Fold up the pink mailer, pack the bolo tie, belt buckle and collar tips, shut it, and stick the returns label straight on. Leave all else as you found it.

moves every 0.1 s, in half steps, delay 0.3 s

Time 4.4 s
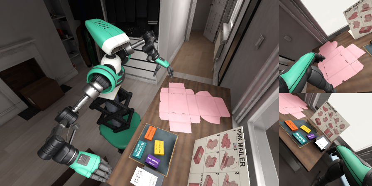C542 R445652296499600500598500481096t515488623i521606624m504606625r487607622l472604602e385645360 L532627432499600500402499518096t515512623i521394624m504394625r487393622l472396602e515591523

hold
B499503497
B497511490
B495523480
B493534471
B492543463
B491549458
B490552454
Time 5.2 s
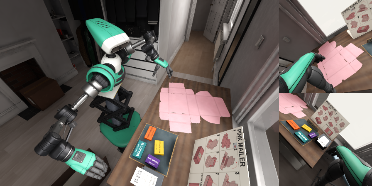C542 R437653301499600500597501477096t515488623i521606624m504606625r487607622l472604602e382645366 L530627433499600500403499522096t515512623i521394624m504394625r487393622l472396602e516591525

B489553453
R500500500 B490551454
B491547458
B492541464
B493532472
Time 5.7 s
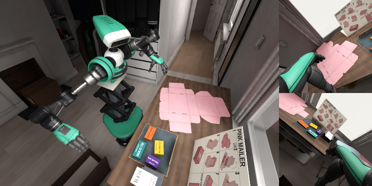C542 R409652330499600500592500461096t515488623i521606624m504606625r487607622l472604602e366645402 L523627445499600500408499538096t515512623i521394624m504394625r487393622l472396602e524591536

B495522481
B498511491
hold
hold
hold
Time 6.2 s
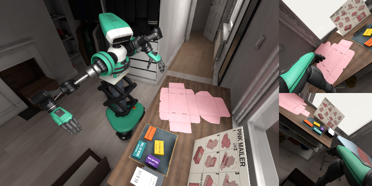C542 R394652352499600499587500451096t515488623i521606624m504606625r487607622l472604602e358645430 L520627454499600500412499548096t515512623i521394624m504394625r487393622l472396602e532591544

hold
hold
hold
hold
hold
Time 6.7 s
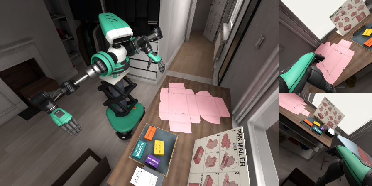C542 R394652351499600500587500451096t515488623i521606624m504606625r487607622l472604602e358645431 L520627453499600500412499548096t515512623i521394624m504394625r487393622l472396602e532591544

hold
hold
L498500500500500502500
L494502497497498506500
L489506494493496513500e503504505
L480510488488496522500e506506509
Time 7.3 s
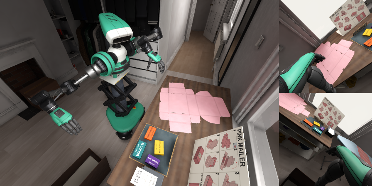C542 R394652351499600500587501451096t515488623i521606624m504606625r487607622l472604602e358645431 L520627453499600500412499548096t515512623i521394624m504394625r487393622l472396602e532591544

L472510484484492531500e508510510
L463510481480488541500e508512510
L458508477478484551500e511516514
L452500474474480560500e513518517
L447488471472474572500e515524519
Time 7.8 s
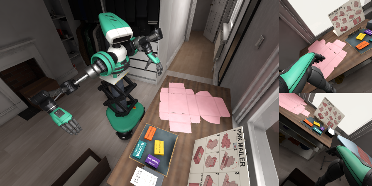C542 R394652351499600500587500451096t515488623i521606624m504606625r487607622l472604602e358644431 L514629449479597489411486544096t515512623i521394624m504394625r487393622l472396602e533593545

L445478471474468582500e515526519
L451462468476462593500e516528522
L461440468478458602500e515530525
L475430471482454613500e515534525
L500416471486448622500e515534529
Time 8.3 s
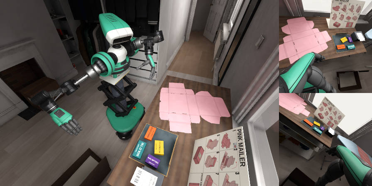C542 R394652351499600500587500451096t515488623i521606624m504606625r487607622l472604602e358645431 L498625440432560458427440532096t515512623i521394624m504394625r487393622l472396602e536598549

L532410474493446631500e514536533
L563408480497448642500e512538531
L594414486499448649500e511542535
L627432496502448655500e509542536
L653456508501450661500e507540538
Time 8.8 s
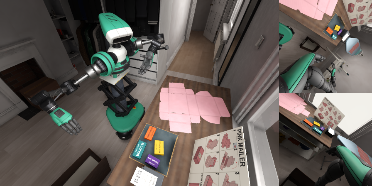C542 R394652351499600500587500451096t515488623i521606624m504606625r487607622l472604602e358645431 L499600431445473421512404524096t515512623i521394624m504394625r487393622l472396602e540606556

L671488519498452665500
L679522533494454664500
L671538544489452651500
L646534547484450625500e500520520
L615520545480450600500e501510506
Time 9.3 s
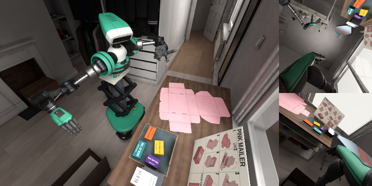C542 R394652351499600500587500451096t515488623i521606624m504606625r487607622l472604602e358645431 L542588432547470417586496550096t515512623i521394624m504394625r487393622l472396602e542616566

L593516547480450582500e500504498
L576524550483450574500e500500498
L565532555484450570500e500500498
L552542559487452567500e501500496
L537546560490452563500e499498494
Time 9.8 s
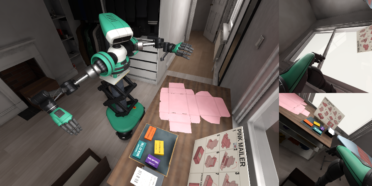C542 R394652351499600500587500451096t515488623i521606624m504606625r487607622l472604602e358645431 L578598445580531448519569570096t515512623i521394624m504394625r487393622l472396602e543621570

L523548562493454558500e499498494
L511546559494456552500e500498498
L503548558497458548500
L495542554498462542500
L490538551499466538500
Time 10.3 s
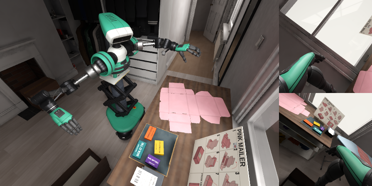C542 R394652351499600500587501451096t515488623i521606624m504606625r487607622l472604602e358644431 L588612462564572475448565555096t515512623i521394624m504394625r487393622l472396602e543621570

L485534546501468535500
L484530542502470531500e499494494
L482530537501474527500e500494500
L485528534501478525500
L487526526502482521500
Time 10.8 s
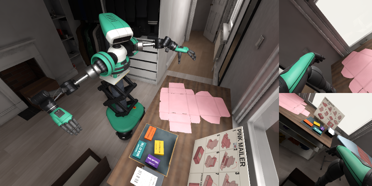C542 R394652351499600500587500451096t515488623i521606624m504606625r487607622l472604602e358645431 L586623475541591490415542533096t515512623i521394624m504394625r487393622l472396602e543622569

L490514518501486515500
L494510511500492508500
L497504506
hold
hold
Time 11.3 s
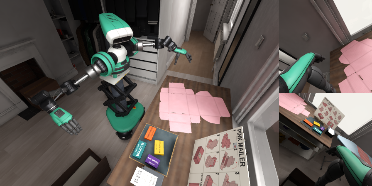C542 R394652351499600500587501451096t515488623i521606624m504606625r487607622l472604602e358645431 L581631484521598497403522514096t515512623i521394624m504394625r487393622l472396602e543622569

hold
R500500500
R505502497500500498500
R513508494501502496500
R522512490499502494500
R529516487500504490500
R538520485501504486500e516522493
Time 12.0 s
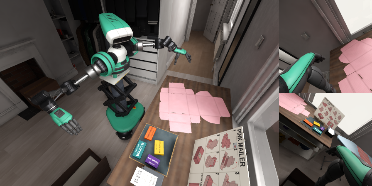C542 R395652351500600500587500451096t515488623i521606624m504606625r487607622l472604602e358645431 L581631484521598497403521514096t515512623i521394624m504394625r487393622l472396602e543622569

R547524481501504484500e520528492
R557524479502506482500e523528488
R568526477502506480500e525528487
R580524475500506478500e529530485 L500498500
R590522477501506476500e534532484
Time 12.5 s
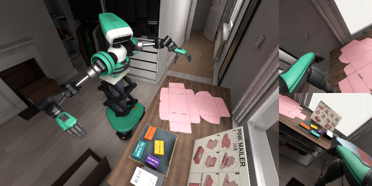C542 R404657347510599500585491449096t515488623i521606624m504606625r487607622l472604602e361649429 L581631484521598497403521514096t515512623i521394624m504394625r487393622l472396602e543622569

R600518477501506474500e538532483
R612512477501506472500e542530482
R622506481502504470500e547528479
R631496485500504467500e553528478
R640484491500504467500e558526477
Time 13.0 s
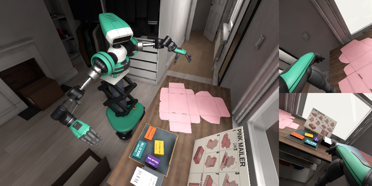C542 R425663341528596501580477444096t515488623i521606624m504606625r487607622l472604602e370657424 L581631484521598497403521514096t515512623i521394624m504394625r487393622l472396602e543622569

R647474498500502467500e560520475
R648468505502500468500e564516474
R644468514504498470500e568512477
R640482525509494477500e571512479
R635502539513486486500e575510480
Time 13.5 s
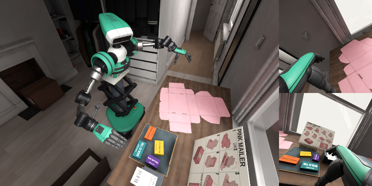C542 R465662336556583501567455441096t515488623i521606624m504606625r487607622l472604602e384663417 L581631484521598497403521514096t515512623i521394624m504394625r487393622l472396602e543622569

R632518552515480497500e581506483
R630518562512478502500
R629512570509476506500
R625502578507474507500
R619492578502476509500e582476488
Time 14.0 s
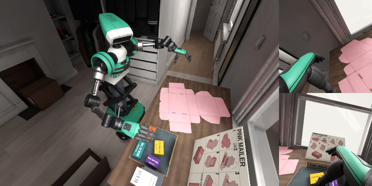C542 R500659343568572512564449442096t515488623i521606624m504606625r487607622l472604602e404665411 L581631484521598497403521514096t515512623i521394624m504394625r487393622l472396602e543622569

R611484579498476512500e576464486
R601478579493478513500e574458488
R591472575489480514500e569454491
R580468569487482514500e566448495
R568464560485484515500e560444497
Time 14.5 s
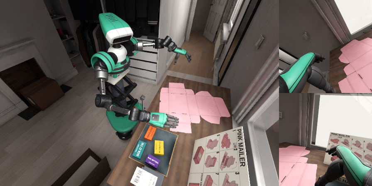C542 R537660365556576532581459457096t515488623i521606624m504606625r487607622l472604602e427659407 L581631484521598497403521514096t515512623i521394624m504394625r487393622l472396602e543622569

R557462552483488515500e553442498
R549462542481490515500e547442501
R541460532479492512500e538442503
R532460525479496512500e534444505
R523460517480498510500e527446505
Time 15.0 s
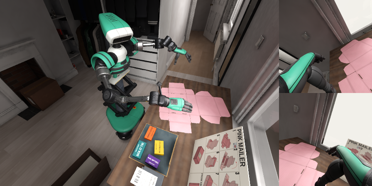C542 R557652382539587530591467476096t515488623i521606624m504606625r487607622l472604602e444645406 L581631484521598497403521514096t515512623i521394624m504394625r487393622l472396602e543622569

R518460510480500510500e523448507
R513462505480500508500e519450506
R510466502482502507500e515458505
R507466497484502507500e509462508
R503470496487502506500e509468506
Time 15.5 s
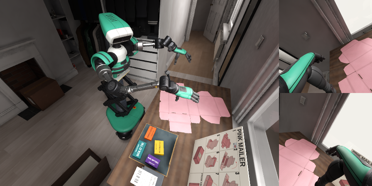C542 R565641387527595514596475485096t515488623i521606624m504606625r487607622l472604602e454629407 L581631484521598497403521514096t515512623i521394624m504394625r487393622l472396602e543622569

R501474496489504504500e506472503
R501480496491504502500
R501486496494502501500
R500492498496500501500
hold
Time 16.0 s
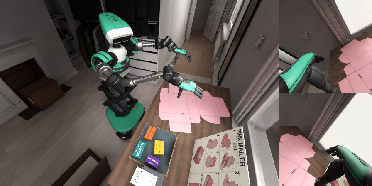C542 R567633386521598500597479486096t515488623i521606624m504606625r487607622l472604602e457619408 L581631484521598497403521514096t515512623i521394624m504394625r487393622l472396602e543622569

hold
R500502502 L500502500
R502514500e506526499 L500512498e504532489
R502532498e515556499 L502530498502500502500e509570477
R504552499502500502500e517578495 L503550496e509592473
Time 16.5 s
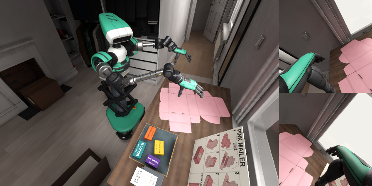C542 R567631385520598497597479486096t515488623i521606624m504606625r487607622l472604602e457618409 L581631484521598497403521514096t515512623i521394624m504394625r487393622l472396602e543622569

R505556497e516584493 L505556497e509596475
R500556498e514584493 L502554500e509594475
R498540502e512570492 L498540502e509578477
R498530502e512560492 L496532501e511566478
R498534502e514562493 L498534500e511568476
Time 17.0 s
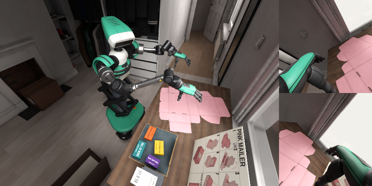C542 R568642385520598498597480486096t515488623i521606624m504606625r487607622l472604602e460633408 L582642484519598498403520514096t515512623i521394624m504394625r487393622l472396602e544640564

R500536502e516568493 L500538500e512564480
R498528502e518564493 L498530500e518542493
R496512501e521554496 L496514501498500498500e522518500
R495494503498500498500e516530501 L495496505e514500503
R495490503e506508503 Le504494503
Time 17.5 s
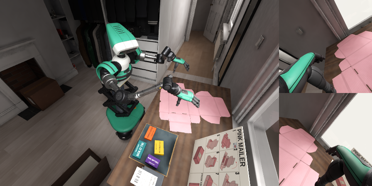C542 R567653385520598497597480486096t515488623i521606624m504606625r487607622l472604602e464652406 L581653484519598498403520514096t515512623i521394624m504394625r487393622l472396602e547660559

hold
hold
hold
R508544489502500509500 L514540503502500509500
R510578482503500517500 L525574509503500515500
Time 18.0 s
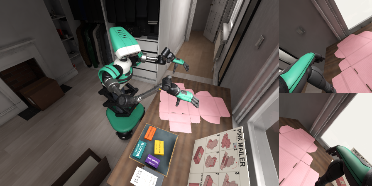C542 R566653385521598497597479486096t515488623i521606624m504606625r487607622l472604602e467659406 L581654485521598497403521514096t515512623i521394624m504394625r487393622l472396602e550662559

R512594480502502519500 L529590510502500519500
R512590482503502517500 L525588509502502519500
R509590487502500519500 L519588506503502517500
R508590489502502519500 L518588503503500517500e490530518
R512592492501502516500 L516588503502500519500
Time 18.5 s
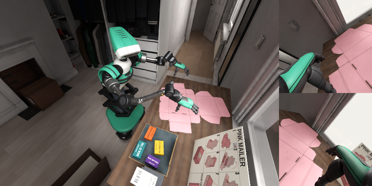C542 R568668382511599499598489485096t515488623i521606624m504606625r487607622l472604602e468661407 L585667486511599499402511514096t515512623i521394624m504394625r487393622l472396602e549668562

R511588496501500516500 L514584503503502517500
R506562499502500511500 L508562502500502510500
R502534500 L502536502
R498524500 L498522502
R498522500 L498520500
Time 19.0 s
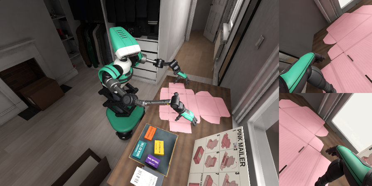C542 R570693380494600501599506485096t515488623i521606624m504606625r487607622l472604602e474663412 L589691487494600502401494516096t515512623i521394624m504394625r487393622l472396602e546677566

L498514500
R498512500 L500506500
hold
hold
R500516500 L502510498
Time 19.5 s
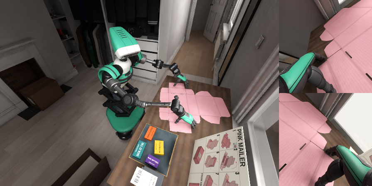C542 R570698380494600501599506485096t515488623i521606624m504606625r487607622l472604602e474665413 L589698487493600501402493516096t515512623i521394624m504394625r487393622l472396602e544679567

R500520500 L502516498
R498522500m500501501
Lm500500501
R500520498 L502514498
hold
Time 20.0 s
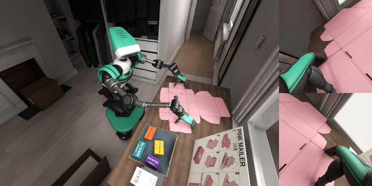C542 R570699380495600501599505484096t515488623i521606624m504606624r487607622l472604602e474666413 L589698487495600500401495516096t515512623i521394624m504394625r487393622l472396602e544680568

R500518500m500500502
R493510503m500501502 L496508499
R486502507 L488504500m501500502
R477500514503504507500 L487502506
R469502521501506506500m502496501 L487502512501504504500m501504502
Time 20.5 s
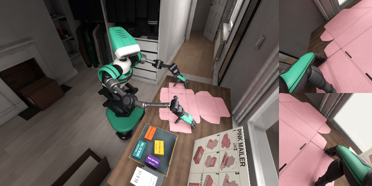C542 R570699380496600500599504484096t515488623i521606624m504607625r487607622l472604602e473667413 L589698487495600500401495516096t515512623i521394624m504393625r487393622l472396602e544680568

R464502526501508504500m502495501 L491504517501508504500m500507502
R464504528501508504500m501494501 L496504520501508504500m500508501
R462504529501508504500m501494501e461520482 L497504524501510504500m499508501
R459504533501510504500m500494501 L497504526502510502500m499507501
R456504536504512503500m500494501 L497506526502510502500m499506501
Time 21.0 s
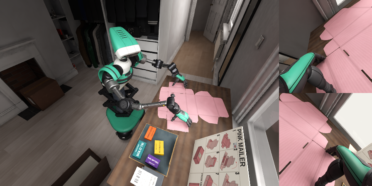C542 R563698385494600501598506479096t515488623i521606624m504609626r487607622l472604602e466673409 L586698489494600501402494520096t515512623i521394624m505390625r487393622l472396602e544680571

R454504538504512503500m500494501 L499504526501512504500
R454504538501512504500 L499504528501512504500
R453504540501512504500m500495500 L497506526502512502500m498504501
R456504538501512504500 L497506526502512502500m498503501
R458504537501512504500 L497506524501510504500
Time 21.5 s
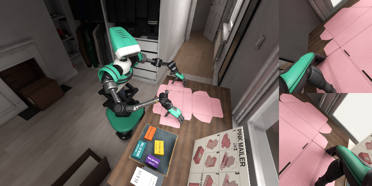C542 R553698393495600502595506471096t515488623i521606624m504607626r487607622l472604602e455679405 L586698495494600502404494529096t515512623i521394624m505395626r487393622l472396602e542680578

R462504535502510502500 L498506522501508504500
R465504532502508502500 L498506520504508503500m498503500
R470504527503508505500 L498506518504508503500
R475500522503506505500m501498501 L499502514501506504500m498502500e497490516
R488480510 L508482510
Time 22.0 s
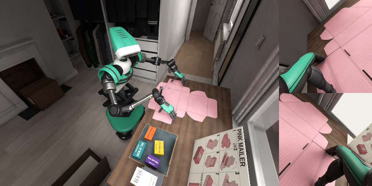C542 R542698404495600502591506460096t515488623i521606624m504605625r487607622l472604602e446683404 L586697502495600502408494539096t515512623i521394624m504394626r487393622l472396602e540679586

R500462500500498502500 L515462505499498504500
R493462503496486499500m500501500 L515456499494492511500m501499500
R479474512492474498500m499503499 L511464498486484520500m502498500
R472484517488468500500 L508470500481480525500
R474486519488466500500 L510472500481480525500m501498500
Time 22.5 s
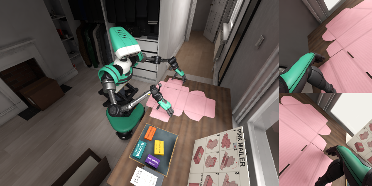C542 R538693407493600502591507459096t515488623i521606624m505603626r487607622l472604602e445683403 L587692504492600502409492542096t515512623i521394624m502396625r487393622l472396602e541677588

R476488520490464498500 L513472498483480525500
R474490519490466498500 L513472496483480525500
R474490519490466498500 L515472497481480525500
R476490520490466498500 L517474497481478525500
R478492520488466500500 L519476496481478525500
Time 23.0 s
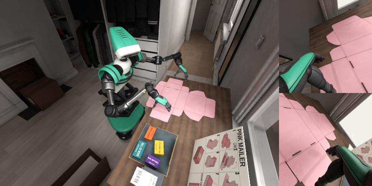C542 R532688411496599490599503488096t515488623i521606624m504606625r487607622l472604602e439681400 L590684503470594482407476527096t515512623i521394624m504394626r487393622l472396602e543675583

R478494520488466500500 L522478494481480523500
R478494520490466498500 L524482492481480523500
R480494520490466498500 L526482493481480525500
R482494521490466500500 L526486493481480525500
R482494521490466500500 L526490491483480525500
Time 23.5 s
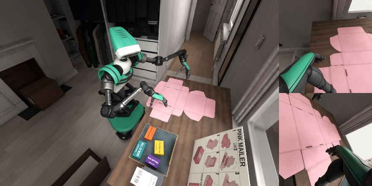C542 R526686416502598479598502517096t515488623i521606624m504606625r487607622l472604602e433680399 L594678501456581461410459516096t515512623i521394624m504393626r487393622l472396602e545675578

R482496521490466498500 L526492491481480525500
R481496523490466498500 L526494491481480523500
R483496525490466498500 L526498491481480523500
R485498524490466498500 L527500489481478525500
R485498524488468498500 L527502489481478525500
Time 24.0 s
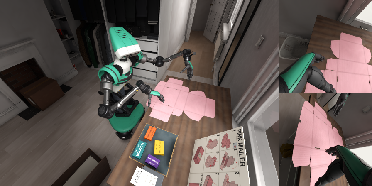C542 R521685422512595471586504551096t515488623i521606624m504606625r487607622l472604602e428678398 L601673497448558438422439509096t515512623i521394624m504393626r487393622l472396602e546674572

R485498526488468500500 L524504491483480523500
R487500526490466500500 L522504490483480523500
R487500526490466498500 L524506491481480525500
R486500528490466498500 L522510490481480525500
R488502528490466498500 L522512490481480525500
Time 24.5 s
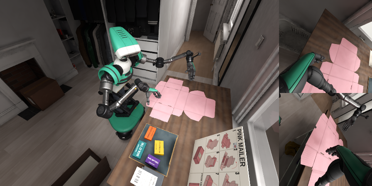C542 R517684429523591466566510574096t515488623i521606624m504606625r487607622l472604602e426678397 L608673494450534420437423507096t515512623i521394624m504393626r487393622l472396602e546674568

R490504529490466498500 L520510492481480525500
R490506529488466500500 L520512492481478525500
R490508531488466500500 L518514491483478525500e494518501
R490512529490466498500e506500499 L516514491483482523500
R493518523490468498500 L509508496489488514500
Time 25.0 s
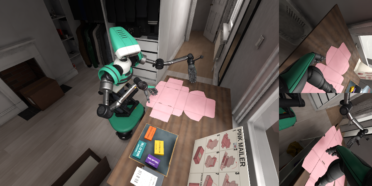C542 R515684437536587467539518590096t515488623i521606624m504606625r487607622l472604602e427678397 L615674490462507408455411511096t515512623i521394624m504393626r487393622l472396602e546677565

R499522516490472498500 L502502498
R500516510494480499500
R499506506
R500502502500498500500
hold
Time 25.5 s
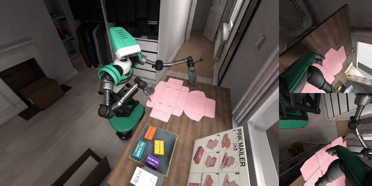C542 R514689443546584471512527596096t515488623i521606624m504606625r487607622l472604602e429679398 L618676489473493404467407516096t515512623i521394624m504393626r487393622l472396602e544681564

hold
hold
R494514499
R492528498
R493526496
R496516497
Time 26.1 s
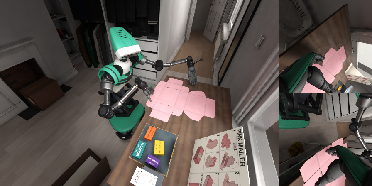C542 R514689443547583471509527596096t515488623i521606624m504606625r487607622l472604602e429679398 L618676489473494404467407516096t515512623i521394624m504393626r487393622l472396602e544681564

R500512500
R500512500
R500514500
R500514500
R500510500
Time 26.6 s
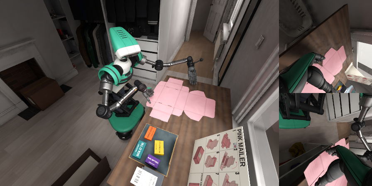C542 R513695443547583472509527596096t515488623i521606624m504606625r487607622l472604602e424680398 L618676489473494404466407516096t515512623i521394624m504393626r487393622l472396602e544681564

R500506500i502501500
hold
hold
R500508500
R500512500i503501500
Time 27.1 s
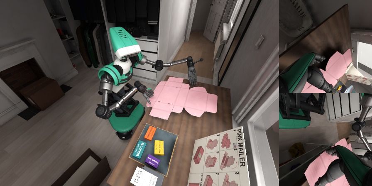C542 R512697443547584472509527596096t515488623i520605624m504606625r487607622l472604602e423681398 L618676489473494404467407516096t515512623i521394624m504393626r487393622l472396602e544681564

R500514500
R500514498i502502500
R500512498m501501501
hold
Ri499500500m503502501
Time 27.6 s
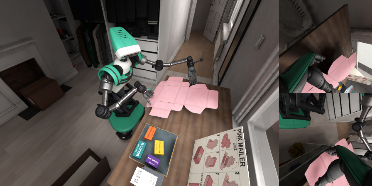C542 R512698443548583472510526596096t515488623i522605624m503605625r487607622l472604602e422681398 L618676489473494404466407516096t515512623i521394624m504393626r487393622l472396602e544681564

hold
hold
hold
Ri499500500
hold
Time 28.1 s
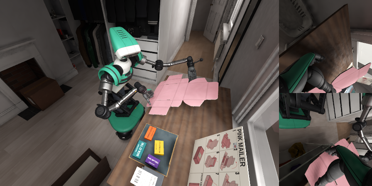C542 R512699443548583472509526596096t515488623i522605624m503606625r487607622l472604602e422681399 L618676489473494404466407516096t515512623i521394624m504393626r487393622l472396602e544681564

R500502500
R500500500m502501501
R500498498
R502496498
Rm501501500
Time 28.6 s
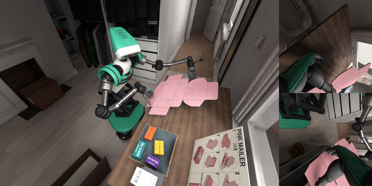C542 R512699443548583472509526596096t515488623i521605624m504606625r487607622l472604602e422681398 L618676489473494404466407516096t515512623i521394624m504393626r487393622l472396602e544681564

hold
hold
Rm500501500 L494500470
L487500440
Rm499501500 L484500427500502500500
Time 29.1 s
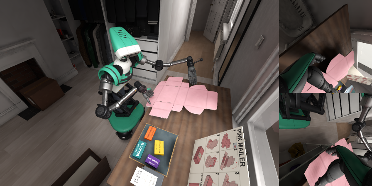C542 R512697443548584473509526596096t515488623i521605624m505607626r487607622l472604602e423681398 L618676489473494404466407516096t515512623i521394624m504393626r487393622l472396602e544681564

L484500427
Rm499501500 L485500430
L486500436t500497501m500503500r500503500l500502501
R500496498m499501500 L494502460t500493502i500503501m500502500
R500486498 L499504485t500491502i500505501m500502500r500505500l500503502
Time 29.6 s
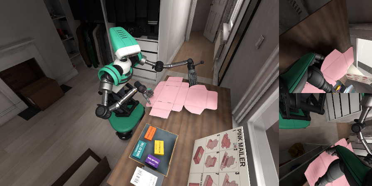C542 R512697443548584473509526596096t515488623i521606624m505607625r487607622l472604602e423681398 L615676475472494404467407516096t515512623i521394624m504393625r487393622l472396602e544681557

R502482500m499500500 L502506498t500490502i500507502m500504500r500505500l500504502
R502480498m500499500 L502506500t500491502i500507502m500505500r500506500l500505503
R508474491504506489500 L502504500t500491501i500506501m500506500r500505500
R513470486509512477500 L500504498t500492501i500506501m500504500r500504500l500503501
R518474481509514473500 L500504498t500493500m500503500
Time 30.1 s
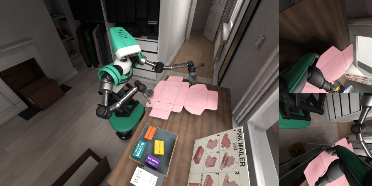C542 R513695443547584472509527596096t515488623i521606624m504608625r487607622l472604602e424680398 L613677466472494404467407516090t515503625i521399625m504397625r488399622l472399604e544680552

R527480477509514473500 L502506500t500494500i500504500m500503500r500503500l500502501
R531490476509514473500 L502506500t500494500i500504500m500503500
R534498474510514471500 L502506500t500493500i500505500m500504500r500503500l501502501
R536506474510514471500 L502506498t500493499i500505500m500504500l501503501
R533514476509514473500 L502504498t500493499i500506500m500504500r500502500
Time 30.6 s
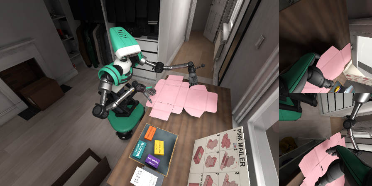C542 R517688439559576472523518596096t515488623i521606624m504607625r487607622l472604602e417679398 L613679465472494404467407516071t515491627i521407627m504403625r488405622l472404606e544680552

R531526479509514473500 L502504500t500493499i500506500m500505500r500503500l500502501
R526538483509514473500 L502506500t501490497i500510498m500508499r500507500l500505501
R514536491505508483500 L502506500t500509499i500503499m500507500r500508500l499504501
R503528496 L500504498i501500498
R500522500 Lr500502500l500502500
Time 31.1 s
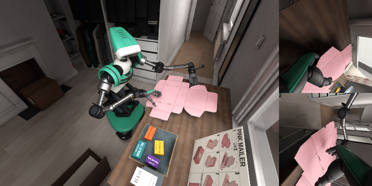C542 R527691432573561469538501592096t515488623i521606624m504607625r487607622l472604602e409682401 L614680465472494404467407516054t515481626i521414627m504409625r488408622l473407608e544680551

R500524502 L500500500i501499499
R500524502i502500500
R498526500 Li500501501l500501500
R500522500t503500500i504500500 Li500502501
R500518500t505500500i506500500
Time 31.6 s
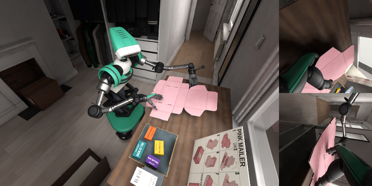C542 R529698430576556468541496591096t515488623i519606624m504607625r487607622l472604602e405686404 L614682465472494404467407516058t515489625i521416625m504416625r488416622l472413609e544680551

Rt507501501i508501500 Li500503501
Rt508501501 Li500504500m499502500
Rt509502501i509501500
Rt510502501i510501500
Rt511502501 Li500504500
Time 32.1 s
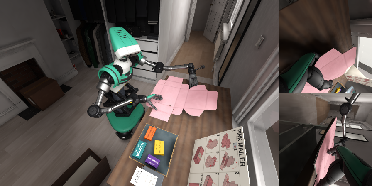C542 R529700431577555468541495591096t510487622i516605624m504607625r487607622l472604602e404686405 L614682465472494404467407516060t515490625i521414626m504415626r488416622l472414609e544680551

Ri509502500 Lm500502499
Rt512503502i509502500 Lm501502499
Ri510501499
Rt513503501i510501500
Ri511500500
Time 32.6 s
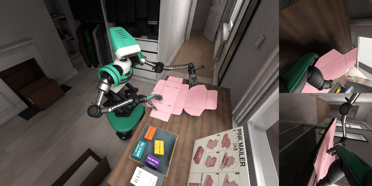C542 R529699431577555468541495591096t511487622i517605624m504607625r487607622l472604602e404686405 L614682465472494404467407516058t515490625i521416625m503416625r488416622l472414609e544680551

Rt513502501i511499501
Rt513502501i512499501
Rt514502501
Ri512499500
Ri512499500 Lr500501500l500501500
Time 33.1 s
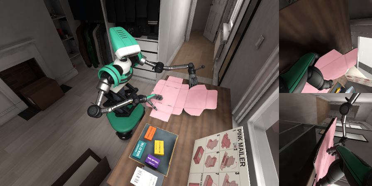C542 R529699430577555468541495591096t513488623i519607623m504607625r487607622l472604602e404686404 L614682465472494404467407516058t515490625i521417625m504417625r488416622l472414609e544680551

Rt514503500i512499500 L496494501496506491500t500498500i500502500m500501500r500505500l500505500
Ri512499500 L487486504489516482500t500488499i500506500m500503500r500506500l500505500
Ri512499500 L479480504487520475500t501484498i500508499m500504499
Rt514505501 L475478503487522475500t501485498i500509499m500504500r500502500
Rt512506501 L473478505487522475500t500493499i500506500
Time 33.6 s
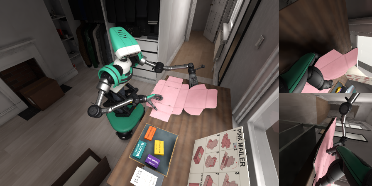C542 R529699431578554468541495591096t514487623i520605624m504607625r487607622l472604602e404686405 L614681465470493405465408518058t515489625i521417625m504417625r488417622l472416609e544681551

Rt510506502i511500500 L471480504485522475500t499503500i500503500r500501500
Rt507505501 L470484506485522475500t499514501i500495500m500497500r500497500l500495500
Rt505505501 L470484506485524475500t499510501i500499500m500500501r499500500l500499500
Rt508503500 L470488506487524475500t500511501i500496500m500498500r500497500l500497500
Rt503503500 L472490507487522475500t500503500i499500500m500501500r500501500
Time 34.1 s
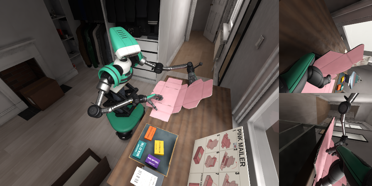C542 R529699431578554468541495591096t514488622i522606624m504607625r487607622l472604602e404686404 L606675468449490415448424540039t515476623i521422625m504420625r488420622l472419609e542683553

Rt505503501i510497501 L471488511487522473500t500507500i500495500m500496500r500495500l500495500
Rt502503501 L469484512489520471500t500501500i500499500m499500500r500499500l501499500
Rt507502501 L468482516494520470500t500506500i500494500m500495500r500493500l500496500
Rt503503501i509497501 L468484518494520470500t500501500i500499500m500499500r500499500l500497500
Rt508502501 L466486520494520468500t500507500i500494500m500494500r500495500l500497500
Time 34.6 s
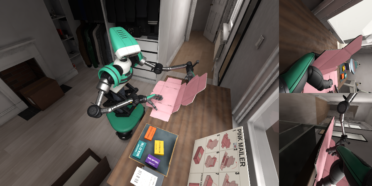C542 R529699431578555469541494591096t512489622i522607624m504607625r487607622l472604602e404686404 L597671471431496428441445560059t515489624i521415625m504415625r487416622l472413609e542685553

Ri509496501 L466488520494520468500t500502500i500499500m500499500r500501500l500499500
L465490522494520468500t500507500i500495500m500494500r500495500l500496498
Rt503503500 L465494522496518469500t500502500i499499500m500499500r500499500l500498499
Rt507502501 L465500522496518469500t500507500i499494500m500494499r500493500l500494498
Ri508495502 L463504521496520469500t500502500i499499500m500499499r500497500l500497499
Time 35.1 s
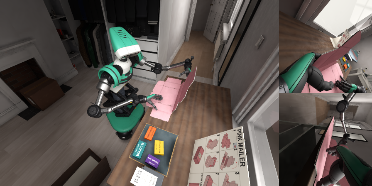C542 R529699431578555469541494591096t511490622i522607624m504607625r487607622l472604602e404686404 L588667477421515441440468573071t515494624i521408625m504408625r487411622l472410609e541687556

Ri508494502 L463510523498520469500t500506500i500496500m499494500r500494500l500493497
Ri508494502 L463514523500518467500t500502500i500500501m499499500r500499500l500497499
L463518521502518468500t500505500i500497500m499495500r500496500l500494497e490510529
Ri508494502 L466522520502518468500t500502500i500501501m500499500r500499500l499496498
L470526519502518468500t500505500i500498500m500496500r500496500l499494497
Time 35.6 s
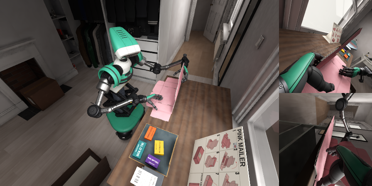C542 R529699431578555469541494591096t511490622i522607624m504607625r487607622l472604602e404686405 L577669484420538453446489583086t515501624i521400625m504400625r487403622l473406607e539690561

Ri507493502 L472528519503516466500t500502500i500501501m500499501r500499500l499497498
L474530517503516466500t501505500i500499500m500497501r500496500l499494497
L479534514504518468500i500502501
L486538509508518469500
Ri507492502 L493538505512516470500i499504501m500502500
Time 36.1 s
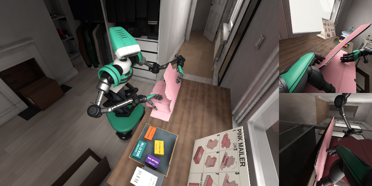C542 R529699431578555469541494591096t511490622i522607624m504607625r487607622l472604602e404686405 L569676491431564465458505591096t515507624i521394624m504395625r487400622l473403606e536693568

L498532502511512476500i499504501
Ri507492503 L500520500507506483500t500499500i499504501m501503500
Ri507491503 L502512498i499504501
L502506498502502498500m500503500
Ri507490502 L502494498498498510500i499504501
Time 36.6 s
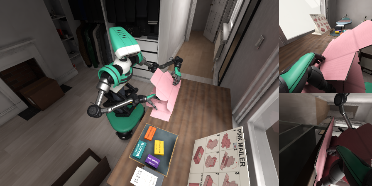C542 R529699431578555469541494591096t511490622i521607623m504607625r487607622l472604602e404686405 L566685493448582477472508596096t515510624i521396625m504395625r487397622l472400604e534695573

Ri506489503 L503478496493490523500t500499501i499505502m499504501r500501500l500499500
Ri506488503 L507468493492486531500m500503501
Ri506486504 L512466490491486533500m500501500r500500499l500501500
Ri506485504 L519468485493486533500t500495501i501501500r500505500l500504502
Ri506485504 L524468480497484534500t500490502i501502501m500501500r500506500
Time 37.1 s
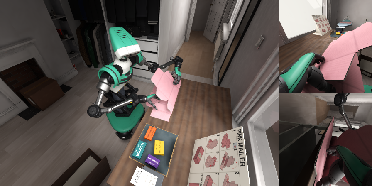C542 R529699431578555469540494591096t511489622i521607623m504607625r487607622l472604602e404686405 L567682493442577473468508594095t515509624i520399626m504398625r487398622l472399604e534695572

L529472477499482535500
L531476476499482535500
L534478474499482535500m500501500
Rt507503501 L536480472499482535500
Rt505503501 L536484470502482533500
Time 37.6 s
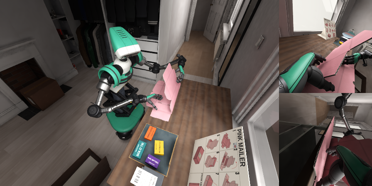C542 R529699432578555469540494591096t512489622i521605624m504607625r487607622l472604602e404686405 L572673489425554461453499588085t514501626i521402627m504400626r487404622l472403606e537693567

Rt507503501 L538490471502482533500t501498500
L538494473502482533500
L538500473504482531500i500501500r500501500l500501500
Rt505503501 L536506472506482530500m500501500
Rt506503501i506487503 L534510474507482528500
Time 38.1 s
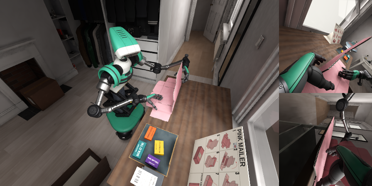C542 R529699431578555469541494591096t512488622i521604624m504607625r487607622l472604602e404686405 L580668483419531450444484581082t514499626i521403627m504401626r487404622l472403606e540689561

R502512492 L525510478506486524500
R502502490t507504501 L515508485503490515500t500499500i500501500m500501500r500501500l500500501
R502498492t504503501 L510502492502494509500t500498500
R501500494t504502500 Lt500497500i500502500m500501500
Rt502501500 L500500498t500495500i500502500m500502500r500501500l500501501
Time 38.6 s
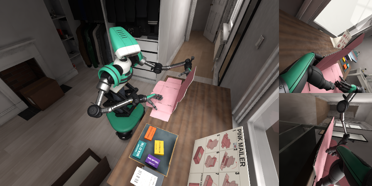C542 R529699431577555469541494591096t514489622i522604625m504607625r487607622l472604602e404686405 L589668476421510439440463571081t515498626i521404627m504401626r487405622l472404606e541686557

Rt500498501 Lt500505499i500497499m500502500r500503500l500499500
R498506498t499497500i502492501 Lt500503499i500502499m500505500r500505500l501503501
R498502498t497497500i501493501 L502502498t500502499i500495499l501504502
R501490496 L507504497501496504500t500499499m500505500l500502501
R504480493500502508500i500494502 L507504495502494509500t500498500m500504500l500502501
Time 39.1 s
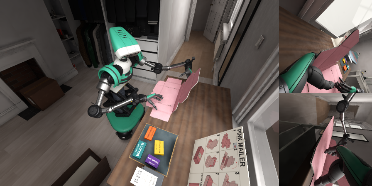C542 R529698430577556469541495591096t517490623i524598626m504607625r487607622l472604602e405685404 L590668475422509438440461570078t515497625i521404626m504404625r488407622l472404607e541686556

R508478491508506520500i498504500 L507504495502494511500t500484500i500512501m500505500
R510482492515510529500i496511497 L509504496500496510500t502465496i499523501m500509499
R512486490518510534500i497512497 L509504496500496508500t503457490i499528499m500512498
R514488489518510534500i498509497 L509504496503496507500t499513500i500499499m500499500r500501500l500501500
R517490487516510532500 L509506496501496506500t498530503i501488499m500493501r500500499l500501500
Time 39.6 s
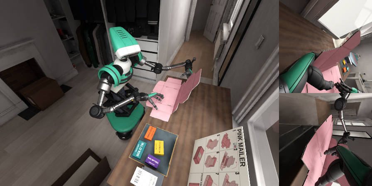C542 R530694429569565469544496590096t515488623i524595627m504607625r487607622l472604602e409685403 L592669474424505435440457567064t515488625i521408627m504411625r488410622l472408608e541686556

R517492487516510532500 L509506496t498535504i501485499m500492501r500499500l500499500
R516496489518510532500 L509506496t500513500i500495499r500499500l500499500
R516498489518510532500 L509506496502500500500
R519500487516510532500 L507508495i500501500
R519502487516510532500 L507506497
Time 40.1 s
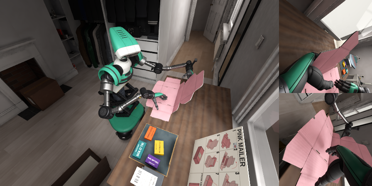C542 R533693426546585475553496584096t515488623i521605624m504607625r487607622l472604602e427685401 L594670473426501433440453565066t515492625i521411626m504411625r488410621l472409608e542685555

R516504489518510532500 L509506498
R516506489518510532500 L509506498
R517506487516510532500 L509506498
R514512491513508525500 L511506498
R507520497506504513500 L513504498
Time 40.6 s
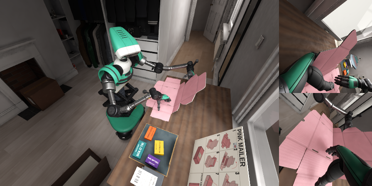C542 R537694423512599490563500578096t515488623i521606624m504607625r487607622l472604602e443682402 L597672472426502433441452565070t515496625i521411625m504411625r488410621l472409608e543683553

R502528500 L510504500
R500528500 L510504500
R498528500500500500500 L516506513
L526506542
Rm500500502 L536506564
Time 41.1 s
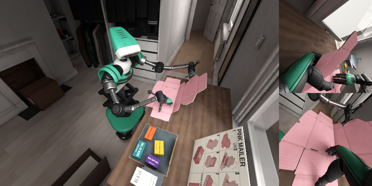C542 R539698422497600498566503575096t515488623i521606624m504606624r487607622l472604602e451681404 L600673471426502433441453565070t515496625i521411625m504411625r488410621l472409608e544680551

R500522500 L539502573
L534502574503498496500
Rm499500503 L529500571509496485500
L512496562512494478500i500502500r500501500
L482490541515494476500t500495500i500504500m500502500
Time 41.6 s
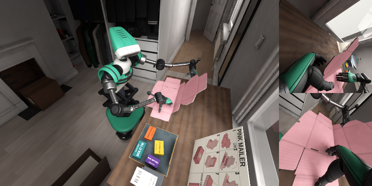C542 R539699422500600500566500575096t515488623i521606624m504606624r487607622l472604602e449682404 L606674483426502433440453565070t515496625i521411625m504411625r488410621l472409608e547673555

L457488522515494476500t500499500i500502500m500501500r500502500l500501500
L444486507515494474500t500494500i500503500m500502500
Rm499500502 L432486493516494472500t500501500i500499500m500501500l500501500
L427486479518494469500t500501500i500499500r500501500e470534549
L427488469519494467500t500501500i500499500l500501501
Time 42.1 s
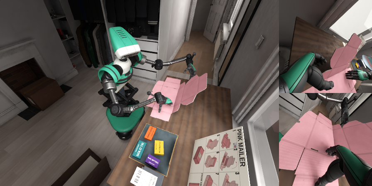C542 R539699422501600500566499575096t515488623i521606624m504606625r487607622l472604602e449682404 L604673498433526430427459555066t515493625i521413625m504412625r488411621l473410609e544681567

L428492463518494469500i500501500m500501500r500502500
L430496460518494469500t500501500r500501500l500502500
L433496458518494469500t500500499i500502500r500502500
L433496456516494469500t500494500i500504500m500502500l500501500
L433500456518494469500t500499500i500501500
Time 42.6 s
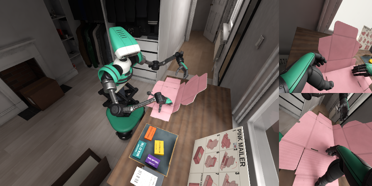C542 R539698422501600500566499575096t515488623i521606624m504606625r487607622l472604602e449682404 L585671492451555433413475543065t515493625i521414625m504413625r488413621l472411609e536690579

L431502456518494469500t500495500i500503500m500502500r500502500l500501500
L431504456518492469500t500501500i500499500
L431506456519492467500i500501500r500501500
Rm499501502 L431508458519492467500t500501500m500501500r500501500l500501500
L430512460518492469500
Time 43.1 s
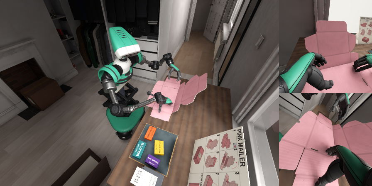C542 R539698422501600500566499575096t515488623i521606624m504606625r487607622l472604602e449682404 L566671481476578442406496534059t515490624i521417625m504415625r488415621l473413609e536690580

L428514463518492469500t500497500i500502500r500501500l500501500
L427516465518492469500t500492500i500504500m500502500r500502500l500502500
L427522469520492469500t500497500i500502500m500501500l500501500
L423526475520494469500t500493499i500504500m500503499r500502500l500501500e513472425
L431522478515496474500t500502500i500499500m500502500e534420443
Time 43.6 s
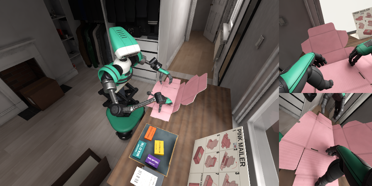C542 R539698422501600500566499575096t515488623i521606624m504606626r487607622l472604602e449682404 L546674471507590456406521528057t515489624i521418625m504416625r488416621l473415609e540687567

L453522489512496482500e549362467
Rm499500501 L472522499511496488500e540344475
L477522502510496492500e518356469
L476520499510496490500i500501500r500501500l500501500e499370455
Rm499501501 L465530499513496484500e470360425
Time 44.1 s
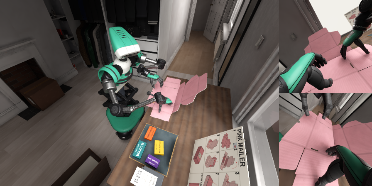C542 R539698422501600500566499575096t515488623i521606624m504607626r487607622l472604602e449682404 L530679466531590469412539527051t515486624i521420625m504419625r488418621l473416609e547669550

L458544504516494479500e438352398
L472534507512494480500e439398417
Rm499501501 L489516504506496491500e469460461
Le492492490
hold
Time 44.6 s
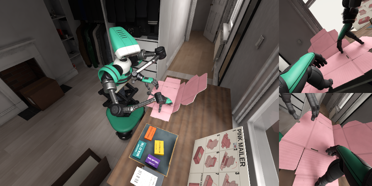C542 R539698422501600500566499575096t515488623i521606624m504607625r487607622l472604602e449682404 L520688468548586481419552528052t515487625i521420625m504419625r488419621l473417609e543631533

hold
hold
L502500498500500500500
L502502498
L501518496e492494488
L500536492e481494474
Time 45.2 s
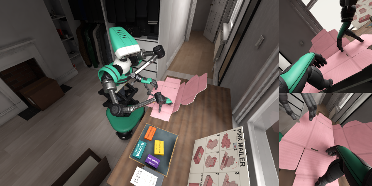C542 R539699422501600500566499575096t515488623i521606624m504607625r487607622l472604602e449682404 L519689468550585483420553527052t515487625i521420625m504419625r488419621l473417609e538625528

L496546489e484506468
L496546489t500499500i500501500m500502500r500502500l500502500e486518469
L512534490502494500500t500497500m500501500l500503500
L531514488500486500500t500489499i500505500m500503500r500502500l500502500
Rm499500502 L528494491500488502500t500499500i500501500m500501500
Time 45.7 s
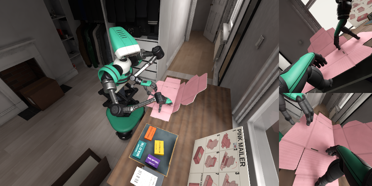C542 R539699422501600500566499575096t515488623i521606624m504607625r487607622l472604602e449682404 L518696467550585483420553527052t515487625i521420625m504419625r488419621l473417609e535625523

L518474493t500501500i500501500m500502500
L516464493i500499500
L518464493
L522464490t502495500
L525466489t502493500
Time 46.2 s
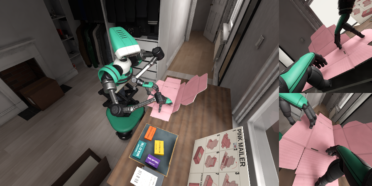C542 R539698422501600500566499575096t515488623i521606624m504607625r487607622l472604602e449682404 L522697465551585487418553522050t514487624i521423625m504422625r488421621l473420609e536627522

L527470489t503491500e500476520
Rm500499502 L527476487t504490500
L532480484503502507500t504489500
L540480483505504517500t505489500
Rm501497501 L546484483506506524500t505489500
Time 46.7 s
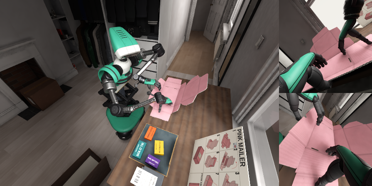C542 R539698422501600500566500575096t515488623i521606624m503607625r487607622l472604602e449682404 L527688463551585487418553522052t513490624i521422625m504423625r488421621l473420609e537622528

L551488479507508526500t505488499
L552496476507508526500t506489499
Rm502496502 L551504477505508525500t505489499e517510540
Rm502495502 L547510481506508524500t505490499e513512529
L542514482506506520500e511514518
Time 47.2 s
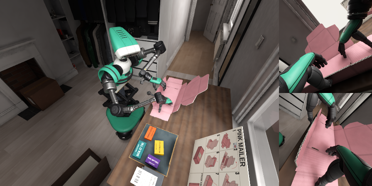C542 R539699422501600500566500575096t515488623i521606624m503609625r487607622l472604602e449682404 L537684459534593490411536529048t514485625i521422625m504423625r488421621l473420609e541620539

L534516484505504515500t504492499e507514507
Rm502494503 L527514487504504513500
L518510491t503493499
Rm502493503 L509504496500500502500t502494500i500499500m500499500r500499500l500499500
L498498500503500507500t501497500i500497500m500497500r500498500l500498500
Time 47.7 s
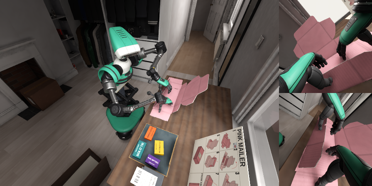C542 R539699422501600500567500575096t515488623i521606624m503608624r487607622l472604602e449682404 L546687455515599494408516536045t516483624i521422625m504423625r488421621l473420609e545624546

L487492504506500513500t501496500i500499500m500499500r500499500l500499500
Rm502492502 L481492515504500511500t501502500i500496500m500495500r500496500l500496500
L479494524t501499500i500500501m499500500r499500500l500499500
Rm502492503 L479500535t500506500i500495500m500495500r500495500l500496500
L482504541t499507500i500495500m500495500r500495500l500496500
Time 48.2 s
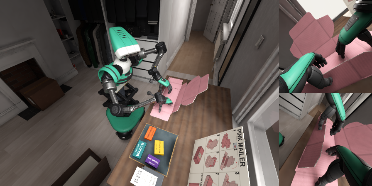C542 R539699422501600500567499575096t515488623i521606624m504608625r487607622l472604602e449682404 L544686455507600497408508537047t516482624i521421625m504421625r488420621l472418609e545625547

Rm502491503 L490504531t498508500
Lt498506500
Lt498504500
hold
Rm502491502 Lt498501499
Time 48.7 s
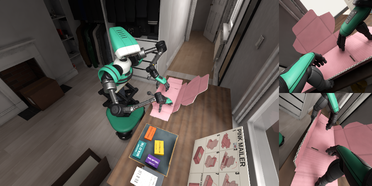C542 R539699422501600500567499575096t515488623i521606624m504608625r487607622l472604602e449682404 L540686464507600497407507537062t517492625i521414626m504414625r487414622l472412609e546624553

Rm502490502
Lt499499500
L503502496
Lt500498500
Rm502490503 L502502498
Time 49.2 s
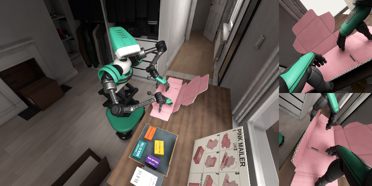C542 R539699422501600500567499575096t515488623i521606624m504607625r487607622l472604602e449682404 L540686464507600497407507537066t514495624i521414626m504414625r487414621l472412609e546624553

Lt501497500
hold
Rm502489503 L501504504502498502500t501500501i500498500m500498500r500497500l500497500
L498514522502498509500e502500521
L495520536504500513500t500503500i500496500m500496500r500496500l500496499
Rm501488503 L494522540506500513500t500503500
L496524532506500511500
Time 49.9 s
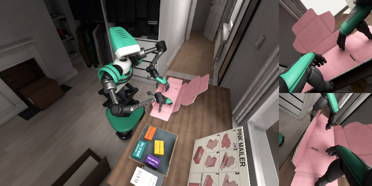C542 R539699422501600500567499575096t515488623i521606624m504608625r487607622l472604602e449682404 L540687465505600498407506537066t515494624i521413626m504413625r487412622l472410609e546624553

L503526515m500499500
L510526500
L511528494
Rm502488503 L509526494
L504526499
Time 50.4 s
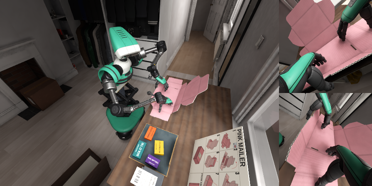C542 R539699422501600500567499575096t515488623i521606624m504607625r487607622l472604602e449682404 L539693473497600501407497537072t515497625i521410626m504410625r487409622l472407608e548627561

R494510499t500501500i500497501m501495501r500498500l500498501 L502530500
R486478497t500506502i500495502m501496501 L498530502
R482452490499498504500t500503501i500498501m501496500r500497500 L498536502i500499500e503510494
R482446476512494492500 L498536502e502506492
R478458465521492486500i500499500m500499499l500499501 Lt500499500m501498501
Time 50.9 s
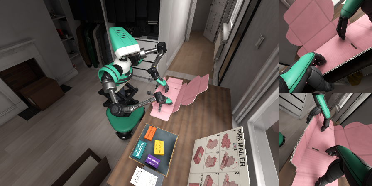C542 R538698422499600499566501575096t515489623i521604624m504605626r488606622l472603603e449682404 L540697472499600500407499537073t515498624i521410625m504410625r487409622l472407608e548630560

R468470463527492485500i500499500r500499500
R461476472528490483500t500501500m500499500r500499500 Li501498501m502498502
R454482485528490483500
R451490499528492483500t500501500i500499500m500499500r500499500
R454498507528492483500r500499500l500499500
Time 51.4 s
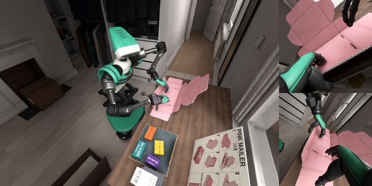C542 R530685416509598515561482577096t515491624i521601625m504602625r488603622l472602604e444681401 L540698472502600498407502536072t515497624i520410625m503410624r487409622l472407608e548629559

R458502514527492485500t500501500i500499500m500499500r500498500l500499501 L500534502
R464504517527492485500 Lm502497502
R467508522528490483500t500503500i500499500
R473510523530490483500t500501500m500498500r500499500 Li501497500
R481512525528492483500t500502500m500499500r500499500 Lm502497502
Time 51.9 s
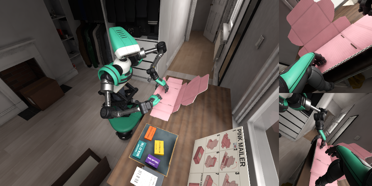C542 R519682419523590538551456574093t515493624i521600625m504601625r488601622l472600604e429688403 L540698472502600498407502536072t515497624i521410626m503410625r487409622l472407608e548629559

R489514524525492485500t500501500i500499500m500498500r500499500l500499501
R496512522523492488500t500501500 Li501497499
R502510511513496494500t500499500 Lm502497502
R504506503504498499500t500499500 Lt500501500
R504504499502498500500 Li501497500m502497503
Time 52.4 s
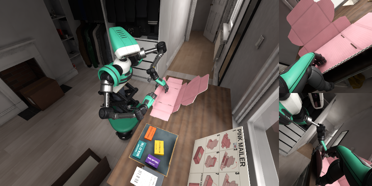C542 R511683427533572561535431563089t515496624i521599625m504599625r488600622l472600605e422699411 L540698472502600498407503536072t515497624i521410626m504409625r487409622l472407608e548629559

hold
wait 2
Lm502496503
hold
R509504496 Lt501499499
Lm502496504
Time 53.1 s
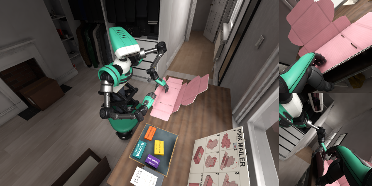C542 R511684429534567566531426559089t515495624i521598625m504599625r488600622l472598606e422701413 L540698472502600499407502536073t515498624i521410625m504410624r487409622l472407608e548629559

hold
R505504497 Li500497500
Lt500500501i499500501m502495504
R504504499 Lt499500501i499502500m502494504
R516512522
R532524553e505514515
R540520545500504500500e508512512 Lm501493504
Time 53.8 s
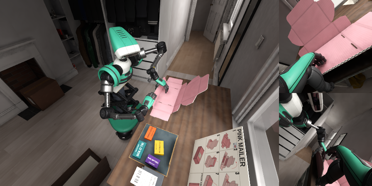C542 R511684429534567566531426559089t515495624i521598625m504599625r488600622l472598606e422701413 L540698472502600499407502536073t516497624i522407625m504411625r487409622l472407608e548629559

R537504509502510500500
R537494487502510500500
R542492482t500502500i500499500m500499500r500499500l500499500 Lm501492503
R549490487t500504501i500498500r500494500l500497501
R550490496498500502500t500512502i500494501m500497500r500494500
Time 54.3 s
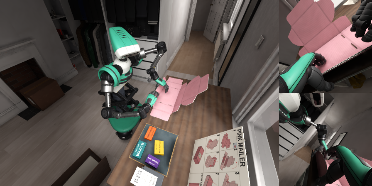C542 R518687436536567565533426558089t515495624i521598625m504599625r488600622l472598606e424703415 L540697472502600499407503536072t515497624i521409625m504410625r487409622l472407608e548629559

R548490505496500501500t500524501i500489501m500494500
R546488515496500501500t500536499i500483502m500491500
R538486524498500502500t501534496i499484501m500492500l499503499 Lm502492503
R531488530497500504500t501521497i500491500 Lm502491503
R524490535495502503500t499480499i500505498m500496500r500492500l499499500
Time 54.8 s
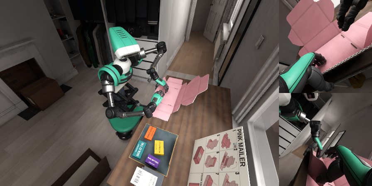C542 R529684434537568563535427559074t516504626i521592626m504595625r488594622l473591608e435701413 L540697472502600499407503536072t515497624i521409625m504410625r487409622l472407608e548629559

R517492538t498477500i501502498m499493500r500487500l500494502
R509498538498500502500t498475500m500493500l500491501
R501502537497500504500t499484499i500500499m500497500r500496500l500496500 Lm501491503
R498506532495500503500t500489499i500502500l500500499
R494508529t501493499i500499500m500499500r500499500l500501499 Lm501490503
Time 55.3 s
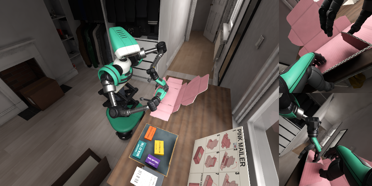C542 R536680442536571561536429561047t516522624i521581626m504586625r488589622l472591609e442700414 L540697472502600499407502536073t515497624i521409625m504410625r487409622l472407608e548629559

R491512527497500504500t502509501i500496500m500498500r500498500l500497500
R489516522497500504500t503528500i500488499m500494499r500496500l500495500
R484516521498500502500t504539496i499483498m500491498
R478516520498500502500t505545488i499478495m500488497e470504498
R497506495500500502500t501494501i500506501m500500501r500498500l500498500
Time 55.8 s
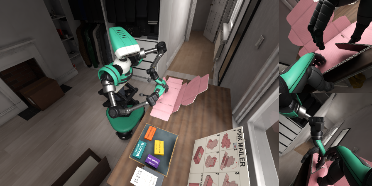C542 R534681453534574558538433564064t513501623i521580625m504581625r488581622l473584609e440701415 L540698472502600499407503536073t515497624i521409625m504409625r487409622l472407608e548629559

R530492461t499475505i501515503m500506502r499500500l499500500
R540488441t498464506i501516503l500501500 Lt500501500
R525492436t500476501r500501500l500501500
R503496435t500496500
R484498434t500506500 Lm502489503
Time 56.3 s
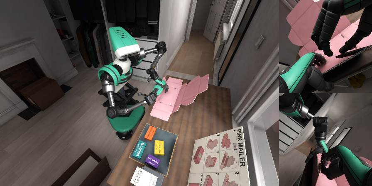C542 R533682453533575557538434565031t515527623i521572625m504574625r488577622l472579609e438701414 L540698472502600499407503536073t515497624i521409625m504409625r487409622l472407608e548629559

R489502433500506510500t500509500 Lt501500500
R507508432500516520500 Lt501499500
R520512431501522527500 Lt500499500
R522512431500522529500
R516510430508520524500t500501500
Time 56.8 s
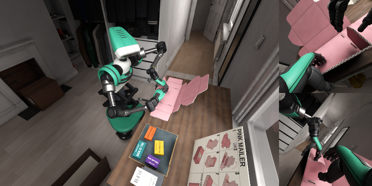C542 R532680436532576556541435564049t515513625i521577625m504578625r488578622l472580609e439696410 L540698472502600499407503536074t515498624i521409625m504409625r487409622l472407608e548629559

R510506431517520518500m500499500r500499500l500499500 Lm501489503
R510504431522522514500
R513504433524522515500t500501500
R517506434526520515500
R523508435524520515500i500499500
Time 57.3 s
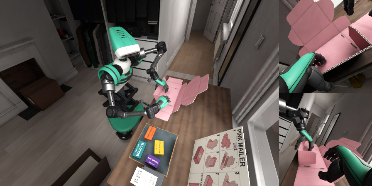C542 R535682417526578556566443549047t515516625i521577625m504578625r488578622l472580609e439691406 L540698472502600499407502536073t515497624i521409625m504409625r487409622l472407608e548629559

R532510439524522515500
R538512442524522515500t500501500l500499500
R545514448524520513500
R549516457524520513500
R538514471516514511500
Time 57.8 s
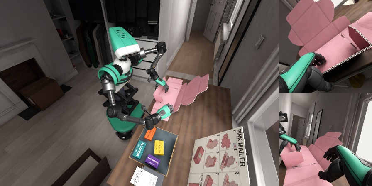C542 R539682400529568568580444521045t515516625i521577626m504577625r488577622l472580609e442688405 L540698472502600499407502536073t515497624i521409625m504409625r487409622l472407608e548629559

R519508487505506505500 Lm502488503
hold
hold
hold
hold
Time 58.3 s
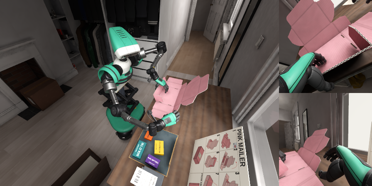C542 R547684391533558574587450501045t515517625i521576626m504577625r488577622l472579609e450684405 L540697472502600499407502536073t515497624i521409625m504409625r487409622l472407608e548629559

Lm501488503
R505506497
hold
R507506497
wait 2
R527512489511510506500m500499500r500499500e508494500
R551518481522518512500t500501500i500499500e522490504
R558522485526520515500
R558524493524520515500
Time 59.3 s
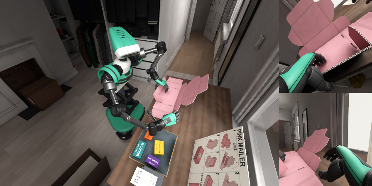C542 R547684391533559574587450501045t515517625i521576626m504577625r488577622l472579609e449685405 L540697472502600499407502536073t515497624i521409625m504409625r487409622l472407608e548629559

R557524501524522513500
R553524508524522515500t500501500i500499500r500499500l500499500
R550524516524522515500m500499500 Lm502488502
R547522521524520513500t500498500i500502500m500502500r500502500l500502500
R543518541516512511500l500502500
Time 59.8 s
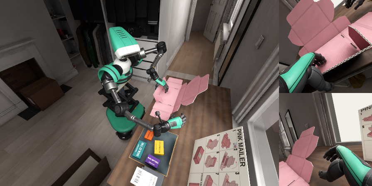C542 R561688390541546579590463475043t515518625i521576626m504576625r488577622l472579609e456684408 L540697472502600499407503536073t515497624i521409625m504409625r487409622l472407608e548629559

R532510555508504512500
R501502545507502516500t500496500i500504500m500503500r500504500l500503500 Lm502488503
R475498526508500520500t500498500i500502500m500502500r500502500l500502500
R471498515510500522500t500496500i500503500m500503500r500503500l500503500
R481498515511500525500r500501500
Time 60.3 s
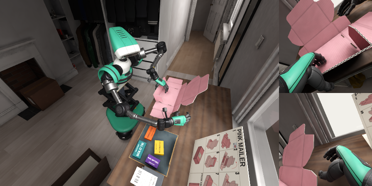C542 R572691399547538580588479458046t515517625i521577626m504578625r488578622l472580609e457689412 L540698472502600499407502536073t515497624i521409625m504409625r487409622l472407608e548629559

R487498514511500527500t500496500i500502500r500501500
R489496512511498527500t500496500r500501500 Lm501488503
R491498515515498529500e495476483
R493502517516500534500
R492504521516500534500t501498500
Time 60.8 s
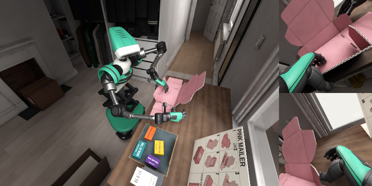C542 R565689405539539583590502456053t514513625i521581626m504581625r488581622l472583609e448688407 L540698472502600499407502536073t515497624i521409625m504409625r487409622l472407608e548629559

R493502523514500531500t502496500i500502500m500502500r500502500l500502500
R500502531511498527500
R506502540507498518500r500501500
R514504542
R519504536502500502500t501502500i500497500m500498500r500497500l500497500
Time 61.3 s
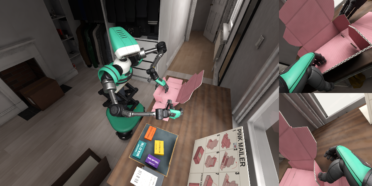C542 R561688411528537589585533459055t514512624i521582626m504582625r487582622l472584609e448683404 L540698472502600499407502536073t515497624i521409625m504409625r487409622l472407608e548629559

R517506526502500502500t500507500 Lm502489503
R511506514503500505500t500518498i500492499m500496499r500495500l500496500
R508506510503500505500t501531494i499485498m500492498r500497500
R508506510t502533491i499482497m500489498r500495500l500496500
R503506515496500491500i499484497r500495500l500494500
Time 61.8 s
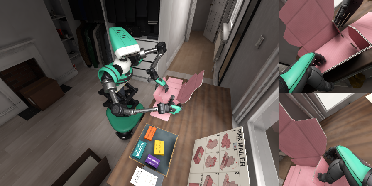C542 R563688421525536590582541461057t516510624i521582626m504582625r487582622l472584609e451683405 L540698472502600499407502536073t515497624i521409625m504409625r487409622l472407608e548629559

R498508518490500478500t502511497i500488498m500491500r500494500l500494500
R494508519487500473500t500498502i500494499r500491500l500491500
R492508521485500471500t499493504i500496500r500490500l500490500
R496510522487500471500t499492504i500498501m500498501r500491500l500491500
R499508516487500471500i500499501m500500501
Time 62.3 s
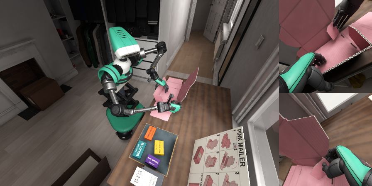C542 R563688425527536589584535460008t517545618i520565623m504569623r487574622l472576609e449685405 L540698472502600499407502536073t515497624i521409625m504409625r487409622l472407608e548629559

R501510515487500471500r500499500e474520507
R501510515487500473500t501503500i500497500m500497500r500499500l501497500 Lt499500500
R502508511491500482500t502511497i500494499m500495499
R505508507498498491500t502515494i500491497r500496499
R509508504499498496500t503523488i500486495m500493497r501494498
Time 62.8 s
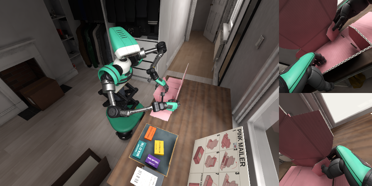C542 R562689429537539584590508457014t515536622i520564625m504566625r487565622l472565609e440691407 L540698472502600499407502536073t515497624i521409625m504409625r487409622l472407608e548629559

R510506502499500496500t502516492i500488496
Ri500488496m500493498r500497499l500498500
Rt501513494
Rt501512495i499488497m500494499r500499500l500498500 Lt501500500
Rt501510496i499489497l500498500
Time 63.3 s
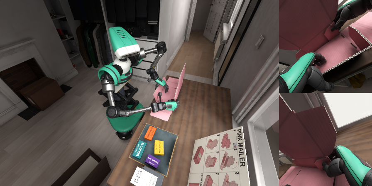C542 R562690431542539582590494457002t517545619i521562624m504562624r488561621l473562609e439694408 L540698472502600499407502536073t514497624i521409625m504409625r487409622l472407608e548629559

Rt501512495i500488497
R507506505498498500500t502517492i500486496m501494498r500498500
R507506505498498498500t502518491i500485495m501493498
R507506505l500498500 Lt500499500
Rt501513494i500489496m500495498l500499500
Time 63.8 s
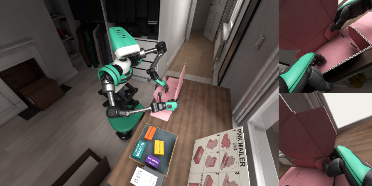C542 R562689431542539582590493457002t516544620i521561625m504560624r488560621l473559609e439694408 L540698472502600500407502536073t515497624i521409625m504409625r487409622l472407608e548629559

R506506503503500505500t500505498i500496499m500499499r500500499
R506504501504500509500t499500500i499500500m500501500r500501500l500501500
R504504499504498511500t500499500i500501500m500501500r500501500l500502500
R503504496506498513500t500501500l500501500
R503504496506500513500t500500499r500501500l500501500
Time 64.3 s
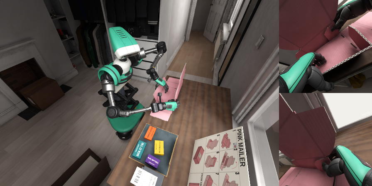C542 R562689431542539582590494456002t516544620i521561625m504561625r488560621l473559609e439694408 L540698472502600500407502536073t515497624i521409625m504409625r487409622l472407608e548629559

R503504494506500513500t500498500i500502500m500502500r500502500l500502500
R502504492506500511500t500488502i500508500m500508500r500507499l501511499 Lm501489503
R502504490506500513500i499505500m500504500r500504499l500507499 Lt500501500
R505502483508500520500t500482503i499508500m500508500r500509499l500511499
R511500478513500529500t499485502i500503500m500504499r500505500l500503500
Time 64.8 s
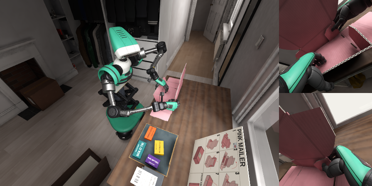C542 R562689430538539584590504457007t516541621i521563625m504563625r487563622l472562610e441692407 L540698472502600499407502536073t515497624i521409625m504409625r487409622l472407608e548629559

R513500476514500531500t499483501i500507500m500508499r500508500l500507500
R513500476514500531500t500496501i501502500m500502500r500501501l500502500
R511502476514500531500t500496500i500506500m500505501r500505501l500507500
R511502476513500529500i500503500m500502501
R508502471507500518500t500496500i500506500m500505500r500506500l500505500
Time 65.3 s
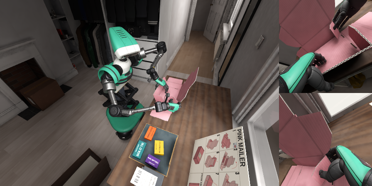C542 R563688427530537588587527458039t515519624i521574625m504574625r487574621l473574609e446687405 L540698472502600499407502536073t515497624i521409625m504409625r487409622l472407608e548629559

R506504469501500504500t500498500i500501500m500502500r500502500 Lt500499500
R504504468498500498500t500495500i500504500m500505500r500505500l500503500
R501502465497500495500t500498500i500501500m500502500r500502500
R490498455496498491500t500495500i500504500m500505500r500505500l500505500
R478496445496496487500t500498500i500502500m500502500r500502500l500503500
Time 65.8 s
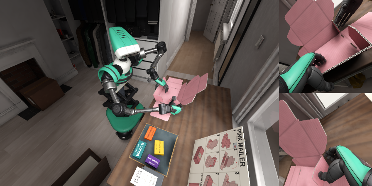C542 R563688419524535591580546462051t515514624i521580626m504580625r487580622l473582609e452682405 L540698472502600499407502536073t515497624i521409625m504409625r487409622l472407608e548629559

R473494442495496483500t500496500i500504500m500504500r500504500
R470494447496496481500t500498500i500502500m500502500r500502500l500502500
R466494477494496478500t500496500i500503500m500504500r500504500l500501501e455512489
R462494507493494474500m500502500r500502500l500503500e440520492
R457492520494492470500t500497500i500503500m500503500r500503500 Lt499500500
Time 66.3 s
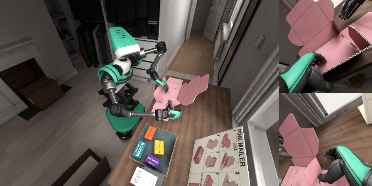C542 R557685406526536590586534462061t515509624i521585626m504585625r487585622l473586609e449681403 L540698472502600499407502536073t515497624i521409625m504409625r487409622l472407608e548629559

R457492522494492470500t500497500l500503499
R457492524493494472500t500497500i500503500m500503500r500503500l500503499
R462488525495492473500t500497500i500503500
R489478537498488471500t500495500i500505500m500505500r500505500l499504498
R519468551500484469500
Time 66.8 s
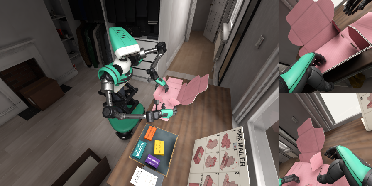C542 R545682410530535589594507466069t515505624i521589626m504589625r487589622l473591609e434687402 L540698472502600499407502536073t514497624i521409625m504409625r487409622l472407608e548629559

R539474563502484470500 Lt501500500
R550484567504484470500
R552494565504484470500
R550498559501486472500
R535504538501492484500 Lm502490503
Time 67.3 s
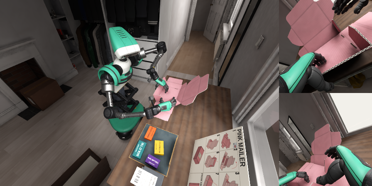C542 R546675423528529591595479477079t515499624i521594626m504594625r487594622l473592608e433694407 L540698472502600499407502536073t515497624i521409625m504409625r487409622l472407608e548629559

R518504514501496494500
hold
R505506497
hold
hold
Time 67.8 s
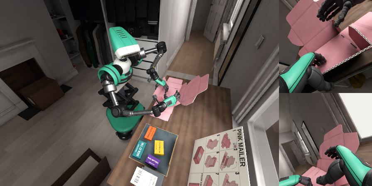C542 R554673434524524594592463486080t515499624i521594626m504594625r487594622l473592608e446699416 L540698472502600499407502536073t515497624i521409625m504409625r487409622l472407608e548629559

hold
R497512504502500509500
R490518508507498516500t500499500i500501500m500501500r500501500l499504498e478498489 Lm501490503
R491516506509498516500
R495514503507498514500l498503499
R493514505
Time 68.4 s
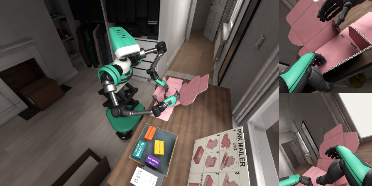C542 R554674435524523594593465485080t515499624i521594626m504594625r487594622l473592608e445700415 L540698472502600499407502536073t515497624i521409625m504409625r487409622l472407608e548629559

R489512504501500504500l495503499
R487510506l494502499
R489510506l494501500
R489510506l494501500
R487510504503500505500l494501500
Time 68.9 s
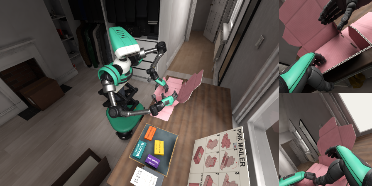C542 R550675437521521595595473485081t515498624i521595626m504595625r487596622l476596606e440700414 L540698472502600499407502536073t515497624i521409625m504409625r487409622l472407608e548629559

R487512504l494500500
R489512506t500501500l497498501
R489514506502500500500
R487516504500500498500t500497500i500503500m500503500r500503500l498503499
R489518506497500495500t500491499i500506500m500509500r500509500l497507496
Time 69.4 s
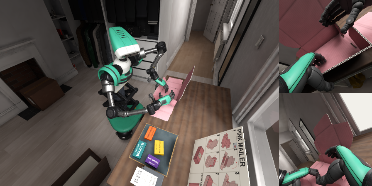C542 R544675440521522595595474485082t515498624i521595626m504595625r487596622l472598606e435701414 L540698472502600499407502536073t515497624i521409625m504409625r487409622l472407608e548629559

R490522508495502493500t499486498i500510499m500511500l498507496
R495520505t498487497r500508499l499508495
R502518502t496496499i500499500m500498500r500498499l498504498
R506516499500498498500t496508502i500495502m500498500l499498502 Lm501491503
R511518498499498496500t496520504i500491502m500496500r500492500l500492505
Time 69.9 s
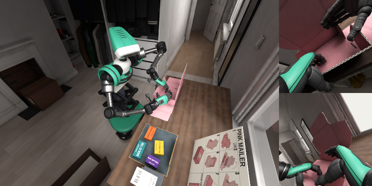C542 R540678442523523595594469485095t518492624i521602625m504603626r487603622l472602603e430703415 L540698472502600499407502536073t515497624i521409625m504409625r487409622l472407608e548629559

R513518498499498494500t497534503i499485503m500493501
R511518498500498492500t498546497i499477503m500488501
R511518496500498492500t499541492i499478500m500488500l498497502
R511518498499498494500t501534486i500475495m500477497r500496500l498495502
R511518498501498494500t500513491i500483493m500480497r500491500l497491504 Lm502492504
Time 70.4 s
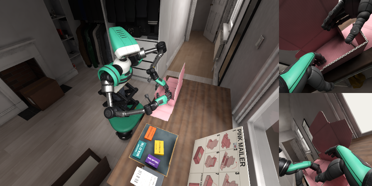C542 R540679443523524594593466486084t519501626i521597627m504602626r487599621l474601604e430704417 L540698472502600499407502536073t515497624i521409625m504409625r487409622l472407608e548629559

R511518496501498494500t499499498i500494496m500488498r500490500l497492503
R511520496499498494500t498486505i500504500m500498500r500491500l496493503
R511522498499498494500t496474508i501511502m500504501r500492500l496491502
Rt496467508i501514502m500505501r499492500l498491501
R508522500504498501500t495469505m500504501l497493500
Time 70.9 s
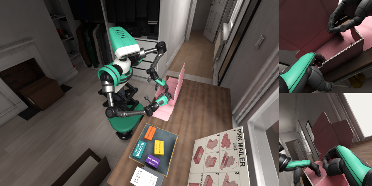C542 R541681443524525594589457489002t519552615i520563623m504573624r488590621l476593607e432706419 L540697472502600499407503536073t515497624i521409625m504409625r487409622l472407608e548629559

Rt494472503l496495500
R508522502504500501500t492477500r500499500l495497500 Lm501491502
Rt491482499l494497501
Rl493498501
Rt493494499i500499500l495499501
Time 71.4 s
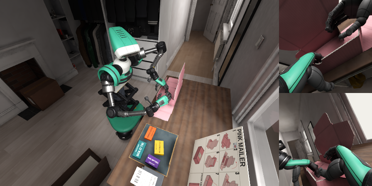C542 R541681443523526594588453491043t520521624i521578625m504579625r488580621l476582608e434707420 L540697472503600499407503536073t515497624i521409625m504409626r487409622l472407608e548629559

Rt497512499i500495500m500497500l497500501 Lm501492503
Rt501530496i499488498m500494499
Rt504541491i499482497m500491498 Lm501493503
Rt503527493i500489498m500494499l495497501
Rt501504499i500501500m501500500
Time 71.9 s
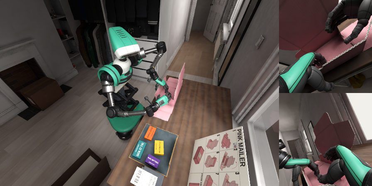C542 R541681443524527593587452491054t513509624i521577625m504578625r488580621l477584608e434707420 L539698472502600499407503536074t515497624i521409625m504408625r487409622l472407608e548629559

Rt499487505i500508502m500504501
Rt498482506i500510502m500505501
Rt499485504i500508502m500504501
Rt499489502
Rt500492501i500504500m500502500
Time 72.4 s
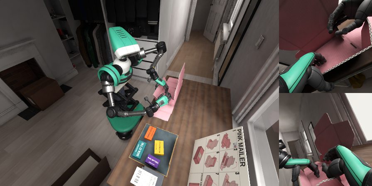C542 R541682443525526593587451491011t517542618i521565623m504571624r488581621l478584608e433707421 L539697472502600499407503536073t515497624i521409625m504409625r487409622l472407608e548629559

Rt500494501m500502500
Rt500496500i500502500 Lm501493503
Rt500497500i500502500 Lt499500500
R509508498t500497500
R509494496
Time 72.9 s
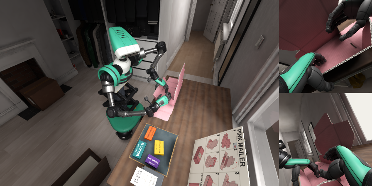C542 R541682443525525594587451491039t515522624i521575625m504577625r488581621l478584608e433707421 L540697472502600499407503536073t515497624i521409625m504409625r487409622l472407608e548629559

R513482494m500501500
R520474492t500499500
R523474488t500498500i500501500
R525476485
R523484486t500498500 Lt501500500
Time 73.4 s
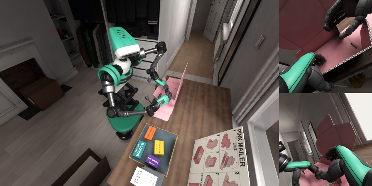C542 R543678443524525594587452490046t515517624i521577625m504578625r488580621l473582609e435707420 L540697472502600499407503536073t514497624i521409625m504410625r487409622l472407608e548629559

R516494491
R509502494
hold
hold
hold
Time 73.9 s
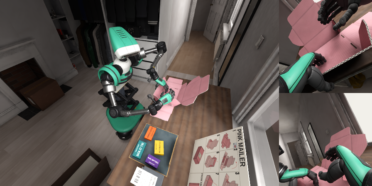C542 R547673440524524594588453490048t515515624i521578625m504579625r488579621l473582609e440703418 L540697472502600499407502536073t515497624i521409625m504410625r487409622l472407608e548629559

R496482489489496492500t500498500i500503500m500502500r500502500l500502500e503486484 Lm501491502
R488462479479494482500t500497500m500503500
R479462469476494477500t500496500i500504500m500504500r500504500l500504500 Lt500499501
R472476468476492477500r500502500l500502500 Li500501500m501496502r500502500l500502501
R467488469476492477500t500496500i500504500m500504500r500504500l500503500 L504532501505502515500t500493500i500504500m500501501r500506500l500506501
R467498469476492477500t500498500i500502500m500502500r500502500 L506530499506502520500t500484500i500509501m500504501
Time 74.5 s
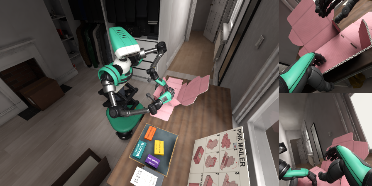C542 R544667437524532592583444498053t515513624i521581625m504581625r488581621l473584609e441701415 L540698472502600499407502536073t515497624i521409625m504409625r487409622l472407608e548629559

R467510473476492479500t500496500i500504500m500504500r500505500 L506530499508502520500t501470496i500516500m500508500
R466516475476492479500t500498500i500502500m500502500r500502500l500502500 L504530499508500520500
R467524479476492477500t500495500i500505500m500505500r500505500l500504499 L502532500509500518500t501483496i500517499m501510499r500502500l500501500
R468530486476492477500t500498500i500502500m500502500r500501500l500502500 L502532502509502518500t500495499m501509500r500504500l500504500
R471536492476492479500t500495500i500505500m500505500r500505500l500504499 L502532502511502518500t500501500i501511500m500505500l500503500
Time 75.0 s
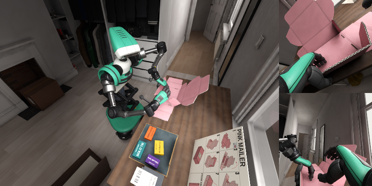C542 R534666430526548584569430519062t515508624i521586625m504586625r488586621l473587609e439698412 L541697471498600500407498537047t516476624i520414625m503415624r487415622l472413609e548629560

R476540497476490479500t501498500i500502500m500502500r500502500l500503499 L502532502511502518500t499508501i501506501m500499501l500502500
R481546504476490477500t501495500i500505500m500505500r500505500l500505498 L502532502511502518500t499513501i501502501m500496501
R487550512476492477500t500498500i500502500m500502500r500502500l500502499e480512508 L499532504511502518500t499511501i501502502m500498501r500502500l500502500
R494548519478494479500t500495500i500505500m500505500r500505500l499504498 L499532504509500518500t499508501m500497501
R500542522479494482500t500496500i500503500 L499532504509500518500t500504501i502502502
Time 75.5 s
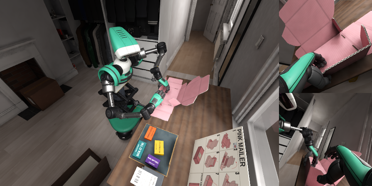C542 R525675427531560573550424541072t515504624i521591625m504591625r487591621l473592608e435700413 L543697470491600503407490536041t516477623i520420624m504423624r488419622l472417609e549630560

R503528517486494489500 L497534504t500502501i502501502m500497501
R505512507495496495500
R504506501 Lt500499500m500496501
Lt500496500i501501501m500499501r500505500l501505500
Lt500491499i500503500m500501500r500507500l501507500
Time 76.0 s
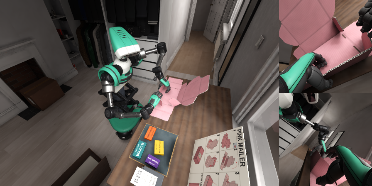C542 R524685432538567564535426557083t515498624i521595625m504596625r487596622l473593608e431703415 L544696470485599504408485536051t515489625i521423624m504423625r488420622l472419609e549631561

Lt501487498i500505500m500502500
Lt500492499i500503500
Li500504501m500502501r500503500l500503500
L491534506508502510500t500499500i500503501
Lt500501500r500502500
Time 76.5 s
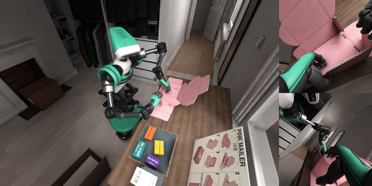C542 R524685432538567564535426557083t515498624i521596625m504596625r487596622l473593608e431703416 L544696470485599504408484536041t516480624i520424624m504424624r488427622l473425609e549631560

R500500498 Lt500501500i501502501
R500500500 L489534506t500502500i501501501
R500500500 Lm500500501
hold
Lt500501500
hold
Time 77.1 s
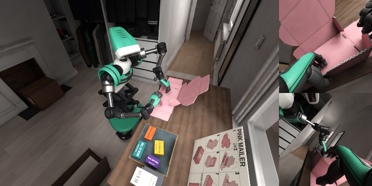C542 R524685432538567564535426557083t515498624i521596625m504596625r487596622l473593608e431703416 L545696470485599505408484536042t515482624i521425624m504425625r488430622l473428609e549631560

R514502501 Li500500501
R539502508
R557502513498500502500t500502500i500499500m500499500r500497500l500502499
R554500517t500509501i500495501m500497501
R545498521496502501500t500505500i500495500m500495500r500496500l499500500
R535496527496502501500t500510500i500495500m500497500r500497500l499500500
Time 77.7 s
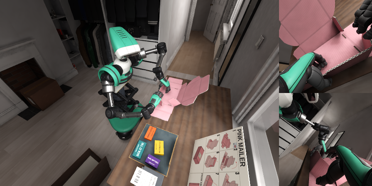C542 R525685432538567564535425557083t515498624i521596625m504596625r487596622l473593608e434703416 L544696470485599505408484536044t515484624i520424624m504425625r488430622l473428609e549631560

R526494532498500502500t500499500i500501500l499498501
R519492536498500502500t500501500i500498500m500496500r500496500
R513492539497500504500t500506500i500496500m500497500r500494500l500497500
R505494536495500503500
R497496534t500507500i500497500m500499500r500496500l500498500
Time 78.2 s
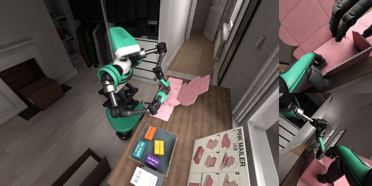C542 R538684439537569562536428559070t515506625i521590626m504592625r488592621l473590609e443701417 L544696470485599505408484536044t515484624i520424624m504425625r488430622l473428609e549631560

R494500531498502502500t500506500i500497500m500497500r500496500l499498500
R490502529498502502500t501506500i500496500r500496500l500497500
R487506524497500504500t501507500i500496500m500496500r500496500l500496500
R486508522t501508499i500495500m500496500r500496500l500496500
R482508519498500502500t501509499i500494500m500495500r500496500l500496500
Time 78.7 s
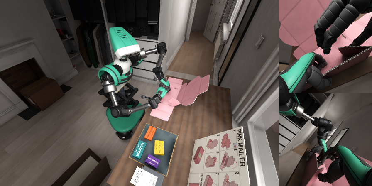C542 R539682449536572559537431562061t514511625i521586626m504588625r488585621l473587609e444702418 L544696470485599505408484536044t515484624i520424624m504425625r488430622l473428609e549631560

R493506503t502510498i500493499m500494499l500498500
R517502477t504510499i500493499m500493500
R530500453t503495501i500501500m500497500
R522500439t501490502
R504500436t501488501
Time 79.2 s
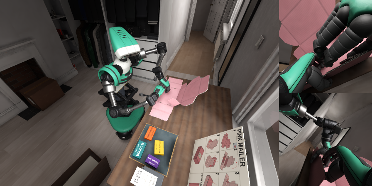C542 R535683454535574557538433564043t512521623i521577625m504581625r488579622l473580609e440704418 L544696470485599505408485536046t515485624i520424624m504425625r488430622l473428609e549631560

R488498435t500496500i500501500
R483492440501502506500
R492480449502508521500t499502500
R502472458502514533500
R506470460503516535500t500501500e505458466
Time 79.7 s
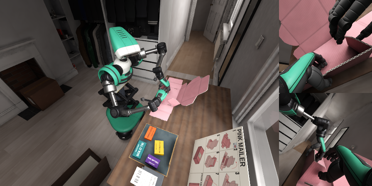C542 R537683439534574558539433563049t516514624i521578625m504578625r488578622l473581609e443700415 L544696470485599505408484536044t515484624i520425624m504426625r488430622l473428609e549631560

R509472467508516530500t500495500i500505500m500505500r500505500l500504500
R512474480518514524500
R518478493527512518500l500504500
R525482499529510516500
R530490502529510516500
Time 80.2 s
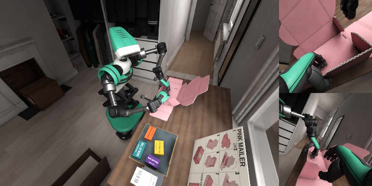C542 R535675427522579558561443555049t515515624i521579625m504579625r488579622l473582609e444691407 L544696470485599505408484536044t515484624i520425624m504426625r488430622l473428609e549631560

R531496506531512516500
R531502506532512514500
R531506506530512514500
R533510509529512516500
R533512510529512516500
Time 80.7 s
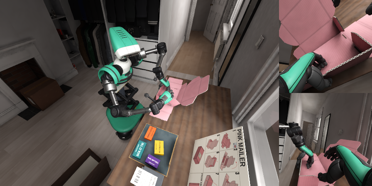C542 R541670428517563575575442531057t515511624i521583625m504583625r488583622l473586609e447692409 L544696470485599505408484536044t515484624i520425624m504426624r488430622l473428609e549631560

R531514510529510516500
R529514508529510516500
R529516510530512514500
R527516509528512514500
R523512507522508512500
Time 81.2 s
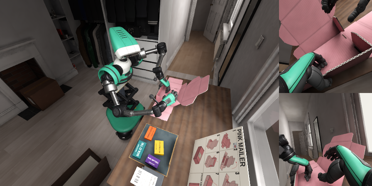C542 R549671431519545588584447509057t515511624i521583625m504583625r488583622l473586609e449696414 L544696470485599505408484536044t515484624i520425624m504426624r488430622l473428609e549631560

R514510503513504507500
R506506501506502503500
hold
hold
hold
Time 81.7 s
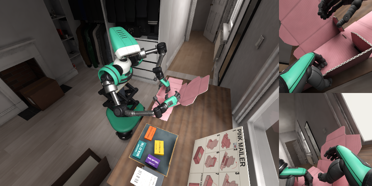C542 R555674434523524594590458489057t515511624i521583625m504583625r488583622l473586609e450700418 L544696470485599505408484536044t515484624i520425624m504426624r488430622l473428609e549631560

R498510502501502504500
R491516506505504507500
R489518506505502507500
R491512502503500505500
R491510504500500502500l499499500
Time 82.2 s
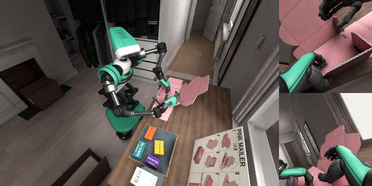C542 R555675434523524594591460488057t515511624i521583625m504583625r488583622l473586609e448701418 L544696470485599505408484536044t515484624i520425624m504426624r488430622l473428609e549631560

R487508506
R484508507500500500500l497498501
R484506509l496497501
R484506509
R484508507l496497501e478502496
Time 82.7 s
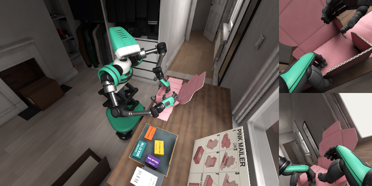C542 R551676436524523594591461486057t515511624i521583625m504583625r488583621l475587608e444703419 L544696470485599505408484536044t515484624i520425624m504426624r488430622l473428609e549631560

R484510507500500500500
R484510507498500498500l496498501
R487512506
R489512506500498500500
R493510503
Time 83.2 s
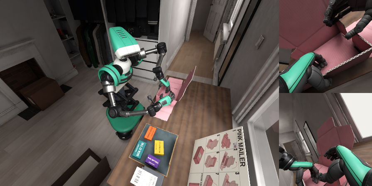C542 R546677439525524594591460486057t515511624i521583625m504583625r488583621l473586609e438705419 L544696470485599505408484536044t515484624i520425624m504426625r488430622l473428609e549631560

R498508500502500500500
Rl497499500
hold
hold
R502508502501502504500t500495500i500506500m500506500r500506500l498504500
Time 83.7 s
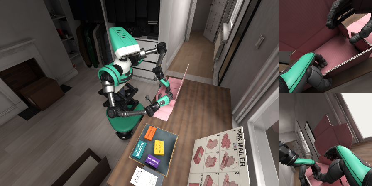C542 R543678440525524594590458487057t515511624i521583625m504583625r488583621l472585610e435706420 L544696470485599505408484536044t515484624i520425624m504426624r488430622l473428609e549631560

R499510504503504507500t500497500i500503500m500503500r500503500l497502500
R502512502501502504500t500495500i500505500m500505500r500505500l497506499
R504516503t500496500l497503499
R506518503500500500500t499495500l498502499
R507522504500500500500t498494499i500501500r500501500l499498500
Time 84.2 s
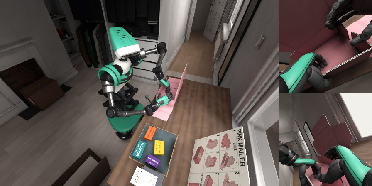C542 R542678441526524594590460485064t515508625i521586625m504587625r488587622l472588609e433707420 L544696470485599505408484536044t515484624i520425624m504426625r488430622l473428609e549631560

R507524504500500500500t496493499r500501500l498500500
R507526504500500500500t494492499
Rt491490499l496499501
Rt489489498l495497501
Rt487488498l495495501
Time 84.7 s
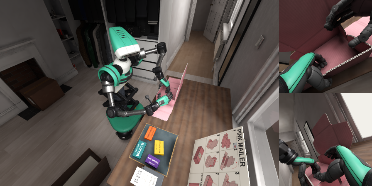C542 R543679442527525593590458486064t522510625i521589625m504589625r488590622l475591608e433707420 L544696470485599505408484536044t515484624i520425624m504425625r488430622l473428609e549631560

Rt485487497l494495501 Lm500499501
Rt484485497
Rt483485497l494496502
Rt482484496
Rt481483496l494496501
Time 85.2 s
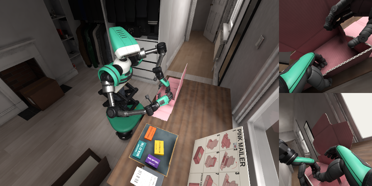C542 R543679442527525593590458486064t522510625i521589625m504589625r488590622l475588608e434707420 L544696470485599505408484536044t515484624i520425624m504425625r488430622l473428609e549631560

Rt480483495l494494501
Rt491492499i500499500l498504499
Rt495501499i500496500m500498500l499508499 L495530505
Rt496508499i500493500m500497500l499509498 L498522502
Rt495508499i500493500m500496500 L500514500i500497502m500496501r500491500l500491500
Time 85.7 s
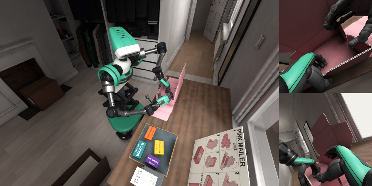C542 R543679442527525593590459486066t519508625i521589625m504589625r488590622l473582610e434707420 L544696470485599504408484536044t515484624i521424624m504425625r488430622l473428609e549631560

Rt493503499i500498500m500499500 L502506498
Rt493497500i500502500m500501500 L502500498t500501501i501497501
Rt493493500i500504500m500502500 L498494500502502500500t500502501i501496500m500498500r500497500l500497500
Rt493492500i500504500m500502500 L495488503499504496500t500504501i500495500m500497500r500497500l500497500
Rt493492500 L495486503497504495500t500505500i500495500m500495500r500495500l500495500
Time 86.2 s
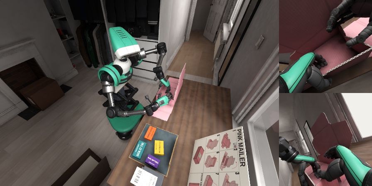C542 R542680442527525593590458486051t523518624i521582625m504586625r488591621l477592608e433707421 L544696470482598507409481536046t515484624i520424625m504422625r488422622l473420609e549631560

Rt493492500i500502500m500501500 L495486503497502495500i500497500m500497500r500497500l500497500
Rt493492500 L495486503499502494500t500505500i500495500m500495500r500495500e495484503
Rt493492500i500501500m500501500 L495486503499504494500t500504500l500497500
Ri500501500 L493488503497504493500t500505500i500495500m500495500r500495500l500495500
L495488503497504493500l501498500
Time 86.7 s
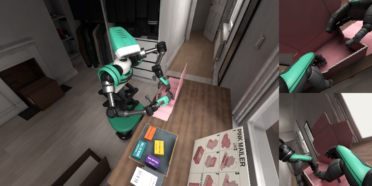C542 R543680442527525593590458486058t522514625i521587625m504588625r488591621l477592608e433707421 L543692471486599505409485539056t515489625i521418626m504417625r488417622l473414609e548629562

Rt493492499i500501500 L495488503497504495500t500505500i500496500m500496500r500495500l500496499
L497478504499502496500i500497500m500497500r500497500l500497499
L498462510
L501450515
L503446515e491478527
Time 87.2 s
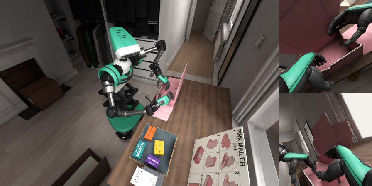C542 R543680442527525593590458486060t523513625i521588625m504589625r488591621l477592608e433707421 L541688472493600503410492542068t515495625i521412626m504412625r487411622l473412609e547626564

L511456518497504506500t500501500r500501500l500501500
L526476525489508514500t500495500i500503500m500502500
L538492534482512521500t500500499i500501500
L542498537479516522500t500499500m500501500r500502500l500501501
L542496535481516523500t501490500i500506500m500504500r500503500l500503501
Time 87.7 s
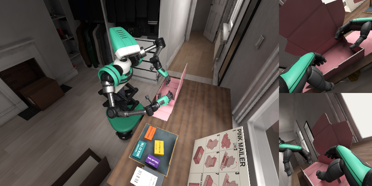C542 R543680442527525593589458486060t523514624i521588625m504589625r488591621l477592608e433708421 L542674477491600501411492544073t515498625i521410626m504410625r487409622l473408608e545622570

L542496533481514523500t500498500i500501500m500502500r500501500
L543498531479514522500t500498500m500501500r500503500l500503501
L543500531479516522500t500490499i500506499m500505499
L542500533481516523500t500501500i500499500m500500499r500504500l500502500
L542500533481514523500t500491500i500505500m500504500e484520531
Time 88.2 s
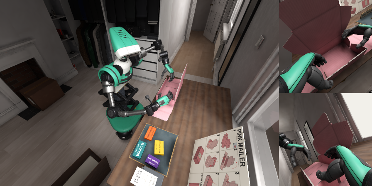C542 R543680442527525593590458486060t523514624i521588625m504589625r488591621l477592608e433708420 L552672486472595487419484557061t515490625i521415626m504413625r488412622l473411609e543634592

L543500531479514522500t500502500i500501500r500503500
L543500529480514520500i500503500l500502500
L543502529482514521500t500502500i500502500m500503500r500503500l500503500
L541502528481516523500t500496500i500502500m500501500
L549510530480508519500t500499500m500501500
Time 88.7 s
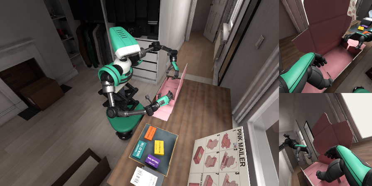C542 R543680442527525593590458486060t523514624i521588625m504589625r488591621l477592608e433707421 L562671494450583475432481571053t515485625i521418625m504417625r488416622l473414609e538641602

L570526530478488510500t500495500i500503500m500502500r500503500l500503500
L584538529479474504500t501485497i500509499m500506499r500505500l500505500
L588542528479470504500t500497500i500504500m500504500r500504500l500503500
L587542523479470504500t500499500i500504500m500505500r500505500l500504500
L588542517479468502500t500498500i500503500m500501500l500503500
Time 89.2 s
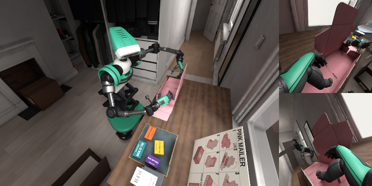C542 R543680442527525593590458486060t523514624i521588625m504589625r488591621l477592608e433707421 L576673502437568463439486578050t515485624i521420625m504420625r488419622l473418609e538647604

L585542504479468502500t501485497i500508499m500503499r500505500l500505500e509518487
L582540486479470502500t500499500i500502500m500503500r500503500l500503500e515524476
Rt492492500 L562532465479470502500t499501501i500502500m500504500r500504500l500505500e512534478
L526524440481470502500i500500501m500503501l500503500e505542487
L502508437483476503500i500499500m500499500e499530494
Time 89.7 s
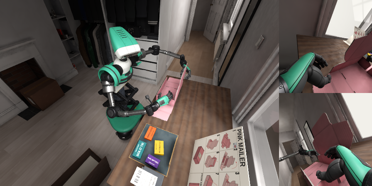C542 R543680442527525593590458486060t523513624i521588625m504589625r488591621l477592608e433707421 L602684506451554431418499557027t516471623i521431625m504426624r488427622l472425609e538653604

L496502460490486500500t501491498i500504499m500501499e498516498
L497500483t500499500i500501500m499500500e498508500
Lt500493499i500504500m500503500
Lt501489497i500507499m500504500
Lt500504501i500499501m500502501
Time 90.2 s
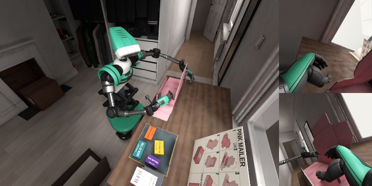C542 R543680442527525593589458486061t523513625i521588625m504589625r488591621l477592608e433707421 L608688495466542416408504539026t516471623i521432625m504429624r488430622l472428609e539661601

Li500496501m500500501
hold
hold
L493504464494506497500t500504500i500497500m500497500r500498500l500498500
L481506439489510494500t500502500i500499500m500498500r500499500l500499500e510540469
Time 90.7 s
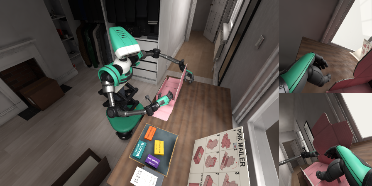C542 R543680442527525593590458486061t523513625i521588625m504589625r488591621l477592608e433707421 L608688495466542416408504539026t515473624i521432626m504431626r488430622l472428609e539661601

L469510461t500506500i500495500m500495500r500495500l500495500e497532493
L462506499t500502500i500499500m500499500r500498500l500498500
L455498513t500507500i500494500m500494500r500494500l500494500
L451502509t500503500i500499500m500499500r500499500l500499500
L454504497t500509500i500494500m500494500r500494500l500494500
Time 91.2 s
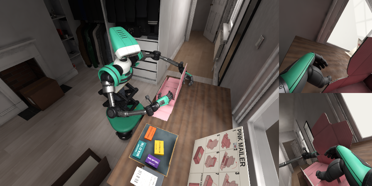C542 R543680442527525593590458486061t523513625i521588625m504589625r488591621l477592608e433707421 L603688487463539416410508543035t515478624i521428626m504427626r488427622l472425609e540667598

L456502487t500505500i500499500m500499500r500499500l500499500
L460502476t500511500i500495500m500495500r500495500l500495500
L466502467t500507500i500499500m500499500r500499500l500499500
L470502464
L477502463
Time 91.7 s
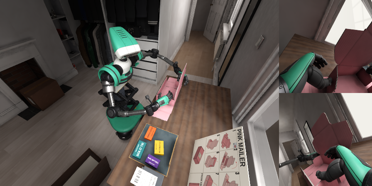C542 R543680442527525593590458486061t523513625i521588625m504589625r488591621l477592608e433707421 L590688488464539415410509543045t515483624i521423626m504423626r488422622l472420610e535664606

L487502463t501500500
L495502464t501497500i500502499m500503499r500503500l500501500
L499502473t501495500i500503499m500502499l500502500e514492482
L500502482t501486499i500507499m500504499r500504500l500505500e511492488
L501502486t501485498i500507499r500505500l500506500e508494491
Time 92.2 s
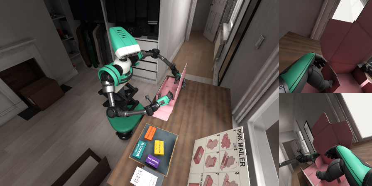C542 R543680442527525593590458486061t523513625i521588625m504589625r488591621l477592608e433707421 L583688478463539416410508543052t514488624i521422626m504421626r488421622l472419610e537663603

L501502486t501493499i500503500r500505500l500505500e506496491
L503500486t500497500i500502500m500503500r500506500l500506500e506498491
L502502488t500498500i500502500m500503500r500505500l500505500e506498491
L502506490m500503500e505500493
L504502491t500497500i500502500m500502500r500503500l501503500e504498493
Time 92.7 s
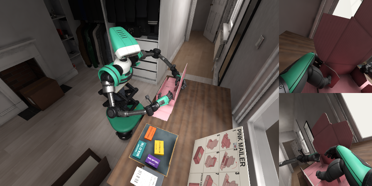C542 R543680442527525593590458486061t523513625i521588625m504589625r488591621l477592608e433707421 L583688474463539416410508543034t515477623i521429624m504426625r488427622l472425610e540661600

L504502491t501497500i500502500m500502500e504500493
L504502491i500502500m500502500r500502500l500502500e503500494
L502504492t501497500i500502500m500502500r500502500l500502500e503500494
L504502493t500497500i500502500m500502500r500502500l500502500e503498496
L503502494t500497500i500502500m500502500r500502500l500502500e503500496
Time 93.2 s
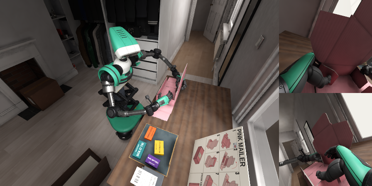C542 R543680442527525593589458486061t523513625i521588625m504589625r488591621l477592607e433707421 L583688471463539416410508543029t515475623i521432624m504430625r488434622l473432610e541661598

L503504494t500497499i500502500m500502500r500502500l500502500e503502496
L503502494t500496499i500503500m500503500r500502500l500502500e503500496
L505502495t500495499i500503500r500502500l500502500e501500496
Lt501494499i500503500m500502500r500502500e500500498
Lt501493499i500504500m500503500r500502500l500502500
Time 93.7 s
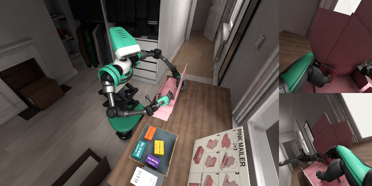C542 R543680442527525593590458486061t523513625i521588625m504589625r488591621l477592608e433707421 L583689470463539416410508543023t515472623i521435624m504433625r488436622l472434610e541661597

L500504500t501492498i500504499r500502500l500502500
L499500504t500494499i500504499m500503500r500503500l500503500
L499500504t499505502i500496501m500499501r500496500l500496500
L501500504t499511503i500492502m500496501r500493500l500493500
L499502504t499512502i500492501r500493500
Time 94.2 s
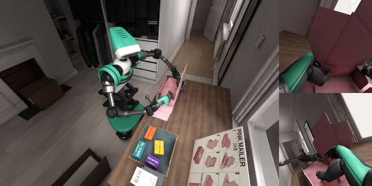C542 R543680442527525593590458486061t523513625i521588625m504589625r488591621l477592607e433707421 L583689470463539416410508543011t516465622i521441624m504437625r488440622l472438610e542661596

L497502504t499508501i500496500
L499502506t499507501i500497500m500497500r500496500l500496500
L501502506t500504500r500498500l500498500
L503502507t500505500i500496500m500496500r500496500l500496500
L503502507t501501500i500498500m500498500r500498500l500498500
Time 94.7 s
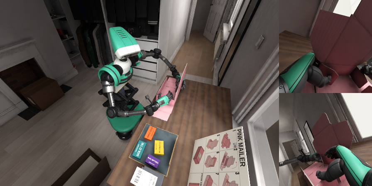C542 R543680442527525593590458486060t523513625i521588625m504589625r488591621l477592607e433707421 L583688472464539416410509543028t515477625i521433625m504434626r488433622l472431610e541661598

L503500507t501503499i500495500m500495500r500495500l500495500
L503502505t501501499i500497500m500497500r500497500l500497500
L501502504t500504499i500495500m500495500r500495500l500495500
L503500507t500502500
L504500513t500504500i500496500m500495500r500496500l500495500
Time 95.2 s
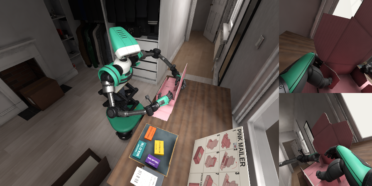C542 R543680442527525593590458486060t523513625i521588625m504589625r488591621l477592607e433707421 L583688474463539416410508543040t515483625i521428625m504428626r488427622l472426610e540661600

L505502517t500501500i500497500r500497500
L506502520t500501500i500496500m500496500r500496500l501496499
L510500520
L517500528t500503500i500495500m500496500r500495500l500496500
L527500540t500502500
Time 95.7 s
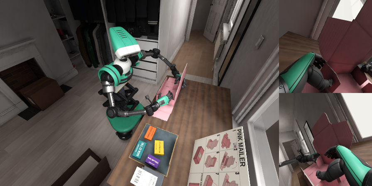C542 R543680442527525593590458486060t523513625i521588625m504589625r488591621l477592607e433707421 L583688477464539416410508543049t515487624i521423625m504422626r488422622l472420610e538662602

L535496562l500498500
L536490578498502498500t500501500i500498500m500498500l500499500
L520486563498508487500t500502500m500498500r500498500l500498500
L503482537496516477500t500502500i500498500m500498500l500498500
L491482523496518471500t500503500i500498500m500498500r500497500l500498500
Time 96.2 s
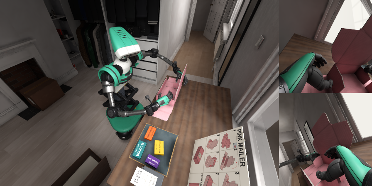C542 R543680442527525593590458486061t523513625i521588625m504589625r488591621l477592607e433707421 L590687491464539416410509543056t515489624i521417625m504418626r487417622l472415609e534664607

L490486520495518473500m500498500e486518507
L494492511497512483500
hold
L500502498
L500502498
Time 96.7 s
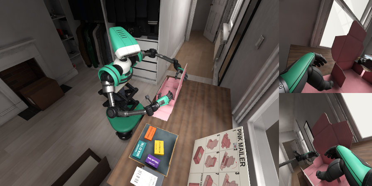C542 R543680442527525593590458486060t523513625i521588625m504589625r488591621l477592608e433707421 L589683501462544419421529553062t515492624i521415625m504415626r487414622l472412609e529665612

L500500500498500498500t500501500i500498500m500498500r500499500l500499500
L493496507498508487500
L485490515496516477500t500502500i500498500m500498500r500498500l500498499e491514506
L480488520495518473500t500502500i500498500e486520507
L476490520496518471500t500503500i500498500m500498500r500498500l500498499e484518507
L472490517496520471500i500498500m500498500r500498500l500498499e487516506
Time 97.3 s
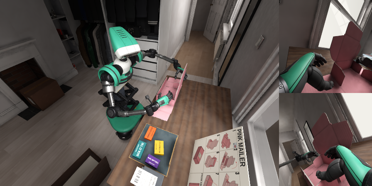C542 R543680442527525593590458486060t523513625i521588625m504589625r488591621l477592607e433707421 L589683502462545419422532554064t515493624i521414625m504413626r487413622l472411609e528666612

L468494516496520471500t500503500i500498500m500498500r500498500l500498500e487518506
L469496514495520473500i500498500m500498500r500497500l500498500e485520505
L467494514495520473500t500502500i500498500m500497500l500498500e485522503
L463496513496520471500t500503500i500497500r500497500l501498499e483524503
L461500511494520470500m500497500e481528502
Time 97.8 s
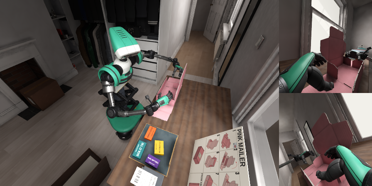C542 R543680442527525593590458486060t523513625i521588625m504589625r488591621l477592608e433707421 L581680508462553424447555564070t515496624i521410625m504410626r487410622l472408608e524671614

L460502508494518470500t500503500i500497500r500498500l500498499e482530498
L456504506495518473500t500503500i500497500m500497500r500497500l500498499e480534496
L456504504495520473500l500498499e483538493
L457508500496520471500t500502500i500498500m500497500r500497500l500498499e484538489
L456510493496520471500t500502500i500498500e488530489
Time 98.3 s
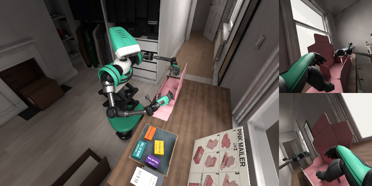C542 R543680442527525593590458486060t523513625i521588625m504589625r488591621l477592608e433707421 L571679512466559427476570568078t515500624i521407626m504407626r487406622l472405607e520678615

L457510490495518473500t500503500i500497500m500497500r500497500l500499500
L460514484495518473500l500498499
L464516475495518473500
L470518455497512483500
L481520443
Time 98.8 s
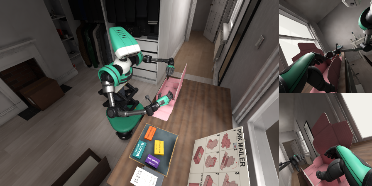C542 R543680442527525593590458486060t523513625i521588625m504589625r488591621l477592608e433707421 L558681512471565429508575566086t515504624i521403626m504403626r487402622l472402606e515686613

L503514456
L523506474e520502480
L536500481
L541500478t500497500i500502500m500502500r500501500l499499500
L540502471t499495501m500501500r500503500
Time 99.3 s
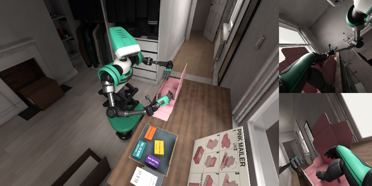C542 R543680442527525593590458486060t523513625i521588625m504589625r488591621l477592608e433707421 L551685503474567430524574563089t515505624i521401626m504402626r487401622l473404607e518691607

L536500464502498498500t499486502i499506501m500503500r500505500l499501500
L525496458505498497500t500471501i499514502m500507500
L515494454t500467499i499516501m500509500r500504500l500502501
L505490454504500499500
L497488455504500499500t499490498i500504499m500506499
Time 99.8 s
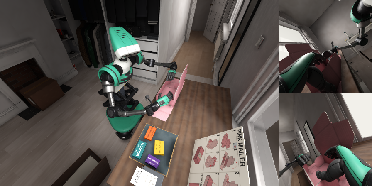C542 R543680442527525593590458486061t523513625i521588625m504589625r488591621l477592608e433707421 L561686495474567431524574563084t517502625i521404626m504403626r487404622l472404607e525692598

L486488457502498498500t498520499i501493499m500501500r500504500l501504502e515494485
L479492463504498499500t498516499i501501499m500509500r500513500l500511502
L475494471504500499500t499520498i500498499m500502500r500507500l500504501
L472494476504500499500t500507499i500499499m500502500r500500499l500502500
L471498482t501498501i500500499m501500500r500501499l500503500
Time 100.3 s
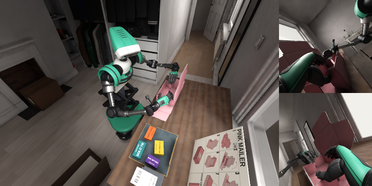C542 R543680442527525593590458486060t523513625i521588625m504589625r488591621l477592608e433707421 L561683483475570433525571566048t516478625i521418626m504413625r487408622l472407608e531691590

L470502486502500498500t502487501i500505500m500503500r500505500l500506500
L471506492504500499500t502485500l500504500
L472506497504500499500t502488499i500504500m500503499r500505500l500503500
L469504502504500499500t501489499i500506500m500505500r500502500
L473504505t502490499i500507499m500506499
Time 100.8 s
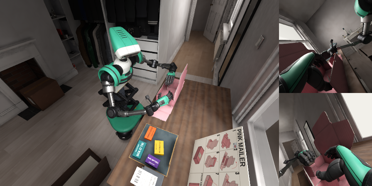C542 R543680442527525593590458486060t523513625i521588625m504589625r488591621l477592608e433707421 L554681478476573436525568568062t513494624i521417625m504417625r487416621l472416609e532690590

L512502502t501490499i500507499m500505500
L555500503t501507501i500497500m500499500
L569500513t500512502
L560500528e508488500
L544500543t500504500
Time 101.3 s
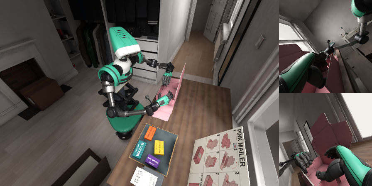C542 R543680442527525593590458486061t523513625i521588625m504589625r488591621l477592608e433707421 L547683478477575439527566571036t514476623i521427625m504424625r487421622l472420609e531690592

L536496556502498500500t500501499i500497500m500498500r500499500l500498500
L542494565502490498500r500498500
L552492569504482499500t500502500i500497500m500497500l500497500
L555496572504480501500t500503500i500497500m500497500r500497500
L555500572504480501500l500498500e480472549
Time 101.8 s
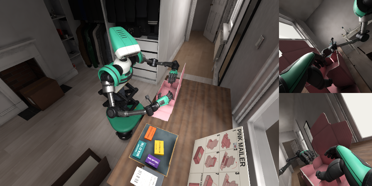C542 R543680442527525593590458486061t523513625i521588625m504589625r488591621l477592608e433707421 L563682488477575438526566571048t515485625i521422625m504422625r487421622l472419609e532687593

L555508572504478499500t500503500i500497500m500497500r500497500l500497500
L554514570504478499500
L549530563504480499500t500504500i500497500m500496500r500496500l501498500
L541542551504482499500l500498500
L525532529504488501500i500498500
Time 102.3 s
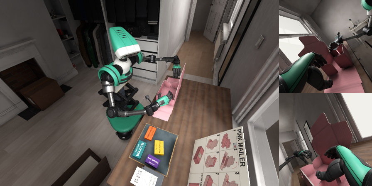C542 R543680442527525593590458486061t523513625i521588625m504589625r488591621l477592608e433707421 L578681508490577437512564576055t515488624i521418625m504418625r487418622l472415609e527681606

L512514511l500499500
L504504501
hold
hold
L502502498
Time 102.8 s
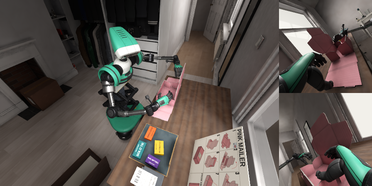C542 R543680442527525593590458486061t523513625i521588625m504589625r488591621l477592608e433707421 L586688520498579438502562579062t514492624i521415625m504414625r487414622l472412609e522680611

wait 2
Rl496498501
R504520501t492491499i500502500m500502500r500501500l496499501
R504522501502500502500t492487499i500506500m500505500r500504500l496501500
Rt491485499i500507500m500507500r499506500l496503499
R502522500502502502500t490484499i500506500l495505498
R502522500504502503500t488482498m500503500l494505498
Rt485482497i500501500l493504499
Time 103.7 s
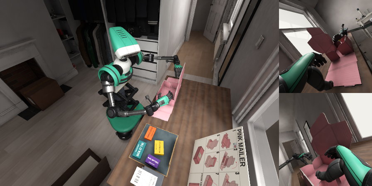C542 R543680442527525593590458486064t524512625i521591626m504591625r488592621l477592608e433707421 L587688520498579439502561579063t514492624i521415625m504414625r487414622l472412609e522680611

R502524500502500502500t483481496
Rt481481496r500499500l493502500
Rt479481495l493499501
Rt478481494l493498501 L500504498500498500500
Rt483487496l495498501 L493518507500494500500
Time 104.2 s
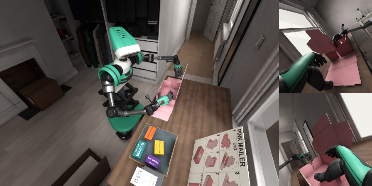C542 R543680442528525593590459484077t525505626i521597626m504596625r487598621l475600605e433707420 L587688520498579439502561579063t514492624i521415625m504414625r487414622l472412609e522680611

Rt490499499i500497500m500499500l498498501 L486532511500490500500e470496529
Rt492507500i500494501m500497500 L487526502
Rt492512500i500491501m500495500 L492510488
Rt492506500i500494501m500497501 L496508481t502502500
Rt492499499i500499500m500500501 L496506481
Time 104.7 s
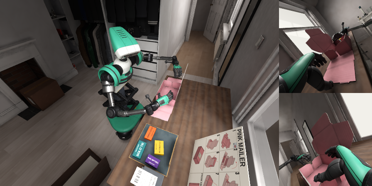C542 R543680442528526593590460484079t523502626i521596626m504596625r488597621l475599605e433707420 L585692522501579438499562579063t514492624i521415625m504414625r487414622l472412609e519680615

Rt491494499i500503500m500502500 L497496483
Rt491491499i500505500m500502500 L499484485t505499501
Rt491489499i500504499 L499474485t506497501
Rt491489499i500503499m500502500 L497470485t507494501
Rt491489499 L495472483t507491501
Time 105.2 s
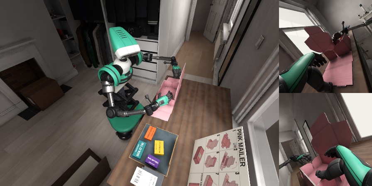C542 R543680442528526593590459485062t524514626i521589626m504593626r488597621l477599605e432708420 L583692520502579439498561579065t511494624i521415625m504414625r487414622l472412609e518679615

Ri500502500 L492472478t508489501
Rt491490499 L491474474t508486501e508486500
Rt490491499 L491474472t507486501
L491478472t506486500
L491484474t506488500i500497500m500497500r500497500l500498499
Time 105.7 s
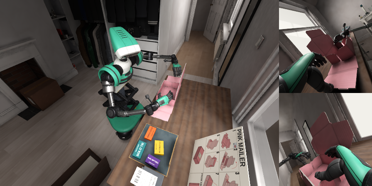C542 R543680442528526593590459485072t526508626i521594626m504595626r488597621l476599605e433707420 L582684517502579439499561579070t513499624i521415625m504414625r487414622l472412609e520677615

Rt489493499 L500494498491504502500t506488500
Rl497499501 L513504525483510503500t507490501i500496500m500496500r500496500l500497499
L521520541481510502500t504497501i500496500m500497500r500497500l500496499
L520534543485508501500t497505500i500501500m500501500r500501500l500500501
L515548529492506500500t495512499i500496500m500496500r500496500l500497499
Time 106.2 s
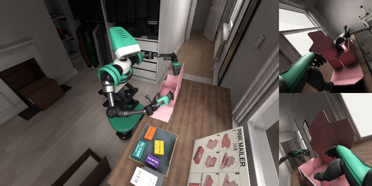C542 R543680442527526593590460484075t526506626i521595626m504595626r488597621l476599605e433707420 L580678513501578438500562578065t516492624i521412625m504412625r487412622l472411609e522675615

Rm500501500 L509550514496504501500t495511499l500497499
L505536505498502502500e497512495
L504520501t499504500
L504508499500500500500
hold
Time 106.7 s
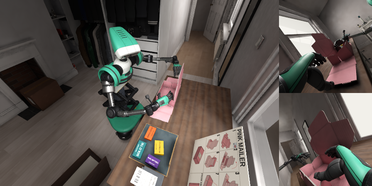C542 R543680442528526593590460484074t526506626i521595626m504596626r488597621l476599605e433707420 L584687522496571429504571570074t516497624i521408625m504408625r487407622l472406607e519684611

hold
hold
R502520498t490491499i500501500
R501520494t490490499i500502500m500501500r499501500l496500500
R500522492t490489499i500503500m500502500r499502500
R498522491m500502500l496501500
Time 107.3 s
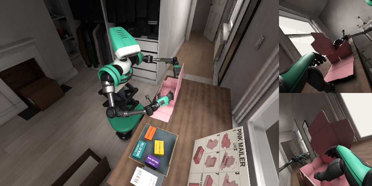C542 R543680442528526593590460484075t526506626i521595626m504596626r488597621l476599605e433707420 L584690522496570429504571570080t515501624i521406625m504406625r487406622l472405607e519685611

R498522491500500500500t488487498l495502500
R500522492t486486497l494502499
Rt484484496l493502500
Rt486491498l495501500
Rt488497500i500497501m500498500l496501500
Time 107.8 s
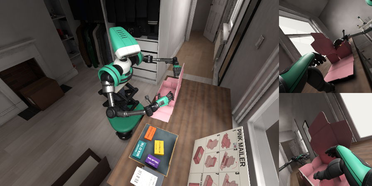C542 R543680440528526592590459484079t527504627i521599626m504598626r488599621l476598605e432707420 L584690523496570429504571570080t515501624i521406625m504406625r487406622l472405607e519685611

Rt489502500i500495501m500497500
Rt489500500
Rt491501499i500496500
R504520499504500501500t490497499
Rt490495499
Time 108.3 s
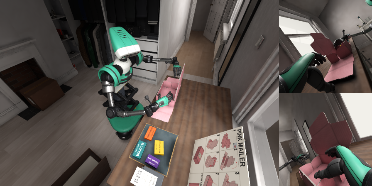C542 R542681440528527592590459485072t525509627i521595627m504596626r488599621l476600604e432707420 L584690522496570429504571570080t515501624i521406625m504406625r487406622l472405607e519685611

Rt490490499i500503500m500501500 L500504498502498500500t500497500i500502500m500501500r500502500l500502501
R507522497t490488499m500502500 L501508494506496499500t500492501i500505501m500503501
R507524497t490487498i500504499 L502510492510494500500t500495500i500504500m500504500r500504500l500503501
R507526497t489488498 L500510492512492500500t500490500i500505500
R507526497t489488498m500501500 L499510494512490500500t500501500i500500499r500501500
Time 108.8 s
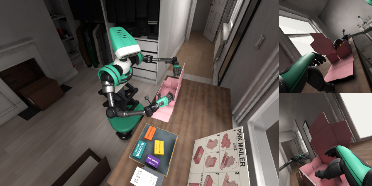C542 R542681440528526592590458484069t526511627i521594627m504596626r488599621l476600604e432707420 L584690522496571430504570571077t515499624i521407625m504407625r487407622l472406607e518685612

Ri500501500 L501510494512490500500t500497500i500502500m500502500r500503500l500503501
Rt488487499i500501500 L502510492510494500500t501485499i500509500m500506500r500503500
L500508488t500501499i500502500m500500501
L498504487t500504500i500499500m500501500
Rt489491498 L498502487500498500500
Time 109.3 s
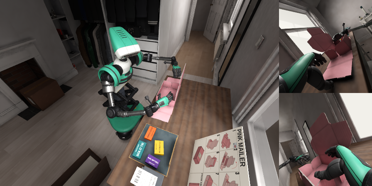C542 R543681439528526592589458484073t527509626i521597626m504598626r488599621l477600604e433707420 L584692521502578438498562578065t515491625i521412625m504411625r487411622l472410609e517681615

R504526499t489497499i500497501m500499500 L498496487t500505500
Rt489500499i500496501m500498500 L500488490
Rt489496499 L500478490t501502500
Rt488493499i500500499m500500499 L500472488e507484504
Rt488490499i500502499m500501500 L499472485e508482502
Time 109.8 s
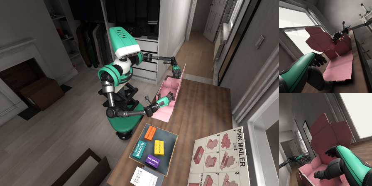C542 R543681439528526592589458484073t527508627i521596626m504597626r488599621l477600604e433707420 L583692519502579439497561579065t514493624i521414625m504413625r487412622l472411609e518680616

Rt488488499 L497474483t502498500e508486500
Ri500502500m500501500 L496476481
Rt488489498i500502500m500501500 L494478476t503496500
Rt488489498 L493478472t504494501
L492482470t504493501
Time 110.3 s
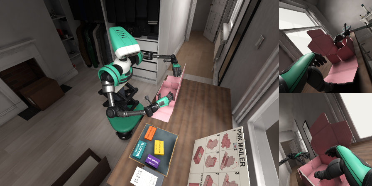C542 R543681439528526592589458484073t527508627i521596626m504597625r488599621l477600604e433707420 L582684516503579439497561579069t513497624i521414625m504413625r487412622l472411609e520676616

L492486470t505492501
L490490467t505490501
Rt488488498 L490494466t506489501
L490498466
L497494483496502501500t503497500i500498500m500498500r500498500l500498499
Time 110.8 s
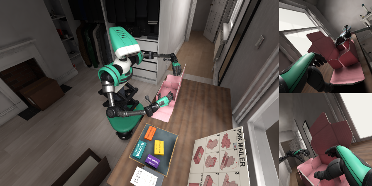C542 R543681440528526592590458484075t527508626i521598626m504598625r488599621l477600604e433707420 L579677511503579439498561579069t513497624i521414625m504413625r487412622l472411609e522674615

L511492516489506502500t502499500
Ri500501500 L520496543485508501500t501503500i500496500m500496500r500496500l500497499e487516504
L521506549485508501500t500504500l500497499e485518503
L522520545490508500500t499505500i500497500m500497500
L521536541494506501500t499506500i500497500m500497500r500497500l500497499
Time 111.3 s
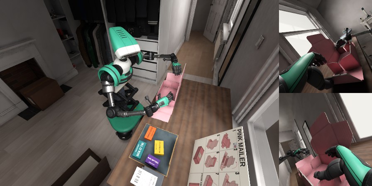C542 R543681439528526592590458484075t528508626i521598626m504598625r488599621l477600604e433707420 L578675508501577436499564577064t517491625i521412625m504412625r487411622l472410609e523676613

L518548532496504501500t498506500i500497500m500497500r500497500l500497499
L513556519498504502500t498506500i500496500m500496500r500496500l500496499
L508550510498502500500
L506532503
L504514499
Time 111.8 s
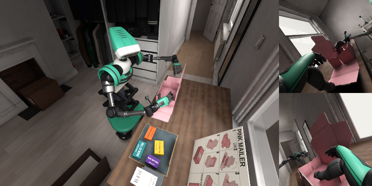C542 R543681439528526592589458484075t528508626i521599626m504598625r488599621l477600604e433707420 L583682520497570429503571570076t517499625i521407625m504407625r487406622l472405607e519682613

L503506496
hold
L502502498
hold
hold
hold
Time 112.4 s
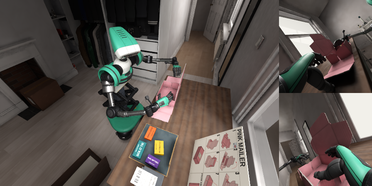C542 R543681439528526592589458484076t528508626i521599626m504598625r488599621l477600604e433707420 L583689522496570428504572570083t515502625i521405625m504404625r487404622l472404607e518686611

hold
L503502496
L503502494
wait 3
L489504463498502502500t500501500i500498500m500499500r500498500l500498499e505504493
L477504432496504501500t500503500i500496500m500496500r500496500l500496498e509512485
L478496437t500503500
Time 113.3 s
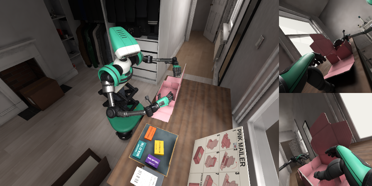C542 R543681439528526592589458484075t528508626i521599626m504598625r488599621l477600604e433707420 L584689521496570428504572570083t515502625i521405625m504404625r487404622l472404607e518686611

L486484457t500503499i500498500r500497500
L489454463t500503499i500498500m500497500r500498500l499496498
L489430463
L488426457e525474495
L485438452e526476491
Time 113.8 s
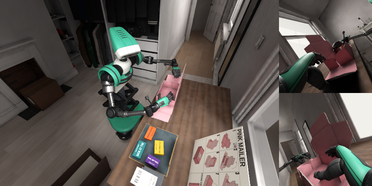C542 R543681439528526592589458484076t528508626i521599626m504598625r488599621l477600604e433707420 L579686509495569427505573568091t515507624i521400625m504401625r487400622l473402606e520687609

L485452452t501500501
L483462450t501497501
L484470448
L482476446t501495502
L483482444t501495502
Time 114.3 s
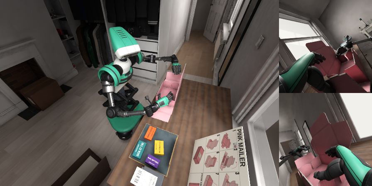C542 R543681439528526592590458484076t528507626i521599626m504598625r488599621l477600604e433707420 L574669497494569428505573568096t514512623i521399625m504399625r487399622l472401605e527681606

L481484439498498500500
L480486435t501496501e522494470
L481488441
L499496485
L517506536
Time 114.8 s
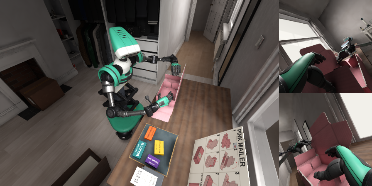C542 R543681439528526592590458484076t528507626i521599626m504598625r488599621l477600604e433707420 L569662484495569428505573569094t515508624i521399625m504399625r487399622l472401605e533681599

L526510562
L526510564t500499500i500502500m500503500r500502500l500501500
L525514560t500496501i500503501m500502501
L524518556t500494501i500504501m500502500r500505500l500503501
L524522556t500493501i500504501m500502500r500503500l499499500e478494528
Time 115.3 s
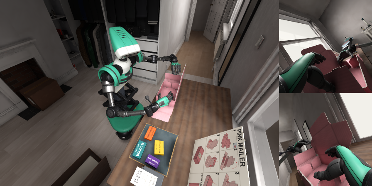C542 R543681439528526592590458484076t528507626i521599626m504598625r488599621l477600604e433707420 L569661487495568427505573568092t515505625i521399625m504399625r487399622l472401605e533680600

L524522556502502502500t500493501i500504501r500504500l499499500
L524520556t500494500i500503500m500502500
L524520554t500494500i500503500m500502500r500502500l500501500
L523518551t500505498i500499498m500505500r500503500l500502501
L520516545t500505498i500499499m500505500
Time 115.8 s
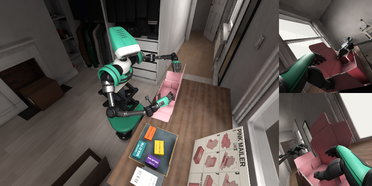C542 R543681439528526592589458484076t528508626i521599626m504598625r488599621l477600604e433707420 L575666504495568427505574568079t515497626i521405627m504402625r487404622l472404607e526679608

L515512527t500504499i500501499
L510508510t500492500i500504500m500503500
L506504501t501478500i499512501m500506500
Lt500498500i500501500m500501500
Lt500508499m500498500
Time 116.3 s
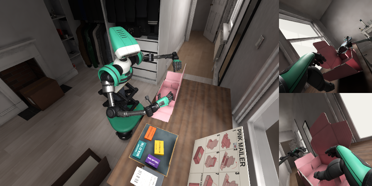C542 R543681439528526592589458484076t528507626i521599626m504598625r488599621l477600604e433707420 L580669515495568427505574568077t515499624i521406626m504407625r487408622l472406608e522680612

hold
hold
Li500499500
L504504501t500498500i500502500m500503500r500502500l500502501
L515512519t500494500m500501500r500503500e496496507
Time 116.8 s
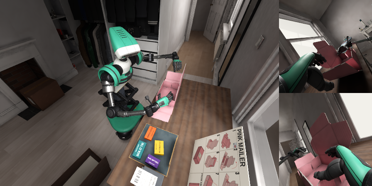C542 R543681439528526592590458484076t528508626i521599626m504598625r488599621l477600604e433707420 L580670516495568427505573568073t515497624i521409626m504408625r487408622l472406608e522680612

L525524538t500496500i500501500m500502500r500502500
L528542534t500497500i500501500r500504500l500503501
L526552515t500489500i500506500m500504500
L514556480t499500500i500502500m500502500r500502500
L501548451i500501500m500502500
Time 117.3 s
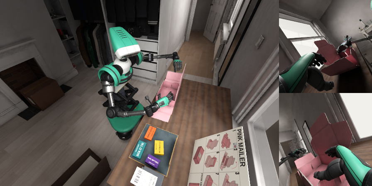C542 R543681439528526592589458484076t528508626i521599626m504598625r488599621l477600604e433707420 L582672521495568427505573568068t515493624i521411625m504410625r487410622l472408608e521680613

L493516444501500496500t500505500m500501500e509508483
L490484449
L488468455499502496500
L487470453499502494500
L487472440500502492500
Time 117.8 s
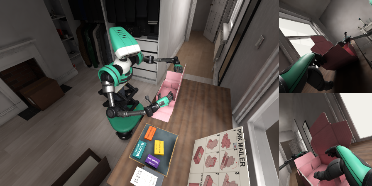C542 R543681439528526592590458484076t528507626i521599626m504598625r488599621l477600604e433707420 L584682514495568427506573568064t515492624i521413626m504413625r487413622l472411609e522685608

Rl495499501 L481476429498504489500
L481486423496504489500e522506470
L481496423496502489500
L482506427498502489500
L483514431498502489500
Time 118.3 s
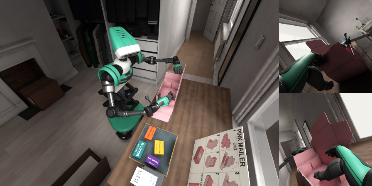C542 R543681439528526592589458484076t528508626i521599626m504598625r488599621l477600604e433707420 L580675500498568426512573567064t515492624i521414626m504413625r487413622l472411609e527685602

L486522444498502491500
L492528460499502494500t500498500i500502500m500502500r500502500l500502500
L494526476506500491500t500495500m500501500
L496520487515496487500t500488500i500505500m500503500r500504500l500504500
L496516491518494483500t500491500r500505500l500505500
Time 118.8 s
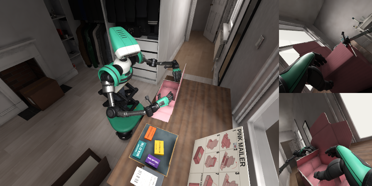C542 R543681439528526592589458484076t528508626i521599626m504598625r488599621l477600604e433707420 L574677481503566425522573565064t515492624i521414625m504413625r487413622l472411609e531689593

L496516491518494483500t501494500i500504500m500501500
L496518489520492481500
L498518489521488478500e511468516
L500516490519486477500e509468516
L500516492519486477500t502494500i500504500m500503500r500502500l500501500
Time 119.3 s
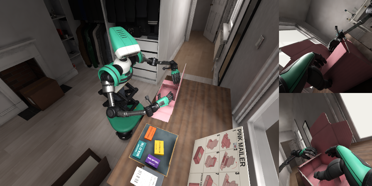C542 R543681440528526592590458484076t528508626i521599626m504598625r488599621l477600604e433707420 L573680479516574434528560574056t513487624i520415625m504416625r487419622l472418609e532686594

L499516494521490476500t502494500i500504500r500504500l500503500
L499516494523492476500t502494500i500504500m500503500
L499516494523492476500t502494500i500504500m500503500r500504500l500503500
Rt487492499i500496500m500497500r499496501l495496502 L501518496521494474500t502494500i500504500m500503500r500503500l500503500
Rt488502500i500491501m500494500 L502516498519496475500t501494500i500504500m500503500r500503500l500503500
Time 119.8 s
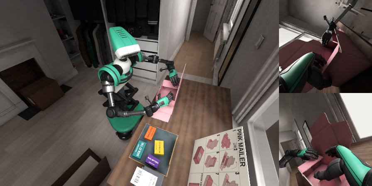C542 R543681439528526592589458484076t528508626i521599626m504598625r488599621l477600604e433707420 L572683479540578451531538587050t514484624i521419625m504418625r487421622l472420609e535679597

Rt489514499i499486501m500491500 L502516498519496477500t501493499i500504500m500503500r500503500l500503500
R504528499504498501500t490520498i499486501m500491500r499498500 L502514498516496479500t501492499i500505500m500504500r500503500l500503500
Rt490511499i500492500m500496500 L502516498516498481500t501492498i501506499m500504499r500503500l500503500
R507526497t490496500i500501500m500501500 L504518501510498482500t502490498i501506499m500504499r500503500l500503500
Rt492486501i500506500m500503500 L504518503503498482500t502490498i500506499m500504499r500503500l500503500
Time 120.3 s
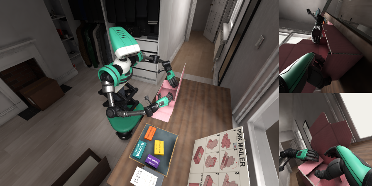C542 R542681439528526592589458485058t527516626i521587627m504591625r488596622l477598605e433707420 L572686479560573468533514593041t514479624i520424625m504423625r487426622l472424609e537677595

Rt491483500i500507499m500504500 L504518503501500484500t502490499i500506500
Rt491482500i500506499 L504516503501500486500t502490499i500506500m500503500r500502500l501502500
Rt491482500m500503500 L504516503t503489498i500506499m500503500r500502500l501502500
Rt491481500i500503500 L504516503500500498500t502489497i500507499m500504500r500503500l500504500
Ri500502500 L504514501t503488497i500508499m500505500r500504500l500504500
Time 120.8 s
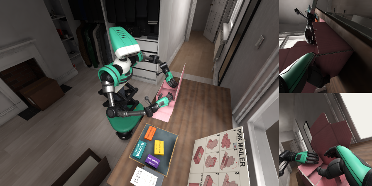C542 R543681439528526592589457485051t524523625i521587627m504591625r489595622l478597605e433707421 L573688480571564472533504594029t513473623i521429625m504428624r487430622l472428609e536678596

Rt491481499i500502500 L506516503t503488497
Rm500501500 L507524505497504504500t504487497i500510498m500504500r500503500l500502500
L509532506495506505500t504486496i500512497m500504499r500503500l500503500
Rt490482499i500501500 L509532506497500504500t505485496i500513497m500504499
L509536504500496502500t505483494m500504499r500502500l500503500
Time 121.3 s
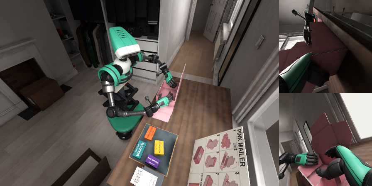C542 R543681439528526592589457485059t525519626i521592626m504593625r489595622l478597605e433707421 L573690482574561471534504594018t512466622i520433625m504434624r487435622l472433609e535678598

L509536504500498502500t505482494i500512497m501505499r500502500
Lt506480493i500512496r500502500l500502500
Lt507480493i500513496m500505498r500504499
Lt507479492i500513496m500506498r500505498
Lt507478491i500514496l500501500
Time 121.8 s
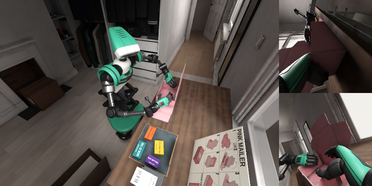C542 R543681439528526592589457485062t525517626i521594626m504594625r488595622l477597605e433707421 L573691482573562471532507595013t510464622i520436625m504437624r487438622l472437609e534678599

Lt508476490i500514495m501506498
hold
Lt508475490i500515495m500506498
Lt508474489m500507498
Lt508473488i500516494m500507497
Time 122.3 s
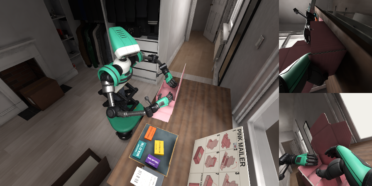C542 R543681439528526592589457485062t525517626i521594626m504594625r488595622l477597605e433707420 L573691482573562472531507595010t510463622i520438625m504438624r487439622l472439609e534678599

L510534502498504498500t509472487
L510536502
hold
L509538504t504487496i500507498m500503499r500502499
L509540504t500501500i500499500m500500501r500501500
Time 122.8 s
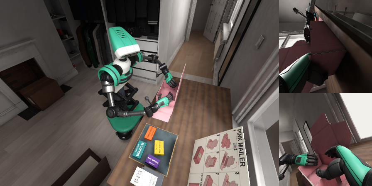C542 R543681439528526592589457485062t525517626i521594626m504594625r488595622l477597605e433707421 L573692482573562472531506595009t510463622i521439625m504439624r487439621l472439609e534679599

Lm500499500r500499500l500499500
L511540504t503502501i500498501m500499501r501500500l500501500
Lt508484497i500508498m500504499r501503499
L513538505t510468487i499517494m501509497r501504499
Lt511458477i499523490m501512494r501506498
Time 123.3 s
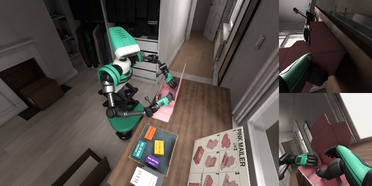C542 R542681439528526592589457485062t525517626i521594626m504594625r488595622l477597605e433707421 L573692482572564472531506595014t508466622i521437625m504437625r487438622l472438609e534678599

hold
Li500518492m500509496l500502500
hold
Ll501503499
Lt510462478l501503499
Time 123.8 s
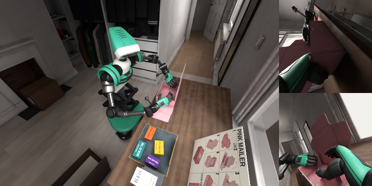C542 R542681439528526592589457485062t525517626i521594626m504594625r488595622l477597605e433707420 L573693483571565475529505595004t510462622i520444623m505442623r488441621l472440609e534679598

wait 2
Lt510464480i497514493m500507497
L510538502t507474488i498510496m500505498r500503499l500502500
L512540502t502491497i499503499m500502499r500501500l500501500
L512540502t500501500i501500500m500499500r500499500l500499500
L512542502i501499500
L514542503t506493500i499498501m500499501l500501500
Lt508475492i498508498m500504499r500502500
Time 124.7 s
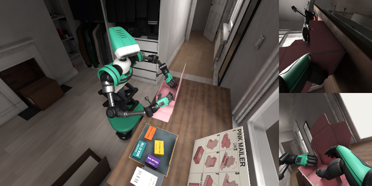C542 R542681439528526592589457485062t525517626i521594626m504594625r488595622l477597605e433707420 L573693483572565475529505595004t510463623i522445624m504442624r488441621l472441609e534679598

Lt511460480i497516493m500509496r500504499l500502499
Lt511456475i498519491m501510495r500504498l501503499
Li499519491m501510496r500505498
Lm501509496r500504499l500502500
Lr500503499
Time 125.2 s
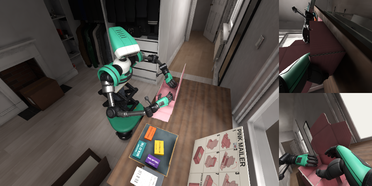C542 R542681439528526593589457485062t525516626i521594626m504594625r488595622l477597605e433707421 L573693482571566474530505595005t510464624i521444624m504442624r488441621l472441609e534679598

Lr500504499
Ll501503499
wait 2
L516540503t510463481i503514494m500507497l501502500
Lt507474489i502510496m500504498r501502499l501501500
L514542501t502491498i500503499m500502500r500501500l500501500
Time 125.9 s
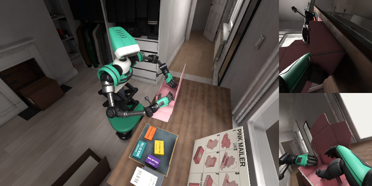C542 R542681439528526592589457485063t525516626i521594626m504594625r488595622l477597605e433707420 L572693483570566475530505595003t509463624i517446623m505444624r487442621l472442609e534679598

Lt499500500i498500500m501500500r500499500l500500499
L516544503t500501500i499499500m500499500l500499500
Lt507489498i502499500m499500500l501500500
Lt509471489i503507497m499504498r500502500
Lt511457478i502516493m500509496r501504499l500502500
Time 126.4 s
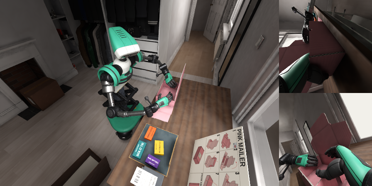C542 R542681439528526592589457485063t525516626i521594626m504594625r488595622l477597605e433707420 L572693482571566474530505595006t508466624i518446624m505444624r487442621l472442609e534679598

Lt512454473i500518491m501510495r501505498
Ll500502499
L514542503t511455474i498517492l500503499
hold
Ll500502500
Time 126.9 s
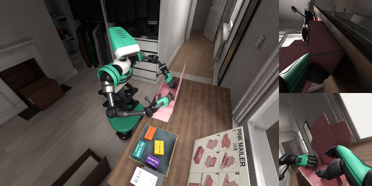C542 R542681439528526592589457485063t525516626i521594626m504594625r488595622l477597605e433707420 L573694482571566475530505595003t510463624i522447623m504444624r488443621l473442609e534679598

hold
hold
L514536503494508489500
L514530503498508487500
L514524503501506486500
L514516501i500518491l500503499
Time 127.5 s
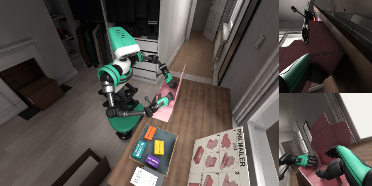C542 R542681439528526592589457485063t525516626i521594626m504594625r488595622l477597605e433707420 L573694483571566475530504595003t510463624i520446624m505444624r488443621l473442609e534679598

L514508501487506493500
L514500503474504497500
L514496503472504499500
L514494503474506497500t507465483i501513494m500507497r500503499l500503499
L512494502t502487496i501504499m500503499r500502500l499502500
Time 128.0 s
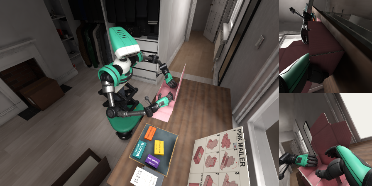C542 R543681439528526592589457485064t526515626i521594626m504594625r488595622l477597605e433707420 L573693483571566474531504595003t511463624i519446624m505444624r488443621l473443609e535678598

L510492502t499500500i500499500m500499500r500501500l499502500
L508492502493504493500t499500499i499498500r500500499l498501500
L507494504497504493500t498497499i499499500m500500499r500501499l498502499
L507496504t499498499m500500499r500501499l498501499
L508496502501502496500t499502500i500497500m500497500r500498500l498499499
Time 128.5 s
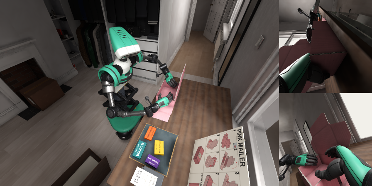C542 R543681439528526592589458485066t526513626i521594626m504594625r488595622l477597605e433707420 L574692482570563468531513594007t513466625i519445624m505443624r488441622l475440610e533678601

L508496502t501508499i500490500m500492500r500493500l498493499
L506498501502500498500t502505500i501492501m499494501r500495500l499495500
L504500499t503507500i502489501m499492501r500492500l500492500
L502500498502500500500t502503500i502495501m499496501r500496500l500496500
L504498499502500500500t502505500i501495500m500495500r500495500l500494500
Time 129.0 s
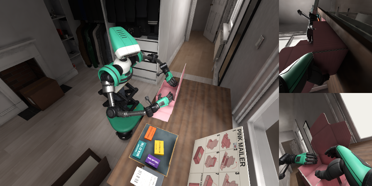C542 R543681439528526592589458485066t526513626i521594626m504594625r488595622l477597605e433707420 L574690483572561468533511594017t512470624i519438624m505437624r488436621l473436609e533677602

L504498499502500498500t501502500i500499500m500499500r500499500l500497500
L502500498t501505500i500497500m500496500r500497500l500495500
L502500498504500501500t500503500m500498500l500497500
L504498499t500506500i500495500m500495500r500495500l500495500
L504500499502500500500t500504500
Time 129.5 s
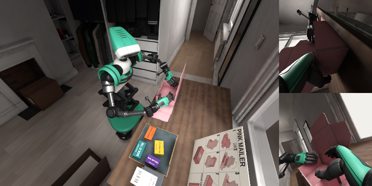C542 R543681439528526592589458485066t526513626i521594626m504594625r488595622l477597605e433707420 L575688484573561469533509594030t515475624i521430625m504430625r488429621l473428609e533676601

hold
L503502496
hold
hold
hold
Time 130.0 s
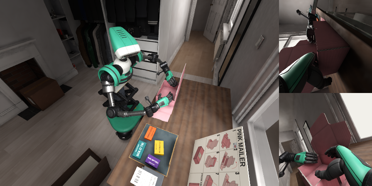C542 R543681439528526592589458485066t526513626i521594626m504594625r488595622l477597605e433707420 L575688484573561470533507594041t515481624i521425625m504425625r488424621l473423609e534676601

hold
hold
L502504498
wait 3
L503508496502500500500t500498500r500503500l500503500
L503510496504500499500t501491499i500503500m500502500r500506500l500505500
L503512496504500499500t500497500i500501500r500502500l500502500
L503510496504500499500t500496500i500504500m500505500r500505500l500505500
L501512496504500499500t500498500i500504500m500505500r500504500
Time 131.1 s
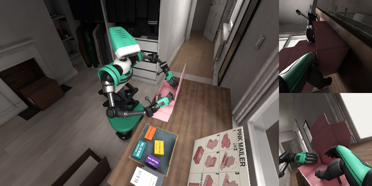C542 R543681439528526592589458485066t526513626i521594626m504594625r488595622l477597605e433707420 L574688484573562470533506594040t515480624i521425625m504425625r488426621l473424609e534676601

L501512496504500499500t500497500i500507500m500505500r500505500l500505500
L501512496504500499500t500497500i500504500m500505500r500505500l500505500
R504526501t490487499l496499501 L503510496504500499500t500497500i500504500m500505500r500505500l500505500
R502512500t490486499i500502500m500501500r499501500 L503510496t500497500i500504500m500505500r500505500l500505500
R502496500t490484499i500504500m500503500r499502500 L503512496504502501500t500494500m500505500r500505500l500505500
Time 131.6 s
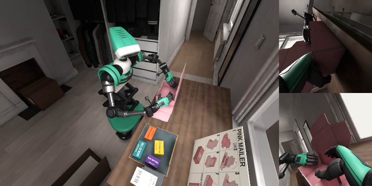C542 R543681439528526592589458485066t526513626i521594626m504594625r488595622l477597605e433707420 L574691484574561472533502594027t515474624i521432625m504432625r488433621l473431609e534677600

R502482500t490484498i500504499m500504500r499503500l496500501 L501514496504502499500t500497500i500504500m500505500r500504500l500504500
R500472498500498498500t493490498i500501499m500502500r500501500l497499501 L503514496505500497500t500497500i500504500m500505500r500505500l500505500
R490468480489498492500t496496499l498501500 L502518498505500497500t500497500i500504500m500505500r500504500l500504500
R478474459476498487500t499501500i500498500m500498500r500498500l499500500 L502520500i500504500m500504500r500501500
R474482448469496484500t500505501i500497501m500499500 L502518500503498496500t499496500i500504500m500499500r500499500
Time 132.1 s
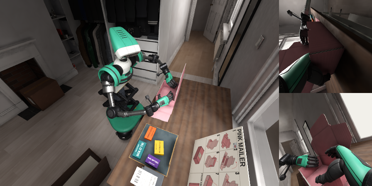C542 R543678439527526593590459485085t516498625i521597626m504597625r487598622l473597606e433706419 L574692483574562474534499594015t515469624i521437625m504440625r488440622l473438609e535677599

R476486446469496484500t501502500i500497500m500498500r500498500l500499501 Lt499496500i501504500
R478492447469496484500t500504501i500497501r500498500 Lt500496500
R480496447469496484500t500513501i500493501m500496500r500497500l500499501 L504516501499500496500t502488496i500506498m500506498r500502499l499504500
R482502448469496484500t500502500i500499500 Lt503476489i499513494m500510496r500504499
R482508448466494485500t500506500i500497500m500498500r500497500l500497501e496476477 Lt504473487i499514493r500504499
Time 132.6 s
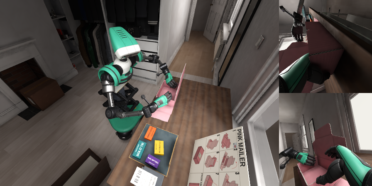C542 R537672429529542586585447498081t515499625i521594626m504596625r488596622l472595607e434701414 L574693483574563476534497594008t515465624i521442625m504441626r488441622l473442609e535678597

R484514448466496485500t500494499i500503499m500498500 Lt503476489i499512494l501502499
R486518448469496484500t500499499i500498499m500496500r500496500l500499500 Li499513495m501508497
R485522450469496484500t500502500i500499500m500498500
R487528453468496486500t501516500i500492501m500496500r500497500l499501500 Lt503477490i499512495l501501500
R488536455468496486500t500501500i500498500r500498500 Lt503478491i498512495m501507497
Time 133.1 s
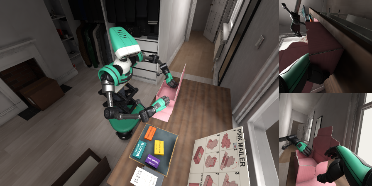C542 R531674412534564569574437522072t515504625i521591626m504592625r488592622l473590609e433695408 L574693483573563475534497594004t515463624i521444624m503443625r487443621l472445609e535678597

R490540457469496484500t500503500i500497500r500497500l499500500 Lt503479492i498511496
R489546463469496484500t501514498i500490499m500493499 Lt502480492i499510496l500501500
R489548473472496486500t500498500i500501500m500499500 Lt502481493m500506498
R495532485481498492500t500507499i500496500m500496500 Lt502482494i500509497
R499514494t499490500i500505500m500502501 Lt502483494
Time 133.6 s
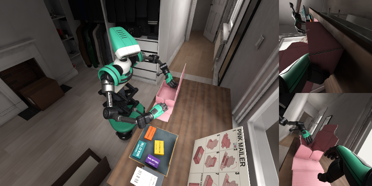C542 R527683399542576549563436544061t515510625i521586626m504587625r488587622l473589609e432693406 L574693483573563475534497594005t515463624i520444625m504444625r487443621l473445609e535678597

R502504498498500500500m500501500 Li499508497m500505498
Lt502485494i499507497
Lt502486495r500501500
hold
Lt502484494
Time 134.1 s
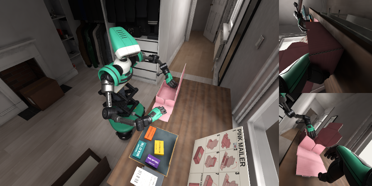C542 R526689396546579541559439552060t515510625i521585626m504585626r488586622l473588609e430694407 L574693483573563475534497594005t515464624i521444625m504444626r487443621l472445609e535678597

Lt502483494i500508497r501502499
hold
hold
hold
R502500500 Lt503483494
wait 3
R503522507t500498500i500501500m500501500r500501500l500501500
R506540511
R508530512i500501500
R508510510
R508508512t501497500
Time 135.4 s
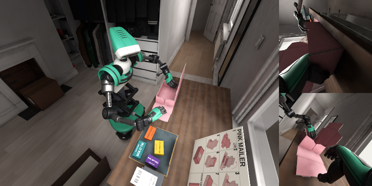C542 R526689396546579541559439552062t515509625i521585626m504585625r488586622l473588609e430695407 L574693483573563475535497594005t515464624i521444625m504444626r488443621l472445609e535678597

R508506512
R506494509t502496500 Ll501502499
R506482509
R506472509
R506470511t503502500
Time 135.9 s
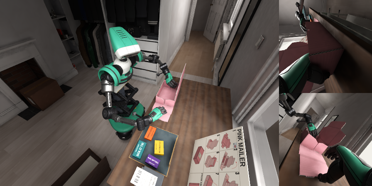C542 R527693399546579541559439552062t514509624i521586626m504586625r488587622l473589609e429697409 L574693483573563475535497594005t515464624i521444625m504444626r488443621l472445609e535678597

R509472514t504504500
R511472518t505507501e501490494
R512472523t506509501
R513476527t506511501 Lr500501500l501500500
R515482529t507513501
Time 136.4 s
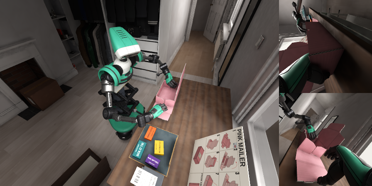C542 R529687401546579540559439552071t512500624i521586626m504586625r488587622l473589609e431695408 L574693483573563475535497594005t515464624i521444625m504444625r488443621l473445609e535678597

R516484532t508515501
R518490534t509517500 Lt503483494i500506498
R520496534t510518500
R519506530t511519500
R516512522t510512500i500503500m500503500r500502500l500502499
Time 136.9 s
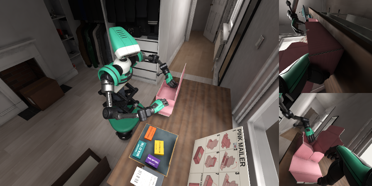C542 R530679406546580539560440553072t511499624i521586626m504586625r488587622l473589609e432693406 L574693483574563476534496594005t515464624i521445625m504444625r488444622l473445609e535677598

R504508499509496494500t507501501
R489490471513492488500t497493501i500499500m500499500r500499500l499501500 Lt502484494i499507497r500502499l499500500
R480498457513492488500t494486501i500503500m500503500r500503500l499505498
R479512453510492492500t494491500i500499500m500499500r500499500l499502499
R482530456505494495500t497490500i500505500m500505500r500505500l500505498 Lt502483494l500501500
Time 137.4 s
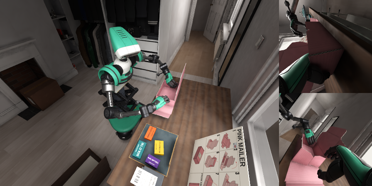C542 R533677411546578542558438553056t522517624i521588626m504588625r488589622l473588609e434694407 L574693483573563475534497594005t515464624i521444625m504444625r488443622l473445609e535678598

R485542460505496497500t498496500i500502500m500502500r500502500l499504499 Lt502482493i500507497
R489552471503498496500t499492500i500507500m500507500r500507500l499507497 Li500508497m501506497
R495556483502498498500l499506497
R500540492 Lt502481493l500501500
R501520496500498500500t500499500l500503499 Lt503480493
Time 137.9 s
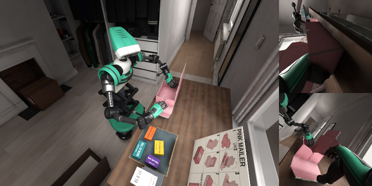C542 R527682400549571551550430551074t515503625i521591626m504591625r488592622l473591609e434694408 L574693483573563476534497594005t515464624i521445625m504444625r488444621l472445609e535678598

Lt503479492
Ll500502500
Lt502480493
hold
hold
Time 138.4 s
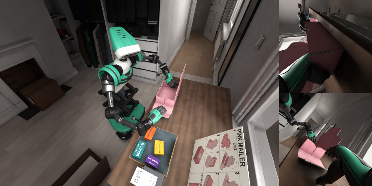C542 R526690397549570552548428551084t515497624i521596626m504596625r488596622l472598606e434696409 L574693483574563476534497594005t515464624i521445625m505444625r488444621l472445609e535677598

R511502529502500498500t500499500i500501500m500501500r500501500
R520502555t500497500i500504500m500504500r500504500l500502499 Lt502482493i499507497m500505498l501502499
R520496553502500498500
R519482538t501496500r500503500l500503499 Lr500501500
R518454532t501497500i500501500m500502500r500502500l500502499
R518428532i500501500e511484486 Lt503481493
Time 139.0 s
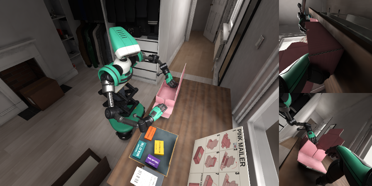C542 R528690403549569553548428550086t515497625i521598626m504597625r488598622l472598606e433699411 L574693483574563475534497594005t515464624i521445625m505444625r488444621l472446610e535677598

R519424538
R520434543 Lt503480493r500502499
R524450545t500501500 Li500508497
R524462545
R523470547t500504501
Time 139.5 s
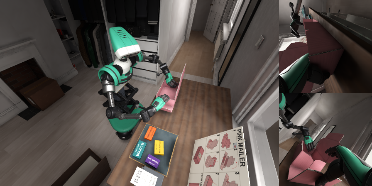C542 R534675415550569553547427550095t515491624i521601626m504601625r488601622l473600605e436697410 L574693483573563475534497594005t515464624i520445624m504444625r488444622l472446609e535678598

R525474550
R526478552t500505501
R528480554 Lt503481493i500507498r500501500
R529484559t500504501
R526488554500500500500
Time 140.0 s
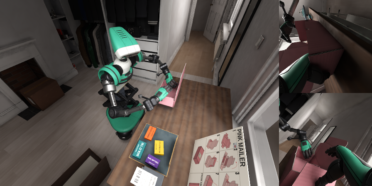C542 R539665426550568553547427550096t515490624i521601626m504601625r488601622l473600605e442696410 L574693483574563475534497594005t515464624i521445624m504444625r487444621l472446609e535678598

R506494509 Lt502482493i499506497r500502499
R483504462t501502501 Lt502483494m500504498l500501500
R472510437 Lt502484494
R470510435t501502500i500498500m500498500r500498500l500499500 Lt502483494i500506498
R471514439t500503500i500499500m500499500 Lt503481493i500507498m500505498l500502499
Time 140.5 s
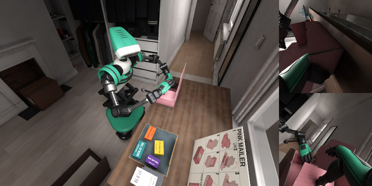C542 R544661437550569553547427550092t515494625i521601626m504601625r488601622l473600605e447695412 L574693483574563475534497594005t515464624i521445625m504444625r487444621l472446609e535678598

R473518442t500508501i500496501m500498500r500495500l500498501 Lt503480492
R474520444m500498500r500497500 Li499508497
R474520444t500506501i500496501m500497500r500496500l499500500 Lt503481493i499507497
R474520444t500505500i500497500
R474518444t500505500i500497500m500498500r500498500l499499500
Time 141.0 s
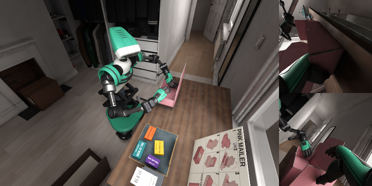C542 R536664422550568553547427550087t515498625i521599626m504600625r488599622l473596607e440695409 L574693483573563475534497594005t515464624i521445625m504444625r487444621l472446609e535678598

R476518448t500496499i500501499m500496500r500497500l499499500e482490488
R481516453t500496499i500501499m500495500
R488512469i500500499
R495506485i500498499
R499502494t500499500i500499500
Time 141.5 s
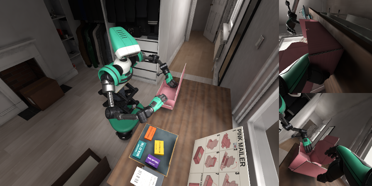C542 R528670406550568553547427549076t515504626i521595626m504595625r488593622l473591608e436694407 L574693483573563475534497594005t515464624i520445625m504444625r487444621l472446609e535678598

Rt501513500i500494501m500496500 Lt502482494l501502500
Rt500499499i500498500m501500500
Rt500504500i500497500m500498500
Rt500494499i500502499m500502500
Li500506498m500504499r501501500
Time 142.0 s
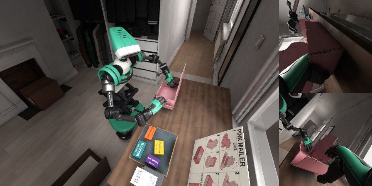C542 R526671402550568553547427550068t515507625i521591626m504590625r488593622l473590609e435693406 L574693483573563475534496594005t515464624i520445625m504444625r487444621l472446610e535678598

R501504496t500499500i500499500m500499500r500497500l500501500 Lt502483494
R496516477t500504500
R494530458t500503500r500498500l500499500 Lt502484494i500505498
R500544457t500504500i500498500m500499500r500497500
R507554473t501516500i500491500m500495500 Lt502485495m501503499
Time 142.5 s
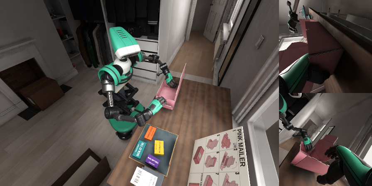C542 R526671402550569553547427550072t515503624i521591625m504591625r488591622l473591609e435693406 L574693483573563475534497594005t515464624i521445625m503444626r488444622l472446610e535678598

R522556502t500501500i500501500m500499500
R535546529t500509500i500495500m500496500 Lt502484494m500504498
R535514541498500498500t499492500i500502500m500500499
R527482540m500499500
R521468537496500497500m500501500 Lt502482493i499506498
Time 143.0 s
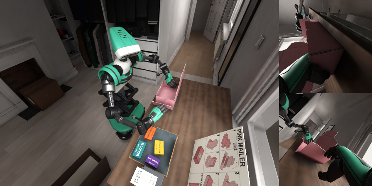C542 R528684396550568553547427550059t516513625i521586626m504587625r488588622l473589609e436693407 L574693483574563475534497594005t515465624i521445625m504444626r488444622l472446610e535678598

R523466539497498495500 Lt503481493m501504498
R531468551495496493500
R539474563494496491500e518504510 Li500507497
R542484567494498491500
R540494567494498491500i500501499
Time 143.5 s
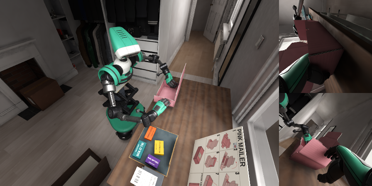C542 R534679406551568552545427552064t515507625i521586626m504586625r488588622l473589609e440696410 L574693483574563475534496594005t515464624i521445625m503444625r488444622l472446610e535678598

R538504565494496491500i500502499 Lt503480493
R535512560496496491500 Lt503479492m500505498
R530522547497498493500
R522528533495500495500t500501499i500498500m500498500r500498500l499498500 Lt503480492
R512526521488502498500t500502500i500496501m500499500
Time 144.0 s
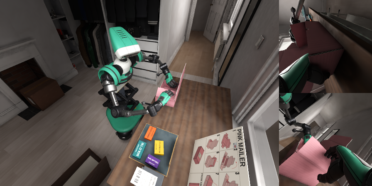C542 R545676424555567550536427558064t515507625i521586625m504586625r488588622l473589609e445698414 L574693483574563475534496594005t515464624i521445624m504444625r488444622l472446610e535678598

R506518513480504500500t501511500i500491501m500496500r500496500l500496500
R502514509475504501500t501518499i500488500m500494500r500492500l500493500
R502514509475504501500t501510500i500492500m500497500
R502512509476508499500t501504500i500497500 Lt502481493i499506498m501504498l501502499
R504512509472512499500t502502500
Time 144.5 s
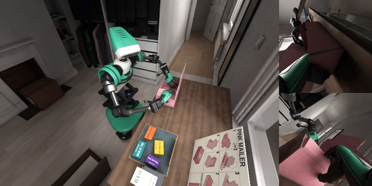C542 R550681432558569543534432565061t514509624i521585626m504585625r488585622l472587609e446700417 L574693483574563475534496594005t515464624i521445624m503444625r488444622l472446610e535678598

R504514509470514498500
R504516509470514498500
R503516507470510498500t502506500i500495500m500496500r500495500l500495500
R501516504467508500500
R501516504467508500500t502507500m500496500
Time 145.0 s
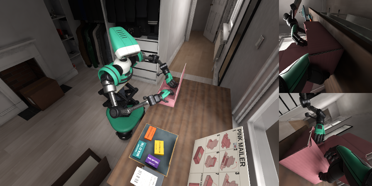C542 R550684433562577515541452578052t514513624i520580626m504582625r488578622l473580609e443699414 L574693483574563476534496594005t515464624i520445625m504444625r488444622l472446609e535678598

R501516504467506500500t502507499i501496499m500497499r500497500l500497500
R502516502470504498500t502507499i501496499m500496499r500497500l500497500
R502516500472504497500t502508499i500495500r500497500l500497500
R500516500472502497500t502508499i500496500m500497500r500497500l500497500
R500514500474502497500t502509499i500495500m500497500
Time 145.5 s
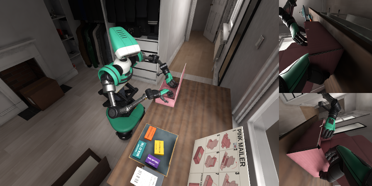C542 R550687433563577487546477586043t514518624i521574625m504576625r488573622l473575609e440697411 L574693483574563475534496594005t515464624i520445625m504444625r488444622l472446609e535678598

R498516498481502494500t502510498i500495499m500496500r500497500l500497500
R499516496485502491500t502511498i500495499m500496500l500497500
R499516496488500489500t502512498i500494499m500496500r500497500l500497500
R498516498490500490500t503511498i500494499m500497500r500497500l500497500
R499516496t503512498i500494499m500497500
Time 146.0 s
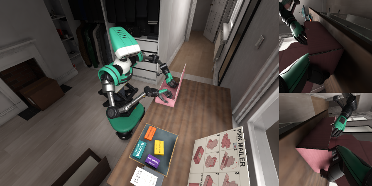C542 R549689432566568469548494588031t514524623i520569625m504571624r488568622l473570609e438696409 L574693483573563475534497594005t515464624i520445625m504444625r488444622l472446609e535678598

R499516496498500500500t504513498i500493499m500497500r500497500l500497500
R499516494t504513497i500492498m500497499
R499520494502500502500t504514496i500490498m500496499r500497500l500497500
R500526492506500501500t505514496i500488497m500496499
R500532488508500500500t505514496i500488497l500498500
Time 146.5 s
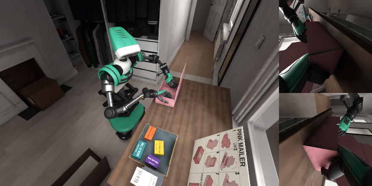C542 R548691431571561464547497588021t513530623i520566625m504566624r488564622l473566609e433697410 L574693483574563475534496594005t515464624i520445625m504444625r488444622l472446609e535678598

R500536488t504516495m500497499r500498500l500498500
R500538488t505518494i501488497m500496499
R502538490500498500500t505518494i501488497
Rt506519493i500487496m500496499r500496499l500499500
Rt507520493i500487496m500495499l500498500 Lt503482494r500502499l500503499
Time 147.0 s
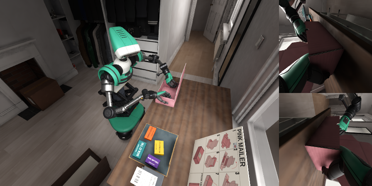C542 R548692430570562466548493587015t511533622i520563624m504563623r488561622l473563609e431698410 L574693483573563476534497594005t515464624i520444625m504444625r488444622l472446610e535678597

Rt507522492i500486496m500495499
Rt507523492m500495499r500496499l500498500
Rt508524491i499486495m500494498
Rt508525490i499485494l500498500 Lt503483494i500506498m500504499l501503499
Rt508526489m501494498r501495498 Lt503484494
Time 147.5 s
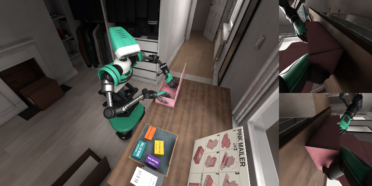C542 R548693430569563464550494586010t510535622i521560624m504560624r488560622l473561609e431698410 L574693483573563476534496594005t515464624i520444625m504444625r488444622l472446610e536678597

Li500505498
R504536491t509528488i500484494m501493498 Lt503485494
Lt503485495
R502538490t509529486i500484493m500493497
Rt507522491i500488495m500495498r500497499 Lt503483494
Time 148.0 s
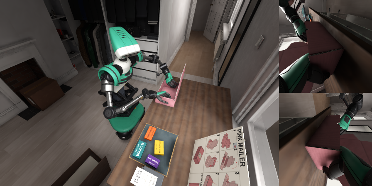C542 R547693430569563464550495586009t510536622i520559624m504560624r488559622l473559609e431698410 L574693483574563476534496594005t515464624i521444625m504444626r488444622l472446610e536678597

R504540491t502508498i500496499m500498499r500499500 Ll502503499
Rt500499500i500501500m500501500r500501500
R502542490t501499500i500502500l500501500
Rt507505500i500498499r500499499l500499500
Rt509523493i500488496m500495498r500497499
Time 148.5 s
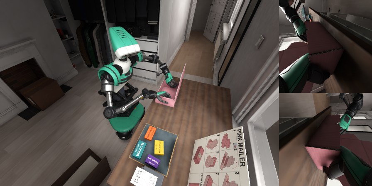C542 R547693430568563464551495586008t509536622i520558624m504559624r488559622l473559609e431698410 L574693483574563476534496594005t515464624i521444625m504444626r488444622l472446609e536678597

R505538487t510537483i499480492m500490496r500495498
Rt510541478i499479491m500489496r500495498l500498500
hold
hold
Rl500497499
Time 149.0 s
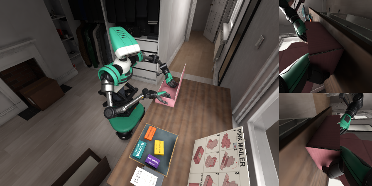C542 R547694430567565464551495586006t511536623i520556624m504558624r488559621l473559609e432697410 L574693483574563476534496594005t515464624i521444625m504444626r488444622l472446609e536678597

Rm501492496
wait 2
R506538491t509533483i501486494m501494497
Rt507524490i501490496m500496498r501498499l500498500
R506540491t502509498i500497499m500499500r500499500l500499500
R504542489t499500500i499500500m499500500r500501500l500501500
R504542489t500499500i499501500m500501500
R506544489t506508499i502501500m500501500l500499500
Rt508525492i501491497m501495499r500498500
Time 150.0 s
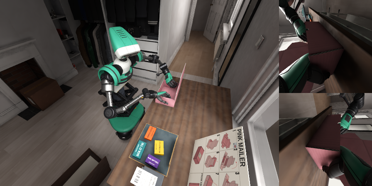C542 R547694430566565463552496585004t510537623i520555624m504557624r488559621l473559609e432698410 L574693483574563476534496594005t515464624i521444625m504444626r488444622l472446609e536678597

Rt510540480i500483492m501491496r501496499l500498499
Rt511544475i499480490m501489495l500497499
Ri500481491r501495498
hold
Lt502484494m500504498r500501500l500503499
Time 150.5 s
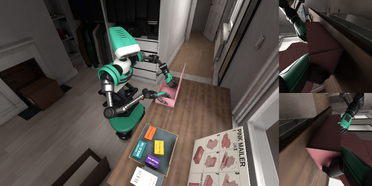C542 R547694430566566464551495586005t510536624i519555624m504557624r487559621l473559609e432698410 L573693483574563476534496594005t515464624i521444625m504444626r488444621l473446609e536678597

R506542491
Ri496484492
hold
Lt502483494r500502499
Rt510540478i492488494m500492497r500497499
Rt508534484i492492496m500494498r500498499
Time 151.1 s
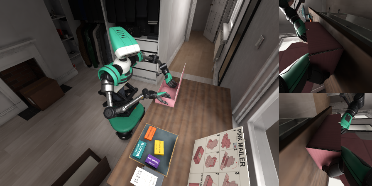C542 R547694430566565463552495586003t511537624i525553623m505556624r488558621l473559609e432698410 L573693483574563476534496594005t515464624i521444625m504444625r488444622l472446609e536678597

Rt506523491i496493497m500496498r500499500l500498500
Rt503508498i503497499m500498499r500499500l500499500
Rt501499500i505499499m500500499r501500500l501500500
R506542491t501499500i504500500m500501500r500501500l500502500
Rt501499500i502502500m500502500r500502500
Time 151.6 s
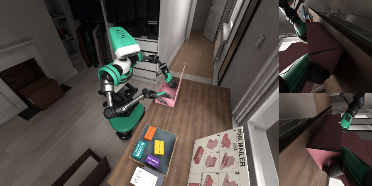C542 R547694430566566464552496585004t510537624i521554624m505556624r488558621l472559609e432698410 L573693483574563476534496594005t515464624i521444625m504444625r487444621l472447609e536678597

Ri502502500m500502500l500503500
Rt506502500i498502501m499500501r499498500l500496500
R506540489i493500502m499498501r499496500l500494500
hold
Ri496497501m500496501r500496500
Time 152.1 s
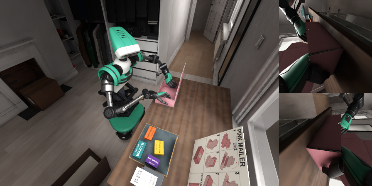C542 R547695430566566465551495586009t509532624i528555623m505558624r488560621l473561610e432698410 L573693483574563476534496594005t515464624i521444625m504444625r487444621l472446609e536678597

Ri499495500m500495500r500495500l500499499
Ri500495500m500495500r501500500
Rt502511497i499495498m500498498r501498499l500498499
Rt504528489i499488493m501494496r501496498
Rt507542478i498480488m501490493r500495498 Lt501483494i500506498
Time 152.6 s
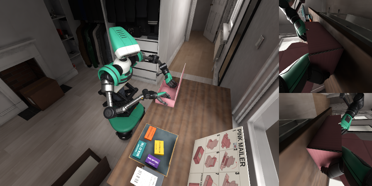C542 R547695430567566465550495586008t513532625i521555626m504555626r487556622l473556610e432698410 L573693483574563476534496594005t515464624i521444625m504444625r487444621l472446609e536678597

Rt508545475i498478488m501489494r500495498l501498499
Rm501489494
Rr501494498
hold
Rl500498500
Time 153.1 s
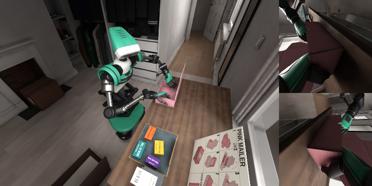C542 R547695430566566465550495586004t513534624i521551625m504554625r487555622l473556609e432698410 L573693483574563476534496594005t515464624i521444625m504444625r487444621l472446609e536678597

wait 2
R506532489496494489500
R506528489492494490500
R506522491491494492500
R506516491493494493500
R506506489505496485500
R504498489516498481500
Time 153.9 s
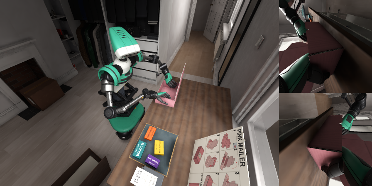C542 R547695430566566463550499587003t514535624i521552625m505554625r487555622l473556609e432697410 L573693483574563476534496594005t515464624i521444625m504444625r487444621l472447609e536678597

R504494489518498479500
R504494491516496479500t505534484i498484492m500492496r501495498
R502494492t502513496i499495498m500497499r500498499l500498499
R502494492502496488500t500501500i500501500m500501500r500499500l499498500
R502494492500496492500t500500499i500502501m500501500r500500499l499499500
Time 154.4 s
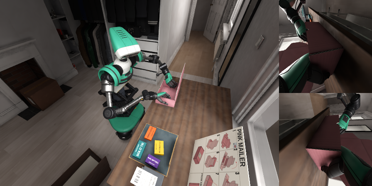C542 R547694430569565468550489586004t514534624i521551625m505554625r488556622l473558610e430698410 L573692482574563476534496594005t515464624i521444625m504444625r487444621l472447609e536678597

R502496492497496493500t499502499i500501500r500499499l499498500
R502496492497496495500t499501499i500501499r500499499l499499499
R501496494498496498500t500498499i500504499m500503499r500502499l498502500
R501498494498498500500t500494500i500513500m500510499r500510500l498509499
R501498494498500500500t500498500i500511500m500507499r500506499l497506499
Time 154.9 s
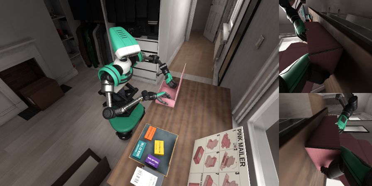C542 R548693429571563469549488586008t514531624i522553626m505556626r488558622l474559610e429698410 L573693482574563476534496594005t515464624i521444625m504444625r487444621l472447609e536678597

R501498496498500500500t501495500i499510500m500509500r500508499l499508499
R502498498t501498500i499504500m500504500r500503500l500504500 Lt500484494i500505498r500501500l502502499
R502498498498498502500t501496501i499505501m500506501r500505500l501506500
R502498498
R502498498498500502500t500496500i500505500m499505500r500505500l500505500
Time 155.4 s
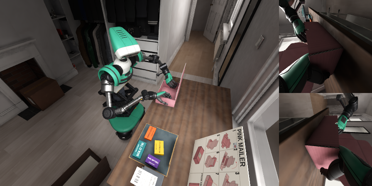C542 R547691428572562468548490587024t515527624i521566625m505566625r488567621l472568609e430697409 L574693482574563476534496594005t515464624i521444625m504444625r487444621l472447609e536678597

R500498500t500499500i500502500m499502500r500502500l500502500 Lt501483494i499506498m500505498r501502499l500502499
R500498500t500495500i500505500m500505500r500505500l500505500 Li499507498
R502498498498500502500t500496500
Rm500503500 Lr500501500l501502499
hold
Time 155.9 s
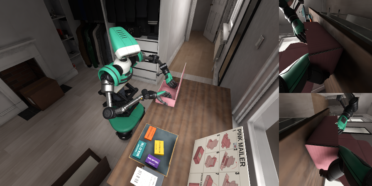C542 R547690428571562467547492588034t515522625i521572625m504572625r487572621l473574609e430696409 L574693483574563476534496594005t515464624i521444625m503444625r488444622l472447609e535678597

hold
Lt501485495i500506498m501504499
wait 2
R494476501 L506514501501500494500t500486495i500505498m500504498l501501500
R484448501
R475432501 L506514501501500494500t500487495
R471428500502502500500t500501500i500499500m500499500r500499500l499499500 L506514501503500494500t500486495
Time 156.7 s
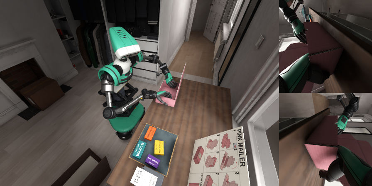C542 R547689428571562466547493588042t515519624i521575625m504575625r487576621l473578609e431696408 L574693483574563476534496594005t515464624i521444625m504444626r488444622l472447609e535678597

R475430493510512502500 L506516499503498494500t501485494i499506498
R482434486518524503500t500502500i500498500m500498500r500498500l500498500 L506514499503498494500t501483494i499507498m501505498
R489434486522528504500t500501500 L506514501r500502499l500502499
R491432486524530505500t500502500m500498500r500498500l500498500 Lt501482493
R493432486524530505500t500505500i500498500m500499500 L506514501499500496500t501483494
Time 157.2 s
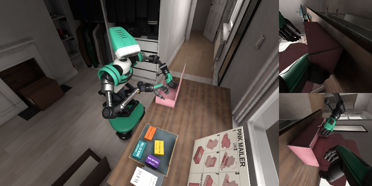C542 R540670427569564465553489584040t515519624i521574625m504574625r487575621l472577609e432690404 L573693482575563478534493594005t515464624i521444625m503444625r488444622l472447609e536678596

R496432489524530505500t500501500i500499500 Lr500501500
R500432492522530504500t500504499i500497499m500499500r500499500l500499500
R503432494522530504500t499500500i500499500m500498500r500498500l500498500 Lt501484494l501501500
R508430500524530505500t499500500
R514430501522530504500t500500501i500499500m500498500l500498500 Lt500485495i500506498r500502499
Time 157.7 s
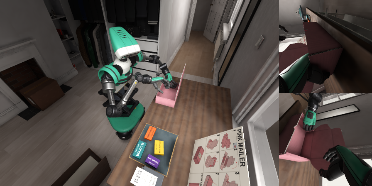C542 R537651424556574463575475562035t515523624i521572625m504573625r488573621l472575609e442682401 L573693482575563478535492593005t515464624i521444625m504444625r488444622l472447609e536678596

R519432506522530504500t501504500m500499500r500499500
R523434509522530504500t501501500m500499500r500499500l500499500
R530436512522530502500m500499500r500499500l500499500 Lt500486495m500504499
R538440516522528502500t499500500i500499500m500498500r500498500l500498500
R543448521522528504500t500504499m500499500
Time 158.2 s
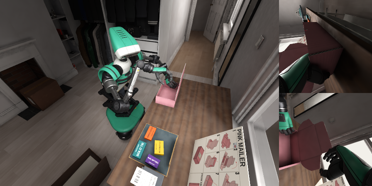C542 R539632424542584466589468532030t515525625i521570625m504570625r488571621l473573609e458668402 L573693482575563478535492593005t515464624i522444625m504444625r487445621l472447609e536678596

R548456524522530504500t500502500m500498500l500498500 Li499505498r501501500
R556464525522530502500t500503499m500499500r500499500 Lt500487496
R562474528522530502500t501507499i500497500m500498500r500498500
R564488529522530502500t500499500i501500500m500501500l500499500
R566498529522528502500t500504500i500498500m500499500l500498500e527458538
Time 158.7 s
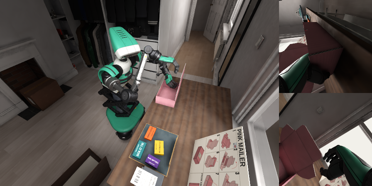C542 R549618430531592475595468499027t515527624i521569625m504568625r488569621l473570609e474651410 L573693482575563478535492593005t515464624i521444625m504444626r488445622l472447609e536678596

R564510525522528502500t499497501m500499500e515456527
R557516519520526502500t500502500m500499500e510460522
R538514512512516500500t501509497i500495499m500497499e506474513
R518508503506506501500t500498500i500499500m500499500e498488502
R506504499502502500500e496494497
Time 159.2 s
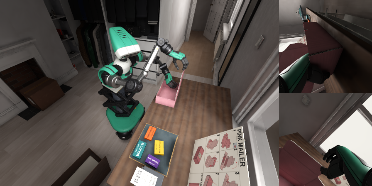C542 R566616438522597488591475466022t515530624i521567625m504567625r488567621l473568609e483638421 L573693482575563478535492593005t515464624i521444625m504444626r488445622l472447609e536678596

hold
hold
hold
R500516500t500501500r500498500l500498500e492506488
R500530500t501508498i500497499m500498499r500496500l500497500e486508479
R498536498t500503500i500497500m500497500l500497500e488514479
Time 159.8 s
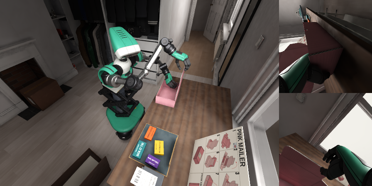C542 R569618439521597490589477460022t515528624i521565625m504565625r488567621l473568609e483634423 L573693482575563478535492593005t515464624i521444625m504444626r488445622l472447609e536678596

R498536500t500506499i500498500m500499500r500496500l500497500e493522484
R500534500t499497501i500501501m500500501r500499500e494524487
R500532500t500498500r500498500l500498500
R500520498t501508498i500495499m500497499r500499500
R502508500t500500501i500498500m500498500
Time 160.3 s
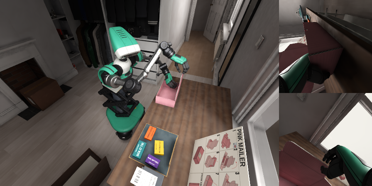C542 R568623439521597490589476460016t515532623i521563625m504563625r488563621l473565609e481638419 L573693482575563478535492593005t515464624i521444625m504444626r488445622l472447609e536678596

Rt500503500i500498500m500498500
Rt501509497i500494498m500496499r500496500l500496500
Rt500502500i500496500m500496500l500495500
Rm500496501r500495500l500495500
Rt499497502i500504501m500497501r500495500l500495500
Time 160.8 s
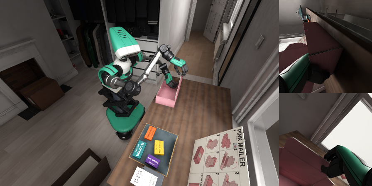C542 R568629439522597490589476461012t515535623i521561625m504562625r488561621l473563609e480641417 L573693482575563478535492593005t515464624i521444625m504444626r488445622l472447609e536678596

Rt499500501m500495500r500495500l500495500 Lt501488496l499501500
Rt500502501m500494500r500495500l500495500
Rt500499501m500495500l500500499
Rt501509497i500495499m500499499r500499499l500500499
R502502498500502500500t502520492i500489497m500497497
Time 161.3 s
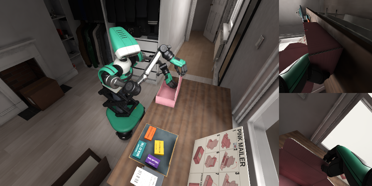C542 R568629439521597490589476461006t515537624i521560625m504556626r488554622l472556609e480641417 L573693482575563478535492593005t515464624i521444625m504444626r488445622l472447609e536678596

Rt503527487i500486495m501495496r500499499
Rt503524489r501495498l501499500
Rt503524490i499492497m501491496l501498500 Lm500504498l501500500
R500500500500500498500t503523490r501494497
R482504509495500485500l500497499
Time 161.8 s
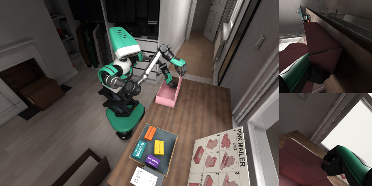C542 R568629439521597490589476460000t515540623i521554623m504553625r487554622l472556609e480641417 L573693482575563478535492593005t515464624i521444625m504444626r488445622l471447609e536678596

R462508515489502471500 Lt500487495l501501499
R462512515486502467500r501495498
R475514511486502469500
R482516509486502469500 Lt501484495i500507498
R482518507486502467500 Lt501483494i500507497m501505498
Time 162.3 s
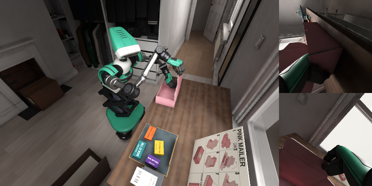C542 R564629441532594486586465462000t515540624i520553623m505553625r487554621l472556609e477645413 L573693482575563478535492593005t515464624i521444625m503444625r488445622l472447609e536678596

R484522507486502467500e464532475
R487528506486502467500 Lt501484494
R489534504488502467500m500492496l502495499
R491540502488502469500
R496546501488502469500 Lt501483494r500502499
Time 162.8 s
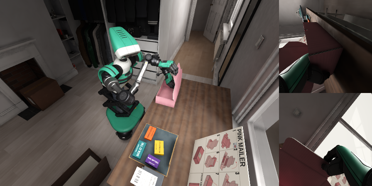C542 R558630444559576473569435470000t515540623i520554624m505553625r487554622l472558609e468654406 L574693482575563478535492593005t515464624i522444625m504444625r488445622l473447609e536678596

R498548500488502467500t502521490i500491496m500491495
R500546498488502467500e471540492 Lm500506497l499500500
R503544496488502467500
R505546497490502469500
R505546497489500471500l499500500
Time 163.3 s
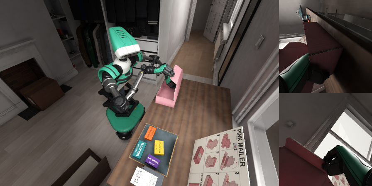C542 R554635445578552465548415480000t515541623i520554624m504554625r488554622l473555609e458664402 L574693482575563478535492594005t515464624i522444625m504444625r488445622l473447609e536678596

R507546495491500476500 Ll501501500
R509544494492502480500
R512540492493502484500
R512534492496500489500t502518493i500495498m501493497r500497499
R503510496505500505500t500506498i500498499m500497499r500499500e498494498
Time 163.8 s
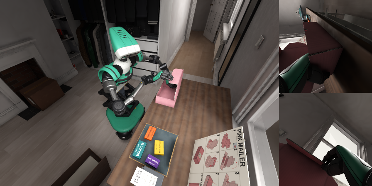C542 R553644446589522460520402491000t515540623i521553623m503553625r488553621l473553609e452674401 L574693482575563478535492594005t515464624i522444625m503444625r488445622l472447609e536678595

R492486500510500520500t500499500i500501500m500499500r500501500l500501500
R492474500511500525500i500501500m500501500r500501500l500502500
R498476500510500522500i499500500m500500499l500501500
R500478500508500520500i500501500m500501500r500501500l500501500
R500476500509500518500t500498500i500502500m500502500r500502499l500503500
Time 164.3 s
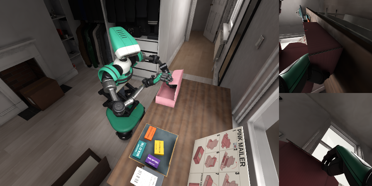C542 R553646446590516459515401494001t515538624i521554623m503555625r487553621l473553609e452675402 L574693482575563478535492593005t515464624i522444625m503444625r488445622l472447609e536678596

R498468502511500525500t500493500i501508501m500508500r500506500l499509500
R493458503512500531500t500496500m500505500r500508500l500507500
R480456510514500533500t500492500i500510501m500507500r500512500l500509501e532454502
R471462515512500531500i500505501m501504500r500507500l500507500e530454504 Le497500506
R477476512508500520500i500502501r500503500l500505500
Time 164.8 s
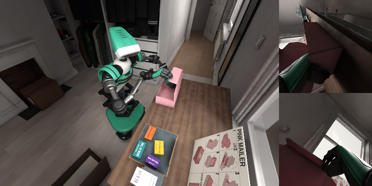C542 R551640446584537462534407484007t515536624i521558624m503559625r487557621l472558609e455669401 L574693482575563478535492593005t515464624i522444625m503444625r488445622l472447609e536678596

R491490504
R500500500502500502500
hold
R504502501
hold
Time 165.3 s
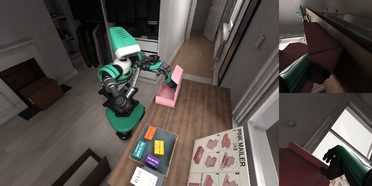C542 R546632449575557466552418476022t515528624i521566625m504565625r487567621l472568609e461661402 L574693482575563478535492593005t515464624i522444625m503444625r488445622l472447609e537677596

hold
hold
hold
R509474467501500506500t500496501i500503500m500504501r500503500l500504500 L506510501t501487495i499506498m501504498l500501500
R510454437504502513500 L506506501t500495499i500502500m500501500r500501500l500501500
R499476422507502518500t500494500i500506500m500506500r500506500l500506500 L506502499t500501500i500499500m500499500r500499500l500499500
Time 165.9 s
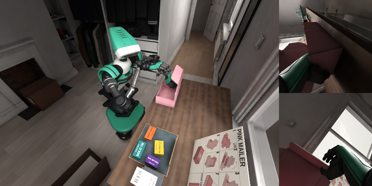C542 R546632449575558466552418476023t515528624i521566625m504566625r487567621l472568609e461661402 L574693482575563478535492593005t515464624i522444625m503444625r488445622l472447609e537677596

R485514420508502520500t500498500i500502500m500502500r500502500l500502500e439498470 L506498499
R476544424508500520500t500494500i500506500m500506500r500506500l500506500e423508468 L504494499t500501500i500499500m500499500r500498500l500498500
R471560431508500520500t500498500i500502500m500502500r500502500l500502500 L502490498t500499500i500501500m500501500r500499500l500499500
R474566434509498524500t500493500i500507500m500507500r500507500l500507500 L500488500t500502500i500497500m500497500r500497500l500497500
R480566437511496527500t500498500i500501500m500501500r500501500l500501500 L498486500m500496499r500496500l500496500
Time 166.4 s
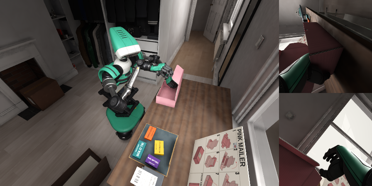C542 R544629432565569469563428471033t515523624i521571625m504571625r487572621l472573609e453658398 L574692482575562478534492594008t516466624i522442625m503443625r488444622l473446609e537677596

R480570447513496529500t500494500i500506500m500506500r500506500l500505500 L498480502t499509499i500491499m500490499r500490500l500492500
R478576459513494529500t500493500i500507500m500507500r500507500l500506500 L495472505t499502500i500497500m500497500r500496500l500493500
R475582471513492527500 L493466507t500506500i499494500m501494500r500493500l499489500
R472586474511492525500m500503500r500503500e439498498 L491462506l500491500
R478588467509492518500 L485448513t500507500i500493500m500493500r500493500l500490500
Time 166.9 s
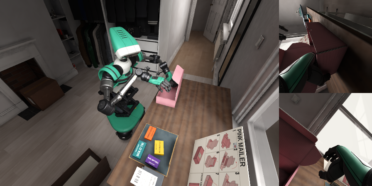C542 R537649416547586479579448467047t515516625i521578626m504578626r487579621l472580609e433661393 L574688482576561478534492594020t515471624i522436625m503436625r488436622l473439609e537676595

R483580462506494513500 L481434523500498502500t500502500i500498500m500498500r500498500l500497500
R491548474503496507500 L492434539494490509500t500504500i500496500m500496500r500496500l500496500
R498516491502498502500 L508444551489480516500
L515460550486476520500t500504500i500496500m500496500r500496500l500496500
L512474541486476520500
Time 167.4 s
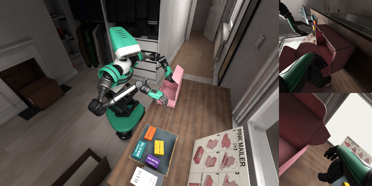C542 R530671407532594489589466470057t515511625i521583626m504583625r487583621l472585609e418662393 L570674486575562478533493594031t515476624i521430625m504430625r488430622l472428609e539671596

L508488532486476520500t500503500i500497500m500497500r500497500l500497500
L507496528486476520500t500503500i500497500m500497500r500497500l500497500
L505502525484476519500t500503500
L506504524484476519500t500503500i500497500m500497500r500497500l500497500
L506504524486476520500l500498500
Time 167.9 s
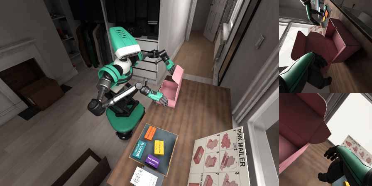C542 R530672407532594489589467470057t515511625i521583626m504583625r487583621l472585609e416661393 L573666498567573485511510599040t515481624i521425625m504425625r488425622l473423609e535665605

L506504522486474520500t500503500i500498500m500498500r500497500l500498500
L506504520484474519500
L506502520484476519500t500503500i500498500m500498500r500498500l500498500
L507500518486476518500
L507500518486474518500t500502500i500497500m500497500r500498500l500497500
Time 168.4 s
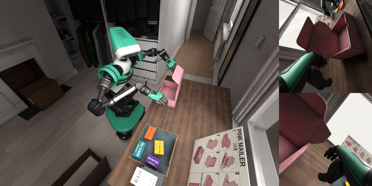C542 R530672407532594489589466470057t515511625i521583626m504583625r487583621l472585609e416662393 L575667505555583488485524596048t515485624i521422625m504422625r488421622l473419609e531663611

L509502518484474517500
L511502518484476517500t501502500i500497500m500498500r500498500l500498500
L510500520484476517500m500498500r500498500l500499500
L510502520484474517500t500502500
L512504521484474517500
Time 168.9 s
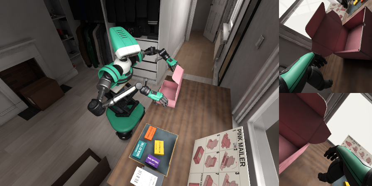C542 R530672407532594489589466470057t515511625i521583626m504583625r487583621l472585609e416662393 L576668510542590487458532585054t514487624i521419625m504418625r488418622l473416609e527660615

L512508523484474517500
L513514529484474517500
L512516531485478515500
L506510520490486508500
L500504508
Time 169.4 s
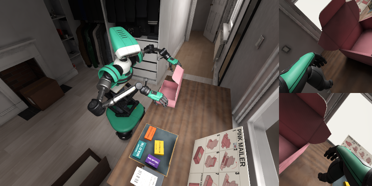C542 R530672407532594489589466470057t515511625i521583626m504583625r487583621l472585609e416662393 L579669515531593483436534569057t515489624i521417625m504417625r488417622l473415609e523655619

hold
L500500500
hold
hold
R500498500
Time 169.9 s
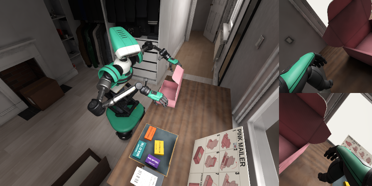C542 R530672407532594489589467470057t515511625i521583626m504583625r487583621l472585609e416662393 L581672519527594479426534559057t515489624i521417625m504417625r488417622l473415609e518646623

R498496500 L498496502
L497496504
hold
hold
hold
L500498500
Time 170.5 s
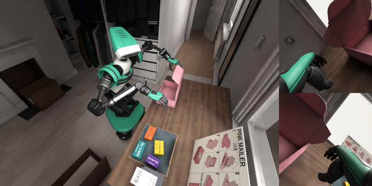C542 R530672407532594489589466470057t515511625i521583626m504583625r487583621l472585609e416661393 L580671519527594479427534559057t515489624i521417625m504417625r488417622l473415609e518645623

R498490502 L500490500
R498476502e501490504 L498476500e500492500
R498464502498500498500e500480508 L498464502e498482500
R498454502e498470512 L497454504498500498500e498480500
R497452504e504468511 L496448499e503486494
R500444500e506466511 L500448500e504488493
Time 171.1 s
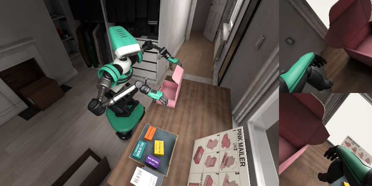C542 R530668407532594489589466470057t515511625i521583626m504583625r487583621l472585609e417661393 L580668519527594479427534559057t515489624i521417625m504417625r488417622l473415609e518645623

R500450500e504466511 L502448500e504484493
R500460500e498466510 L500460500e499482494
R500464500e498466510 L498464500e499480494
R500464500e498466510 L500464500e497478495
R500462500e498466510 L500462500e497476493
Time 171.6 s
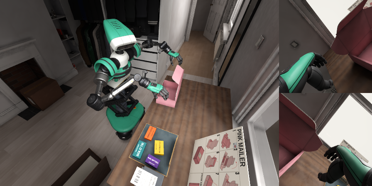C542 R530655407533594489589465470057t515511625i521583626m504583625r487583621l472585609e417652396 L580655520528594478427535558057t515489624i521417625m504417625r488417622l473415609e518640622

R500460500e500466510 L500460500e497474493
R500462500e500466510 L500462500e497474493
R500464500e500466510 L500464500e497474493
R500462500e500466510 L500462500e497472493
R500464500e500468510 L502462500e497472493
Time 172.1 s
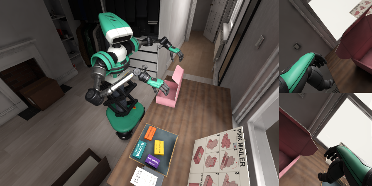C542 R530643407533594489589466470057t515511625i521583626m504583625r487583621l472585609e417642399 L580643520527594478427535559057t515489624i521417625m504417625r488417622l473415609e518634620

R500464500e502468511 L500464500e497472493
R502464500e502468511 L500464500e497472493
R502464500e502468511 L500464500e497472493
R500466500e502470511 L500466500e498472491
R500472500e502474513 L500470498e497474493
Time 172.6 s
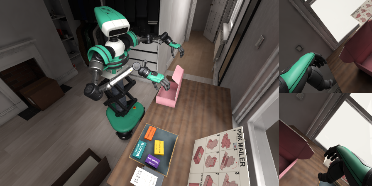C542 R530633407532594489589466470057t515511625i521583626m504583625r487583621l472585609e417633402 L580633519527594478427535559057t515489624i521417625m504417625r488417622l473415609e517626618

R500480498502500500500e500480512 L502480498502500502500e495478493
Re502494509 Le497492495
hold
R502502500
hold
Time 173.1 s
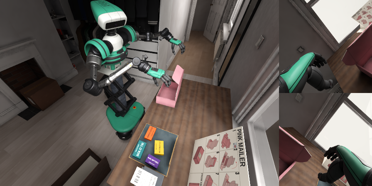C542 R530626407532594489589466470057t515511625i521583626m504583625r487583621l472585609e417626405 L580626519527594479427534559057t515489624i521417625m504417625r488417622l473415609e516619617

hold
hold
B501493503
B503480510
R497500493500500500500 B506465517
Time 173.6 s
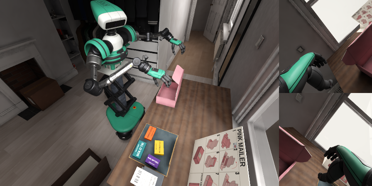C542 R530627407532594490589466470057t515511625i521583626m504583625r487583621l472585609e418626405 L580626519526594479426533559057t515489624i521417625m504417625r488417622l473415609e516620616

B508454522
B510449524
B509451524
B507459520
B505472514
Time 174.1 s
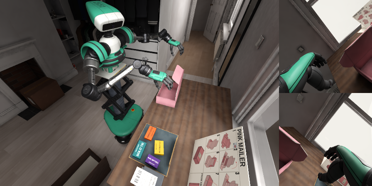C542 R531626397533594491591466475057t515511625i521583626m504583625r487583621l472585609e419626392 L575626512527594480423534555057t515489624i521417625m504417625r488417622l473415609e507619607

B503488507
hold
hold
hold
hold
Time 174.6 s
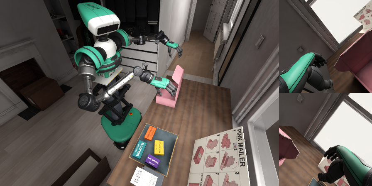C542 R533627386533594493592466480057t515511625i521583626m504583625r487583621l472585609e421626373 L571626503529594483420533551057t515489624i521417625m504417625r488417622l473415609e496619594

hold
hold
hold
hold
hold
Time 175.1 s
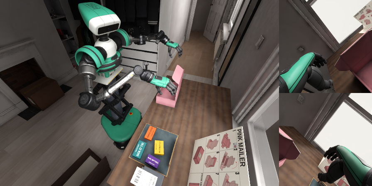C542 R533627387533594493592466480057t515511625i521583626m504583625r487583621l472585609e422626374 L571626504528594482421534551057t515489624i521417625m504417625r488417622l473415609e496619594

R490532466502500502500t500498500i500502500m500502500r500502500l501502500
R481564433501498506500l501503500
R477578420502496511500t500495500i500504500m500505500r500505500l500504500
R479574420503496515500t500498500i500502500m500502500r500502500l500502500
R481574423502496519500t500495500i500505500m500505500r500505500l500501500
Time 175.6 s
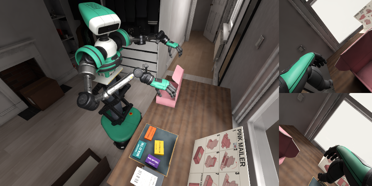C542 R532631383532595493592468480059t515510625i521584626m504584625r487584621l472586609e419626373 L571626505528594482420534550057t515489624i521417625m504417625r488417622l473415609e496619594

R481574423502494521500t500497500i500503500m500503500r500503500l500502499
R481574423504494521500t500494500i500505500m500505500r500505500l500505498
R481574423504496521500
R480574425502496519500l500501500
R480574425501496515500m500501500
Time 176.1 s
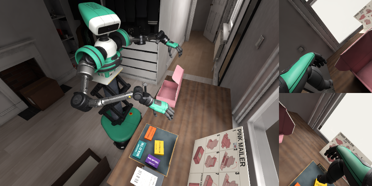C542 R526650364518598497597482483069t515505625i521589626m504589626r487590621l472590609e412626372 L571626505528594482420534550057t515489624i521417625m504417625r488417622l473415609e496619594

R480572427500496510500l500501500
R481564433500498508500
R488540457
R496516481498500502500
hold
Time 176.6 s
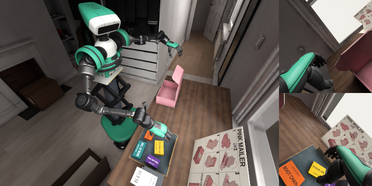C542 R519673341501600500599499487076t515501625i521592626m504592625r487592621l472594608e416628373 L571626505528594482421534550057t515489624i521417625m504417625r488417622l473415609e496619594

hold
hold
R498500500
hold
hold
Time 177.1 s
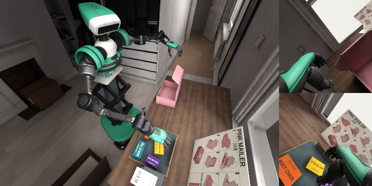C542 R518677337500600500599500488076t515501625i521592626m504592625r487592621l472595607e419629374 L571626505528594482421534550057t515489624i521417625m504417625r488417622l473415609e496619594

R506524501l500499500
R510550502t500501500
R508562502500498500500t500504500i499499500m500499500
R504558501t500501500i499500500
R500548500t500503500i500498500
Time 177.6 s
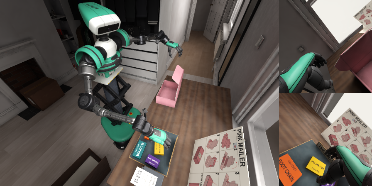C542 R518680337500600500599500488076t515501625i521592626m504592625r487592621l472594607e419630375 L571626505528594482421534550057t515489624i521417625m504417625r488417622l473415609e496619594

R500538500t500499500i501500500l501498501
R500534500
R500530500i500501500m500501500l500499501
R500518500l499501500 L500500500
hold
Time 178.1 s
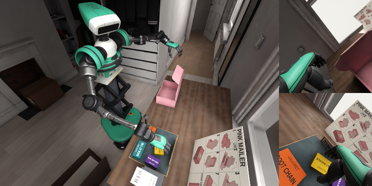C542 R519693337500600500599500489073t515503625i521591626m504591626r487592621l472593607e423634378 L571626505528594482421534550057t515489624i521417625m504417625r488417622l473415609e496619594

hold
R498500500t500499500
R498498500t500502500i500498500m500497500r500497500l500497501
R500498500t500507500i500493500m500491500r500491500l501492501
Rt500511500i500489500m500488500r500488500l501489501
Rt500511500i500489500m500488500r500488500l500488500
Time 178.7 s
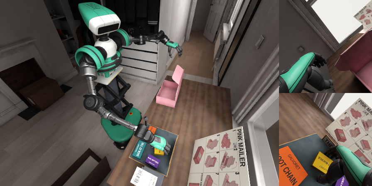C542 R519697337500600500599500489074t515502625i521592626m504591625r487592621l472593608e423636379 L571626505528594482421534550057t515489624i521417625m504417625r488417622l473415609e496619594

Rt500510500i500490500m500495500r500495500l500495500
Rt500498500i500495500m500501500r500495500l500496500
Rt500502500i500499500m500499500r501500500
Rt501509499i500497499m500497499r500499500
Rt501516498i500495499m500495499r500499500
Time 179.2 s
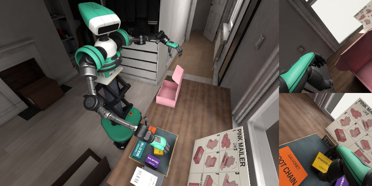C542 R519697337500600500599500489053t515512625i521580626m504580626r487579622l473579609e423636379 L571626505528594482420534550057t515489624i521417625m504417625r488417622l473415609e496619594

hold
Rt500515498i500491499m500494499l500497500
hold
hold
R498468500r500498500
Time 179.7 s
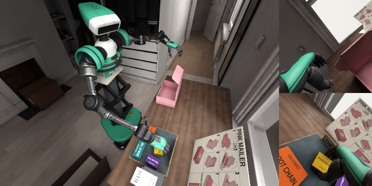C542 R519697337500600500599500489051t516513624i521579625m504579625r487579622l473577609e423636379 L571626505528594482421534550057t515489624i521417625m504417625r488417622l473415609e496619594

R500434502e483474480
R502412513
R504408531
R508426561
R514452584
R515482599
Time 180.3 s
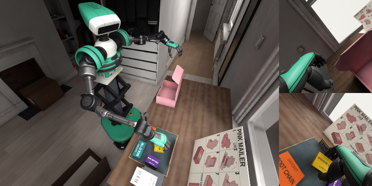C542 R519685338500600499599500488051t516513624i521579625m504579625r487579622l473574609e420631376 L571626504528594482420534551057t515489624i521417625m504417625r488417622l473415609e496619594

R516498605
R516500605502502500500
R516498605
R516494605
R514488605
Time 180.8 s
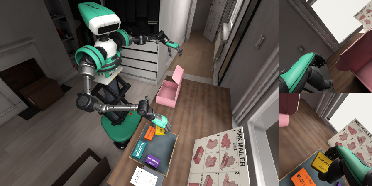C542 R523674361500600499599500488051t516513624i521579625m504579625r487579622l473574609e416631375 L571626505528594482420534550057t515489624i521417625m504417625r488417622l473415609e496619594

R514486605500502500500t499515498r501498499
R514484605
R516484605
R518486603
R520490604e551516530
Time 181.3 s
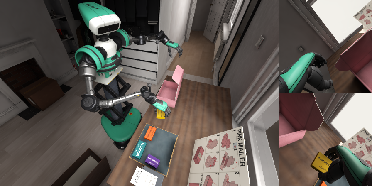C542 R528672389500600500599500487051t515513624i521579625m504579625r487578622l473574609e421636378 L571626505528594482420534550057t515489624i521417625m504417625r488417622l473415609e496619594

R522492604500502500500e554514535
R525494603
R527496601
R531498600
R538500599
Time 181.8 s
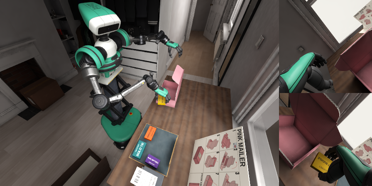C542 R533670418500600500599500486051t515513624i521579625m504579625r488579621l473574609e434641386 L571626505528594482420534550057t515489624i521417625m504417625r488417622l473415609e496620594

R542500600
R544500596
R547502595e559486571
R547506591500500500500e555482572
R545520580e543488570
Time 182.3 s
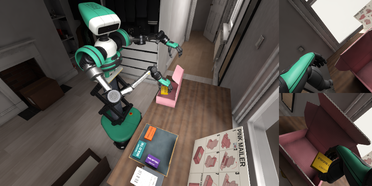C542 R543670445500600500599500485051t515513624i521579625m504579625r488579621l473574609e451644402 L571626505528594482420534550057t515489624i521417625m504417625r488417622l473415609e496619594

R538534567e529494561
R523528539
R511512516
hold
hold
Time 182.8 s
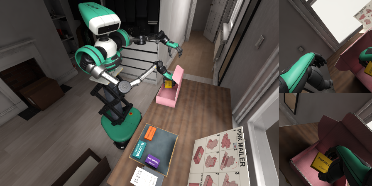C542 R555673467499600500599501485051t515513624i521579625m504579625r488579621l473574609e464640421 L571626505528594482420534550057t515489624i521417625m504417625r488417622l473415609e496620594

hold
hold
R500498500500502500500
hold
R502518498500500500500
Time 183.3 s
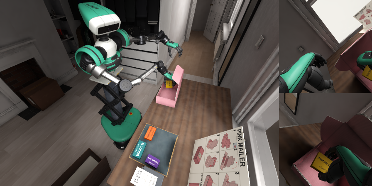C542 R557676471500600500599500485051t515513624i521579625m504579625r488579621l473574609e465640424 L571626505528594482420534550057t515489624i521417625m504417625r488417622l473415609e496619594

R509552498
R512578500500498500500e498506508
R514584501e504496503
R511570498e508490502
R504548499i499492499m501494499r499499500e506490499
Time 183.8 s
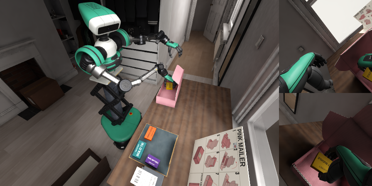C542 R558684470500600500599500485051t515513624i521579625m504579625r488579621l473574609e464641425 L571626505528594482420534550057t515489624i521417625m504417625r488417622l473415609e496619594

R500526500t500508500i500496500m501497500r500499500e505492497
Rt500499500i501500500m499500500r501500500
R500500500i500501500m499501500r501501500l500501500
Rt500499500i500502500m500502500r500502500l500502500
Rt500499500i500502500m500503500r500503500l500503500
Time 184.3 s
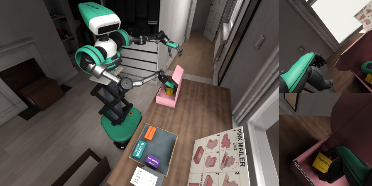C542 R560698470500600500599500486051t515513624i521579625m504579625r487579621l473574609e466639425 L571626505528594482420534550057t515489624i521417625m504417625r488417622l473415609e496619594

Rt500498500i500503500m500503500r500503500l500504500
Rt500496500i500506500m500506500r500506500l500509500
Rt500497500l500511500
hold
hold
R498476500l500501500
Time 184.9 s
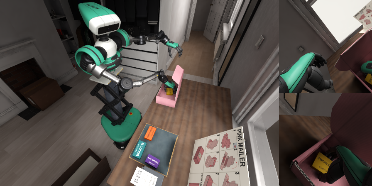C542 R560698470500600500599500486060t515509625i522583625m504583625r488583621l473580609e466639425 L571626505528594482421534550057t515489624i521417625m504417625r488417622l473415609e496619594

R494436501i499500500
R491406502
R489398502e512470478
R479412484t500499500i500501500m500501500r499502500l500501500e503474464
R459440449498502502500e482490437
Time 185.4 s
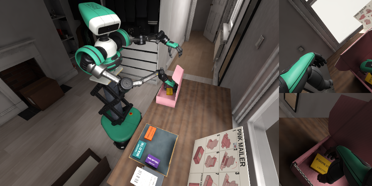C542 R560692471500600500599500486065t515507624i521587625m504587625r488586621l472589609e466638423 L571626505528594482420534550057t515489624i521417625m504417625r488417622l473415609e496620594

R443458426495504503500t500498500i500502500m500502500r500503500l500502499
R434460420495504503500
R436462420495504503500t500498500i500503500m500503500r500502500l500503499
R439468417493506505500t500498500i500502500
R448480410491508506500t500497500i500503500m500503500r500502500l499505498e455486436
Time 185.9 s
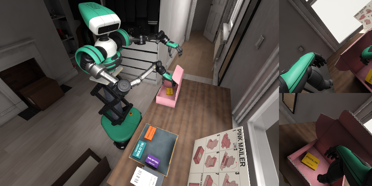C542 R551671462500600498599500484067t515506625i521588625m504588625r487589621l472590609e464634410 L571626505528594482420534550057t515489624i521417625m504417625r488417622l473415609e496619594

R458492402491510506500t500498500
R467504396491510506500t500497500i500502500m500502500r500503500l500503499
R476514393491508504500t500498500
R480516394489508504500t500498500i500502500m500502500r500503500l500504498
R482518397489510504500l500502499
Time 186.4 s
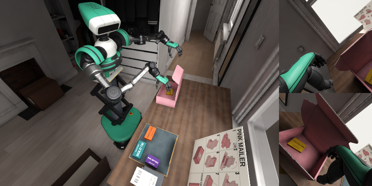C542 R537664441498600492598501479073t515503625i521591626m504591625r488591621l473592608e451632392 L571626505528594482421534550057t515489624i521417625m504417625r488417622l473415609e496619594

R482518397489510504500t500498500i500503500m500503500r500502500l500502499e458484465
R482516395489510504500i500502500e458480467
R480512396489510504500t500497500i500503500m500503500r500502500l499505498
R477510398489510504500
R476508395489510504500t500498500i500502500m500502500r500503500l499504498
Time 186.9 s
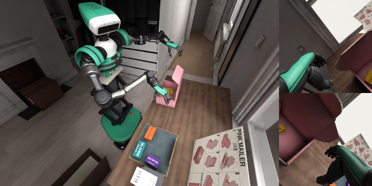C542 R530668409492598483595502469079t515500625i521594626m504594625r488595621l473593608e437630381 L571626505528594482420534550057t515489624i521417625m504417625r488417622l473415609e496619594

R476506395489510502500
R475508397491508502500t500498500i500502500m500502500r500503500l500502499
R475508397491508502500
R474508395491508502500t500497500i500502500m500503500r500502500l499505498e470482486
R474510395491508502500e472480486
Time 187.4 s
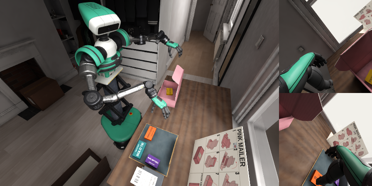C542 R524670382487596475592502461086t515496624i521597626m504597625r487598621l472597606e426625374 L571626505528594482421534550057t515489624i521417625m504417625r488417622l473415609e496619594

R475510397491506502500t500498500i500502500m500503500r500502500l500503498
R475512397494506501500
R476512395494506501500
R475514397l500499501
R475512399496502499500
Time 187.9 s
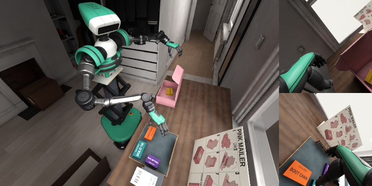C542 R516673354482593468589501454093t514493624i521600626m503600625r487600621l472600605e418621371 L571626505528594482420534550057t515489624i521417625m504417625r488417622l473415609e496620594

R474510403496504499500l500499501
R478506424l500501500
R487502461
R496500487
hold
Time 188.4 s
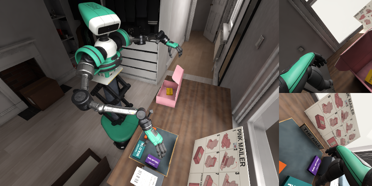C542 R508677323480592465587500450095t514492624i521602625m503602625r487602621l472600605e415620370 L571626505528594482421534550057t515489624i521417625m504417625r488417622l473415609e496619594

hold
hold
hold
R506524501
R510550502t501499500r500501500l500502499
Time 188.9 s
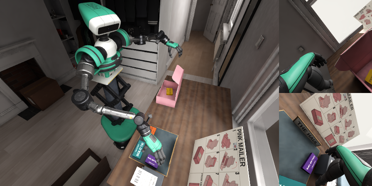C542 R507677317480591465587500450095t514492624i521602625m503602625r487602621l472599605e415620370 L571626505528594482420534550057t515489624i521417625m504417625r488417622l473415609e496619594

R508562502e519516508
R504558501
R502546500
R500536502
R500528500
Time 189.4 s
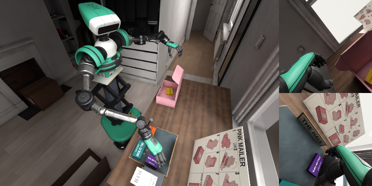C542 R508688317480591465587500450095t515492624i521602625m503602625r487602622l472601604e418623371 L571626505528594482420534550057t515489624i521417625m504417625r488417622l473415609e496620594

R500526500
R500518500
hold
Ri501501500
Rt500503500i501498500m501498500r500497500l500498501
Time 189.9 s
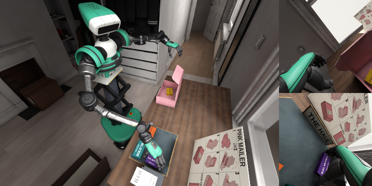C542 R508697318480591465587500450095t515491624i520601626m503602625r487603622l472601604e421627373 L571626505528594482421534550057t515489624i521417625m504417625r488417622l473415609e497620594

Rt500509500i501492500m501492500r500491500l500494503
Rt500512500i501489500m500488500r500488500l500491504
Rt500511500i501487500m500488500r500488500l500491504
Rt500505500i501486501m500495500r500495500l500492502
Ri501492501r500495500l500496501
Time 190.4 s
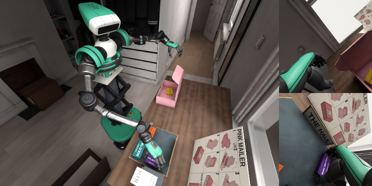C542 R509697318481591464587499450090t515495625i520601625m504599625r487599622l472599605e421627374 L571626505528594482421534550057t515489624i521417625m504417625r488417622l473415609e496620594

Rt500501500i501492501m500501500l500498500
hold
hold
hold
hold
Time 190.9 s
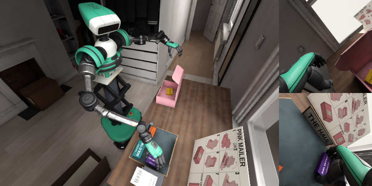C542 R509696317481591464587499450075t515503624i520594625m504591626r487586622l472588609e421627374 L571626505528594482420534550057t515489624i521417625m504417625r488417622l473415609e496620594

hold
Rt500503501i501497501r500501500
Rt500509501i501494501m500498500
Rt500515500i501491501m500496500
Rt500516500i500489501
Rt501513500m500494500
Rm500492499
Rt501511499
hold
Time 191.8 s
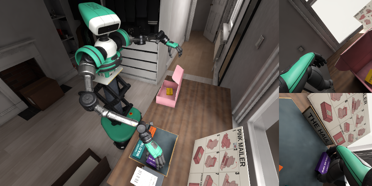C542 R509696318481591464587499450071t515508625i520593625m504593626r487586622l472588609e421627374 L571626505528594482421534550057t515489624i521417625m504417625r488417622l473415609e496620594

hold
R496474499t501512500i501489501r500499500l500499500
R496442501
R502414513500498502500
R506408530500494502500t500515499i500492500r500499500
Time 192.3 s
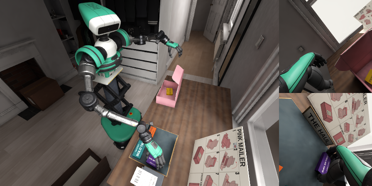C542 R509696318480591464587499450070t515507624i520592625m504592625r487586622l472588609e421627374 L571626505528594482420534550057t515489624i521417625m504417625r488417622l473415609e497620594

R515428558502490500500
R520462585502486500500
R523490598500484500500
R523504600500480500500e500500500
R523506602502478500500
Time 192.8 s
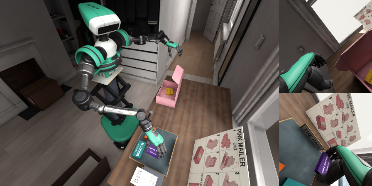C542 R510677324481591464589500454069t515506625i521591626m504591625r487585622l472587609e416620370 L571626505528594482421534550057t515489624i521417625m504417625r488417622l473415609e497620594

R521498602500476500500
R520494606500472500500
R520490606502470500500
R521488602502470500500
R521486602500472500500
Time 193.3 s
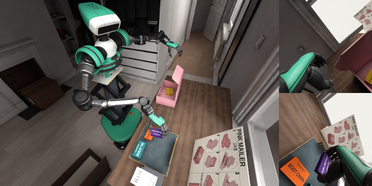C542 R518676355490591460597499475069t515506624i521591625m504591625r487585622l472587609e415621371 L571626505528594482420534550057t515489624i521417625m504417625r488417622l473415609e497620594

R521486602500472500500e525504507
R521486602500472500500
R523488602500474500500
R523488602502476500500
R523488600502478500500
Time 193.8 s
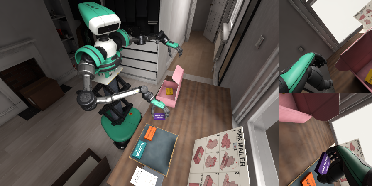C542 R524673383501591459600499502069t515506624i521591625m504591625r487585622l472587609e419623372 L571626505528594482421534550057t515489624i521417625m504417625r488417622l473415609e496619594

R523488600500480500500
R525488601500482500500e556512527
R525488601500484500500e559510532
R529492600500486500500e564512539
R536494599500488500500e566512548
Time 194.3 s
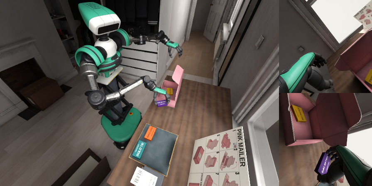C542 R531670411510591461597500523069t515506624i521591625m504591625r487585622l472587609e431628377 L571626505528594482420534550057t515489624i521417625m504417625r488417622l473415609e496619594

R540502598500490500500e566512556
R543508592500490500500
R540530577
R533544560500496498500
R519534536
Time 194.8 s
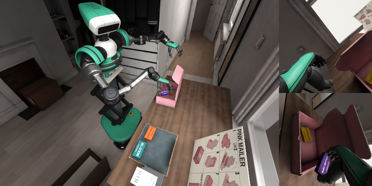C542 R542669438514591462594500534069t515506624i521591625m504591625r487585622l472587609e449631389 L571626505528594482421534550057t515489624i521417625m504417625r488417622l473415609e496619594

R509516514
R502504502
Rt501514499i499492500m501494500
hold
R500500500
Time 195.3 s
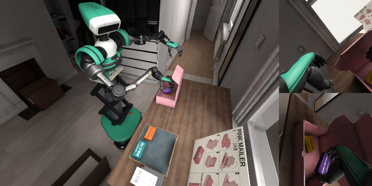C542 R548676449515591462593500537069t515506624i521591625m504591625r487585622l472587609e457634400 L571626505528594482421534550057t515489624i521417625m504417625r488417622l473415609e496619594

hold
hold
R505534497
R509570496
R511586496
R513580494e497520518
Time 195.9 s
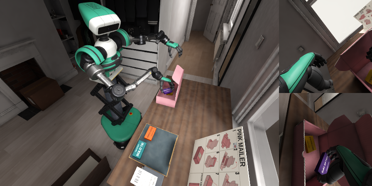C542 R548676449515591462593500537069t516506624i520591625m505591625r487585622l472587609e457634400 L571626505528594482420534550057t515489624i521417625m504417625r488417622l473415609e496619594

R507562497e500512512
R502538498t501511500i500494500m500495500
R498518500t500504500i500498500m500498500
Rt500499500i500501500m500501500r500501500
Ri500502500m500502500r500502500l500502500
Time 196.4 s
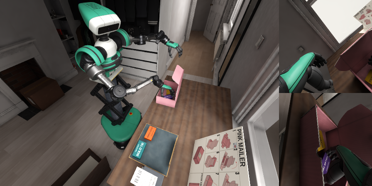C542 R551696448515591462593500537069t516506624i520591625m505591625r487585622l472587609e456640404 L571626505528594482420534550057t515489624i521417625m504417625r488417622l473415609e496619594

R500504500t500499500i501502500m500502500r500503500l500503500
Rt500499500i501503500m500503500r500503500l501500500
Rt500494500i501507500m500506500r500507500l501504499
Rt499492500i502509500m500504500r500509500l500507497
Rt499494500i502508500m500501500
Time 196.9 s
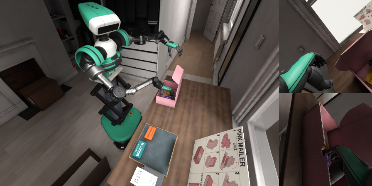C542 R551698448516591462593499537073t516504624i519591625m504592625r487587622l472589609e455641405 L571626505528594482421534550057t515489624i521417625m504417625r488417622l473415609e496619594

Rt500499500i503506500l499504498
R498494500i503503500
R496460501
R493418503i501498500
R491398504i499495500
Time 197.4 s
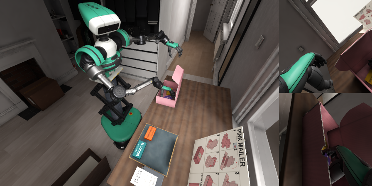C542 R551698448516591462593499537088t515496624i520601625m504596625r487596622l473593608e455641405 L571626505528594482421534550057t515489624i521417625m504417625r488417622l473415609e496619594

R486400499t500501500i499497500r500499500
R467420471502504502500t500503501
R448438441504508501500t500501500i499497500m500499500l499503499e461476437
R437448426508514502500
R436454422510516502500t499500500m500498500r500499500l500502499
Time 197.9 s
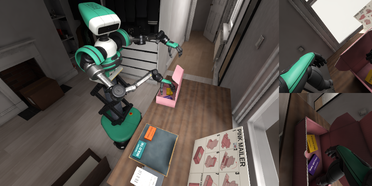C542 R549681449516591462593499537085t515497624i522598625m504596625r487597622l473594607e456635400 L571626505528594482421534550057t515489624i521417625m504417625r488417622l473415609e496619594

R442472413510520502500t500504501i500498501
R448492404510522502500t500501500i500499500m500501500r500499500l500499500
R455510399512522500500t500505500i500497500m500499500r500499500
R459518398512522500500t500499500i500500499r500499500l500499501e419480458
R459520398512522502500t500502500i500499500m500498500r500499500e421474464
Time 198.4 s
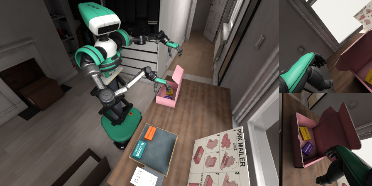C542 R533665430511594467597497525080t515500625i521595625m504594625r487595622l472596607e441631383 L571626504528594482421534551057t515489624i521417625m504417625r488417622l473415609e496620594

R461518399512524500500t500499500r500499500e426474471
R461514399514526501500r500499500e428468474
R459510396514526501500t500498500r500499500e431466478
R457504396512526500500t500503500i500498500m500499500r500499500l500499500
R455506397512524500500t500500499i500499500m500498500r500498500l500499500
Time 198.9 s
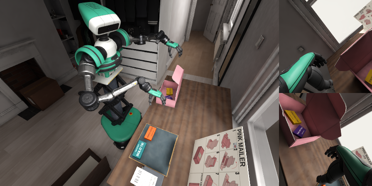C542 R521669402505597476600496504076t515502625i521593625m504593625r487594621l472595607e419625373 L571626505528594482421534550057t515489624i521417625m504417625r488417622l473415609e496619594

R455506399514524501500t500502500i500499500m500499500
R455508399514524501500t500506500i500495500m500497499l500499501
R455510399512522500500t499500500i500499500m500499500l500497501
R453512399510520500500t500499500i500501500l500498501
R452516401508516500500l500501500
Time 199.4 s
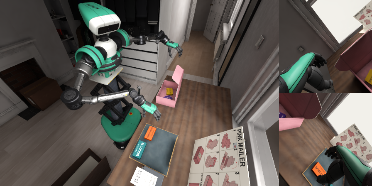C542 R508671375501599489598497479074t515503624i521591625m504592626r488592621l472593607e401615369 L571626505528594482421534550057t515489624i521417625m504417625r488417622l473415609e496619594

R452516403506514499500l501500500
R451514407504510499500l500501500
R455512416504508499500
R472506446
R488502477
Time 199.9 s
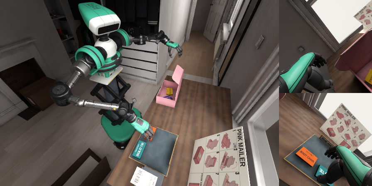C542 R495675348500600498593499463072t515504625i521591625m504591625r488592621l473593608e391607369 L571626505528594482421534550057t515489624i521417625m504417625r488417622l473415609e496620594

R497500495
hold
hold
hold
R505524497i500499500r500499500
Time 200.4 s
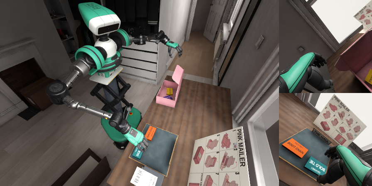C542 R488677335500600500591500459073t515503625i521591625m504591625r488592621l473592608e388605369 L571626504528594482421534550057t515489624i521417625m504417625r488417622l473415609e496620594

R509550494500498500500t500499500i501500500l499500500
R509562494500496500500t500504500i500498500m500499500r500499500l499500500
R505558497500496500500t500501500i500499500l500501500
R500548500t500504500i500498500
R500536500t500499500i500501500
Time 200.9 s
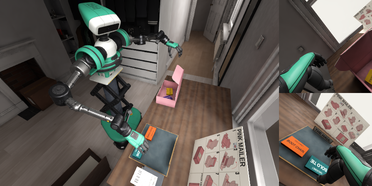C542 R489684335500600500592500460073t515503625i521590625m504591625r488591621l472591609e390608369 L571626505528594482421534550057t515489624i521417625m504417625r488417622l473415609e496620594

R500528500
R500526500t500498500i500501500
R500516498
R500506500
hold
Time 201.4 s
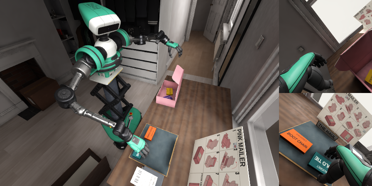C542 R490695334500600500592500462070t515505625i521590625m504590625r488591621l472592608e394614369 L571626505528594482421534550057t515489624i521417625m504417625r488417622l473415609e496620594

Rt500501500i500498500m500497500r500497500l500495501
Rt500507500i500492500m500491500r500491500l500489501
Rt500511500i500488500m500488500r500488500l500486501
Rt500510500i500488500m500488500r500488500l500489500
Rt500510500i500490500m500489500r500495500l500495500
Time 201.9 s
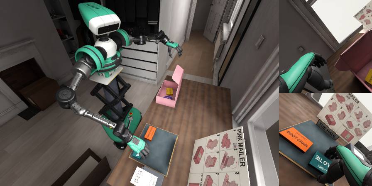C542 R490696334500600500592500462071t515504625i521590625m504590625r488590621l472591608e394615369 L571626505528594482421534550057t515489624i521417625m504417625r488417622l473415609e496620594

Rt500509500i500495500m500495500r500495500l500497500
Rt500499500i500499500m499500500r500495500l500498500
Rt500504499i500497499m500500499l500497500
Rt501510498i500494499m500498499r500499500
Rt501516498i500493499m500497499r500499500l500499500
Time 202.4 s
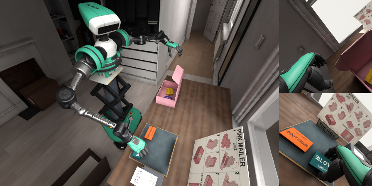C542 R490696334500600500592500462049t515513625i521577626m504576625r488577622l472576609e394615369 L571626505528594482421534550057t515489624i521417625m504417625r488417622l473415609e496620594

Rt500514498
Rt500515498i500490499m500495500l500498500
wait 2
Rt499515498m500495499r500498499
R500496500
R500470500
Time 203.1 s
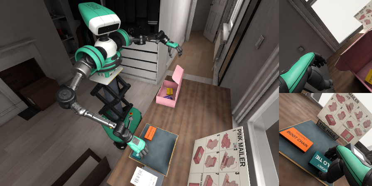C542 R490696334500600500592500462047t516514624i521576626m504575625r487575622l472572609e394615369 L571626505528594482421534550057t515489624i521417625m504417625r488417622l473415609e496620594

R502438502
R504414511
R513406527
R526424552
R538452575
R546478588
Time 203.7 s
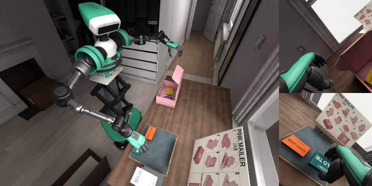C542 R490683336500600500592500461047t515514624i521575626m504575625r487575621l472572609e392610369 L571626504528594482421534551057t515489624i521417625m504417625r488417622l473415609e497620594

R549494595e531522498
R548498597e537528499
R546496597e543532500
R544494596
R546490597
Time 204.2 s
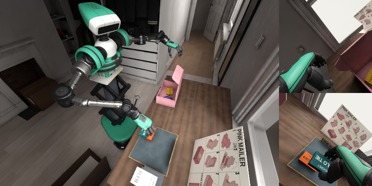C542 R502674358500600500592500461047t515514624i521575626m504575625r487575621l472572609e394610368 L571626505528594482420534550057t515489624i521417625m504417625r488417622l473415609e496619594

R546488597
R544488596
R544488596
R544492596
R546494597e580528530
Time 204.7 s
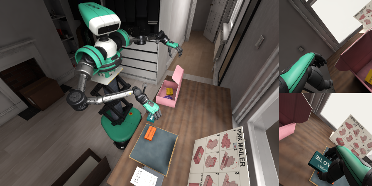C542 R515672384500600500592500461047t515514624i521575626m504575625r487575621l472572609e408620370 L571626505528594482420534550057t515489624i521417625m504417625r488417622l473415609e497620594

R547494595
R547494595498502500500
R546498597
R546498597500500500500
R547498595
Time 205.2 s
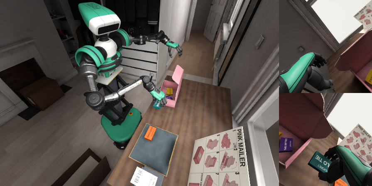C542 R528670411500600500592500461047t515514624i521575626m504575625r487575621l472572609e429629377 L571626505528594482420534550057t515489624i521417625m504417625r488417622l473415609e496619594

R547498595e574504561
R549498595e570498567
R549500595e567498572
R547506593e560496577
R541522581e547500572
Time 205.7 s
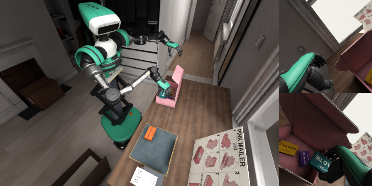C542 R540670434500600500592500460047t515514624i521575626m504575625r487575621l472572609e450634392 L571626505528594482420534550057t515489624i521417625m504417625r488417622l473415609e496620594

R536532566
R521528539
R509514516
hold
hold
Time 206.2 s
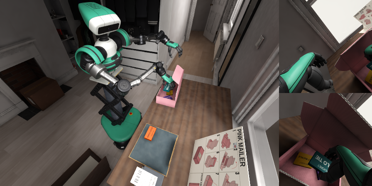C542 R552674457500600500592500460047t515514624i521575626m504575625r487575621l472572609e465634412 L571626505528594482420534550057t515489624i521417625m504417625r488417622l473415609e496619594

hold
hold
hold
hold
hold
hold
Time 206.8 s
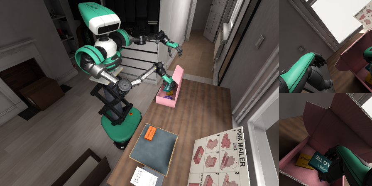C542 R554676459500600500592500461047t515514624i521575626m504575625r487575621l472572609e465634414 L571626505528594482420534550057t515489624i521417625m504417625r488417622l473415609e496619594

hold
R505526497i499491498m501494498r501499500
R511552496
R513562496
R511558496
R507548497
R502534498t500511499i500494499m500496499r500499500
R498518500t500504500i500498500m500499500
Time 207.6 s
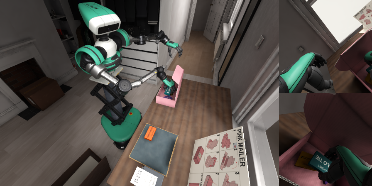C542 R555685459500600500592500461046t515514624i521575625m505575625r488575621l472572609e464637416 L571626505528594482420534550057t515489624i521417625m504417625r488417622l473415609e496619594

R498504500t500499500i500501500m500501500r500501500l500501500
Rt500499500i500501500m500501500r500502500l500502500
Rt500499500i500502500m500502500r500503500l500503500
Rt500498500i500502500m500502500r500503500l500503500
Rt500495500i500507500m500507500r500507500l500507500
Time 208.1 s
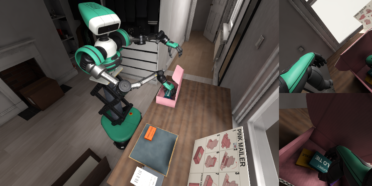C542 R556693458500600500592500461050t515512624i521576625m504576625r488576621l472572609e464639418 L571626505528594482421534550057t515489624i521417625m504417625r488417622l473415609e496619594

Rt500496500i500507500m500507500r500507500l500511500
Rt500499500l501508500
R500500500l501504500
R500494500l500503500 L502502500498500502500t500497500i500503500m500502500r500503500l500503500
R496466501e506486489 L518520500488496508500t500495500m500501500r500504500
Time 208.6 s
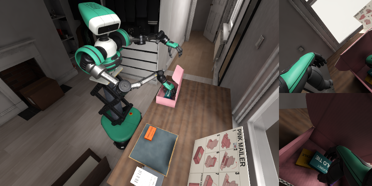C542 R556693458500600500592500461060t515508624i521583625m504582625r488583622l472580610e464639418 L571626505528594482420534550057t515489624i521417625m504417625r488417622l473415609e496619594

R493436503e510478482 L536538501478490516500t501486499i500507500m500503500r500506500l500505500
R491424504 L538544501474488519500t500496500i500504500m500504500r500504500
R488424500t500503500i500497500m500497500r499497500l500498500 L535538501471488521500t500497500i500505500m500507500r500505500l500505500
R471434470507502495500i500498500m500499500l500497500 L531534500469488521500t500498500i500504500m500505500r500505500l500505500
R457446439514506489500t500508500i500496500m500498500r500494500l500494500 L527532499469486521500t500497500i500504500m500506500r500505500
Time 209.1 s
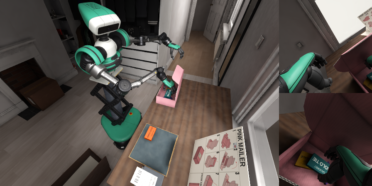C542 R555684459501600500592499461061t515508624i521585625m504584625r488585621l472587609e464637416 L576632504521594473415532543045t515481624i521422625m504419625r488422622l473419609e496622593

R452462421522508484500t500504500i500496500m500496500r500496500l500497500 L527532497471486521500i500504500m500504500r500505500l500505500
R453474417526510483500t500504500i500495500m500495500r500495500l500496500e417512412 L527532497472488519500t500497500i500504500m500504500r500505500l500505500
R460482415526510481500t500504500i500495500m500495500r500496500l500496500e412508420 L529536500472488519500i500504500m500504500
R466484412526510481500i500495500m500495500r500495500e408504429 L531538500471488521500t500497500i500503500m500504500
R469482410526510481500t500504500i500495500m500495500r500495500l500496500 L535546497471488521500t500497500i500501500m500501500
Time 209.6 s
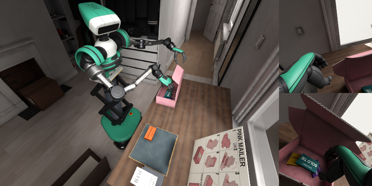C542 R548669449509599509590496457052t515514624i521581625m504582625r488579622l472581610e456637401 L583640503509587451407524526036t515478624i521428625m504427625r488428622l473425609e496629590

R471478407526510481500t500504500i500495500m500495500r500495500l500496500 L538548493474488517500t501485497i500507499m500503499
R479476408526510483500t500504500i500495500m500495500r500495500l500496500 L524532494486492511500t500501500i500499500m500499500
R489472412526510481500t500504500i500495500m500495500r500496500l500496500 L507510497t500492498i500504499m500503499
R506468420526510481500t500505500l500496500 Lt499506502i500497501m500500501
R526468428526510483500t500501500i500499500m499500500e476484485 Li500499501
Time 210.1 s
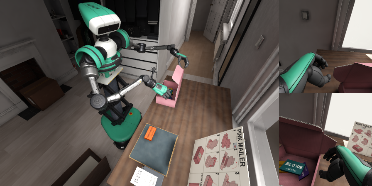C542 R538663423531589533584491446038t515520625i521572625m504573625r487572622l472575610e430637382 L592652501499571429401509510020t516469623i521435625m504432624r488432622l473429609e497637583

R548470440523510484500t500506499i500496500m500499500e507492497
R558474452517508487500t500502500i500499500
R540484471510504492500t500506499i500497499m500498500 Lt500501500
R516492489505502497500t500499500i500502500m500499500
R503496496
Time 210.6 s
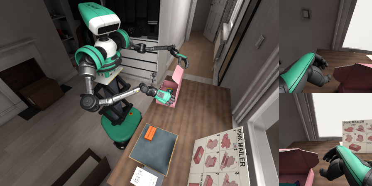C542 R545654404548573548577491437027t515526624i521567626m504569625r487568621l472571610e420633377 L592653501499571429401509509026t515473625i521432626m504432625r488432622l473429609e497637582

hold
hold
hold
hold
hold
R507502514507500493500i500499500r500497500l500497500 L493498484488502500500t500497500i500502500m500501500r500503500l500503500
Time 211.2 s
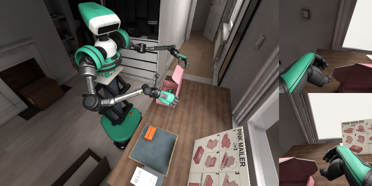C542 R549653401551570550576491435027t515526624i521568625m504568625r487568621l472571610e423634378 L592653501499571429401509509027t515474625i521432626m504432625r488432622l473429609e497637582

R515504527517500485500t500506499i500496499m500498500r500494500l500494500 L488500469477504502500t501491498i500505499m500502499r500506500l500506500
R516506532520500483500t500501500i500498500r500498500l500498500 L487502463475504503500t500495500i500505500m500505500l500504500
R517506530520500483500t500503500i500495500m500495500r500495500l500494500 L487500465475502503500t500495499i500503500m500502500r500505500l500505500
R519506530520500483500t500502501m500495500r500496500 L485500464473502503500t501489497i500506498m500503499l500504500
R517504530520500483500i500495500m500495500 L487498465475504501500t500499500i500503500m500504500
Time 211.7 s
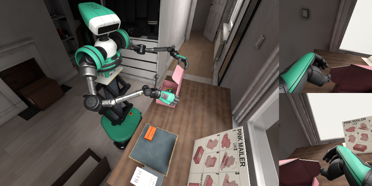C542 R551653405555563555575491435023t515528624i521566625m504567625r487564622l472567610e423636379 L591653497498563422401509510020t515469624i521436625m504433625r488436622l473433609e496639581

R509502518512500490500t500504500 L492500478485502501500t500498500i500503500m500502500r500503500l500504500
Rm500499500 Lt501491497i499506498m500504499r500503499l499501500
R500498502t501510497i500495498m500497499 Lt502478491i499513495m500506497r500504498
Rt501516495i500492497m500495498r500495500l500495500 Lt502483493i499510496m500505498r500504499l500503500
Rt499500500i500499500m500498500r500498500l500497500 Lt502486494i500510497m500504499r500503499
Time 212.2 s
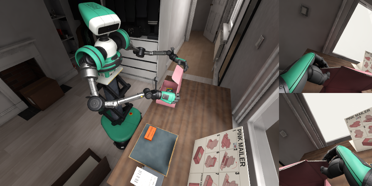C542 R555654412561547563575492434015t515531625i521561625m504561625r487561622l472562610e424643384 L588652489495547412401509510010t515464623i521440625m504438625r488439622l473438609e494646576

Rt499495502i500502502m500497501r500495500l501494500 Lt502485493i500511496r500504499
Rt500500501i500501500m500501500r500498499l501498500 Lt502484493i500512496m501504499r500504498l500502500
Rt502515495i500493497m500496498r500497499l500498500 Lt502483492m501505498l500502500
Rt503526489i499487495m500494497r501496498l500499499 Li499512495l500502500
Rr501496499 Lt502482492i499513495r501503499l500502500
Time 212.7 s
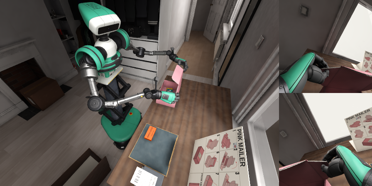C542 R555654412562547563574492434006t515537623i521557625m504557625r487558622l472558610e424643385 L588652489495547412401509510000t516457621i521444624m504442624r487441621l473442609e494646576

Rr501496498l500499500
Ri500489496m500493498l500499500
Rr500496498
Rt503521490i499488495m501493497l500498500 L498500500500498500500
R495500507500508500500t503522490m501493497r500497499 L488502500500486500500
R491500513500520500500 L478502498500474500500t502482492i498514494m500505499l500501500
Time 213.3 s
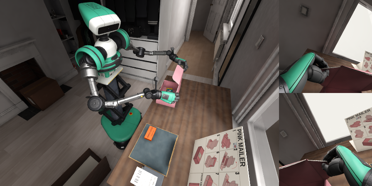C542 R555654412561547563575491434000t516542622i521554624m504555625r488557621l472555609e424643385 L588652489495547412401509510000t516457621i522445625m505443624r488442621l473445609e494646576

R486500520500530500500 L471502494500468500500
R485502524500536500500 L469500492498464500500
R487502526502538498500 L470500488498462500500
R487502526502538498500e505552580 L472500486498462500500i501516493m500506497
R488502528502538500500e511542580 L474500487498462500500
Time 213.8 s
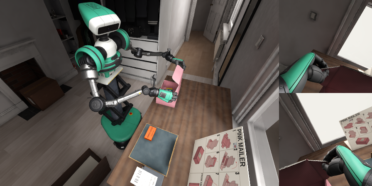C542 R553654414571548552563491423000t515542622i520554624m504555625r487557621l472553609e422651391 L584652489513547413401509490000t516456621i520444625m505443624r488442621l473445609e488648579

R490502529502538500500i500486494m500492496e516536583 L474500487498462500500
R491504533502538500500e519528579 L472498484498462500500
R491504535500538500500e525516562 L471498480500464500500i497516493r500500501
R495504538500534500500e530504543 L470498476500466500500e463522430
R501504539502530500500e537498530 L473500472498470500500r500501500e477512451
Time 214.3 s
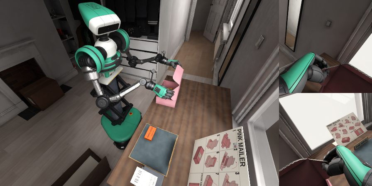C542 R550654418585547524532491406000t515543622i520555624m504555625r487556621l472553609e423664412 L579653488543547423411509456000t517456622i523444625m504444624r488444620l473446609e473665563

R504504540502524502500e540492522 L476500469498476500500i498517493m500504498r500502499e490504466
R507504538500520502500e540488514 L480500468500482500500e503500476
R510504533500512500500e533488507 L486498469500490500500e511498486
R511504525500504500500t501522490m501495498r500499500e524490503 L489500471500496500500e513498494
R509504516e517492495 L494500480t500480490m500502499e514498503
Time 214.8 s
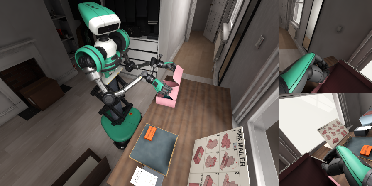C542 R549654427588547499504491400000t516542623i520555624m504553624r488554620l472553609e431665423 L572653483563547438427508432000t517457622i520443625m504445623r488445621l473446609e464670546

R506504509e512492492 L497500485500502500500i501517493m500501500e513496509
R505504507e507494493 Le509498508
Rt499523489m500496498r500499500
hold
Lt497480491
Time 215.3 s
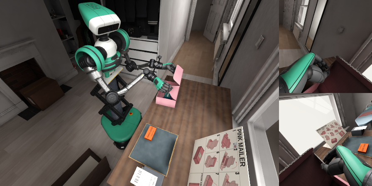C542 R550654430589546495499491400000t518541623i520555624m505553624r488553620l472553609e437663422 L571652480566547441431509429000t518458623i521442625m504446623r488446620l473446609e467669545

Rt498523489
hold
R503506507t497521491i500486495m500496499 L494502491t495482491i498517493
R496508507502494500500t496518492i501488495m500497499e492500488 L481508492500500500500t495485493i498515494m500499500e497500514
R486512509502490500500t496515493i501489496m500498499e484500477 L467514493500496500500t494488494i498514494e495500526
R475522513500490498500t496514494i501489496m500498499e471506480 L458524498498500498500t494490495i498514495r500499500e480502531
R466532518501494496500t495512495i500490497e462512488 L457532502496504497500t495492496i499514495m500501499
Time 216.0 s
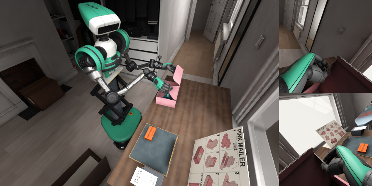C542 R550654430588546494498491400000t518541623i520556625m504553624r488552620l472553609e437663422 L570653480566547442431509428000t519457623i522441626m504445624r488446620l473446609e467669546

R465540522501496494500i499491497m500499500r500501501 L456542504494506497500t495493497i499513496m500501500e442506525
R468546520502496492500t495512495 L462548505495506495500r500499501
R473550515500496492500t496511495m500500501 L469552502495504495500
R477552512499496494500t497511496m500499500r500499500 L475554501494504497500t497492497
R482544507501496496500 L483548505496504497500t498492497r500501500
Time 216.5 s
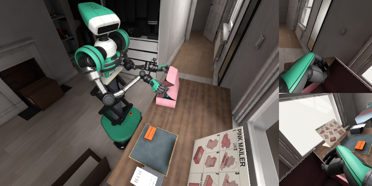C542 R543659433590543497501491400000t516540624i522557625m504553624r488552621l472553609e430665418 L561658482570542442433509426001t517459623i522440626m504445623r488445620l473446609e459670553

R485534501t499511496 L490538508
R491524496r500499500 L496526509t499491497
R493516493 L502516509
R497508493 L503510505
hold
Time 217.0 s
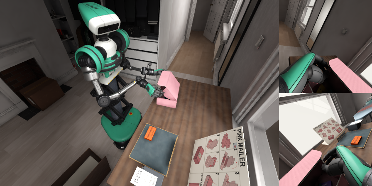C542 R536669435593537499502491400001t513540624i521558625m504554625r488552621l472553609e420667417 L554668485571537440433509426002t515460623i521442625m504445624r488445621l473446609e449670559

Lt501491496
Rt502510496i499491497r500499500
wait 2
Rt502508497i500493497m500499499 Lt502491497
Rt500503499i500498499
Rt500499500i500501500m500501500r500501500l500501500
Ri500501500m500502500r500502500l500502500
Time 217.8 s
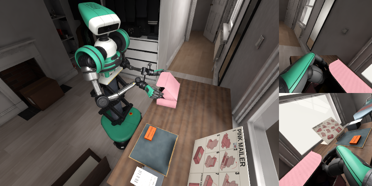C542 R535671433593537499503491400000t513540623i521556625m504554625r488551621l472553609e419667416 L554670487571537440433509427001t514460623i521443625m504445624r488445621l473446609e448669560

Rt500498500i500502500m500502500r500503500l500503500
Rt500498500i500502500m500502500r500503500
R493500503t500497500i500502500m500503500r500503500l500503500
R457498514t501495500i500504500m500506500r500509500l500507500e473502491
R423496519i500503500l500507500e449500482 Lt503491497
R437492498499492506500t501495501i500504500m500504500r500507500l500508500
R470486468499486514500t501496501m500503500r500505501l500506500
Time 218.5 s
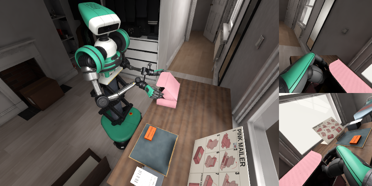C542 R534671434593537499503491400008t513537623i521561625m504558625r488554621l472556609e418667416 L554670487571537440433509427001t514460623i521443625m504445624r488445621l473446609e448669560

R487484453498482518500i500501500
R491482453496480520500t501497500i500501500m500503500r500503500l500503500
R500472459494478521500t500496500i500501500m500503500r500503500l500503500
R509460465489478522500t500497500
R514454470487476524500t500496500i500503500m500503500r500503500l500503500e523460445
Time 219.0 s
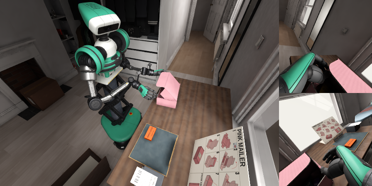C542 R521669431589546507513491401020t515530624i521566625m504564625r488565622l472567609e407663406 L554670487570537439432509427001t515460623i521444625m504445624r488445621l473446609e448669560

R517452477487474524500e530458449
R519450485487474524500t500496500i500504500m500504500r500504500l500504500e536462460
R520450494487476524500e545466470
R520452504487476526500t500496500i500504500m500504500r500504500l500504500
R520454514487474526500i500502500
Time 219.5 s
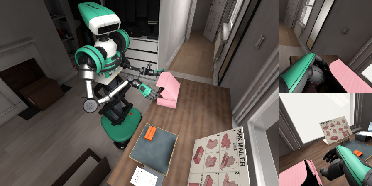C542 R523659422574565520536488408028t515525624i521568625m504568625r487569622l472571609e410653391 L554670487570537439432509427001t516460623i521444625m504445624r488445621l473446609e448670560

R522458525487474524500t500495500i500504500m500504500r500504500l500504500
R522464531487474524500t500498500i500502500m500502500r500502500l500502500
R523470537487474524500t500496500i500505500m500505500r500504500l500504500
R522476541487476524500i500502500m500502500r500502500l500502500 Lt502490497i499510496
R522482545487476524500t501495500i500505500m500505500r500505500l500505500
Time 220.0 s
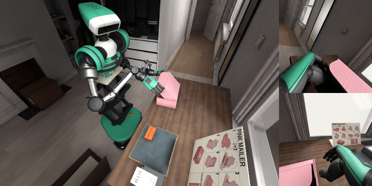C542 R528647424551582526559488420038t515520624i521573625m504573625r487574622l472576609e425645386 L554670487570537439432509427001t516460623i521444625m504445624r488445621l473446609e448670560

R523488547489476524500t501498500i500502500m500502500r500502500l500502500
R525496550489476524500t500495500i500505500m500505500r500505500l500505500e564470527
R523502551487474524500t500498500i500502500m500502500r500502500l500502500
R523506551487474524500t500495500i500505500m500505500r500505500l500505500
R523512549488476522500t500498500i500502500m500502500r500502500l500502500
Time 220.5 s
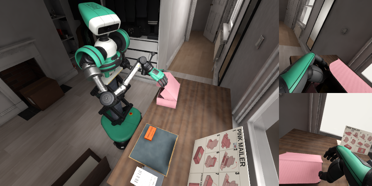C542 R533642436524594525578496437049t515515624i521579625m504579625r487579622l472581609e445639391 L554670487570537439432509427000t516460623i521444625m504445624r488445621l473446609e448670560

R523520547488476522500t500495500i500505500m500505500r500505500l501504500
R522528545487476524500t500498500i500502500m500502500r500502500l501501500
R521538539487476524500t500495500i500505500m500505500r500505500l500504499e537472532
R521542531490478520500t500498500i500501500m500501500r500502500l500501500e529466520
R513532519493486505500e514474501
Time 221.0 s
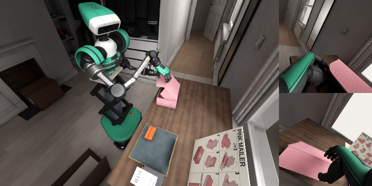C542 R539645449497599516590510457058t515511624i521584625m504584625r487584622l472587609e460631401 L554670487570537439432509427000t516460623i521444625m504445624r488445621l473446609e448670560

R502518513494496491500e499484485
R497508506496500489500e494494487
hold
Rm501500500
hold
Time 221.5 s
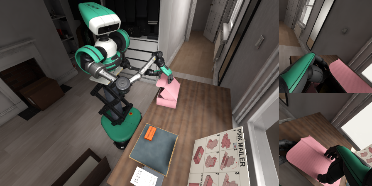C542 R542653456485599504594516470065t515507624i521587625m503587625r487588622l472589609e466624405 L554671487570537439432509427000t516460623i521444625m504445624r488445621l473446609e448670560

R500502502t500501500r500497500l500499500 Lt503489496m500501500l500501500
R499506506499500494500t500506500i500497500m500498500r500494500l500495500
R496512509496500487500t501508500i500496500l500495500 Lt502492497i499508498
R496510507 Lt501497499i500503499m500499500
Rt500505500i500496500m500497500r500498500 Lt500501500i500499500r500499500l500499500
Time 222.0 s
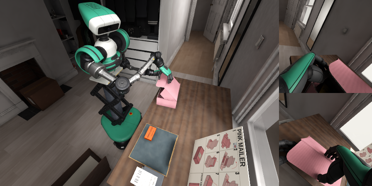C542 R542654457488599504594513470065t515508624i521587625m504587625r487586622l473588610e466624404 L554671487570537439432509427000t516460623i521444625m504446624r488445621l473446609e448669560

R499504504500498500500 Lt500501500m500498500r500498500l500497500
Rt500501500m500498500 Lt500502500i500498500m500498500
Rt500499500i501498500m500499500 Lt500501500
Rt500498500i501499500 L493498503t500502500i500498500m500498500r500498500l500498500
Rt500497500i501500500m500501500 L457498514t500503500i500497500m500497500r500497500l500497500e468492526
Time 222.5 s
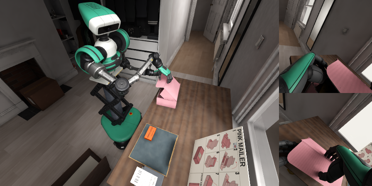C542 R542655457493600502595507470056t515515624i520585625m504585625r487581622l473583609e465625404 L554671487570537439432509427003t516462624i521442625m504444624r488444621l473445609e448669560

Rt500497500 L425494530502500502500t500502500m500498500e444482548
Rt500497500 L454484556510504512500t500506500i500496500m500495501r500494500l500493500e469476563
L506474573519510520500i500498500r500496500l500493500e520472573
R498504502500500498500m500499500r500501500 L546474558519520516500t500504501r500497500e559468575
R498508502499500494500r500502500l500502500 L567476532515530507500t500501501i500501500m500500501l499498500e580462571
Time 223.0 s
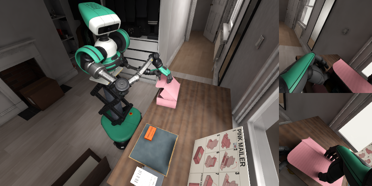C542 R542655458493600502595507470059t515512624i521585625m504586625r487581622l473583609e465626404 L544670492569540440432509428010t516465624i521439625m504441624r488440621l473441609e442668565

R494510501497500493500i500498500m500498500r500503500l500503500 L575478511511534504500e592456561
R492510500497502493500r500503500 L578482499509534504500t500498500i500502500r499502501l500502500e599452548
R494508501 L576486484509534504500t500495499l500502500e600450532
R498504500500500500500m500498500 L575490472509532504500t499498500i500502500m500502500l500502500e599452515
Ri499498501m500498501 L571494459509532504500t500496499r500501500
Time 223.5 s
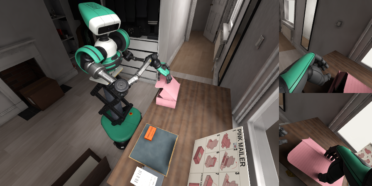C542 R541656458497600501595503470060t515510624i521585625m504585625r487583622l472585609e463627403 L557664502552554433417510445017t515469625i521438625m504438625r488437621l472435609e458658584

L565500450511534504500t500499500m500502500r500502500l500502500
L556504444511534504500t500497499i500501499
R498502500 L549510438509532504500t500494498i500503499m500502499r500503500l500503500
Rm501499500 L542514431509532504500t500501500i500499500m500500499l500502500
L535516427509534504500t500498499i500501500m500501499r500502500l500502500
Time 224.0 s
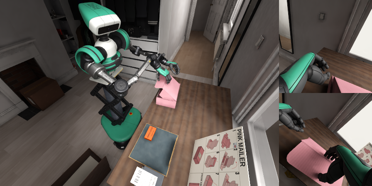C542 R541657458499600501595501469059t515510624i521584626m504584626r487584622l472586609e463627402 L576662492527561426404511474010t515465624i521440625m504440625r487439622l473437609e484646586

Ri500498499 L527520424509534504500t500503502i500499501m500501501
L521524423509534504500t500499501i500503501m500503501r500502500l500502500
Rm500499499 L515528422509534504500
L509532422512534502500i500501500m500501500r500505500l500504500
L500538429510532502500t500493498i500504498m500502499r500505500l500505500
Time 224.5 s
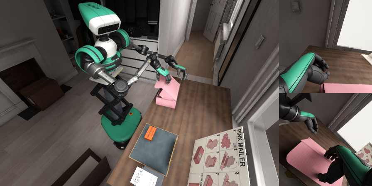C542 R541657458499600500595501469059t515510624i521584626m504584626r487584622l472586609e463628402 L585665474501568427401509506006t515463623i521441625m504441625r487442622l473440609e502639573

Ri501499500 L496538438508530502500t500496500i500506500m500505500r500505499
L495526462506520501500i500504500l500503500
Ri501500500m499499500 L497510483t500499501i500504500m500504500
Lt500498499m500501499
L498500500t501492497i500506498m500502499
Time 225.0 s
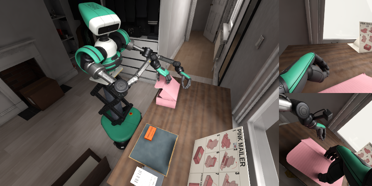C542 R541657458498600501595502469059t515510624i521583625m504584625r487584622l473586609e463628402 L586675455478573436407504537000t515458623i521445625m504445625r487448622l473446609e511637551

Lt501487495i499509497m500503498
Ri499499501 Lt500495499i500504499m500501500
Rm500499501 Lt501498499
hold
L498502498t501497499
L489514486500502500500i499503499
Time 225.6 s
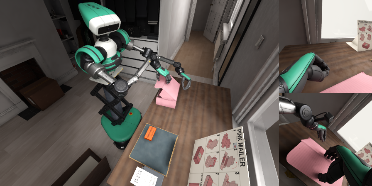C542 R541657458498600501595502469059t515510624i521584626m504584625r487584622l472586609e463628402 L586676452476574437408504540000t515457624i521448626m504449625r487449621l473447609e512637548

Rm501500500 L479528471500506500500
L474534464500506500500
R500500500500500500500t500502500i500501499m501499499r500498500l500498500 L474532464500504500500
R500502500498502491500t500501500i500500499r500499500l500499500 L475524483
R500504500493506482500i500501500m500499500r500498500l500499500 L476514499
R500506500492506478500i500499500r501500500 L487504506
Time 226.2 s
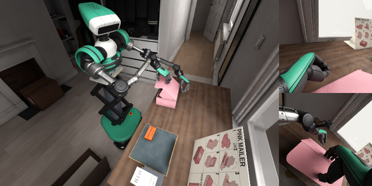C542 R541657458499600501595502469059t515510624i521583626m504584626r487584622l473586609e463628402 L582681447474574438410504543000t515458624i521448626m504449625r487449621l473447609e510639545

R500506502492506478500r500499500
R500506500492504478500t501506500i500496500m500499500 L498500500t500498499i500503499
R500508500492502476500t501511500i500495500m500497500
R500510500492500476500t501514499i500494500m500497499
R498508500492500476500t501500500i500499500m499500500r500498500l500498500e489504492
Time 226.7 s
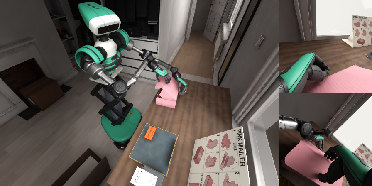C542 R541658458513599495593486466058t514510624i521583625m504583626r488583622l473585609e461630401 L578684445473574438410504543000t515457624i521448626m504449625r487449621l473447609e509641546

R500510500491500476500i500501500m499500500r500499500l500499500e491504492
R500512498491500474500t500496500r500498500l500498500e491508496
R500514500491500474500m500499500r500499500
R500512500491500474500t500501500i500499500m500498500r500498500
R500514498489502473500t501505500i500498500m500499500l500499500
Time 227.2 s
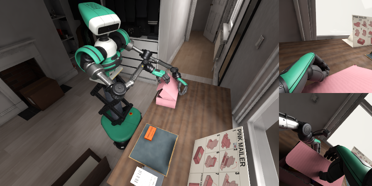C542 R542660458532594488588465467050t515516624i521579625m504581625r487582622l473584610e458631399 L578684445473574438410504543000t515457623i521448626m504449625r487449621l473447609e509641546

R500514498489502473500t501510500i500495500m500498500r500498500l500498500
R500514498489500473500t501514498i500493499m500497499
R500516498491500474500t501510499m500497499r500497500l500497500 Li500503499
R498522500491500474500t501510498i500494499m500496499r500493500l500493500e496512507
R491528502491500476500t500497501i500501501m500498501r500497500l500499500e498512510
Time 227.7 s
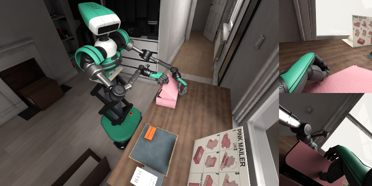C542 R542662458556580479575440472048t515516624i521578625m504579625r487579622l473581610e456635399 L578684445473574438410504543000t515457623i521448626m504449625r487449621l473447609e509641546

R489528504493500484500t501500501i500499501m500500501l500496500
R489526502497500493500t501504500i500497500r500499500
R494518501499502496500
R498510500t501507499i500495499m500498499l500497500
Rt500505499
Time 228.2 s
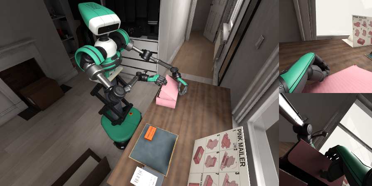C542 R541666458571565473561424477040t515521624i521576625m504576625r487575622l473577610e454639401 L578684445473574438410504543000t515457623i522448626m504449625r487449621l473447609e509641546

R502504498t500503500i500497500
Rt500502500l500501500
Ri500498500m501500500
Rt501501500
hold
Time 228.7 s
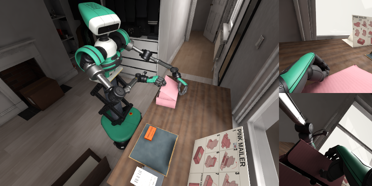C542 R540669459573563472559422478039t515521624i521575625m504576625r487575622l472573610e454640402 L578684445473574438410504543000t515457623i522448626m504449625r487449621l473447609e509641546

R500504498
R498510500500500502500t501501500i500499500
R496514499501500504500
R494514501504500511500t500501500i500499500r500499500
R491510502506500520500t499500500i500501500m500501500r500501500l500501500
R491508502508500524500t500499500i500501500m500502500r500502500l500502500
R489508504508500524500t500500499m500501500r500501500l500501500
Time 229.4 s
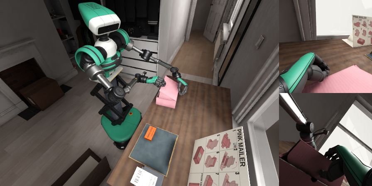C542 R539670459572564473560423478041t515520624i521576626m504576625r487575622l472574610e453641402 L578684445473574438410504543000t515457623i522448626m504449625r487449621l473447609e509641546

R489508504508500522500t500499500r500501500l500501500e501494494
R491508502508500522500t500497500i500501500m500502500r500502500l500503500
R493506503508500522500t500492501i500505500m500506500r500508499l500508500
R491508502510500522500t500492500i500505499m500507500r500506499
R491516502511500529500m500506500l500506500
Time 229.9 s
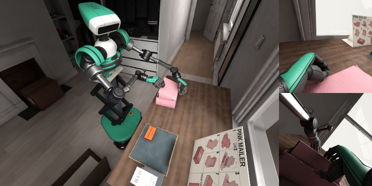C542 R536673460557579479574439472046t515519624i521579626m504580625r487578622l472575610e453640401 L577685445473574439410503543000t515458623i522448626m504449625r487449621l473447609e509641546

R493524503510500533500l500503500 L500494500
R495526503509500526500t501499500i500499500m499502500 L500470500e510486512
R496526501508500520500i500498500m499500500r500499500e502498500 L500444500
R498526500i500497500 L500432502
R498524500m500498500 L498436500
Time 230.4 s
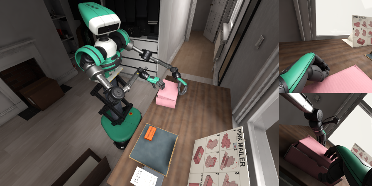C542 R533678461535593486587462468061t514511624i521586625m504588625r487584621l472585610e453640400 L577684445473574439410503543000t515458624i522448626m504449625r487449621l473447609e509641546

R498516500m500498501 L500460500
R498500500i500497501m500497501 L500486500
R500472500m500496501 Lt501497500i499503499
R502440500i499497501m500495500
R500424500i500499500m500497500e518472493 Lt501497499
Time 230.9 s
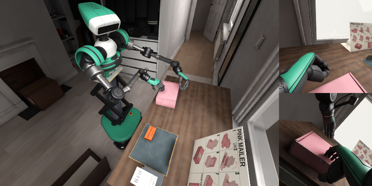C542 R532683461530595489589468467062t515510624i521585625m504589625r487583621l472585610e452641401 L577670445473574438410504543000t515458624i522448626m504449625r487449621l473447609e512636550

R498430500i500501500m500497500 Lt501496499i500504499
R500454500500500502500 Lm500501500
R500478500
R500492500 L500500500
Lt501497499i499503499
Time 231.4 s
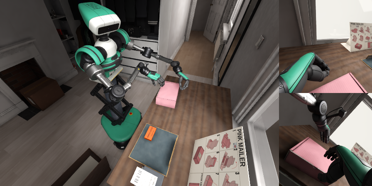C542 R532668461529595489589469467058t515510624i521582626m504583626r487583621l472585610e455636399 L577670445473574438410504543000t515458624i521448626m504449625r487449621l473447609e512636550

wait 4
Lt500497499
hold
Li500502499
hold
hold
Lt501496499i500503499
hold
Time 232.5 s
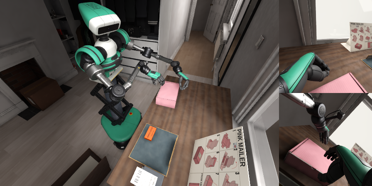C542 R532666461529595489589469467057t515510624i521583626m504583626r487583621l472585610e456635399 L577670445473574438410504544000t514458624i521449626m504450625r487449621l473447609e512636550

Rt500498500i500503500m500497498
Rt500492501i498510501m501482490r500486496l501497500
Rt500484500i496517499m501468473r501466481l504474495
Rt500481499i495518498m502468458r503459457l507455475
Rt500486498i496512497m503481465r502474453l505461456
Rm502493478r502491469l503482458
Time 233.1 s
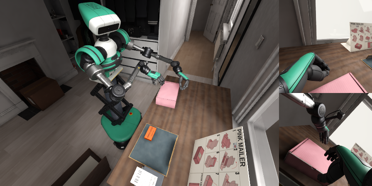C542 R532666461529595489589469467060t515505625i520590627m504570619r487575619l473582610e456635399 L577670445473574438410504544000t515458624i522448626m504450625r487449621l473447609e512636550

Rt500497499m500498491l501498478
Ri500501500m500499495l500501491 Li499504499
Rr500500498l500501497
Rr500500498l500501497
Rr500500498 Lt501497499
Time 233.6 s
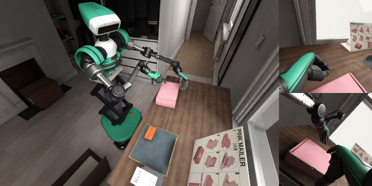C542 R532666461529595489589469467071t515488623i515605624m507544577r490540570l479538564e456635399 L577670445473574438410504544000t515458624i522448626m504450625r487449621l473447609e512636550

R502498498r500500498 Lt501498499i500502499
R505498495501498504500e496504499
R508496491502496509500e492510500
R511496488504496509500e490512500 Lt501496499
R511496484506496511500e488514500
R514496478507494514500e486518499
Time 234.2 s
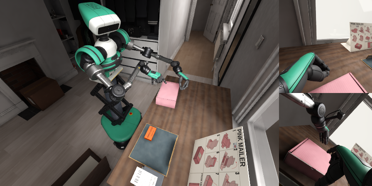C542 R533666461528596489590471467072t515488623i515606624m506543575r490540567l479539560e455636399 L577670445473574438410504544000t514459624i521450625m504450625r487449621l473447609e512636550

R518496473509490514500e482522498 Lt501496499
R517494465509488514500e478524500
R519492457512488513500e476524499 Lt501497499i500499500
R518494449514488511500e472524499
R516496438517486509500e467528500 Lt500497499
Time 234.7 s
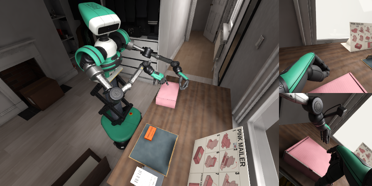C542 R536665456516599497594483471072t515488623i515606624m506543575r490540567l479539560e452640399 L577670445473574438410504544000t514460625i521451625m504450625r487449621l473447609e512636550

R515494425517486505500e464528499
R513496415518486500500e462528499
R509498402519486496500e458528498
R501502390518488491500e455528499
R493504378517492485500e451528499
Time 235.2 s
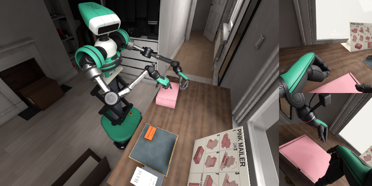C542 R540664443506599510598496481072t515488623i515606624m506543575r490540567l479539560e444647399 L577670446473574438410504543000t514460624i521451625m504450625r487449621l473447609e512636550

R485506367514496480500e449526500
R475508357509500477500e447522500
R463508348505504474500e445520499
R450510341501508472500e445518501
R437512341496512471500e444516503
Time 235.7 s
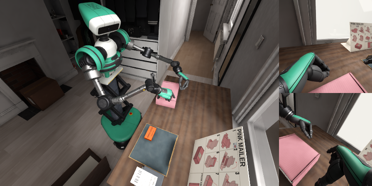C542 R540665410514595529599489490072t515488623i515606624m506543575r490540567l479539560e431654399 L577670445473574438410504543000t514460624i521451625m504450625r487449621l473447609e512636550

R425512341491518472500e444514503
R413512342487522475500e446512504
R401508348482522476500e448508504
R395506359480524480500e450504504 Li501499500
R391504369479526482500
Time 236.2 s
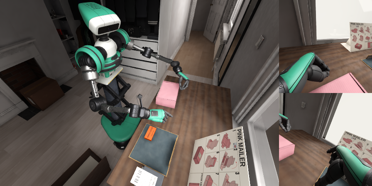C542 R525667367540588526591464482072t515488623i515606624m506543575r490540567l479539560e416659400 L577670445473574438410504544000t514460624i521451625m504450625r487449621l473447609e512636550

R389500380478526486500
R390498395480524490500 Li500498500
R397496411481524492500
R407494425481522494500
R420494441482518497500e471498502
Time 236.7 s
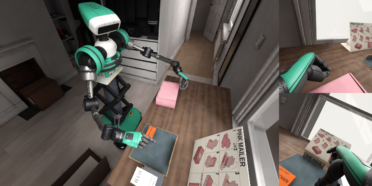C542 R496668328559581499577443471072t515488623i515606624m506543575r490540567l479539560e403660401 L577670445473574438410504544000t514460624i522451625m504450625r487449621l473447609e512635550

R434494454486514497500e475498501
R450496466490512498500e484498501
R469498480494508499500
R485498491
hold
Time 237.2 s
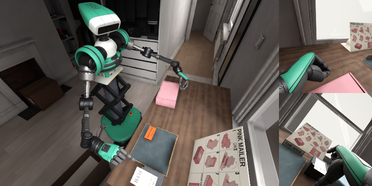C542 R474667309561576477569435468072t515488623i515606624m506543575r490540567l479539560e395660402 L577670445473574438410504544000t514460624i521451625m504450625r487449621l473447609e512636550

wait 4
Lt500498499
hold
R500498500 Lt500497499
hold
Lt501496499i500499500
hold
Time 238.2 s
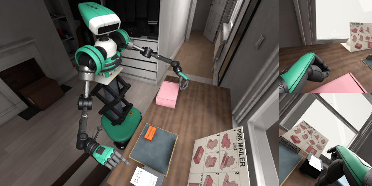C542 R467666305560574471567433468072t515488623i515606624m506543575r490540567l479539560e394660402 L577670445473574438410504544000t514460624i521451625m504450625r487449621l473447609e512636550

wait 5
Li501498500
hold
hold
Li500498500
Li500498500
Li500498500
hold
hold
hold
Lt500497498
hold
hold
R500506500498500498500t500505502i500497501 L504484509506512491500t501496499
R500512500497500495500t500508502i500495502 L508468520510524482500
R500516500497502495500 L509464528512528478500
R500514500497502495500t500506500i500495501 L504470529512528478500
R500514500497500493500t500504500i500496500 L500470531511528478500
R500514498497500493500t500504500i500496500 L495474534511526478500
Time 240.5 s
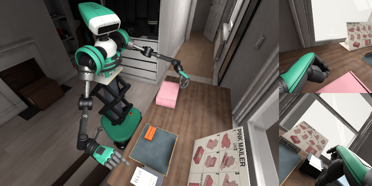C542 R468668305562573470566432468067t515491624i515603625m506543575r490540567l479539560e395660403 L578666448473578443415508551000t514460624i522451625m504450625r487449621l473447609e513634550

R502514498497500495500t500501500i500499499 L493478535512526478500
R502514498497500495500t500504500i500503499m500500499r500500499l500500499 L493482537512528480500
R502514498499500494500t500501500i500509498l500499500 L489484537512528480500
R502514498499500496500t500504500i500504498 L486486538511528478500
R502514498497500495500t500504500i500498498l500500501 L484490538511528478500
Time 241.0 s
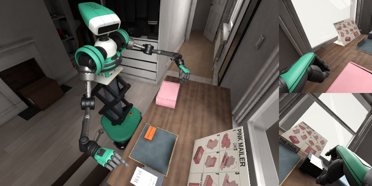C542 R468671305565569468562428470054t515499625i515592627m506543575r490540567l479539560e398662404 L579660456479588457431518570000t514460624i522451625m504450625r487449621l473447609e514629555

R502514498497500493500i500493499m500500501 L484492540512526480500
R505514497497500493500t500504500i500491499 L482494539512526480500
R507514497497500495500t500504500i500490500 L481496537512528480500
R507512497497500495500t500504500i500495500 L481498537512528480500
R505512497497500495500t500506500i500495500 L481498537510526480500
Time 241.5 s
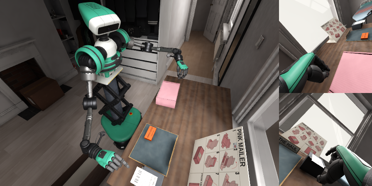C542 R469676304569565467558424472048t515504625i516591626m506543574r490540566l479539560e401663405 L575657468490596473459521589000t514460624i522451625m504450625r487449621l473447609e513627563

R507510495497502493500t500503500i500496500 L487500524507516487500
R507510495t500505500i500495500
R509512496499500496500i500495500
R511510494497500493500t500506500i500495500
R509510494497500495500i500498500
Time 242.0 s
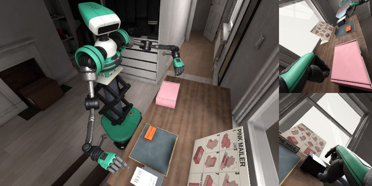C542 R471679303572560465554420474037t515510625i516580626m506543575r490540566l478539560e406663405 L571656478503598483483518597000t514460624i522451625m504450625r487449621l473447609e511626570

R509508496497500495500t500504499i500495499m500500499l500500499 L500498500
R509506496497500495500t500501500i500498500
R513504494497500495500t500504500i500495500 Lt500497499
R518502489t500504500l501500500
R523502488t500505500i500496500m500500501
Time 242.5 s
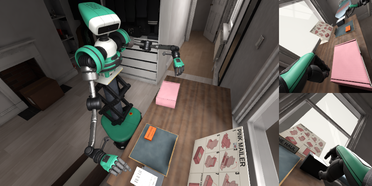C542 R473682302575556463550417476027t515517624i516574625m506543574r490540566l478539560e410662403 L571656478503598483483517597000t514460624i522451625m504450625r487449621l473447609e511626570

R525502487t499504500i499497500
R525500487t499504500i499497500
R525500489t500504500
R522500490i500496499
R516500493t501507498i501492498m500500498r500501499l500500499
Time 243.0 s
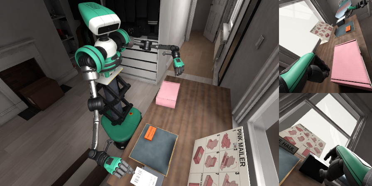C542 R479683299576553463548415477019t515522624i516569625m506543574r490540566l479539559e414659399 L571656478503598483483517597000t513460624i522451625m504450625r487449621l473447609e511626570

Rt500501500i500499500m500501500r500500501l500500501
Ri500503501 Lt501496499
Rm500500501l500500501
Rt500501500i500499500
Rt500505500i500495500
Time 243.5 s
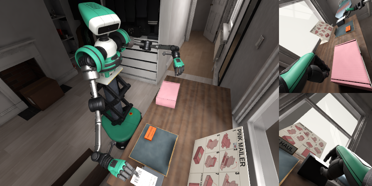C542 R484683297576553463548415477010t515528624i516562624m507543573r490540565l479539559e418656395 L571656478503598483483517597000t513460624i522451625m504450625r487449621l473447609e511626570

hold
Rt500505500i500495500
Rt500504500i501495500
Rt500504500i501495500
Rt500504500i501495500
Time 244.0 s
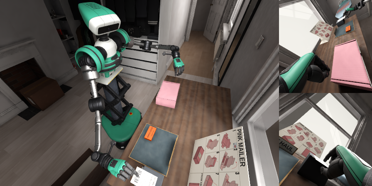C542 R484683297576554463548416477008t515530624i515562626m507543574r490540566l479539560e418656395 L571656478503598483483517597000t514460624i522451625m504450625r487449621l473447609e511626570

Rt500504500i500495500
Rt500504500i500495500
Rt499504500i500495500
Rt500502499
Rt501507497i502491496m500500498r500501498l500500498
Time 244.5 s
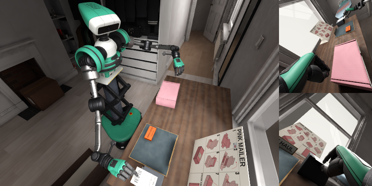C542 R483683297576554463548416477000t515536624i516555626m507543574r490540566l479539560e418656395 L571656478503598483483517597000t514460624i522451625m504450625r487449621l473447609e511626570

Rt501513495i502488494m500500497r500500497
Rt501515495i502487494m500500497l501500497
Rt501514495m500500497r500500497
Rt501511496m500500497r500500497l501501497
Rt502509497i503485494m500500497
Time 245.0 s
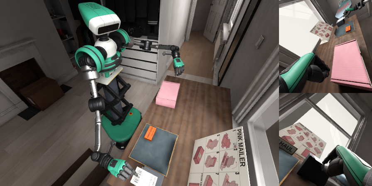C542 R484683297576553463548415477000t515538624i517552626m507544573r490540565l479539559e418656395 L571656478503598483483517597000t514460624i522451625m504450625r487449621l473447609e511626570

Rt501509497m500500497r500500497l500500498e484502497
Rm500500497l500500498e473500495
R500504500500500500500m500500497r499500497l500500498e469498492
Re469496492
R500502502m500500497r500501498l500501498e471496492
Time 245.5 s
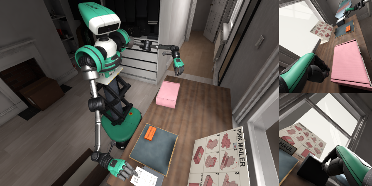C542 R483683297576553463548415477000t515540623i517553626m507544568r491540561l479540555e416656395 L571656478503598483483517597000t514460624i522451625m504450625r487449621l473447609e511626570

R502488502e474498497
R502472500e475502501
R511454496t501510497i501485494m500501499r499501499l500501499e484498497 Le502494502
R524444491
R533438486
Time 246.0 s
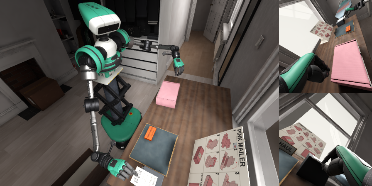C542 R483682297576553462548415477000t516540623i518553626m507544564r490540558l479541552e409655393 L571656478503598483483517597000t514460624i522451625m504450625r487449621l473447609e511626570

R538438483t502510496r500502499
R541438479
R541436479
R531432486502500500500
R517428495
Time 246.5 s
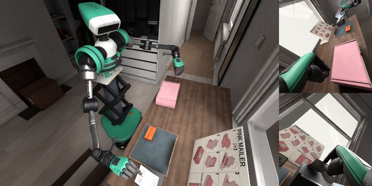C542 R489669294576553462548415477000t515541623i517551625m507545563r490542557l478542551e409652390 L571656478503598483483517597000t514460624i522451625m504450625r487449621l473447609e511625570

R517440526e468498496
R530460563500498500500e453514511
R542476588e453520521 Lt500497499
R546488597e455516520
R548494599500498500500e457504510
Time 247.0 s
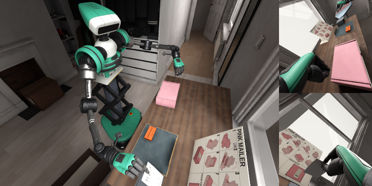C542 R498651291576553463548416476000t515541623i517551625m507545563r490543556l478542551e408647385 L571656478503598483483517597000t514460624i522451625m504450625r487449621l473447609e511625570

R546498599e456486493
R544496596
R544498598500496498500e462432454
R543500600e484434456
R544500598e504454468
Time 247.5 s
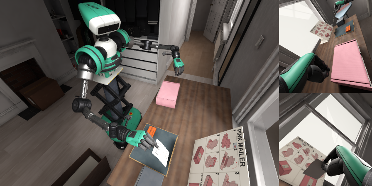C542 R510646315576554463548416477000t515541623i517551625m507545563r490543556l478542551e394649388 L571656478503598483483517597000t513460624i522451625m504450625r487449621l473447609e511625570

R542502598e516478483
R540502598500498502500e524500494
R540502599
R539502601500496500500t503510497i502488495
R537502601
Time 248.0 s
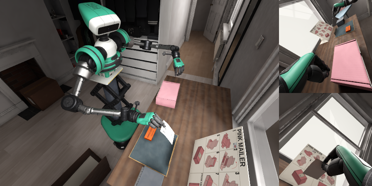C542 R523646345577553464548415478000t515541623i517551625m507545563r490543556l478542551e391634378 L571656478503598483483517597000t513460624i522451625m504450625r487449621l473447609e511625570

R537502601
R537502601500498500500
R535504601 Lt501496499
R533504602500498500500e547546540
R531502602
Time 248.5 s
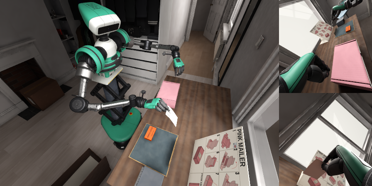C542 R534647372577553466549415479000t515541623i517551625m507545563r490543556l478542551e401641380 L571656478503598483483517597000t513460624i522451625m504450625r487449621l473447609e511625570

R529504601500498500500
R529504603500496500500
R526506605
R524506605
R522506604
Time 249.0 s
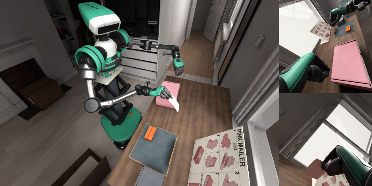C542 R543649400578553467549415479000t515541623i517551625m507545563r490543556l478542551e414653391 L571656478503598483483517597000t514459624i522451625m504450625r487449621l473447609e511625570

R520506604500498500500
R516506605
R512506606500498500500
R508506604
R505506597500498500500
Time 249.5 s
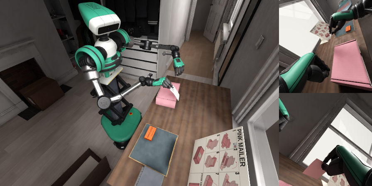C542 R550651429578553468550415480000t515541623i517551625m507545563r490543556l478542551e428660407 L571656478503598483483517597000t514459624i522451625m504450625r487449621l473447609e511625570

R503506570
R499502535
R498500512
hold
hold
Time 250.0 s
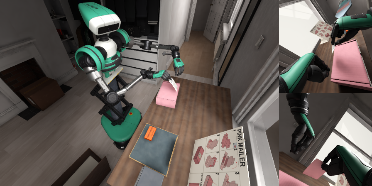C542 R553653455579553468550415481000t515541623i517551625m507545563r490543556l478542551e436664423 L571656478503598483483517597000t514459624i522451625m504450625r487449621l473447609e511625570

hold
R498524498507506497500
R495546495513510494500
R492548498511508496500t504510496
R489540502 L497500493
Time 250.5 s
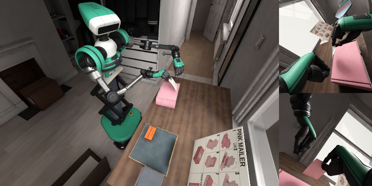C542 R553653456579553469550415481000t515541623i517551625m507545563r490543556l478542551e436664424 L571656478503598483483517597000t514459624i522451625m504450625r487449621l473447609e511625570

R485532503 L489500465
R481528504 L479502433
R478524506 L473508419
R478526508 L471516419
R478532510e489504496 L474530426
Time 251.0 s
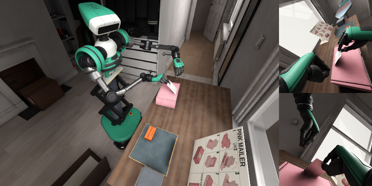C542 R550664457578553468546416473000t516541623i517551625m507545563r490543556l478542551e433666427 L570656475503598483483518597000t514459624i522451625m504450625r487449621l473447609e512625568

R478538510 L476544434
R482536507 L483562452
R489530504 L490570469
R493518503 L494546487
L498514498
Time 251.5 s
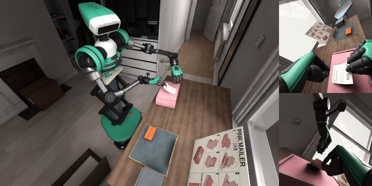C542 R545671459579553468546416473000t516541623i517551625m507545563r490543556l478542551e429667426 L564661455503599483483517597000t514459624i522451625m504450625r487449621l473447609e514629556

hold
L500498500t500497499
R500498500 L500502500
L500514500e500498502
L500526502
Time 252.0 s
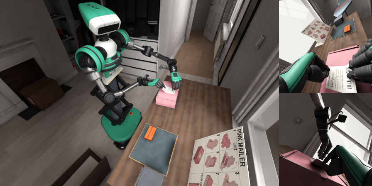C542 R542677459578553468546416473000t516541623i517551625m507545563r490543556l478542551e427668427 L562673450503599483483517597000t514459624i522451625m504450625r487449621l473447609e513633552

L500532502
L498532502
L500520502t501497499
Rt503508497i502491496 Lt501493497i500501499m500502499
Rt501503499i501497499 Lt502489495i500504497m500504498
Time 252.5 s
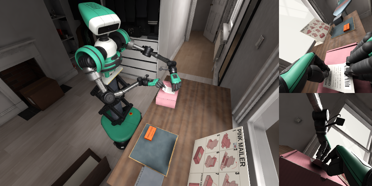C542 R542676459578553468546416473000t516541623i517551625m507545563r490543556l478542551e427668427 L562677450503598483483517597000t513459624i522451625m504450625r487449621l473447609e512634552

Rt500499500i500501500
Ri499501500 Lt502489496i499505497
Rt500498500i499502500 Lt502489497
Rt500497500i499502500
Rt500494500i499507500m500500502r500499501l500499501 Li498507498
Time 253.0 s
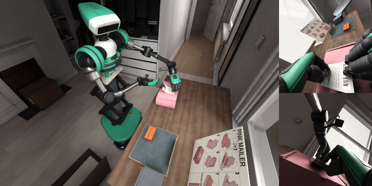C542 R542676460579553468546416473000t516540623i517552625m507545563r490543556l478542551e427668427 L562678450503598482483518597000t514457622i522450625m504450625r487449621l473447609e512635552

Rt500492501i499508500r500499502l500500503
Rt500491501m500499507r500498506l500499503 Lt502489496
Rt499493501m500499504r500499504l501498506 Li499508497
R498500500t500495500m500499507r500499507
R482498507i500501500m499500505r500499505l500500503 Lt503489497i498509497
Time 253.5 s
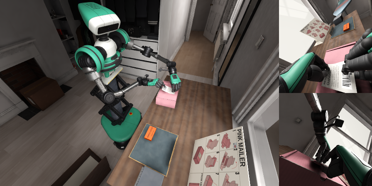C542 R542676459579553468546416473003t515534624i516558625m507545564r490542557l478541552e427668427 L562678450504598482483518597000t514455622i522449626m504450625r487449621l473447609e512635552

R462496515m499500505r500499503l500500502
R453496519t499499500r500500502 L500516500
R453494519t499500500m500500501r500500501 Lt501494498i499508497m501502499
R466496516 Lt501496498i500507497
R487500506t500504500
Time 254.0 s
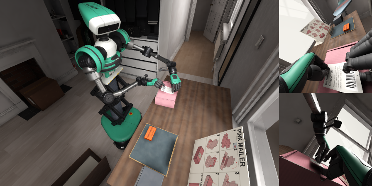C542 R539676460578553468546416473010t516527624i516562625m506543573r490540565l478540558e425668427 L562678450503598482483518597000t515453623i521447626m504450625r487449621l473447609e512635552

Rt500505500 Lt502494498i499508497
Lt503490497i499509497m500504499
Lm500504498
Lt502493497i499507497m500504498
Lt502497498i499505498m500502499
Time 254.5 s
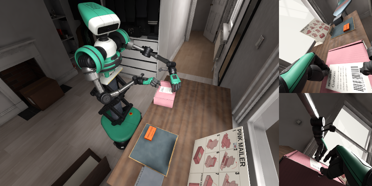C542 R532675463579553468546416473009t515529624i516562625m506543574r490540566l478539559e420669427 L561678449503598482483518597000t514454623i522449626m504449625r487449621l473447609e512635552

Lt501497498
Lt501493497i500506498m500503499
Lt501491496i500507497m500503499
hold
R504502499 Lt501492496i499505498
Lt501495497i499502499m500502499
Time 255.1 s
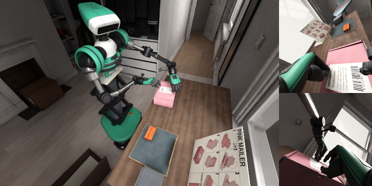C542 R532675463579553468546416473006t515532624i516562625m506543574r490540566l478539559e420669427 L561678449503598482483518597000t514454622i522449626m503450625r487449621l473447609e512635552

R504500501 Lt500497498i500501500m500501500
Lt500502500i500498501m500500501
Lt501497499i500502499m500501500
R491500502t500501500i500499500 L501504506t501491497i499505498m500503500
R472496509t501506499i501495499m500500499r500500499e487502493 L495482507t502490497i498506497m501503499
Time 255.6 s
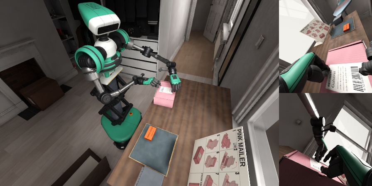C542 R532675463579553468546416473006t515532624i516562625m506543574r490540566l478539559e421669427 L561678449503598482483518597000t513455621i523450626m503450624r487449621l473447609e512635552

R458498514t500503500i500497500m500500501r499500500 L475472511t502489497
R454504517t500504499i500497499m500501500r500500499 L448478518
R458516518t499500501i499501501m500500501r500500501 L445498520t503489496i499505498
R466528516t500501500i500499500r501500500 L471514511t503491497i499504498
R482540509t501504499i501496499m500500499r500500499l501500499 L494524501t503492497
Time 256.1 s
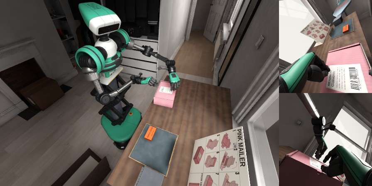C542 R526675466578553468546416473000t515536624i516559625m506543574r490540566l478539559e418670426 L558675451503598483483517597000t513455622i522452625m504450625r487449621l473447609e512634555

R497546504t500502500i500497500m500501500r500501500l501500501 L500530500t503491498i498504498
R510548500t500503501i500498501m500501500r500500501l500500501 L498512500t502495499i499502499m500502499
R517546497i500499501m500500501r500500501 L495484503t502498500i499501500m500501500
R517534495t500504500i501496500e518498503 L485474505t503497499
R509516496t500503499 L467478512t503497499
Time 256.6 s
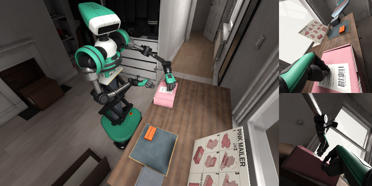C542 R520684468579553468546415473000t515539624i516556625m506544574r490540566l479539559e413670427 L552678453503598483483518597000t513454623i521451625m504449625r487449621l473447609e510636560

Rt500507498i501494498m500500499r500500499l501500499 L463498513t503494498i499505498m501503498
Rt501512496i502489496m500500497r500500497l501500497 L478514506t503493498
Rt501511496i501490496 L491526502
Rt500504499i500496499m500500497r500500497l501500497 L498528500t503493498
Ri500497499m500500497r500500497l500500498 L498510500t503494498i499504498
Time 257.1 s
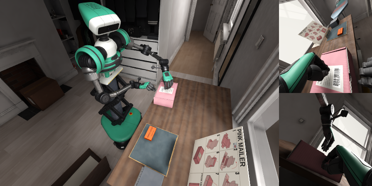C542 R523690468579553468546415473000t515541624i517553626m506544574r490540566l479539560e416670428 L546675455503598483483517597000t513455623i521450626m504449626r487449621l473447609e509635565

Rm500500497r500500497l500500498 L495484503t503496499i499503499
Rm500500497r500501498l500501499 L485472505t503494498i499504498
Rt501504498l500501499 L467478510t504492497i500505498m500504498e497488524
L465500511
Ri501497499 L480514506t504493498i500504498
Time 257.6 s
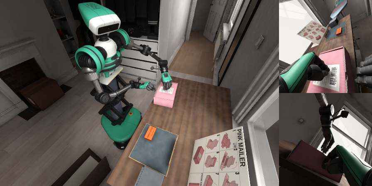C542 R523690468579553468546416473000t515542624i516553626m506544569r490540561l479539555e416670428 L545677456503599483483517597000t512455623i521450625m504448626r487449621l473447609e508636565

Rt500503499 L493524503t503496499i499502499m500503499
L498528500
L498522500t503497499
L498516502i500501499m501502499
Lt504495499i500502499
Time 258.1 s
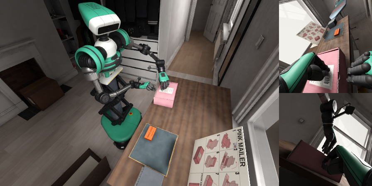C542 R523690468579553468546416473000t515542624i517554626m506544568r491541561l479540554e416670428 L539678458503598483483517597000t512455623i521451625m503449626r487449621l473447609e506635569

L500516500t504494499i500503499m501503499
R502500500 Lt503495499i499502499
L501498504t503497499i499502499m500502499r500499500l500499500
L506468513t503502500i500496501m500499499r500497500l500497500
R507500497 L513440527t503505501i500493501m500497499r500495500l500496500
R518498493 L520432543t503510501i500491500m500492500r500492500l500492500
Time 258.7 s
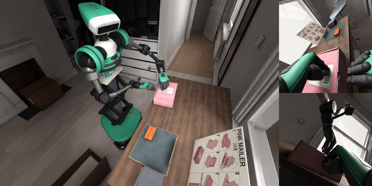C542 R523690468579553468546415473000t515542624i517553625m506544568r491541561l479540554e416670428 L539678458504598483483518597000t512455623i521450625m504448626r487449621l473447609e506636569

R526498491 L524444556t502506501i500492501m500497500r500496500l500497500
R528500491 L528456563t501509500i500492499m500493500r500493500l500493500
R529500489 L532466567t500502500i500497500m500499500r500498500l500498500
R529500487 L533474570t500507500i500494499m500493500r500494500l500493500
R524500491 L535480572t500503500i500497500m500497500r500498500l500497500
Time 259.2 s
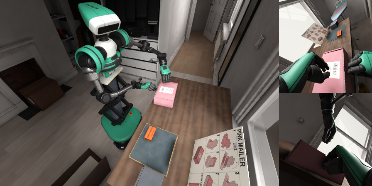C542 R527690466579553468546416473000t515542624i517553625m506544568r491541561l479540554e418670428 L544664469504598483483518597006t515463624i521443626m504443626r487442621l473440609e506629576

L534484574t500507500i500493500m500493500r500493500l500493500
L534486574t500503500i500497500m500498500r500497500l500498500
L534488574t500507500i500494500m500494500r500493500l500494500
Ri500498499 L526492556
L513496527
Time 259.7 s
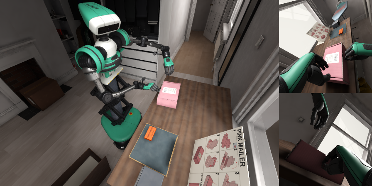C542 R532690464579553468546416473000t515541624i517553625m506544568r491541561l479540554e422669429 L553658488504598483483518597021t515471624i521435626m504435625r487435621l473432609e501622588

L503500505
hold
hold
hold
hold
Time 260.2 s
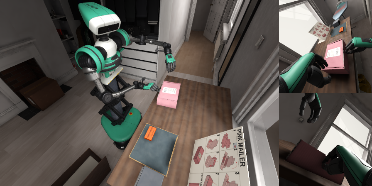C542 R532690464579553468546416473000t515542624i517553625m506544568r491541561l479540554e422669429 L558657498504598483483518597031t515476624i521430626m504430625r487429621l473428609e498619592

R498498500
L498500498
R498500500
hold
L500500500
R494496499m500500501
R469484490t500501499i500499500m500500502r499500501l500500501
R443470477t500496499i499503500m500499504r500500502l501498503e455500459
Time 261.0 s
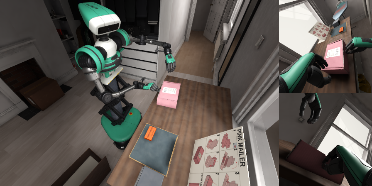C542 R532690464579553468546416473000t515542624i517554625m506544568r491541561l479540554e421670429 L558657498504598483483518597031t515477624i521430626m504430625r487429621l473428609e499619592

R437462459t500491500i499507500m500500505r500500502l500498503e448494445
R443462448t500494500i499504500m500500502r500500502l500499503e448488441
R451462439t500492501i499508501m500500502r500500502l500500502e451482439
R458464433m500500502r500500502e455476438
R465466430t500494500i499507500r500500502l500500501e459472437
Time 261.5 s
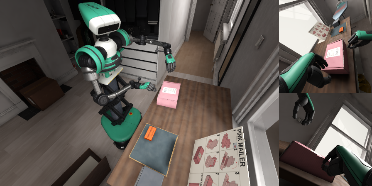C542 R522685460578553469547416473000t515538623i516556625m506543572r490541562l479539557e413669421 L558657498503598483483518597031t515477624i521430626m504430625r487429621l473428609e499619592

R467466428t501498500i500503500e461466437
R470466425t501495500i500505500e463460438
R474466424t500497500i500503500r500500501
R477470428t500494500i500506500
R480474437t500496500
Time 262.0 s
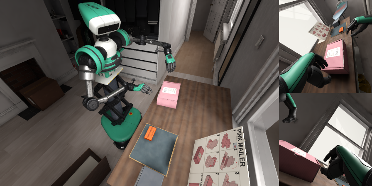C542 R511675442579553469547416473010t515529624i515565626m506544575r490541565l478539559e400662404 L558657498503598483483518597031t515477624i521430626m504430625r487429621l473428609e499619592

R488482457
R494492478
R497498493
hold
hold
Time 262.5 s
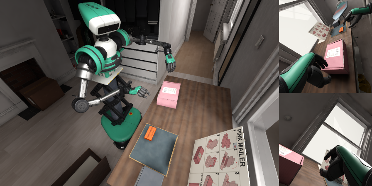C542 R505668425579553469546416473018t515524624i516571626m506544575r490541566l478539559e392650390 L558657498504598483483518597031t515477624i521430626m504430625r487429621l473428609e499619592

L507500467t501497500i500502500m500501500r500503500l500502500e519508477
L515502434t501492499i500505499m500502499r500506500l500505500e536520450
L518504418t500495500i500505500m500505500r500504500l500504500e541526437
L516508418t500496499i500503499m500502499r501505500l500506500e537524436
L513510421t500501500i500501500m500501500r500501500l500502500
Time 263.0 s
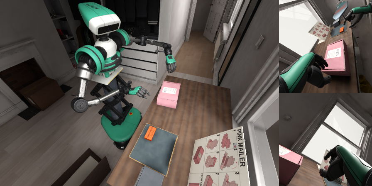C542 R504667424579553468546415473019t515523624i516571626m506544575r490541566l478539559e392649389 L559657493503598483483518597029t515475624i521431626m504431625r487431621l473429609e500620590

R500498500 L513512423t500497500i500505500m500505500r500504500l500505500
L513518423t500498501i500503501m500504501r500504500
L511524423i500504500m500504500l500506500
L508532426t500496500i500505500m500505500r500504500
L508540430t500495500i500506500m500505500r500504500l500505500
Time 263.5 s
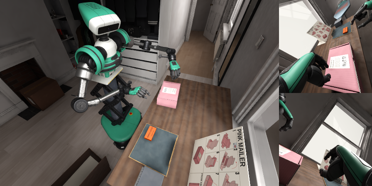C542 R505667423579553468546416473019t515523624i516571626m506544575r490541566l478539559e392649389 L563660471503599483483517597018t515470624i521438625m504436625r487437621l473436610e510626572

L504552440t500495500i500505500m500505500r500504500l500506500
L500558449t500496500i500506500m500505500r500504500l500506500
L498548471t500495500i500506500m500505500r500504500
L498532491t500495500m500505500r500504500
L500524502t500495500m500504500r500504500
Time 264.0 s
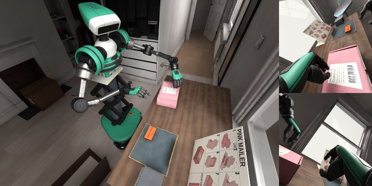C542 R505667423579553468546416473019t515523624i516571626m506544575r490541566l478539559e392649389 L564671452503599483483517597005t515464625i521445626m504443625r487443621l473444610e514631554

L500522502t500497499i500503499m500502499
L500520502t500493498i499505498m500502499
Lt500489496i499507497m500503499
Lt501486495i499509497m500504499
hold
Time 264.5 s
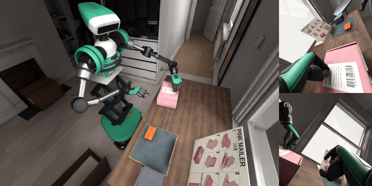C542 R504667424579553468546415473019t515523624i516571626m506544575r490541566l478539559e392649389 L564678450503598483483518597000t515459624i521448626m504449625r487449621l473447610e512634550

Li499510496
Lt501493497i499507497m501502499
hold
L502496502t501495497i500505498m501501499e504492509
L500466510t500499499i500502499m500499500r500499500l500499500
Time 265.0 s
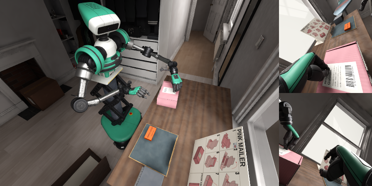C542 R504667423579553468546415473019t515523624i516571626m506544575r490541566l478539559e392649389 L564678450503598483483518597000t515456623i521448626m504451625r487449621l473447610e512634550

L501438527t500508500i500494500m500493500r500493500l500495500
L497432544t499508501i501491501r500494500l499494500
L495444556t500509501i500493500m500492500r500493500l500495499
L497456565i500495500l500496500
L499466569t500506500i500495499m500494500r500494500l500493500
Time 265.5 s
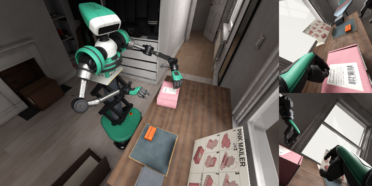C542 R505667423579553468546416473019t515523624i516571626m506544575r490541566l478539559e392650389 L564670454503598483483517597000t515460623i521446626m504447625r487445621l473444610e514631554

L500474573t500503501i500497500r500497500l500495500
L498478575t500505500i500495500m500494500r500494500l500493500
L497482577t501502501i499498500m500497501r500497500l500497500
L497486577t501505500i499495500m500494501r500494500l500494500
L498490575t500502500i500498500m500497500r500497500l500498500
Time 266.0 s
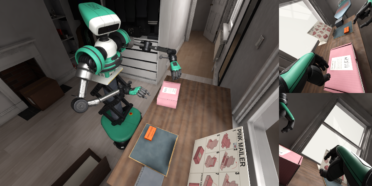C542 R505667423579553468546416473019t515523624i516571626m506544575r490541566l478539559e392650389 L564659472504598483483518597017t514469624i522437626m504438625r487438621l473435609e511627570

L500492573t500505500i500495500m500495500r500495500l500495500
L499494569t500506500i500495500m500495500r500495500l500495500e475474544
L498496553
L499498528
L500502510
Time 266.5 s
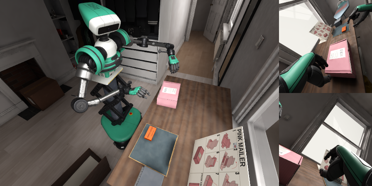C542 R505667423579553468546416473019t515523624i516571626m506544575r490541566l478539559e392650389 L564656493504598483483518597029t515475624i521431626m504431625r487430621l473429609e504623585

L502502502
hold
hold
hold
hold
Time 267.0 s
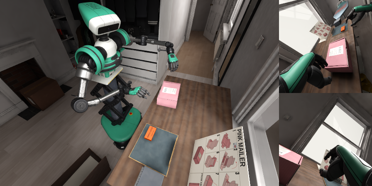C542 R505667423579553468546416473019t515523624i516571626m506544575r490541566l478539559e392649389 L564656499504598483483518597036t515479624i521428626m504428626r487427621l473425609e501619590

hold
hold
hold
hold
hold
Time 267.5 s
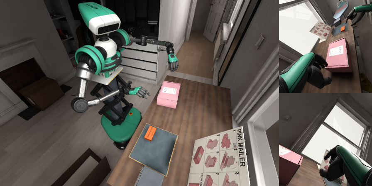C542 R505667423579553468546416473019t515523624i516571626m506544575r490541566l478539559e392649389 L564656499503598483483518597036t515479624i521428626m504428626r487427621l473425609e501619589

hold
hold
hold
hold
hold
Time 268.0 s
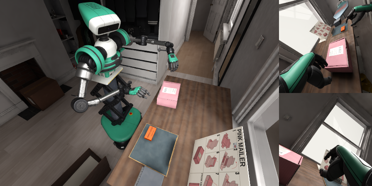C542 R505667423579553468546416473019t515523624i516571626m506544575r490541566l478539559e392649389 L564656499503598483483518597036t515479624i521428626m504428626r487427621l473425609e501619589

done
